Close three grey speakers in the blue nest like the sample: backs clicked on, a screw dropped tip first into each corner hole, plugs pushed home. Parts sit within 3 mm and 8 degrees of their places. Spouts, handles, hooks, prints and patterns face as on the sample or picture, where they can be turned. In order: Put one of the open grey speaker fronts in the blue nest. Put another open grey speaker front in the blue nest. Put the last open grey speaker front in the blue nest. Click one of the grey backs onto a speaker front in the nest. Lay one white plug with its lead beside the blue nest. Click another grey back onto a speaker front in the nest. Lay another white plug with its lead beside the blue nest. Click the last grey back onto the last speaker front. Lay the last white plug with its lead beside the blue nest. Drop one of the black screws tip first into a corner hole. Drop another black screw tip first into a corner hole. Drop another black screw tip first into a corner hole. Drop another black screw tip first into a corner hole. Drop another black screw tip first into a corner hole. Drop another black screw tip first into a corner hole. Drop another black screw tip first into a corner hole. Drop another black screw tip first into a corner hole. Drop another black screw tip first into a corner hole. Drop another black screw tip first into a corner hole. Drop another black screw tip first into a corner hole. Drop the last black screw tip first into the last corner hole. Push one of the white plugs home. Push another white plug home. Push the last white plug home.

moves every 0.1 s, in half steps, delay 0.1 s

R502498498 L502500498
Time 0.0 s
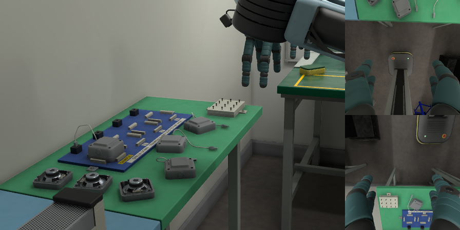C519 R589576605500600500461500408112t519434631i519566631m481566631r481434631e664533596 L545570518500600500539500592112t519566631i519434631m481434631r481566631e534525443

hold
R502500498
Re500496502 Le498494500
Re501496504 L501500496e496490501
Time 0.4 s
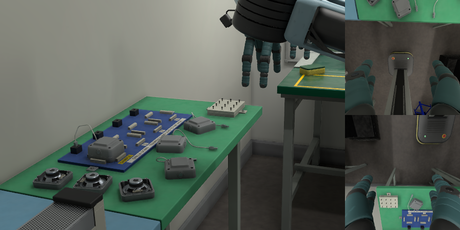C519 R589576606500600500461500408112t519434631i519566631m481566631r481434631e664533596 L545570518500600500539500592112t519566631i519434631m481434631r481566631e534525443

Re501492504 Le496484499
Re501492504 Le494480499
Re501492504 Le494478499
Re501496506 Le494474501
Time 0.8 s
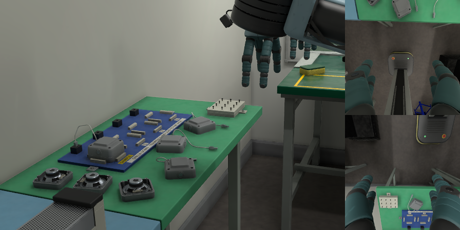C519 R589576606500600500461500408112t519434631i519566631m481566631r481434631e664532597 L545570518500600500539500592112t519566631i519434631m481434631r481566631e534522442

R503500495e499514506 Le494472501
Re495536505 Le494470501
Re494536501 L502500498e494470501
Re495520497 Le494470501
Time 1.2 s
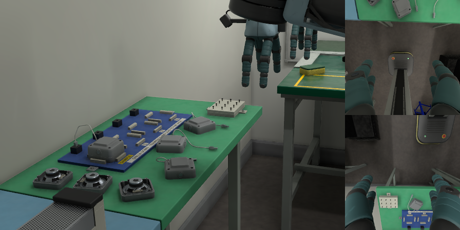C519 R589576605500600500461500408112t519434631i519566631m481566631r481434631e664536598 L545570518500600500539500592112t519566631i519434631m481434631r481566631e533517442

Re499498494 Le494468501
Re501482494 Le494466503
Re503472493 Le496464503
Re503468493 Le496466503
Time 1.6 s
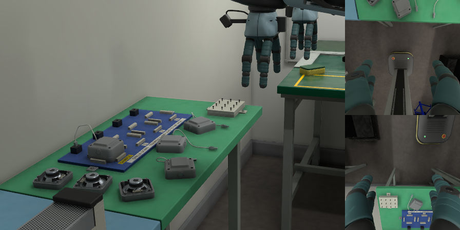C519 R589576605500600500461500408112t519434631i519566631m481566631r481434631e664535597 L545570518501600500539500592112t519566631i519434631m481434631r481566631e532512442

R502498498e503468495 Le496468503
Re503468495 Le498472502
Re501472496 Le498476502
Re502474498 L502496498e498480502
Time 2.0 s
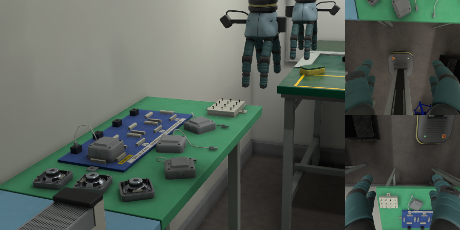C519 R589576605500600500461500408112t519434631i519566631m481566631r481434631e664530596 L545570518500600500539500592112t519566631i519434631m481434631r481566631e531507443

Re502480498 Le498484502
R503496495
Re500490498 Le500492502
hold
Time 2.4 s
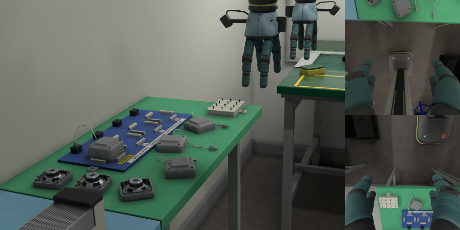C519 R589576605500600500461500408112t519434631i519566631m481566631r481434631e664528596 L545570518500600500539500592112t519566631i519434631m481434631r481566631e531505443

hold
R502498498
hold
hold
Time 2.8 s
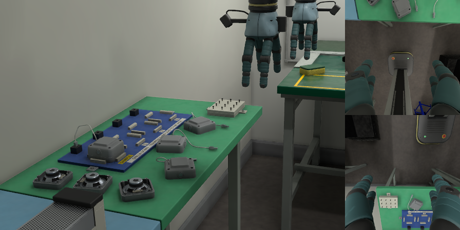C519 R589576605500600500461500408112t519434631i519566631m481566631r481434631e664527596 L545570518500600500539500592112t519566631i519434631m481434631r481566631e531505443

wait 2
R503502493500502500500
R500512488496508503500
R494532477495516505500
R481552473497524515500
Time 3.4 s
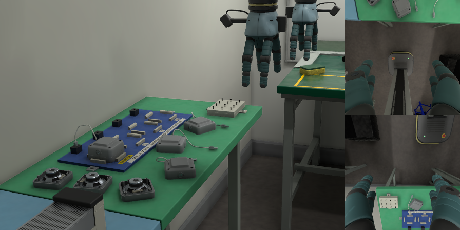C519 R588579604499600498456498410112t519434631i519566631m481566631r481434631e665528595 L545570518500600500539500592112t519566631i519434631m481434631r481566631e531505443

R462560485509528525500
R444556505524524538500
R427540524538518550500
R410522531546510560500
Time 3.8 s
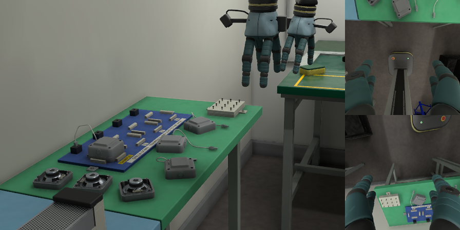C519 R581587604484598508446498416112t519434631i519566631m481566631r481434631e666535593 L545570518500600500539500592112t519566631i519434631m481434631r481566631e531505443

R397500528552502571500e518536478
R386476512555492583500e522534475
R383448484557480593500e527532472
R384422445553464598500e531532470
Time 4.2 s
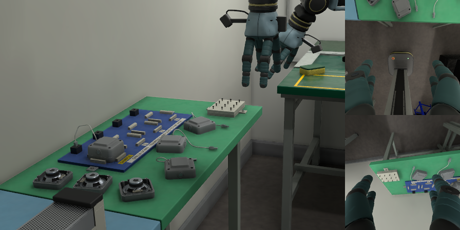C519 R561584608442574534449500414112t519434631i519566631m481566631r481434631e669540589 L545570518500600500539500592112t519566631i519434631m481434631r481566631e531505443

R397400412557446597500e533528469
R419388385565428585500e532516474 L501498496
R445392360577412573500e533504479
R473412330586400557500e530494486
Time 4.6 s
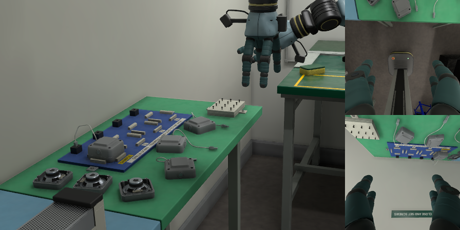C519 R547567591407529523481516403112t519434631i519566631m481566631r481434631e673543586 L545570518500600500539500592112t519566631i519434631m481434631r481566631e531505443

R503444302588390544500e528490488
R530468286577384532500
R551482299550386519500e524510477
R568496332522396500500e525524469
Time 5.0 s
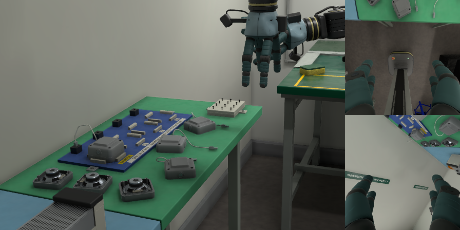C519 R550560559404511474528551418112t519434631i519566631m481566631r481434631e678541584 L545570518500600500539500592112t519566631i519434631m481434631r481566631e531505443

R581524379507412472500e521536461
R592558427504432446500e520538457
R597586473510454425500e517536460
R600602511516476411500e513532463
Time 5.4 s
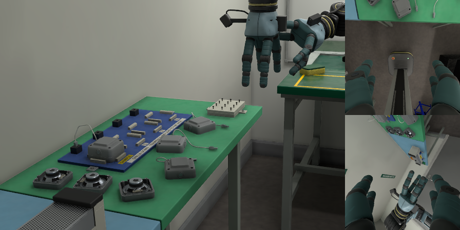C519 R564569547425534443567540437112t519434631i519566631m481566631r481434631e682546577 L545570518500600500539500592112t519566631i519434631m481434631r481566631e531505443

R600606544521496406500e510526468
R598600565523514408500e509520472
R594588576525524416500e508516476
R588572577524530426500e506514480
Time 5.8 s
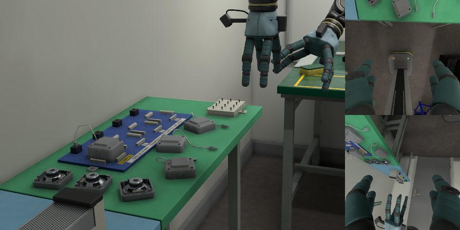C519 R579585556447570452576513436112t519434631i519566631m481566631r481434631e684550572 L545570518500600500539500592112t519566631i519434631m481434631r481566631e531505443

R576554569521530439500e503512485
R562538555517528452500e502508489
R542522539514520467500e499504496
R525512522508512480500
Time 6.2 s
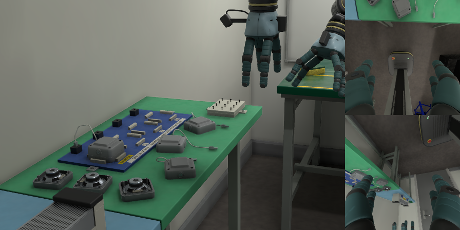C519 R589591565461585465568501427112t519434631i519566631m481566631r481434631e685552569 L545570518500600500539500592112t519566631i519434631m481434631r481566631e531505443

R512504510
hold
hold
hold
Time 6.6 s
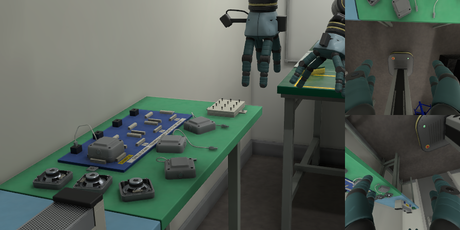C519 R590592567463586466567500426112t519434631i519566631m481566631r481434631e685552569 L545570518500600500539500592112t519566631i519434631m481434631r481566631e531505443

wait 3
R501498496
R503496495
hold
hold
R501498496
hold
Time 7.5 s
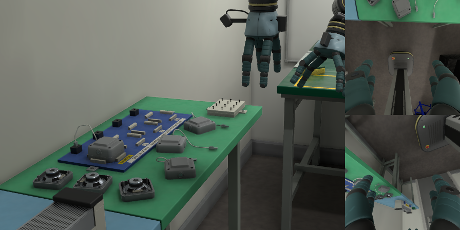C519 R590591566463586466567500426112t519434631i519566631m481566631r481434631e685552569 L545570518500600500539500592112t519566631i519434631m481434631r481566631e531505443

hold
L491504473
L479510445
L464518409
L455522384
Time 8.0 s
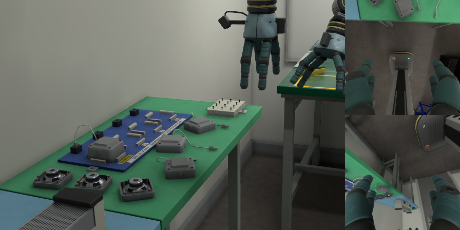C519 R590591566463586466567500426112t519434631i519566631m481566631r481434631e685552569 L541571510500600500539500592112t519566631i519434631m481434631r481566631e530505437

L450526369
L447526362
L447528360
L447528360
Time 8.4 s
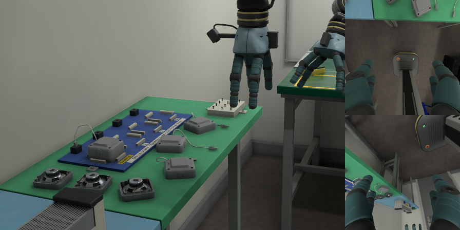C519 R590591566463586466567500426112t519434631i519566631m481566631r481434631e685552569 L534575492500600501539499592112t519566631i519434631m481434631r481566631e529507416

L447528360e530506368
L447528360
L445526360
L447526360
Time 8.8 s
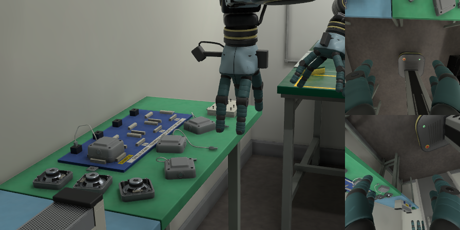C519 R590591566463586466567500426112t519434631i519566631m481566631r481434631e685551569 L526579471500600501539499592112t519566631i519434631m481434631r481566631e534508396

L447528360
L447528360
L447528360
L447526363
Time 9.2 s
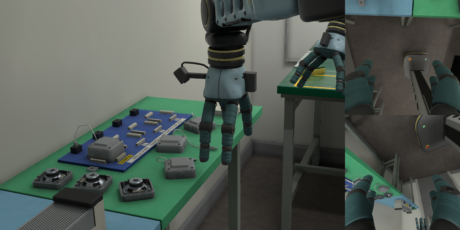C519 R590591566463586466567500426112t519434631i519566631m481566631r481434631e685551569 L517584449500600501539499592112t519566631i519434631m481434631r481566631e544511379

L454524378
L462520399
L475512432
hold
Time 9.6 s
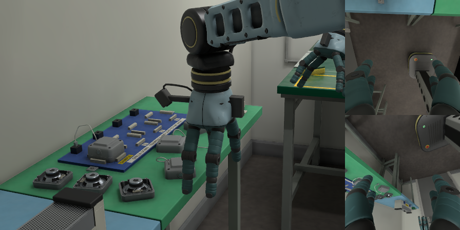C519 R590591566463586466567500426112t519434631i519566631m481566631r481434631e685551569 L510587432500600501539499592112t519566631i519434631m481434631r481566631e552512371

hold
hold
hold
R502500500
hold
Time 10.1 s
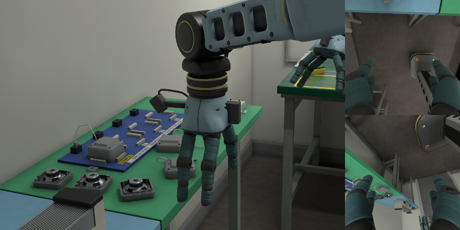C519 R590591566463587466567500426112t519434631i519566631m481566631r481434631e685551569 L510587430500600500539500592112t519566631i519434631m481434631r481566631e553513371

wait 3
L504498499 B502499500
B507496500
B514492500
B522488500
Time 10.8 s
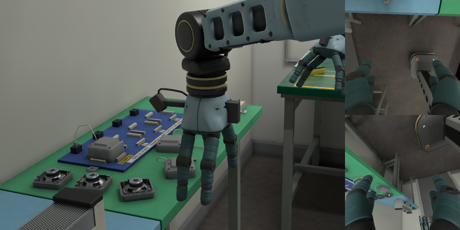C519 R588591568462587467567500426112t519434631i519566631m481566631r481434631e683552572 L508587433500600500539500592112t519566631i519434631m481434631r481566631e551513373

L497500507 B530484499
B538480499
B544477499
B550474499
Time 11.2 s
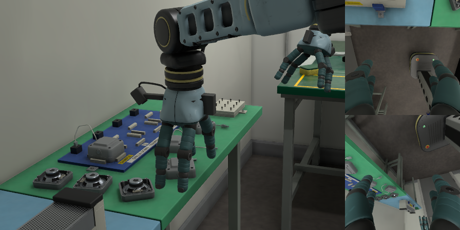C519 R576591583463587467567500425112t519434631i519566631m481566631r481434631e673552584 L496587448500600500540500592112t519566631i519434631m481434631r481566631e541513386

B554471499
B559469499
B562467499
B565466499
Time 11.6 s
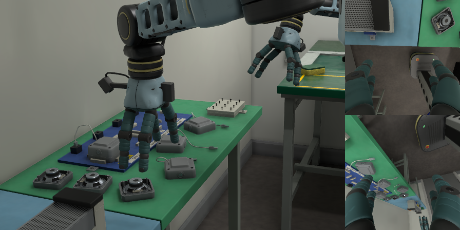C519 R561591602462587467566500425112t519434631i519566631m481566631r481434631e656552605 L481587467500600500540500592112t519566631i519434631m481434631r481566631e524513407

B566465499
B566465499
B565465499
B564466499
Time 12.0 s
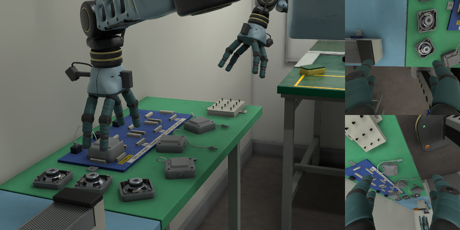C519 R542591626463587467566500425112t519434631i519566631m481566631r481434631e638551629 L462587491500600500540500592112t519566631i519434631m481434631r481566631e505513431

B562468499
B558469499
B553472499
B548474499
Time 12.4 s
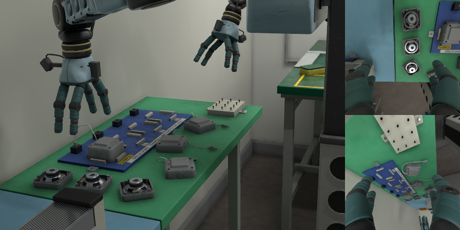C519 R524592650462586467566500425112t519434631i519566631m481566631r481434631e621551650 L443587516500600500540500592112t519566631i519434631m481434631r481566631e488513453

B543478499
B536481500
B529485500
B521488500
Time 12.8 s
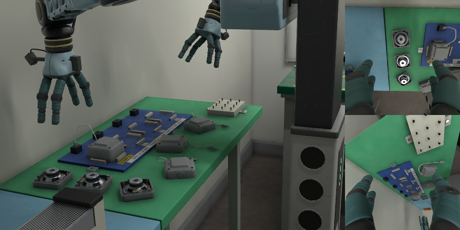C519 R515592662462586467566500425112t519434631i519566631m481566631r481434631e611551663 L434587527500600500540500591112t519566631i519434631m481434631r481566631e477513466

B514492499
hold
hold
hold
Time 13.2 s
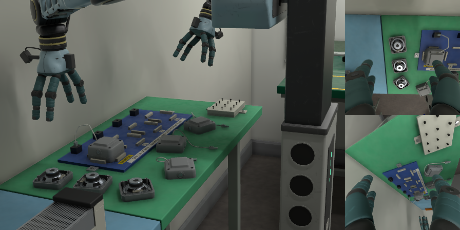C519 R513591665462586467566500425112t519434631i519566631m481566631r481434631e609551666 L432587530500600500541500591112t519566631i519434631m481434631r481566631e474513470

hold
hold
hold
hold
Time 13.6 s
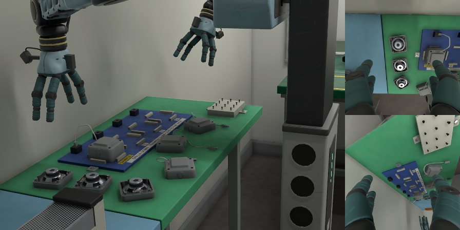C519 R513591665462587467566500425112t519434631i519566631m481566631r481434631e608552667 L431587530500600500541500591112t519566631i519434631m481434631r481566631e474513470

hold
hold
hold
hold
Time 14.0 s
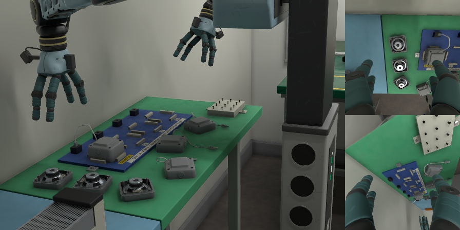C519 R513591664462587467566500425112t519434631i519566631m481566631r481434631e608551667 L432587530500600500541500591112t519566631i519434631m481434631r481566631e474513470

hold
L513518493500496500500t500488500i500512500m500512500r500488500
L526540485500492500500
L543572471500488500500t500489500i500511500m500511500r500489500
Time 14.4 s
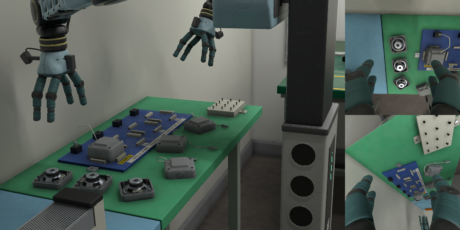C519 R513591665462587467566500425112t519434631i519566631m481566631r481434631e608551667 L433591529500600500538500592095t519555631i519444632m481444632r481556632e475513469

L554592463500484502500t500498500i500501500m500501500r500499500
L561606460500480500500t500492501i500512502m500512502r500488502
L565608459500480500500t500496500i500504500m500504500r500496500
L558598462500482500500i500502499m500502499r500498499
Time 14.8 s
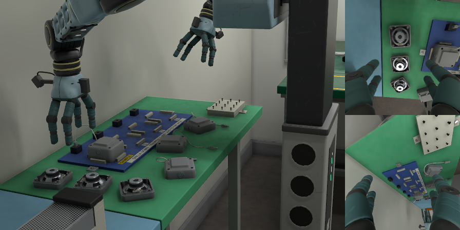C519 R513591664462587467566500425112t519434631i519566631m481566631r481434631e608551667 L441605524500600500530500595082t519549632i519451633m481451633r481549633e478516467

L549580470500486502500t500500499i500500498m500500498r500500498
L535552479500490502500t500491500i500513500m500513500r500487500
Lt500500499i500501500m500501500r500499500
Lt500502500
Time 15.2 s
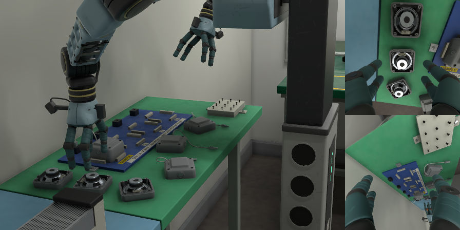C519 R513591664462587467566500425112t519434631i519566631m481566631r481434631e608551667 L447615520500600500524500597075t519546631i519455632m481455632r481545632e479517466

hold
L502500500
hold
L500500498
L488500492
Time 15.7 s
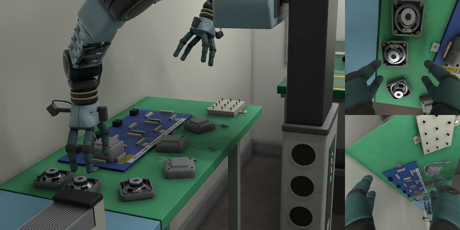C519 R513591664462587467566500425112t519434631i519566631m481566631r481434631e608552667 L447616520500600500524500597082t519550631i519451631m481451631r481549631e480517466

L477500484
L467498476
L464498474502502498500
L473498479
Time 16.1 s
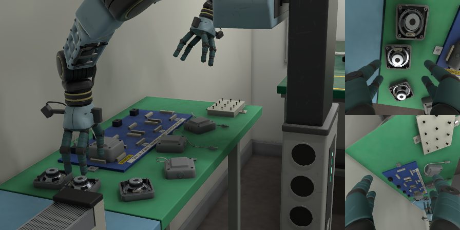C519 R513591665462587467566500425112t519434631i519566631m481566631r481434631e608552667 L443616517500600500524500597082t519550631i519451631m481451631r481549631e479517466

hold
hold
hold
hold
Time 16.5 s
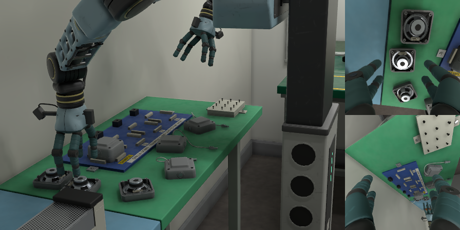C519 R513591664462587467566500425112t519434631i519566631m481566631r481434631e608552667 L441615516501600501524499597082t519550631i519451631m481451631r481549631e479517466

L502518500498498502500
L502538500
L502558500
L502566500
L502562500
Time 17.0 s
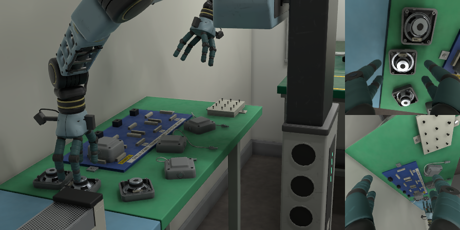C519 R513591664462587467566500425112t519434631i519566631m481566631r481434631e608552667 L441621516500600500524500597082t519550631i519451631m481451631r481549631e476519468

L502550500e477512521
L502532500e483504516
hold
hold
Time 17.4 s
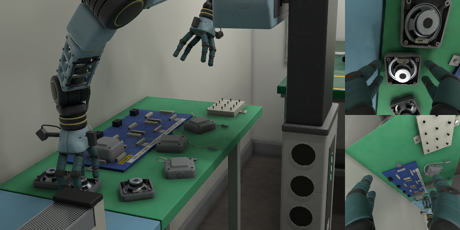C519 R513591664462587467566500425112t519434631i519566631m481566631r481434631e608551667 L441629516500600500524500597082t519550631i519451631m481451631r481549631e473521471

hold
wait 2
Lt500496500i500504500m500504500r500496500
hold
Lt500496500r500496500
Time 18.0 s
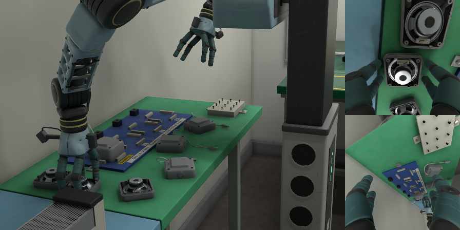C519 R513591665462587467566500425112t519434631i519566631m481566631r481434631e608552667 L441630516500600500524500597079t519548631i519452631m481452631r481548631e473521472

Lt500496500i500504500m500504500r500496500
Lt500496500i500504500m500504500r500496500
L502500500t500495500i500504500m500504500r500496500
Lt500500499i500500499m500500499r500500499
Lt500494500i500509500m500509500r500491500
Lt500488500i500519499m500519499r500481499
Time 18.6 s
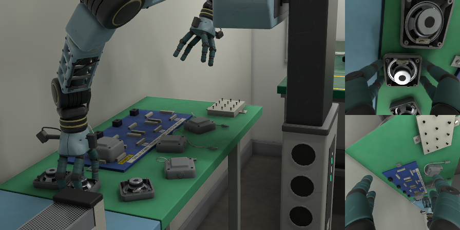C519 R513591665462587467566500425112t519434631i519566631m481566631r481434631e608552667 L441630516500600500524500597069t519542631i519457631m481457631r481542631e473521472

Lt500483499i500526497m500526497r500475497
hold
Lr500476497
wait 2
L502470500
L505440505
L515414528500502500500
L531406557
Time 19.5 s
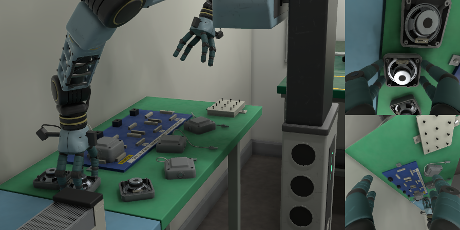C519 R513591664462587467566500425112t519434631i519566631m481566631r481434631e608551667 L441623516500600500524500597068t519542631i519457631m481457631r481542631e476519469

L546420591500504500500
L559438615500506500500
L566458630500506500500
L569470637500508500500
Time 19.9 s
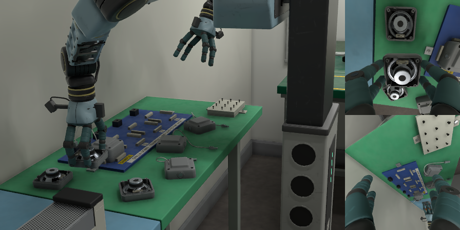C519 R513591664462587467566500425112t519434631i519566631m481566631r481434631e608552667 L448613529500600500526500597068t519542631i519457631m481457631r481542631e473518471

L570478639e425516586
L570486641502508500500e422518603
L570492641502506500500e425520616
L568496642502508500500
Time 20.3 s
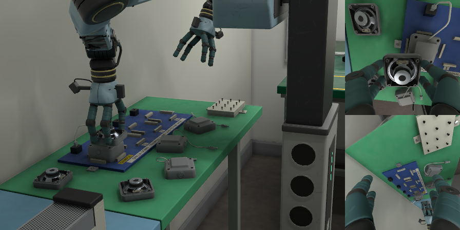C519 R513591665462587467566500425112t519434631i519566631m481566631r481434631e608551667 L459610554500600499530501595068t519542631i519457631m481458631r481542631e461521486

L564500642
L560502645502506500500
L555504646502506500500
L551504649502508500500
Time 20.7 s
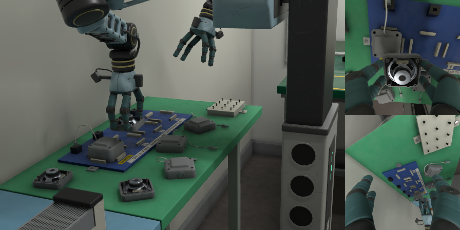C519 R513591665462587467566500425112t519434631i519566631m481566631r481434631e608551667 L468610576500600499533501594068t519542631i519457631m481458631r481542631e453526508

L547504650502508500500e497528653
L545506650502508500500e511528653
L543506651502506500500e522522648
L543508649502506500500
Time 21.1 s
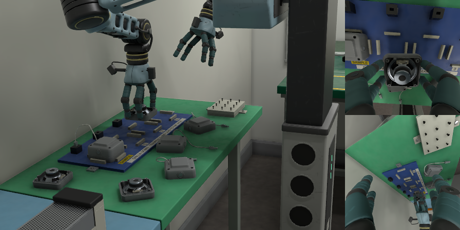C519 R513591665462587467566500425112t519434631i519566631m481566631r481434631e608551667 L474611597500600499536501593068t519542631i519457631m481458631r481542631e453531531

L543506649502506500500
L543508649502506502500
L540516645502506502500
L538530635504506501500
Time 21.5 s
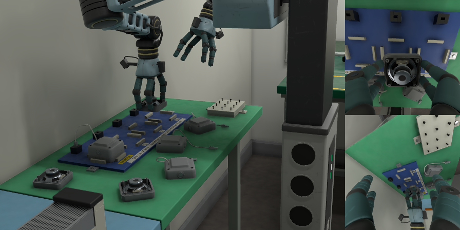C519 R513592665462587467566500425112t519434631i519566631m481566631r481434631e608551667 L480613620500600498539501592068t519542631i519457631m481458631r481542631e462534554

L529550600
L518566560
L505556524502502502500
hold
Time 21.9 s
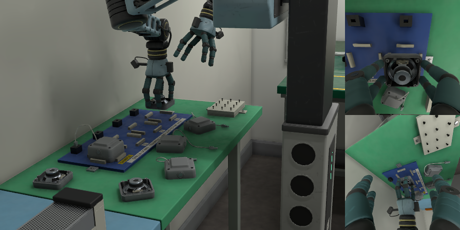C519 R513592665462586467566500425112t519434631i519566631m481566631r481434631e608551667 L485620636500600499541501591068t519542631i519457631m481458631r481542631e473539566

hold
hold
hold
hold
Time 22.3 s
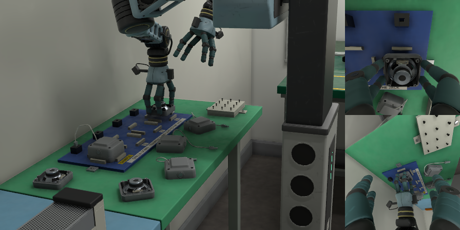C519 R513591665462586467566500425112t519434631i519566631m481566631r481434631e608552667 L485623637500600500542500591068t519542631i519457631m481458631r481542631e474540566

hold
hold
hold
L499498494
hold
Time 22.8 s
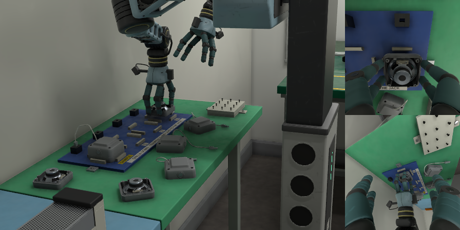C519 R513591665462586467566500425112t519434631i519566631m481566631r481434631e608552667 L485623636500600500542500591068t519542631i519457631m481458631r481542631e474540566

hold
hold
hold
L502508500
L502518500
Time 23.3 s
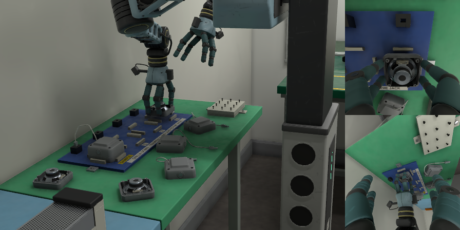C519 R513591665462586467566500425112t519434631i519566631m481566631r481434631e608552667 L484623636500600500542500591068t519542631i519457631m481458631r481542631e474540566

L502524500
L502524498
L502516498
hold
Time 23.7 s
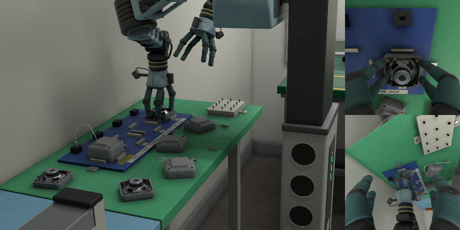C519 R513591665462586467566500425112t519434631i519566631m481566631r481434631e608551667 L485627636500600500542501591068t519542631i519457631m481457631r481542631e476542566

hold
hold
Lt500489499i500519498m500519498r500482498
Lt500496500i500506500m500506500r500494500
Lt500501500i500499500m500499500r500501500
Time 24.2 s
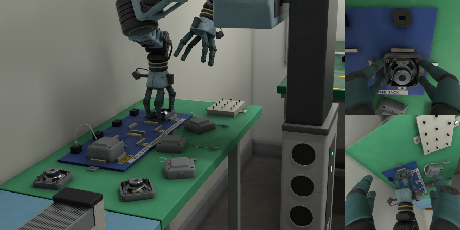C519 R513592665462586467566500425112t519434631i519566631m481566631r481434631e608552667 L485627636500600499542501591069t519542631i519457631m481457631r481542631e476542567

Lt500503500i500497500m500497500r500503500
Lt500505500i500495500m500495500r500505500
Lt500508500i500494500m500494500r500508500
Lt500508500i500493500m500493500r500508500
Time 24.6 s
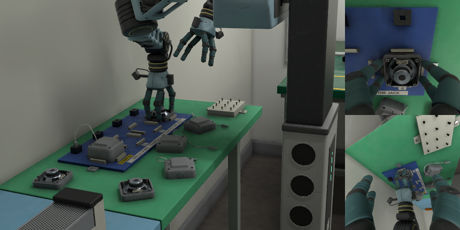C519 R513591665462586467566500425112t519434631i519566631m481566631r481434631e608552667 L485627636500600500542500591077t519547631i519453631m481453631r481545631e476542566

Lt500506500i500494500m500494500r500508500
L500498498t500502500m500495500r500506500
L500474498t500499500
L498446492t500498500i500501500m500501500r500499500
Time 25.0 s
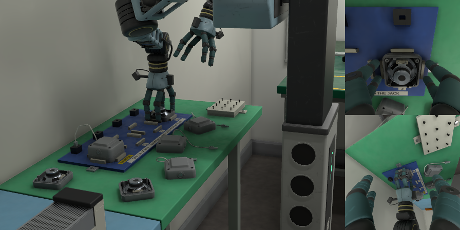C519 R513592665462586467566500425112t519434631i519566631m481566631r481434631e608552667 L485627636500600500542500591088t519552631i519447631m481447631r481553631e475542566

L493426465500510500500t500498500i500503500m500503500r500497500
L482424430500522500500
L472442395500534500500
L465466370500542498500
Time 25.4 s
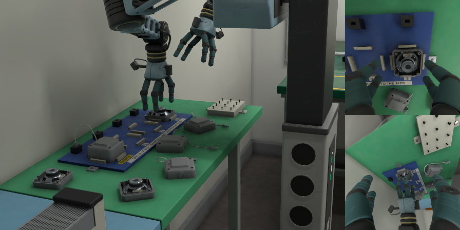C519 R513592665462586467566500425112t519434631i519566631m481566631r481434631e608552667 L483616629499600500549500587084t519550631i519450631m481449631r481551631e465536558

L462484357500546498500m500501500r500499500
L461494351498550498500
L463498348498550498500
L461500349498550500500
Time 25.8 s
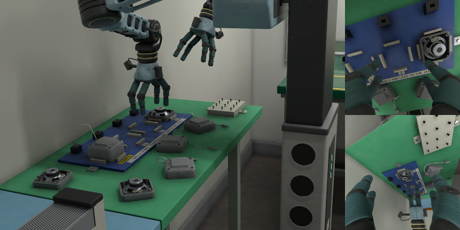C519 R513591665462586467566500425112t519434631i519566631m481566631r481434631e608552666 L476614605500600501572500570084t519550631i519450631m481450631r481550631e455531539

L463500348498550498500
L461500349498550498500
L461500349498550498500
L459500349498550500500
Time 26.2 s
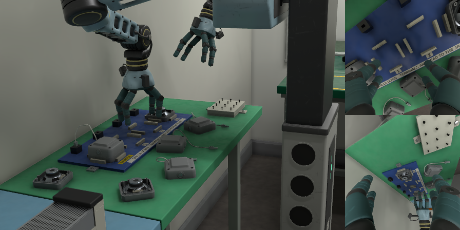C519 R513591665462586467566500425112t519434631i519566631m481566631r481434631e608552666 L470614585500600501586500551084t519550631i519450631m481450631r481550631e451526518

L453500352498550500500
L449500353498550500500
L444500356498550498500
L438500359498550500500
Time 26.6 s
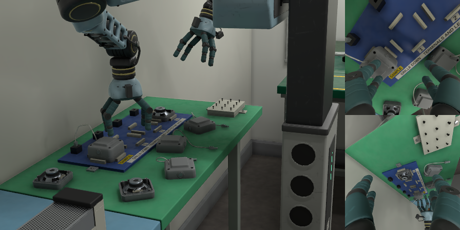C519 R513591665462586467566500425112t519434631i519566631m481566631r481434631e608552667 L463614562500600501596500527084t519550631i519450631m481450631r481550631e455520496

L428502367498550500500e560482387
L413502378498548500500e556484408
L396502396498546500500
L381502413498542500500
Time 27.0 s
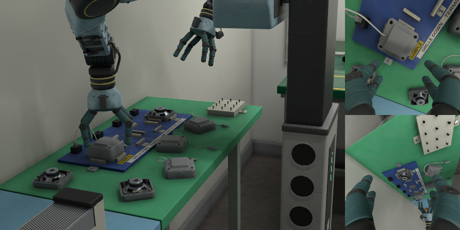C519 R513591664462586467566500425112t519434631i519566631m481566631r481434631e608551667 L450615543500600500600500501084t519550631i519450631m481450631r481550631e464517481

L370502427498540500500
L368504436498538500500
L378502446500534502500
L398500456500528502500
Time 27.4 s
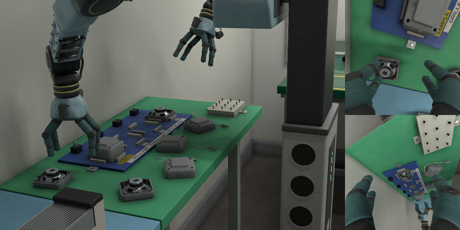C519 R513591665462587467566500425112t519434631i519566631m481566631r481434631e608551667 L428616531501600500598499479084t519550631i519450631m481450631r481550631e464516480

L433500470500520502500
hold
hold
hold
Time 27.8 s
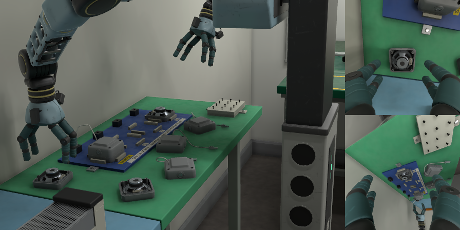C519 R513591664462587467566500425112t519434631i519566631m481566631r481434631e608551666 L422616528500600500596500472084t519550631i519450631m481450631r481550631e463517481

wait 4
L502498502
hold
hold
L502500502
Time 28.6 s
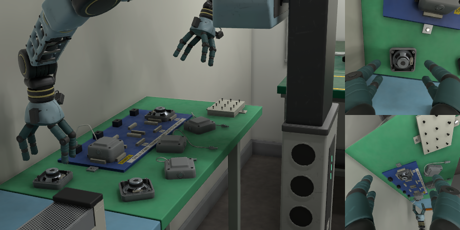C519 R513591665462587467566500425112t519434631i519566631m481566631r481434631e608551667 L422616529500600500596500472084t519550631i519450631m481450631r481550631e463517481

hold
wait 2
L504516499
L504536501500498500500
L504556501
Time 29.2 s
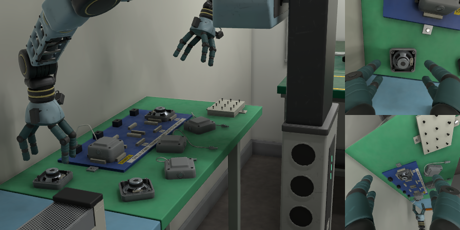C519 R513591664462587467566500425112t519434631i519566631m481566631r481434631e608551667 L422618529500600500596500473084t519550631i519450631m481450631r481550631e463518482

L504566501
L502562500
L502550498e485518527
L502532498e491510518
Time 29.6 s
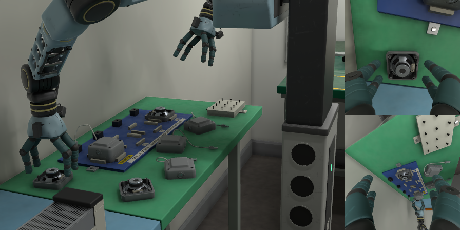C519 R513591665462587467566500425112t519434631i519566631m481566631r481434631e608551667 L422626529501600500596499473084t519550631i519450631m481450631r481550631e461522486

hold
hold
hold
L502500500
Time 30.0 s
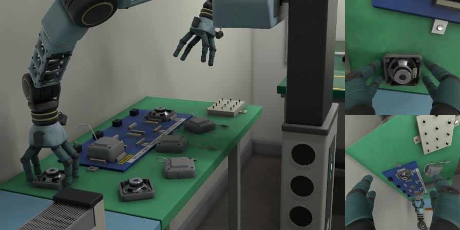C519 R513591664462586467566500425112t519434631i519566631m481566631r481434631e608551666 L422630529500600500596500473084t519550631i519450631m481450631r481550631e460522488

hold
Lt500495500i500505500m500505500r500495500
hold
Lt500495500i500505500m500505500r500495500
Lt500495500i500505500m500505500r500495500
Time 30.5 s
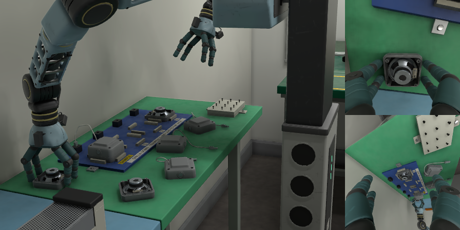C519 R513591665462587467566500425112t519434631i519566631m481566631r481434631e608551666 L422630529500600500596500473075t519545631i519454631m481454631r481546631e460522488

Lt500495500i500505500m500505500r500495500
Lt500499500i500505500m500505500r500495500
Lt500497500
Lt500491500i500514500m500514500r500486500
Lt500484499i500523498m500523498r500477498
Lt500483499i500526497m500526497r500474497
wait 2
L502470500
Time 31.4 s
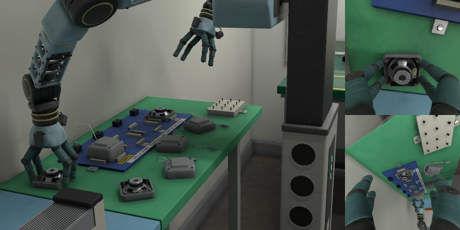C519 R513591665462587467566500425112t519434631i519566631m481566631r481434631e608551666 L422630529500600500596500473068t519542631i519457631m481457631r481542631e460522488

L506442501500498500500
L529416511500480500500
L557408524500460500500
L591422538500438500500
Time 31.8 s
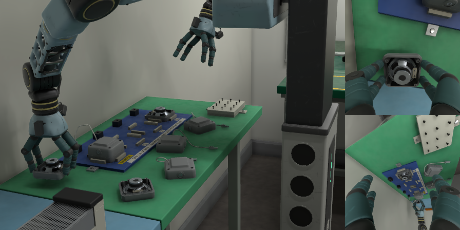C519 R513591664462587467566500425112t519434631i519566631m481566631r481434631e608551666 L427618531500600500599500484068t519542631i519457631m481457631r481542631e463518482

L613442548500420500500
L624460553500410500500
L627470557500406500500
L618476563500406500500e492500510
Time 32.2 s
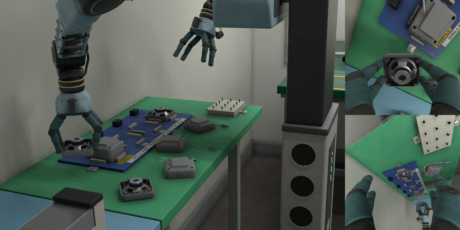C519 R513591664462586467566500425112t519434631i519566631m481566631r481434631e608551667 L442612538499600500597501524068t519542631i519457631m481457631r481542631e466516478

L605482569500404498500
L585488579502404500500
L570494586502404500500
L556496591502404500500
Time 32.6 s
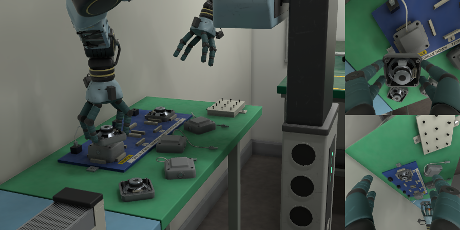C519 R513591665462587467566500425112t519434631i519566631m481566631r481434631e608551667 L458610551499600499569501573068t519542631i519457631m481457631r481542631e462517483

L551498594502404500500
L547498595502404500500
L545500597502404500500e466532588
L539502598502404500500e471532593
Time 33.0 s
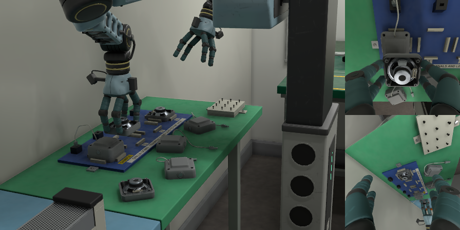C519 R513591665462587467566500425112t519434631i519566631m481566631r481434631e608551667 L465610566500600499524501597068t519542631i519457631m481457631r481542631e456522496

L534504601502404500500e476532598
L528506605502404500500
L525506607502404500500
L522508606502404500500
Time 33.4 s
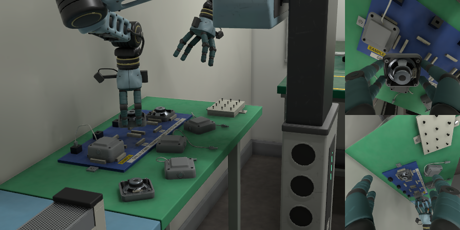C519 R513591665462587467566500425112t519434631i519566631m481566631r481434631e608551667 L469611583500600499474501596068t519542631i519457631m481457631r481542631e452528511

L520508606502404500500
L520508606502406502500
L520510606502406502500
L520518606500406502500
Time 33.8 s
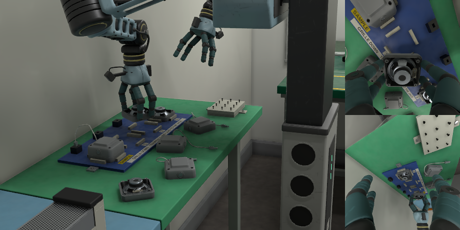C519 R513591665462587467566500425112t519434631i519566631m481566631r481434631e608551667 L471612600500600500430500572068t519542631i519457631m481457631r481542631e454534527

L519532600502410502500
L514552573502432502500
L508566543502460502500
L503556516
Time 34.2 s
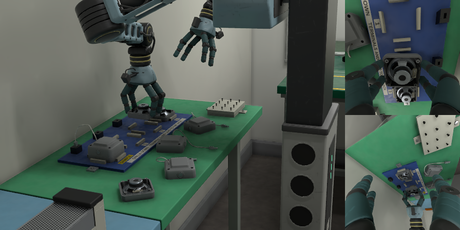C519 R513592665462586467566500425112t519434631i519566631m481566631r481434631e608551667 L474619611500600499410501544068t519542631i519457631m481457631r481542631e459541539

hold
L500514498502498500500
hold
hold
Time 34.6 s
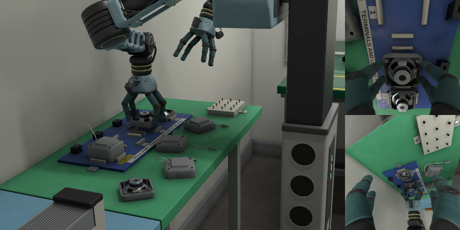C519 R513591665462586467566500425112t519434631i519566631m481566631r481434631e608551667 L473623612500600500409500542068t519542631i519457631m481457631r481542631e460543540

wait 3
L499498496
L499498494
hold
hold
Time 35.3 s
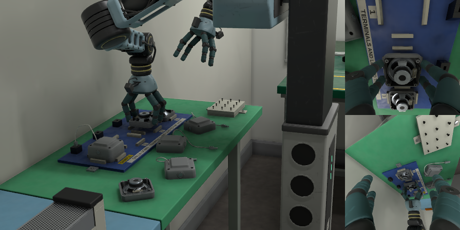C519 R513591665462586467566500425112t519434631i519566631m481566631r481434631e608551667 L473623611500600500409500542068t519542631i519457631m481457631r481542631e460543540

hold
hold
L502508498
L501518496
L501524496
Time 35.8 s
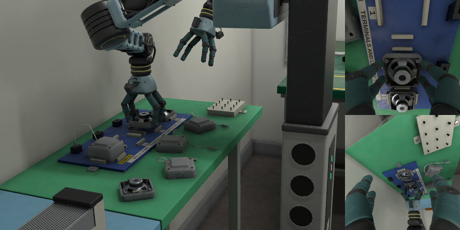C519 R513591665462586467566500425112t519434631i519566631m481566631r481434631e608551667 L473624611500600500409500542068t519542631i519457631m481457631r481542631e460544540

L501524496
hold
L502508498
hold
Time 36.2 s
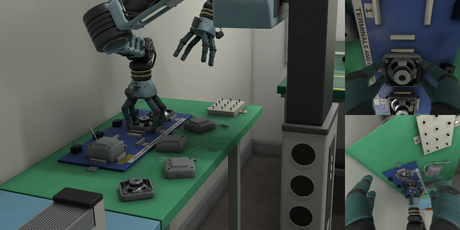C519 R513591665462586467566500425112t519434631i519566631m481566631r481434631e608551667 L473627611500600500409500542068t519542631i519457631m481457631r481542631e461545540

hold
Lt500488499i500519498m500519498r500482498
Lt500496500i500507500m500507500r500494500
Lt500501500i500499500m500499500r500501500
Lt500503500i500497500m500497500r500503500
Lt500505500i500495500m500495500r500505500
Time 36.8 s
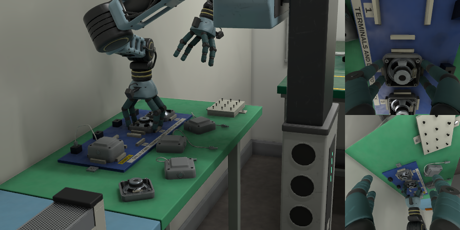C519 R513592665462586467566500425112t519434631i519566631m481566631r481434631e608551667 L473627611500600500409500542072t519544631i519455631m481455631r481544631e461545540

Lt500507500i500493500m500493500r500507500
Lt500507500i500492500m500492500r500507500
Lt500506500i500493500m500493500r500507500
L500496498m500497500
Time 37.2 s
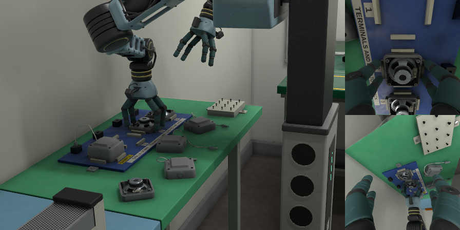C519 R513591665462586467566500425112t519434631i519566631m481566631r481434631e608551667 L473627611500600500409500542088t519552631i519448631m481448631r481551631e461545540

L500472498t500501500i500501500m500501500r500501500
L500444492t500493501i500510501m500510501r500490501
L501426461500494500500t500490501i500513501m500513501r500486501e470464461
L500426425500488500500t500499500i500501500m500501500r500499500e464460428
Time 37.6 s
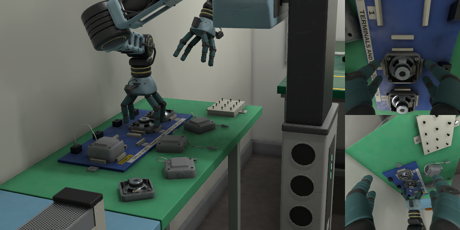C519 R513592665462586467566500425112t519434631i519566631m481566631r481434631e608551667 L473621610500600500409500541076t519547632i519454632m481454632r481545632e459543538

L501446388500480500500m500496499
L500468362500476500500
L501486347498474500500
L502496343498472500500
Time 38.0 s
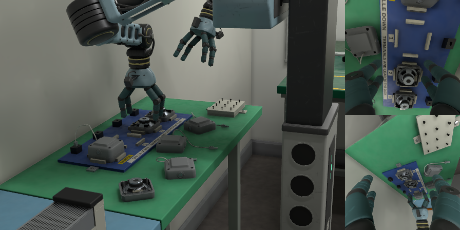C519 R513591665462586467566500425112t519434631i519566631m481566631r481434631e608552666 L473615592499600501405499531082t519550631i519451632m481451631r481549631e455538520

L502500343498472498500
L502500341498472498500
L502502341498472498500
L502502341500470498500e555454353
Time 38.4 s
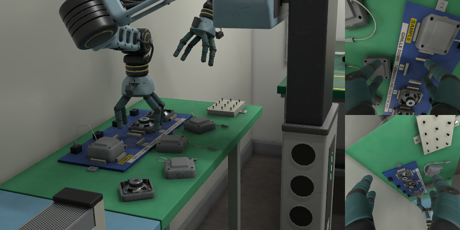C519 R513591665462586467566500425112t519434631i519566631m481566631r481434631e608552667 L473615565500600500401500515083t519550631i519451631m481451631r481549631e459534497

L502502341500470500500
L502502341500472500500
L504502342498472500500
L502502343498472498500
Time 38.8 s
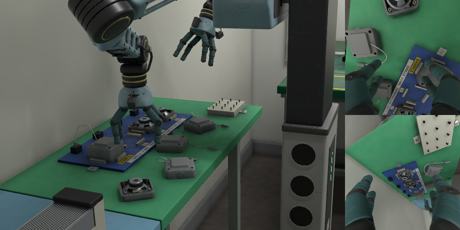C519 R513591665462586467566500425112t519434631i519566631m481566631r481434631e608552667 L473615543500600501400500501083t519550631i519451631m481451631r481549631e471526474

L503502345498472498500
L501502347498472498500
L502502363498474500500
L502500384498478500500
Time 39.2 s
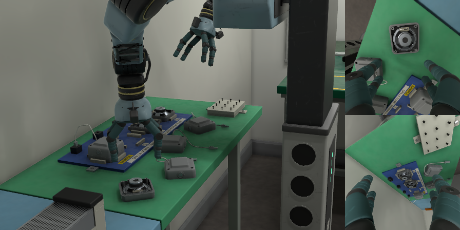C519 R513591664462586467566500425112t519434631i519566631m481566631r481434631e608552667 L473615520500600501401500486083t519550631i519451631m481451631r481549631e489515460

L501500422
hold
L501500484
hold
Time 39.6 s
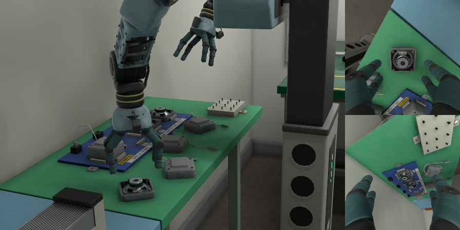C519 R513591664462586467566500425112t519434631i519566631m481566631r481434631e608552667 L473615510500600500402500480083t519550631i519451631m481451631r481549631e496510457

hold
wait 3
L502500502
L503500504
hold
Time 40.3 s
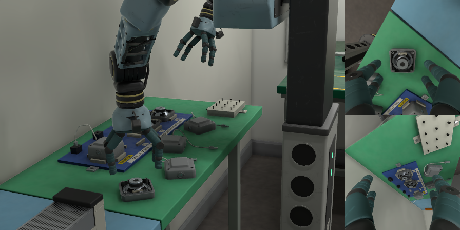C519 R513591664462587467566500425112t519434631i519566631m481566631r481434631e608552667 L473615510500600500402500480083t519550631i519451631m481451631r481549631e496510457

hold
hold
L500500500
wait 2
L500518500
L500536500
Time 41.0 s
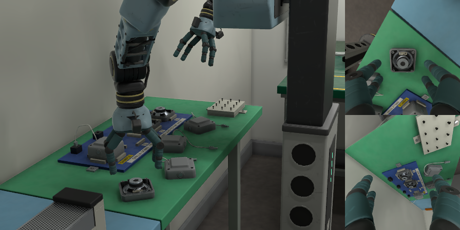C519 R513591664462587467566500425112t519434631i519566631m481566631r481434631e608552667 L473616511500600500402500480083t519550631i519451631m481451631r481549631e495511457

L502556500
L500566500
L502562500
L502552500
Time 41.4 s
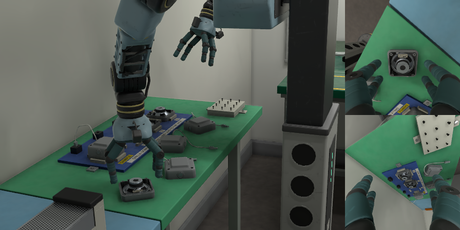C519 R513591664462587467566500425112t519434631i519566631m481566631r481434631e608552667 L473624511500600500402500480083t519550631i519451631m481451631r481549631e489515460

L500534500
L502518500
hold
hold
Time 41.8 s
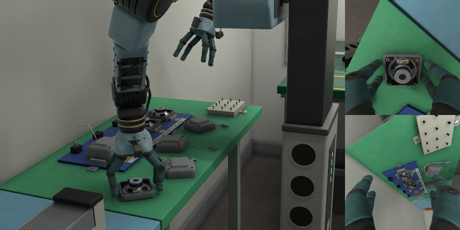C519 R513591664462587467566500425112t519434631i519566631m481566631r481434631e608552667 L473630511500600500402500480083t519550631i519451631m481451631r481549631e487518461

hold
Lt500496500i500504500m500505500r500496500
hold
Lt500496500m500505500
Lt500496500i500504500m500505500r500496500
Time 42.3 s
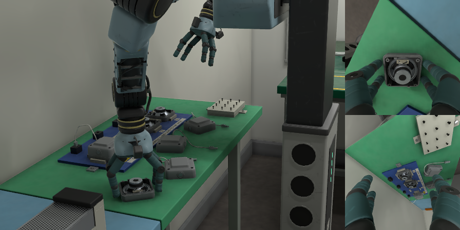C519 R513591664462587467566500425112t519434631i519566631m481566631r481434631e608552667 L473630511500600500402500480075t519546631i519454631m481455631r481546631e487518461

Lt500496500i500504500m500505500r500496500
Lt500495500i500504500m500505500r500496500
Lt500501500i500499500m500501500r500501500
Lt500495500i500508500m500510500r500491500
Lt500488500i500518499m500519499r500482499
Lt500483499i500526497m500526497r500474497
hold
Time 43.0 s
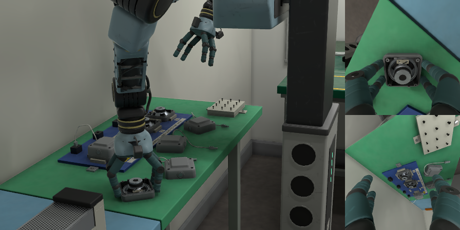C519 R513591664462587467566500425112t519434631i519566631m481566631r481434631e608552667 L473630511500600500402500480068t519542631i519458632m481458631r481543631e487518461

Lt500484498m500525496
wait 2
L502472500
L501444504500504500500
L499416525500520502500
L495406550500542500500
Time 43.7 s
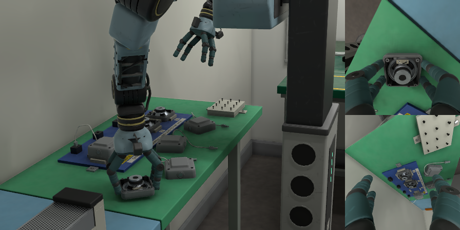C519 R513591664462587467566500425112t519434631i519566631m481566631r481434631e608552667 L473625511500600500402500481068t519542631i519458632m481458631r481543631e490515460

L490420577500564500500
L486440596500580500500
L486460607500590500500
L485470611500594500500e420544552
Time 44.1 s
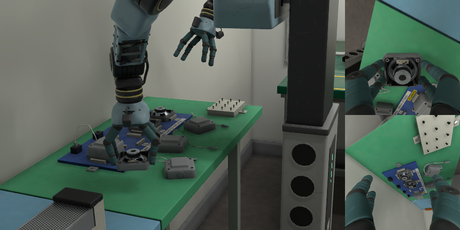C519 R513591664462587467566500425112t519434631i519566631m481566631r481434631e608552667 L471613524500600500402500520068t519542631i519458632m481458631r481543631e486516462

L487478611500594500500e414542563
L489484610500594500500e412536572
L493490609500594500500e414534582
L494494609500594500500e418532591
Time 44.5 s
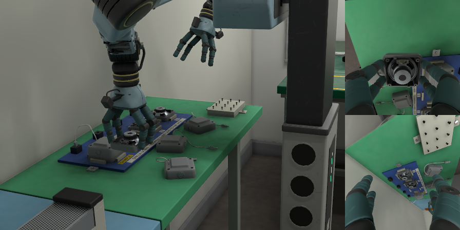C519 R513591664462587467566500425112t519434631i519566631m481566631r481434631e608551667 L469610539500600500420500560068t519542631i519458632m481458631r481543631e473523472

L494496609502594500500
L494498609502594500500
L492498607502594500500
L493500609502594502500
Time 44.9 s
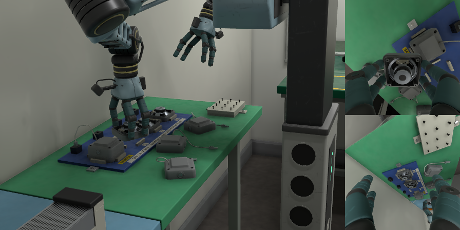C519 R513591665462587467566500425112t519434631i519566631m481566631r481434631e608552667 L468610558501600500465501594068t519542631i519458632m481458631r481543631e461527487

L487504611500594502500
L483512613500592502500
L475528615502592500500e468512622
L472544609502586500500
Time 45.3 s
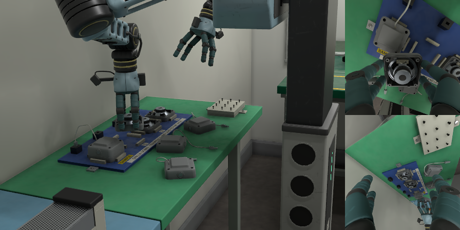C519 R513591665462587467566500425112t519434631i519566631m481566631r481434631e608552667 L465611573500600499508501600068t519542631i519458632m481458631r481543631e454530505

L479564581502564500500
L487572547502538502500
L495558517
L498534502
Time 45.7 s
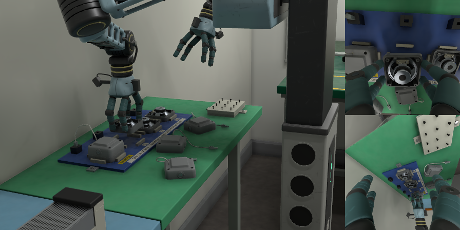C519 R513592665462586467566500425112t519434631i519566631m481566631r481434631e608551667 L462621587501600499541501591068t519542631i519458632m481458631r481543631e454534518

hold
hold
hold
hold
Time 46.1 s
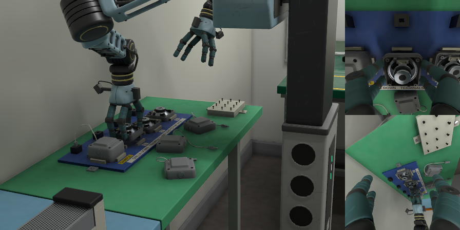C519 R513591665462586467566500425112t519434631i519566631m481566631r481434631e608551667 L462623587500600500542500591068t519542631i519458632m481458631r481543631e454535518

hold
hold
L501498496
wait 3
L501510496500502500500
L501518494
L501526494
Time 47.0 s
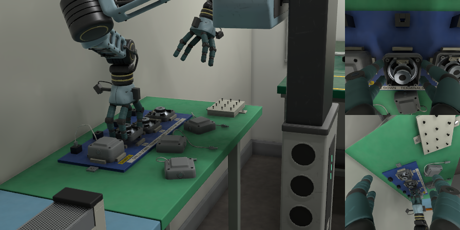C519 R513591665462586467566500425112t519434631i519566631m481566631r481434631e608552667 L462624586500600500542500591068t519542631i519458632m481458631r481543631e454535518

L501524496
hold
L502508498
hold
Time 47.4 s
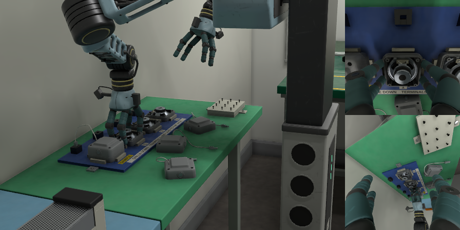C519 R513591665462586467566500425112t519434631i519566631m481566631r481434631e608551667 L462627586500600500542500591068t519542631i519458632m481458631r481542631e454536518

hold
R489504476500494498500t500506500i500494500m500494500r500506500 Lt500489499i500518498m500519498r500482498
R476508452499486496500t500512500i500488500m500488500r500512500 L502500498t500496500i500506500m500507500r500494500
R460516418498478492500t500512500i500488500m500488500 L502476498t500501500i500499500m500499500r500501500
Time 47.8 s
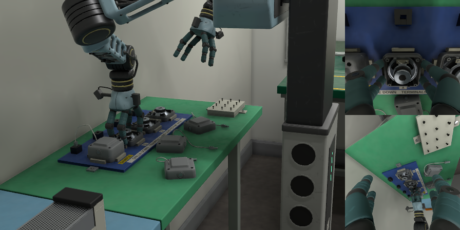C519 R512592663463587466567500425109t519437631i519563631m481563631r481437631e607552668 L462627586501600501542499591068t519542631i519458631m481458631r481542631e454536518

R449520396500470490500t500511500i500489500m500489500r500511500 L505448493t500503500i500497500m500497500r500503500
R444522380500466488500t500511500i500489500m500489500r500511500e397530548 L518426468500492500500t500505500i500495500m500495500r500505500
R443524374501464485500t500511500i500489500m500489500r500511500e381550527 L539424436500482500500t500507500i500493500m500493500r500507500
R441524371501464485500t500511500i500489500m500489500r500511500e365568499 L556444402500470500500t500505500i500495500m500495500r500505500
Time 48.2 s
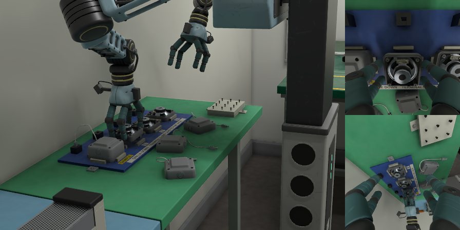C519 R505595648473588461577495436080t519453631i519549632m481549632r481451632e593555675 L463620584500600500541500591076t519546631i519454631m481454631r481546631e454532513

R440524369502462487500t500504500i500491500m500491500r500509500e359572478 L568470379500464500500t500502500i500498500r500502500
R438524367502462487500t500504500i500496500m500496500r500504500e356570460 L576488367500460498500
R435524366502462487500i500496500m500496500r500504500 L580498364500458498500
R436524368504462487500t500506499i500492499m500492499r500508499 L582502364498458498500
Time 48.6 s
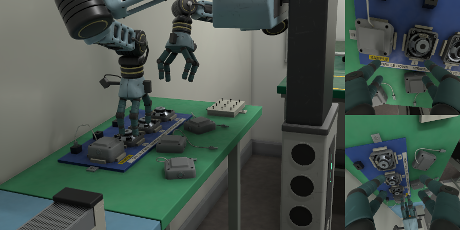C519 R496600628488590458587489452064t519460631i519540632m481540632r481460632e572566671 L473615566500600501523499597083t519550631i519450632m481450631r481550631e458530495

R436522370504462489500t500501500i500498500m500498500r500502500 L580504366498458498500
R445520384504466491500t500507499i500490499m500490499r500510499 L573504380498462498500
R455516403503472493500t500499500i500502500m500502500r500498500 L562502400500468498500
R471510436501482496500t500498500 L542500435
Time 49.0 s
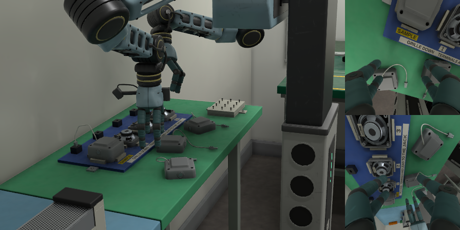C519 R487604609503591459594484470052t519465631i519534631m481534631r481466631e551571661 L484615546500600501502499600083t519550631i519450632m481450631r481550631e469528477

hold
L512500488498496500500
hold
hold
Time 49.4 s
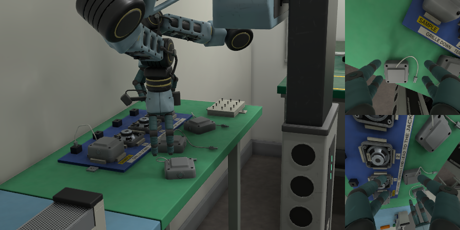C519 R484604603507591460595482475059t519462631i519537631m481537631r481463631e547571658 L488615540500600501495499600083t519550631i519450632m481450631r481550631e472527474

hold
hold
hold
R502500502
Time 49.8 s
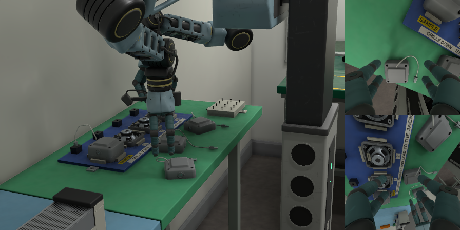C519 R484604603506591459595482475059t519462631i519537631m481537631r481462631e547571658 L488616540500600500495500600083t519550631i519450632m481450631r481550631e472527474

R503500504 L503500504
hold
hold
hold
hold
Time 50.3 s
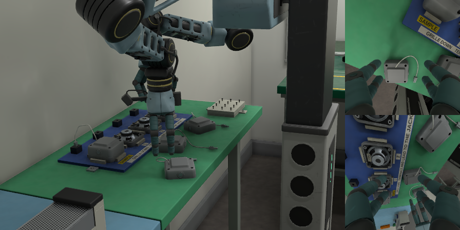C519 R484605603506591459595482475059t519462631i519537631m481537631r481462631e547571659 L488616540500600500495500600083t519550631i519450632m481450631r481550631e472527474

L511506496
L523518492
L547544481
L566568471500502500500e499534515
L558576475
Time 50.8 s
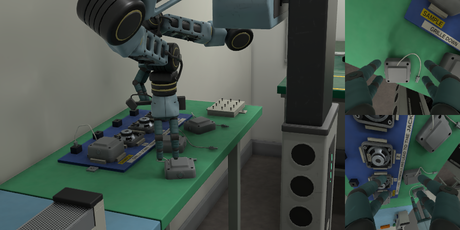C519 R484605603506591459595482475059t519462631i519537631m481537631r481462631e548571659 L494621538500600500495500600083t519550631i519450632m481450631r481550631e472530475

L540570484
L517546495
L508526498
hold
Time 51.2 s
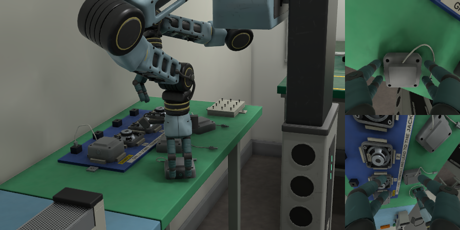C519 R484605603506591459595482475059t519462631i519537631m481537631r481462631e547571659 L498630536500600500496500600083t519550631i519450632m481450631r481550631e471534478

hold
hold
hold
Lt500494500i500504499m500505500r500495500
hold
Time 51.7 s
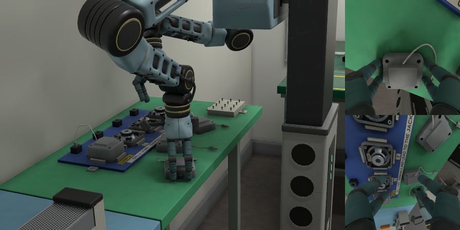C519 R484605603506591459595482475059t519462631i519537631m481537631r481462631e547571659 L498630536500600500496500600078t519547631i519452631m481452631r481548631e471534478

Lt500494500i500504500r500495500
L502498500t500494500i500505500m500505500r500495500
Lt500495500i500506500m500505500r500495500
Lt500495500m500505500r500495500
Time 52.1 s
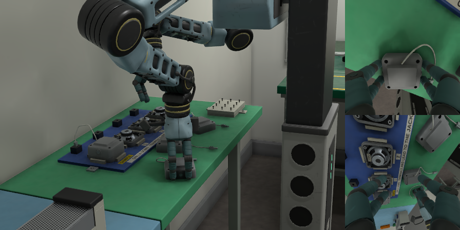C519 R484605603506591459595482475059t519462631i519537631m481537631r481462631e547571659 L498630536500600500496500600070t519542631i519456631m481456631r481543631e471534478

Lt500499500i500501500m500501500r500499500
Lt500492500i500512500m500512500r500488500
Lt500484498i500525497m500524497r500476497
Lt500478497i500534494m500533494r500467494
hold
Lr500469494
Lm500532494
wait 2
R503500504500498498500 L502476502
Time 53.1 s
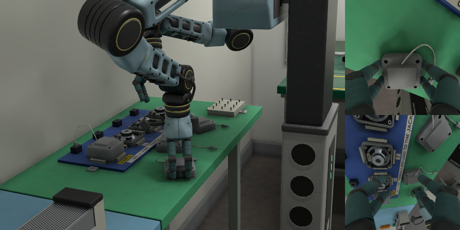C519 R484605603506591459595482475059t519462631i519537631m481537631r481462631e547571659 L498630536500600500496500600066t519540631i519457631m481458631r481541631e471534478

R503500507499498494500 L497450507
R505500513498496492500 L468420533500502500500
R507500515498496488500 L441402564500506500500
R506502519497496484500 L434398590500510500500
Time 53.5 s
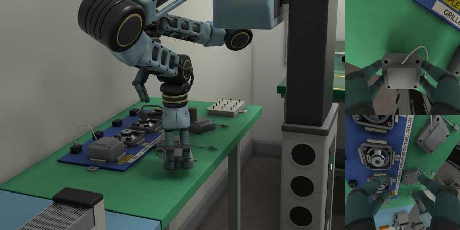C519 R484605604510591459595479477059t519462631i519537631m481537631r481462631e547571659 L494621539500600500497500600066t519540631i519457631m481458631r481541631e471530476

R506502523497496482500 L447400606500514500500
R505502527496494480500e477480517 L468406608500516500500e435488586
R508502529495492476500e473472528 L487410604500516500500
R508502529495492474500e468466533 L504410595500516500500
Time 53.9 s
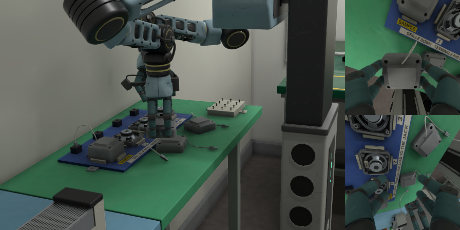C519 R485605608521588458593469480059t519462631i519537631m481537631r481462631e544568661 L487606555500600500504500600066t519540631i519457631m481458631r481541631e462528487

R508502529495492474500e465466531 L515412589500516500500
R507504527495492474500e464468525 L520416584500516500500
R505506524495492474500e461468518 L517422580500516500500
R500510512495494474500e456472504 L509434569500512500500
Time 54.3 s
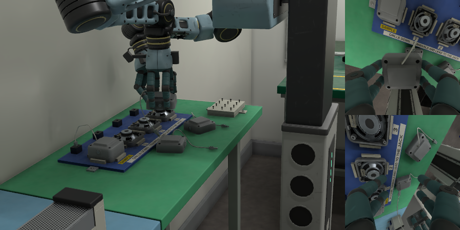C519 R486606612535583457588455485059t519462631i519537631m481537631r481462631e538563665 L489593569500600500513500599066t519540631i519457631m481458631r481541631e454526502

R494512499497494476500e454476493 L502450555500510500500
R489514484499496482500e455480486 L501470535
R486514472e457482486 L499484516
R486512468
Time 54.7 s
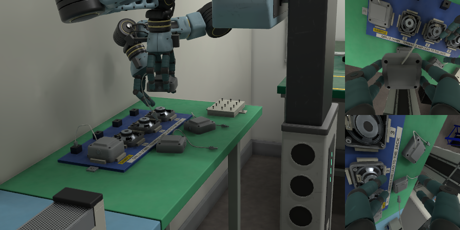C519 R485608611545578456583445488059t519462631i519537631m481537631r481462631e531560664 L489587576500600500517500599066t519540631i519457631m481458631r481541631e452524510

R488510468
R488508472
R491508475
R492506479
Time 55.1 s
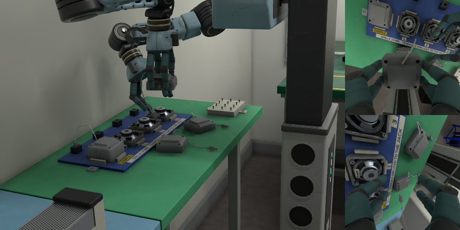C519 R483610606546578457583445488059t519462631i519537631m481537631r481462631e528559661 L489586576500600500517500599066t519540631i519457631m481458631r481541631e452524510

R495506483
R496504489
R499502494
hold
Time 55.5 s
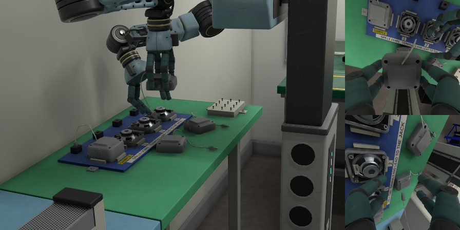C519 R482610605545578457583445488059t519462631i519537631m481537631r481462631e527559659 L489586576500600500517500599066t519540631i519457631m481458631r481541631e452524510

hold
R507500495498512502500t500506500i500494500m500494500r500506500
R514500489498528502500t500512500i500488500m500488500r500512500
R523504479499548504500t500512500i500488500m500488500r500512500
R527504472499564506500t500505500i500496500m500496500r500505500
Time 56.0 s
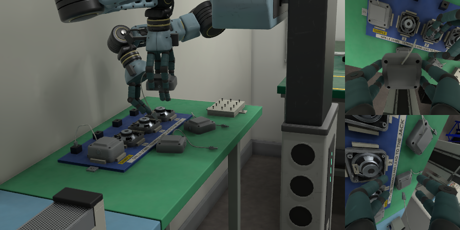C519 R482611603541578453582446482045t519470631i519531631m481531631r481469631e531561661 L489586576500600500517500599066t519540631i519457631m481458631r481541631e452524510

R532506467500574508500t500507498i500488497m500488497r500511497
R532504463498578509500t500504500i500495500m500495500r500505500
R525504459497574507500t500509498i500487497m500487497r500513497
R516504454497566507500t500501501i500500501m500500501r500500501
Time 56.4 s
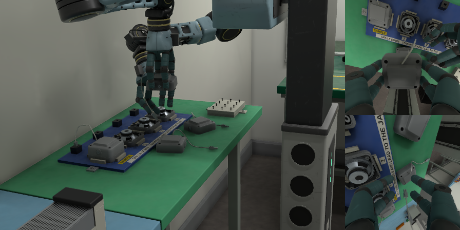C519 R487612597514580441569450449026t519478630i519521630m481521630r481479630e546566667 L489586576500600500517500599066t519540631i519457631m481458631r481541631e452524510

R500502455499546504500t500507498i500489497m500489497r500511497 L502500500
R490500459t500497501i500504501m500504501r500496501
R488498472r500496501
R493500483i500507502m500507502
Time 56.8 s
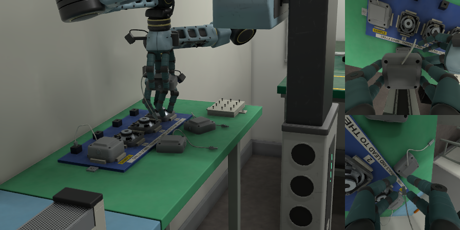C519 R486612592501579439559450436020t519480630i519517630m481517630r481483630e550568665 L489586576500600500517500599066t519540631i519457631m481458631r481541631e452524510

hold
hold
hold
R504500497502506510500t500504500i500495500m500495500r500504500
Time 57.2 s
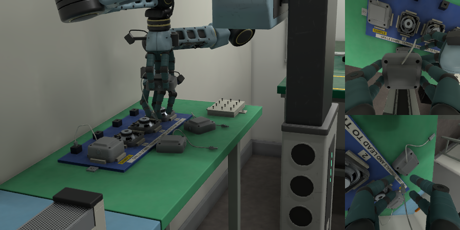C519 R485612590500579439559450436029t519477631i519522631m481522631r481478631e550568664 L489587576500600500517500599066t519540631i519457631m481458631r481541631e452524510

R503502493504514522500
R504504489506518531500t500504500i500495500m500495500r500504500
R506504489504518534500t500504500i500495500m500495500r500504500
R506502491503514526500t500504500i500495500m500495500r500504500
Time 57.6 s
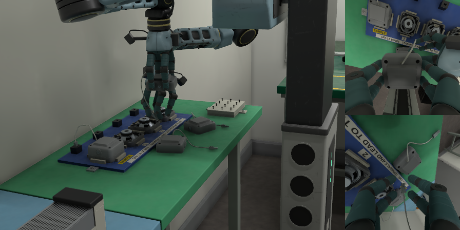C519 R485613589488580441559458431020t519481631i519517631m481517631r481482631e555569665 L489587576500600500517500599066t519540631i519457631m481458631r481541631e452524510

Rt500504500i500495500m500495500r500504500
Rt500504500i500495500m500495500r500504500
Rt500504500i500495500m500495500r500504500
Rt500504500i500495500m500495500r500504500
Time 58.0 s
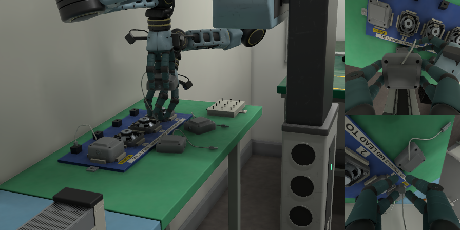C519 R485613588479579443559464428008t519487631i519511631m481511631r481487631e558570666 L489587576500600500517500599066t519540631i519457631m481458631r481541631e452524510

Rt500504500i500495500m500495500r500504500
Rt500504500i500495500m500500499r500499500
Rt500504500i500496500m500500499
Rt500505500
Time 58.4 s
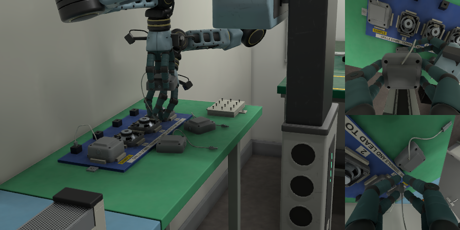C519 R485613588478579443559464428000t519491631i519506631m481511631r481486631e558570666 L489587576500600500517500599066t519540631i519457631m481458631r481541631e452524510

Rt500501500i500498499m500497499r500503499
Rt500503498i500493496m500492497r500508497
Rt500502498i500494497m500494498r500507498
hold
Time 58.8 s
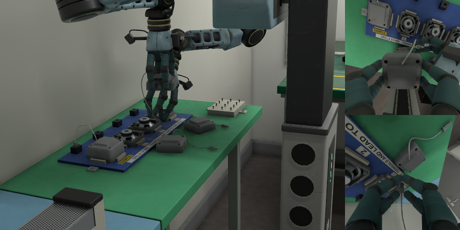C519 R485613588478579443559464428000t519492631i519505631m481509631r481487631e558570666 L489587576500600500517500599066t519540631i519457631m481458631r481541631e452524510

Rt500502499
R499500504502496502500 L498500500
R491500518507482503500 L485508505500504500500
R481500538513466506500 L470518512500508500500
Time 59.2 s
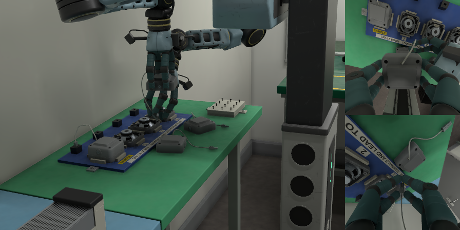C519 R485613589479579443560464428000t519492631i519505631m481509631r481488631e558569666 L489587576500600500517500599066t519540631i519457631m481458631r481541631e452524510

R467498559520448508500r500505498 L449528520500514500500
R457498575525434512500 L434536525500518500500
R451498585527426515500t500502499i500496498 L424544529500520502500
R448500587530422519500i500495498m500495498 L420552528500522502500
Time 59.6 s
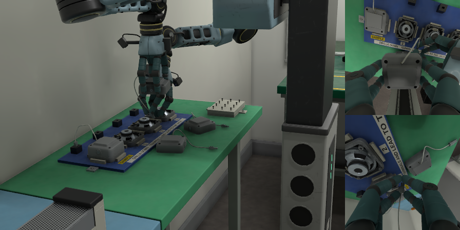C519 R480613598490584447579474444000t519492631i519505631m481508630r481489630e548564670 L481591579501600499524500597066t519540631i519457631m481458631r481541631e452525510

R447502586534426520500t500505498i500492496m500492497r500508497 L420564530502522502500
R448506579539432521500t500506498i500491496m500491497r500509497 L422578527502522502500
R453510564540446519500t500507497i500490495m500491496r500510496 L432596525502520502500
R460512548540462517500 L445606519500518502500
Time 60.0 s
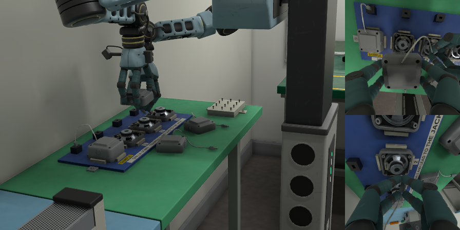C519 R472614611499592461597491476000t519493630i519505630m481505630r481491630e537559671 L468601584501600500535500594066t519540631i519457631m481458631r481541631e452528512

R475508529531478512500t500507497i500488495m500491496r500509496 L464602513
R487504517520488508500t500508496i500487493m500490495r500511495 L481584506500508502500
Ri500486493m500489495r500512495 L492554502
Rt500509496i500485492m500488494r500513494 L500528500
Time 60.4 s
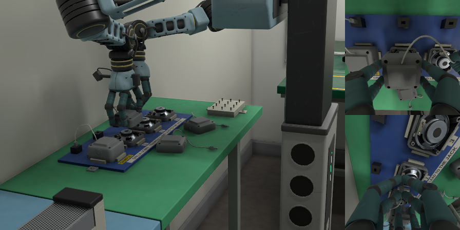C519 R467616616498597475599500488000t519493630i519504630m481505629r481492630e534557670 L462616586501600499541500591066t519540631i519457631m481458631r481541631e454534516

hold
Rr500512494
hold
hold
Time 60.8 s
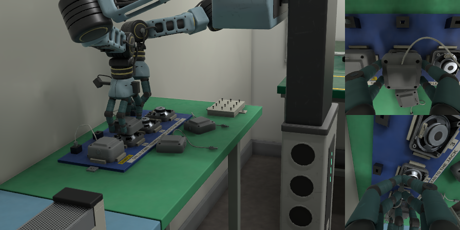C519 R467616617497597476599500489000t519493630i519504630m481504629r481492630e534557670 L462619586500600500542500591066t519540631i519457631m481458631r481541631e454535516

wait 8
L502508500500504500500t500476496i500538492m500537492r500464492
L502516502500506500500t500473494i500542489m500541489r500461489
L504524501500508500500m500542489r500460489
L504526501
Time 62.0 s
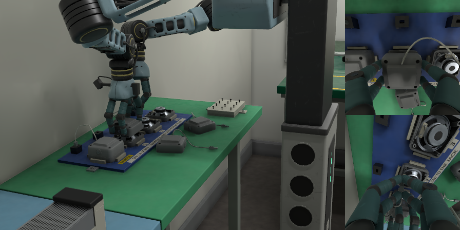C519 R467616617497597476599500489000t519493630i519504630m481504629r481492630e534557670 L462621586500600500544500590066t519539630i519457631m481458631r481540631e454535517

L502524500i500543489
L502522500
L502520498
L502520500
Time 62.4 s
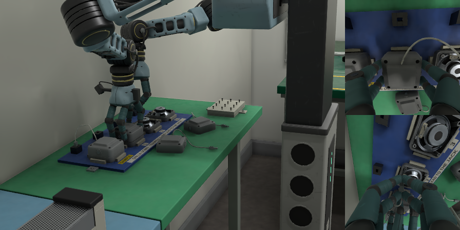C519 R467616617497597476599500489000t519493630i519504630m481504629r481492630e534557670 L462624586500600500545500589066t519539630i519457631m481458631r481540631e455537517

L502522498
L502524498
hold
L502522498
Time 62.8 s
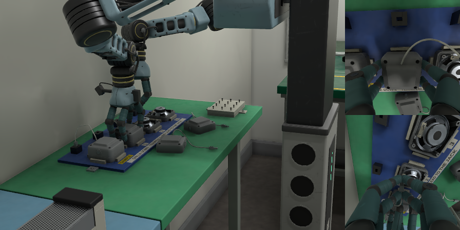C519 R468616616497597476599500489000t519493630i519504630m481504629r481492630e534556670 L462625586500600500545500589066t519539630i519457631m481458631r481540631e455537518

L502512498e499498504
L502502498
L502494498
L502488498
L502488498
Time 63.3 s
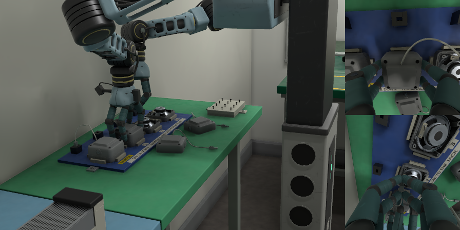C519 R467616617497597476599500489000t519493630i519504630m481504629r481492630e534557670 L462624586500600499545500589066t519539630i519457631m481458631r481540631e454536518

hold
hold
L502496500
hold
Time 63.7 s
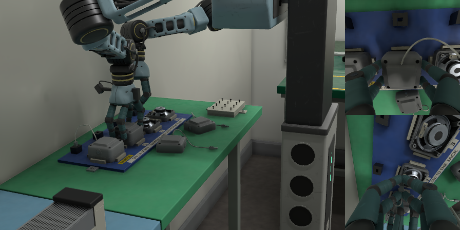C519 R467616617497597476599500489000t519493630i519504630m481504629r481492630e534556670 L462623586500600500545500589066t519539630i519457631m481458631r481540631e454536517

hold
hold
hold
hold
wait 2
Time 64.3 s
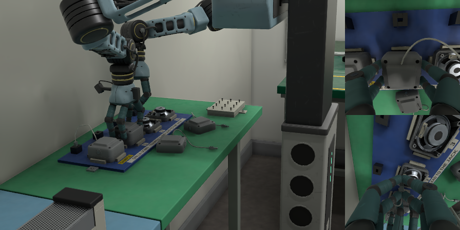C519 R467616617497597476599500489000t519493630i519504630m481504629r481492630e534556670 L462623586500600500545500589066t519539630i519457631m481458631r481540631e454536517

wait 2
L502504500t500485498i500525497m500524497r500477496
L502506500t500499500i500502500m500502500r500498500
L502508500t500502500i500498500m500498500r500502500
L502504500t500504500i500496500m500496500r500504500
Lt500510500i500492500m500492500r500508500
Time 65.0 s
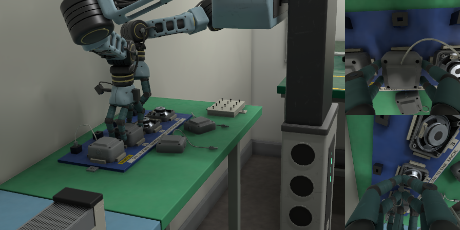C519 R467616617497597476599500489000t519493630i519504630m481504629r481492630e534556670 L462624586500600500545500589071t519542630i519454631m481455631r481543631e454536518

Lt500510500i500492500m500492500r500509500
Lt500506501i500497500m500496500r500506500
Lt500501501i500501500m500500499r500502500
Lm500502500
hold
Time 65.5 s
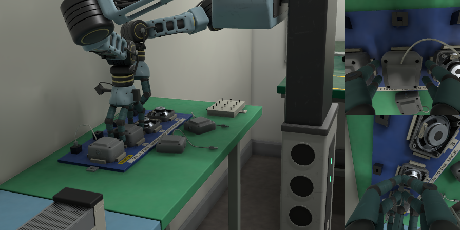C519 R467616617497597476599500489000t519493630i519504630m481504629r481492630e534556670 L462624586500600500545500589084t519550631i519450631m481450631r481550631e454536518

hold
L502472500
L506446497
L527422491500510500500
R500500498500498500500 L554418484500524500500
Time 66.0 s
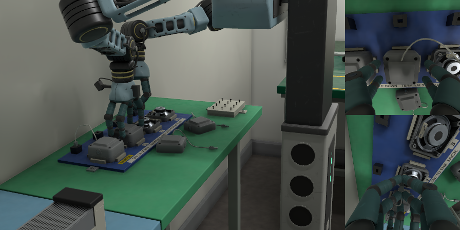C519 R467616617497597476599500489000t519493630i519504630m481504629r481492630e534556670 L463618586500600500546500589083t519550631i519450631m481451631r481550631e453533516

R490498492504486499500 L588438471500540500500
R479496484510468500500 L615462464500554500500
R463496475516448501500 L634486456500562498500
R448494465521432502500 L636498456500562498500
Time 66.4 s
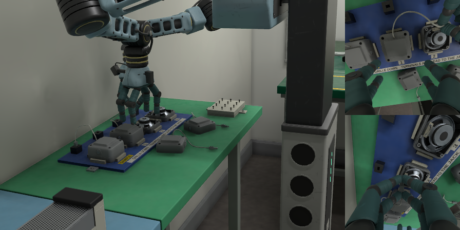C519 R465616615500598479600500501000t519493630i519504630m481504629r481492630e529555667 L478610582499600501566500575083t519550631i519450631m481451631r481550631e453531513

R441494458523422506500 L611520462500552498500
R440494454524418508500 L578536473500536498500
R440494454525416512500 L544536485
R442496452523416512500
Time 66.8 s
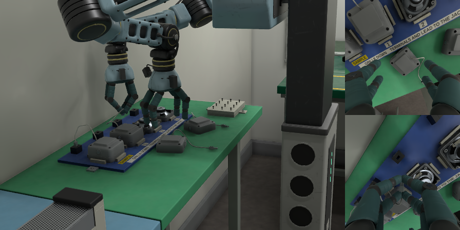C519 R454615608503600494588500548000t519493630i519504630m481504629r481492630e516550656 L492615577500600500582500558083t519550631i519450631m481451631r481550631e454535515

R449502447519414515500 L510510498500504500500
R456514439515414515500
R463526436511418514500
R472536438509426513500
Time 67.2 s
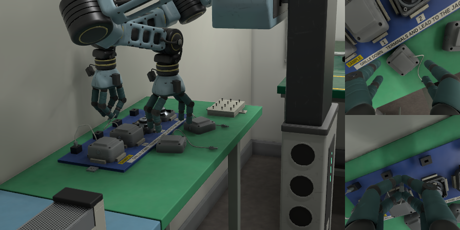C519 R447618599497600503558500581000t519493630i519504630m481504629r481492630e509546644 L493616576500600500582500557083t519550631i519450631m481451631r481550631e454535516

R481542455506446509500
R491544473503468507500
R496532489501486506500
R498518498502494508500
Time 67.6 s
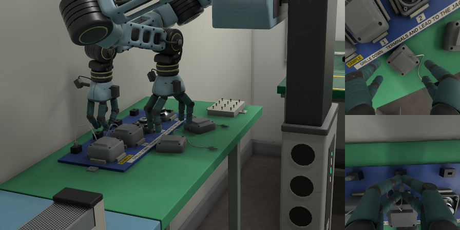C519 R445624594493600504542500591000t519493630i519504630m481504629r481492630e508546636 L493616576500600500582500557083t519550631i519450631m481451631r481550631e454535516

R496500503502498510500
R493488505504500511500
R491482506505500513500
R487480509507500513500
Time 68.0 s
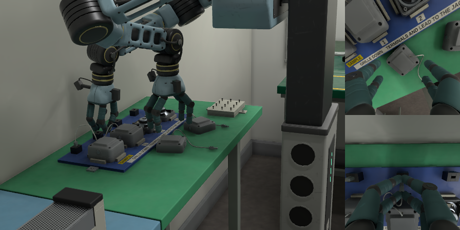C519 R443623594487599506541500591000t519493630i519504630m481504629r481492629e508546637 L493616576500600501582500557083t519550631i519450631m481451631r481550631e454535516

R487484509507500515500
R487484509507500515500
R491486506
R494484503
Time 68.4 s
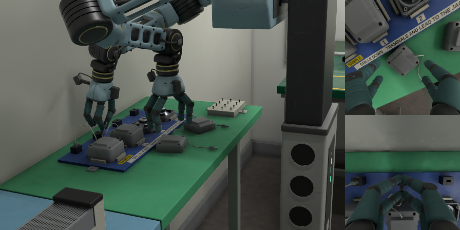C519 R441621596481598509541500591000t519493630i519504630m481504629r481492629e507546639 L493616576500600500582500557083t519550631i519450631m481451631r481550631e454535516

R498482502e500500502
R500482502499500504500
R503486506492500514500
R504490511485502525500
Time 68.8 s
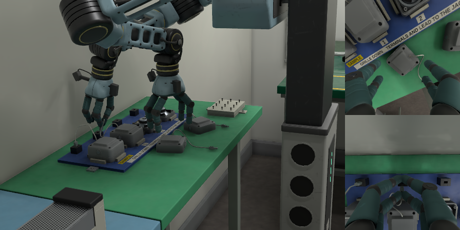C519 R440618596478597508541502591000t519493630i519504630m481504629r481492629e508546641 L493616576500600501582500557083t519550631i519450631m481451631r481550631e454535516

R505494515478502535500
R505496517475504537500
R507498513481502528500
hold
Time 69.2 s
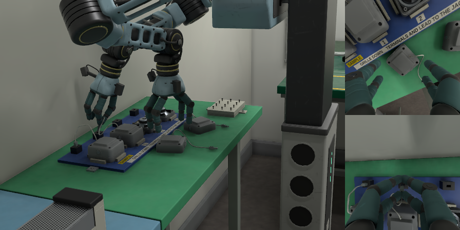C519 R440618598460592497541521589000t519493630i519504630m481504629r481492629e513549653 L493616577500600500582500557083t519550631i519450631m481451631r481550631e454535516

R502498502
hold
hold
hold
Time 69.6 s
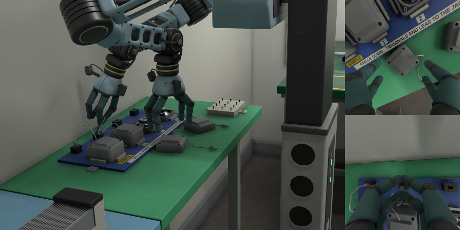C519 R440618598459591496540522589000t519493630i519504630m481504629r481492629e514549654 L493616576500600500582500557083t519550631i519450631m481451631r481550631e454535516

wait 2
R505498503
hold
R505498505
hold
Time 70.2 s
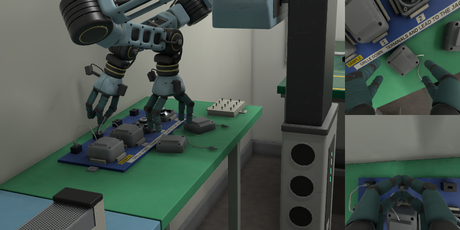C519 R440617599459591496540522589000t519493630i519504630m481504629r481492629e515549655 L493616576500600500582500557083t519550631i519450631m481451631r481550631e454535516

hold
hold
R502500500
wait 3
R500502500
R500506498
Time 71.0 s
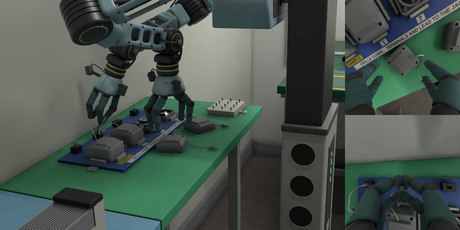C519 R440618599459591496540522589000t519493630i519504630m481504629r481492629e515549655 L493616576500600500582500557083t519550631i519450631m481451631r481550631e454535516

R500508498
R502508500
R504506501
R505504503
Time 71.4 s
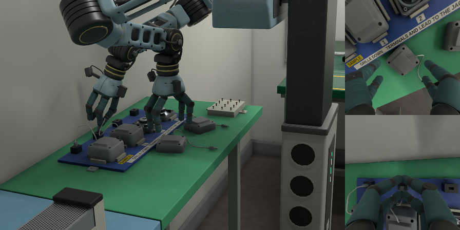C519 R440619598459591496540522589000t519493630i519504630m481504629r481492629e515550654 L493616576500600500582500557083t519550631i519450631m481451631r481550631e454535516

R505504503
R502504500504500497500
R497502496509500496500
R491498496517500493500
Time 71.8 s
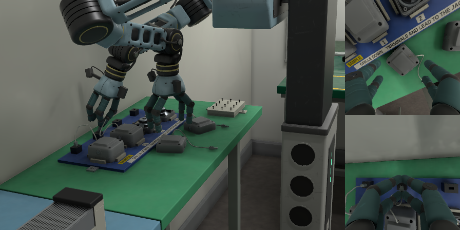C519 R440620598460591497540521589000t519493630i519504630m481504629r481492629e514550653 L493616576500600500582500557083t519550631i519450631m481451631r481550631e454535516

R487496496522500490500
R485496495524500489500
R485498495524500489500
R487500494523500492500 L502498500
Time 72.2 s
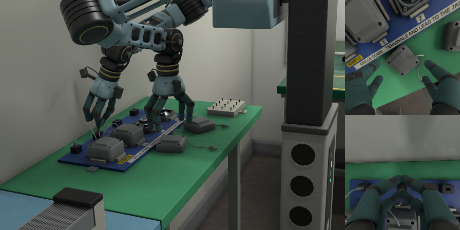C519 R438619598465593508541508591000t519493630i519504630m481504629r481492629e510547646 L493616576500600500582500557083t519550631i519450631m481451631r481550631e454535516

hold
R496502499
R498504500504500499500
hold
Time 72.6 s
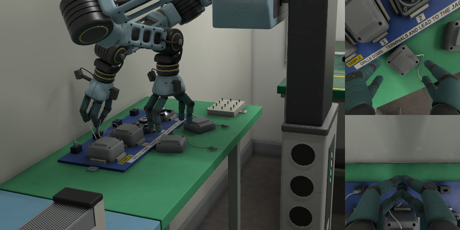C519 R437619598467593515541500591000t519493630i519504630m481504629r481492629e508546641 L493615576500600500582500557083t519550631i519450631m481451631r481550631e454535516

R502502502
R502502502
hold
hold
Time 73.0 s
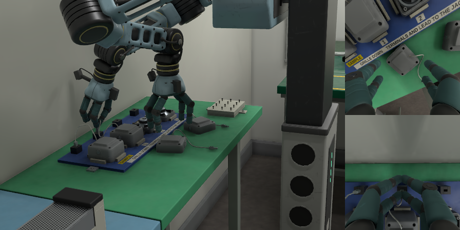C519 R437619598468593515541500591000t519493630i519504630m481504629r481492629e508546640 L493615576500600500582500557083t519550631i519450631m481451631r481550631e454535516

Rt500506497i500489494m500493496r500508496 L502500502500516500500
R500500502t500491501i500507500m500509501r500493501 L502500502500534500500
Rt500477501i500527501m500527502r500476502 L500500502498558500500
R502496502t500473501i500533501m500532502r500470502 L500500502498576500500e488472521
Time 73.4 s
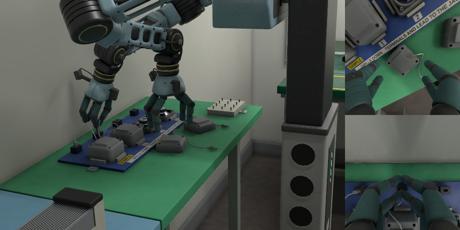C519 R437620598468593515541500591010t519485631i519510631m481512630r481486630e508546640 L493616576500600500589500545083t519550631i519450631m481451631r481550631e454534517

R504472501500502500500t500477500m500527500r500474500 L502498502500586500500
R509448506497506496500m500515500r500486500 L502498502500590500500
R525430524491522485500 L504498501500582500500
R545430542483540473500i500503500m500502500 L502498502500568500500
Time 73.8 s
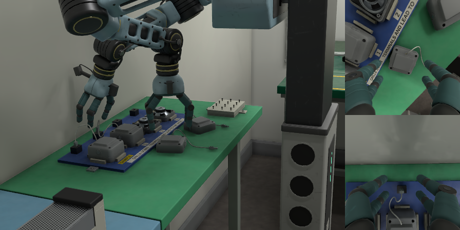C519 R438614598470594515544500590058t519462631i519537631m481537631r481462631e508545643 L493615577500600500600500500083t519550631i519450631m481451631r481550631e452530520

R565440563476558462500 L502500500500546500500
R581452572472568459500i500501500
R600468576470576459500
R615480578472580463500
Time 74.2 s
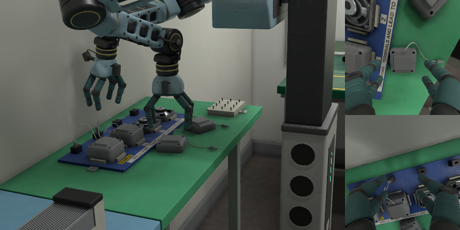C519 R451606610495600506574500567060t519462631i519538631m481538631r481462631e511544654 L493616577500600500598500480083t519550631i519450631m481451631r481550631e452528521

R627490579473582464500
R636496580473584466500e602538596
R639498579470584469500e625538598
R641498577468586473500
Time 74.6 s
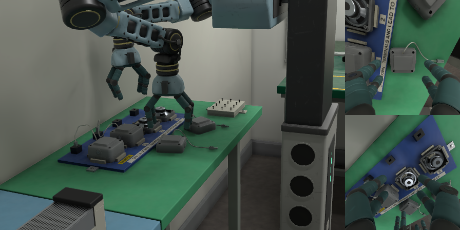C519 R471605621510599489595494530060t519462631i519538631m481538631r481462631e525549670 L493616577500600500598500480083t519550631i519450631m481451631r481550631e452528521

R643498574465586476500
R642498572466586480500
R628498563466576484500
R607498551473564489500
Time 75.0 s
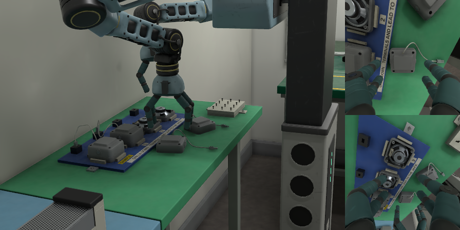C519 R490604631510595469599487492060t519462631i519538631m481538631r481462631e551551684 L493616577500600500598500480083t519550631i519450631m481451631r481550631e452528521

R571498531482542493500
R540500515491524496500
R515500505495510497500
hold
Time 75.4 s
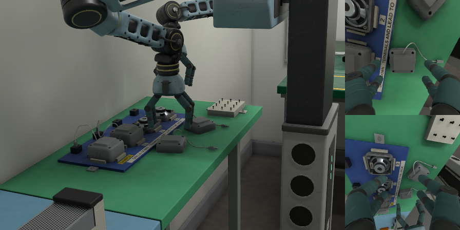C519 R498604635506592460595483475060t519462631i519538631m481538631r481462631e564547689 L493616577500600500598500480083t519550631i519450631m481451631r481550631e452528521

hold
hold
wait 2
R501500496
R501500496
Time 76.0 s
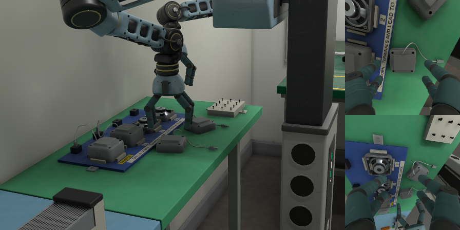C519 R498604635506591460595483475060t519462631i519538631m481538631r481462631e564547689 L493616577500600500598500480083t519550631i519450631m481451631r481550631e452528521

hold
hold
L502522500
L504544499
L504564499500498500500
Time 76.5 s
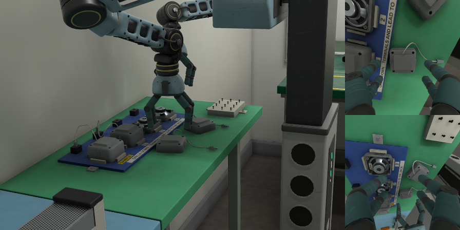C519 R498604635506591460595483475060t519462631i519538631m481538631r481462631e564547689 L493617577500600500598500481083t519550631i519450631m481451631r481550631e452529522

L504568497
L507558497
L515542495
L521528494
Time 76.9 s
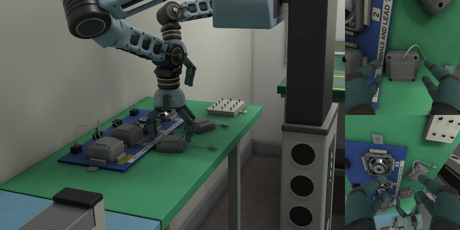C519 R498604635506591460595483475060t519462631i519538631m481538631r481462631e564547689 L494627577500600500598499481083t519550631i519450631m481451631r481550631e454535524

L525520493
L521512494
hold
hold
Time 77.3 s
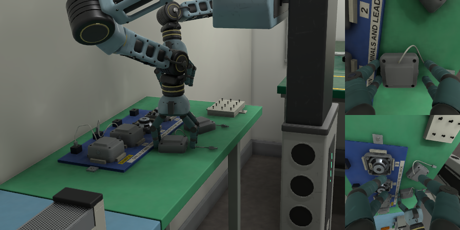C519 R499604635506591460595483475060t519462631i519538631m481538631r481462631e564547689 L497630576500600500598500482087t519550631i519447630m481451631r481550631e455537524

Li500506501
Li500507501
Li500508502
Li500509502
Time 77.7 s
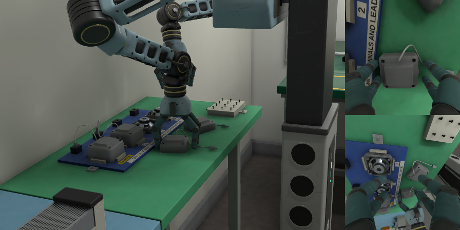C519 R498604635506591460595483475060t519462631i519538631m481538631r481462631e564547689 L497630576499600501598501482088t519550631i519446630m481451631r481550631e455538524

Li500510502
Lt500496500i500510501m500504500r500495500
Li500508501
Lt500496500i500507501m500504500r500495500
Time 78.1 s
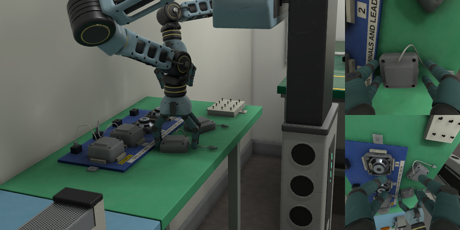C519 R498604635506591460595483475060t519462631i519538631m481538631r481462631e564547689 L497630576499600501598501482085t519548631i519447630m481452631r481548631e455538525

Lt500496500i500507501m500505500r500495500
Lt500496500r500495500
Lt500496500m500505500r500495500
Lt500496500m500500499r500499500
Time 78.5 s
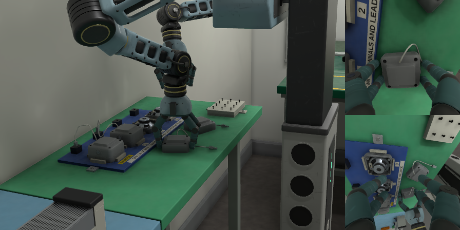C519 R498604635506591460595483475060t519462631i519538631m481538631r481462631e564547689 L497630576499600501598501482080t519543631i519447630m481456631r481543631e455538524

Lt500495500m500499500
Lt500495500i500502501
Lt500495500
Lt500500499i500503501m500501500
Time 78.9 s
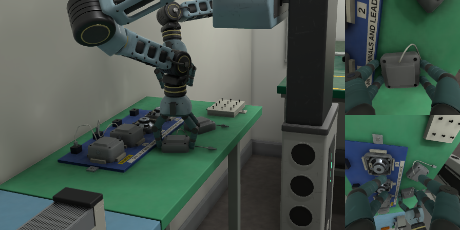C519 R498604635506591460595483475060t519462631i519538631m481538631r481462631e564547689 L497630576499600501598501482075t519538631i519447630m481454631r481543631e455538525

Lt500494499i500516501m500514500r500487499
Lt500486498i500529500m500527498r500475497
Lt500480496i500539497m500535494r500468493
Li500532498m500535494r500470494
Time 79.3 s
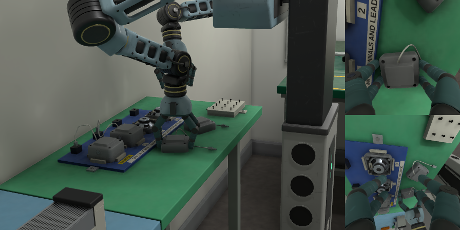C519 R498604635506591460595482475060t519462631i519538631m481538631r481462631e564547689 L497630576499600501598501481067t519536631i519452631m481456631r481539631e455538525

L502502498
hold
hold
R499500496500500498500 L502474498t500477495i500539495m500542490r500463490
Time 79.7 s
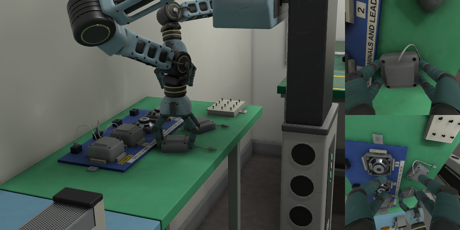C519 R499604635506591460595483475060t519462631i519538631m481538631r481462631e564547689 L497630576500600500598500481067t519535630i519452631m481456631r481539631e455538525

R497500494499498494500 L500446500500496498500t500476494i500540494m500544489r500461489e487466496
R494500491498498492500 L499416504500476500500i500541493
R494500489498496488500 L498402509500452500500t500475494
R491500487497496486500 L496404513498428500500
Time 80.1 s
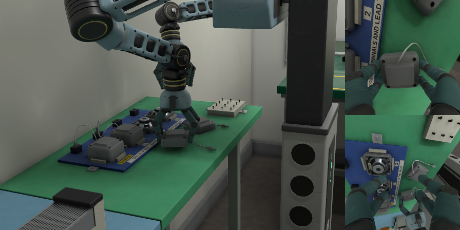C519 R498605634509591459595480476060t519462631i519538631m481538631r481462631e562548688 L497622577500600501599500487066t519535630i519453631m481456631r481539631e453533523

R491502487497494482500 L495414517498414500500
R489502486496494480500 L493424518500406500500
R487502484496494478500 L494430520500404500500
R486502480495494476500 L494432520500404500500
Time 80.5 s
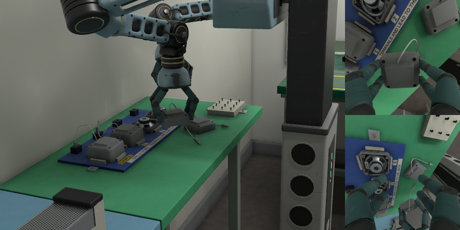C519 R497605632519589458593470479060t519462631i519538631m481538631r481462631e555550685 L496609579500600500595500531066t519535630i519453631m481456631r481539631e452531521

R484502479495494476500 L494432520500404500500
R483504477495492474500 L494432520500404500500
R483504475495492474500 L494432520500404500500
R480506469495492476500 L494434520500406500500
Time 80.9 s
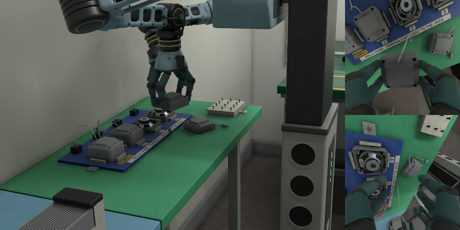C519 R494606629532584456589458483060t519462631i519538631m481538631r481462631e546553681 L495598582500600500568500574066t519535630i519453631m481456631r481539631e452531520

R479508465498494478500 L495438517500410500500
R479510463499494482500 L497448515500426500500
R481510463500496488500 L498460511500442500500
R483512463498498492500 L499476506500464500500
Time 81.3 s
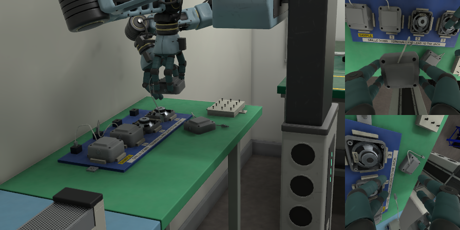C519 R491607624544578456583446488060t519462631i519538631m481538631r481462631e537555675 L494588585501600500525500597066t519535630i519453631m481456631r481539631e452530521

R485512462
R485512464
R488510468
R488508470
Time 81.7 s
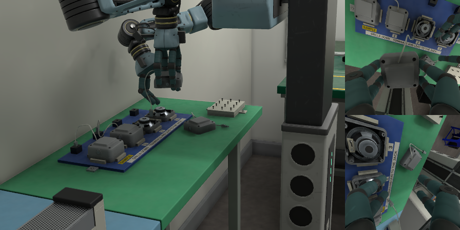C519 R488609619546577456582445488060t519462631i519538631m481538631r481462631e533556670 L493587586501600500517500599066t519535630i519453631m481456631r481539631e452530522

R491508475
R492506479
R495506485
R496502489
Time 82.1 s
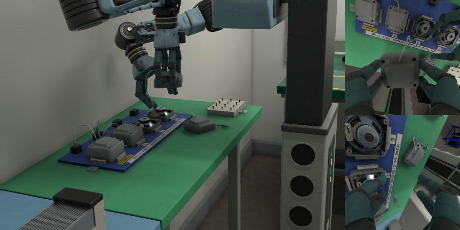C519 R486610615546577456582445488060t519462631i519538631m481538631r481462631e531557668 L493587586501600500517500599066t519535630i519453631m481456631r481539631e452530522

hold
hold
hold
R502500500
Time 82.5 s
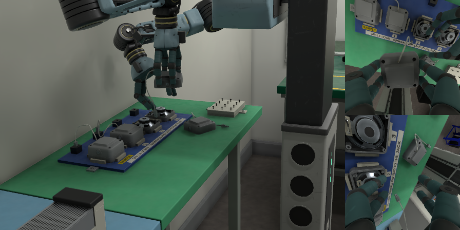C519 R486610614545577456583445488060t519462631i519538631m481538631r481462631e531557667 L493587586501600500517500599066t519535630i519453631m481456631r481539631e452530522

hold
hold
hold
R505500495499510504500t500507500i500493500m500493500r500507500
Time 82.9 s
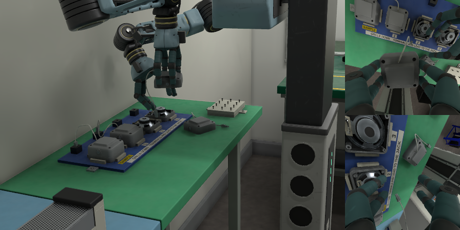C519 R486610614545577456583445488060t519462631i519538631m481538631r481462631e531557668 L493587586501600500517500599066t519535630i519453631m481456631r481539631e452530522

R508504488500522510500t500512500i500488500m500488500r500512500
R510508480499540516500t500512500i500488500m500488500r500512500
R513510473498552523500t500505500i500495500m500495500r500505500
R514510469497562527500t500507498i500488497m500488497r500512497
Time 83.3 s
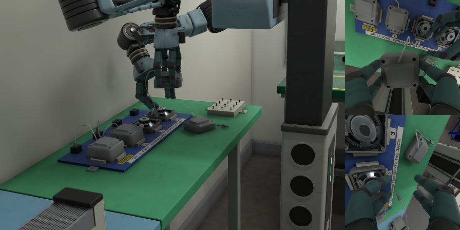C519 R487612611532580450583451475038t519473631i519527631m481527631r481472632e538559671 L493587586501600500517500599066t519535630i519453631m481456631r481539631e452530522

R514510465499564529500t500504500i500495500m500495500r500505500 Lt500476494i500539493
R509508460499558527500t500508498i500487496m500487496r500514496
R500506455500548522500t500501501i500500501m500500501r500500501
R492502457499532515500t500506498i500489497m500489497r500511497
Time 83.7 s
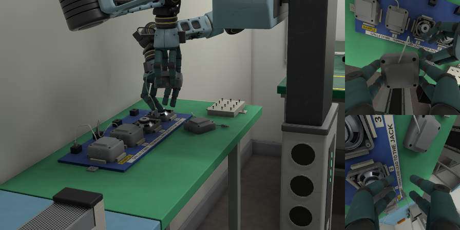C519 R487613606503583444577462449022t519480630i519518629m481518629r481482629e551561675 L494587586501600500517500599066t519535630i519453631m481456631r481539631e452530522

R487500462t500498501i500505502m500505502r500495502
R489500474
R493500485500502502500i500507502m500507502
Rt500498501
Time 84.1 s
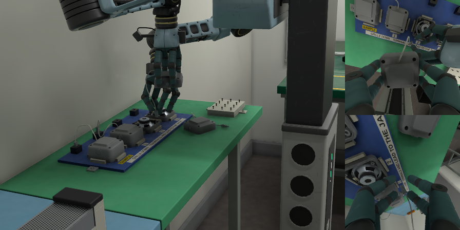C519 R485614601496582444575464444026t519479631i519521631m481521631r481480631e552563673 L493587586501600500517500599066t519535630i519453631m481456631r481539631e452530522

hold
hold
R504500497502500512500
R503502495503502526500
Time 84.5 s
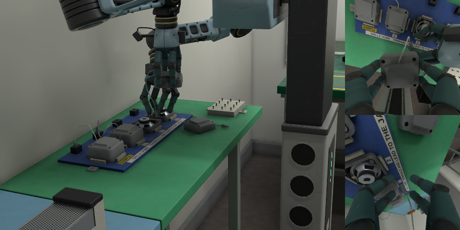C519 R485614601495583444575466443029t519477631i519522631m481522631r481478631e552563673 L494587586501600500517500599066t519535630i519453631m481456631r481539631e452530522

R507506493504502544500
R508506490505504558500
R510506488504502562500
R508504488503500560500
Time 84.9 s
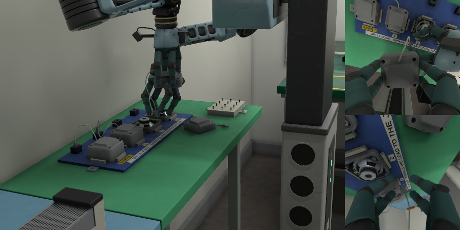C519 R485615600477581446580484442029t519477631i519522631m481522631r481478631e561563675 L493587586501600500517500599066t519535630i519453631m481456631r481539631e452530522

R506502491504498550500
R505502493501498538500
R503500495501498524500
hold
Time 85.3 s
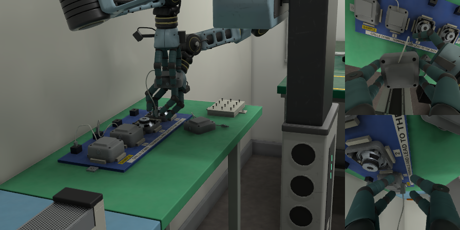C519 R486615599457573447581506442029t519477631i519522631m481522631r481478631e569563675 L494587586501600500517500599066t519535630i519453631m481456631r481539631e452530522

hold
hold
hold
R500498498499500496500t500505500i500495500m500495500r500506500
R498498498499498494500
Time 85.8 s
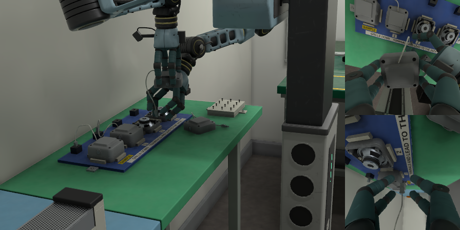C519 R486615599455571446581509443029t519477631i519522631m481522631r481478631e569563675 L493587586501600500517500599066t519535630i519453631m481456631r481539631e452530522

R498496498499498494500t500505500i500495500m500495500r500506500
R500498498t500505500i500495500m500495500r500506500
Rt500505500i500495500m500495500r500506500
Rt500505500i500495500m500495500r500506500
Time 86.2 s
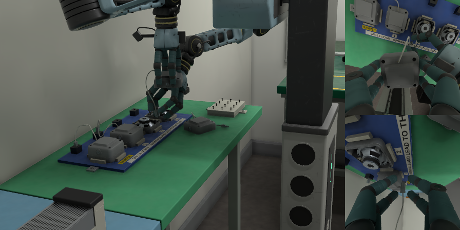C519 R485615598457572446582506443014t519485631i519516631m481516631r481486631e568563675 L493587586501600500517500599066t519535630i519453631m481456631r481539631e452530522

Rt500506500i500495500m500495500r500506500
Rt500505500i500495500m500495500r500506500
Rt500506500i500495500m500495500r500506500
Rt500506500i500495500m500500499r500501500
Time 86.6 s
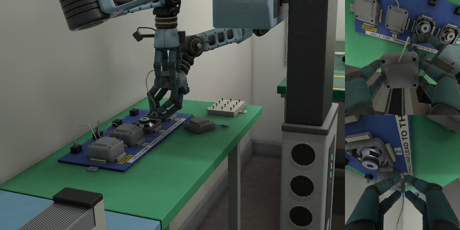C519 R485615598457572446582506443004t519491631i519511631m481512632r481490632e568563675 L494587586501600500517500599066t519535630i519453631m481456631r481539631e452530522

Ri500495500m500500499r500500499
Rt500502499i500497499m500495499r500506498
Rt500505497i500491496m500489497r500512496
Rt500509495i500486493m500484494r500517493
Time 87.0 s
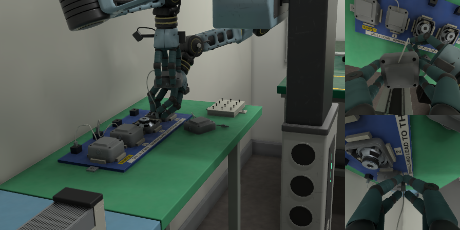C519 R485615598457572445582506443000t519495631i519507631m481509631r481494631e568563675 L494587586501600500517500599066t519535630i519453631m481456631r481539631e452530522

Rt500510494i500484491m500483492r500517491
Rt500510495i500484492
Lt500476495
hold
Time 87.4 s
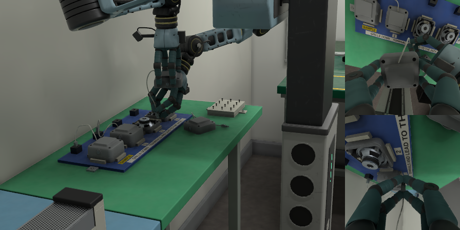C519 R485615598457572446582506443000t519495630i519506631m481507631r481496631e568563675 L494587586501600500517500599066t519535630i519453631m481456631r481539631e452530522

R501498506502498498500i500485492 L498500502
R499498527507492495500 L489508514500504500500
R494498556512482490500 L477516531500510500500e499496518
R491496589520472486500 L463528550500514502500e499498529
R487494614527464483500 L449538565500518502500
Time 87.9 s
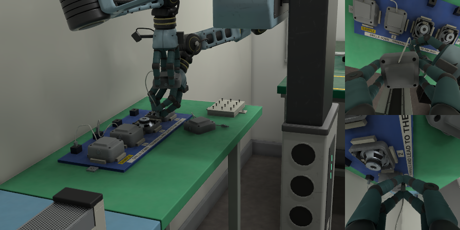C519 R485615603462575446585505448000t519495630i519506631m481507631r481496631e565559679 L492588589501600500519500598066t519535631i519453631m481457631r481539631e452530524

R486492629531458480500 L443546572500520502500
R485492633535456479500 L439552575500522500500
R482494630539456480500 L441564574502522500500
R480498620541460482500 L442580570502522502500
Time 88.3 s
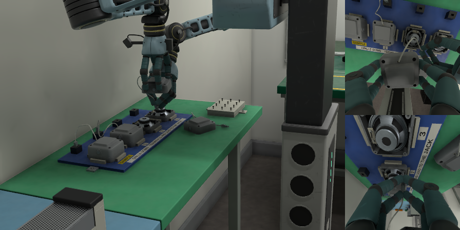C519 R483614623481586454595503468000t519495630i519506631m481507631r481496631e558552685 L483595600501600499529501596066t519535631i519453631m481457631r481539631e453532531

R477504600542466484500 L451596562502522502500
R478508578539474489500 L460606548502518502500
R485508550529482492500 L473600532502512502500
R493506526520490496500 L487584517502508502500
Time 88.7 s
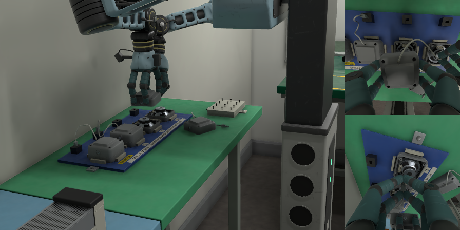C519 R479616640496596472599500487000t519495630i519506631m481507631r481496631e551549685 L474612610501600499540501592066t519535631i519453631m481457631r481539631e457537539

L495554505
R500500502
hold
hold
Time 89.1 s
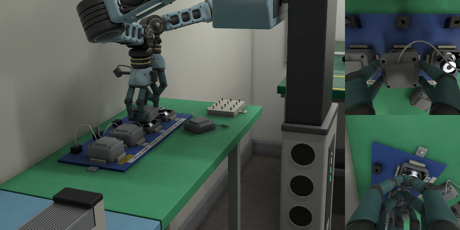C519 R479616641497597476599500488000t519495630i519506631m481507631r481496631e549549685 L473619611500600499542500591066t519535631i519453631m481457631r481539631e458540540

hold
Li501538493m501543488
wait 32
Li501537493m501543488r501460488
hold
hold
hold
Li501537493m501543488r501460488
Li501537493m501543488r501460488
Li501537493m501543488r501460488
Lt500476496i501537494m501543489r501460489
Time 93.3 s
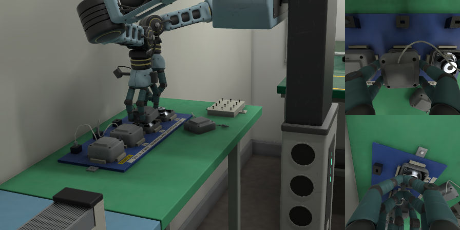C519 R479616641497597476599500488000t519495630i519506631m481507631r481496631e549549685 L473619611500600500542500591066t519535631i519453631m481457631r481539631e458540540

hold
hold
L504506501500510500500
L505514503500520500500
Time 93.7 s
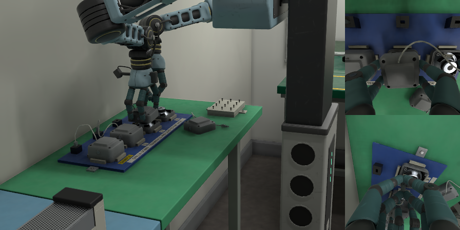C519 R479616641497597476599500488000t519495630i519506631m481507631r481496631e549549685 L474619611500600500544500590066t519535631i519453631m481457631r481539631e458540540

L505520503500520500500
L504522501i501537494m501543489r501460489
L502522500i501537494m501543489r501460489
L502522498i501537494m501543489r501460489
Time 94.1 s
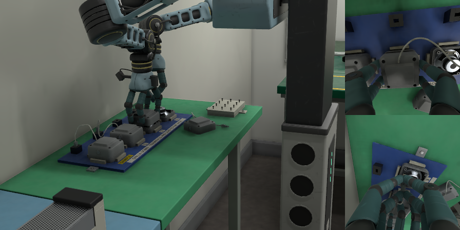C519 R479616641497597476599500488000t519495630i519506631m481507631r481496631e549549685 L474622612500600500550500586066t519535631i519453631m481457631r481539631e459541541

L502522498i501537494m501543489r501460489
L502520498i501537494m501543489r501460489
L502522498i501537494m501543489r501460489
L502524498i501537494m501543489r501460489
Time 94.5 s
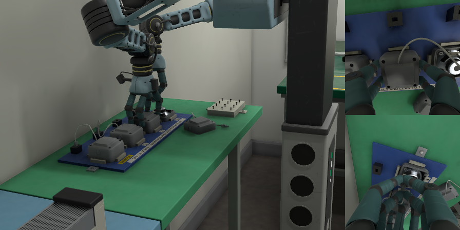C519 R479616641497597476599500488000t519495630i519506631m481507631r481496631e549549685 L474624612500600500550500586066t519535631i519453631m481457631r481539631e460542542

Lt500475493i500542493r500460488
hold
L501512496
L501502496
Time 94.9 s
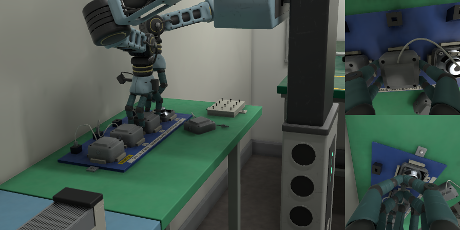C519 R479616641497597476599500488000t519495630i519506631m481507631r481496631e549549685 L474624612499600499550501586066t519535630i519453631m481456631r481539631e460542542

L501494496
L501488496
L501486496
hold
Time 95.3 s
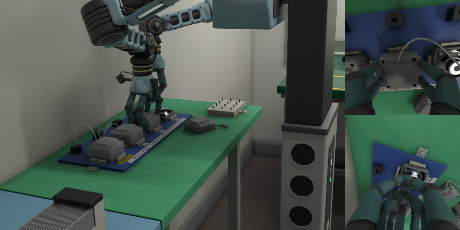C519 R479616642497597476599500488000t519495630i519506631m481507631r481496631e549549685 L474623612500600499550500586066t519535630i519453631m481456631r481539631e460542542

hold
hold
hold
hold
hold
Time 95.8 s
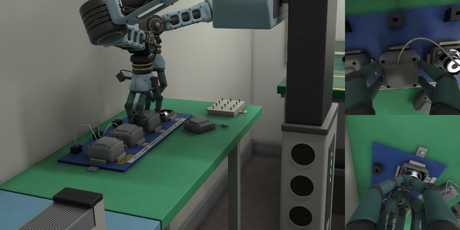C519 R479616641497597476599500488000t519495630i519506631m481507631r481496631e549549685 L474622612500600500550500586066t519535630i519453631m481456631r481539631e459541541

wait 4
L500504498t500479495i500536495m500537492r500466491
L500508498t500491499i500515500m500516499r500485498
L502508498t500501500i500499500m500499500r500501500
Lt500503500i500497500m500497500r500503500
Lt500504500i500496500m500496500r500504500
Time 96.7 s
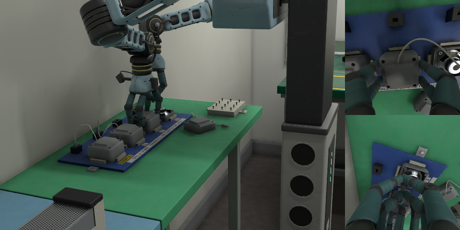C519 R479616641497597476599500488000t519495630i519506631m481507631r481496631e549549685 L474623612500600500550500586069t519537630i519451631m481454631r481540631e460542541

Lt500517500i500488500m500488500r500513500
Li500490500
Lt500511500i500496500m500495500r500508500
Lt500502500i500504500m500502500
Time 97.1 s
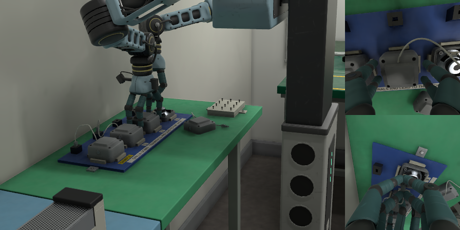C519 R479616641497597476599500488000t519495630i519506631m481507631r481496631e549549685 L474624612500600500550500586094t519552631i519441631m481444631r481551631e460542541

L500496498i500507500
L502476498
L504450499500502500500
L520428498500516500500
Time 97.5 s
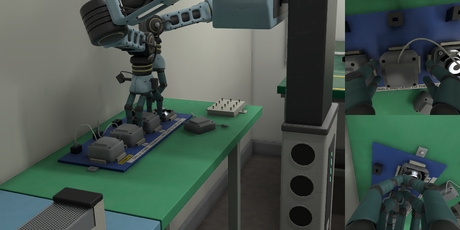C519 R479616641497597476599500488000t519495630i519506631m481507631r481496631e549549685 L474622612500600500550500586089t519552631i519447631m481447631r481552631e459541541

L540420498500532500500
L567436497500554500500
L587460498500572500500
L599482497500582500500
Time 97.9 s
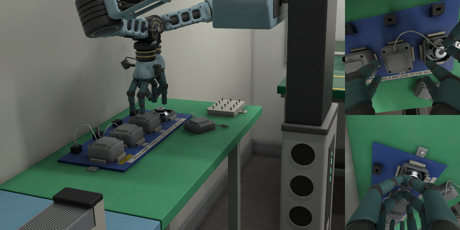C519 R479616641497597476599500488000t519495630i519506631m481507631r481496631e549549685 L480611612500600500565500576088t519552631i519448631m481447631r481552631e457536542

L605494496500588500500
L607498498500588500500
L609500497500590498500
L609500497500590498500
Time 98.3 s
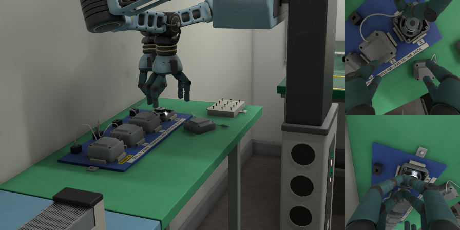C519 R479616641497597476599500488000t519495630i519506631m481507631r481496631e549549685 L496610612500600500592500539088t519552631i519448631m481447631r481552631e460535549

L605504496500588498500
L587520496500570500500
L562536496500550500500
L536536497500528500500
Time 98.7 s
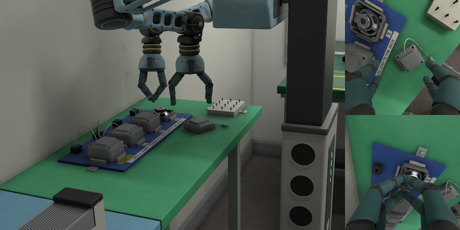C519 R479616641497597476599500488000t519495630i519506631m481507631r481496631e549549685 L513612612500600500600500493088t519552631i519448631m481447631r481552631e464536557

R499498496500498500500
R490498492504486499500
R479496484508470498500
R463496475516450501500
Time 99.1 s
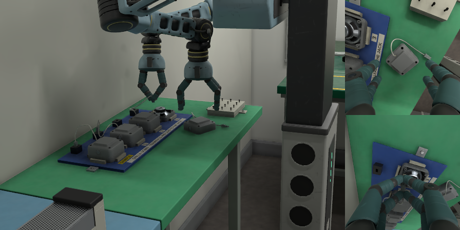C519 R478616641498597477600500491000t519495630i519506631m481507631r481496631e547549684 L515615612500600500599500487088t519552631i519448631m481447631r481552631e466537558

R450496465521434502500
R441494456523424504500
R438492453526418507500
R440492451524416510500
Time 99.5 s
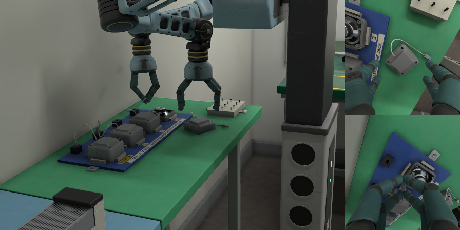C519 R469616635504599488595500531000t519495630i519506631m481507631r481496631e534549678 L515615612500600500599500487088t519552631i519448631m481447631r481552631e466537558

R442494450523414514500 L502500498
R449502445519414515500
R453512438517414515500
R461526434513418514500
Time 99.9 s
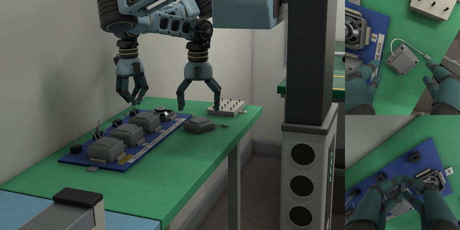C519 R461616628499600500571500570000t519495630i519506631m481507631r481496631e523547670 L515615612500600500599500487088t519552631i519448631m481447631r481552631e466537558

R469536435510424512500
R480544449506444509500
R490546467503466506500
R495534487501484506500
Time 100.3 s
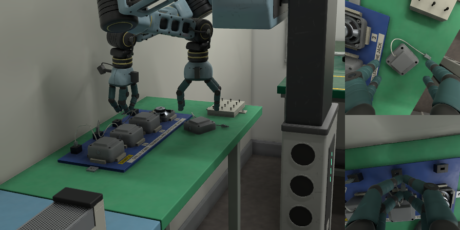C519 R457621620494600504545500589000t519495630i519506631m481507631r481496631e518548663 L515615612500600500599500487088t519552631i519448631m481447631r481552631e466537558

R495518497501494506500
R494500501504498509500
R493488503504500509500
R489482506507500513500
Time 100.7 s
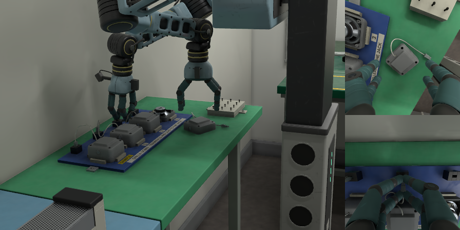C519 R456624619490599505541500591000t519495630i519506631m481507631r481496631e519549663 L515615612500600500599500487088t519552631i519448631m481447631r481552631e466537558

R485482507507502513500
R483484507507502515500
R485486507507500515500
R491484504505500513500
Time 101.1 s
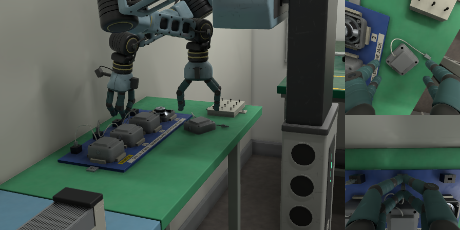C519 R453621620483598508542500591000t519495630i519506631m481507631r481496631e519548664 L514615612500600500599500487088t519552631i519448631m481447631r481552631e466537558

R494484503
R498482500
R500482500
R500486502494500511500
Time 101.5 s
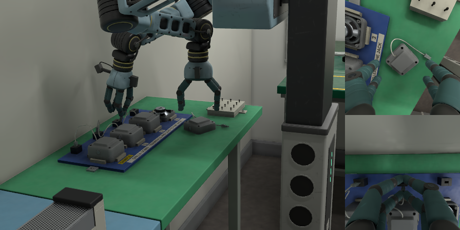C519 R452619621479597509542500591000t519495630i519506631m481507631r481496631e519547665 L515615612500600500599500487088t519552631i519448631m481447631r481552631e466537558

R502490508486502523500
R504494511478502533500
R505496513475504537500
R504496511479502530500
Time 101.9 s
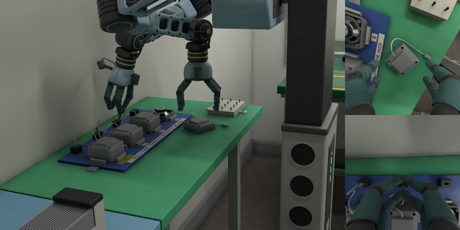C519 R452618622468595502542512590000t519495630i519506631m481507631r481496631e525548672 L514615612500600500599500487088t519552631i519448631m481447631r481552631e466537558

R503498506
hold
hold
hold
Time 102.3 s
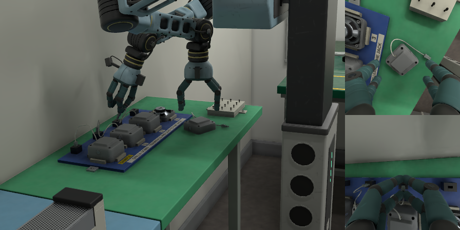C519 R452617623458591496540523589000t519495630i519506631m481507631r481496631e530548675 L515615612500600500599500487088t519552631i519448631m481447631r481552631e466537558

hold
R501502496
R501506496
R501508494
R501508496
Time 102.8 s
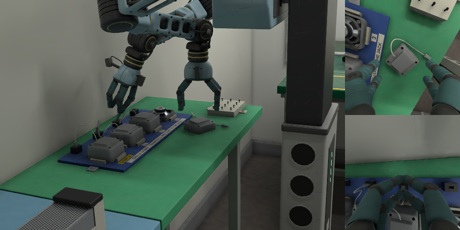C519 R452618623459591496540523589000t519495630i519506631m481507631r481496631e529549674 L515615612500600500599500487088t519552631i519448631m481447631r481552631e466537558

R504506499
R504504501
R502504502502500500500
R500504498504500497500
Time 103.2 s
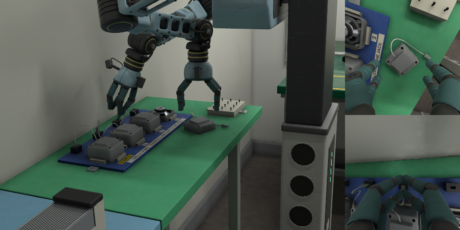C519 R452619623459591496540523589000t519495630i519506631m481507631r481496631e530549674 L515615612500600500599500487088t519552631i519448631m481447631r481552631e466537558

R493502495511500496500
R489500494517500493500
R485498495522500490500
R483498495524500489500
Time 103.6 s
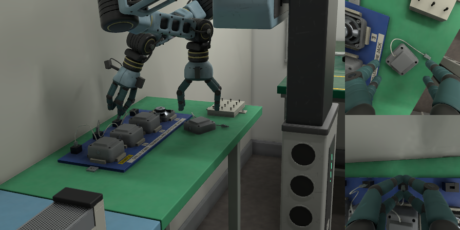C519 R451619622462592502541515590000t519495630i519506631m481507630r481496631e526549671 L515615612500600500599500487088t519552631i519448631m481447631r481552631e466537558

R483500495524500489500
R485500495522500490500
R489504496517500493500
R493504497
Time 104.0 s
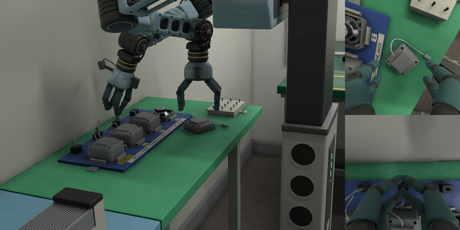C519 R449619622467594512541502591000t519495630i519506631m481507630r481496630e520548666 L515615612500600500599500487088t519552631i519448631m481447631r481552631e466537558

hold
hold
R500504500
hold
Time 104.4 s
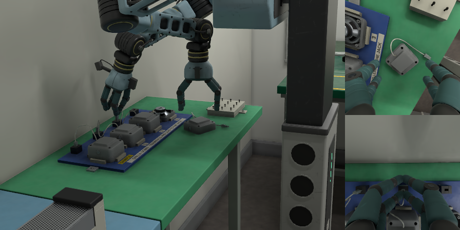C519 R448619622468594514541500591000t519495630i519506631m481507630r481496630e520548665 L515615612500600500599500487088t519552631i519448631m481447631r481552631e466537558

hold
R500506500
R498508500
hold
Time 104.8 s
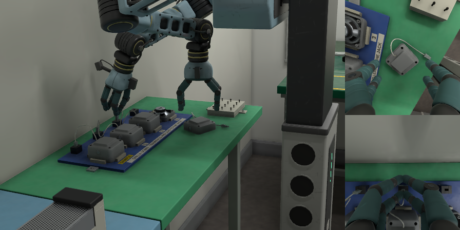C519 R448619622468594514541500591000t519495630i519506631m481507630r481496630e520548665 L515615612500600500599500487088t519552631i519448631m481447631r481552631e466537558

hold
R500506500
hold
hold
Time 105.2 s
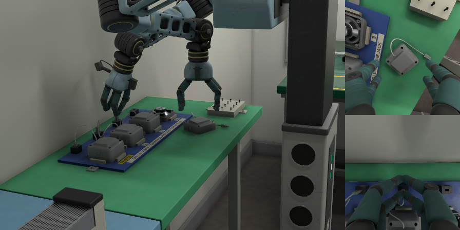C519 R448619622468594514541500591000t519495630i519506631m481507630r481496630e519548665 L515615612500600500599500487088t519552631i519448631m481447631r481552631e466537558

R500504500t500509496m500486493 L500518500
R500502500t500499499i500496497m500496497r500504497 L498540500
R500500500t500481502i500516501m500515501r500483501 L498560500
R500496500t500473501i500530501m500529501r500470501 L500570500
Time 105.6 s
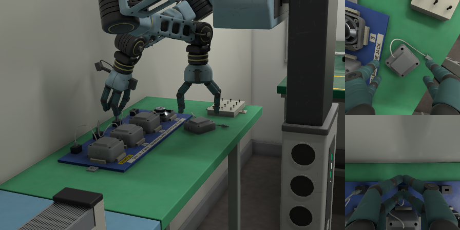C519 R448620622468594514541500591010t519486631i519512631m481513631r481490631e520548665 L514621612500600500599500487088t519552631i519448631m481447631r481552631e467539558

R500472500t500472501i500530501m500530501r500466501 L502566498
R507446505500506498500t500482499m500521500r500477500 L504556497
R525430522493522485500m500509499r500489499 L504536497
R547428542484542470500
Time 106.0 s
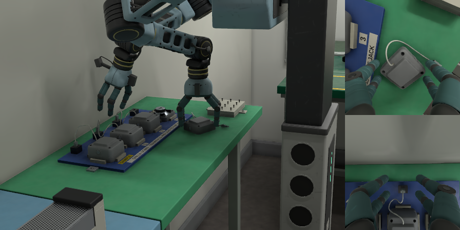C519 R450613624471595514546500589058t519463631i519537631m481537631r481463631e520546667 L515630612500600500599500487088t519552631i519448631m481447631r481552631e470544559

R567440561474560462500m500501500
R583454572469570457500
R603470580470576459500
R620482585472580461500
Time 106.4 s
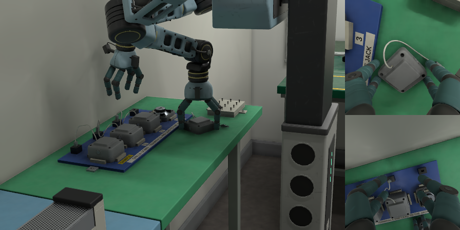C519 R461606633493599507571501570059t519462631i519538631m481538631r481462631e526544675 L514630612500600500599500487088t519552631i519448631m481447631r481552631e470544559

R633490586473582464500
R639494587473584466500
R641496587472584471500
R645498586468584473500
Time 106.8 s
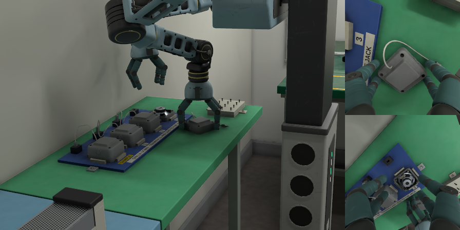C519 R481605646509599491594494534059t519462631i519538631m481538631r481462631e543543687 L515630612500600500599500487088t519552631i519448631m481447631r481552631e470544559

R646498584467584478500
R644498580466584480500
R630496571467576486500
R607496557472564491500
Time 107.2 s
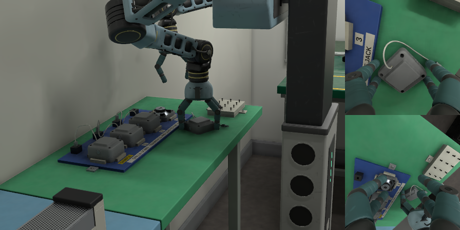C519 R505605660510594467598486488059t519462631i519538631m481538631r481462631e569534695 L515630612500600500599500487088t519552631i519448631m481447631r481552631e470544558

R572496537480544494500
hold
hold
hold
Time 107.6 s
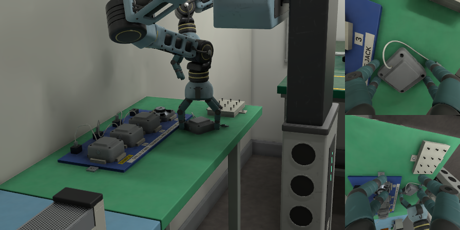C519 R512604663506591459595483475059t519462631i519538631m481538631r481462631e579527696 L514630612500600500599500487088t519552631i519448631m481447631r481552631e470544558

hold
hold
hold
Lt500494500i500505500m500505500r500495500
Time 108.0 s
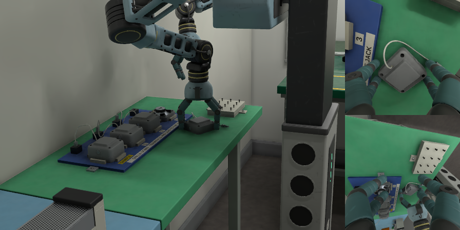C519 R512604664506591459595482475059t519462631i519538631m481538631r481462631e579527696 L515630612500600500599500487088t519552631i519448631m481447631r481552631e470544558

hold
Lt500494500i500505500r500495500
Lt500494500i500505500m500505500r500495500
Lt500494500i500505500m500505500r500495500
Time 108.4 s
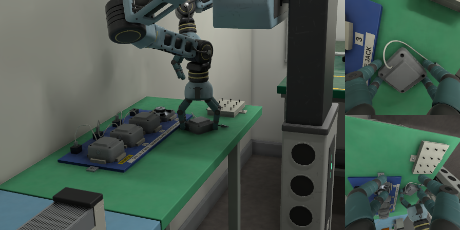C519 R512604664506591459595482475059t519462631i519538631m481538631r481462631e579527696 L515630612500600500599500487074t519544631i519454631m481453631r481546631e470544558

Lt500494500i500505500m500505500r500495500
Lt500495500i500505500m500505500r500495500
Lt500499500i500505500m500505500r500495500
Li500501500m500499500r500495500
Lt500494500i500508500m500508500r500492500
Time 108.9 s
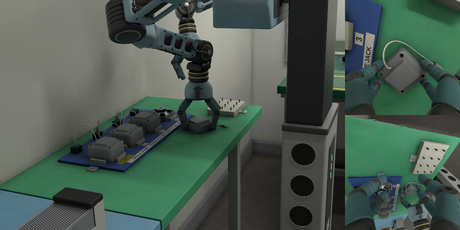C519 R512604664506591459595482475059t519462631i519538631m481538631r481462631e579527696 L515630612500600500599500487068t519541631i519457631m481455631r481542631e470544558

Lt500485498i500520498m500520498r500480498
Lt500478496i500532494m500533494r500470494
Li500533493m500533494r500469493
Li500532494r500470494
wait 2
R502500500500498498500 L500470498
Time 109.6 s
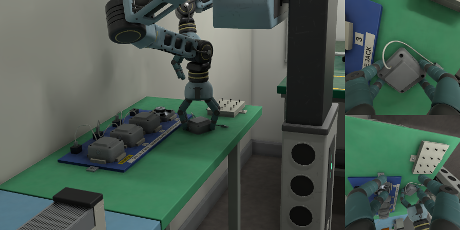C519 R512604664506591459595482475059t519462631i519538631m481538631r481462631e579527696 L515630612500600500599500487061t520537630i519459631m481458631r481539631e470544558

R500500502498498492500 L500440502500498500500
R501502506498496488500 L499402515500482500500
R500502508497496482500 L499378529500462500500
R500502510496494478500 L499364547500440500500
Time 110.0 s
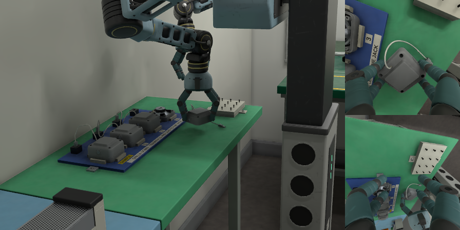C519 R512605665512590458595477477059t519462631i519538631m481538631r481462631e577529696 L514619614500600500600500494061t520537630i519459631m481458631r481539631e467539559

R498502511495492474500 L499360557500424500500
R498502513494492471500 L498362564500416500500
R496504511494490469500 L498368564500414500500
R496506509496490468500 L498388555500426500500
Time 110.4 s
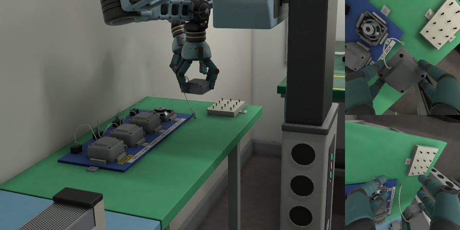C519 R512605667526586456591463482059t519462631i519538631m481538631r481462631e570534695 L513598623500600500594500535061t520537630i519459631m481458631r481539631e467533563

R494508501496490468500 L500414541500442500500
R490510488496492470500 L503446524500464500500
R483514475497492476500
R479516463499494484500
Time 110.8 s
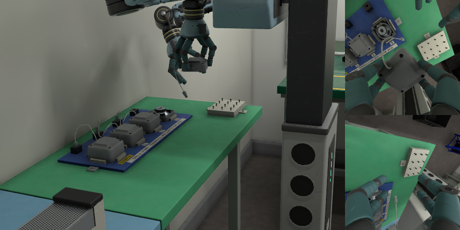C519 R510607666542579456585448487059t519462631i519538631m481538631r481462631e560540692 L513587629500600500582500557061t520537630i519459631m481458631r481539631e469529567

R480516457
R482514459
R485512462
R488510468500500500500
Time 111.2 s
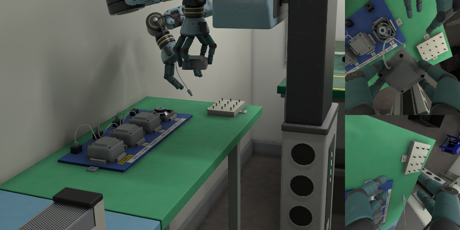C519 R507609660546578456583445489059t519462631i519538631m481538631r481462631e555543690 L513586629500600500581500558061t520537630i519459631m481458631r481539631e469529567

R491508473
hold
hold
hold
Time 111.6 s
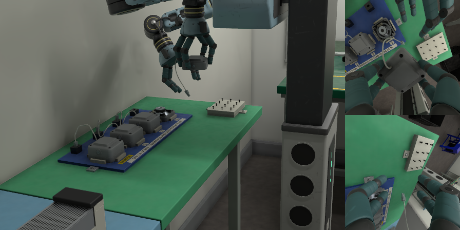C519 R506610658546577456583445489059t519462631i519538631m481538631r481462631e553544689 L513586629500600500581500558061t520537630i519459631m481458631r481539631e469529567

hold
hold
hold
R499498496
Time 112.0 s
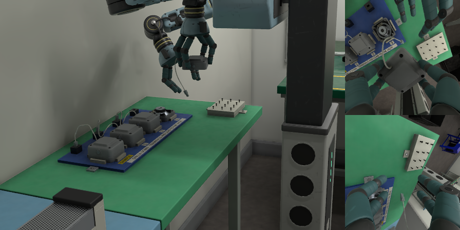C519 R506611657546577456583445489059t519462631i519538631m481538631r481462631e553544689 L513586629500600500582500558061t520537630i519459631m481458631r481539631e469529567

hold
hold
hold
hold
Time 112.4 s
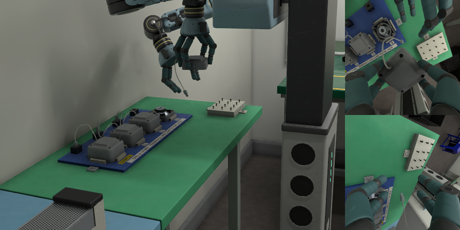C519 R506610657546577456583445489059t519462631i519538631m481538631r481462631e553544689 L513586629500600500581500558061t520537630i519459631m481458631r481539631e469529567

R505498493500512502500t500506500i500494500m500494500r500506500
R510498488501526504500t500512500i500488500m500488500r500512500
R518500478501546506500t500512500i500488500m500488500r500512500
R523502473503562507500t500507500i500492500r500508500 Lt499481497i501532494m501532494r501471494
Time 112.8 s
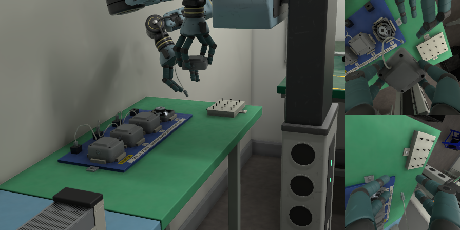C519 R507611655537579451581447476038t519473631i519528631m481528631r481472631e557544690 L513586629500600500581500558061t520537630i519459631m481458631r481539631e469529567

R526504466503572507500t500504499i500494499m500494499r500506499 Li501532494m501532494r501471494
R525504463503574507500t500503500i500496500m500495500r500504500 Li501532494m501532494r501471494
R518502458503570507500t500503500i500495499m500495499r500504499 Li501531494m501532494r501470494
R508502456503560507500t500507499i500490498m500490498r500510498 Li501531494m501532494r501470494
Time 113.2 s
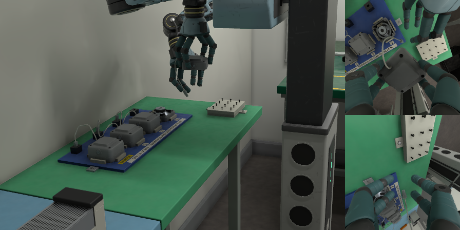C519 R510612651516581443571450450031t519477631i519523631m481523631r481476631e571539693 L514586629500600500581500558061t520537630i519459631m481458631r481539631e469529567

R496500456503542506500t500501500i500497500m500497500r500502500 Li501531494m501532494r501471494
R486500460500524502500i500501501m500501501r500499501 Li501532494m501532494r501471494
R486498472i500504501m500504501 Li501531494m502532494r501471494
Li502531494m502532494r502470494
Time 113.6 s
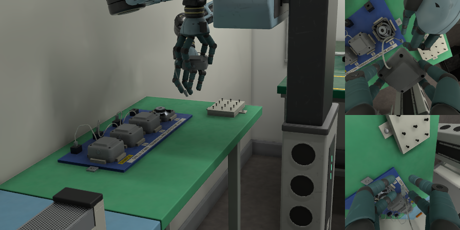C519 R508612644504582442561452437027t519478631i519521631m481521631r481478631e574537693 L513586629500600500581500558061t520537630i519459631m481458631r481539631e469529567

Li502531494m502532494r502470494
R501500496 Li502531494m502532494r502471494
Li502532494m502532494r502471494
Li502531494m502532494r502471494
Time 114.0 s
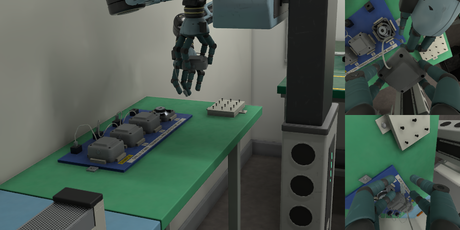C519 R508612644504581442561452437028t519478631i519522631m481522631r481478631e574538693 L514586629500600500581500558061t520537630i519459631m481458631r481539631e469529567

R501498496501500504500t500504500i500495500m500495500r500505500 Li502531494m502532494r502470494
R501498496504504511500 Li502531494m502532494r502470494
R503498493510506522500t500504500m500495500r500505500 Li502531494m502532494r502471494
R504500491514508532500t500504500i500495500m500495500r500505500 Li502531494m502532494r502471494
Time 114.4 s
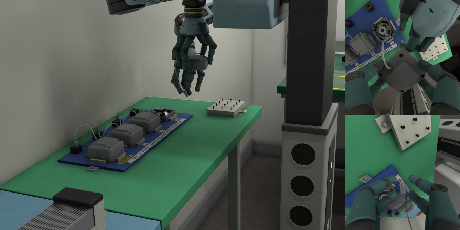C519 R508612644500583444562456435020t519482631i519518631m481518631r481482631e576536693 L513586629500600500581500558061t520537630i519459631m481458631r481539631e469529567

R504498491515508534500t500504500i500495500m500495500r500505500 Li502531494m502532494r502471494
R502498491509506527500t500504500i500495500m500495500r500505500 Li502531494m502532494r502471494
Rt500504500i500495500m500495500r500505500 Li502531494m502532494r502470494
R499498496502502508500t500504500i500495500m500495500r500505500 Li502531494m502532494r502470494
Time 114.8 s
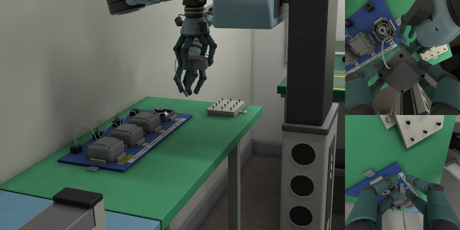C519 R508612643485585449565470431009t519487631i519512631m481512631r481488631e581532694 L514586629500600500582500558061t520537630i519459631m481458631r481539631e469529567

Rt500504500i500495500m500495500r500505500 Li502531494m502532494r502471494
Rt500504500i500495500m500495500r500505500 Li502531494m502532494r502471494
Rt500504500i500495500m500495500r500505500 Li502531494m502532494r502471494
Rt500504500i500495500m500495500r500505500 Li502531494m502532494r502471494
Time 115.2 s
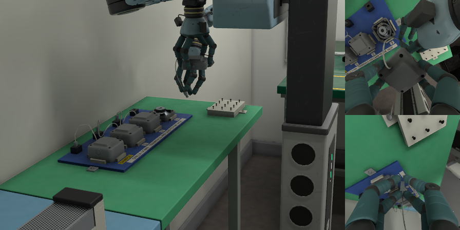C519 R508612643484584449566471430000t519491631i519507631m481508631r481492631e581532694 L513586629500600500581500558061t520537630i519459631m481458631r481539631e469529567

Rt500504500i500495500m500494500r500506500 Li502531494m502532494r502470494
Rt500504500i500495500m500493499r500507499 Li502531494m502532494r502470494
Rt500505500i500494500m500493499r500507499 Li502531494m502532494r502471494
Rt500506499i500494499 Li502531494m502532494r502471494
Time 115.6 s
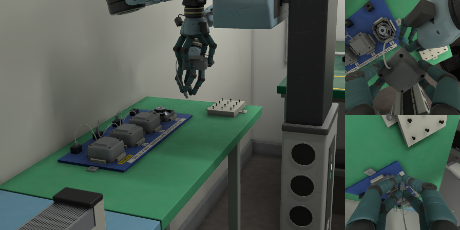C519 R508612643484584449566471430000t519494632i519506633m481507634r481493633e581532694 L513586629500600500581500558061t520537630i519459631m481458631r481539631e469529567

Rt500507499 Li502531494m502532494r502471494
Rt500506497i500490495m500489495r500511495 Li502531494m502532494r502471494
Rt500510495i500483492m500483492r500517492 Li502531494m502532494r502471494
R500500500t500514493i500477488m500477488r500523488 L498500498i502531494m502532494r502471494
R490500514505486503500t500514493 L482508501500504500500i502531494m502532494r502471494
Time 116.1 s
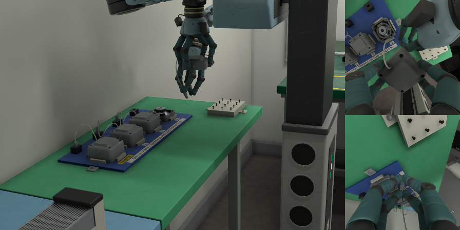C519 R508612643484584449566471430000t519495632i519505633m481506633r481494633e581532694 L513586629500600500582500558061t520537630i519459631m481458631r481539631e469529567

R480502532509468506500 L461520508500510500500i502531494m502532494r502471494
R462502556517446513500m500478488 L433534513500518500500i502531494m502532494r502470494
R447504575519428517500 L412546519500522500500i502531494m502532494r502471494
R439508585519420523500 L396562522500526500500t498481497i502531493m502532494r502471493
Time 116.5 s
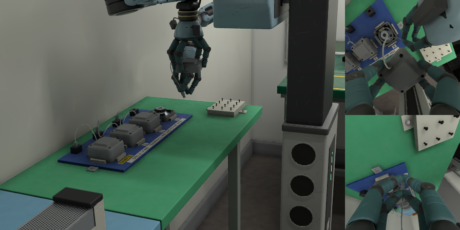C519 R502613652492587452584480450000t519495632i519505633m481505633r481494633e577535694 L503592632500600499586500551061t519537630i519459631m481458631r481539631e468530565

R435512586515418528500 L392578523500528500500i502531493m502532494r502471493
R439518577506432531500r500522488 L402598521502526502500i502531494m503532494r502471494
R447524561498448531500 L416614518502524502500i502531494m503532494r502471494
R461522542494466523500 L441614511502518502500i502531494m503532494r502471494
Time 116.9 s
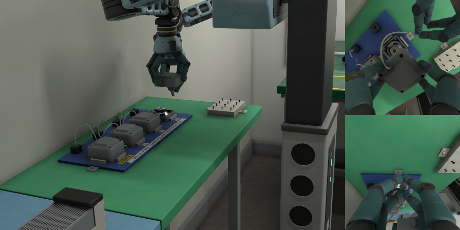C519 R493616664496588452598495482000t519495632i519505633m481505633r481494633e568541692 L488607635501600499592500538062t519537630i519459631m481458631r481539631e468533563

R476516525495480515500 L464604505i502531494m502532494r502471494
R488506510 L484572501i502531494m502532494r502471494
L493540497i502531494m502532494r502471494
L500516498502502502500i502531494m502532494r502471494
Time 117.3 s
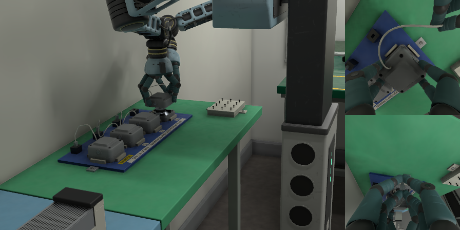C519 R490617666495586450599500489000t519495632i519505633m481505633r481494633e565543691 L485618636500600500594500535062t519537630i519459631m481458631r481539631e471539564

Li502531494m502532494r502471494
L502500498i502531494m502532494r502471494
Li502531494m502532494r502471494
Li502531494m502532494r502471494
Li502531494m502532494r502471494
Li502531494m502532494r502471494
Li502531494m502532494r502471494
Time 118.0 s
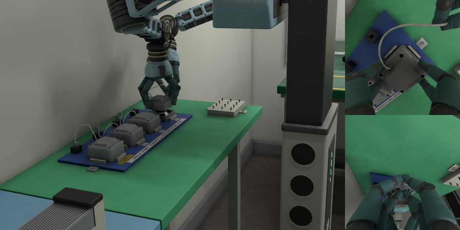C519 R490617666494586450599500489000t519495632i519505633m481505633r481494633e565543691 L485619636500600500594500534061t519537630i519459631m481458631r481539631e471539564

Li502531493m502532494r502471494
Li502531493m502532494r502471494
Li502531494m502532494r502471494
Li502531494m502532494r502471494
Lt499480497i502533493m502533494r502469493
L502506498t499475495i502540489m502540490r502462489
L502516500i502541489m502541490r502461489
L502524500i502541488m502541489r502461489
L502526500i502541488m502541489r502461489
L502524498i502540488m502541489r502461488
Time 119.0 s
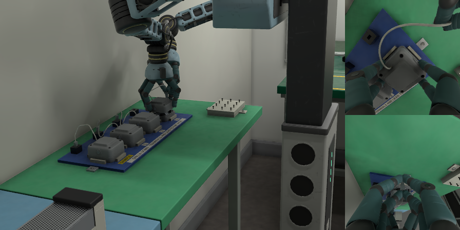C519 R490617666494586450599500489000t519495632i519505633m481505633r481494633e565543691 L485622636500600500594500534061t519537630i519460631m481458631r481539631e473540565

L502522498i502540488m502541489r502461488
L502520498i502540488m502541489r502461488
L502518498i502540488m502541489r502461488
R500500498 L502520498i502540488m502541489r502461489
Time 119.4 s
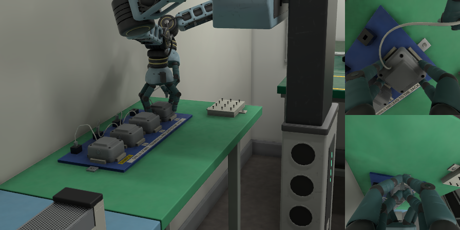C519 R490617666494587450599500489000t519495632i519505633m481505633r481494633e565543691 L485624636500600500594500535061t519537630i519460631m481458631r481539631e474542566

L502524498t499475495i502541488m502541489r502461489
L502524498t500474494i500541489
hold
L502516498
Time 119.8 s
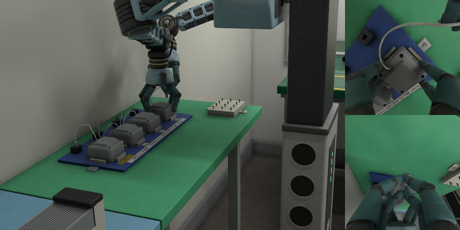C519 R490617666494587450599500489000t519495632i519505633m481505633r481494633e565543691 L485625636499600500594500534060t520536630i519460631m481458631r481538631e475542566

L502506498
L500498498
L502490498
L502488498
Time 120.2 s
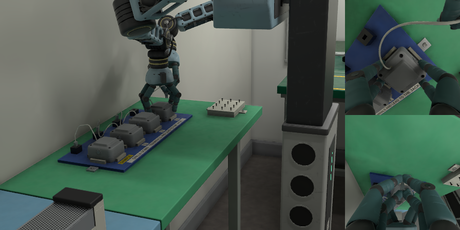C519 R490618666494586450599500489000t519495632i519505633m481505633r481494633e565543691 L485624637500600500594500534060t520536630i519460631m481458631r481538631e474542566

hold
L501490496
hold
hold
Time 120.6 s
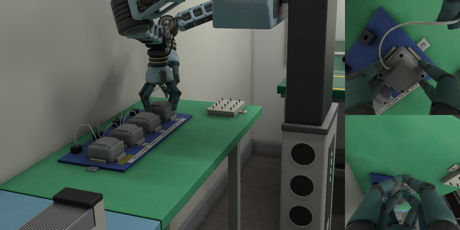C519 R490617666494587450599500489000t519495632i519505633m481505633r481494633e565543691 L485623636500600500594500534060t520536630i519460631m481458631r481538631e473541565

hold
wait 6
L502504498t499485498i500526496m500526497r500476496
L502506498t500497500i500504500m500504500r500496500
L502506498t500502500i500498500m500498500r500502500
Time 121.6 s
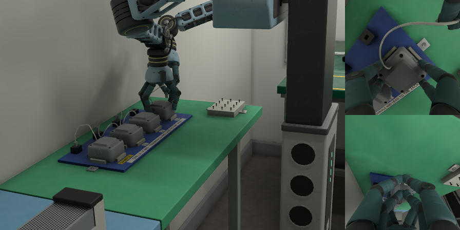C519 R490617666494586450599500489000t519495632i519505633m481505633r481494633e565543691 L485623636500600500594500535061t520537630i519459631m481458631r481539631e474541565

Lt500503500i500497500m500497500r500504500
Lt500509500i500493500m500493500r500507500
Lt499514500i500488500m500488500r500512500
Li500489500m500489500
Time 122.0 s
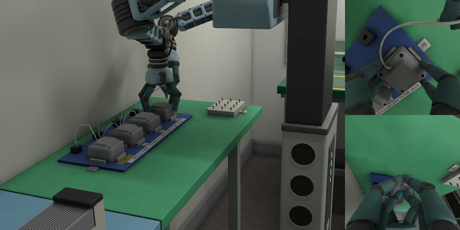C519 R490617666494586450599500489000t519495632i519505633m481505633r481494633e565543691 L485624636500600500594500535078t520546631i519452631m481451631r481546631e474541565

Lt499505501i500497500m500497500r500505500
Lm500502500
R499498496502498502500 L502494498m500504500
R490496490510484500500 L502472498r500499500
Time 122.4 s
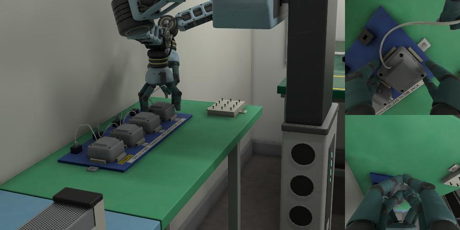C519 R490617666494587450599500489000t519495632i519505633m481505633r481494633e565543691 L485624636500600500594500534087t519551631i519448631m481448631r481551631e474541565

R476494482520468500500 L500446492500498500500i500501500e479484488
R460492471533448502500 L496424470500492500500
R448490463542434504500 L488420439500486500500
R441488456549426509500 L482438406500478500500
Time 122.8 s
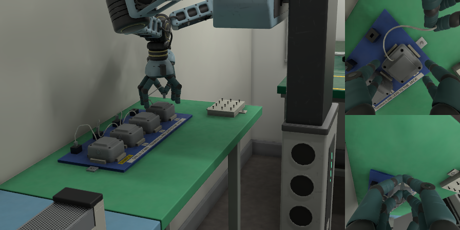C519 R485617663503592462599501511000t519495632i519505633m481505633r481494633e557544690 L485615634500600500593500537086t519551631i519449631m481449631r481551631e468538561

R440486454549422513500 L479464378500470500500
R442486452548420519500 L477484362498466498500
R444490452545420522500 L478494354498464498500
R449498445537416525500 L478498352498464498500
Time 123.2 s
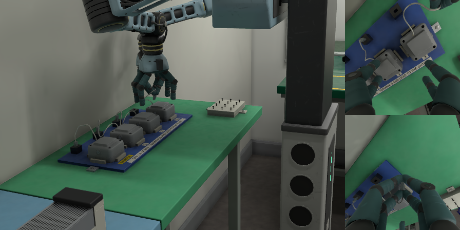C519 R475615656505600492583500556000t519495632i519505633m481505633r481495633e545545686 L481610612500600501584500554086t519551631i519449631m481449631r481551631e458536544

R453510438529416525500 L478500352498464498500
R460524430520414521500 L478500352498462498500
R468536431513422516500 L478500352498462498500
R480546449508442511500 L478500352498462498500
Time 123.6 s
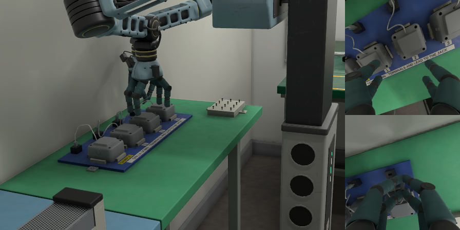C519 R469619646495600503551500586000t519495632i519505633m481505633r481495633e537547681 L477610590500600501572499569086t519551631i519449631m481449631r481551631e453534522

R490546469503466507500 L478500352498464500500
R495532487501484506500 L478500352498464500500
R495514497502494508500 L478500352498464500500
R494498501504498509500 L478500354498462498500
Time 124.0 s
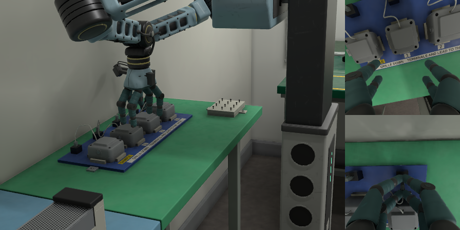C519 R467624644492600504541500591000t519495632i519505633m481505633r481495633e536549679 L473610570500600501560499580086t519551631i519449631m481449631r481551631e457531499

R493488503504500511500 L478500352498462498500
R491484504507500513500 L478500354498462498500
R489482506507500513500 L478500354498464500500
R487484507507500515500 L478500355498464500500
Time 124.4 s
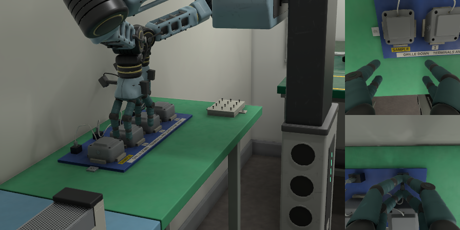C519 R465622644486599507541500591000t519495632i519505633m481505633r481495633e536548680 L469610547500600501543499591086t519551631i519449631m481449631r481551631e468524477

R487484509507500513500 L480504363498466500500
R491486508504500511500 L483518389498472500500
R495486505 L489530421498480500500
R498484502 L496528456
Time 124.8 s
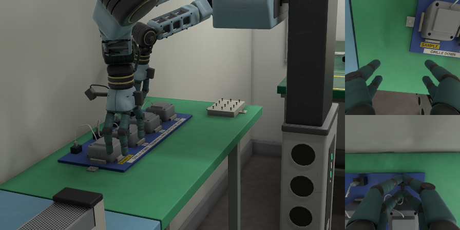C519 R463620645479597509541500591000t519495632i519505633m481505633r481495633e537548681 L466613528500600500527499596086t519551631i519449631m481449631r481551631e482518464

R500482502499500504500 L498518480
R503486506490502514500
R504490509483502526500
R507496515476504535500
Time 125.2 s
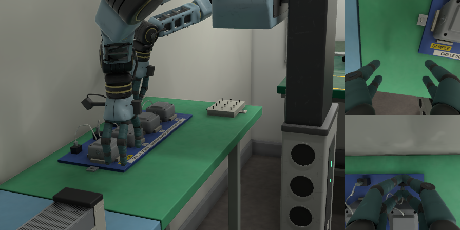C519 R463618646474596506542506591000t519495632i519505633m481505633r481495633e540547683 L466615526500600500525500597086t519551631i519449631m481449631r481551631e483518464

R507496515476504535500
R504498511483502528500
R503498506
R502500502495500507500
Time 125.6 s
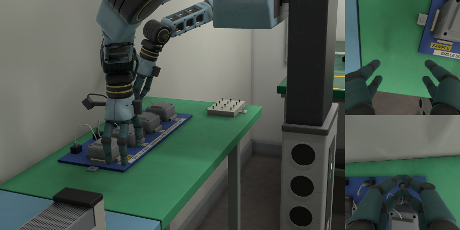C519 R463618648459591497541521589000t519495632i519505633m481505633r481495633e549546687 L466614526500600500525500597086t519551631i519449631m481449631r481551631e483518464

hold
hold
hold
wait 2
R502498502 L502500502
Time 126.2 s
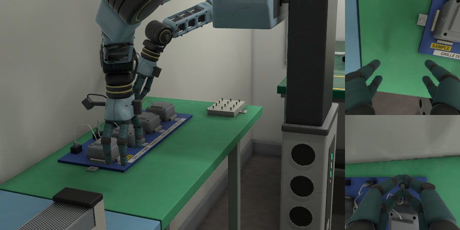C519 R463618648459591496541523589000t519495632i519505633m481505633r481495633e550546687 L466614526500600500525500597086t519551631i519449631m481449631r481551631e483518464

hold
hold
R502500502 L502498502
hold
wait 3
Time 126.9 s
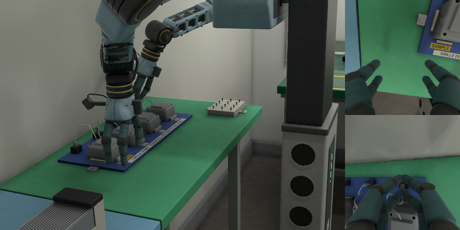C519 R463618648459591496541523589000t519495632i519505633m481505633r481495633e550546687 L466614526500600500525500597086t519551631i519449631m481449631r481551631e482518464

hold
R508498498
R512498498
hold
R508500500
hold
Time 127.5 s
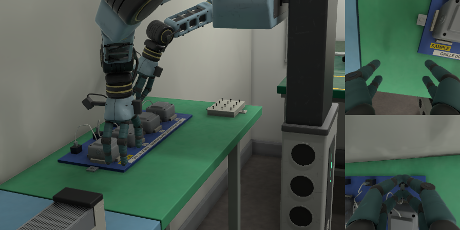C519 R465618648459591496541523589000t519495632i519505633m481505633r481495633e551546687 L466614526500600500525500597086t519551631i519449631m481449631r481551631e482518464

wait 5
R502502498
R499508496
R501510496
R502510498
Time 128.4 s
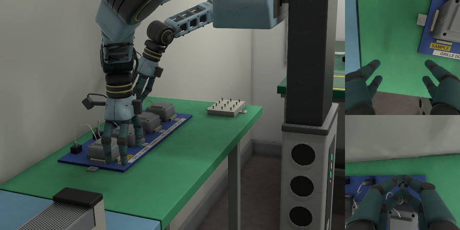C519 R465618647459591496541523589000t519495632i519505633m481505633r481495633e551547687 L466614526500600500525500597086t519551631i519449631m481449631r481551631e482518464

R504506501
R505506503
R504504501502500500500
R500502500504500499500
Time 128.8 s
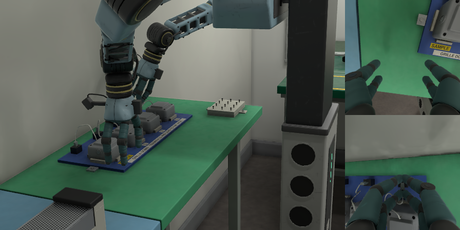C519 R465619647459591496541523589000t519495632i519505633m481505633r481495633e551547687 L466614526500600500525500597086t519551631i519449631m481449631r481551631e482518464

R493498497511500496500
R487494498517500493500
R481494498522500490500
R477494498524500489500
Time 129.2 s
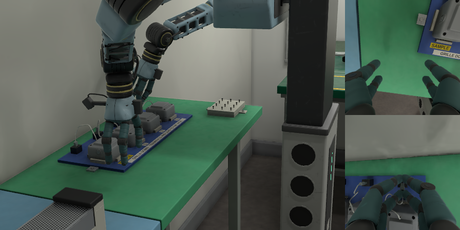C519 R464619647462592502541515590000t519495632i519505633m481505633r481495633e547548685 L466614526500600500525500597086t519551631i519449631m481449631r481551631e482518464

R476496501524500489500
R480500500522500490500
R486504501
R494508499
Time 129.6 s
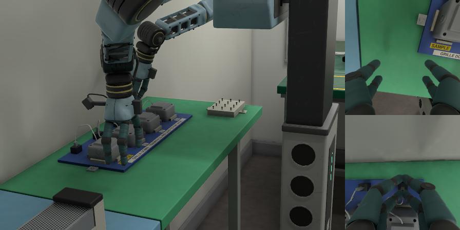C519 R460618647467593513542502591000t519495632i519505633m481505633r481495633e540548682 L466614526500600500525500597086t519551631i519449631m481449631r481551631e482518464

R498508500504500499500
hold
hold
hold
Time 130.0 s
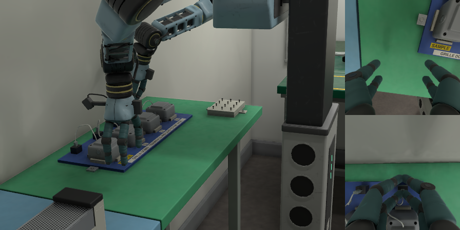C519 R460619647467593515542500591000t519495632i519505633m481505633r481495633e539549681 L466614526500600500525500597086t519551631i519449631m481449631r481551631e482518464

hold
R502506502
hold
hold
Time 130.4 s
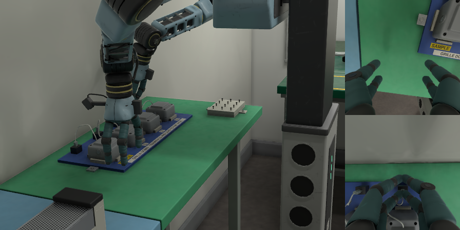C519 R460619647467593515542500591000t519495632i519505633m481505633r481495633e539549681 L466614526500600500525500597086t519551631i519449631m481449631r481551631e482518464

hold
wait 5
R502502502t500506498i500486494m500486494r500514494
R502500502t500478505i500518504m500517504r500483504
Rt500451503i500549502m500549502r500451502
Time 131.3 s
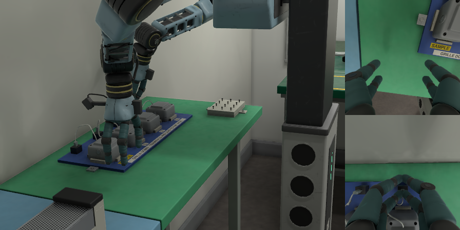C519 R460619647467593515541500591000t519494632i519505633m481506633r481494633e539549681 L466614526500600500525500597086t519551631i519449631m481449631r481551631e482518464

R502496502t500445499i500558499m500557499r500443499
R502478502t500459494i500547494m500549494r500451494
R507458503500500498500m500526493r500474493
R519440517495500487500i500511496m500511496r500489496
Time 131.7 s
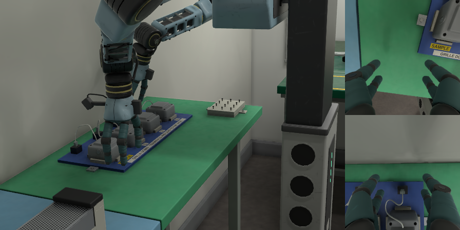C519 R460617648467593515542500591109t519436632i519561633m481562633r481438633e539548682 L466614526500600500525500597086t519551631i519449631m481449631r481551631e482518464

R537434534489500474500
R557440550482500461500
R570452556477500454500
R573472549477500456500
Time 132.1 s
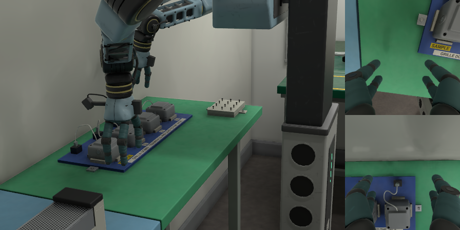C519 R467608653483598508542500591112t519434631i519566631m481566631r481434631e542542687 L466614526500600500525500597086t519551631i519449631m481449631r481551631e482518464

R568490536481500463500
R548500519
R528502509493500487500 L502500500
hold
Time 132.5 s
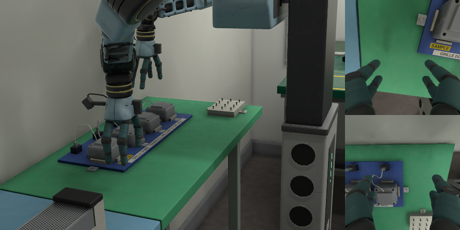C519 R476607658499600500542501591112t519434631i519566631m481566631r481434631e545540689 L466614526500600500525500597086t519551631i519449631m481449631r481551631e482518464

hold
hold
hold
hold
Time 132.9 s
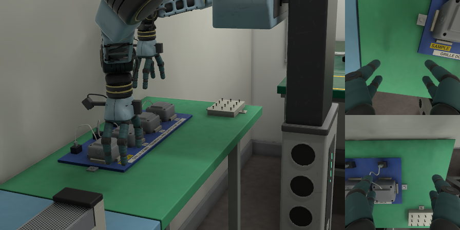C519 R476607658500600500542500591112t519434631i519566631m481566631r481434631e545540689 L466615526500600500525500597086t519551631i519449631m481449631r481551631e482518464

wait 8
R508502498t500512500i500488500m500488500r500512500
R513504495
R523506494t500511500i500489500m500489500r500511500
R529506490t500511499i500490499m500490499r500510499
R535508489t500512497i500489499m500489499r500510499
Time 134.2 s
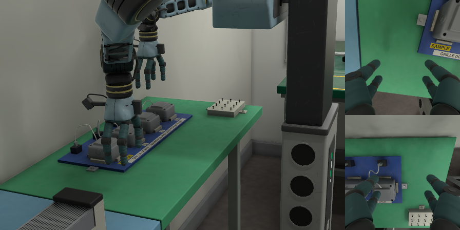C519 R478608657500600500542500591088t519448631i519553631m481553631r481447632e547540689 L466615526500600500525500597086t519551631i519449631m481449631r481551631e482518464

R540510488t500512492i500489495m500489495r500511495
R546512485t500517483i500488488m500488488r500512488
R554514484t500515484i500483482m500483482r500517482
R555516481t500512487i500486484m500486484r500515484
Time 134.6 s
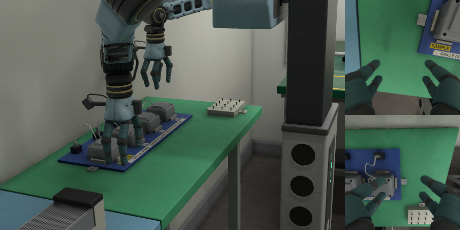C519 R486610655500600500542500591047t519471614i519534619m481534619r481466619e551540691 L466615526500600500525500597086t519551631i519449631m481449631r481551631e482518464

R558516483t500509492i500489488m500489488r500511488
R559518480t500508496i500491493m500491493r500509493
R559516480t500510498i500492496m500492496r500508496
R561516480t500511500i500490498m500490498r500510498
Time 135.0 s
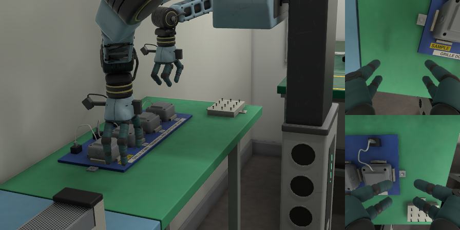C519 R495612652499600500542500591025t519481609i519523610m481523610r481477610e557540692 L466615526500600500525500597086t519551631i519449631m481449631r481551631e482518464

R559516480t500505500i500489499m500489499r500510499
R559516480t500504500i500495500m500495500r500505500
R559516480t500502500i500495500m500495500r500505500
R559518480t500502499i500499499m500499499r500501499
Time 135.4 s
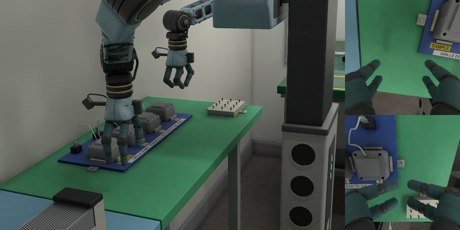C519 R502615649500600500542500591013t519487609i519515609m481515609r481484609e562539693 L466615526500600500525500597086t519551631i519449631m481449631r481551631e482518464

R559518480t500503498i500496497m500496497r500504497e525492503
R559516480t500501499i500499499m500498499r500502499
R559516480t500502499i500496498m500496498r500504498
R560514482t500503498i500494497m500494497r500506497
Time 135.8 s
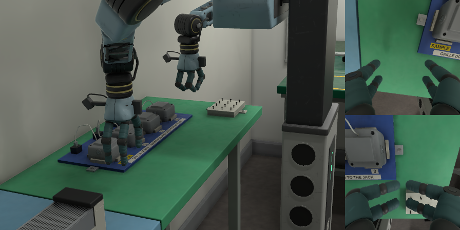C519 R511617646500600500542500591008t519489608i519513607m481512607r481487607e567538693 L466615526500600500525500597086t519551631i519449631m481449631r481551631e482518464

R562514482t500500501i500500501m500500501r500500501
R562514482t500498502i500501502m500502502r500499502
R562514484m500503503
R562512484
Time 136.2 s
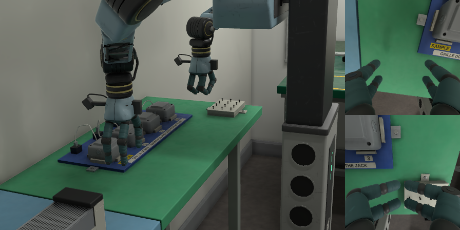C519 R521620644500600500542500591007t519488609i519511608m481512608r481489608e572537694 L466615526500600500525500597086t519551631i519449631m481449631r481551631e482518464

R562512484i500501501r500499501
R562512484
R562512484
R562512484
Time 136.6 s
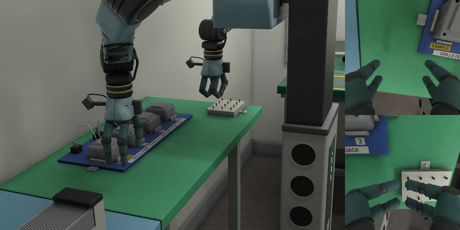C519 R530622641500600500542500591008t519488609i519512609m481512609r481488609e577536693 L466615526500600500525500597086t519551631i519449631m481449631r481551631e482518464

R560512484
R558514485
R554516485
R547518489
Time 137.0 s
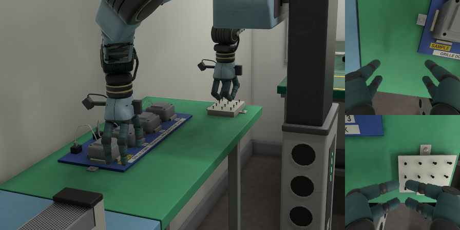C519 R540624639500600500542500591008t519488609i519512609m481512609r481488609e581534693 L466615526500600500525500597086t519551631i519449631m481449631r481551631e482518464

R541520490
R531520492
R523522494
R517520495
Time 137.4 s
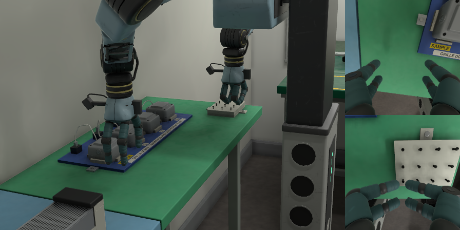C519 R544627638500600500542500591008t519488609i519512609m481512609r481488609e583535693 L466614526500600500525500597086t519551631i519449631m481449631r481551631e482518464

R513518495
hold
hold
hold
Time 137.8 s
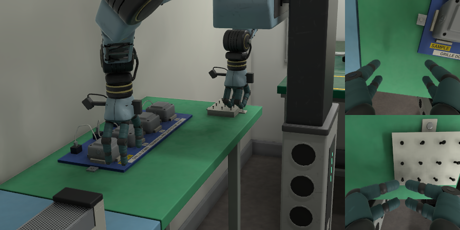C519 R546629637500600500542501591008t519488609i519512609m481512609r481488609e583536692 L466615526500600500525500597086t519551631i519449631m481449631r481551631e482518464

hold
R500504500t500505500i500495500m500495500r500505500
R498508502502500500500
Rt500505500i500495500m500495500r500505500
R500506502t500505500i500495500m500495500r500505500
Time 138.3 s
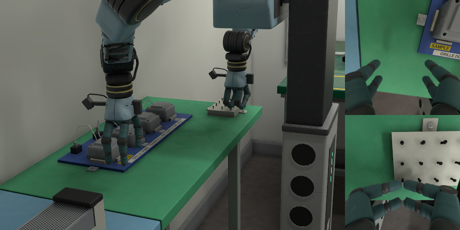C519 R545630637500600500542500591000t519492609i519508609m481508609r481492609e582536692 L466615526500600500525500597086t519551631i519449631m481449631r481551631e482518464

Rt500501499i500498499m500498499r500502499
Rt500503498i500496497m500496497r500504497
hold
R502498500m500496497r500504497
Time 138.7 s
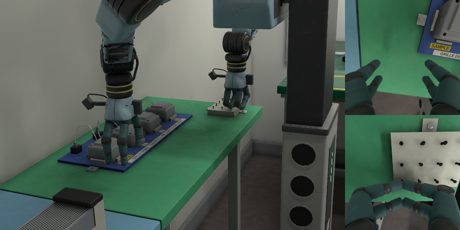C519 R545630638500600500542500591000t519494609i519506608m481506608r481494608e582537692 L466615526500600500525500597086t519551631i519449631m481449631r481551631e482518464

R502492498
R502484498i500496498
R502472500
R502466500
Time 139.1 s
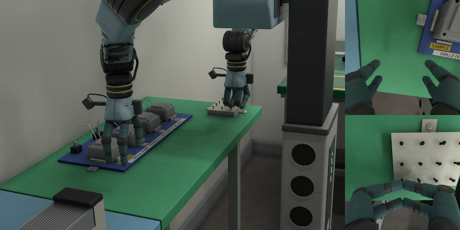C519 R545628638500600500542500591000t519494609i519506609m481506608r481494608e583536692 L466615526500600500525500597086t519551631i519449631m481449631r481551631e482518464

R502472500
hold
Rt500503498i500495496m500495497r500505497
hold
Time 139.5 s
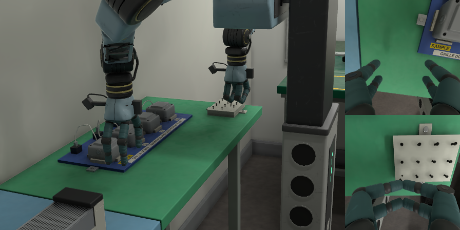C519 R545625638500600500542500591000t519494609i519506609m481506608r481494608e583534693 L466615526500600500525500597086t519551631i519449631m481449631r481551631e482518464

R500498500t500504497i500494495m500494496r500506496
Ri500493495
R498496500i500492494m500493495r500507495
R482486501t500505497
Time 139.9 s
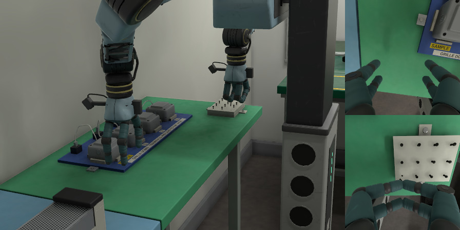C519 R545625638500600500542500591000t519495609i519506609m481506608r481494608e583534693 L466615526500600500525500597086t519551631i519449631m481449631r481551631e482518464

R458472504
R422462509
R391458515
R365466520e423526503
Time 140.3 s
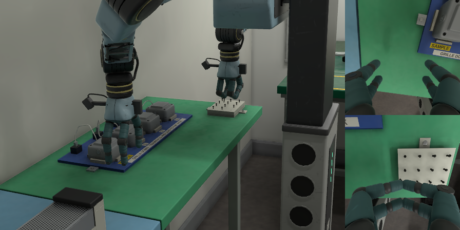C519 R533619639500600500542500591000t519495609i519506609m481506608r481494608e579535693 L466614526500600500525500597086t519551631i519449631m481449631r481551631e482518464

R352476522
R342488524
R339494523
R341498520
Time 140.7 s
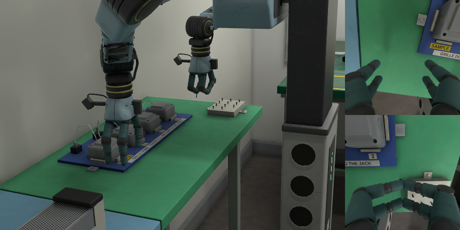C519 R512618642501600500542499591000t519495609i519506609m481506608r481495608e565540692 L466615526500600500525500597086t519551631i519449631m481449631r481551631e482518464

R348500517
R369506509
R397510504
R435510500
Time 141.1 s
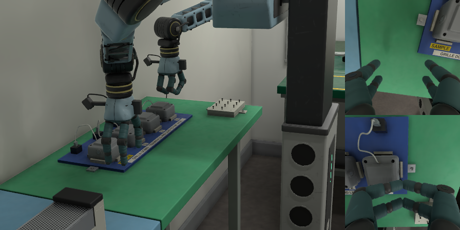C519 R488619644501600500542499591000t519495609i519506609m481506608r481494608e550545687 L466615526500600500525500597086t519551631i519449631m481449631r481551631e482518464

hold
R490502500
hold
hold
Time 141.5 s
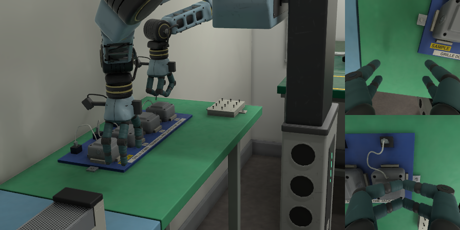C519 R486619644500600500542500591000t519495609i519506609m481506608r481495608e547546686 L466615526500600500525500597086t519551631i519449631m481449631r481551631e482518464

hold
R500506502
R501514504
R501518504
R500518502
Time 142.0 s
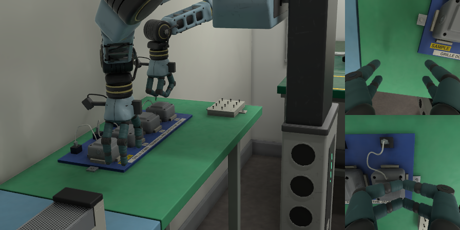C519 R485620644500600500542500591000t519495609i519506609m481506608r481495608e547547686 L466615526500600500525500597086t519551631i519449631m481449631r481551631e482518464

R501514496
R501510494
R501506494
hold
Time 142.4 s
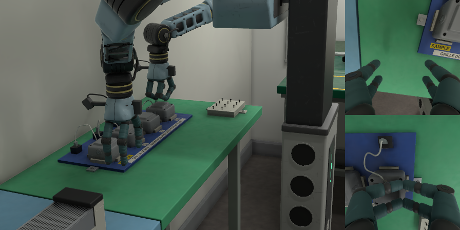C519 R485623644500600501542499591000t519495609i519506609m481506608r481495608e546548685 L466615526500600500525500597086t519551631i519449631m481449631r481551631e482518464

hold
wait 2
R502498498t500502498i500495496m500496497r500504497
Rt500497499i500501498m500502499r500498499
Rt500493501i500505500m500506501r500494501
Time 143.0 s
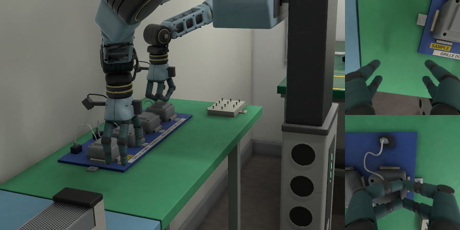C519 R485623643500600500542500591000t519494608i519506609m481506608r481494608e546548685 L466615526500600500525500597086t519551631i519449631m481449631r481551631e482518464

Rt500494501i500506500m500506501r500494501
hold
hold
hold
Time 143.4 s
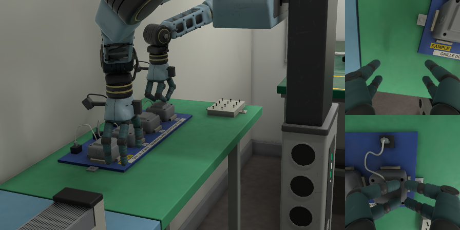C519 R485623643500600500542500591007t519488609i519512609m481512609r481489609e546548685 L466615526500600500525500597086t519551631i519449631m481449631r481551631e482518464

hold
R502498500
R506494499
R522482500
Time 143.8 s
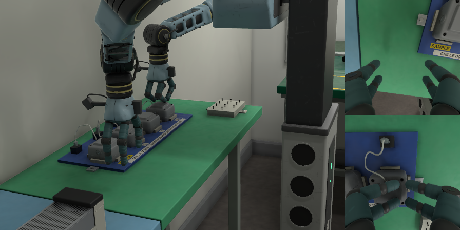C519 R485623643500600500542500591008t519488609i519512609m481512609r481488609e546548685 L466615526500600500525500597086t519551631i519449631m481449631r481551631e482518464

R547472499
R592474501
R632482499
R663494499
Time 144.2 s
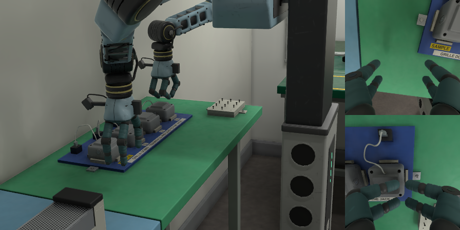C519 R496619643499600501542500591008t519488609i519512609m481512609r481488609e554545689 L466615526500600500525500597086t519551631i519449631m481449631r481551631e482518464

R677504501
R682512502
R682520502
R678528503
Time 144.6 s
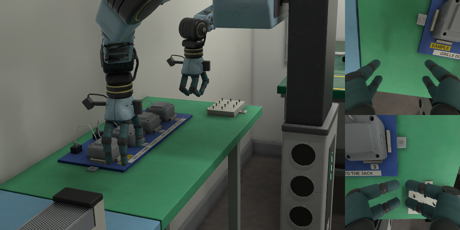C519 R519620644499600501542500591008t519488609i519512609m481512609r481488609e573537693 L466614526500600500525500597086t519551631i519449631m481449631r481551631e482518464

R667534502
R635542503
R598544502
R557534499
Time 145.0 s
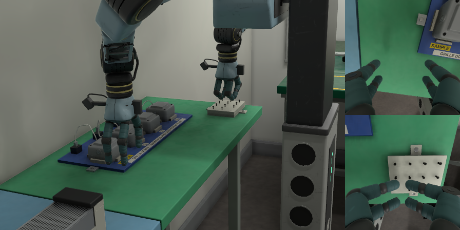C519 R545626644499600501542500591008t519488609i519512609m481512609r481488609e586529693 L466614526500600500525500597086t519551631i519449631m481449631r481551631e482518464

hold
R510508500
hold
hold
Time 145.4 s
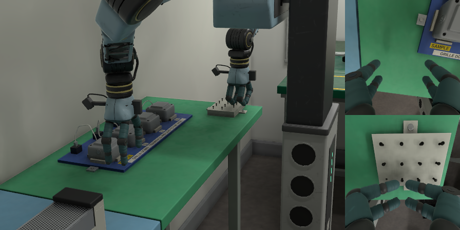C519 R548629645500600500542500591008t519488609i519512609m481512609r481488609e586529693 L466615526500600500525500597086t519551631i519449631m481449631r481551631e482518464

R502500500
hold
hold
R500500498
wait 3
R500506500t500505500i500495500m500495500r500505500
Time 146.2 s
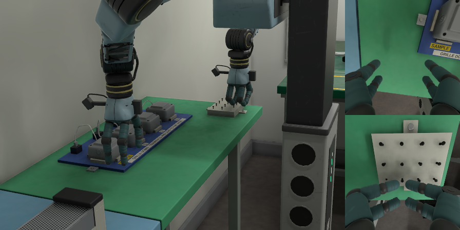C519 R548629644500600500542500591008t519488609i519512609m481512609r481488609e586530693 L466615526500600500525500597086t519551631i519449631m481449631r481551631e482518464

R500510498
Rt500505500i500495500m500495500r500505500
Rt500505500i500495500m500495500r500505500
Rt500501499i500498499m500498499r500502499
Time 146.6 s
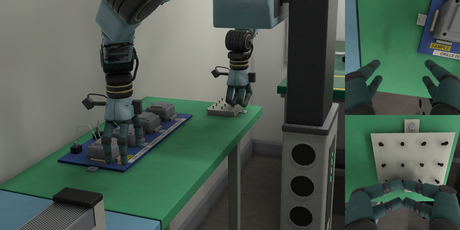C519 R548630644500600500542500591000t519494610i519507609m481507610r481493610e586531693 L466614526500600500525500597086t519551631i519449631m481449631r481551631e482518464

Rt500502498i500496498m500496497r500504497
Ri500497497
R502498500t500503499i500496498m500495497r500504497
R502492500m500496497
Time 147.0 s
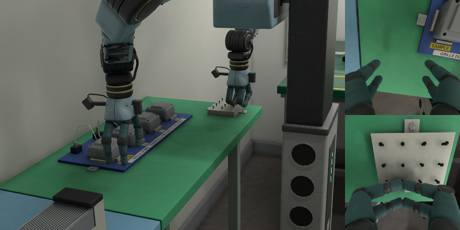C519 R548630644500600500542500591000t519494609i519506608m481506609r481494609e586531693 L466615526500600500525500597086t519551631i519449631m481449631r481551631e482518464

R502484500
R502474502
R502466502
R502472500
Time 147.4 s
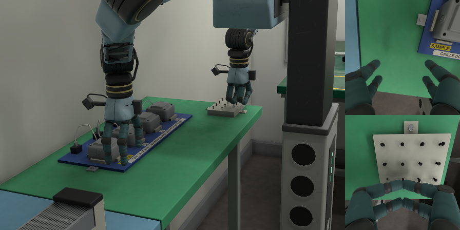C519 R548627644500600500542500591000t519494610i519506609m481506609r481494609e587528693 L466615526500600500525500597086t519551631i519449631m481449631r481551631e482518464

Rt500503497i500496497m500495497r500505497
hold
Rt500504497i500495496m500494496r500506496
Rt500505497i500494496r500507496
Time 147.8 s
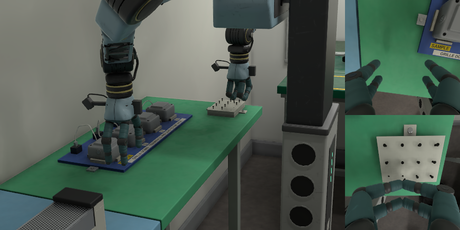C519 R548625644500600500542500591000t519494609i519506609m481506609r481494609e587527694 L466614526500600500525500597086t519551631i519449631m481449631r481551631e482518464

Rt500505496i500493495m500493495r500507495
R500496498r500508495
R483486495i500492494m500492494r500508494
R460474491
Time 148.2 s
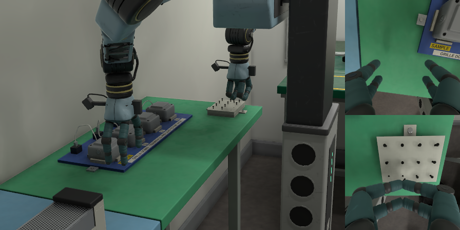C519 R547624644500600500542500591000t519494609i519506609m481506609r481495609e587527694 L466614526500600500525500597086t519551631i519449631m481449631r481551631e482518464

R426462484
R396458477e440544505
R370464472e412564499
R355476469e390572491
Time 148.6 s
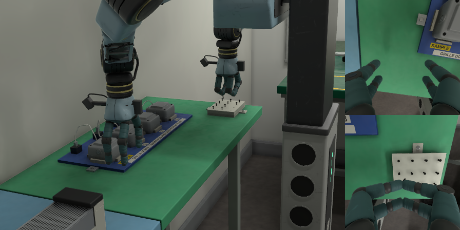C519 R534619641500600500542500591000t519494609i519506609m481506609r481495609e580533694 L466614526500600500525500597086t519551631i519449631m481449631r481551631e482518464

R347488466
R345494465
R345496465
R347496464498500502500
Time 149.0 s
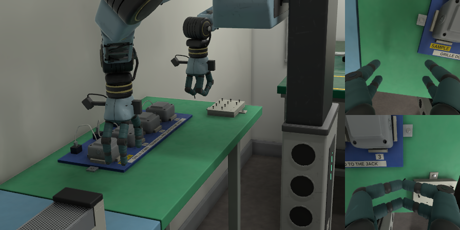C519 R507618635501600500542499591000t519494609i519506609m481506609r481495609e560544690 L466615526500600500525500597086t519551631i519449631m481449631r481551631e482518464

R349498466
R354502469
R373508476
R401512482
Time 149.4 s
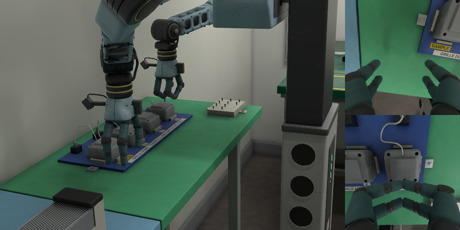C519 R485618631501600500542500591000t519494609i519506609m481506609r481495609e543550681 L466615526500600500525500597086t519551631i519449631m481449631r481551631e482518464

R439510491
R469506498
hold
hold
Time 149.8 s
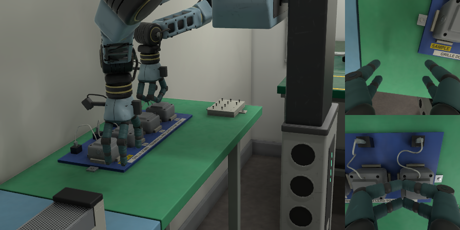C519 R479619630500600500542500591000t519494609i519506609m481506609r481495609e537551678 L466615526500600500525500597086t519551631i519449631m481449631r481551631e482518464

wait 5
R504500501
hold
hold
R504506501
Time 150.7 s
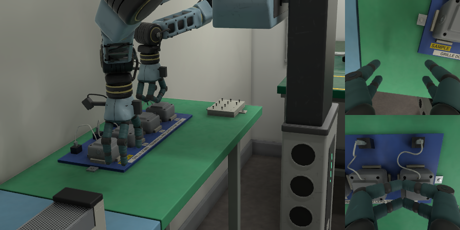C519 R479620630500600500542500591000t519494609i519506609m481506609r481495609e537551678 L466615526500600500525500597086t519551631i519449631m481449631r481551631e482518464

R504512499
R504516499
R504516499
R505512503
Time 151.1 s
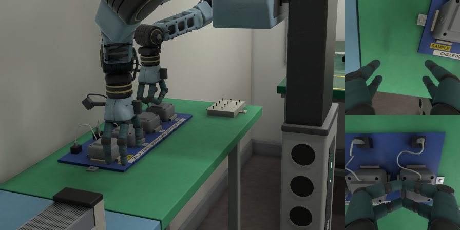C519 R479622630500600500542500591000t519494609i519506609m481506609r481495609e537552677 L466615526500600500525500597086t519551631i519449631m481449631r481551631e482518464

R505510507
hold
hold
hold
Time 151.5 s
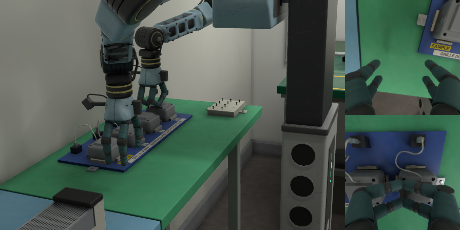C519 R480623631500600500542500591000t519494609i519506609m481506609r481495609e538552678 L466615526500600500525500597086t519551631i519449631m481449631r481551631e482518464

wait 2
Rt500503497i500496496m500496496r500504496
Rt500497499i500502499m500502499r500498499
Rt500494499i500506500m500506500r500494500
Rt500494501i500506501m500506501r500494501
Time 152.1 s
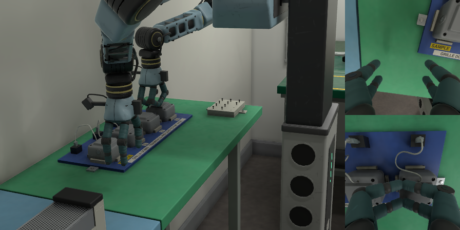C519 R480623631500600500542500591000t519492608i519508608m481508608r481492608e538552678 L466615526500600500525500597086t519551631i519449631m481449631r481551631e482518464

Rt500496501
hold
Rm500501500
R502498500r500499500
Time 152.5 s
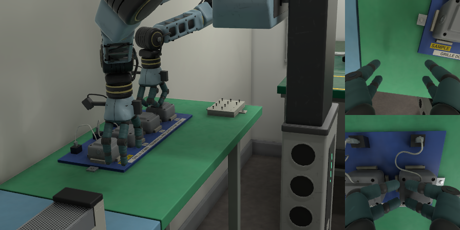C519 R480623631500600500542500591008t519488609i519512609m481512609r481488609e538552678 L466615526500600500525500597086t519551631i519449631m481449631r481551631e482518464

R502496500
R504492501
R521482504
R545472510
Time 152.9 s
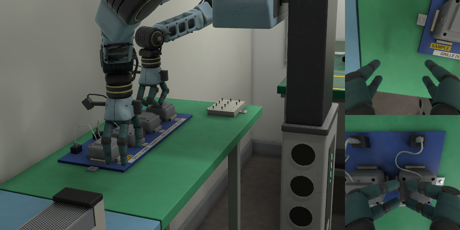C519 R481621631500600500542500591008t519488609i519512609m481512609r481488609e538552678 L466615526500600500525500597086t519551631i519449631m481449631r481551631e482518464

R585474520
R624482531
R652494540
R667500543
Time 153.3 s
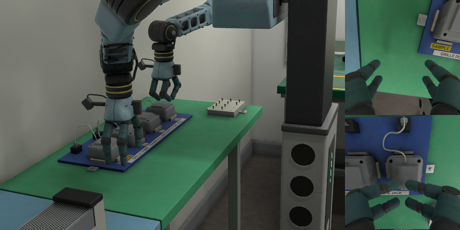C519 R495619635499600500542500591008t519488609i519512609m481512609r481488609e551548686 L466615526500600500525500597086t519551631i519449631m481449631r481551631e482518464

R672506546
R672510546
R672518548
R671522551
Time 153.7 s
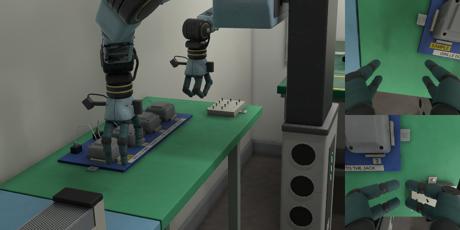C519 R521620642499600500542501591008t519488609i519512609m481512609r481488609e572538693 L466615526500600500525500597086t519551631i519449631m481449631r481551631e482518464

R666526549
R656530547
R625536537
R590542525
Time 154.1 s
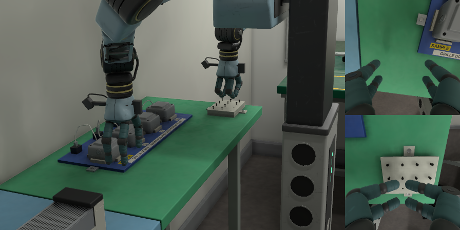C519 R547626650499600500542501591008t519488609i519512609m481512609r481488609e588524694 L466614526500600500525500597086t519551631i519449631m481449631r481551631e482518464

R552532515
R525520505
R511508502
hold
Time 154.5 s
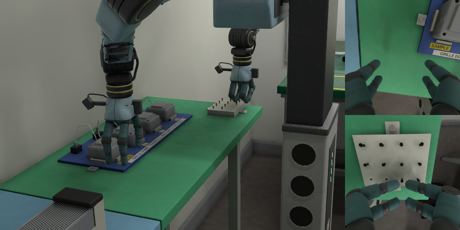C519 R552629651500600500542500591008t519488609i519512609m481512609r481488609e590523694 L466614526500600500525500597086t519551631i519449631m481449631r481551631e482518464

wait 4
R500500498
hold
hold
hold
R500504498t500505500i500495500m500495500r500505500
R500506498
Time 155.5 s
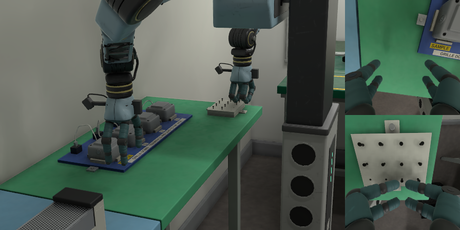C519 R551629651500600500542500591008t519488609i519512609m481512609r481488609e589523694 L466614526500600500525500597086t519551631i519449631m481449631r481551631e482518464

R500506498t500505500i500495500m500495500r500505500
R500504498t500505500i500495500m500495500r500505500
R502502498t500502498i500498498m500498498r500502498
Rt500503498i500495497m500495497r500505497
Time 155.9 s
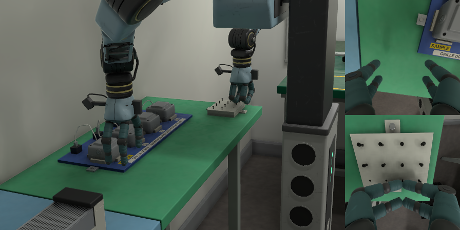C519 R551630651500600500542500591000t519494609i519507609m481507609r481493610e589524694 L466614526500600500525500597086t519551631i519449631m481449631r481551631e482518464

Rt500502498i500496497m500496497
R502498500t500503498m500496497r500505497
R502492500i500495497m500495497
R502484500i500494496m500495496r500505496
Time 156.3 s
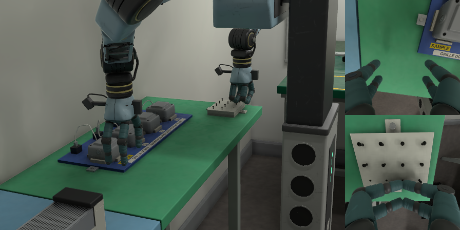C519 R551630651500600500542500591000t519494609i519506609m481506609r481494609e589524694 L466615526500600500525500597086t519551631i519449631m481449631r481551631e482518464

R500472500t500504498m500494496r500506496
R500466500
R502472500t500505497i500493495m500493495r500507495
Rt500505496i500492494
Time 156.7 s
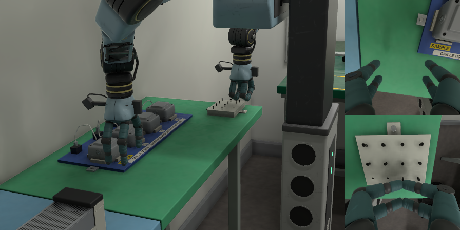C519 R551626651500600500542500591000t519494609i519506609m481506608r481494609e590521694 L466614526500600500525500597086t519551631i519449631m481449631r481551631e482518464

hold
hold
hold
R483486495
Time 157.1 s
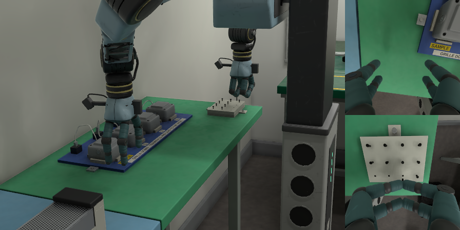C519 R551625651500600500542500591000t519495609i519506609m481505608r481494608e591520694 L466614526500600500525500597086t519551631i519449631m481449631r481551631e482518464

R462474491
R428462483
R402458476
R376464471
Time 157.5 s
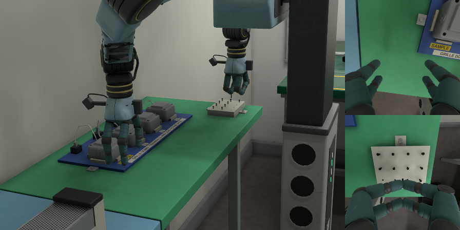C519 R543620649500600500542500591000t519495609i519506609m481505608r481494608e588523694 L466614526500600500525500597086t519551631i519449631m481449631r481551631e482518464

R361474468e407582502
R353486467
R351492468
R353496467
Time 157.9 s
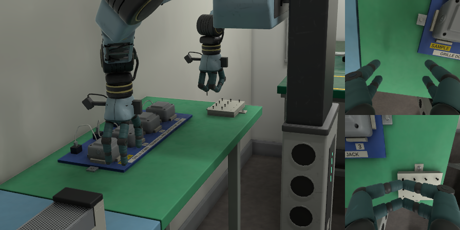C519 R521618644500600500542500591000t519495609i519506609m481505608r481494608e573536694 L466615526500600500525500597086t519551631i519449631m481449631r481551631e482518464

R361500466
R383506465
R410510468
R445510478
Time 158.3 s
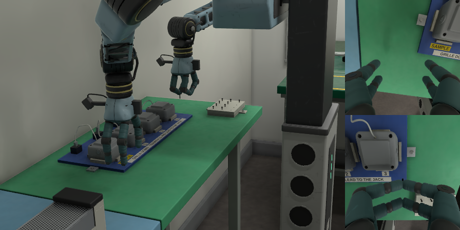C519 R501618639501600500542500591000t519495609i519506609m481505608r481494608e556545689 L466615526500600500525500597086t519551631i519449631m481449631r481551631e482518464

hold
hold
hold
hold
hold
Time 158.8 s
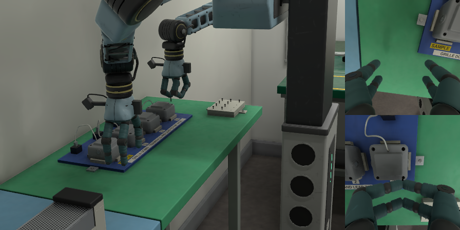C519 R497619638500600500542500591000t519495609i519506609m481505608r481494608e553547687 L466615526500600500525500597086t519551631i519449631m481449631r481551631e482518464

hold
hold
R504500501
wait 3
R502506500
R504512499
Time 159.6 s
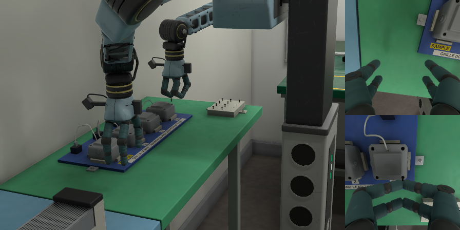C519 R498620638500600500542500591000t519495609i519506609m481505608r481494608e553547687 L466615526500600500525500597086t519551631i519449631m481449631r481551631e482518464

R504516499
R504516499
R502516500
R502514502
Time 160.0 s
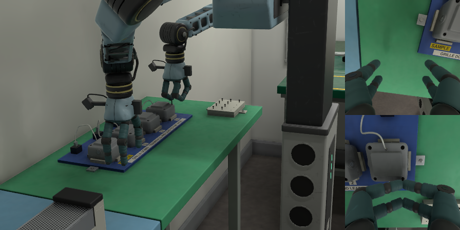C519 R498622638500600500542500591000t519495609i519506609m481505608r481494608e553548687 L466615526500600500525500597086t519551631i519449631m481449631r481551631e482518464

R502510502
hold
hold
hold
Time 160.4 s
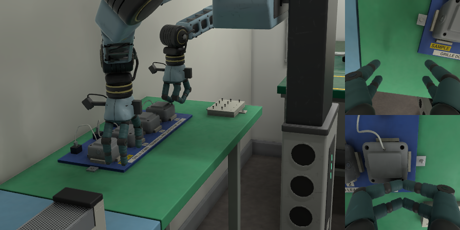C519 R498623638500600500542500591000t519495609i519506609m481505608r481494608e553548687 L466615526500600500525500597086t519551631i519449631m481449631r481551631e482518464

Rt500504497i500493495m500495496r500506496
Rt500501499i500498498m500498499r500502499
Rt500499500i500501500m500501500r500499500
Rt500496500i500504500m500503500r500497500
Rt500494500i500506500m500505499r500495499
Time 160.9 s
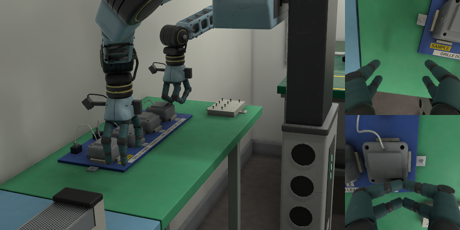C519 R498623638500600500542500591000t519493609i519507609m481507609r481493609e554548687 L466615526500600500525500597086t519551631i519449631m481449631r481551631e482518464

Rt500494500m500505500r500495500
hold
hold
hold
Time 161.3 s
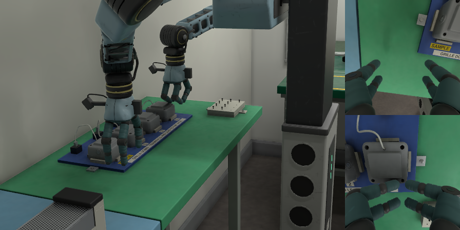C519 R498623638500600500542500591009t519487609i519512609m481512609r481488609e554548687 L466615526500600500525500597086t519551631i519449631m481449631r481551631e482518464

R502496500
R504492501
R520482506
R540472519
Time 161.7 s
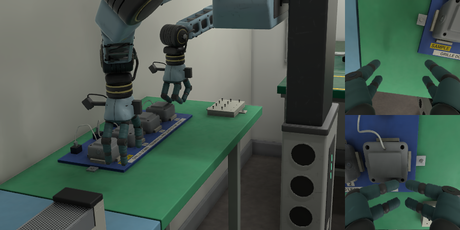C519 R499622638500600500542500591009t519487609i519512609m481512609r481488609e554548687 L466615526500600500525500597086t519551631i519449631m481449631r481551631e482518464

R577474540
R609482560
R640496569
R656506568
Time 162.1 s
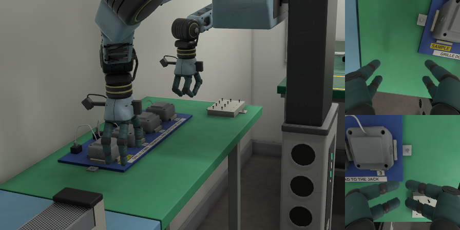C519 R515619647499600500542501591009t519487609i519512609m481512609r481488609e568540693 L466615526500600500525500597086t519551631i519449631m481449631r481551631e482518464

R664514556
R668520547
R664524540
R655530535
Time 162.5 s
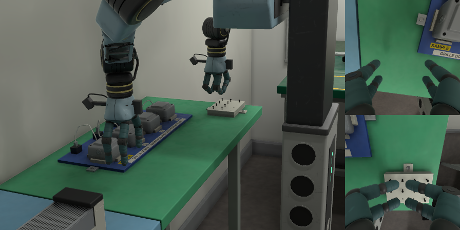C519 R540623655499600500542500591009t519487609i519512609m481512609r481488609e586524695 L466614526500600500525500597086t519551631i519449631m481449631r481551631e482518464

R625538527
R589542519
R553534512
hold
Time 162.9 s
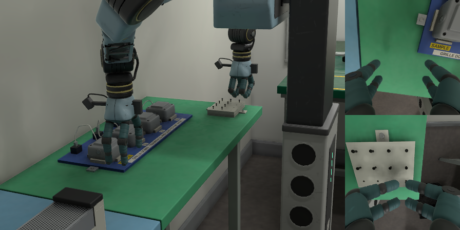C519 R554628658499600500542501591009t519487609i519512609m481512609r481488609e592517694 L466614526500600500525500597086t519551631i519449631m481449631r481551631e482518464

hold
hold
hold
R500504498t500505500i500495500m500495500r500505500
R500508498
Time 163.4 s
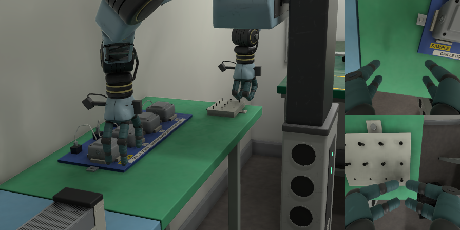C519 R555629658500600500542500591008t519488609i519512609m481511609r481489609e592518693 L466614526500600500525500597086t519551631i519449631m481449631r481551631e482518464

R498510498t500505500i500495500r500505500
R500506498t500505500i500495500m500495500r500505500
Rt500501499i500499499m500499499r500501499
Rt500503498i500496497m500496497r500504497
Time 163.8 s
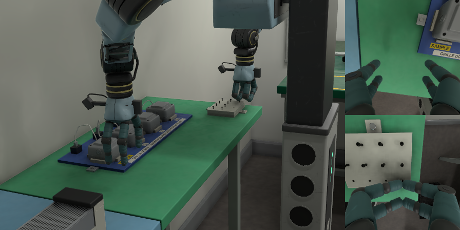C519 R554630658500600500542500591000t519494609i519506609m481507609r481493609e592519694 L466614526500600500525500597086t519551631i519449631m481449631r481551631e482518464

hold
R502498500i500496497m500495497r500505497
R502492500t500503498i500495497r500505497
R502484500m500495497
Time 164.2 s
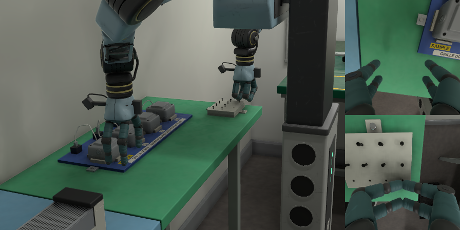C519 R554630658500600500542500591000t519494609i519506608m481506608r481494608e592519694 L466614526500600500525500597086t519551631i519449631m481449631r481551631e482518464

R500472500t500504497i500494496m500494496r500506496
R500466498
R500472500i500493495m500493496r500507495
hold
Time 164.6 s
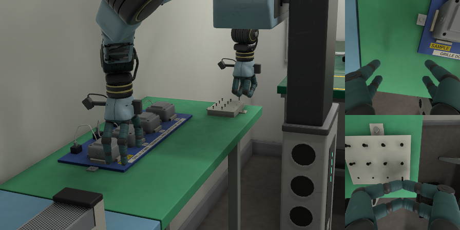C519 R554626658500600500542500591000t519494609i519506608m481506608r481494608e593515693 L466614526500600500525500597086t519551631i519449631m481449631r481551631e482518464

R502492500
hold
hold
hold
R486488490
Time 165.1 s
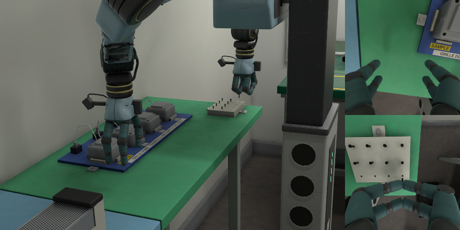C519 R554625658500600500542500591000t519494609i519506608m481505608r481494608e593514693 L466614526500600500525500597086t519551631i519449631m481449631r481551631e482518464

R464474481
R432462464
R405456449
R384464439
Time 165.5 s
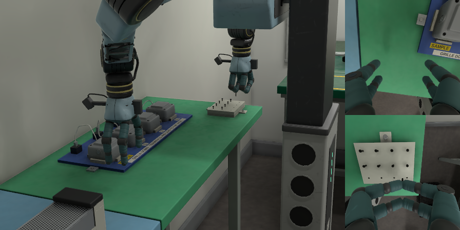C519 R548621655500600500542500591000t519494609i519506608m481505608r481494608e591518694 L466614526500600500525500597086t519551631i519449631m481449631r481551631e482518464

R371476431e407608504
R362488429e385616496
R360494427
R359496425
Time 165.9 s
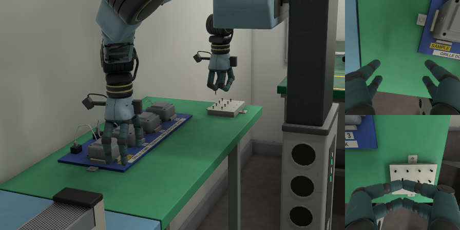C519 R528618645500600500542500591000t519494609i519506608m481505608r481494608e576535694 L466614526500600500525500597086t519551631i519449631m481449631r481551631e482518464

R361496425500500500500
R364498426
R368500430
R388506438
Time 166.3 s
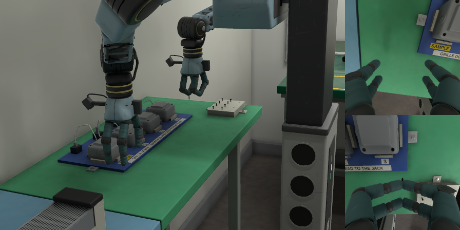C519 R504618632501600500542500591000t519494609i519506608m481505608r481494608e555548687 L466615526500600500525500597086t519551631i519449631m481449631r481551631e482518464

R413510450
R447510467
hold
hold
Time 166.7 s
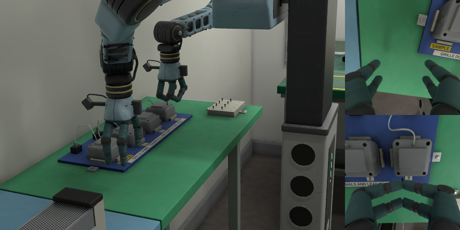C519 R493619626501600500542500591000t519494609i519506608m481505608r481494608e544553680 L466615526500600500525500597086t519551631i519449631m481449631r481551631e482518464

hold
hold
hold
R502506500
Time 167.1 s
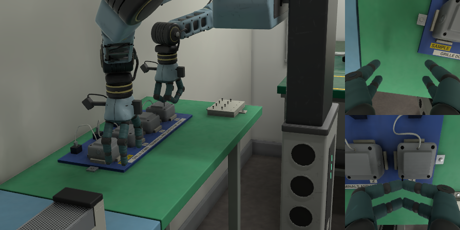C519 R492619625500600500542500591000t519494609i519506608m481505608r481494608e544553680 L466615526500600500525500597086t519551631i519449631m481449631r481551631e482518464

R500514502
R500518502
R502518502
R502516502
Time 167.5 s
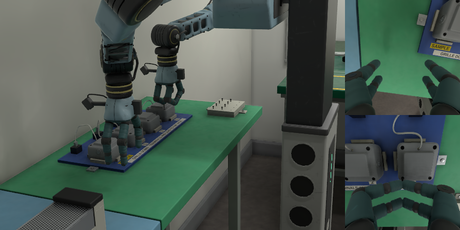C519 R492622625501600500542500591000t519494609i519506608m481505608r481494608e544553680 L466615526500600500525500597086t519551631i519449631m481449631r481551631e482518464

R502514500
hold
R502504500
hold
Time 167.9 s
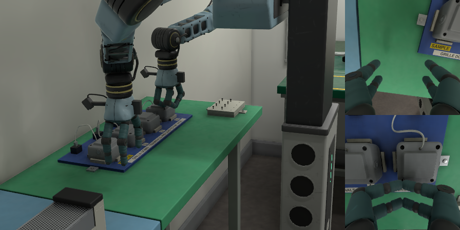C519 R492623625500600500542500591000t519494609i519506608m481505608r481494608e544554679 L466615526500600500525500597086t519551631i519449631m481449631r481551631e482518464

hold
Ri500494496m500495496r500506496
Rt500501499i500498499m500498499r500502499
Rt500499500i500501500m500501500r500499500
Rt500496500i500503500m500503500r500497500
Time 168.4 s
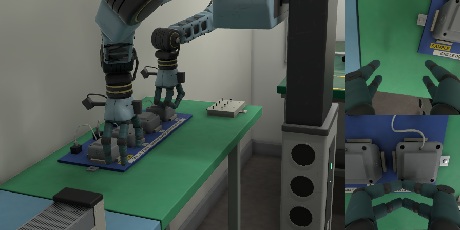C519 R492623625500600500542500591000t519493609i519507609m481507609r481493609e545554679 L466615526500600500525500597086t519551631i519449631m481449631r481551631e482518464

Rt500494500i500505500m500506500r500495500
Ri500505500
Rr500496500
Rr500498500
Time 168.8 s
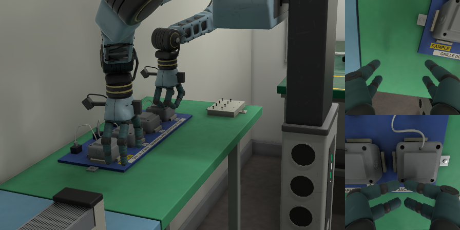C519 R492623625500600500542500591007t519488609i519511609m481511609r481489609e545554679 L466615526500600500525500597086t519551631i519449631m481449631r481551631e482518464

hold
R502496502
R506492501
R522480506
R543472514
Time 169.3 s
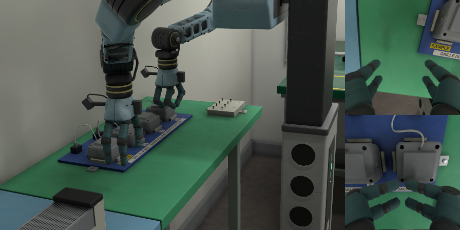C519 R493622626500600500542500591008t519488609i519512609m481512609r481488609e545554680 L466615526500600500525500597086t519551631i519449631m481449631r481551631e482518464

R584474533
R619486548
R649502557
R664516556
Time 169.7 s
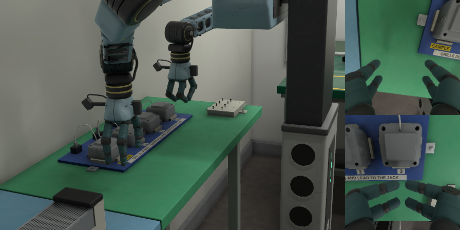C519 R511620633500600500542500591008t519488609i519512609m481512609r481488609e558548687 L466615526500600500525500597086t519551631i519449631m481449631r481551631e482518464

R668528549
R659536541
R628542532
R592546523
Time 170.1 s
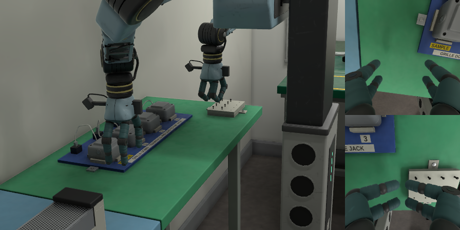C519 R534625639500600500542500591008t519488609i519512609m481512609r481488609e577538692 L466614526500600500525500597086t519551631i519449631m481449631r481551631e482518464

R553536512
hold
R513508502
R504502501
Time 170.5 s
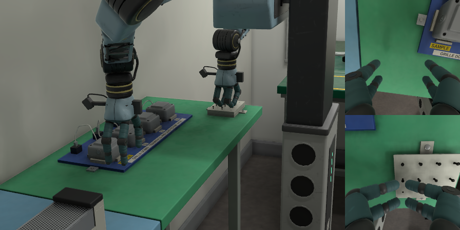C519 R538629641500600500542500591008t519488609i519512609m481512609r481488609e580537692 L466615526500600500525500597086t519551631i519449631m481449631r481551631e482518464

hold
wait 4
R500500498
hold
hold
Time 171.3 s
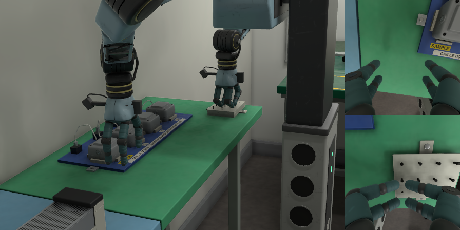C519 R538629641500600500542500591008t519488609i519512609m481512609r481488609e580537692 L466615526500600500525500597086t519551631i519449631m481449631r481551631e482518464

hold
R502504500t500504500i500495500m500495500r500505500
R502506500
R502508500t500504500m500495500r500505500
Rt500504500i500495500m500495500r500505500
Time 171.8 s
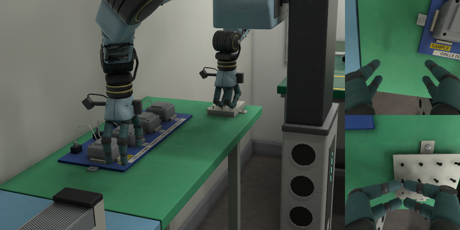C519 R538630641500600500542500591000t519492609i519508609m481507609r481493609e580537692 L466615526500600500525500597086t519551631i519449631m481449631r481551631e482518464

Rt500501501i500499500m500499500r500501500
Rt500501499i500497498m500497498r500503498
R502498500t500502498i500496497m500496496r500505496
Rm500495497
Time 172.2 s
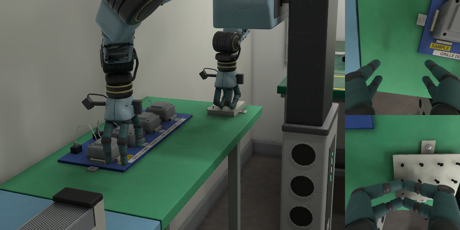C519 R538630641500600500542500591000t519493608i519506608m481506609r481494609e580537692 L466615526500600500525500597086t519551631i519449631m481449631r481551631e482518464

R502490500m500495497
R502484500t500503499i500496498r500505497
R502472500t500503498i500495497m500494496r500506496
R502466500t500504498i500494496
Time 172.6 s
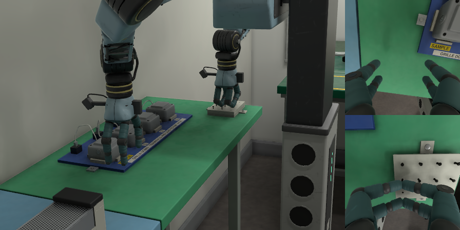C519 R538628641500600500542500591000t519493609i519506609m481506609r481494609e580536693 L466615526500600500525500597086t519551631i519449631m481449631r481551631e482518464

R502472500t500504497m500493495r500507495
Ri500493495
Rt500505497m500492495r500508495
hold
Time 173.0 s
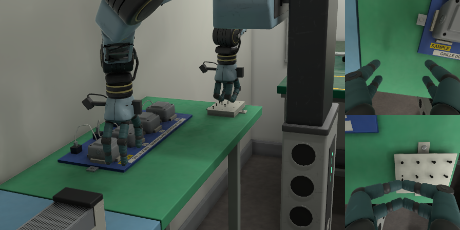C519 R538625641500600500542500591000t519493609i519506609m481506608r481495609e581535693 L466615526500600500525500597086t519551631i519449631m481449631r481551631e482518464

hold
R480482492
R452468483
R410456466
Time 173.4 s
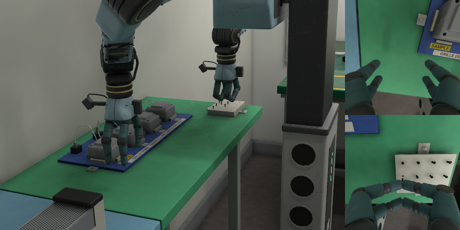C519 R534622639500600500542500591000t519494609i519506609m481505609r481495609e580535693 L466614526500600500525500597086t519551631i519449631m481449631r481551631e482518464

R377456454e399560485
R353468445
R340480439
R333490434
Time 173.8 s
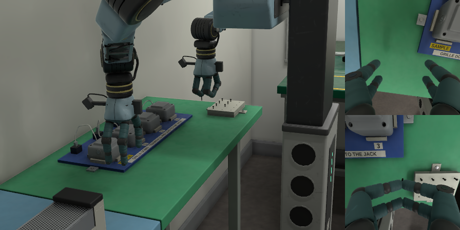C519 R515618632501600500542500591000t519494609i519506609m481505609r481495609e563546689 L466614526500600500525500597086t519551631i519449631m481449631r481551631e482518464

R333494434
R333496434500500502500
R338500440
R356506452t500505496i500492494m500492494r500508494
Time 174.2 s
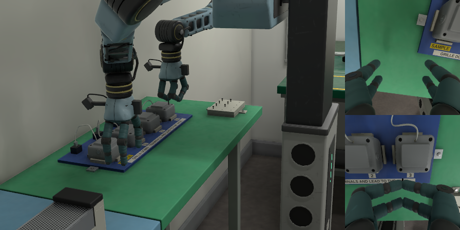C519 R486618621501600500542499591000t519494609i519506609m481505609r481495609e540553678 L466615526500600500525500597086t519551631i519449631m481449631r481551631e482518464

R384510467
R425510482
hold
hold
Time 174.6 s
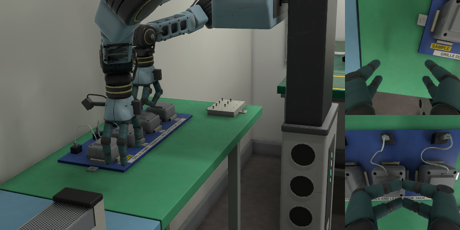C519 R474619618501600500542499591000t519494609i519506609m481505609r481495609e530554669 L466615526500600500525500597086t519551631i519449631m481449631r481551631e482518464

R498500502
hold
hold
hold
R502500502
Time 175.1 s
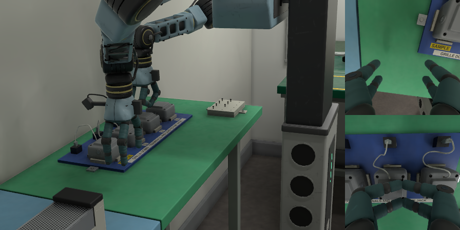C519 R474619618500600500542500591000t519494609i519506609m481505609r481495609e530554669 L466615526500600500525500597086t519551631i519449631m481449631r481551631e482518464

hold
R505500503
hold
hold
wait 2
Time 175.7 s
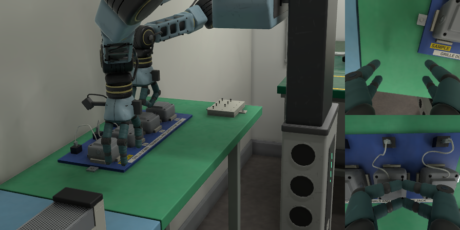C519 R474619618500600500542500591000t519494609i519506609m481505609r481495609e530554669 L466615526500600500525500597086t519551631i519449631m481449631r481551631e482518464

R502506502
R500512502
R500518500
R502516500
R502514500
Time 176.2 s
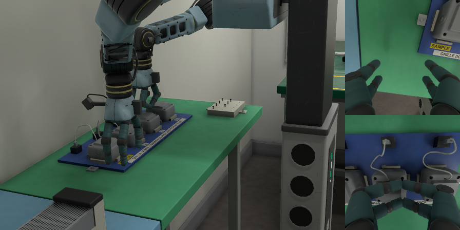C519 R474622618500600500542500591000t519494609i519506609m481505609r481495609e530555669 L466615526500600500525500597086t519551631i519449631m481449631r481551631e482518464

R504512501
hold
hold
hold
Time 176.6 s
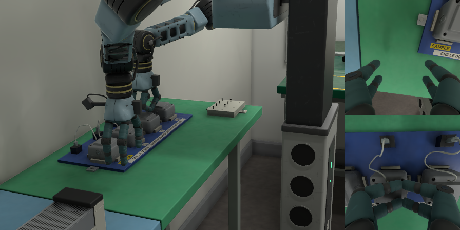C519 R474623618500600500542500591000t519494609i519506609m481505609r481495609e530555668 L466615526500600500525500597086t519551631i519449631m481449631r481551631e482518464

hold
Rt500503498i500493495m500494496r500506496
Rt500501499i500498498m500498498r500502498
Rt500499500i500501500m500501500r500499500
Rt500497500i500504500m500504500r500496500
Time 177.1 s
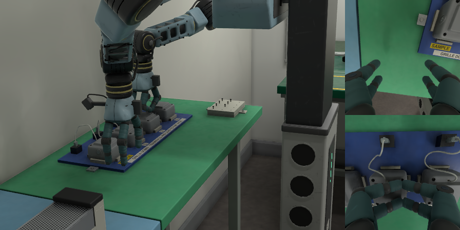C519 R474623618500600500542500591000t519493609i519506609m481506609r481494609e530555668 L466615526500600500525500597086t519551631i519449631m481449631r481551631e482518464

Rt500495500i500506500m500506500r500494500
Ri500505500
Rt500497500
hold
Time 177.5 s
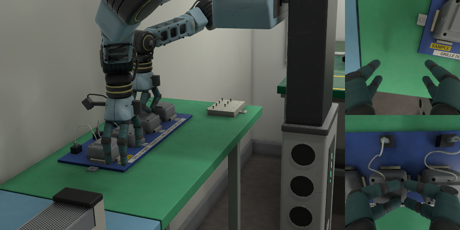C519 R474623618500600500542500591006t519489609i519511609m481511609r481489609e530555668 L466615526500600500525500597086t519551631i519449631m481449631r481551631e482518464

R502498500
R502496500
R504492501
R519482504
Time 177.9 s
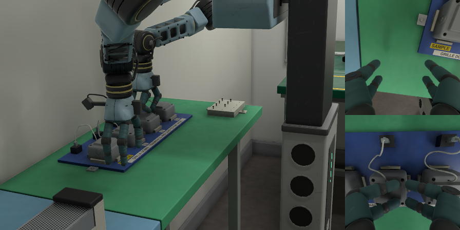C519 R474623618500600500542500591008t519488609i519512609m481512609r481488609e530555668 L466615526500600500525500597086t519551631i519449631m481449631r481551631e482518464

R543472512
R584474525
R621482538
R650492549
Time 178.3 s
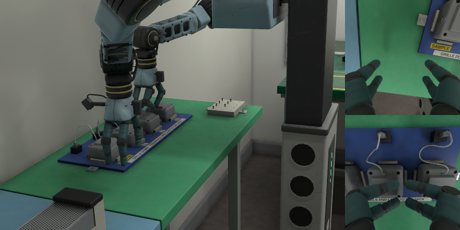C519 R481619620500600500542500591008t519488609i519512609m481512609r481488609e537554675 L466615526500600500525500597086t519551631i519449631m481449631r481551631e482518464

R663498554
R666504560
R665510566
R663518573
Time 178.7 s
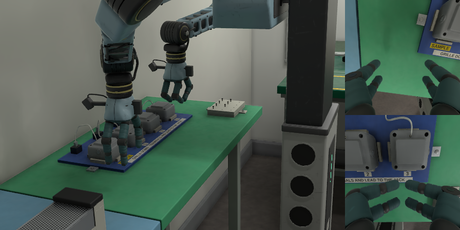C519 R505619629499600500542500591008t519488609i519512609m481512609r481488609e557549687 L466615526500600500525500597086t519551631i519449631m481449631r481551631e482518464

R658522580
R652526581
R643530576
R615538559
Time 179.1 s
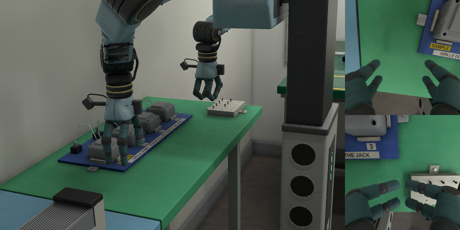C519 R528623641500600500542500591008t519488609i519512609m481512609r481488609e578536693 L466614526500600500525500597086t519551631i519449631m481449631r481551631e482518464

R583542541
R547534523
hold
hold
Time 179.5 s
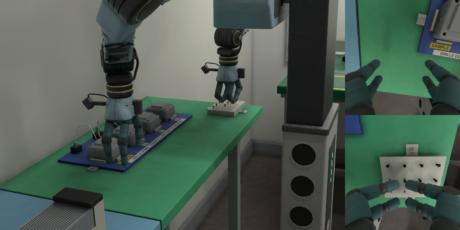C519 R541629648500600500542500591008t519488609i519512609m481512609r481488609e584530694 L466614526500600500525500597086t519551631i519449631m481449631r481551631e482518464

hold
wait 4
R500500498
hold
hold
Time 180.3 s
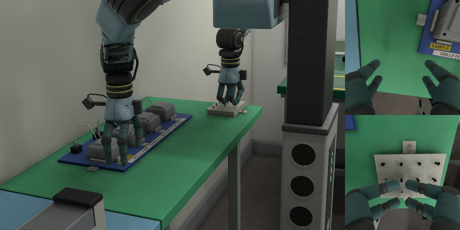C519 R541629648500600500542500591008t519488609i519512609m481512609r481488609e584530694 L466615526500600500525500597086t519551631i519449631m481449631r481551631e482518464

hold
R502504498t500505500i500495500m500495500r500505500
R501508496
Rt500505500i500495500m500495500r500505500
Rt500505500i500495500m500495500r500505500
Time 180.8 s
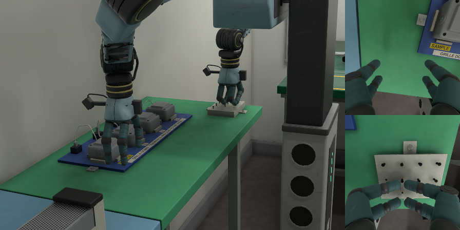C519 R541630647500600500542500591000t519492609i519508609m481509609r481491609e584531693 L466615526500600500525500597086t519551631i519449631m481449631r481551631e482518464

Rt500502499i500498498m500498498r500503498
R502500500t500503497i500495496m500495496r500505496
Rt500502498i500496497m500496497
R502498500t500503498m500495497
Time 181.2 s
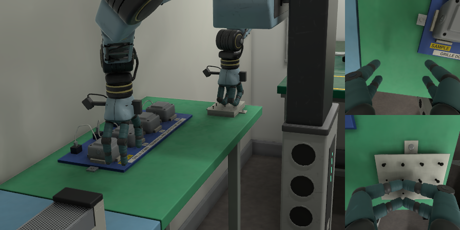C519 R541630647500600500542500591000t519494609i519506609m481506608r481494608e584532693 L466615526500600500525500597086t519551631i519449631m481449631r481551631e482518464

R502492500i500495497m500495497r500505497
R502484500
R502472500t500504497i500494496m500494496r500506496
R500466500
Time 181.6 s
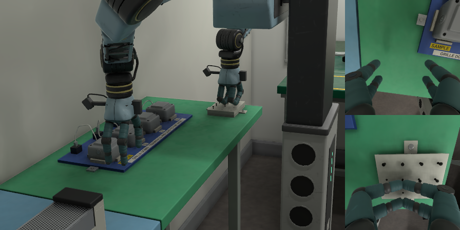C519 R541628647500600500542500591000t519494609i519506609m481506608r481494608e584530694 L466615526500600500525500597086t519551631i519449631m481449631r481551631e482518464

R500472500t500505497i500492495m500493495r500507495
R502482500
hold
hold
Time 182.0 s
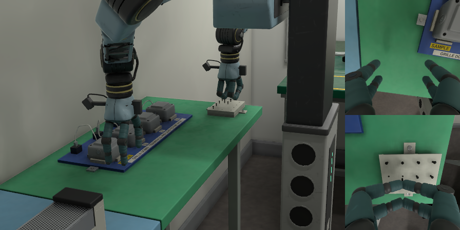C519 R541625647500600500542500591000t519494609i519506609m481506608r481495608e585528694 L466615526500600500525500597086t519551631i519449631m481449631r481551631e482518464

hold
hold
R484486491
R463474479t500505496i500492494m500493495
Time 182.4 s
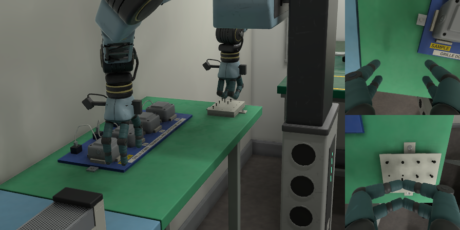C519 R541625647500600500542500591000t519494609i519506609m481506608r481495608e585528694 L466615526500600500525500597086t519551631i519449631m481449631r481551631e482518464

R431460460
R404458443
R384466429
R371476421e374592471
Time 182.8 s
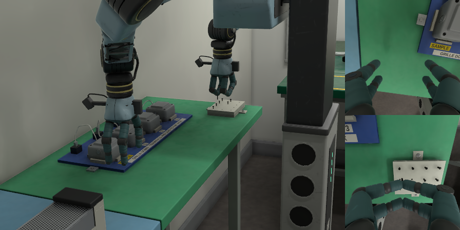C519 R531619641500600500542500591000t519494609i519506609m481506608r481495608e576537693 L466614526500600500525500597086t519551631i519449631m481449631r481551631e482518464

R366488416
R363492414
R363496412
R365496412
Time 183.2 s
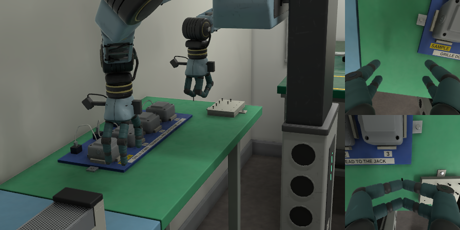C519 R507617627501600500542499591000t519494609i519506609m481506608r481495608e554550685 L466615526500600500525500597086t519551631i519449631m481449631r481551631e482518464

R363496412
R365498414
R364500418
R368502426
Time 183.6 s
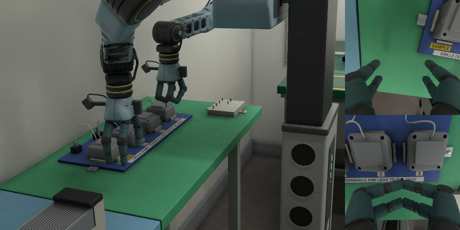C519 R489617615501600500542499591000t519494609i519506609m481506608r481495608e535556671 L466615526500600500525500597086t519551631i519449631m481449631r481551631e482518464

R384506445
R408510465
R440510483
hold
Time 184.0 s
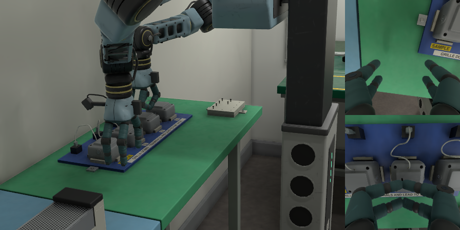C519 R471618606502600500542499591000t519494609i519506609m481506608r481495608e523556660 L466615526500600500525500597086t519551631i519449631m481449631r481551631e482518464

hold
hold
hold
hold
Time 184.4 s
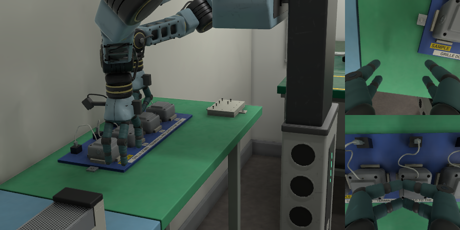C519 R468619606500600500542500591000t519494609i519506609m481506608r481495608e522555659 L466615526500600500525500597086t519551631i519449631m481449631r481551631e482518464

hold
hold
R503500504
hold
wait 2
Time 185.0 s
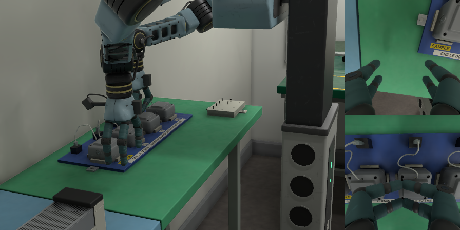C519 R468619606500600500542500591000t519494609i519506609m481506608r481495608e522555659 L466615526500600500525500597086t519551631i519449631m481449631r481551631e482518464

R504506501
R504512501
R505516503
R502516502
R502514502
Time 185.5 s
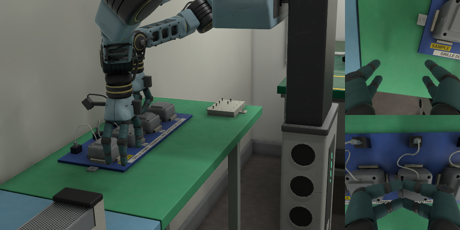C519 R468621606500600500542500591000t519494609i519506609m481506608r481495608e523556659 L466615526500600500525500597086t519551631i519449631m481449631r481551631e482518464

R502512500
hold
hold
hold
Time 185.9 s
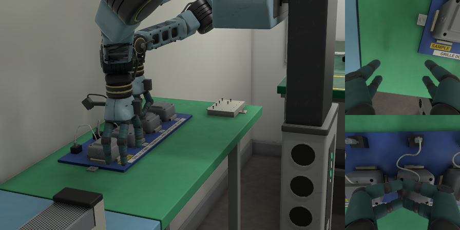C519 R468623606500600500542500591000t519494609i519506609m481506608r481495608e523556658 L466615526500600500525500597086t519551631i519449631m481449631r481551631e482518464

hold
Rt500503498i500496497m500497498r500504498
R500498502t500499500i500500499m500501501r500500501
Rt500494500i500506500m500506501r500493501
Rm500506500
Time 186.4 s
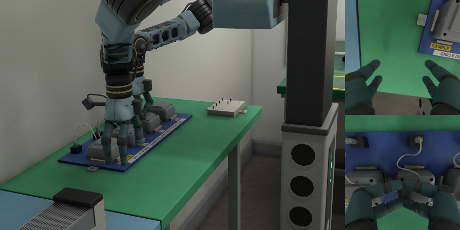C519 R468623606500600500542500591000t519492609i519508609m481508609r481493610e523556658 L466615526500600500525500597086t519551631i519449631m481449631r481551631e482518464

Rt500495500
R502500500t500498500
hold
hold
R502498502
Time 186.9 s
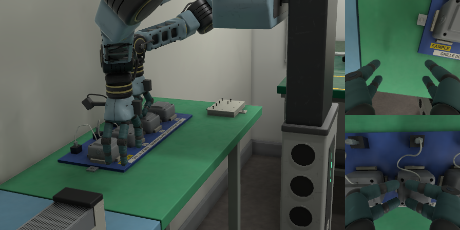C519 R468623606500600500542500591008t519488609i519512610m481512609r481488610e523556658 L466615526500600500525500597086t519551631i519449631m481449631r481551631e482518464

R502496502
R513488506
R531476510
R564470526
R601478548
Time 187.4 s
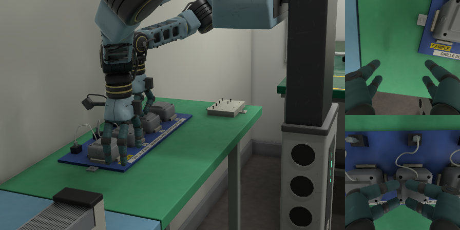C519 R473620608500600500542500591008t519488609i519512610m481512609r481488610e525556662 L466615526500600500525500597086t519551631i519449631m481449631r481551631e482518464

R633488566
R654496578
R661498583
R663502587
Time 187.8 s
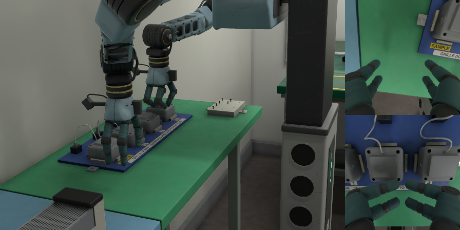C519 R492619618499600500542500591008t519488609i519512610m481512609r481488610e541555677 L466615526500600500525500597086t519551631i519449631m481449631r481551631e482518464

R662506591
R657512596
R652516603
R649520606
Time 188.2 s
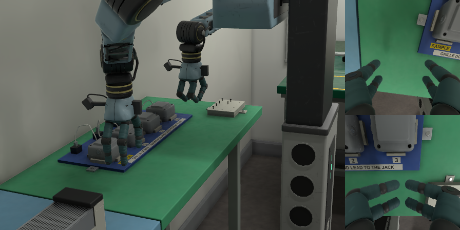C519 R516620633499600500542500591008t519488609i519512610m481512609r481488610e563546690 L466615526500600500525500597086t519551631i519449631m481449631r481551631e482518464

R645522607
R640524603
R623530590
R597538569
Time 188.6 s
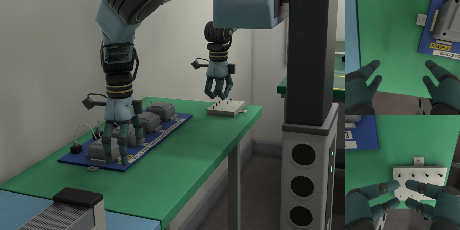C519 R537624649500600500542500591008t519488609i519512610m481512609r481488610e583529694 L466614526500600500525500597086t519551631i519449631m481449631r481551631e482518464

R563538543
R535526522
hold
hold
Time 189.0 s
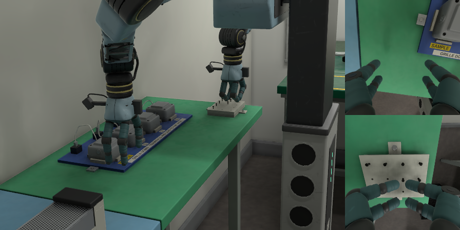C519 R545629654500600500542500591008t519488609i519512610m481512609r481488610e587525694 L466614526500600500525500597086t519551631i519449631m481449631r481551631e482518464

hold
R502500500
hold
hold
hold
R500500498
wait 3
R500504498t500505500i500494499m500495500r500506499
R500508498
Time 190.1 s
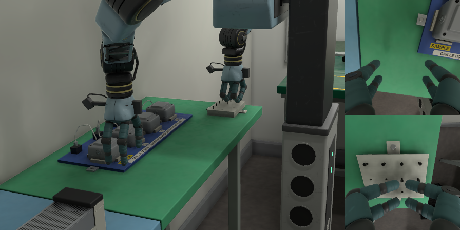C519 R545629654500600500542500591006t519489609i519511609m481512609r481488609e587525694 L466614526500600500525500597086t519551631i519449631m481449631r481551631e482518464

Rt500505500i500495500m500495500
Rt500505500i500495500m500495500r500505500
R502502500t500501499i500498499m500498499r500502499
Rt500503498i500495497m500495497r500505497
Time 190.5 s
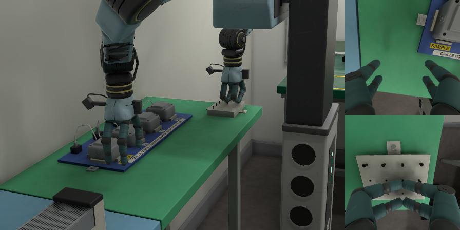C519 R544630654500600500542500591000t519494609i519506609m481507609r481494609e587526694 L466614526500600500525500597086t519551631i519449631m481449631r481551631e482518464

Rr500504497
R502498500t500503498r500505497
R502492500i500495497m500495497r500505497
R502484500t500504497i500494496m500495496r500505496
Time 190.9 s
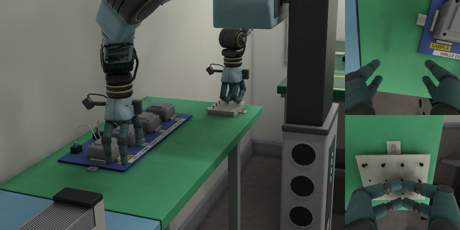C519 R544630654500600500542500591000t519494609i519506609m481506609r481494609e587526694 L466615526500600500525500597086t519551631i519449631m481449631r481551631e482518464

R502472500i500494495m500494495r500506496
R502466498
R502472498t500505497i500492494m500493495r500507495
hold
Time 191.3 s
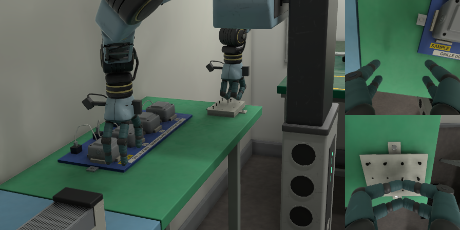C519 R545626654500600500542500591000t519494609i519506609m481506608r481495608e588523694 L466615526500600500525500597086t519551631i519449631m481449631r481551631e482518464

hold
hold
hold
R486486489
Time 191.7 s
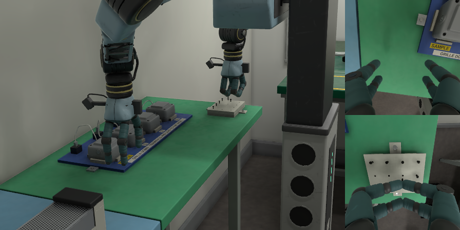C519 R544625654500600500542500591000t519494609i519506609m481506608r481495608e589522694 L466614526500600500525500597086t519551631i519449631m481449631r481551631e482518464

R467472476
R436460453
R410456434
R389464420
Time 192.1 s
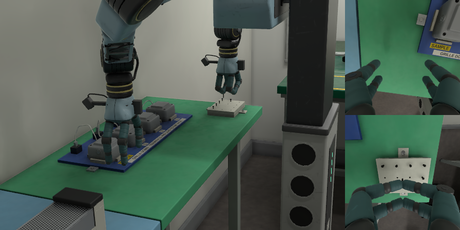C519 R535619647500600500542500591000t519494609i519506609m481506608r481495608e584527694 L466614526500600500525500597086t519551631i519449631m481449631r481551631e482518464

R377476412
R372488406
R372494405e361598455
R371496403
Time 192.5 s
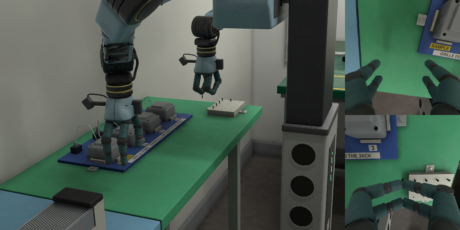C519 R517618635501600500542500591000t519494609i519506609m481506608r481495608e566544690 L466614526500600500525500597086t519551631i519449631m481449631r481551631e482518464

R371496403
R372498405
R376500408
R395506422
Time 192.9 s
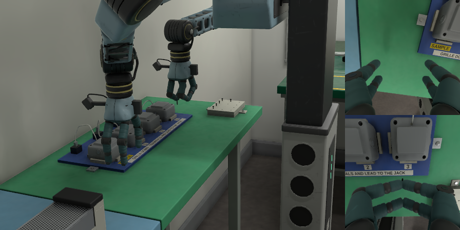C519 R497618620501600500542499591000t519494609i519506609m481506608r481495608e544554679 L466615526500600500525500597086t519551631i519449631m481449631r481551631e482518464

R417510441
R448510463
hold
hold
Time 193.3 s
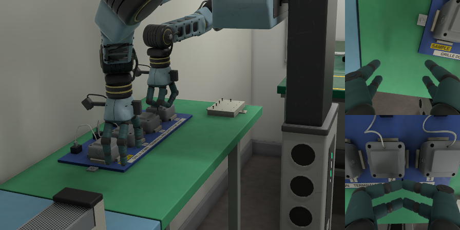C519 R487619612501600500542499591000t519494609i519506609m481506608r481495608e535557671 L466615526500600500525500597086t519551631i519449631m481449631r481551631e482518464

hold
hold
hold
hold
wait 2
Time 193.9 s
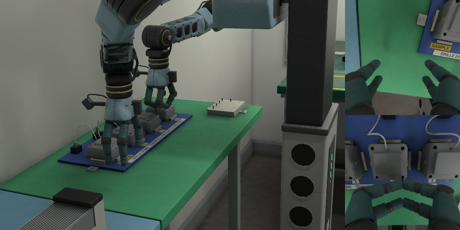C519 R486619612500600500542500591000t519494609i519506609m481506608r481495608e535557671 L466615526500600500525500597086t519551631i519449631m481449631r481551631e482518464

R505500503
hold
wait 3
R502506500
R502512500
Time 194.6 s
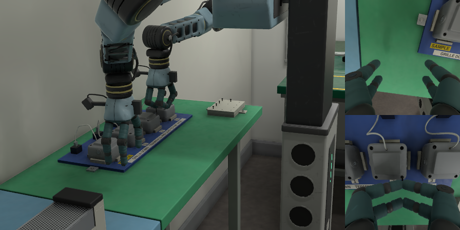C519 R486619612500600500542500591000t519494609i519506609m481506608r481495608e535557671 L466615526500600500525500597086t519551631i519449631m481449631r481551631e482518464

R502516500
R502516500
R502516500
R504514499
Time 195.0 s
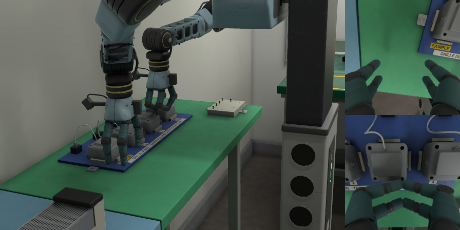C519 R486622612500600500542500591000t519494609i519506609m481506608r481495608e535557670 L466615526500600500525500597086t519551631i519449631m481449631r481551631e482518464

R504510501
hold
hold
hold
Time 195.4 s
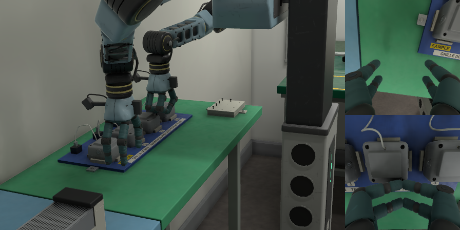C519 R487623612500600500542500591000t519494609i519506609m481506608r481495608e535558670 L466615526500600500525500597086t519551631i519449631m481449631r481551631e482518464

hold
Rt500503498i500496497m500496497r500503497
Rt500500501i500499500m500500501r500500501
Rt500498500i500502500m500502500r500498500
Rt500495500i500505500m500504500r500496500
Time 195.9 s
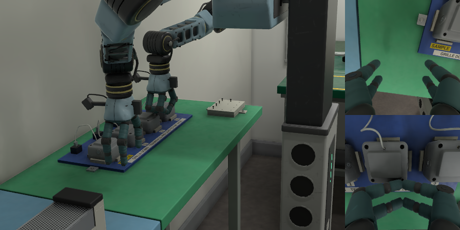C519 R487623612500600500542500591000t519493610i519506609m481507610r481494609e535558670 L466615526500600500525500597086t519551631i519449631m481449631r481551631e482518464

Rt500494499i500506499m500505499r500495499
Ri500505500r500495500
Rm500503500
hold
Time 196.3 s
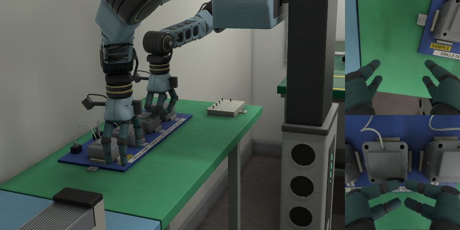C519 R487623612500600500542500591008t519488609i519512609m481512609r481488609e535558670 L466615526500600500525500597086t519551631i519449631m481449631r481551631e482518464

R500498502
R500496502
R509488506
R528474517
R555470542
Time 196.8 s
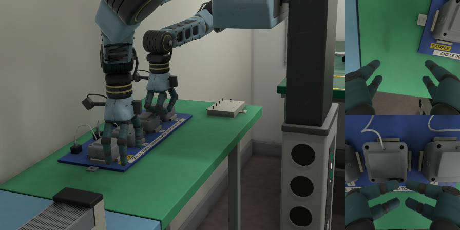C519 R487622613500600500542500591009t519488609i519512609m481512609r481488609e536557671 L466615526500600500525500597086t519551631i519449631m481449631r481551631e482518464

R587476573
R613488600
R628496616
R639502620
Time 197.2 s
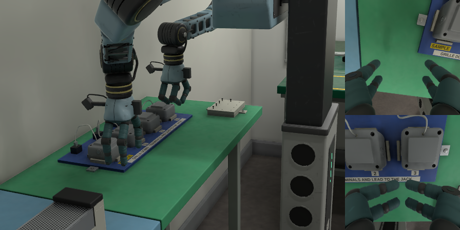C519 R502619626499600500542500591009t519488609i519512609m481512609r481488609e551551684 L466615526500600500525500597086t519551631i519449631m481449631r481551631e482518464

R645508617
R648514612
R649518608
R649522606
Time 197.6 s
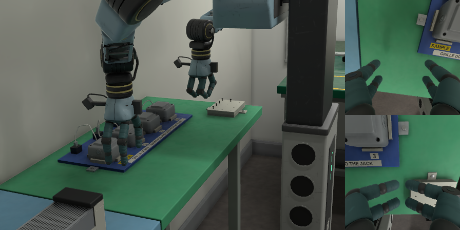C519 R523621644499600500542500591009t519488609i519512609m481512609r481488609e574537693 L466615526500600500525500597086t519551631i519449631m481449631r481551631e482518464

R646524602
R629532589
R599540569
R566538544
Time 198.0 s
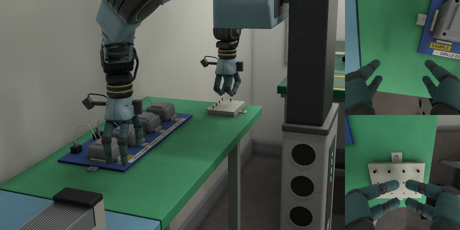C519 R545626659500600500542500591009t519488609i519512609m481512609r481488609e589521694 L466614526500600500525500597086t519551631i519449631m481449631r481551631e482518464

hold
R514514510
hold
R502502500
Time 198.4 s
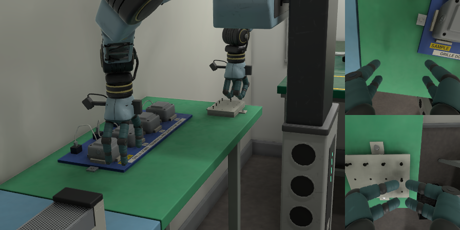C519 R548629661500600500542500591009t519488609i519512609m481512609r481488609e590519694 L466614526500600500525500597086t519551631i519449631m481449631r481551631e482518464

hold
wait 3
R499498496
hold
hold
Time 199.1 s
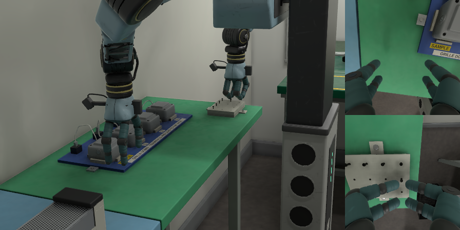C519 R548629661500600500542500591009t519488609i519512609m481512609r481488609e590520694 L466614526500600500525500597086t519551631i519449631m481449631r481551631e482518464

hold
hold
R502506500t500505500i500495500m500495500r500505500
R502510500
Rt500505500i500495500m500495500r500505500
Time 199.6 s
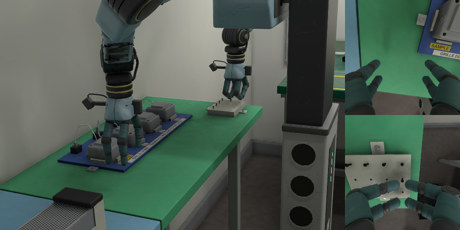C519 R548630661500600500542500591001t519492609i519509609m481509609r481491609e590520694 L466614526500600500525500597086t519551631i519449631m481449631r481551631e482518464

R502506500500500502500t500505500i500495500m500495500r500505500
Rt500501500i500498499m500499499r500501499
Rt500502498i500496497m500496497r500504497
R502500500t500502498i500496497m500496497r500504497
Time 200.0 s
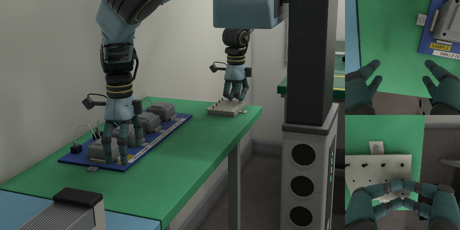C519 R548630661499600500542500591000t519494609i519506609m481506608r481494608e590521694 L466614526500600500525500597086t519551631i519449631m481449631r481551631e482518464

R500498500
R500490500m500496497r500504497
R500482500t500503498i500495497m500495497r500505497
R502472500t500504498
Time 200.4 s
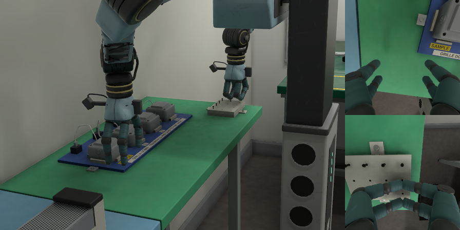C519 R547629661499600500542500591000t519494609i519506609m481506608r481494608e590520694 L466614526500600500525500597086t519551631i519449631m481449631r481551631e482518464

R502466498t500504497i500494496m500494496r500506496
R502472498
Rt500505496i500492494m500493495r500507495
hold
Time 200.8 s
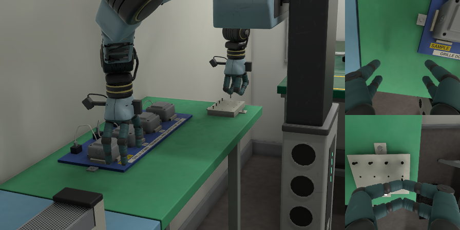C519 R548625661499600500542500591000t519494609i519506609m481506608r481494608e592517694 L466614526500600500525500597086t519551631i519449631m481449631r481551631e482518464

hold
hold
R485484487
R467470468
R435458439
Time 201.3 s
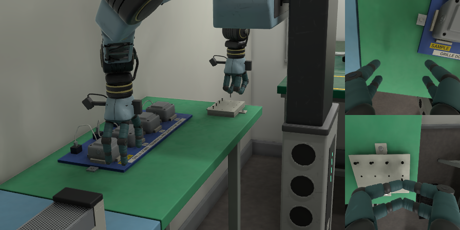C519 R547624660499600500542500591000t519494609i519506609m481506608r481494608e591517694 L466614527500600500525500597086t519551631i519449631m481449631r481551631e482518464

R413458417
R391468399
R381478390e388626491
R376488385e367630475
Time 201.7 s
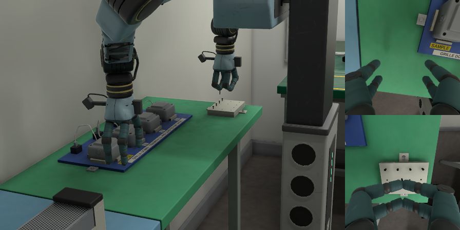C519 R531618646500600500542500591000t519494609i519506609m481506608r481494608e581531694 L466614526500600500525500597086t519551631i519449631m481449631r481551631e482518464

R376494383e354622459
R375496381
R375498379
R377496379
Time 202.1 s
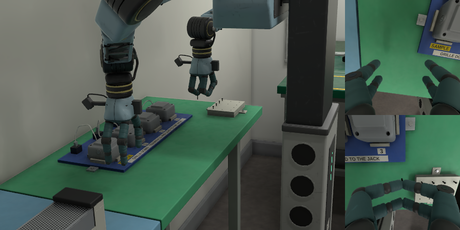C519 R514618630500600500542500591000t519494609i519506609m481506608r481494608e558549687 L466615526500600500525500597086t519551631i519449631m481449631r481551631e482518464

R375496379
R377498381
R380500387
R396506404
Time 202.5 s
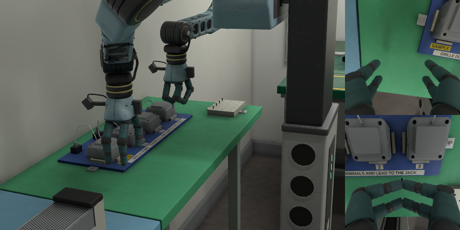C519 R494617612500600501542499591000t519494609i519506609m481506608r481494608e537558671 L466615526500600500525500597086t519551631i519449631m481449631r481551631e482518464

R417510426
R447510455
hold
hold
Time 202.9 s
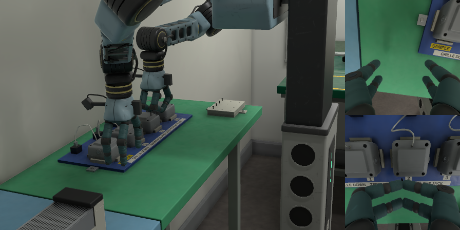C519 R481619600500600501542499591000t519494609i519506609m481506608r481494608e528559661 L466615526500600500525500597086t519551631i519449631m481449631r481551631e482518464

hold
hold
hold
hold
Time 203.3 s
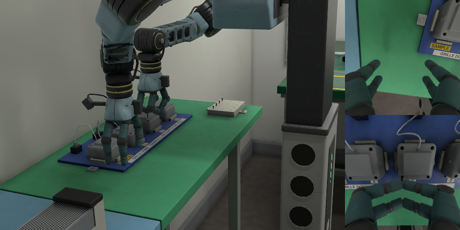C519 R481619600499600500542500591000t519494609i519506609m481506608r481494608e527559660 L466615526500600500525500597086t519551631i519449631m481449631r481551631e482518464

hold
hold
R505500503
hold
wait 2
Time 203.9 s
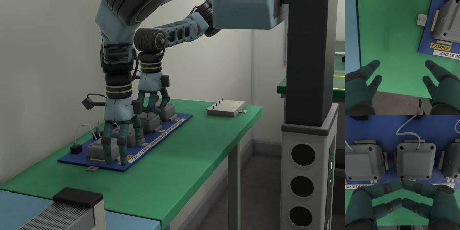C519 R481619600499600500542500591000t519494609i519506609m481506608r481494608e528559661 L466615526500600500525500597086t519551631i519449631m481449631r481551631e482518464

hold
R502506502
R502512502
R502516502
R502516500
R502516500
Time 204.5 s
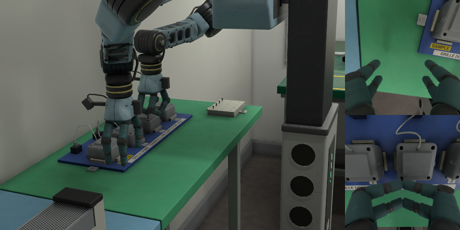C519 R481621600500600500542500591000t519494609i519506609m481506608r481494608e528560660 L466615526500600500525500597086t519551631i519449631m481449631r481551631e482518464

R502514500
R502510500
hold
hold
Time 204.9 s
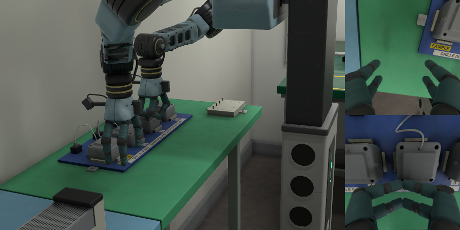C519 R481623600500600500542500591000t519494609i519506609m481506608r481494608e528560660 L466615526500600500525500597086t519551631i519449631m481449631r481551631e482518464

hold
Rt500503498i500494496m500495497r500505497
Rt500501500i500498499m500499500r500501500
Rt500494501i500506500m500506501r500493501
Rt500494500m500506500
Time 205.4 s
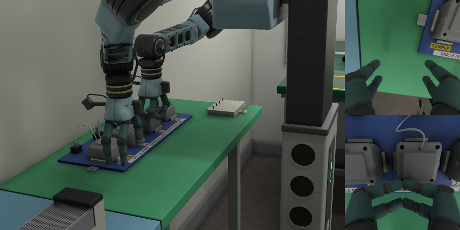C519 R481623600499600500542500591000t519494609i519506609m481506609r481494609e528560660 L466615526500600500525500597086t519551631i519449631m481449631r481551631e482518464

Rm500505500r500495500
hold
Rt500499500
R502496502m500501500
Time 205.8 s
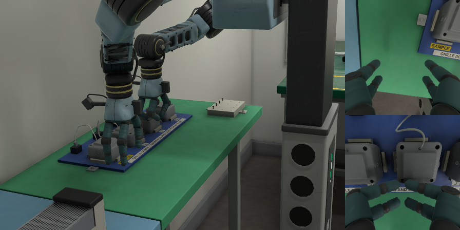C519 R481623600499600500542500591008t519488609i519512609m481512609r481488609e528560660 L466615526500600500525500597086t519551631i519449631m481449631r481551631e482518464

R504492501
R516482509
R532472520
R562474545
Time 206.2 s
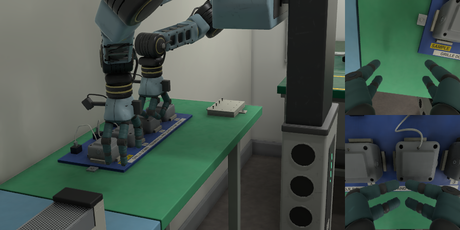C519 R482621601499600500542500591008t519488609i519512609m481512609r481488609e529560662 L466615526500600500525500597086t519551631i519449631m481449631r481551631e482518464

R589482570
R609492591
R621498601500498498500
R624504604
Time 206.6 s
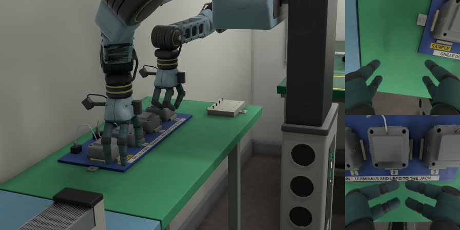C519 R496619613499600500542501591008t519488609i519512609m481512609r481488609e541557675 L466615526500600500525500597086t519551631i519449631m481449631r481551631e482518464

R626510604
R626518606
R624522606
R620528603
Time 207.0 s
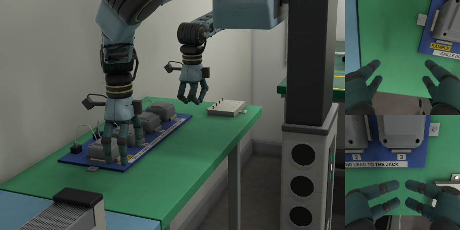C519 R517622631499600500541501591008t519488609i519512609m481512609r481488609e561548688 L466615526500600500525500597086t519551631i519449631m481449631r481551631e482518464

R610530595
R588538575
R563540551
R536532528
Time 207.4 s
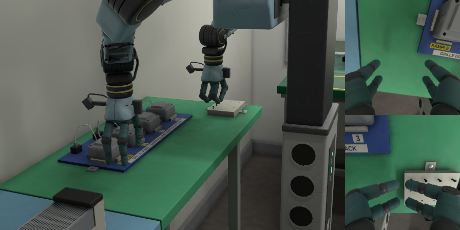C519 R531627643500600500541501591008t519488609i519512609m481512609r481488609e576538693 L466614526500600500525500597086t519551631i519449631m481449631r481551631e482518464

hold
hold
R504502501
hold
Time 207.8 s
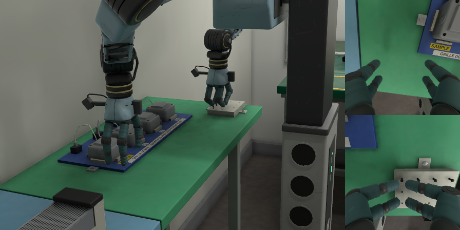C519 R532629644500600500541500591008t519488609i519512609m481512609r481488609e577537693 L466614526500600500525500597086t519551631i519449631m481449631r481551631e482518464

hold
R500504498t500505500i500495500m500495500r500505500
R500508498
R500508498500502500500t500505500i500495500m500495500r500505500
Rt500505500i500495500m500495500r500505500
Rt500501499i500498499m500498499r500502499
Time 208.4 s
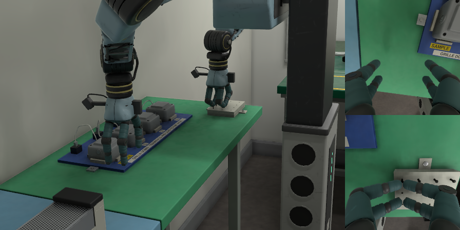C519 R532630644500600500541500591000t519493609i519507609m481508609r481493609e577538693 L466615526500600500525500597086t519551631i519449631m481449631r481551631e482518464

Rt500503498i500495497m500496497r500505497
Rm500496497
R500498500m500495497r500505496
R500492500t500503498i500495496m500495497
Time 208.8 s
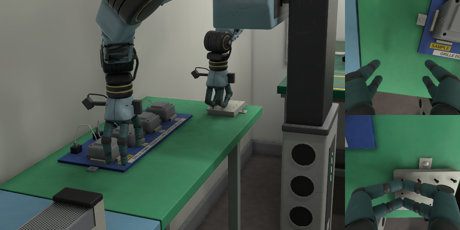C519 R532630644500600500542500591000t519494609i519506609m481506609r481494609e577538693 L466615526500600500525500597086t519551631i519449631m481449631r481551631e482518464

R502484500i500494496m500495496r500505496
R502474500t500504497i500494495m500494496r500506496
R502466500i500493495m500494495r500506495
R502472500t500505497m500493495r500507495
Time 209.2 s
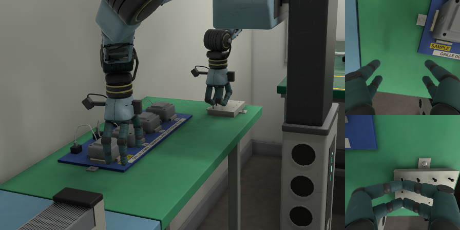C519 R532628644500600500542500591000t519494609i519506609m481506608r481495609e578536693 L466615526500600500525500597086t519551631i519449631m481449631r481551631e482518464

R502482500i500492494
hold
hold
hold
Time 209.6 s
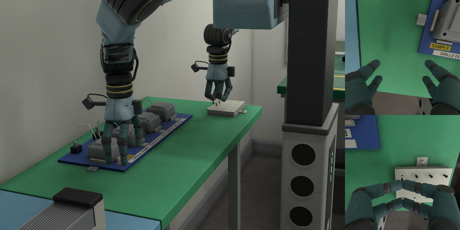C519 R532625644500600500542500591000t519494609i519506609m481506608r481495608e578535693 L466614526500600500525500597086t519551631i519449631m481449631r481551631e482518464

hold
hold
hold
R502500498
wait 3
R486486489
R464472474
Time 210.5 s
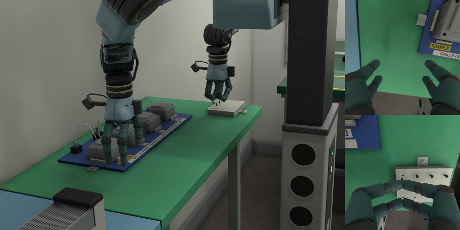C519 R531624643500600500542500591000t519494609i519506609m481506608r481495608e578536693 L466614526500600500525500597086t519551631i519449631m481449631r481551631e482518464

R434458452
R411456430
R392464413
R381478403
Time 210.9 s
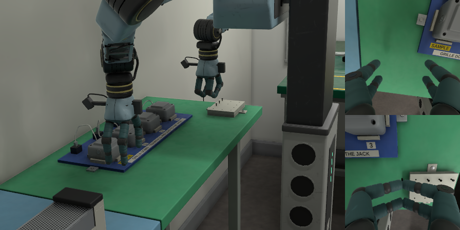C519 R517618633500600500542500591000t519494609i519506609m481506608r481495608e567544691 L466614526500600500525500597086t519551631i519449631m481449631r481551631e482518464

R376488397
R374494396
R374496394
R374496394
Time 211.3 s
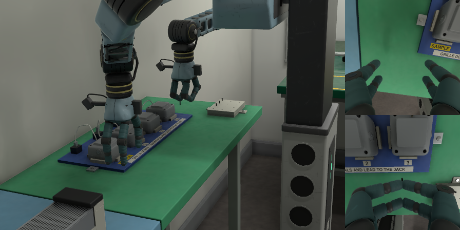C519 R497618617501600500542499591000t519494609i519506609m481506608r481495608e546555679 L466615526500600500525500597086t519551631i519449631m481449631r481551631e482518464

R376496394
R374498396
R373500400
R377502410
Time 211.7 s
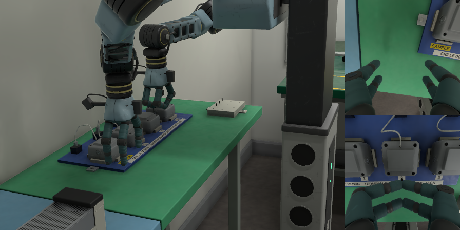C519 R480617602501600500542499591000t519494609i519506609m481506608r481495608e527558662 L466615526500600500525500597086t519551631i519449631m481449631r481551631e482518464

R389506434
R409510459
R441510481
R468506494
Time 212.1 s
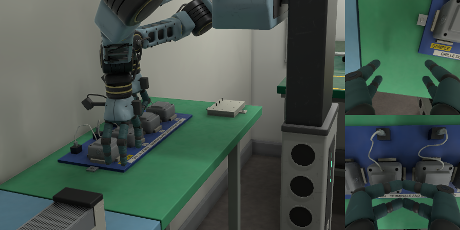C519 R464619593501600500542499591000t519494609i519506609m481506608r481495608e517556648 L466615526500600500525500597086t519551631i519449631m481449631r481551631e482518464

hold
hold
hold
hold
hold
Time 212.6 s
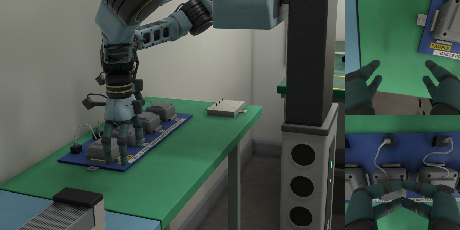C519 R463619593500600500542500591000t519494609i519506609m481506608r481495608e516555647 L466615526500600500525500597086t519551631i519449631m481449631r481551631e482518464

hold
R503500504
hold
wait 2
R502506500
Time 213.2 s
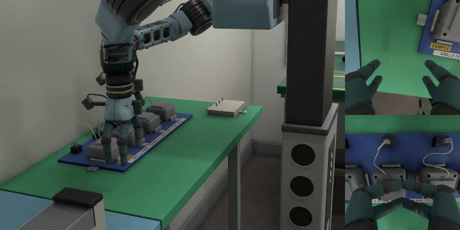C519 R463619593500600500542500591000t519494609i519506609m481506608r481495608e516555647 L466615526500600500525500597086t519551631i519449631m481449631r481551631e482518464

R502512498
R502516498
R502516500
R502514502
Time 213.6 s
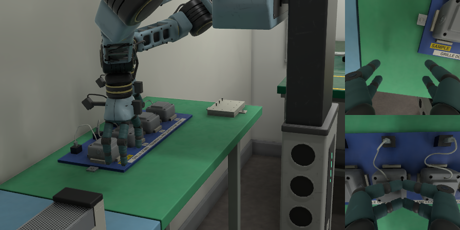C519 R463621593500600500542500591000t519494609i519506609m481506608r481495608e516556646 L466615526500600500525500597086t519551631i519449631m481449631r481551631e482518464

R502512502
hold
hold
hold
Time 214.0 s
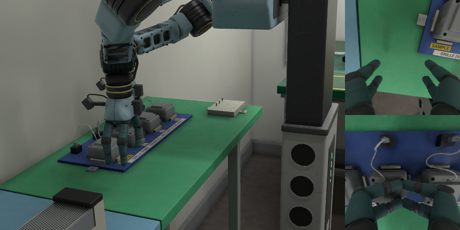C519 R463623593500600500542500591000t519494609i519506609m481506608r481495608e517556646 L466615526500600500525500597086t519551631i519449631m481449631r481551631e482518464

hold
Rt500502498i500496497m500497498r500503498
Rt500500501i500501500m500501500r500499500
R500498500t500494500i500506500m500506501r500493500
Rr500494500
hold
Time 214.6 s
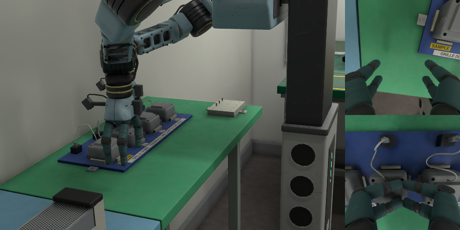C519 R462623593500600500542500591002t519491609i519509609m481509609r481491609e517556646 L466615526500600500525500597086t519551631i519449631m481449631r481551631e482518464

Rt500498500
Rm500501500
R502496502
R513488506
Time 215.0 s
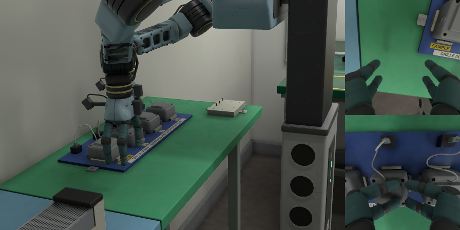C519 R462623593500600500542500591008t519488609i519512609m481512609r481488609e516556646 L466615526500600500525500597086t519551631i519449631m481449631r481551631e482518464

R533476514
R565472532
R604478553
R634486574e588516607
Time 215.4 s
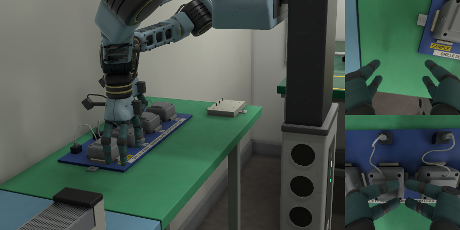C519 R467620595499600500542500591008t519488609i519512609m481512609r481488609e521557654 L466615526500600500525500597086t519551631i519449631m481449631r481551631e482518464

R653494587e608512616
R661498593e622502613
R661502597
R657506604
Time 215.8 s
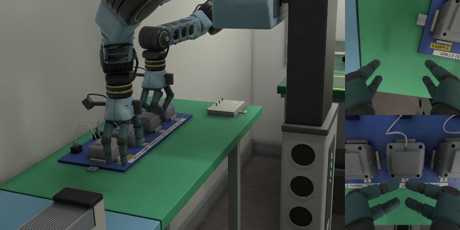C519 R489619608499600500542501591008t519488609i519512609m481512609r481488609e538558672 L466615526500600500525500597086t519551631i519449631m481449631r481551631e482518464

R648512614
R640516626
R634520633
R630522634
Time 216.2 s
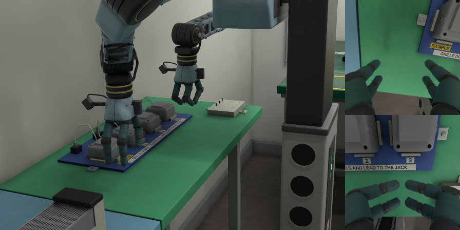C519 R511620626499600500542501591008t519488609i519512609m481512609r481488609e561549687 L466615526500600500525500597086t519551631i519449631m481449631r481551631e482518464

R625524631
R609530613
R586540587
R557538554
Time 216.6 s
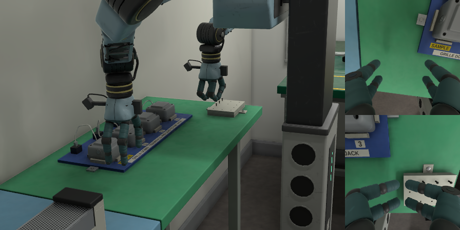C519 R531625647500600500542501591008t519488609i519512609m481512609r481488609e579534694 L466614526500600500525500597086t519551631i519449631m481449631r481551631e482518464

R530528529
hold
hold
hold
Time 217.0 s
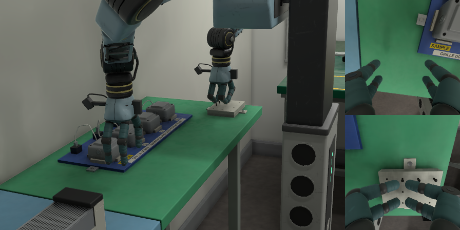C519 R535629651500600500542500591008t519488609i519512609m481512609r481488609e582532694 L466615526500600500525500597086t519551631i519449631m481449631r481551631e482518464

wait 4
R502498498
hold
hold
hold
R500506498t500505500i500495500m500495500r500505500
R500510498
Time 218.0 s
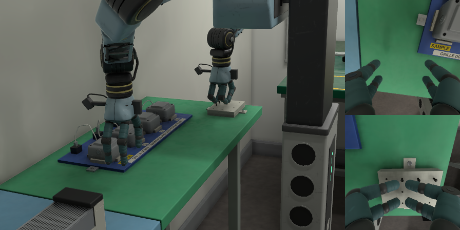C519 R535629651500600500542500591004t519490609i519510609m481510609r481490609e582532694 L466615526500600500525500597086t519551631i519449631m481449631r481551631e482518464

Rt500505500i500495500m500495500r500505500
Rt500505500i500495500m500495500r500505500
Rt500501499i500498498m500498498r500502498
Rt500503498i500496497m500495497r500504497
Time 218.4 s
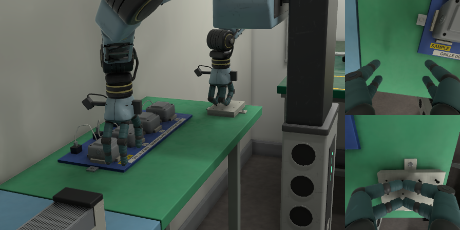C519 R534630650500600500542500591000t519494609i519506609m481507610r481493609e581533694 L466615526500600500525500597086t519551631i519449631m481449631r481551631e482518464

Rt500502498
R502498500i500496498r500504498
R502492500
R502484500
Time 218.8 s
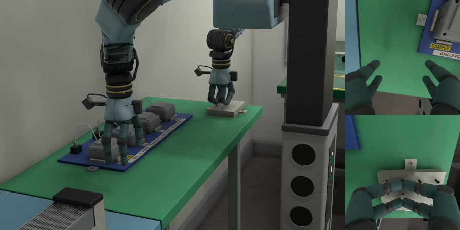C519 R534630650500600500542500591000t519494609i519506609m481506609r481494609e581533694 L466615526500600500525500597086t519551631i519449631m481449631r481551631e482518464

R502472500
R502466500
R502472500
Rt500502499i500496497m500495497r500505497
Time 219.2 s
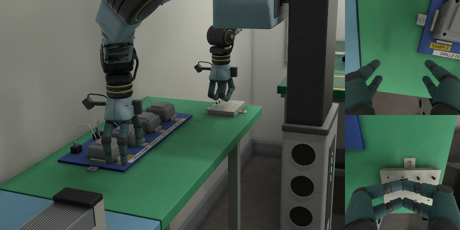C519 R535626650500600500542500591000t519495608i519505609m481506609r481494609e582530694 L466614526500600500525500597086t519551631i519449631m481449631r481551631e482518464

Rt500503498m500495496
Ri500495496m500494496r500506496
R502498500t500504497i500494495m500494495
Rm500493495r500507495
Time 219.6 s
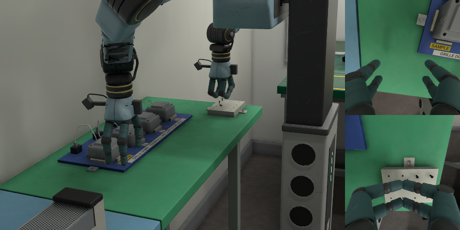C519 R534625650500600500542500591000t519494609i519506609m481506609r481494609e583530694 L466615526500600500525500597086t519551631i519449631m481449631r481551631e482518464

Rt500505497i500493495
Ri500493495
R502502500t500501498i500497496m500497496r500503496
R502504500t500495500i500504499m500504499r500496499
R502512500t500492500i500508500m500508500r500492500
R502518500t500493501r500493501
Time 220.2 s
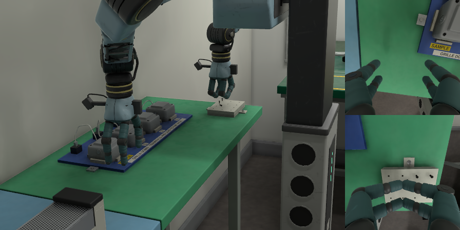C519 R535625651500600500542500591000t519492608i519507608m481507608r481493608e582530694 L466615526500600500525500597086t519551631i519449631m481449631r481551631e482518464

R502522500i500505501m500505501
R502520500
R502514500
Rt500501500
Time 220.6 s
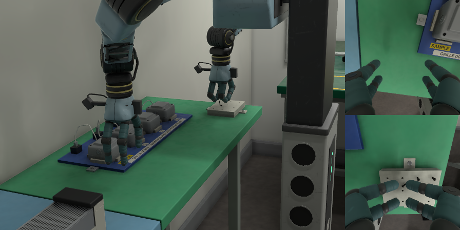C519 R534628651500600500542500591011t519486609i519513609m481513609r481487609e582532694 L466615526500600500525500597086t519551631i519449631m481449631r481551631e482518464

Rm500499500
Ri500499500r500501500
hold
hold
R504480489t500498500i500502500m500502500r500498500
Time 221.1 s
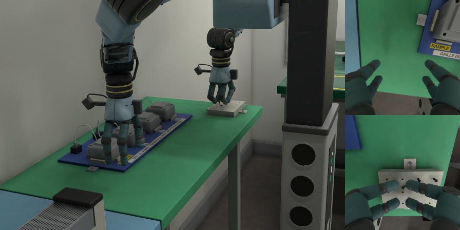C519 R535629651500600500542500591009t519487609i519513609m481512609r481488609e582532694 L466615526500600500525500597086t519551631i519449631m481449631r481551631e482518464

R504460481
R505446475t500498500
R507446474
R504460481m500501500
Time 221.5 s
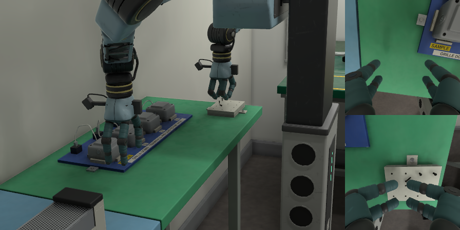C519 R535622647500600500542500591013t519485609i519515609m481514609r481486609e583530694 L466615526500600500525500597086t519551631i519449631m481449631r481551631e482518464

hold
hold
hold
hold
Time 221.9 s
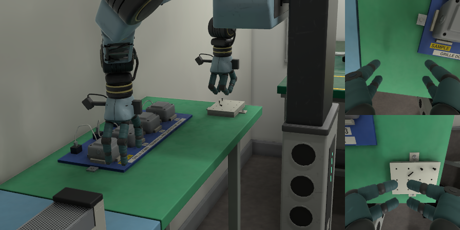C519 R535620646500600500542500591013t519485609i519515609m481515609r481485609e583529694 L466615526500600500525500597086t519551631i519449631m481449631r481551631e482518464

R502502498500512498500
R501506496500528498500
R501510494497550496500
R498514492497568496500
R497516493495580495500
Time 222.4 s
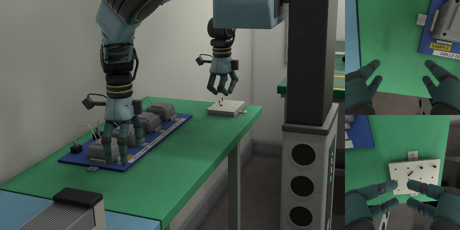C519 R535621646501600499556500583013t519485609i519515609m481515609r481485609e582531694 L466615526500600500525500597086t519551631i519449631m481449631r481551631e482518464

R497520494495586495500
R497522496495586495500
R498526498495580497500
R507534505496562499500
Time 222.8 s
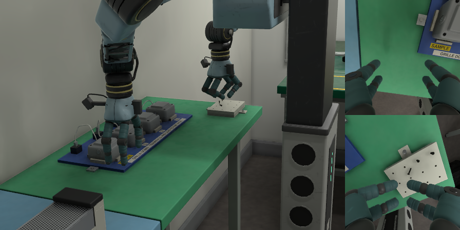C519 R534624645503600496586500551013t519485609i519515609m481515609r481485609e582533693 L466615526500600500525500597086t519551631i519449631m481449631r481551631e482518464

R514540510498540500500
R516534511498520500500
hold
hold
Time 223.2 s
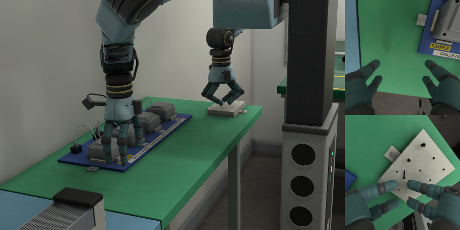C519 R536630646502600493595500530013t519485609i519515609m481515609r481485609e583534693 L466614526500600500525500597086t519551631i519449631m481449631r481551631e482518464

hold
hold
R500506498t500505500i500495500m500495500r500505500
R499510496e490506500
R499512496t500505500m500495500
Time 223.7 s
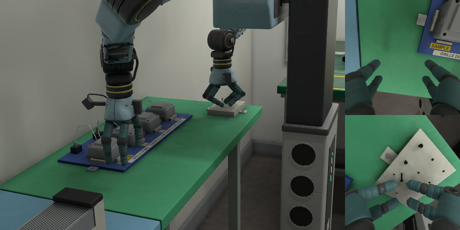C519 R536631646502600493596500530007t519489609i519512609m481512609r481488609e582534693 L466614526500600500525500597086t519551631i519449631m481449631r481551631e482518464

Rt500505500i500495500m500495500r500505500
Rt500505500i500495500m500495500r500505500
R502502500t500505500i500495500m500495500r500505500
Rt500500499i500500499m500500499r500500499
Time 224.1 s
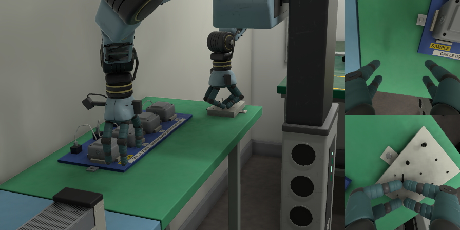C519 R536631646502600493596500530000t519493609i519508609m481508609r481493609e581535693 L466615526500600500525500597086t519551631i519449631m481449631r481551631e482518464

Rt500500499i500498498m500498498r500501498
Rt500501498i500497497m500497497r500502497
Rt500502499r500503498
Ri500497499
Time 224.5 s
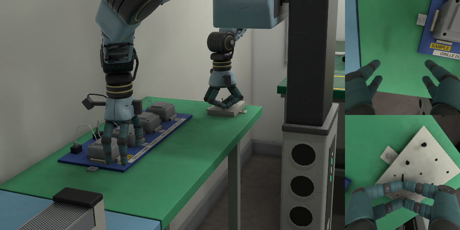C519 R536632646502600493595500530000t519494608i519507607m481506608r481493608e581535693 L466615526500600500525500597086t519551631i519449631m481449631r481551631e482518464

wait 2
R502500500
R502496500
R502490500
R502482500
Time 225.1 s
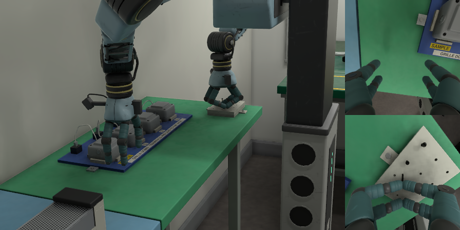C519 R536631646502600493595500530000t519494608i519506608m481506608r481494608e582534693 L466615526500600500525500597086t519551631i519449631m481449631r481551631e482518464

R502476500
R502474500
R502476500
R502482500
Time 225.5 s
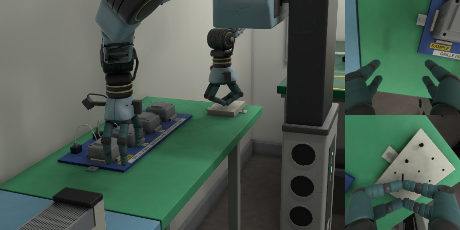C519 R536628646502600493596500530000t519494608i519507608m481506608r481494608e582532693 L466615526500600500525500597086t519551631i519449631m481449631r481551631e482518464

hold
Rt500502499m500497498
hold
hold
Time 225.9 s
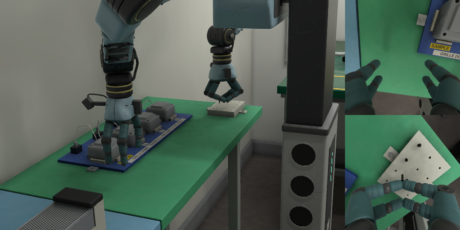C519 R536626646502600493595500530000t519494608i519506608m481506608r481494608e583532694 L466615526500600500525500597086t519551631i519449631m481449631r481551631e482518464

R511496492495488497500t500503498i500495496m500495497r500505497
R520494486489476496500t500504497i500493495m500494496r500507496
R534494475480458492500
R543496469473444487500t500504498m500493496
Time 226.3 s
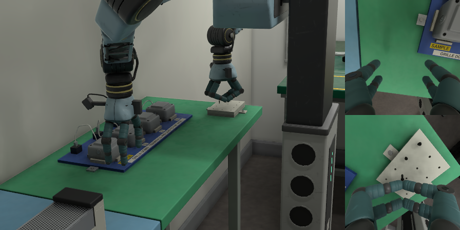C519 R538626644505599489592500539000t519495607i519505607m481506608r481494608e583531694 L466615526500600500525500597086t519551631i519449631m481449631r481551631e482518464

R548496464468434482500
R550496462467430478500
R550496462468428473500i500494496m500493495
R550498464472428471500r500507495
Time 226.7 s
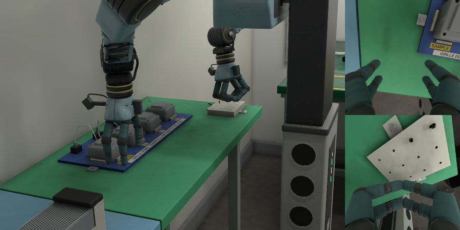C519 R546625639522595478572499569000t519495608i519506608m481505608r481494608e582532694 L466614526500600500525500597086t519551631i519449631m481449631r481551631e482518464

R544502465473432466500
R539510470474438462500t500502499i500497498m500497498r500503498
R525522481474456460500t500500499i500499499m500499499r500501499
R511532492478476459500t500500499i500500499m500500499r500500499
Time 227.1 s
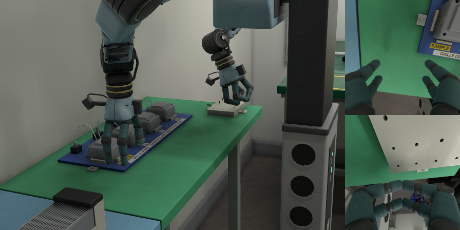C519 R552626634544587477548499588000t519494609i519506608m481506609r481494608e575540692 L466614526500600500525500597086t519551631i519449631m481449631r481551631e482518464

R498528498484490470500
R492516502r500501499
R491500504
R493490505
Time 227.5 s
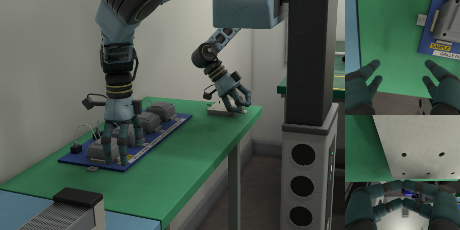C519 R552629634558577473541500591000t519494608i519507608m481507608r481493608e569546689 L466615526500600500525500597086t519551631i519449631m481449631r481551631e482518464

R493486503
R493484503
R493486503503500504500
R493488503503500507500
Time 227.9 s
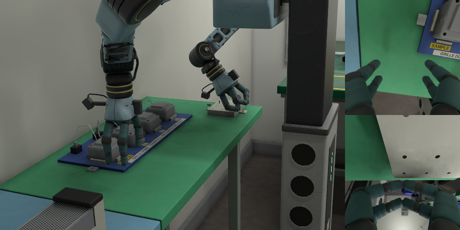C519 R551627634558577473541500591000t519494608i519507608m481507608r481493608e569545690 L466615526500600500525500597086t519551631i519449631m481449631r481551631e482518464

R494494503507500517500
R498498502511500526500m500498499r500502499
R500502502517500535500
R502504502520500541500
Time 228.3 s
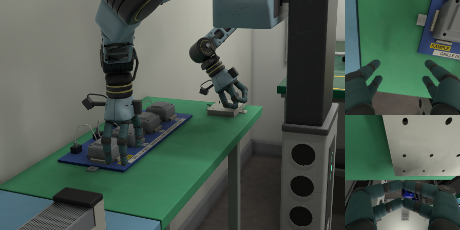C519 R550627635549584478541500591000t519494608i519507608m481507608r481493608e572542691 L466615526500600500525500597086t519551631i519449631m481449631r481551631e482518464

R502504500521500545500
R502506498521500547500
R502506498521500547500
R502508498521500547500
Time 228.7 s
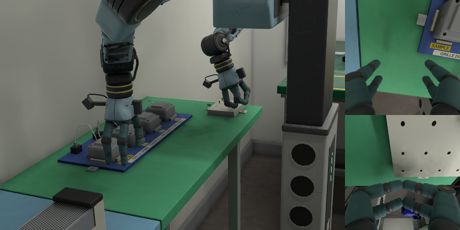C519 R549628635527595488541499591000t519494608i519507608m481507608r481493608e578539692 L466615526500600500525500597086t519551631i519449631m481449631r481551631e482518464

R502506500521500547500
R502502500519500543500
R506482497
R507464495
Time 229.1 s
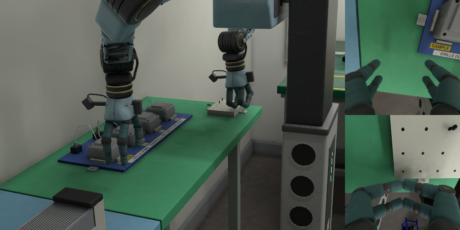C519 R549629636507600497541499591000t519494608i519507608m481507608r481493608e583536692 L466615526500600500525500597086t519551631i519449631m481449631r481551631e482518464

R507464497i500498499
hold
hold
hold
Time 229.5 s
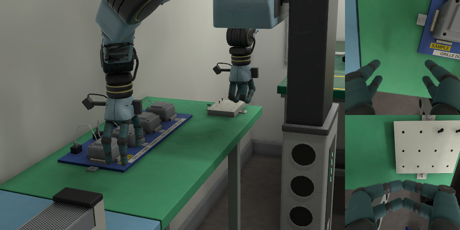C519 R549624635503600499541500591000t519494608i519507608m481507608r481493608e585534692 L466615526500600500525500597086t519551631i519449631m481449631r481551631e482518464

hold
R493500516
R482500536t500499500i500501500m500500499r500499500
R468500565500500502500t500496500i500504500m500504500r500496500
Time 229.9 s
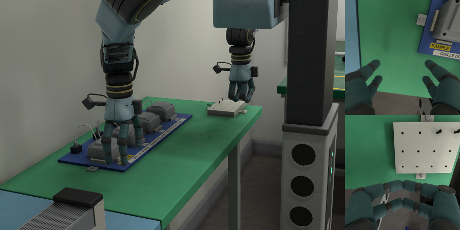C519 R549624637503600499541500591000t519493608i519507608m481507608r481493608e585533693 L466614526500600500525500597086t519551631i519449631m481449631r481551631e482518464

R457500586501500504500t500494501i500506501m500506501r500494501
R451504597503500506500
R451512597
R462522577
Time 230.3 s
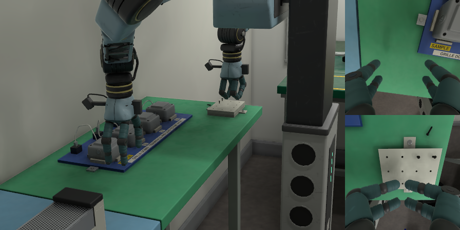C519 R541625650501600500541500591008t519488609i519512609m481512609r481488609e586526694 L466614526500600500525500597086t519551631i519449631m481449631r481551631e482518464

R474530554
R485524529500500502500
R494516513
hold
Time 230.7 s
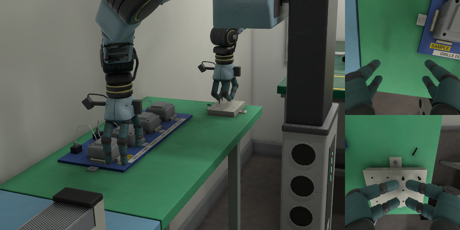C519 R538629657500600500541500591009t519488609i519513609m481512609r481487609e585527694 L466614526500600500525500597086t519551631i519449631m481449631r481551631e482518464

hold
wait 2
R502504500t500505500i500495500m500495500r500505500
R502508500
Rt500505500i500495500m500495500r500505500
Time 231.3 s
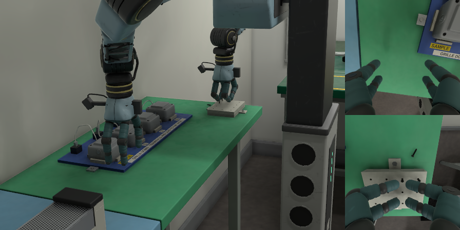C519 R538629657500600500541500591005t519490609i519511609m481511609r481489609e585527694 L466615526500600500525500597086t519551631i519449631m481449631r481551631e482518464

Rt500505500i500495500m500495500r500505500
Rt500501499i500498499m500498499r500502499
Rt500503498i500496497m500496497r500504497
Rm500496497r500504497
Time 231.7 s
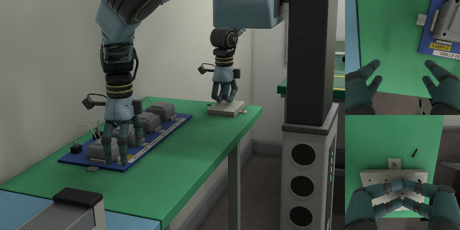C519 R538630657500600500541500591000t519494609i519507609m481507609r481493609e585528694 L466614526500600500525500597086t519551631i519449631m481449631r481551631e482518464

R500498500t500503498i500496497m500495497r500505497
R502492500i500495497m500495497r500505497
R502484500t500504497i500494496m500494496
R502472500r500506496
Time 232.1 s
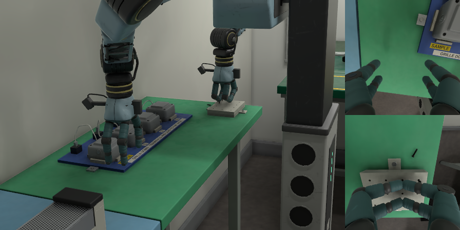C519 R538629658500600500541500591000t519494609i519506609m481506609r481494609e585527694 L466615526500600500525500597086t519551631i519449631m481449631r481551631e482518464

R502466498i500493495m500494495
R502472498t500505497m500493495r500507495
hold
R500492500
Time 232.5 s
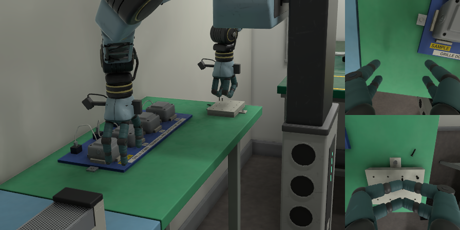C519 R538625657500600500541500591000t519494609i519506609m481505608r481494608e586524694 L466615526500600500525500597086t519551631i519449631m481449631r481551631e482518464

hold
hold
hold
R487486484
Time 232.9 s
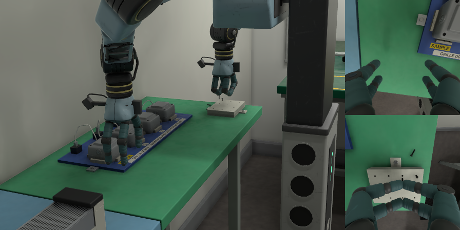C519 R538625657500600500541500591000t519495609i519507609m481505608r481494608e586524694 L466614526500600500525500597086t519551631i519449631m481449631r481551631e482518464

R469472467
R442460440e454540503
R419456420
R402466401
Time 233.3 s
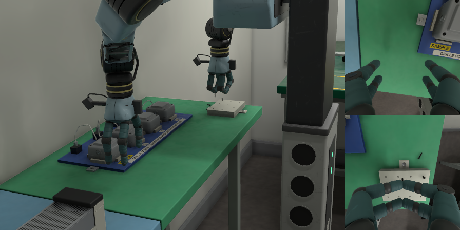C519 R529619649500600500541500591000t519495609i519507609m481505608r481494608e581529695 L466614526500600500525500597086t519551631i519449631m481449631r481551631e482518464

R393478388
R388488383
R387494379
R387496379
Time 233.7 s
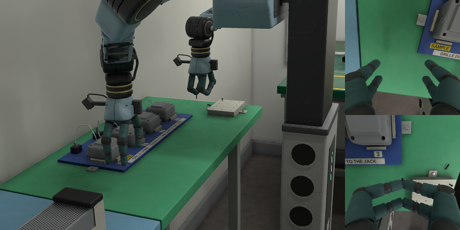C519 R511618631501600500541499591000t519495609i519507609m481505608r481494608e562545689 L466615526500600500525500597086t519551631i519449631m481449631r481551631e482518464

R387498377i500492494r500507495
R387496377
R387496377
R387496379
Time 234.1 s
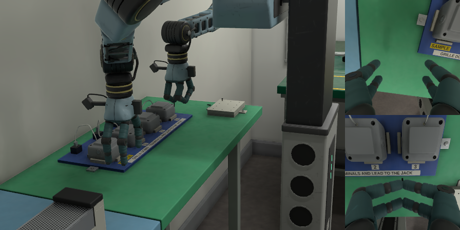C519 R496617615501600501541499591000t519495609i519507609m481505608r481494608e541556675 L466615526500600500525500597086t519551631i519449631m481449631r481551631e482518464

R387498379
R387498379
R387498379
R386500385
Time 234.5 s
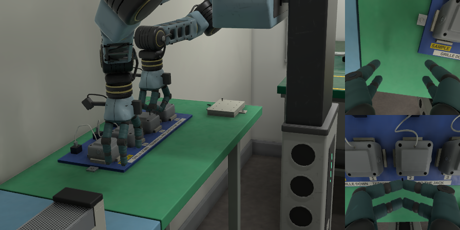C519 R478617596501600501541499591000t519495609i519507609m481505608r481494608e524558656 L466615526500600500525500597086t519551631i519449631m481449631r481551631e482518464

R386502396
R395506422
R411510450
R443510476
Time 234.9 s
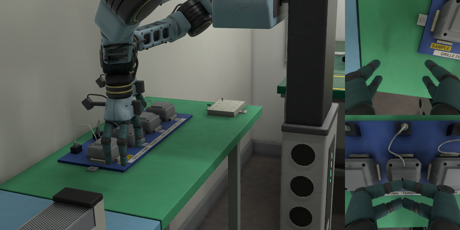C519 R461618581502600501541499591000t519495609i519507609m481505608r481494608e513554636 L466615526500600500525500597086t519551631i519449631m481449631r481551631e482518464

hold
hold
R498500502
R500500502
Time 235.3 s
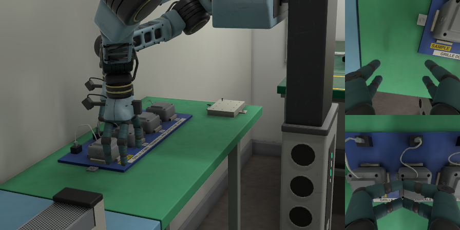C519 R457619580500600500541500591000t519495609i519507609m481505608r481494608e511552633 L466615526500600500525500597086t519551631i519449631m481449631r481551631e482518464

hold
hold
R500506502
R500512502
R500518502
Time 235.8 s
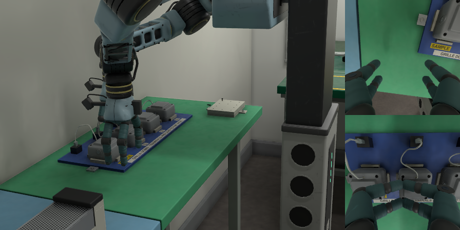C519 R457620580500600500541500591000t519495609i519507609m481505608r481494608e511552633 L466615526500600500525500597086t519551631i519449631m481449631r481551631e482518464

R502516502
R502514502
R502512502
hold
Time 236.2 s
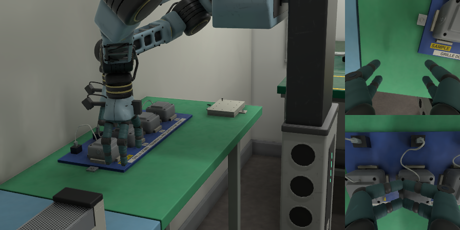C519 R457623580500600500541500591000t519495609i519507609m481505608r481494608e512553632 L466615526500600500525500597086t519551631i519449631m481449631r481551631e482518464

hold
R502500502
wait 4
R503498504
hold
hold
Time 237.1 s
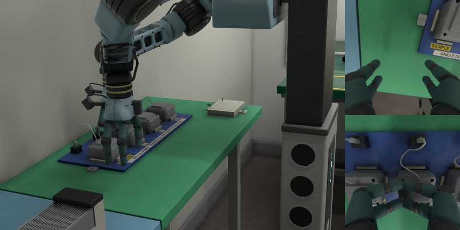C519 R457623581500600500541500591000t519495609i519507609m481505608r481494608e512553632 L466615526500600500525500597086t519551631i519449631m481449631r481551631e482518464

hold
hold
R504498501t500503498i500496497m500496497r500504497
Rt500501500i500499500m500501500r500501500
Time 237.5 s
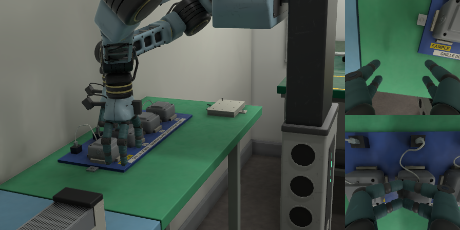C519 R457623581500600500541500591000t519495609i519507609m481505608r481494608e512553632 L466615526500600500525500597086t519551631i519449631m481449631r481551631e482518464

Rt500498500i500502500m500502500r500498500
R504498499t500495500i500505500m500504500r500496500
Rt500494500i500505500m500505500r500495500
Rt500495500i500504500r500495500
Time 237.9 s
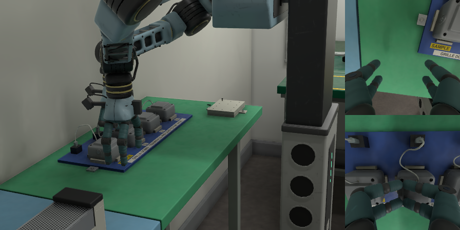C519 R457623581500600500541500591005t519490609i519511609m481510609r481490609e512553632 L466615526500600500525500597086t519551631i519449631m481449631r481551631e482518464

Rr500497500
hold
R502498502
R502496502
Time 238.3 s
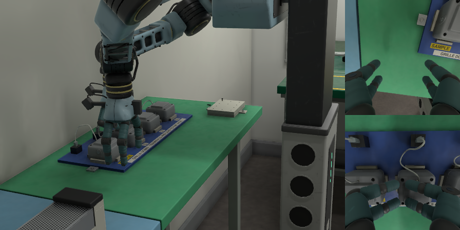C519 R457623581500600500541500591008t519488609i519512609m481512609r481488609e512553632 L466615526500600500525500597086t519551631i519449631m481449631r481551631e482518464

R512488508
R528474517
R556470538
R590476566
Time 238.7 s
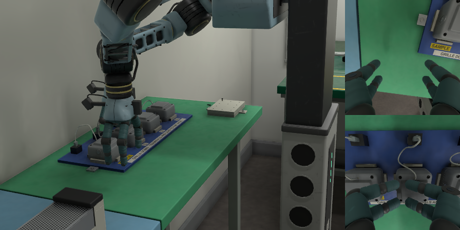C519 R460620582500600500541500591008t519488609i519512609m481512609r481488609e513554637 L466615526500600500525500597086t519551631i519449631m481449631r481551631e482518464

R621488589e572534629
R640496603e590532638
R647498610
R649500610
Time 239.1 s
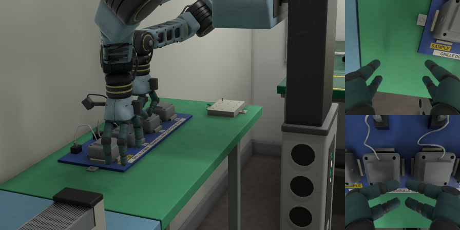C519 R478619597499600500541501591008t519488609i519512609m481512609r481488609e525558658 L466615526500600500525500597086t519551631i519449631m481449631r481551631e482518464

R648500612
R645502617
R640506622
R631510632
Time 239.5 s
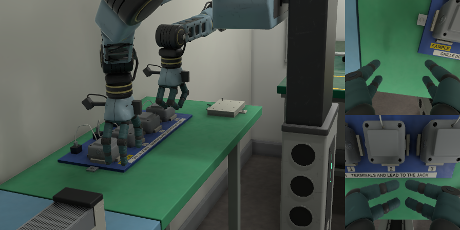C519 R500619614499600500541501591008t519488609i519512609m481512609r481488609e544556677 L466615526500600500525500597086t519551631i519449631m481449631r481551631e482518464

R624512637
R619514642
R617516642
R615516643
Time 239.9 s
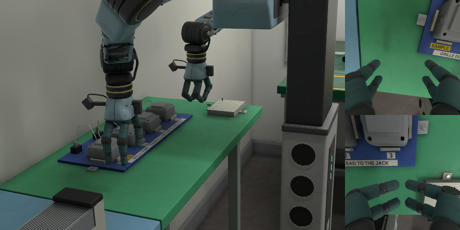C519 R518621636499600500541501591008t519488609i519512609m481512609r481488609e566543691 L466615526500600500525500597086t519551631i519449631m481449631r481551631e482518464

R612516639
R610518638
R598526618
R577536591
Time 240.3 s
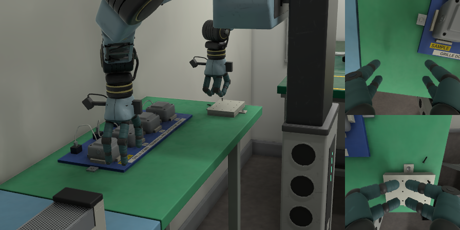C519 R535624657500600500541500591008t519488609i519512609m481512609r481488609e585525695 L466614526500600500525500597086t519551631i519449631m481449631r481551631e482518464

R552536557
R528526531
hold
hold
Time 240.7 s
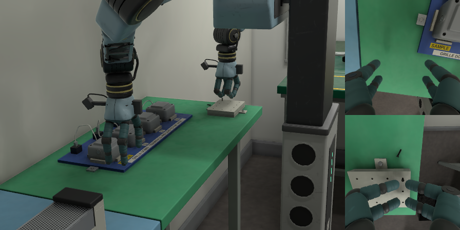C519 R541629665500600500541500591008t519488609i519512609m481512609r481488609e588522694 L466614527500600500525500597086t519551631i519449631m481449631r481551631e482518464

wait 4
R500500498
R499500496
hold
hold
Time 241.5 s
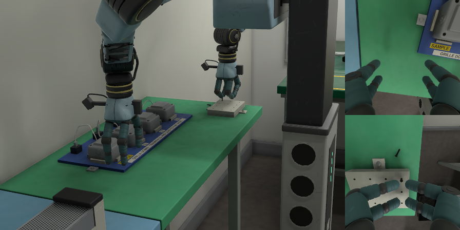C519 R541629664500600500541500591008t519488609i519512609m481512609r481488609e588522694 L466614526500600500525500597086t519551631i519449631m481449631r481551631e482518464

hold
hold
R502504498t500505500i500495500m500495500r500505500
R502508498500502500500
R502510498t500505500i500495500m500495500
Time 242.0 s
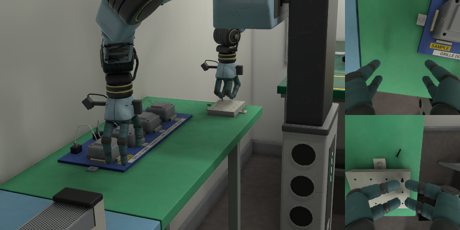C519 R541629664500600500541500591002t519491609i519509609m481509609r481491609e588522694 L466614526500600500525500597086t519551631i519449631m481449631r481551631e482518464

Rt500505500i500495500m500495500r500505500
Rt500502499i500497498m500498498r500502499
Rt500502498i500496497m500496497r500504497
R500500500
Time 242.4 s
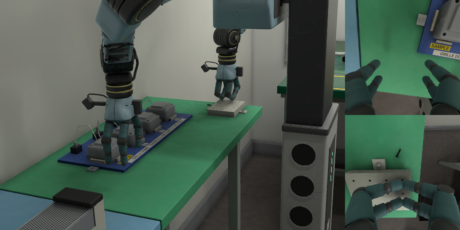C519 R541630664500600500542500591000t519494609i519506609m481507609r481494609e587523694 L466615526500600500525500597086t519551631i519449631m481449631r481551631e482518464

R500498500t500503498i500496497m500495497r500504497
R500490500i500496498r500504498
R502482500m500496498
R502472500
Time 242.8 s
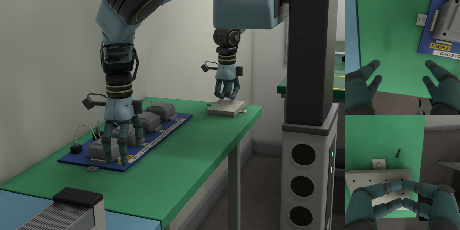C519 R541629664500600500542500591000t519494609i519506609m481506609r481494609e588522694 L466614526500600500525500597086t519551631i519449631m481449631r481551631e482518464

R502466500
R502472500
hold
hold
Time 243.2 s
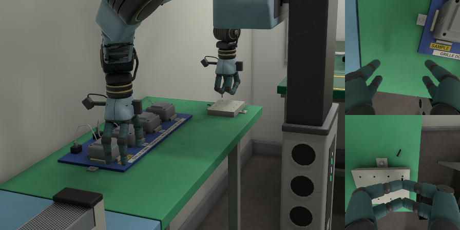C519 R541625664500600500542500591000t519494609i519506609m481506609r481494609e589519694 L466615526500600500525500597086t519551631i519449631m481449631r481551631e482518464

hold
hold
R487484484
R471470465
R446458433
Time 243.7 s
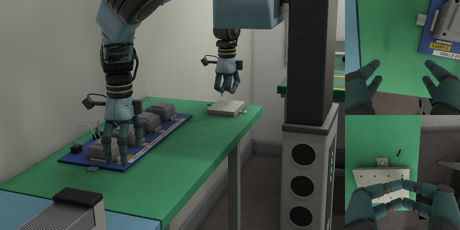C519 R540624663500600500542500591000t519494609i519506609m481506609r481494609e589520694 L466614527500600500525500597086t519551631i519449631m481449631r481551631e482518464

R425456408
R409466389
R399478379e386610489
R396490371
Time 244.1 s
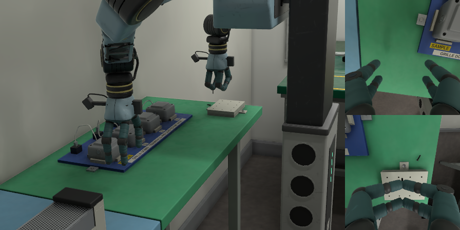C519 R529618650500600500542500591000t519494609i519506609m481506609r481494609e578532695 L466614526500600500525500597086t519551631i519449631m481449631r481551631e482518464

R393496370
R393496370
R395496367
R395496367
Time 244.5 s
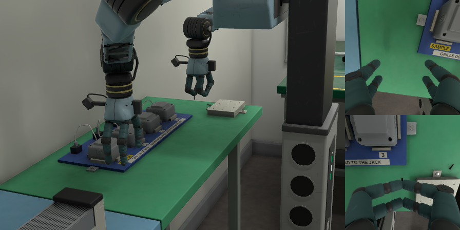C519 R510617628501600500542499591000t519494609i519506609m481506609r481494609e556549687 L466615526500600500525500597086t519551631i519449631m481449631r481551631e482518464

R395498367
R393498368
R393498370
R396498371
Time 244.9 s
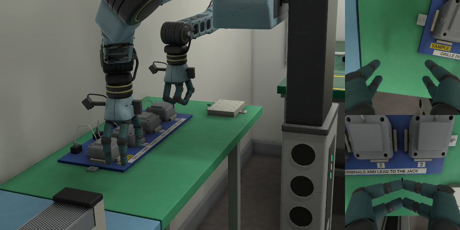C519 R495618610501600501542499591000t519494609i519506609m481506609r481494609e536558670 L466615526500600500525500597086t519551631i519449631m481449631r481551631e482518464

R399500377
R411506397
R426510421
R452510452
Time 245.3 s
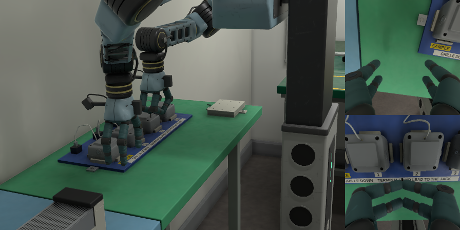C519 R480618591501600501542499591000t519494609i519506609m481506609r481494609e522559652 L466615526500600500525500597086t519551631i519449631m481449631r481551631e482518464

hold
hold
hold
hold
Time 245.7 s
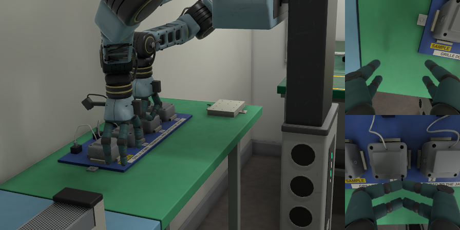C519 R475619587501600500542499591000t519494609i519506609m481506609r481494609e520559649 L466615526500600500525500597086t519551631i519449631m481449631r481551631e482518464

hold
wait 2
R503500504
hold
hold
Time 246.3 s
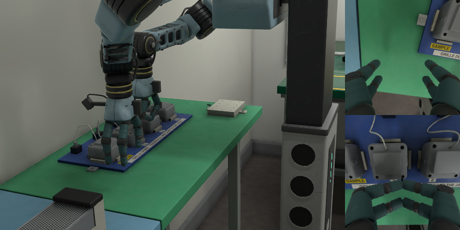C519 R475619587500600500542500591000t519494609i519506609m481506609r481494609e520559649 L466615526500600500525500597086t519551631i519449631m481449631r481551631e482518464

hold
hold
R502504502
R504512501
R504516501
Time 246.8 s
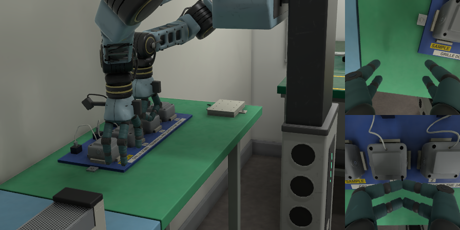C519 R475620587500600500542500591000t519494609i519506609m481506609r481494609e520559649 L466615526500600500525500597086t519551631i519449631m481449631r481551631e482518464

R504516501
R502516502
R500514502
hold
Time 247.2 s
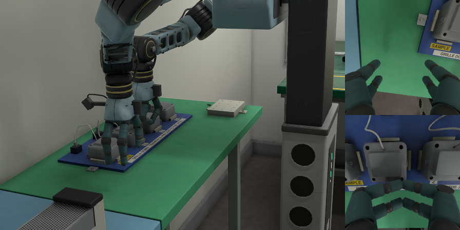C519 R475623587500600500542500591000t519494609i519506609m481506609r481494609e521559648 L466615526500600500525500597086t519551631i519449631m481449631r481551631e482518464

hold
hold
hold
Rt500502499i500497498m500497498r500503498
R502500500t500501499i500499499m500499499r500501499
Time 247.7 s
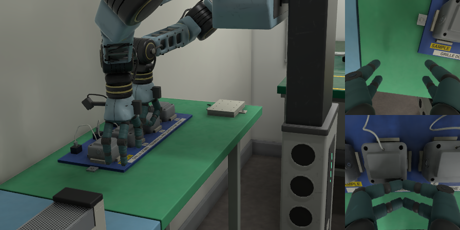C519 R475623587500600500542500591000t519494609i519506609m481506609r481494609e521559648 L466615526500600500525500597086t519551631i519449631m481449631r481551631e482518464

Rt500499500i500501500m500501500r500499500
Rt500496500i500504500m500503500r500497500
R504498499t500494500i500506500m500505500r500495500
Rt500492500i500508500m500507500r500493500
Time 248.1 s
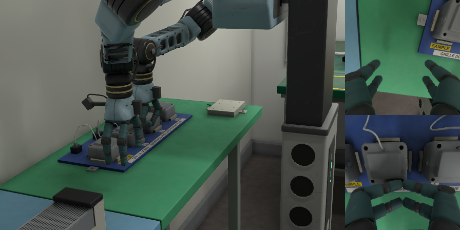C519 R475623587500600500542500591002t519491609i519509609m481509609r481491609e521559648 L466615526500600500525500597086t519551631i519449631m481449631r481551631e482518464

Rm500506500r500494500
hold
hold
Rm500501500r500499500
hold
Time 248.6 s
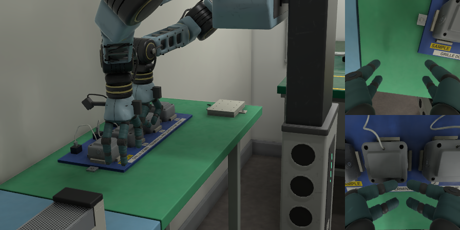C519 R475623587500600500542500591014t519485609i519515609m481515609r481485609e521559648 L466615526500600500525500597086t519551631i519449631m481449631r481551631e482518464

R502498502
R505492503
R517480515
R535470532
R563472565
R588480597500502500500
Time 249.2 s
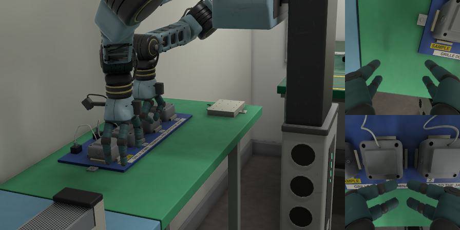C519 R481619593500600500542500591014t519485609i519515609m481515609r481485609e523559654 L466615526500600500525500597086t519551631i519449631m481449631r481551631e482518464

R609490622500504500500e597494622
R619494632e616484624
R618498638502508500500
R615500643502512500500
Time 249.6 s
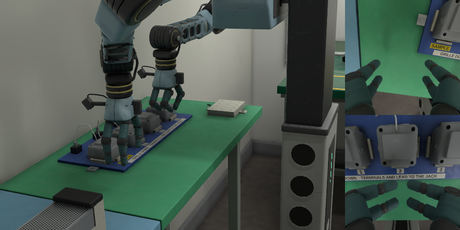C519 R497618613499600500545501589014t519485609i519515609m481515609r481485609e539557673 L466614526500600500525500597086t519551631i519449631m481449631r481551631e482518464

R602504649502522500500
R591506654502532500500
R580510660502540500500
R572512661504542501500
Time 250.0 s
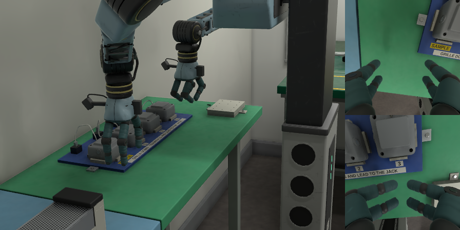C519 R511619636498600500559501581014t519485609i519515609m481515609r481485609e561547688 L466615526500600500525500597086t519551631i519449631m481449631r481551631e482518464

R566518664504542501500
R560528662505542503500
R553544657505538503500
R544558646505534503500
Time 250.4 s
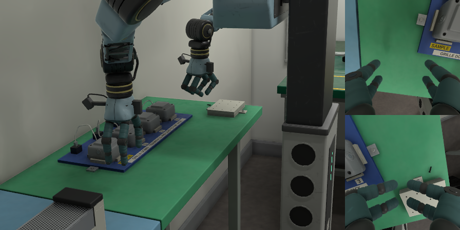C519 R520624661497600502575500566014t519485609i519515609m481515609r481485609e577533694 L466614526500600500525500597086t519551631i519449631m481449631r481551631e482518464

R532566612505524503500
R520566572
R511548535
R505528513
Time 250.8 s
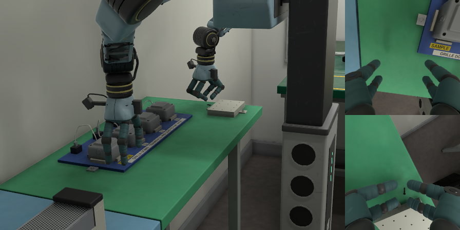C519 R523633673497600504580500560014t519485609i519515609m481515609r481485609e580532694 L466614527500600500525500597086t519551631i519449631m481449631r481551631e482518464

hold
hold
hold
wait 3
R500498498
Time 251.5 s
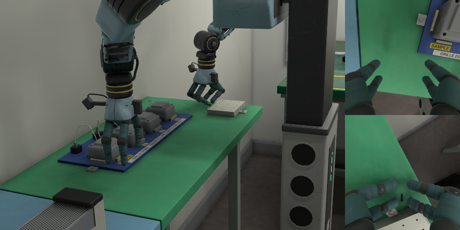C519 R523635673496600504580500560014t519485609i519515609m481515609r481485609e580532694 L466614526500600500525500597086t519551631i519449631m481449631r481551631e482518464

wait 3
R501506496500502500500t500505500i500495500m500495500r500505500
R501510496
R501512496t500505500i500495500m500495500r500505500
R502508498t500505500i500495500m500495500r500505500
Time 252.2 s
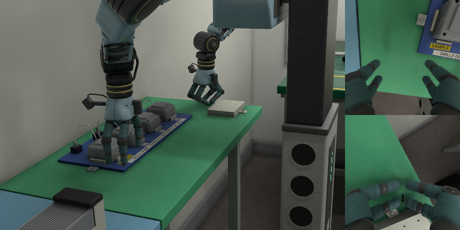C519 R522636673497600504580500559005t519490609i519511609m481511609r481489609e579533694 L466614526500600500525500597086t519551631i519449631m481449631r481551631e482518464

Rt500505500i500495500m500495500r500505500
R502502500t500505500i500495500m500495500r500505500
Rt500501499i500498499m500498499r500501499
Rt500501499i500497498m500498498r500502498
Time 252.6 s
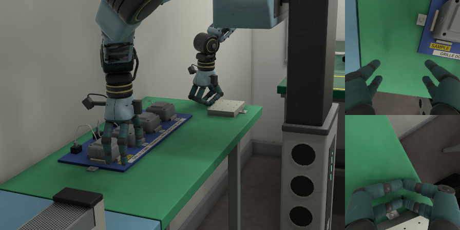C519 R523636673497600504581500559000t519494609i519507610m481506609r481494609e579534694 L466614526500600500525500597086t519551631i519449631m481449631r481551631e482518464

hold
Rt500502499i500497498m500498499r500502499
hold
Rm500499500r500501500
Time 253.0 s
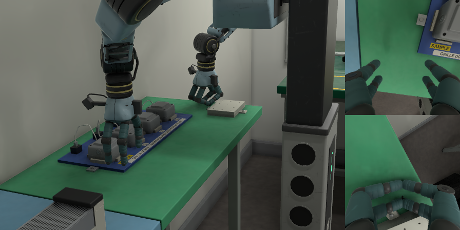C519 R522636673497600504581500559000t519494609i519506609m481505608r481495608e579534694 L466614526500600500525500597086t519551631i519449631m481449631r481551631e482518464

Rm500500499r500500499
Rm500501499r500499499
R502494500
R502488500m500501500r500498500
R502480500t500501499i500498498m500501500
R502476500
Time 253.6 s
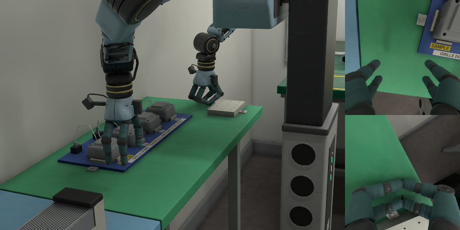C519 R523636673497600504581500559000t519494609i519506609m481506607r481493607e580533694 L466614526500600500525500597086t519551631i519449631m481449631r481551631e482518464

R500474500
R500476500
R502482500r500501500
hold
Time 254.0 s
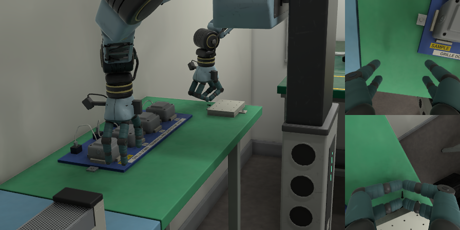C519 R522631673496600505581500559000t519494609i519507609m481507608r481492608e581531694 L466614526500600500525500597086t519551631i519449631m481449631r481551631e482518464

Rm500499500
Rr500501500
hold
Ri500499499
Rt500500499r500501500
R503506495t500498500i500501499m500501500r500499500
R505514493t500494501i500506500m500505501r500495501
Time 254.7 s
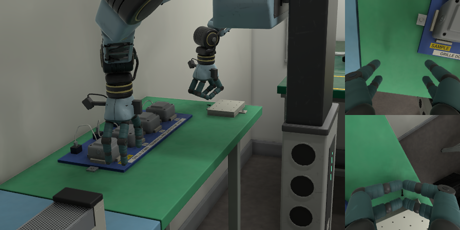C519 R523631673497600504581500559000t519493608i519507609m481507608r481493608e581530694 L466614526500600500525500597086t519551631i519449631m481449631r481551631e482518464

R505520493t500492501i500508501m500508501r500492501
R503524495i500507501
R502522498t500496500
R502520500
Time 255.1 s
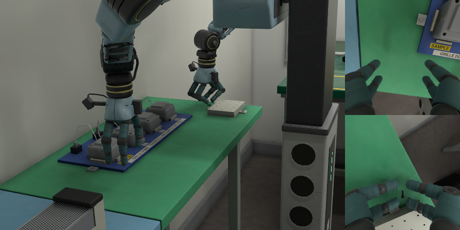C519 R523635672497600504581500559013t519485609i519514609m481514609r481486609e580533694 L466614526500600500525500597086t519551631i519449631m481449631r481551631e482518464

hold
Rt500501500
Rt500501500r500501500
hold
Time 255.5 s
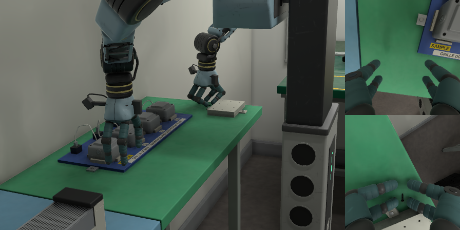C519 R523636672497600504581500559013t519486609i519515609m481515609r481486609e580533694 L466614526500600500525500597086t519551631i519449631m481449631r481551631e482518464

hold
R502502500t500505500i500495500m500495500r500505500
Rr500505500
Rt500505500i500495500m500495500r500505500
R502502500t500505500i500495500m500495500r500505500
Rt500505500i500495500m500495500r500505500
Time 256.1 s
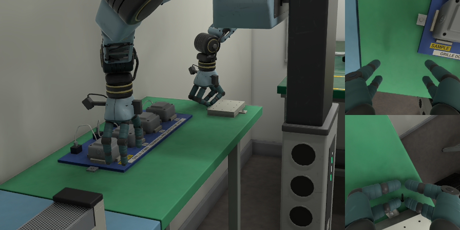C519 R523636672497600504581500559003t519491609i519510609m481510609r481490609e579534694 L466614526500600500525500597086t519551631i519449631m481449631r481551631e482518464

Ri500495499m500495500r500505500
Rt500500499i500499499m500499500r500501500
Rt500501499i500498498m500499499r500501499
Rt500501498
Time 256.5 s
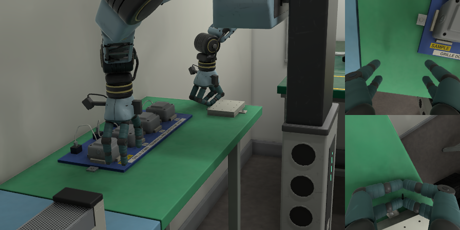C519 R523636672497600504581500559000t519494609i519507610m481507609r481493609e579534694 L466615526500600500525500597086t519551631i519449631m481449631r481551631e482518464

Ri500498498
Rt500501499m500499499r500501499
hold
R502498500
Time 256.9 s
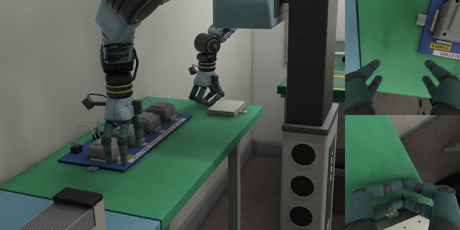C519 R523636672497600504581500559000t519494608i519507609m481507608r481493608e579534694 L466615526500600500525500597086t519551631i519449631m481449631r481551631e482518464

R500494500
R500490500
R500488500500500500500
R502490500
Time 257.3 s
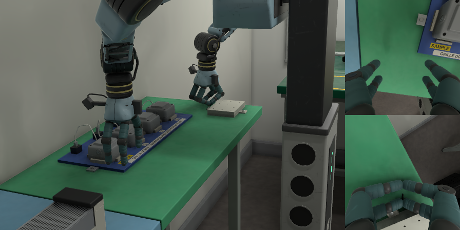C519 R523635672497600504581500559000t519494608i519507609m481507608r481494608e580533694 L466614526500600500525500597086t519551631i519449631m481449631r481551631e482518464

hold
hold
hold
hold
R501498496500482500500
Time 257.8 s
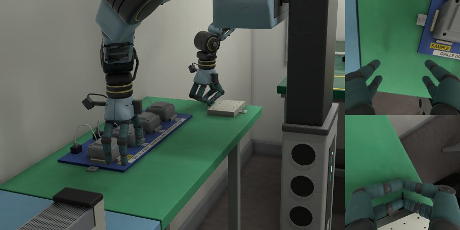C519 R523635672497600504580500559000t519494608i519507609m481507608r481493608e580533694 L466614526500600500525500597086t519551631i519449631m481449631r481551631e482518464

R502498489500464500500
R503498485500446500500
R505500485500440500500
R506508487500452500500
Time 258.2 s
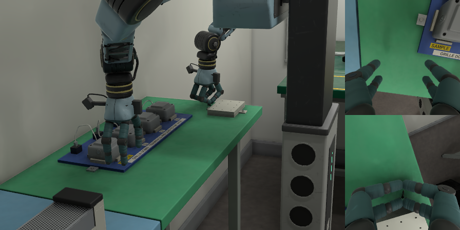C519 R523635670496600503562500578000t519494608i519507609m481507608r481493608e580533694 L466614526500600500525500597086t519551631i519449631m481449631r481551631e482518464

R505514493500468500500
R496512501500482500500
R489508508500488500500
R481502510500488500500
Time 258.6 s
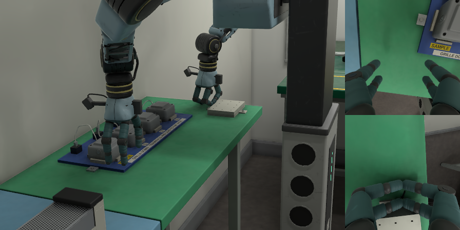C519 R523636670496600503553500585000t519494608i519507609m481507608r481494608e579534694 L466614526500600500525500597086t519551631i519449631m481449631r481551631e482518464

R477500508500486500500
R475500507500484500500
R474500503500482500500
R472500501500482500500e478506502
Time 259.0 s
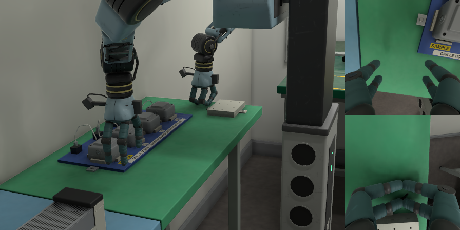C519 R519637671496600502546500589000t519494608i519507609m481507608r481494608e577535694 L466614526500600500525500597086t519551631i519449631m481449631r481551631e482518464

R472498501500480502500m500499500r500501500
R472498501500480502500
R474498501500480500500
R474500501500482500500i500498499
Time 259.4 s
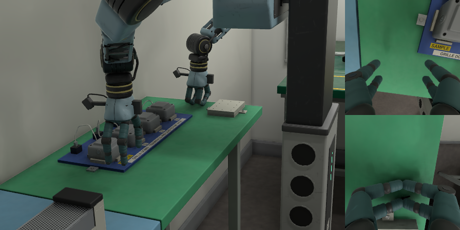C519 R515637671495600502537500593000t519494608i519507609m481506608r481495608e574536694 L466614526500600500525500597086t519551631i519449631m481449631r481551631e482518464

R478498500500484500500
R495484495499494496500m500501500r500499500
R516472489497508493500
R541472480493528485500
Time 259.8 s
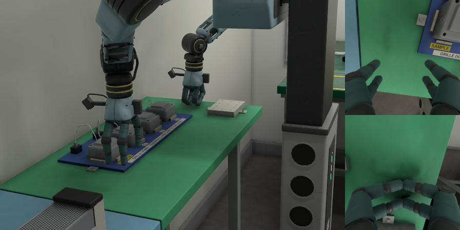C519 R513635671497600501532500595000t519494609i519507609m481507608r481494608e573536694 L466615526500600500525500597086t519551631i519449631m481449631r481551631e482518464

R552480476490540481500
R545490479493536483500
hold
hold
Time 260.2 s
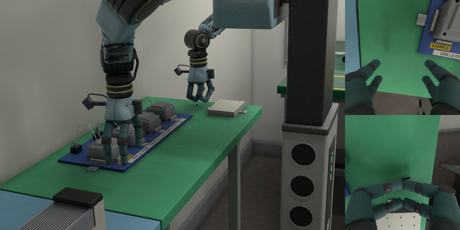C519 R520632668505600497549500587000t519494609i519507609m481507608r481493608e575534694 L466614526500600500525500597086t519551631i519449631m481449631r481551631e482518464

hold
R504500499500500498500m500499499r500501499
hold
hold
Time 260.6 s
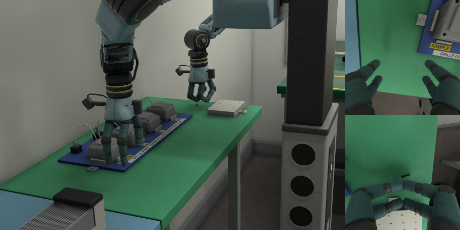C519 R520633668506600497549500587000t519494609i519507609m481507608r481493608e575534694 L466614526500600500525500597086t519551631i519449631m481449631r481551631e482518464

R499500496500520500500
R495502495500542500500t500499500i500501499m500501500r500499500
R492504491500570500500t500494500i500505500m500504501r500495501
R490504490500590500500t500492500i500508500m500507501r500493501
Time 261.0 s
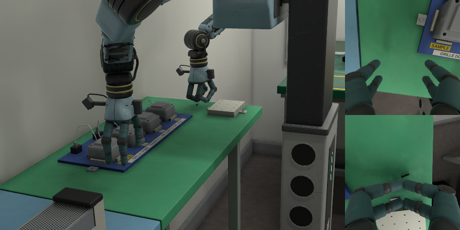C519 R519633667506600496563500577000t519492609i519508608m481508608r481492608e575535694 L466614526500600500525500597086t519551631i519449631m481449631r481551631e482518464

R486504490500604500500i500506501r500493501
R484506491500610500500
R482506493500612500500
R483506495500610502500i500501500
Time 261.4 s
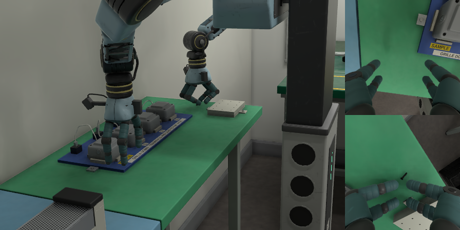C519 R516634666502600493597499524012t519486609i519514609m481514609r481485609e575537693 L466614526500600500525500597086t519551631i519449631m481449631r481551631e482518464

R484504499500600502500
R488504500500584500500
R492502502500556500500
hold
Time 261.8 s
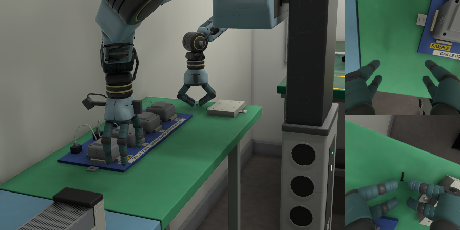C519 R514635666499600493599500484013t519486609i519515609m481514609r481485609e575539693 L466614526500600500525500597086t519551631i519449631m481449631r481551631e482518464

R500500500
hold
hold
hold
R502506500502500500500t500505500i500495500m500495500r500505500
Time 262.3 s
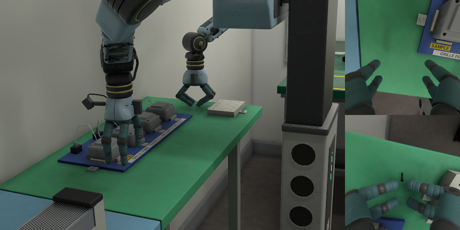C519 R514635666499600493598500479013t519486609i519515609m481514609r481485609e575539692 L466614526500600500525500597086t519551631i519449631m481449631r481551631e482518464

R500512500504502499500
R500512500i500495500m500495500r500505500
R500510500t500505500i500495500m500495500r500505500
Rt500505500i500495500m500495500r500505500
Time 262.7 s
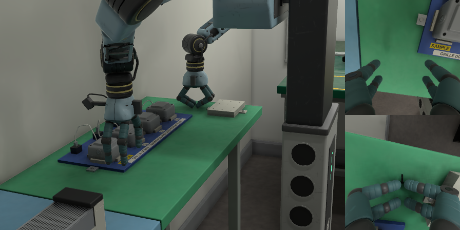C519 R514636666499600495598500478000t519492609i519509609m481508609r481491609e574540692 L466614526500600500525500597086t519551631i519449631m481449631r481551631e482518464

Ri500495500m500495500r500505500
Rt500500499i500499499m500499499r500501499
Rt500500499i500497498m500498497r500503497
hold
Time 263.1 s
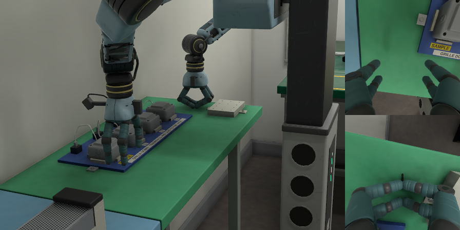C519 R514636666499600495598500478000t519494608i519507608m481507609r481493609e574540692 L466615526500600500525500597086t519551631i519449631m481449631r481551631e482518464

Rt500502499i500497498m500496497r500504497
Ri500497499
hold
hold
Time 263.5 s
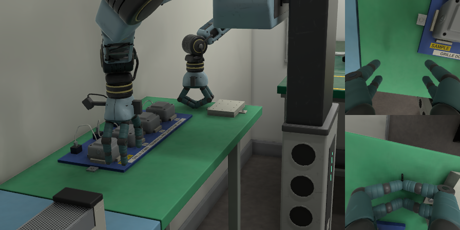C519 R514636666499600495598500478000t519494608i519506608m481506608r481494608e574540692 L466615526500600500525500597086t519551631i519449631m481449631r481551631e482518464

hold
R502496500
R502490500
R500484500
R500480500i500499499m500498499r500502499
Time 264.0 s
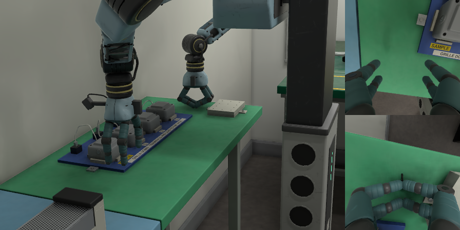C519 R514635666499600495598500478000t519494608i519506608m481506608r481494608e575540692 L466615526500600500525500597086t519551631i519449631m481449631r481551631e482518464

R502484500t500501499
hold
Ri500498499
hold
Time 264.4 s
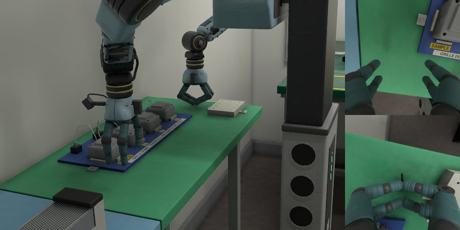C519 R514634666499600495598500478000t519494608i519506608m481506608r481494609e575539693 L466614526500600500525500597086t519551631i519449631m481449631r481551631e482518464

hold
R502478487496504501500
R503460473490506502500
R508450448481510506500
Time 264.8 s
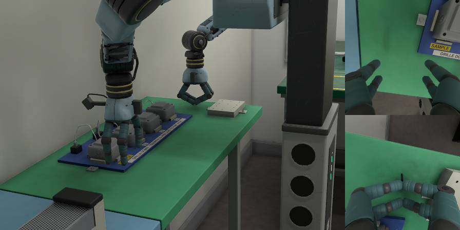C519 R514630664498600492597500476000t519493608i519506608m481506608r481494609e576537693 L466614526500600500525500597086t519551631i519449631m481449631r481551631e482518464

R516456426471514510500
R525470410463516511500t500502499r500503498
R532480400458516512500i500498499m500497498
R533486396456516515500
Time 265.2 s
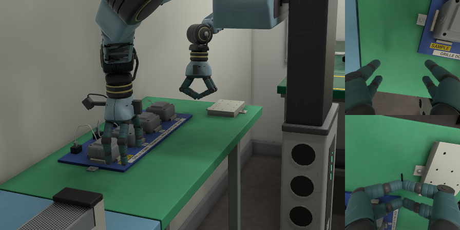C519 R517625650491596475595500469000t519494608i519506608m481506608r481494609e580534694 L466614526500600500525500597086t519551631i519449631m481449631r481551631e482518464

R535488397454516515500i500497499
R538496403452516517500
R541506415449514520500
R535524440453512519500
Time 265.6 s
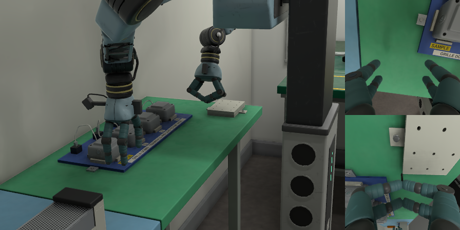C519 R522625636482588455593500462000t519494609i519506609m481506608r481494609e584532693 L466615526500600500525500597086t519551631i519449631m481449631r481551631e482518464

R527538468461510518500
R514536489474506513500e497512496
hold
hold
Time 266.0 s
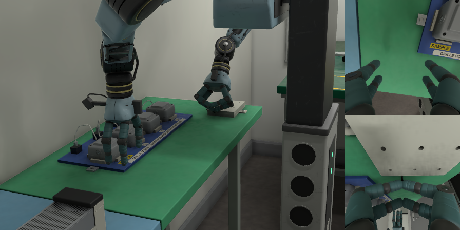C519 R525629632474577442591500459000t519493609i519506609m481506608r481494609e585533692 L466614527500600500525500597086t519551631i519449631m481449631r481551631e482518464

hold
hold
hold
R503498504t500503497i500497497m500496497r500504497
R505498507t500504497i500495496m500494496r500506496
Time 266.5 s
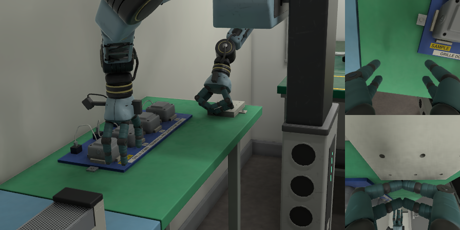C519 R525630632473576441591500459000t519494609i519506609m481506608r481494609e585533692 L466615526500600500525500597086t519551631i519449631m481449631r481551631e482518464

R506494509
R506490509r500506496
R506486509
R506484509t500505497
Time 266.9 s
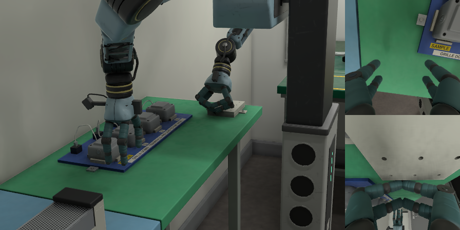C519 R526628633474577441591500459000t519494608i519506608m481506608r481494608e586531693 L466615526500600500525500597086t519551631i519449631m481449631r481551631e482518464

R505486507504500499500
R507488507507500497500t500503499i500495497
R507492505517500493500t500503498m500494496r500507495
R507496503526500487500i500494496r500507496
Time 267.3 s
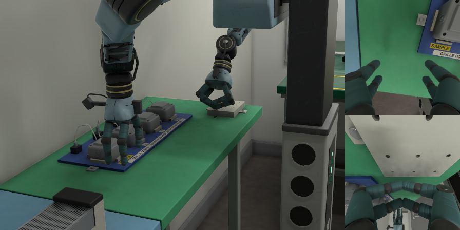C519 R526627635474578443591500459000t519495608i519505608m481506608r481494608e586529693 L466614526500600500525500597086t519551631i519449631m481449631r481551631e482518464

R504500501535500483500m500493496
R500504500541500482500
R498506500545500481500
R496508501549502480500t500503498i500495497m500495497r500505497
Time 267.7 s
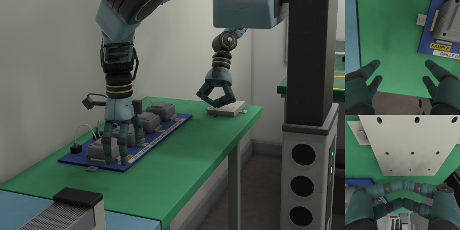C519 R527627635483590460591499459000t519495608i519506609m481505608r481494609e585531693 L466614526500600500525500597086t519551631i519449631m481449631r481551631e482518464

R498508502549502480500t500500499i500499499m500499499r500501499
R498508502549502480500
R498506502547502481500t500500499r500501498
R498502500543500481500i500499498m500499498
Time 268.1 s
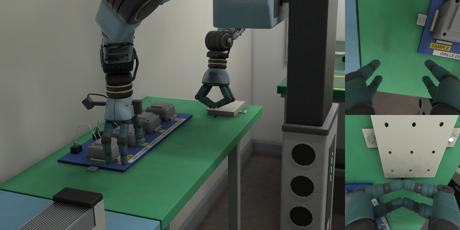C519 R527629636492598481591500459000t519493608i519506609m481506609r481493609e580540691 L466614526500600500525500597086t519551631i519449631m481449631r481551631e482518464

R499484496530500486500
R499468494515500493500i500499499m500499499
R501466494
hold
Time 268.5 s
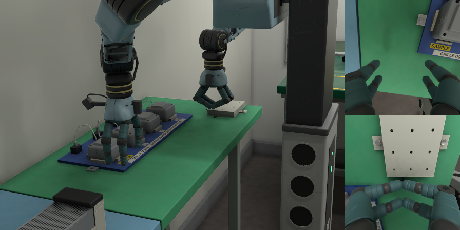C519 R527626636498600497591500458000t519493608i519507608m481507608r481493608e577544689 L466615526500600500525500597086t519551631i519449631m481449631r481551631e482518464

hold
hold
hold
R498510492r500501499
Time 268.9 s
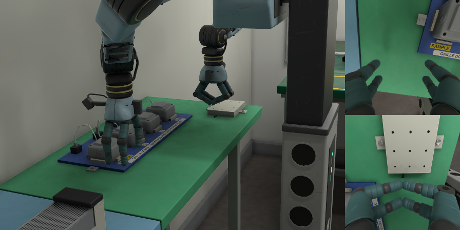C519 R527625635498600497591500458000t519493608i519507608m481507608r481493608e577544690 L466615526500600500525500597086t519551631i519449631m481449631r481551631e482518464

R497522486t500498500i500501499m500501499r500499499
R497538482t500494500i500506500m500506500r500494500
R497548482t500492501i500509501m500509501r500491501
R497548486t500493501
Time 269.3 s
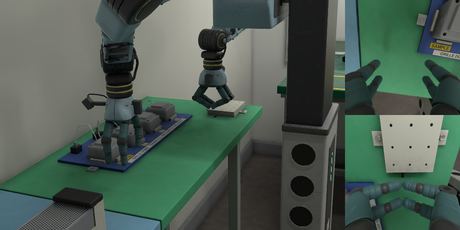C519 R526630633499600497591500458009t519487609i519512609m481512609r481487609e575547688 L466615526500600500525500597086t519551631i519449631m481449631r481551631e482518464

R500542492
R501528496t500499500r500498500
hold
R502506500t500501500i500499500m500499500r500501500
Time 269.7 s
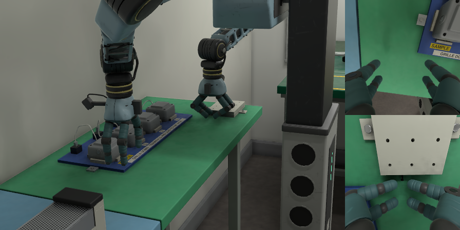C519 R526635632499600497591500458015t519485609i519516609m481516609r481484609e574550686 L466615526500600500525500597086t519551631i519449631m481449631r481551631e482518464

hold
Rr500501500
hold
Rt500505500i500495500m500495500r500505500
R500504500498502500500
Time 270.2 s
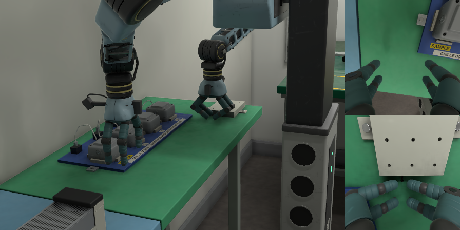C519 R526635632499600497591500458009t519488609i519513609m481513609r481487609e575550686 L466615526500600500525500597086t519551631i519449631m481449631r481551631e482518464

R500510502t500505500i500495500m500495500r500505500
R500510500498502502500t500505500i500495500m500495500r500505500
R502508500t500505500i500495500m500495500r500505500
R502504500t500505500i500495500m500495500r500505500
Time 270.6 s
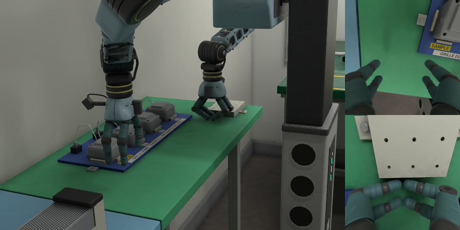C519 R526636632498600496591500458000t519494609i519507609m481507609r481493609e575551686 L466615526500600500525500597086t519551631i519449631m481449631r481551631e482518464

Rt500501499i500498498m500498498r500502498
Rt500501498i500497497m500497497r500503497
hold
Rt500503498i500496498m500496497r500504497
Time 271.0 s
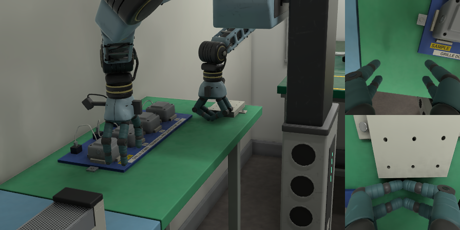C519 R526636632498600496591500457000t519494608i519506608m481506608r481494609e575551686 L466615526500600500525500597086t519551631i519449631m481449631r481551631e482518464

hold
hold
hold
hold
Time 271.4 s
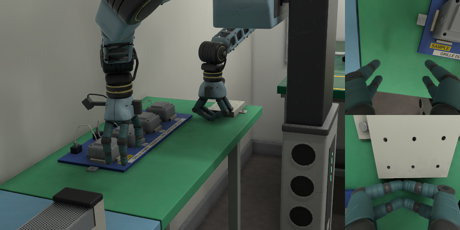C519 R526636632498600496591500457000t519494608i519506608m481506608r481494608e575551686 L466615526500600500525500597086t519551631i519449631m481449631r481551631e482518464

hold
R502496500
R502490498
R500482498
R500476498
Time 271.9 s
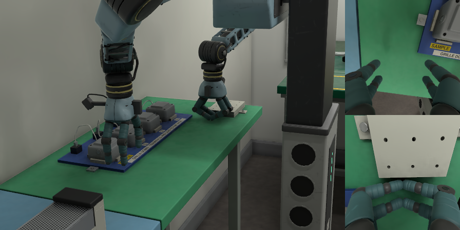C519 R526635632498600496591500457000t519494608i519507609m481506608r481494608e575550686 L466615526500600500525500597086t519551631i519449631m481449631r481551631e482518464

R500472498
R502470498
R501468496
R501470496
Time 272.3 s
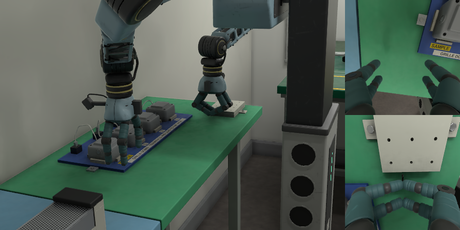C519 R525630632497600496590501457000t519494608i519507609m481506608r481494608e575549687 L466615526500600500525500597086t519551631i519449631m481449631r481551631e482518464

R499478496
hold
hold
R502498500
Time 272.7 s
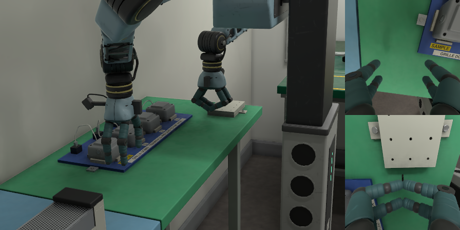C519 R525628631498600496590500457000t519494608i519507609m481506608r481494608e575548687 L466615526500600500525500597086t519551631i519449631m481449631r481551631e482518464

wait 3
R510488512487500505500
R519476525472498512500
R530464539457498519500
R535458544446498525500
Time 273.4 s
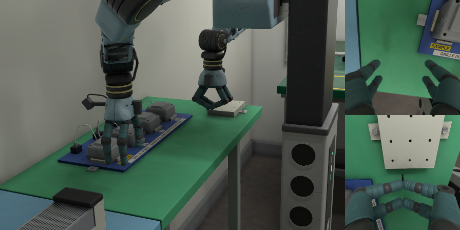C519 R527626634494599485591499458000t519494608i519507609m481506608r481494608e580540691 L466615526500600500525500597086t519551631i519449631m481449631r481551631e482518464

R533460545440500528500
R529464543439500530500
R520472541443502529500
R516482542446504529500
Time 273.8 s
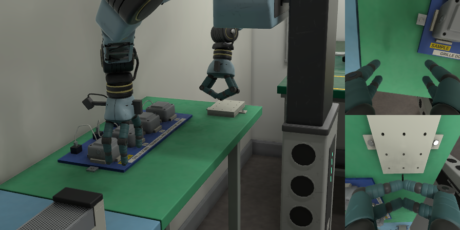C519 R532620639483587454592497460000t519494608i519507609m481506608r481494608e590520694 L466614526500600500525500597086t519551631i519449631m481449631r481551631e482518464

R514490542448504528500
R516492542446504529500
R514492540441504532500
R514490540439504534500t500502500i500495497
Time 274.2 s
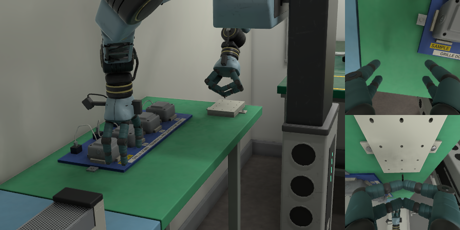C519 R535619644474571435592497460000t519494608i519507609m481506608r481494608e591517694 L466614526500600500525500597086t519551631i519449631m481449631r481551631e482518464

R512490540437504534500
R514492540439504534500
R515500536441504532500
R514514530444502529500
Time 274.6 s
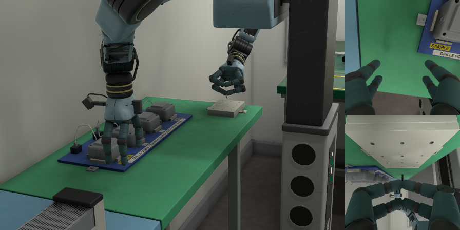C519 R537617650462537415591499459000t519494610i519506609m481506608r481494608e589527693 L466614527500600500525500597086t519551631i519449631m481449631r481551631e482518464

R512524522454502523500e463602477
R509530515465500517500
R505524507478500510500
hold
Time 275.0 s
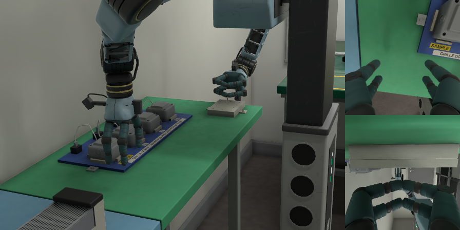C519 R539620653459514410591500458000t519494610i519506609m481506608r481494608e584541689 L466614527500600500525500597086t519551631i519449631m481449631r481551631e482518464

hold
hold
hold
hold
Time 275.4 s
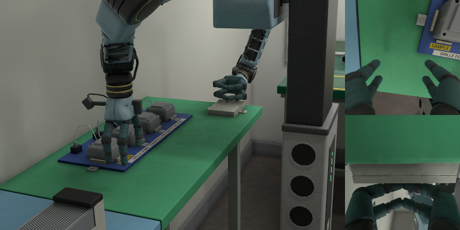C519 R539621654459511410591500458000t519494610i519506609m481506608r481494608e583543689 L466614527500600500525500597086t519551631i519449631m481449631r481551631e482518464

R504502499
R506506499t500503497i500496497
R506508499
R504508499
R502506500
R502506500
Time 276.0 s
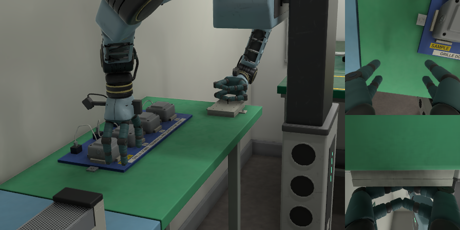C519 R539622654459511410591500458000t519494609i519506609m481506608r481494608e583545688 L466614527500600500525500597086t519551631i519449631m481449631r481551631e482518464

R502506500
hold
R502504500
hold
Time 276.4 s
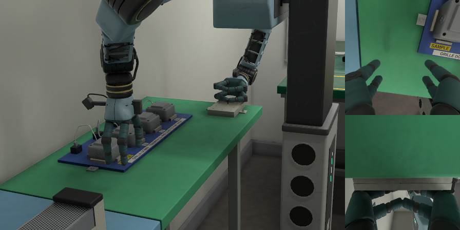C519 R539623654459511410591500459000t519494609i519506609m481506608r481494608e582545688 L466614527500600500525500597086t519551631i519449631m481449631r481551631e482518464

hold
hold
Rt500502499i500497498m500497499r500503499
Rt500501499i500499499m500499499r500501499
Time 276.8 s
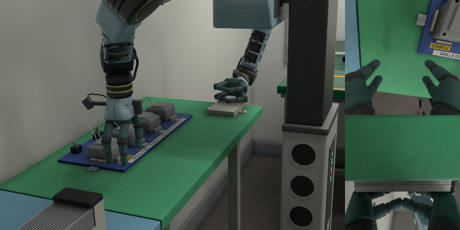C519 R539623654459511410591500459000t519494609i519506609m481506608r481494608e582546688 L466614527500600500525500597086t519551631i519449631m481449631r481551631e482518464

Rt500499500i500501500m500501500r500499500
Rt500496500i500504500m500503500r500497500
Rt500494500i500506500m500505500r500495500
hold
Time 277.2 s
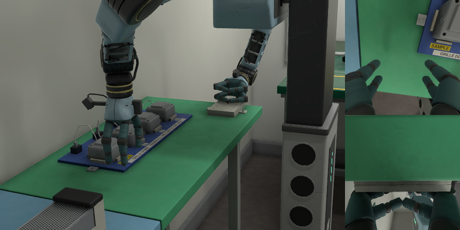C519 R539623654459511410591500459004t519490609i519510609m481510609r481490609e582546688 L466614527500600500525500597086t519551631i519449631m481449631r481551631e482518464

Rt500497500
Rm500502500
Rr500499500
hold
R502494500
R502478502511498496500
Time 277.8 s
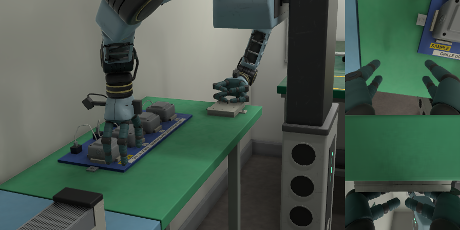C519 R539623654459511410591500459008t519488609i519512609m481512609r481488609e582545688 L466614527500600500525500597086t519551631i519449631m481449631r481551631e482518464

R505458503524492489500
R504456499544478483500
R502464491557464481500
R504478487566452481500
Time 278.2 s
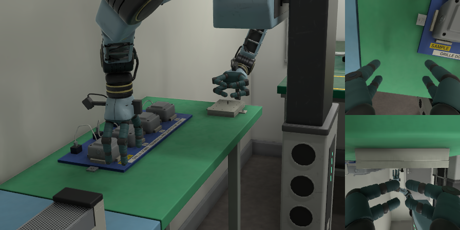C519 R540618653472534410595500470008t519488609i519512609m481512609r481488609e586532693 L466614527500600500525500597086t519551631i519449631m481449631r481551631e482518464

R503488485570444484500
R504494487573442490500
R502496489575440496500
R504500491574438502500
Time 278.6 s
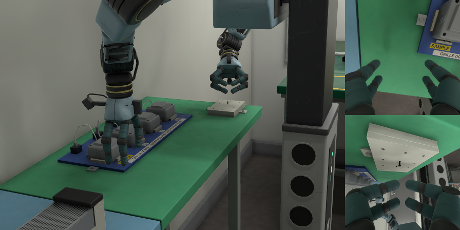C519 R541618651501567426600500501008t519488609i519512609m481512609r481488609e588522694 L466615527500600500525500597086t519551631i519449631m481449631r481551631e482518464

R505502493571436509500
R507508495564432514500
R508510498558426517500
R509514502551424523500
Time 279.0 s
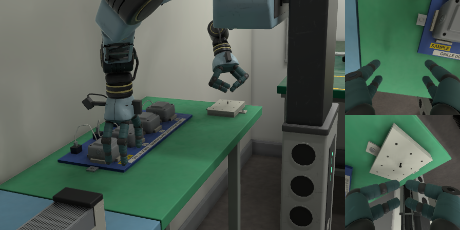C519 R543619651517588455593500537008t519488609i519512609m481512609r481488609e588520695 L466614526500600500525500597086t519551631i519449631m481449631r481551631e482518464

R509514504548420525500
R509516506544420530500
R509516506541420533500
R510516508536422538500
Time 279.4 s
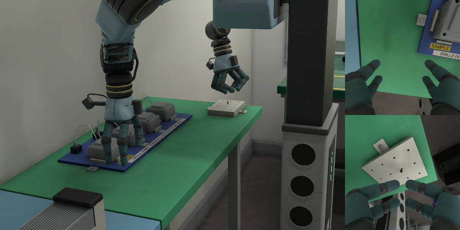C519 R544622653515598484569501572008t519488609i519512609m481512609r481488609e587523695 L466614526500600500525500597086t519551631i519449631m481449631r481551631e482518464

R508520509532426539500
R505532507523442532500
R503540504514460522500
R502536502509478513500
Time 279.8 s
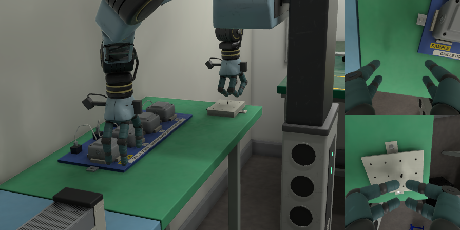C519 R545627654502600499544500590008t519488609i519512609m481512609r481488609e588524694 L466614526500600500525500597086t519551631i519449631m481449631r481551631e482518464

hold
hold
hold
hold
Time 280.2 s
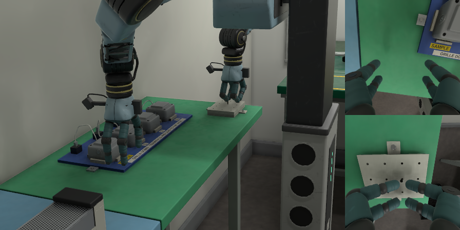C519 R545629654500600500542500591008t519488609i519512609m481512609r481488609e588525694 L466614526500600500525500597086t519551631i519449631m481449631r481551631e482518464

hold
R502504498t500505500i500495500m500495500r500505500
R499508496
Rt500505500i500495500m500495500r500505500
Rt500505500i500495500m500495500r500505500
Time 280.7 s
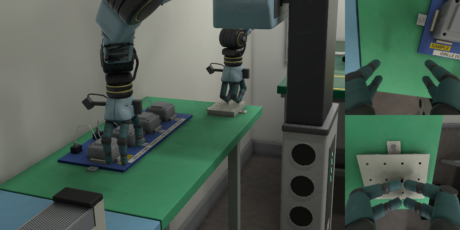C519 R544630654500600500542500591000t519493609i519508609m481508609r481492609e588526694 L466614526500600500525500597086t519551631i519449631m481449631r481551631e482518464

R502502500t500501499i500498499m500498499r500502499
Rt500503498i500495497m500496497r500505497
Rm500496497
R502498500
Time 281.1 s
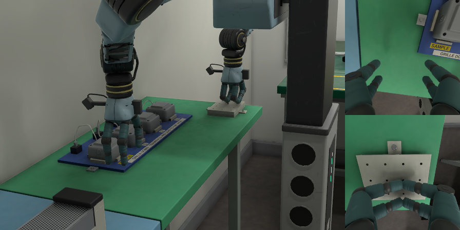C519 R544630654500600500542500591000t519494609i519506609m481506609r481494609e587526694 L466614526500600500525500597086t519551631i519449631m481449631r481551631e482518464

R502492500
R502484500
R502472500
R502466500
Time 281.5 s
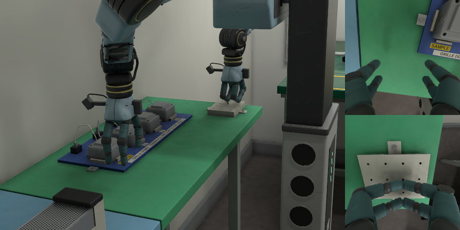C519 R544628654500600500542500591000t519494609i519506609m481506609r481494609e588525694 L466615526500600500525500597086t519551631i519449631m481449631r481551631e482518464

R502472500
R502482500
Rt500503498i500495497m500495497r500505497
Rt500504497i500495496r500505496
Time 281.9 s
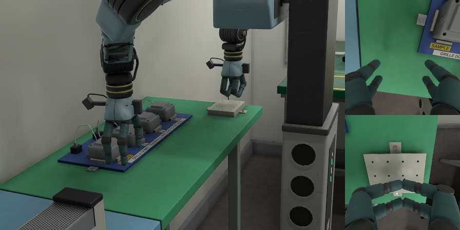C519 R545625654500600500542500591000t519494609i519506609m481506609r481494609e589522694 L466614526500600500525500597086t519551631i519449631m481449631r481551631e482518464

Ri500494496m500494496r500506496
Rt500505496i500493495r500506495
R499496496m500493495r500507495
R484484483
R466470462
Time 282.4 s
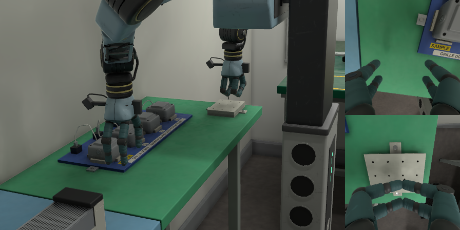C519 R544624654500600500542500591000t519494609i519506609m481506608r481495608e589523694 L466614526500600500525500597086t519551631i519449631m481449631r481551631e482518464

R436460431
R412458405e424592494
R394468384e391622482
R384480374
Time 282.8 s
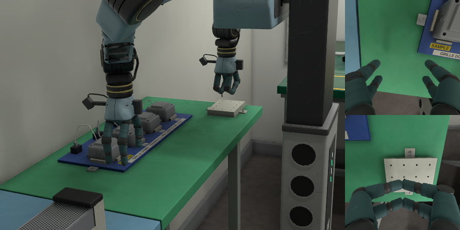C519 R535619643500600500542500591000t519494609i519506609m481506608r481495608e580534693 L466614526500600500525500597086t519551631i519449631m481449631r481551631e482518464

R379490368
R379494367
R378496365
R380496362
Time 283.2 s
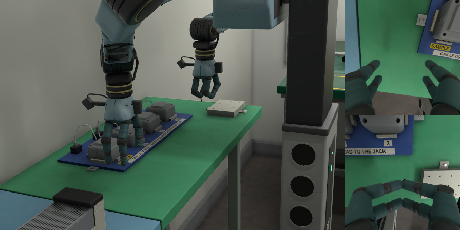C519 R514618621501600501542499591000t519494609i519506609m481506608r481495608e557554683 L466615526500600500525500597086t519551631i519449631m481449631r481551631e482518464

R378496363
R378496363
R378498365
R379498367
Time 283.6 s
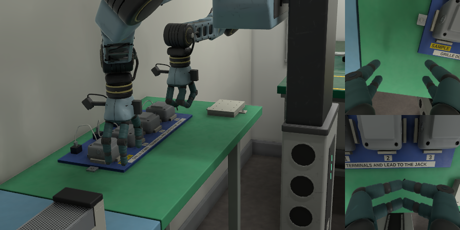C519 R494618600501600501542499591000t519494609i519506609m481506608r481495608e536563664 L466615526500600500525500597086t519551631i519449631m481449631r481551631e482518464

R381498368
R384500372
R398506391
R415512417
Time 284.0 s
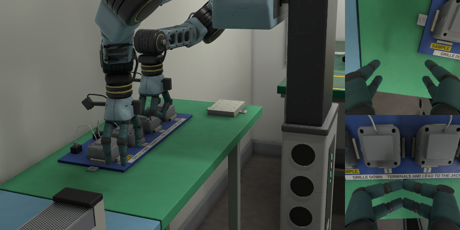C519 R478618582501600501542498591000t519494609i519506609m481506608r481495608e520561642 L466615526500600500525500597086t519551631i519449631m481449631r481551631e482518464

R445510449
R471506475
hold
R498502500
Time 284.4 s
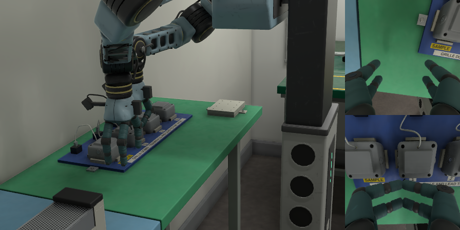C519 R469619574501600501542499591000t519494609i519506609m481506608r481495608e516558633 L466615526500600500525500597086t519551631i519449631m481449631r481551631e482518464

hold
hold
hold
hold
hold
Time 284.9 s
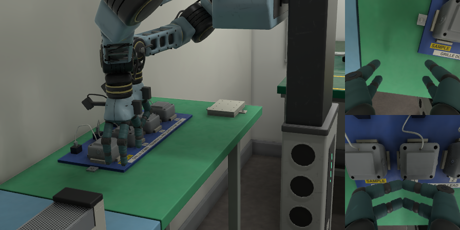C519 R469619574500600500542500591000t519494609i519506609m481506608r481495608e516558634 L466615526500600500525500597086t519551631i519449631m481449631r481551631e482518464

R503500504
hold
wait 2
R502504502
R502510502
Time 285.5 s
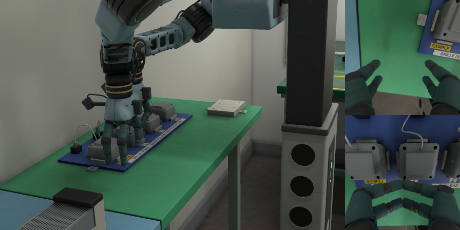C519 R469620574500600500542500591000t519494609i519506609m481506608r481495608e516558634 L466615526500600500525500597086t519551631i519449631m481449631r481551631e482518464

R502516502
R502516502
R505514503
R507512507
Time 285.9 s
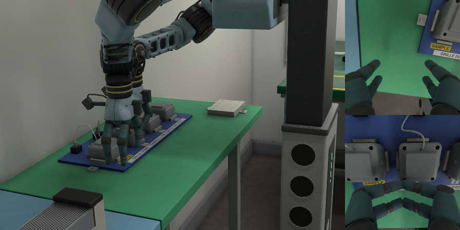C519 R469622574500600500542500591000t519494609i519506609m481506608r481495608e517559633 L466615526500600500525500597086t519551631i519449631m481449631r481551631e482518464

hold
hold
hold
hold
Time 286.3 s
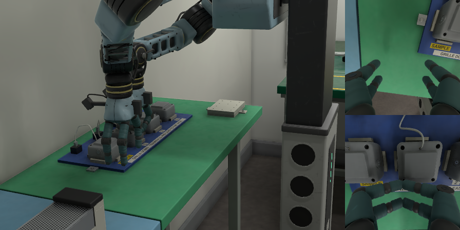C519 R470623575500600500542500591000t519494609i519506609m481506608r481495608e517559634 L466615526500600500525500597086t519551631i519449631m481449631r481551631e482518464

hold
Rt500504497i500494496m500495496r500505496
Rt500501499i500498499m500499499r500501499
Rt500494500i500506500m500506500r500494500
Rt500490500i500512501m500512501r500488501
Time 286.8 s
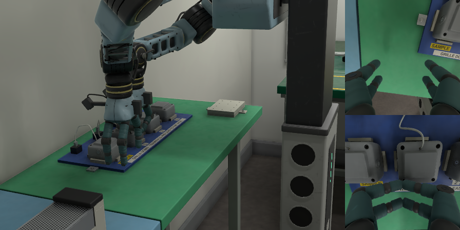C519 R470623575500600500542500591000t519494609i519506609m481506609r481494609e517559634 L466615526500600500525500597086t519551631i519449631m481449631r481551631e482518464

Rt500490500i500511500
Rt500493500
hold
hold
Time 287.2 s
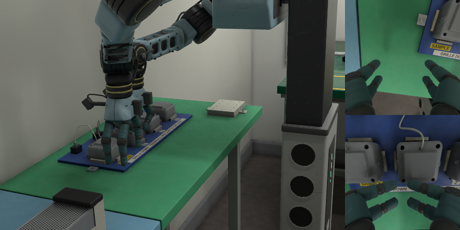C519 R470623575500600500542500591018t519483609i519517609m481517610r481483610e517559634 L466615526500600500525500597086t519551631i519449631m481449631r481551631e482518464

R500498502
R500496502
R502492502
R504484501e504502499
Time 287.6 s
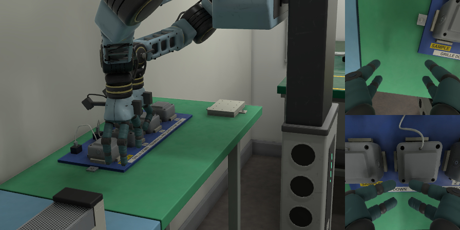C519 R469623575500600500542500591019t519482609i519518609m481518610r481482610e517559634 L466615526500600500525500597086t519551631i519449631m481449631r481551631e482518464

R506474501
R503470506
R500472508
R496480509
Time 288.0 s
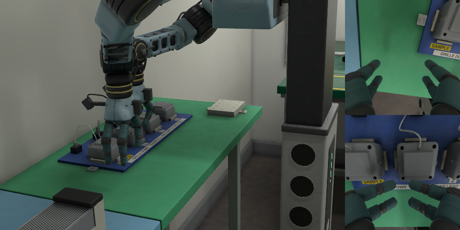C519 R470619575500600500542500591019t519482609i519518609m481518610r481482610e517559635 L466615526500600500525500597086t519551631i519449631m481449631r481551631e482518464

hold
hold
R502498502
hold
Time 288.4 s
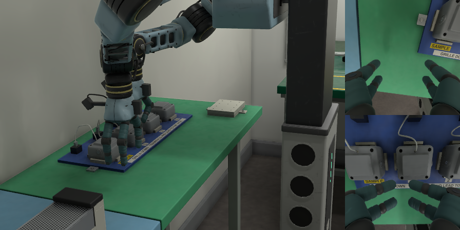C519 R469618576500600500542500591019t519482609i519518609m481518610r481482610e517559635 L466615526500600500525500597086t519551631i519449631m481449631r481551631e482518464

hold
R487496515500500502500t500492501i500508501m500508500r500492500
R465494529501500504500
R436490551504500509500m500507501r500493501
R415486567504500511500
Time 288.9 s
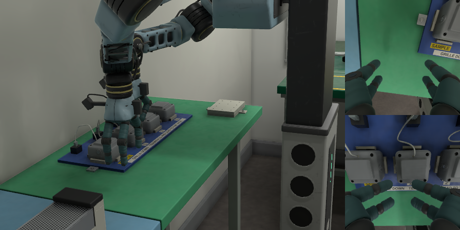C519 R463617580498600501542500591034t519475610i519525610m481525610r481475610e516557636 L466615526500600500525500597086t519551631i519449631m481449631r481551631e482518464

R403484578507500513500
R403484578507500515500r500499500
R417492567
R438498551504500511500
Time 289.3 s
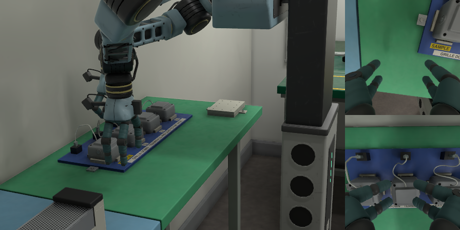C519 R448615591492600504542500591035t519474610i519525610m481526611r481474610e512552638 L466615526500600500525500597086t519551631i519449631m481449631r481551631e482518464

R463502531
hold
hold
hold
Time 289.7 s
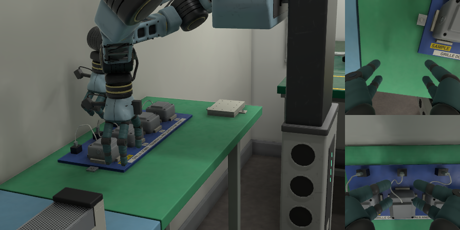C519 R444616594489599505542500591035t519474610i519525610m481526611r481474610e510550638 L466615526500600500525500597086t519551631i519449631m481449631r481551631e482518464

hold
R502514500t500504499i500496499m500497499r500504499
R500530500
R502542500i500496499
R502546500t500505500i500495500m500498499r500506499
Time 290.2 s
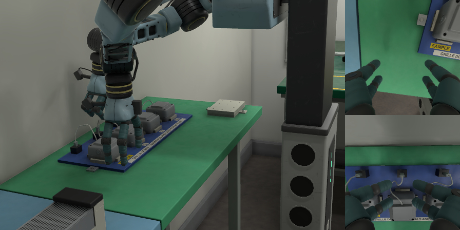C519 R444618594489599505542500591029t519478609i519523609m481524610r481477610e511551637 L466615526500600500525500597086t519551631i519449631m481449631r481551631e482518464

R502540502t500505500i500495500m500494499
R502530502t500505500i500495500r500505500
R502518502t500505500i500495500m500495500r500505500
R504510501t500505500i500495500m500495500r500505500
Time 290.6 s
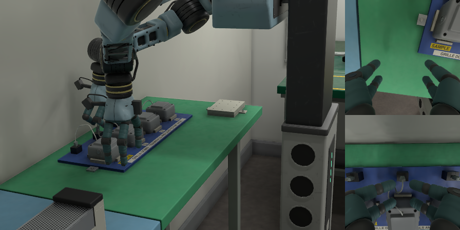C519 R444625594489599505542500591018t519483609i519517609m481519609r481482609e511552634 L466615526500600500525500597086t519551631i519449631m481449631r481551631e482518464

R504506501t500505500i500495500m500495500r500505500
Rt500505500i500495500m500495500r500505500
R502502502t500505500i500495500m500495500r500505500
Rt500505500i500495500m500495500r500505500
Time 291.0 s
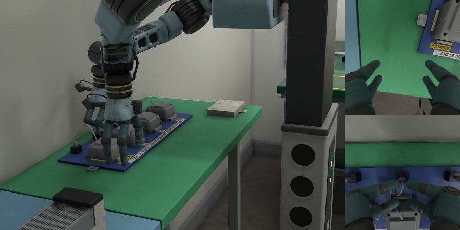C519 R444626594489599505542500591005t519490609i519511609m481513609r481488609e511552634 L466615526500600500525500597086t519551631i519449631m481449631r481551631e482518464

R502504502t500505500i500495500m500495500r500505500
R502508502t500505500i500495500m500495500r500505500
R500510502t500505500i500495500m500495500r500505500
R500512502t500505500i500495500m500495500r500505500
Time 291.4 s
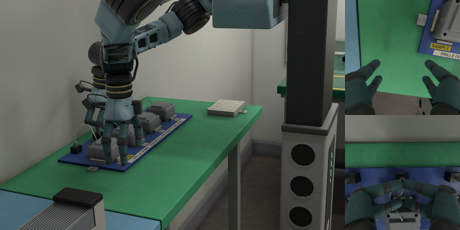C519 R444626594489599505542500591000t519494609i519508609m481508609r481493609e511552634 L466615526500600500525500597086t519551631i519449631m481449631r481551631e482518464

R502514502t500501500i500499500m500495500r500505500
R502516502t500500499i500499499m500494499r500506499
R504514501m500493499
R502514502t500504498i500495497m500495495r500506495
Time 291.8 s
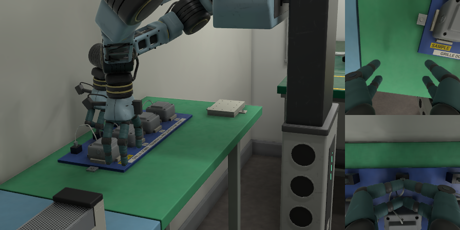C519 R444628594489599505542500591000t519495609i519508609m481506612r481495612e511552633 L466615526500600500525500597086t519551631i519449631m481449631r481551631e482518464

Rt500508495i500488492m500488488r500512488
Rt500511492i500483487m500483481r500518481
Rt500511491i500482486m500482481r500518481
hold
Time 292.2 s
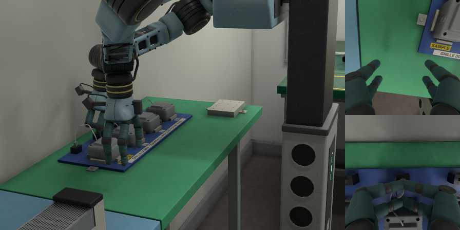C519 R444628594488599505542500591000t519497607i519507607m481505610r481496610e511552632 L466615526500600500525500597086t519551631i519449631m481449631r481551631e482518464

Rm500483483
Ri500484487
hold
R503510504
hold
R505510503
R505512503
hold
hold
Ri500484488
Rt500510493
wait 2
R505504503t500508494i500486490m500485485r500515485
R505496503t500500498i500495496m500495492r500505492
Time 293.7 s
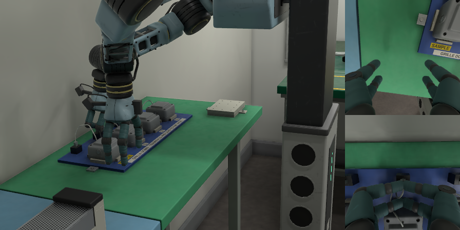C519 R444628594488599505542500591000t519497606i519506606m481505610r481496610e511552632 L466615526500600500525500597086t519551631i519449631m481449631r481551631e482518464

R505494503t500490502i500506501m500507498r500492498
Rt500489503i500510503m500511500r500488500
R504496499t500488503i500511503r500489501
R504500499
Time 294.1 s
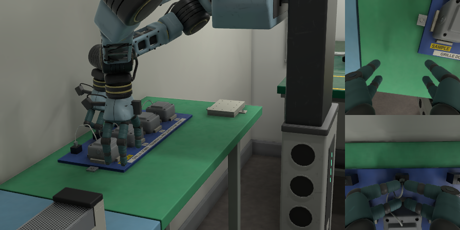C519 R444628594489599505542500591015t519484609i519515609m481515609r481485609e511552633 L466615526500600500525500597086t519551631i519449631m481449631r481551631e482518464

R504506499t500497500i500503500
R502510502i500501500
R502510502
Rt500501500
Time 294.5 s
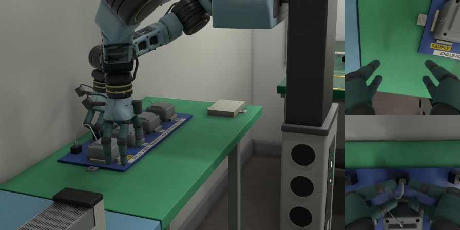C519 R444629594489599505542500591018t519483609i519517609m481516609r481483609e511552632 L466615526500600500525500597086t519551631i519449631m481449631r481551631e482518464

hold
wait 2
Rt500505500i500495500m500495500r500505500
hold
Rt500505500i500495500m500495500r500505500
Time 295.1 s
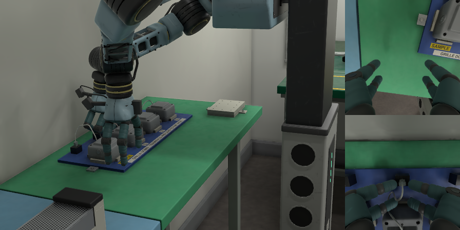C519 R444630594489599505542500591013t519486609i519515609m481515609r481485609e511552632 L466615526500600500525500597086t519551631i519449631m481449631r481551631e482518464

Rt500505500i500495500m500495500r500505500
Rt500499500i500497500m500495500r500505500
Rt500499500i500501500m500495500r500505500
Rm500495500r500505500
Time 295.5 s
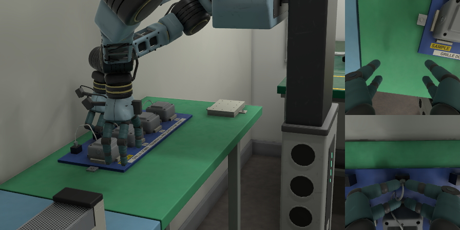C519 R444629594489599505542500591008t519488610i519512610m481509609r481491609e511552632 L466615526500600500525500597086t519551631i519449631m481449631r481551631e482518464

Rm500495500r500505500
Rm500495500r500505500
Rm500494499r500506499
Rt500501499i500499499m500498498r500502498
Rt500505497i500493496m500493494r500507494
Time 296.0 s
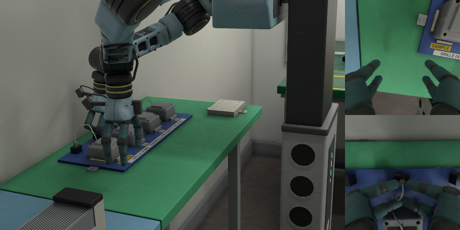C519 R444630594489599505542500591009t519488609i519513609m481506611r481494611e511552632 L466615526500600500525500597086t519551631i519449631m481449631r481551631e482518464

Rt500508494i500488492m500488488r500512488
Rt500510493i500486490m500485486r500515486
hold
Rm500486488r500514488
Rt500506496i500491493m500488490r500512490
R504498501t500504498i500494496m500491494r500509494
Rt500502499i500497498m500494496r500506496
R504500501t500501500i500498499m500495497r500505497
hold
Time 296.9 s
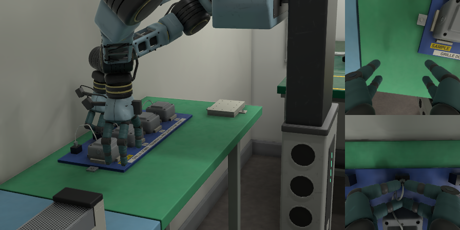C519 R444629594489599505542500591006t519489609i519511608m481505610r481494610e511552632 L466615526500600500525500597086t519551631i519449631m481449631r481551631e482518464

Rt500503499i500496498m500494496r500506496
Rt500503498i500495497m500493495r500507495
Rt500504497r500508494
R502500502i500494496m500492494
hold
Rt500505497i500493495m500491493r500509493
hold
Rt500503498i500494497m500493494r500507494
Rt500496500i500502500m500504498r500497498
Rt500488502i500512502m500516500r500484500
Rt500486502i500515502m500520501r500483501
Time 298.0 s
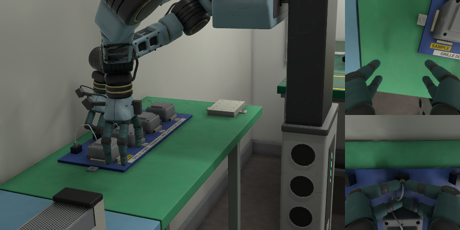C519 R444630594489599505542500591008t519488608i519512608m481507609r481493609e511552632 L466615526500600500525500597086t519551631i519449631m481449631r481551631e482518464

Rt500488502i500514502r500483501
Ri500507501
Rr500495500
hold
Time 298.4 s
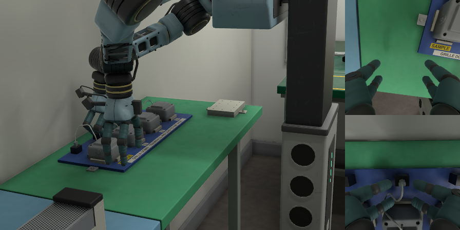C519 R444630594489599505542500591036t519474611i519526610m481526611r481475610e511552632 L466615526500600500525500597086t519551631i519449631m481449631r481551631e482518464

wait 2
R502486500e504504499
R502464500e500500512
R505438505e499496529
R509412513
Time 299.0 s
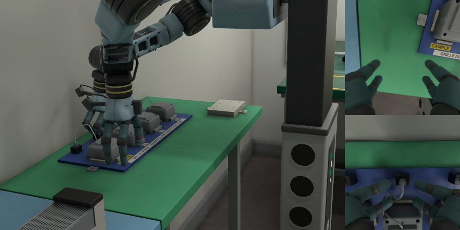C519 R444627594489599505542500591036t519474611i519526610m481526611r481474610e512553634 L466615526500600500525500597086t519551631i519449631m481449631r481551631e482518464

R519414535
R533438565
R546470593
R554492612
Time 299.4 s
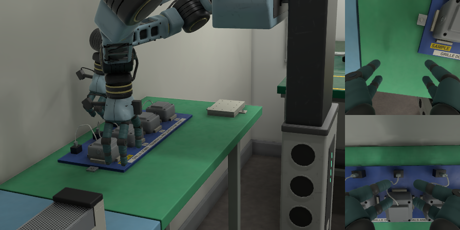C519 R447615600488599505542500591036t519474611i519526610m481526611r481474610e514552646 L466615526500600500525500597086t519551631i519449631m481449631r481551631e482518464

R554502610
R549506595
R536504569
R522502541
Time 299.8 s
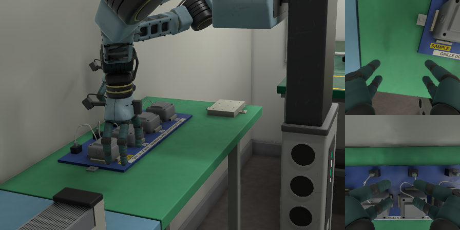C519 R455616617488599505542500591036t519474611i519526610m481526611r481474610e522553660 L466615526500600500525500597086t519551631i519449631m481449631r481551631e482518464

hold
R505500507
hold
hold
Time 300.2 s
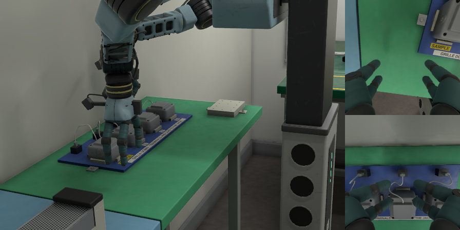C519 R456616619489599505542500591036t519474611i519526610m481526611r481474610e523553662 L466615526500600500525500597086t519551631i519449631m481449631r481551631e482518464

R502516502t500503499i500497499m500497499r500503499e503510493
R502530502e504514489
R502542502t500503499i500497499r500503499e505516485
R502546502t500503499i500494499m500496499r500506499
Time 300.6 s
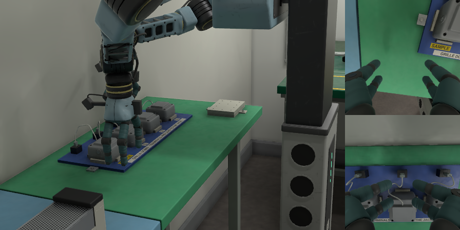C519 R456620619489599505542500591030t519477610i519523609m481523610r481477609e523555661 L466615526500600500525500597086t519551631i519449631m481449631r481551631e482518464

R502540502t500506499m500494499
R502532502i500495500r500505500
R502520500t500505500i500495500m500495500r500505500
R502512502t500505500i500495500m500495500r500505500
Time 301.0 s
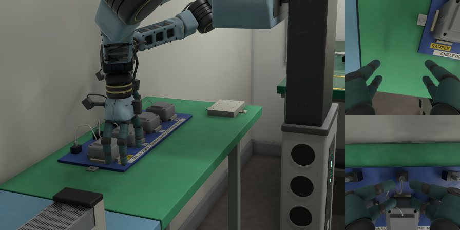C519 R456625619489599505542500591019t519482609i519518609m481518609r481482609e524556659 L466615526500600500525500597086t519551631i519449631m481449631r481551631e482518464

Rt500505500i500495500m500495500r500505500
R502502502t500505500i500495500m500495500r500505500
Rt500505500i500495500m500495500r500505500
R502502502t500505500i500495500m500495500r500505500
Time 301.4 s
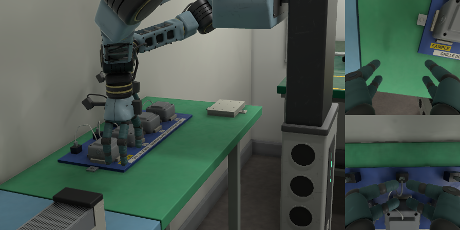C519 R456626619489599505542500591007t519488609i519512609m481512609r481488609e524557659 L466615526500600500525500597086t519551631i519449631m481449631r481551631e482518464

R502504502t500505500i500495500m500495500r500505500
R502508502t500505500i500495500m500495500r500505500
R500510502t500505500i500495500m500495500r500505500
R500510502t500505500i500495500m500495500r500505500
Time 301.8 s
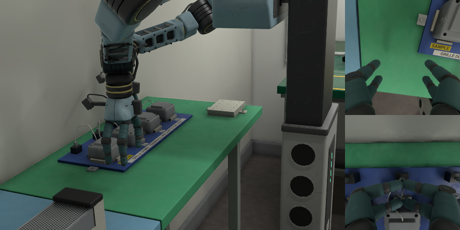C519 R456627619489599505542500591000t519494609i519507609m481507609r481493609e524557659 L466615526500600500525500597086t519551631i519449631m481449631r481551631e482518464

R502512502t500505500i500495500m500495500r500505500
R504516501t500505500m500494499r500506499
R502518502i500494499m500494498
R502516500
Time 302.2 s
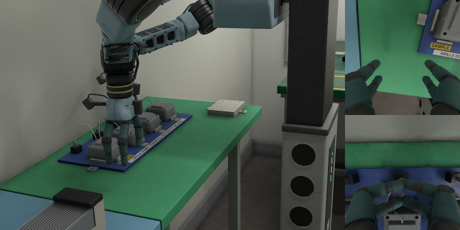C519 R456627619488599505542500591000t519496610i519508611m481506612r481494612e524557659 L466615526500600500525500597086t519551631i519449631m481449631r481551631e482518464

hold
Rt500503498i500496497m500494495r500506495
R503514504t500507494i500489491m500487489r500513489
Rt500511490i500483485m500482482r500518482
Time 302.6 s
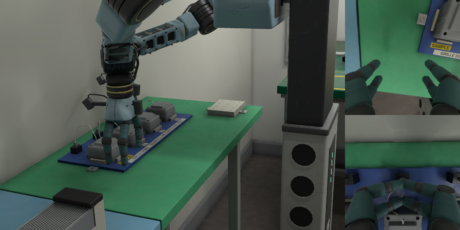C519 R455628619488599506542500591000t519496609i519507609m481506611r481495611e524557658 L466615526500600500525500597086t519551631i519449631m481449631r481551631e482518464

Rt500512490i500482484m500480480r500520480
hold
Rt500511491r500519481
R502500502
R502494502
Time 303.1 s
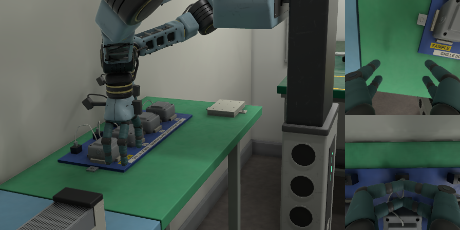C519 R455628619488599505542500591000t519497608i519507608m481505611r481496611e524557658 L466615526500600500525500597086t519551631i519449631m481449631r481551631e482518464

R502492502
hold
R504494501
hold
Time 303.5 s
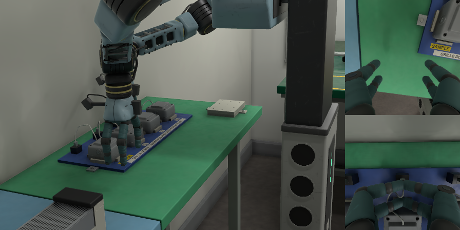C519 R455628619489599505542500591000t519497608i519507608m481505611r481496611e524557659 L466615526500600500525500597086t519551631i519449631m481449631r481551631e482518464

hold
hold
Rt500509492i500485487m500484484r500516484
Rt500497498i500498495m500497493r500502493
Rt500483501i500513501m500514499r500485499
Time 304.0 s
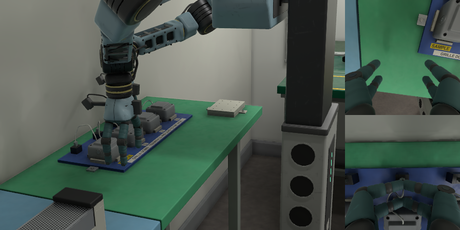C519 R456627619489599505542500591000t519496608i519507608m481505610r481495610e524557659 L466615526500600500525500597086t519551631i519449631m481449631r481551631e482518464

Rt500480502i500518502m500519500r500479500
Rt500481502i500519503m500518502r500482502
Rt500490501i500512502m500512501r500488501
Rt500496500i500505500r500495500
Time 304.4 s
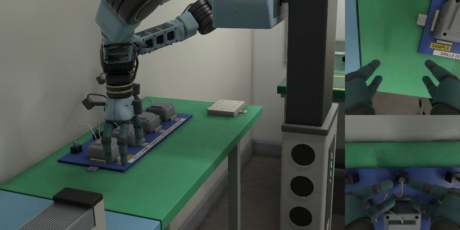C519 R456627619489599505542500591034t519474610i519524610m481523610r481476610e524557659 L466615526500600500525500597086t519551631i519449631m481449631r481551631e482518464

hold
R502496502
R502492502
R502480502
R502464502
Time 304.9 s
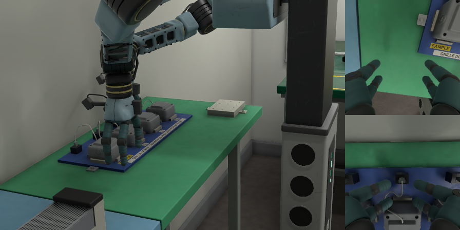C519 R456626619489599505542500591035t519474610i519526610m481526610r481474610e524557659 L466615526500600500525500597086t519551631i519449631m481449631r481551631e482518464

R506444509
R512428522
R525434544
R536456572
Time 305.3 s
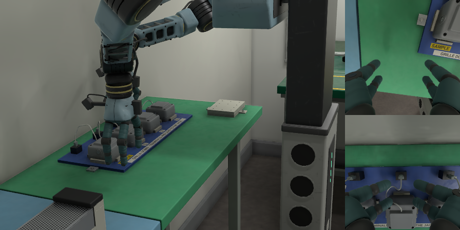C519 R457617622488599505542500591035t519474610i519526610m481526610r481474610e525554664 L466615526500600500525500597086t519551631i519449631m481449631r481551631e482518464

R546482593
R551498604
R549504598
R543506585
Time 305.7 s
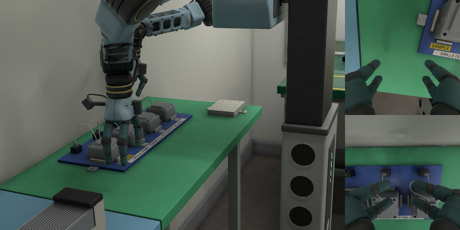C519 R464615636489599505542500591035t519474610i519526610m481526610r481474610e534552675 L466615526500600500525500597086t519551631i519449631m481449631r481551631e482518464

R532504561
R519502537
hold
R505500505
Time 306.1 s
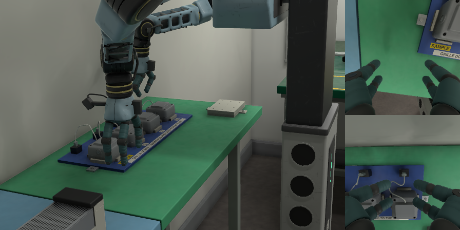C519 R467616644489599505542500591035t519474610i519526610m481526610r481474610e539550680 L466615526500600500525500597086t519551631i519449631m481449631r481551631e482518464

hold
hold
R502516502t500504499i500496499m500496499r500504499
R500530500e500516488
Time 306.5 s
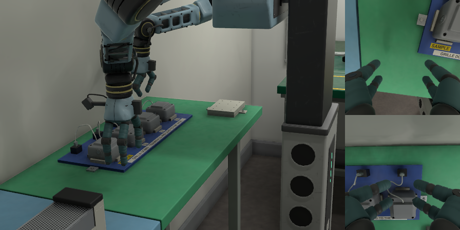C519 R467616644489599505542500591034t519475610i519525610m481525610r481475610e539550680 L466615526500600500525500597086t519551631i519449631m481449631r481551631e482518464

R500544500
R500546500t500505500i500495500m500494500r500505500
R500540500t500505500i500495500m500495500r500505500
R502532500t500505500i500495500m500495500r500505500
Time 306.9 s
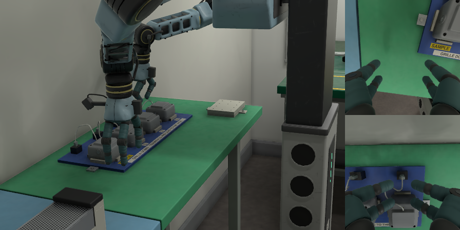C519 R467624644489599505542500591021t519482609i519519609m481519610r481481609e539553677 L466615526500600500525500597086t519551631i519449631m481449631r481551631e482518464

R502520502t500505500i500495500m500494500r500505500
R502512502t500505500i500495500m500495500r500505500
Rt500505500i500495500m500495500r500505500
Rt500505500i500495500m500495500r500505500
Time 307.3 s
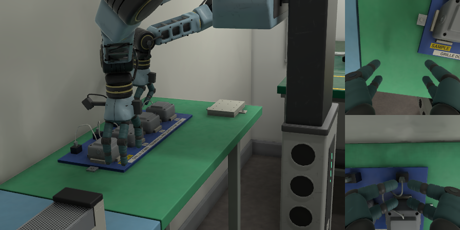C519 R467626644489599505542500591010t519487609i519513609m481513609r481486609e539554677 L466615526500600500525500597086t519551631i519449631m481449631r481551631e482518464

Rt500505500i500495500m500495500r500505500
R502502500t500505500i500495500m500495500r500505500
R502504500t500505500i500495500m500495500r500505500
R502508502t500505500i500495500m500495500r500505500
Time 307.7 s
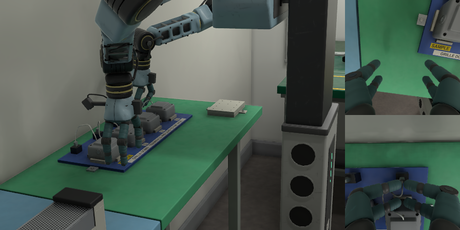C519 R467626644489599505542500591000t519493609i519509609m481508609r481491609e539554676 L466615526500600500525500597086t519551631i519449631m481449631r481551631e482518464

R500510502t500505500i500495500m500495500r500505500
R500512502t500505500i500495500m500494500r500505500
R502512502t500505499i500494499m500494499r500506499
R504516499r500506498
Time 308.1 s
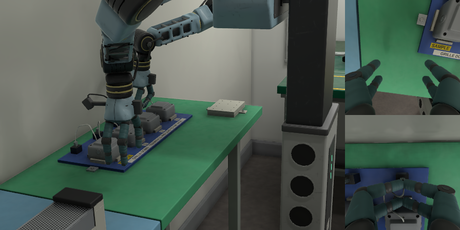C519 R467627644489599505542500591000t519496610i519508611m481505612r481494612e539554676 L466615526500600500525500597086t519551631i519449631m481449631r481551631e482518464

R504516499
R502518500i500493498
R502516502t500504499i500496499r500506497
Rt500505496i500492494m500490492r500510492
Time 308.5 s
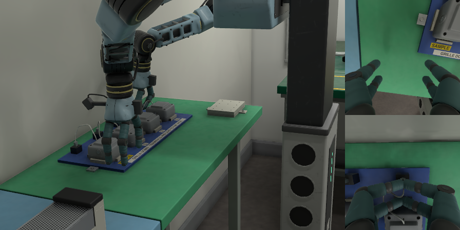C519 R467627644488599506542500591000t519496610i519507610m481506612r481494612e539554676 L466615526500600500525500597086t519551631i519449631m481449631r481551631e482518464

Rt500509492i500486488m500484485r500516485
Rt500512488i500481482m500480478r500520479
Rt500512490i500482484m500480479r500519480
Rt500511491i500482485m500481480
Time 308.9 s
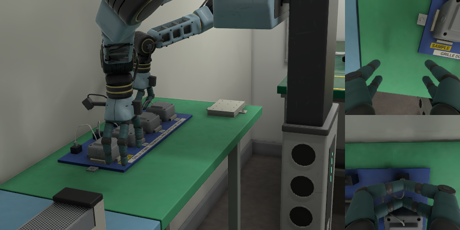C519 R467628644488599506542500591000t519497608i519507608m481505611r481495610e539555676 L466615526500600500525500597086t519551631i519449631m481449631r481551631e482518464

R504508501i500483486m500481481
R504502501r500518482
R504494501
R502492502
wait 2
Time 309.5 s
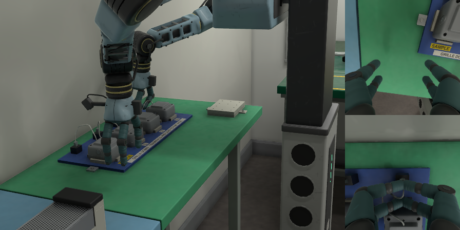C519 R467628644489599505542500591000t519497608i519507608m481505611r481495610e539554676 L466615526500600500525500597086t519551631i519449631m481449631r481551631e482518464

hold
hold
hold
hold
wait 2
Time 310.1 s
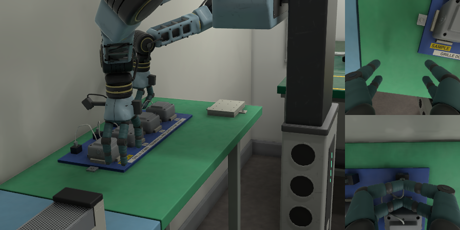C519 R467627644489599505542500591000t519497609i519506609m481505611r481495610e539554676 L466615526500600500525500597086t519551631i519449631m481449631r481551631e482518464

hold
R504496499t500509492i500485487m500484484r500516485
Rt500497498i500498495m500497493r500502493
Rt500483501i500513501m500515499r500485499
Rt500480502i500518502m500519500r500481500
Rt500482502i500519503m500518502r500482502
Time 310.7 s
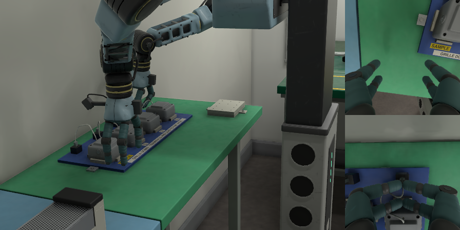C519 R467627644489599505542500591021t519480610i519518610m481517610r481482609e539554676 L466615526500600500525500597086t519551631i519449631m481449631r481551631e482518464

Ri500512501m500512501
Ri500505500
Rr500497500
R502498502
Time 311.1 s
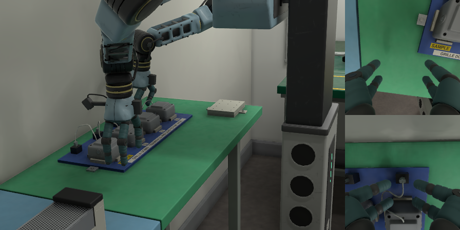C519 R467627644489599505542500591035t519474610i519526610m481526610r481475610e539554676 L466615526500600500525500597086t519551631i519449631m481449631r481551631e482518464

R502492502r500499500
R502480502
R502464500
R507444505
R515424513
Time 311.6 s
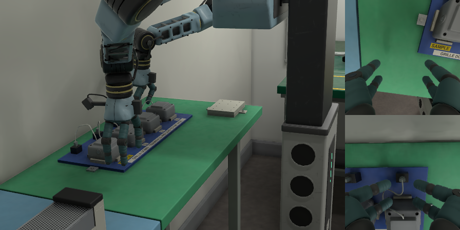C519 R467624644489599505542500591035t519474610i519526610m481526610r481474610e539553678 L466615526500600500525500597086t519551631i519449631m481449631r481551631e482518464

R530420531
R552434549
R570452566
R579464574
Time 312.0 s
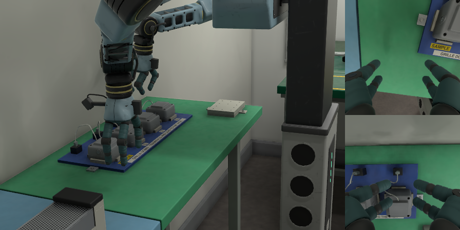C519 R472613649488599505542500591035t519474610i519526610m481526610r481474610e546548685 L466615526500600500525500597086t519551631i519449631m481449631r481551631e482518464

R577472573
R567478562
R549484545
R530490527
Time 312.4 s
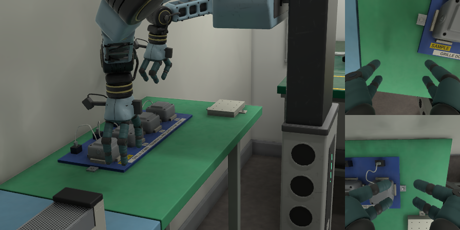C519 R483608660488599505542500591035t519474610i519526610m481526610r481474610e558542691 L466614526500600500525500597086t519551631i519449631m481449631r481551631e482518464

hold
hold
hold
hold
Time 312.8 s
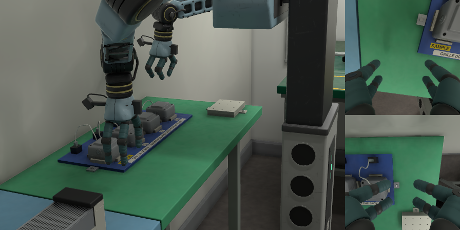C519 R485607662489599505542500591035t519474610i519526610m481526610r481474610e559540692 L466615526500600500525500597086t519551631i519449631m481449631r481551631e482518464

hold
hold
R502500500
hold
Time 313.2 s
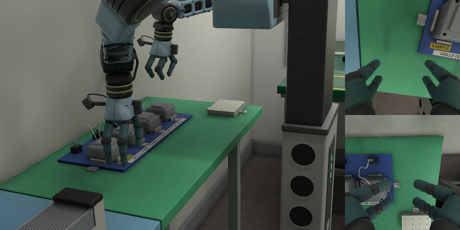C519 R485607662489599505542500591035t519474610i519526610m481526610r481474610e559540692 L466615526500600500525500597086t519551631i519449631m481449631r481551631e482518464

hold
hold
hold
hold
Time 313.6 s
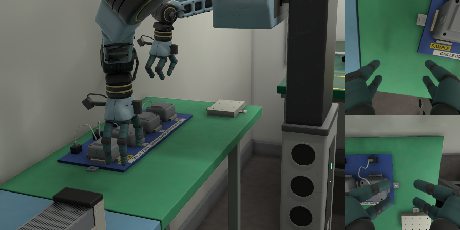C519 R485607662489599505542500591035t519474610i519526610m481526610r481474610e559540692 L466615526500600500525500597086t519551631i519449631m481449631r481551631e482518464

done
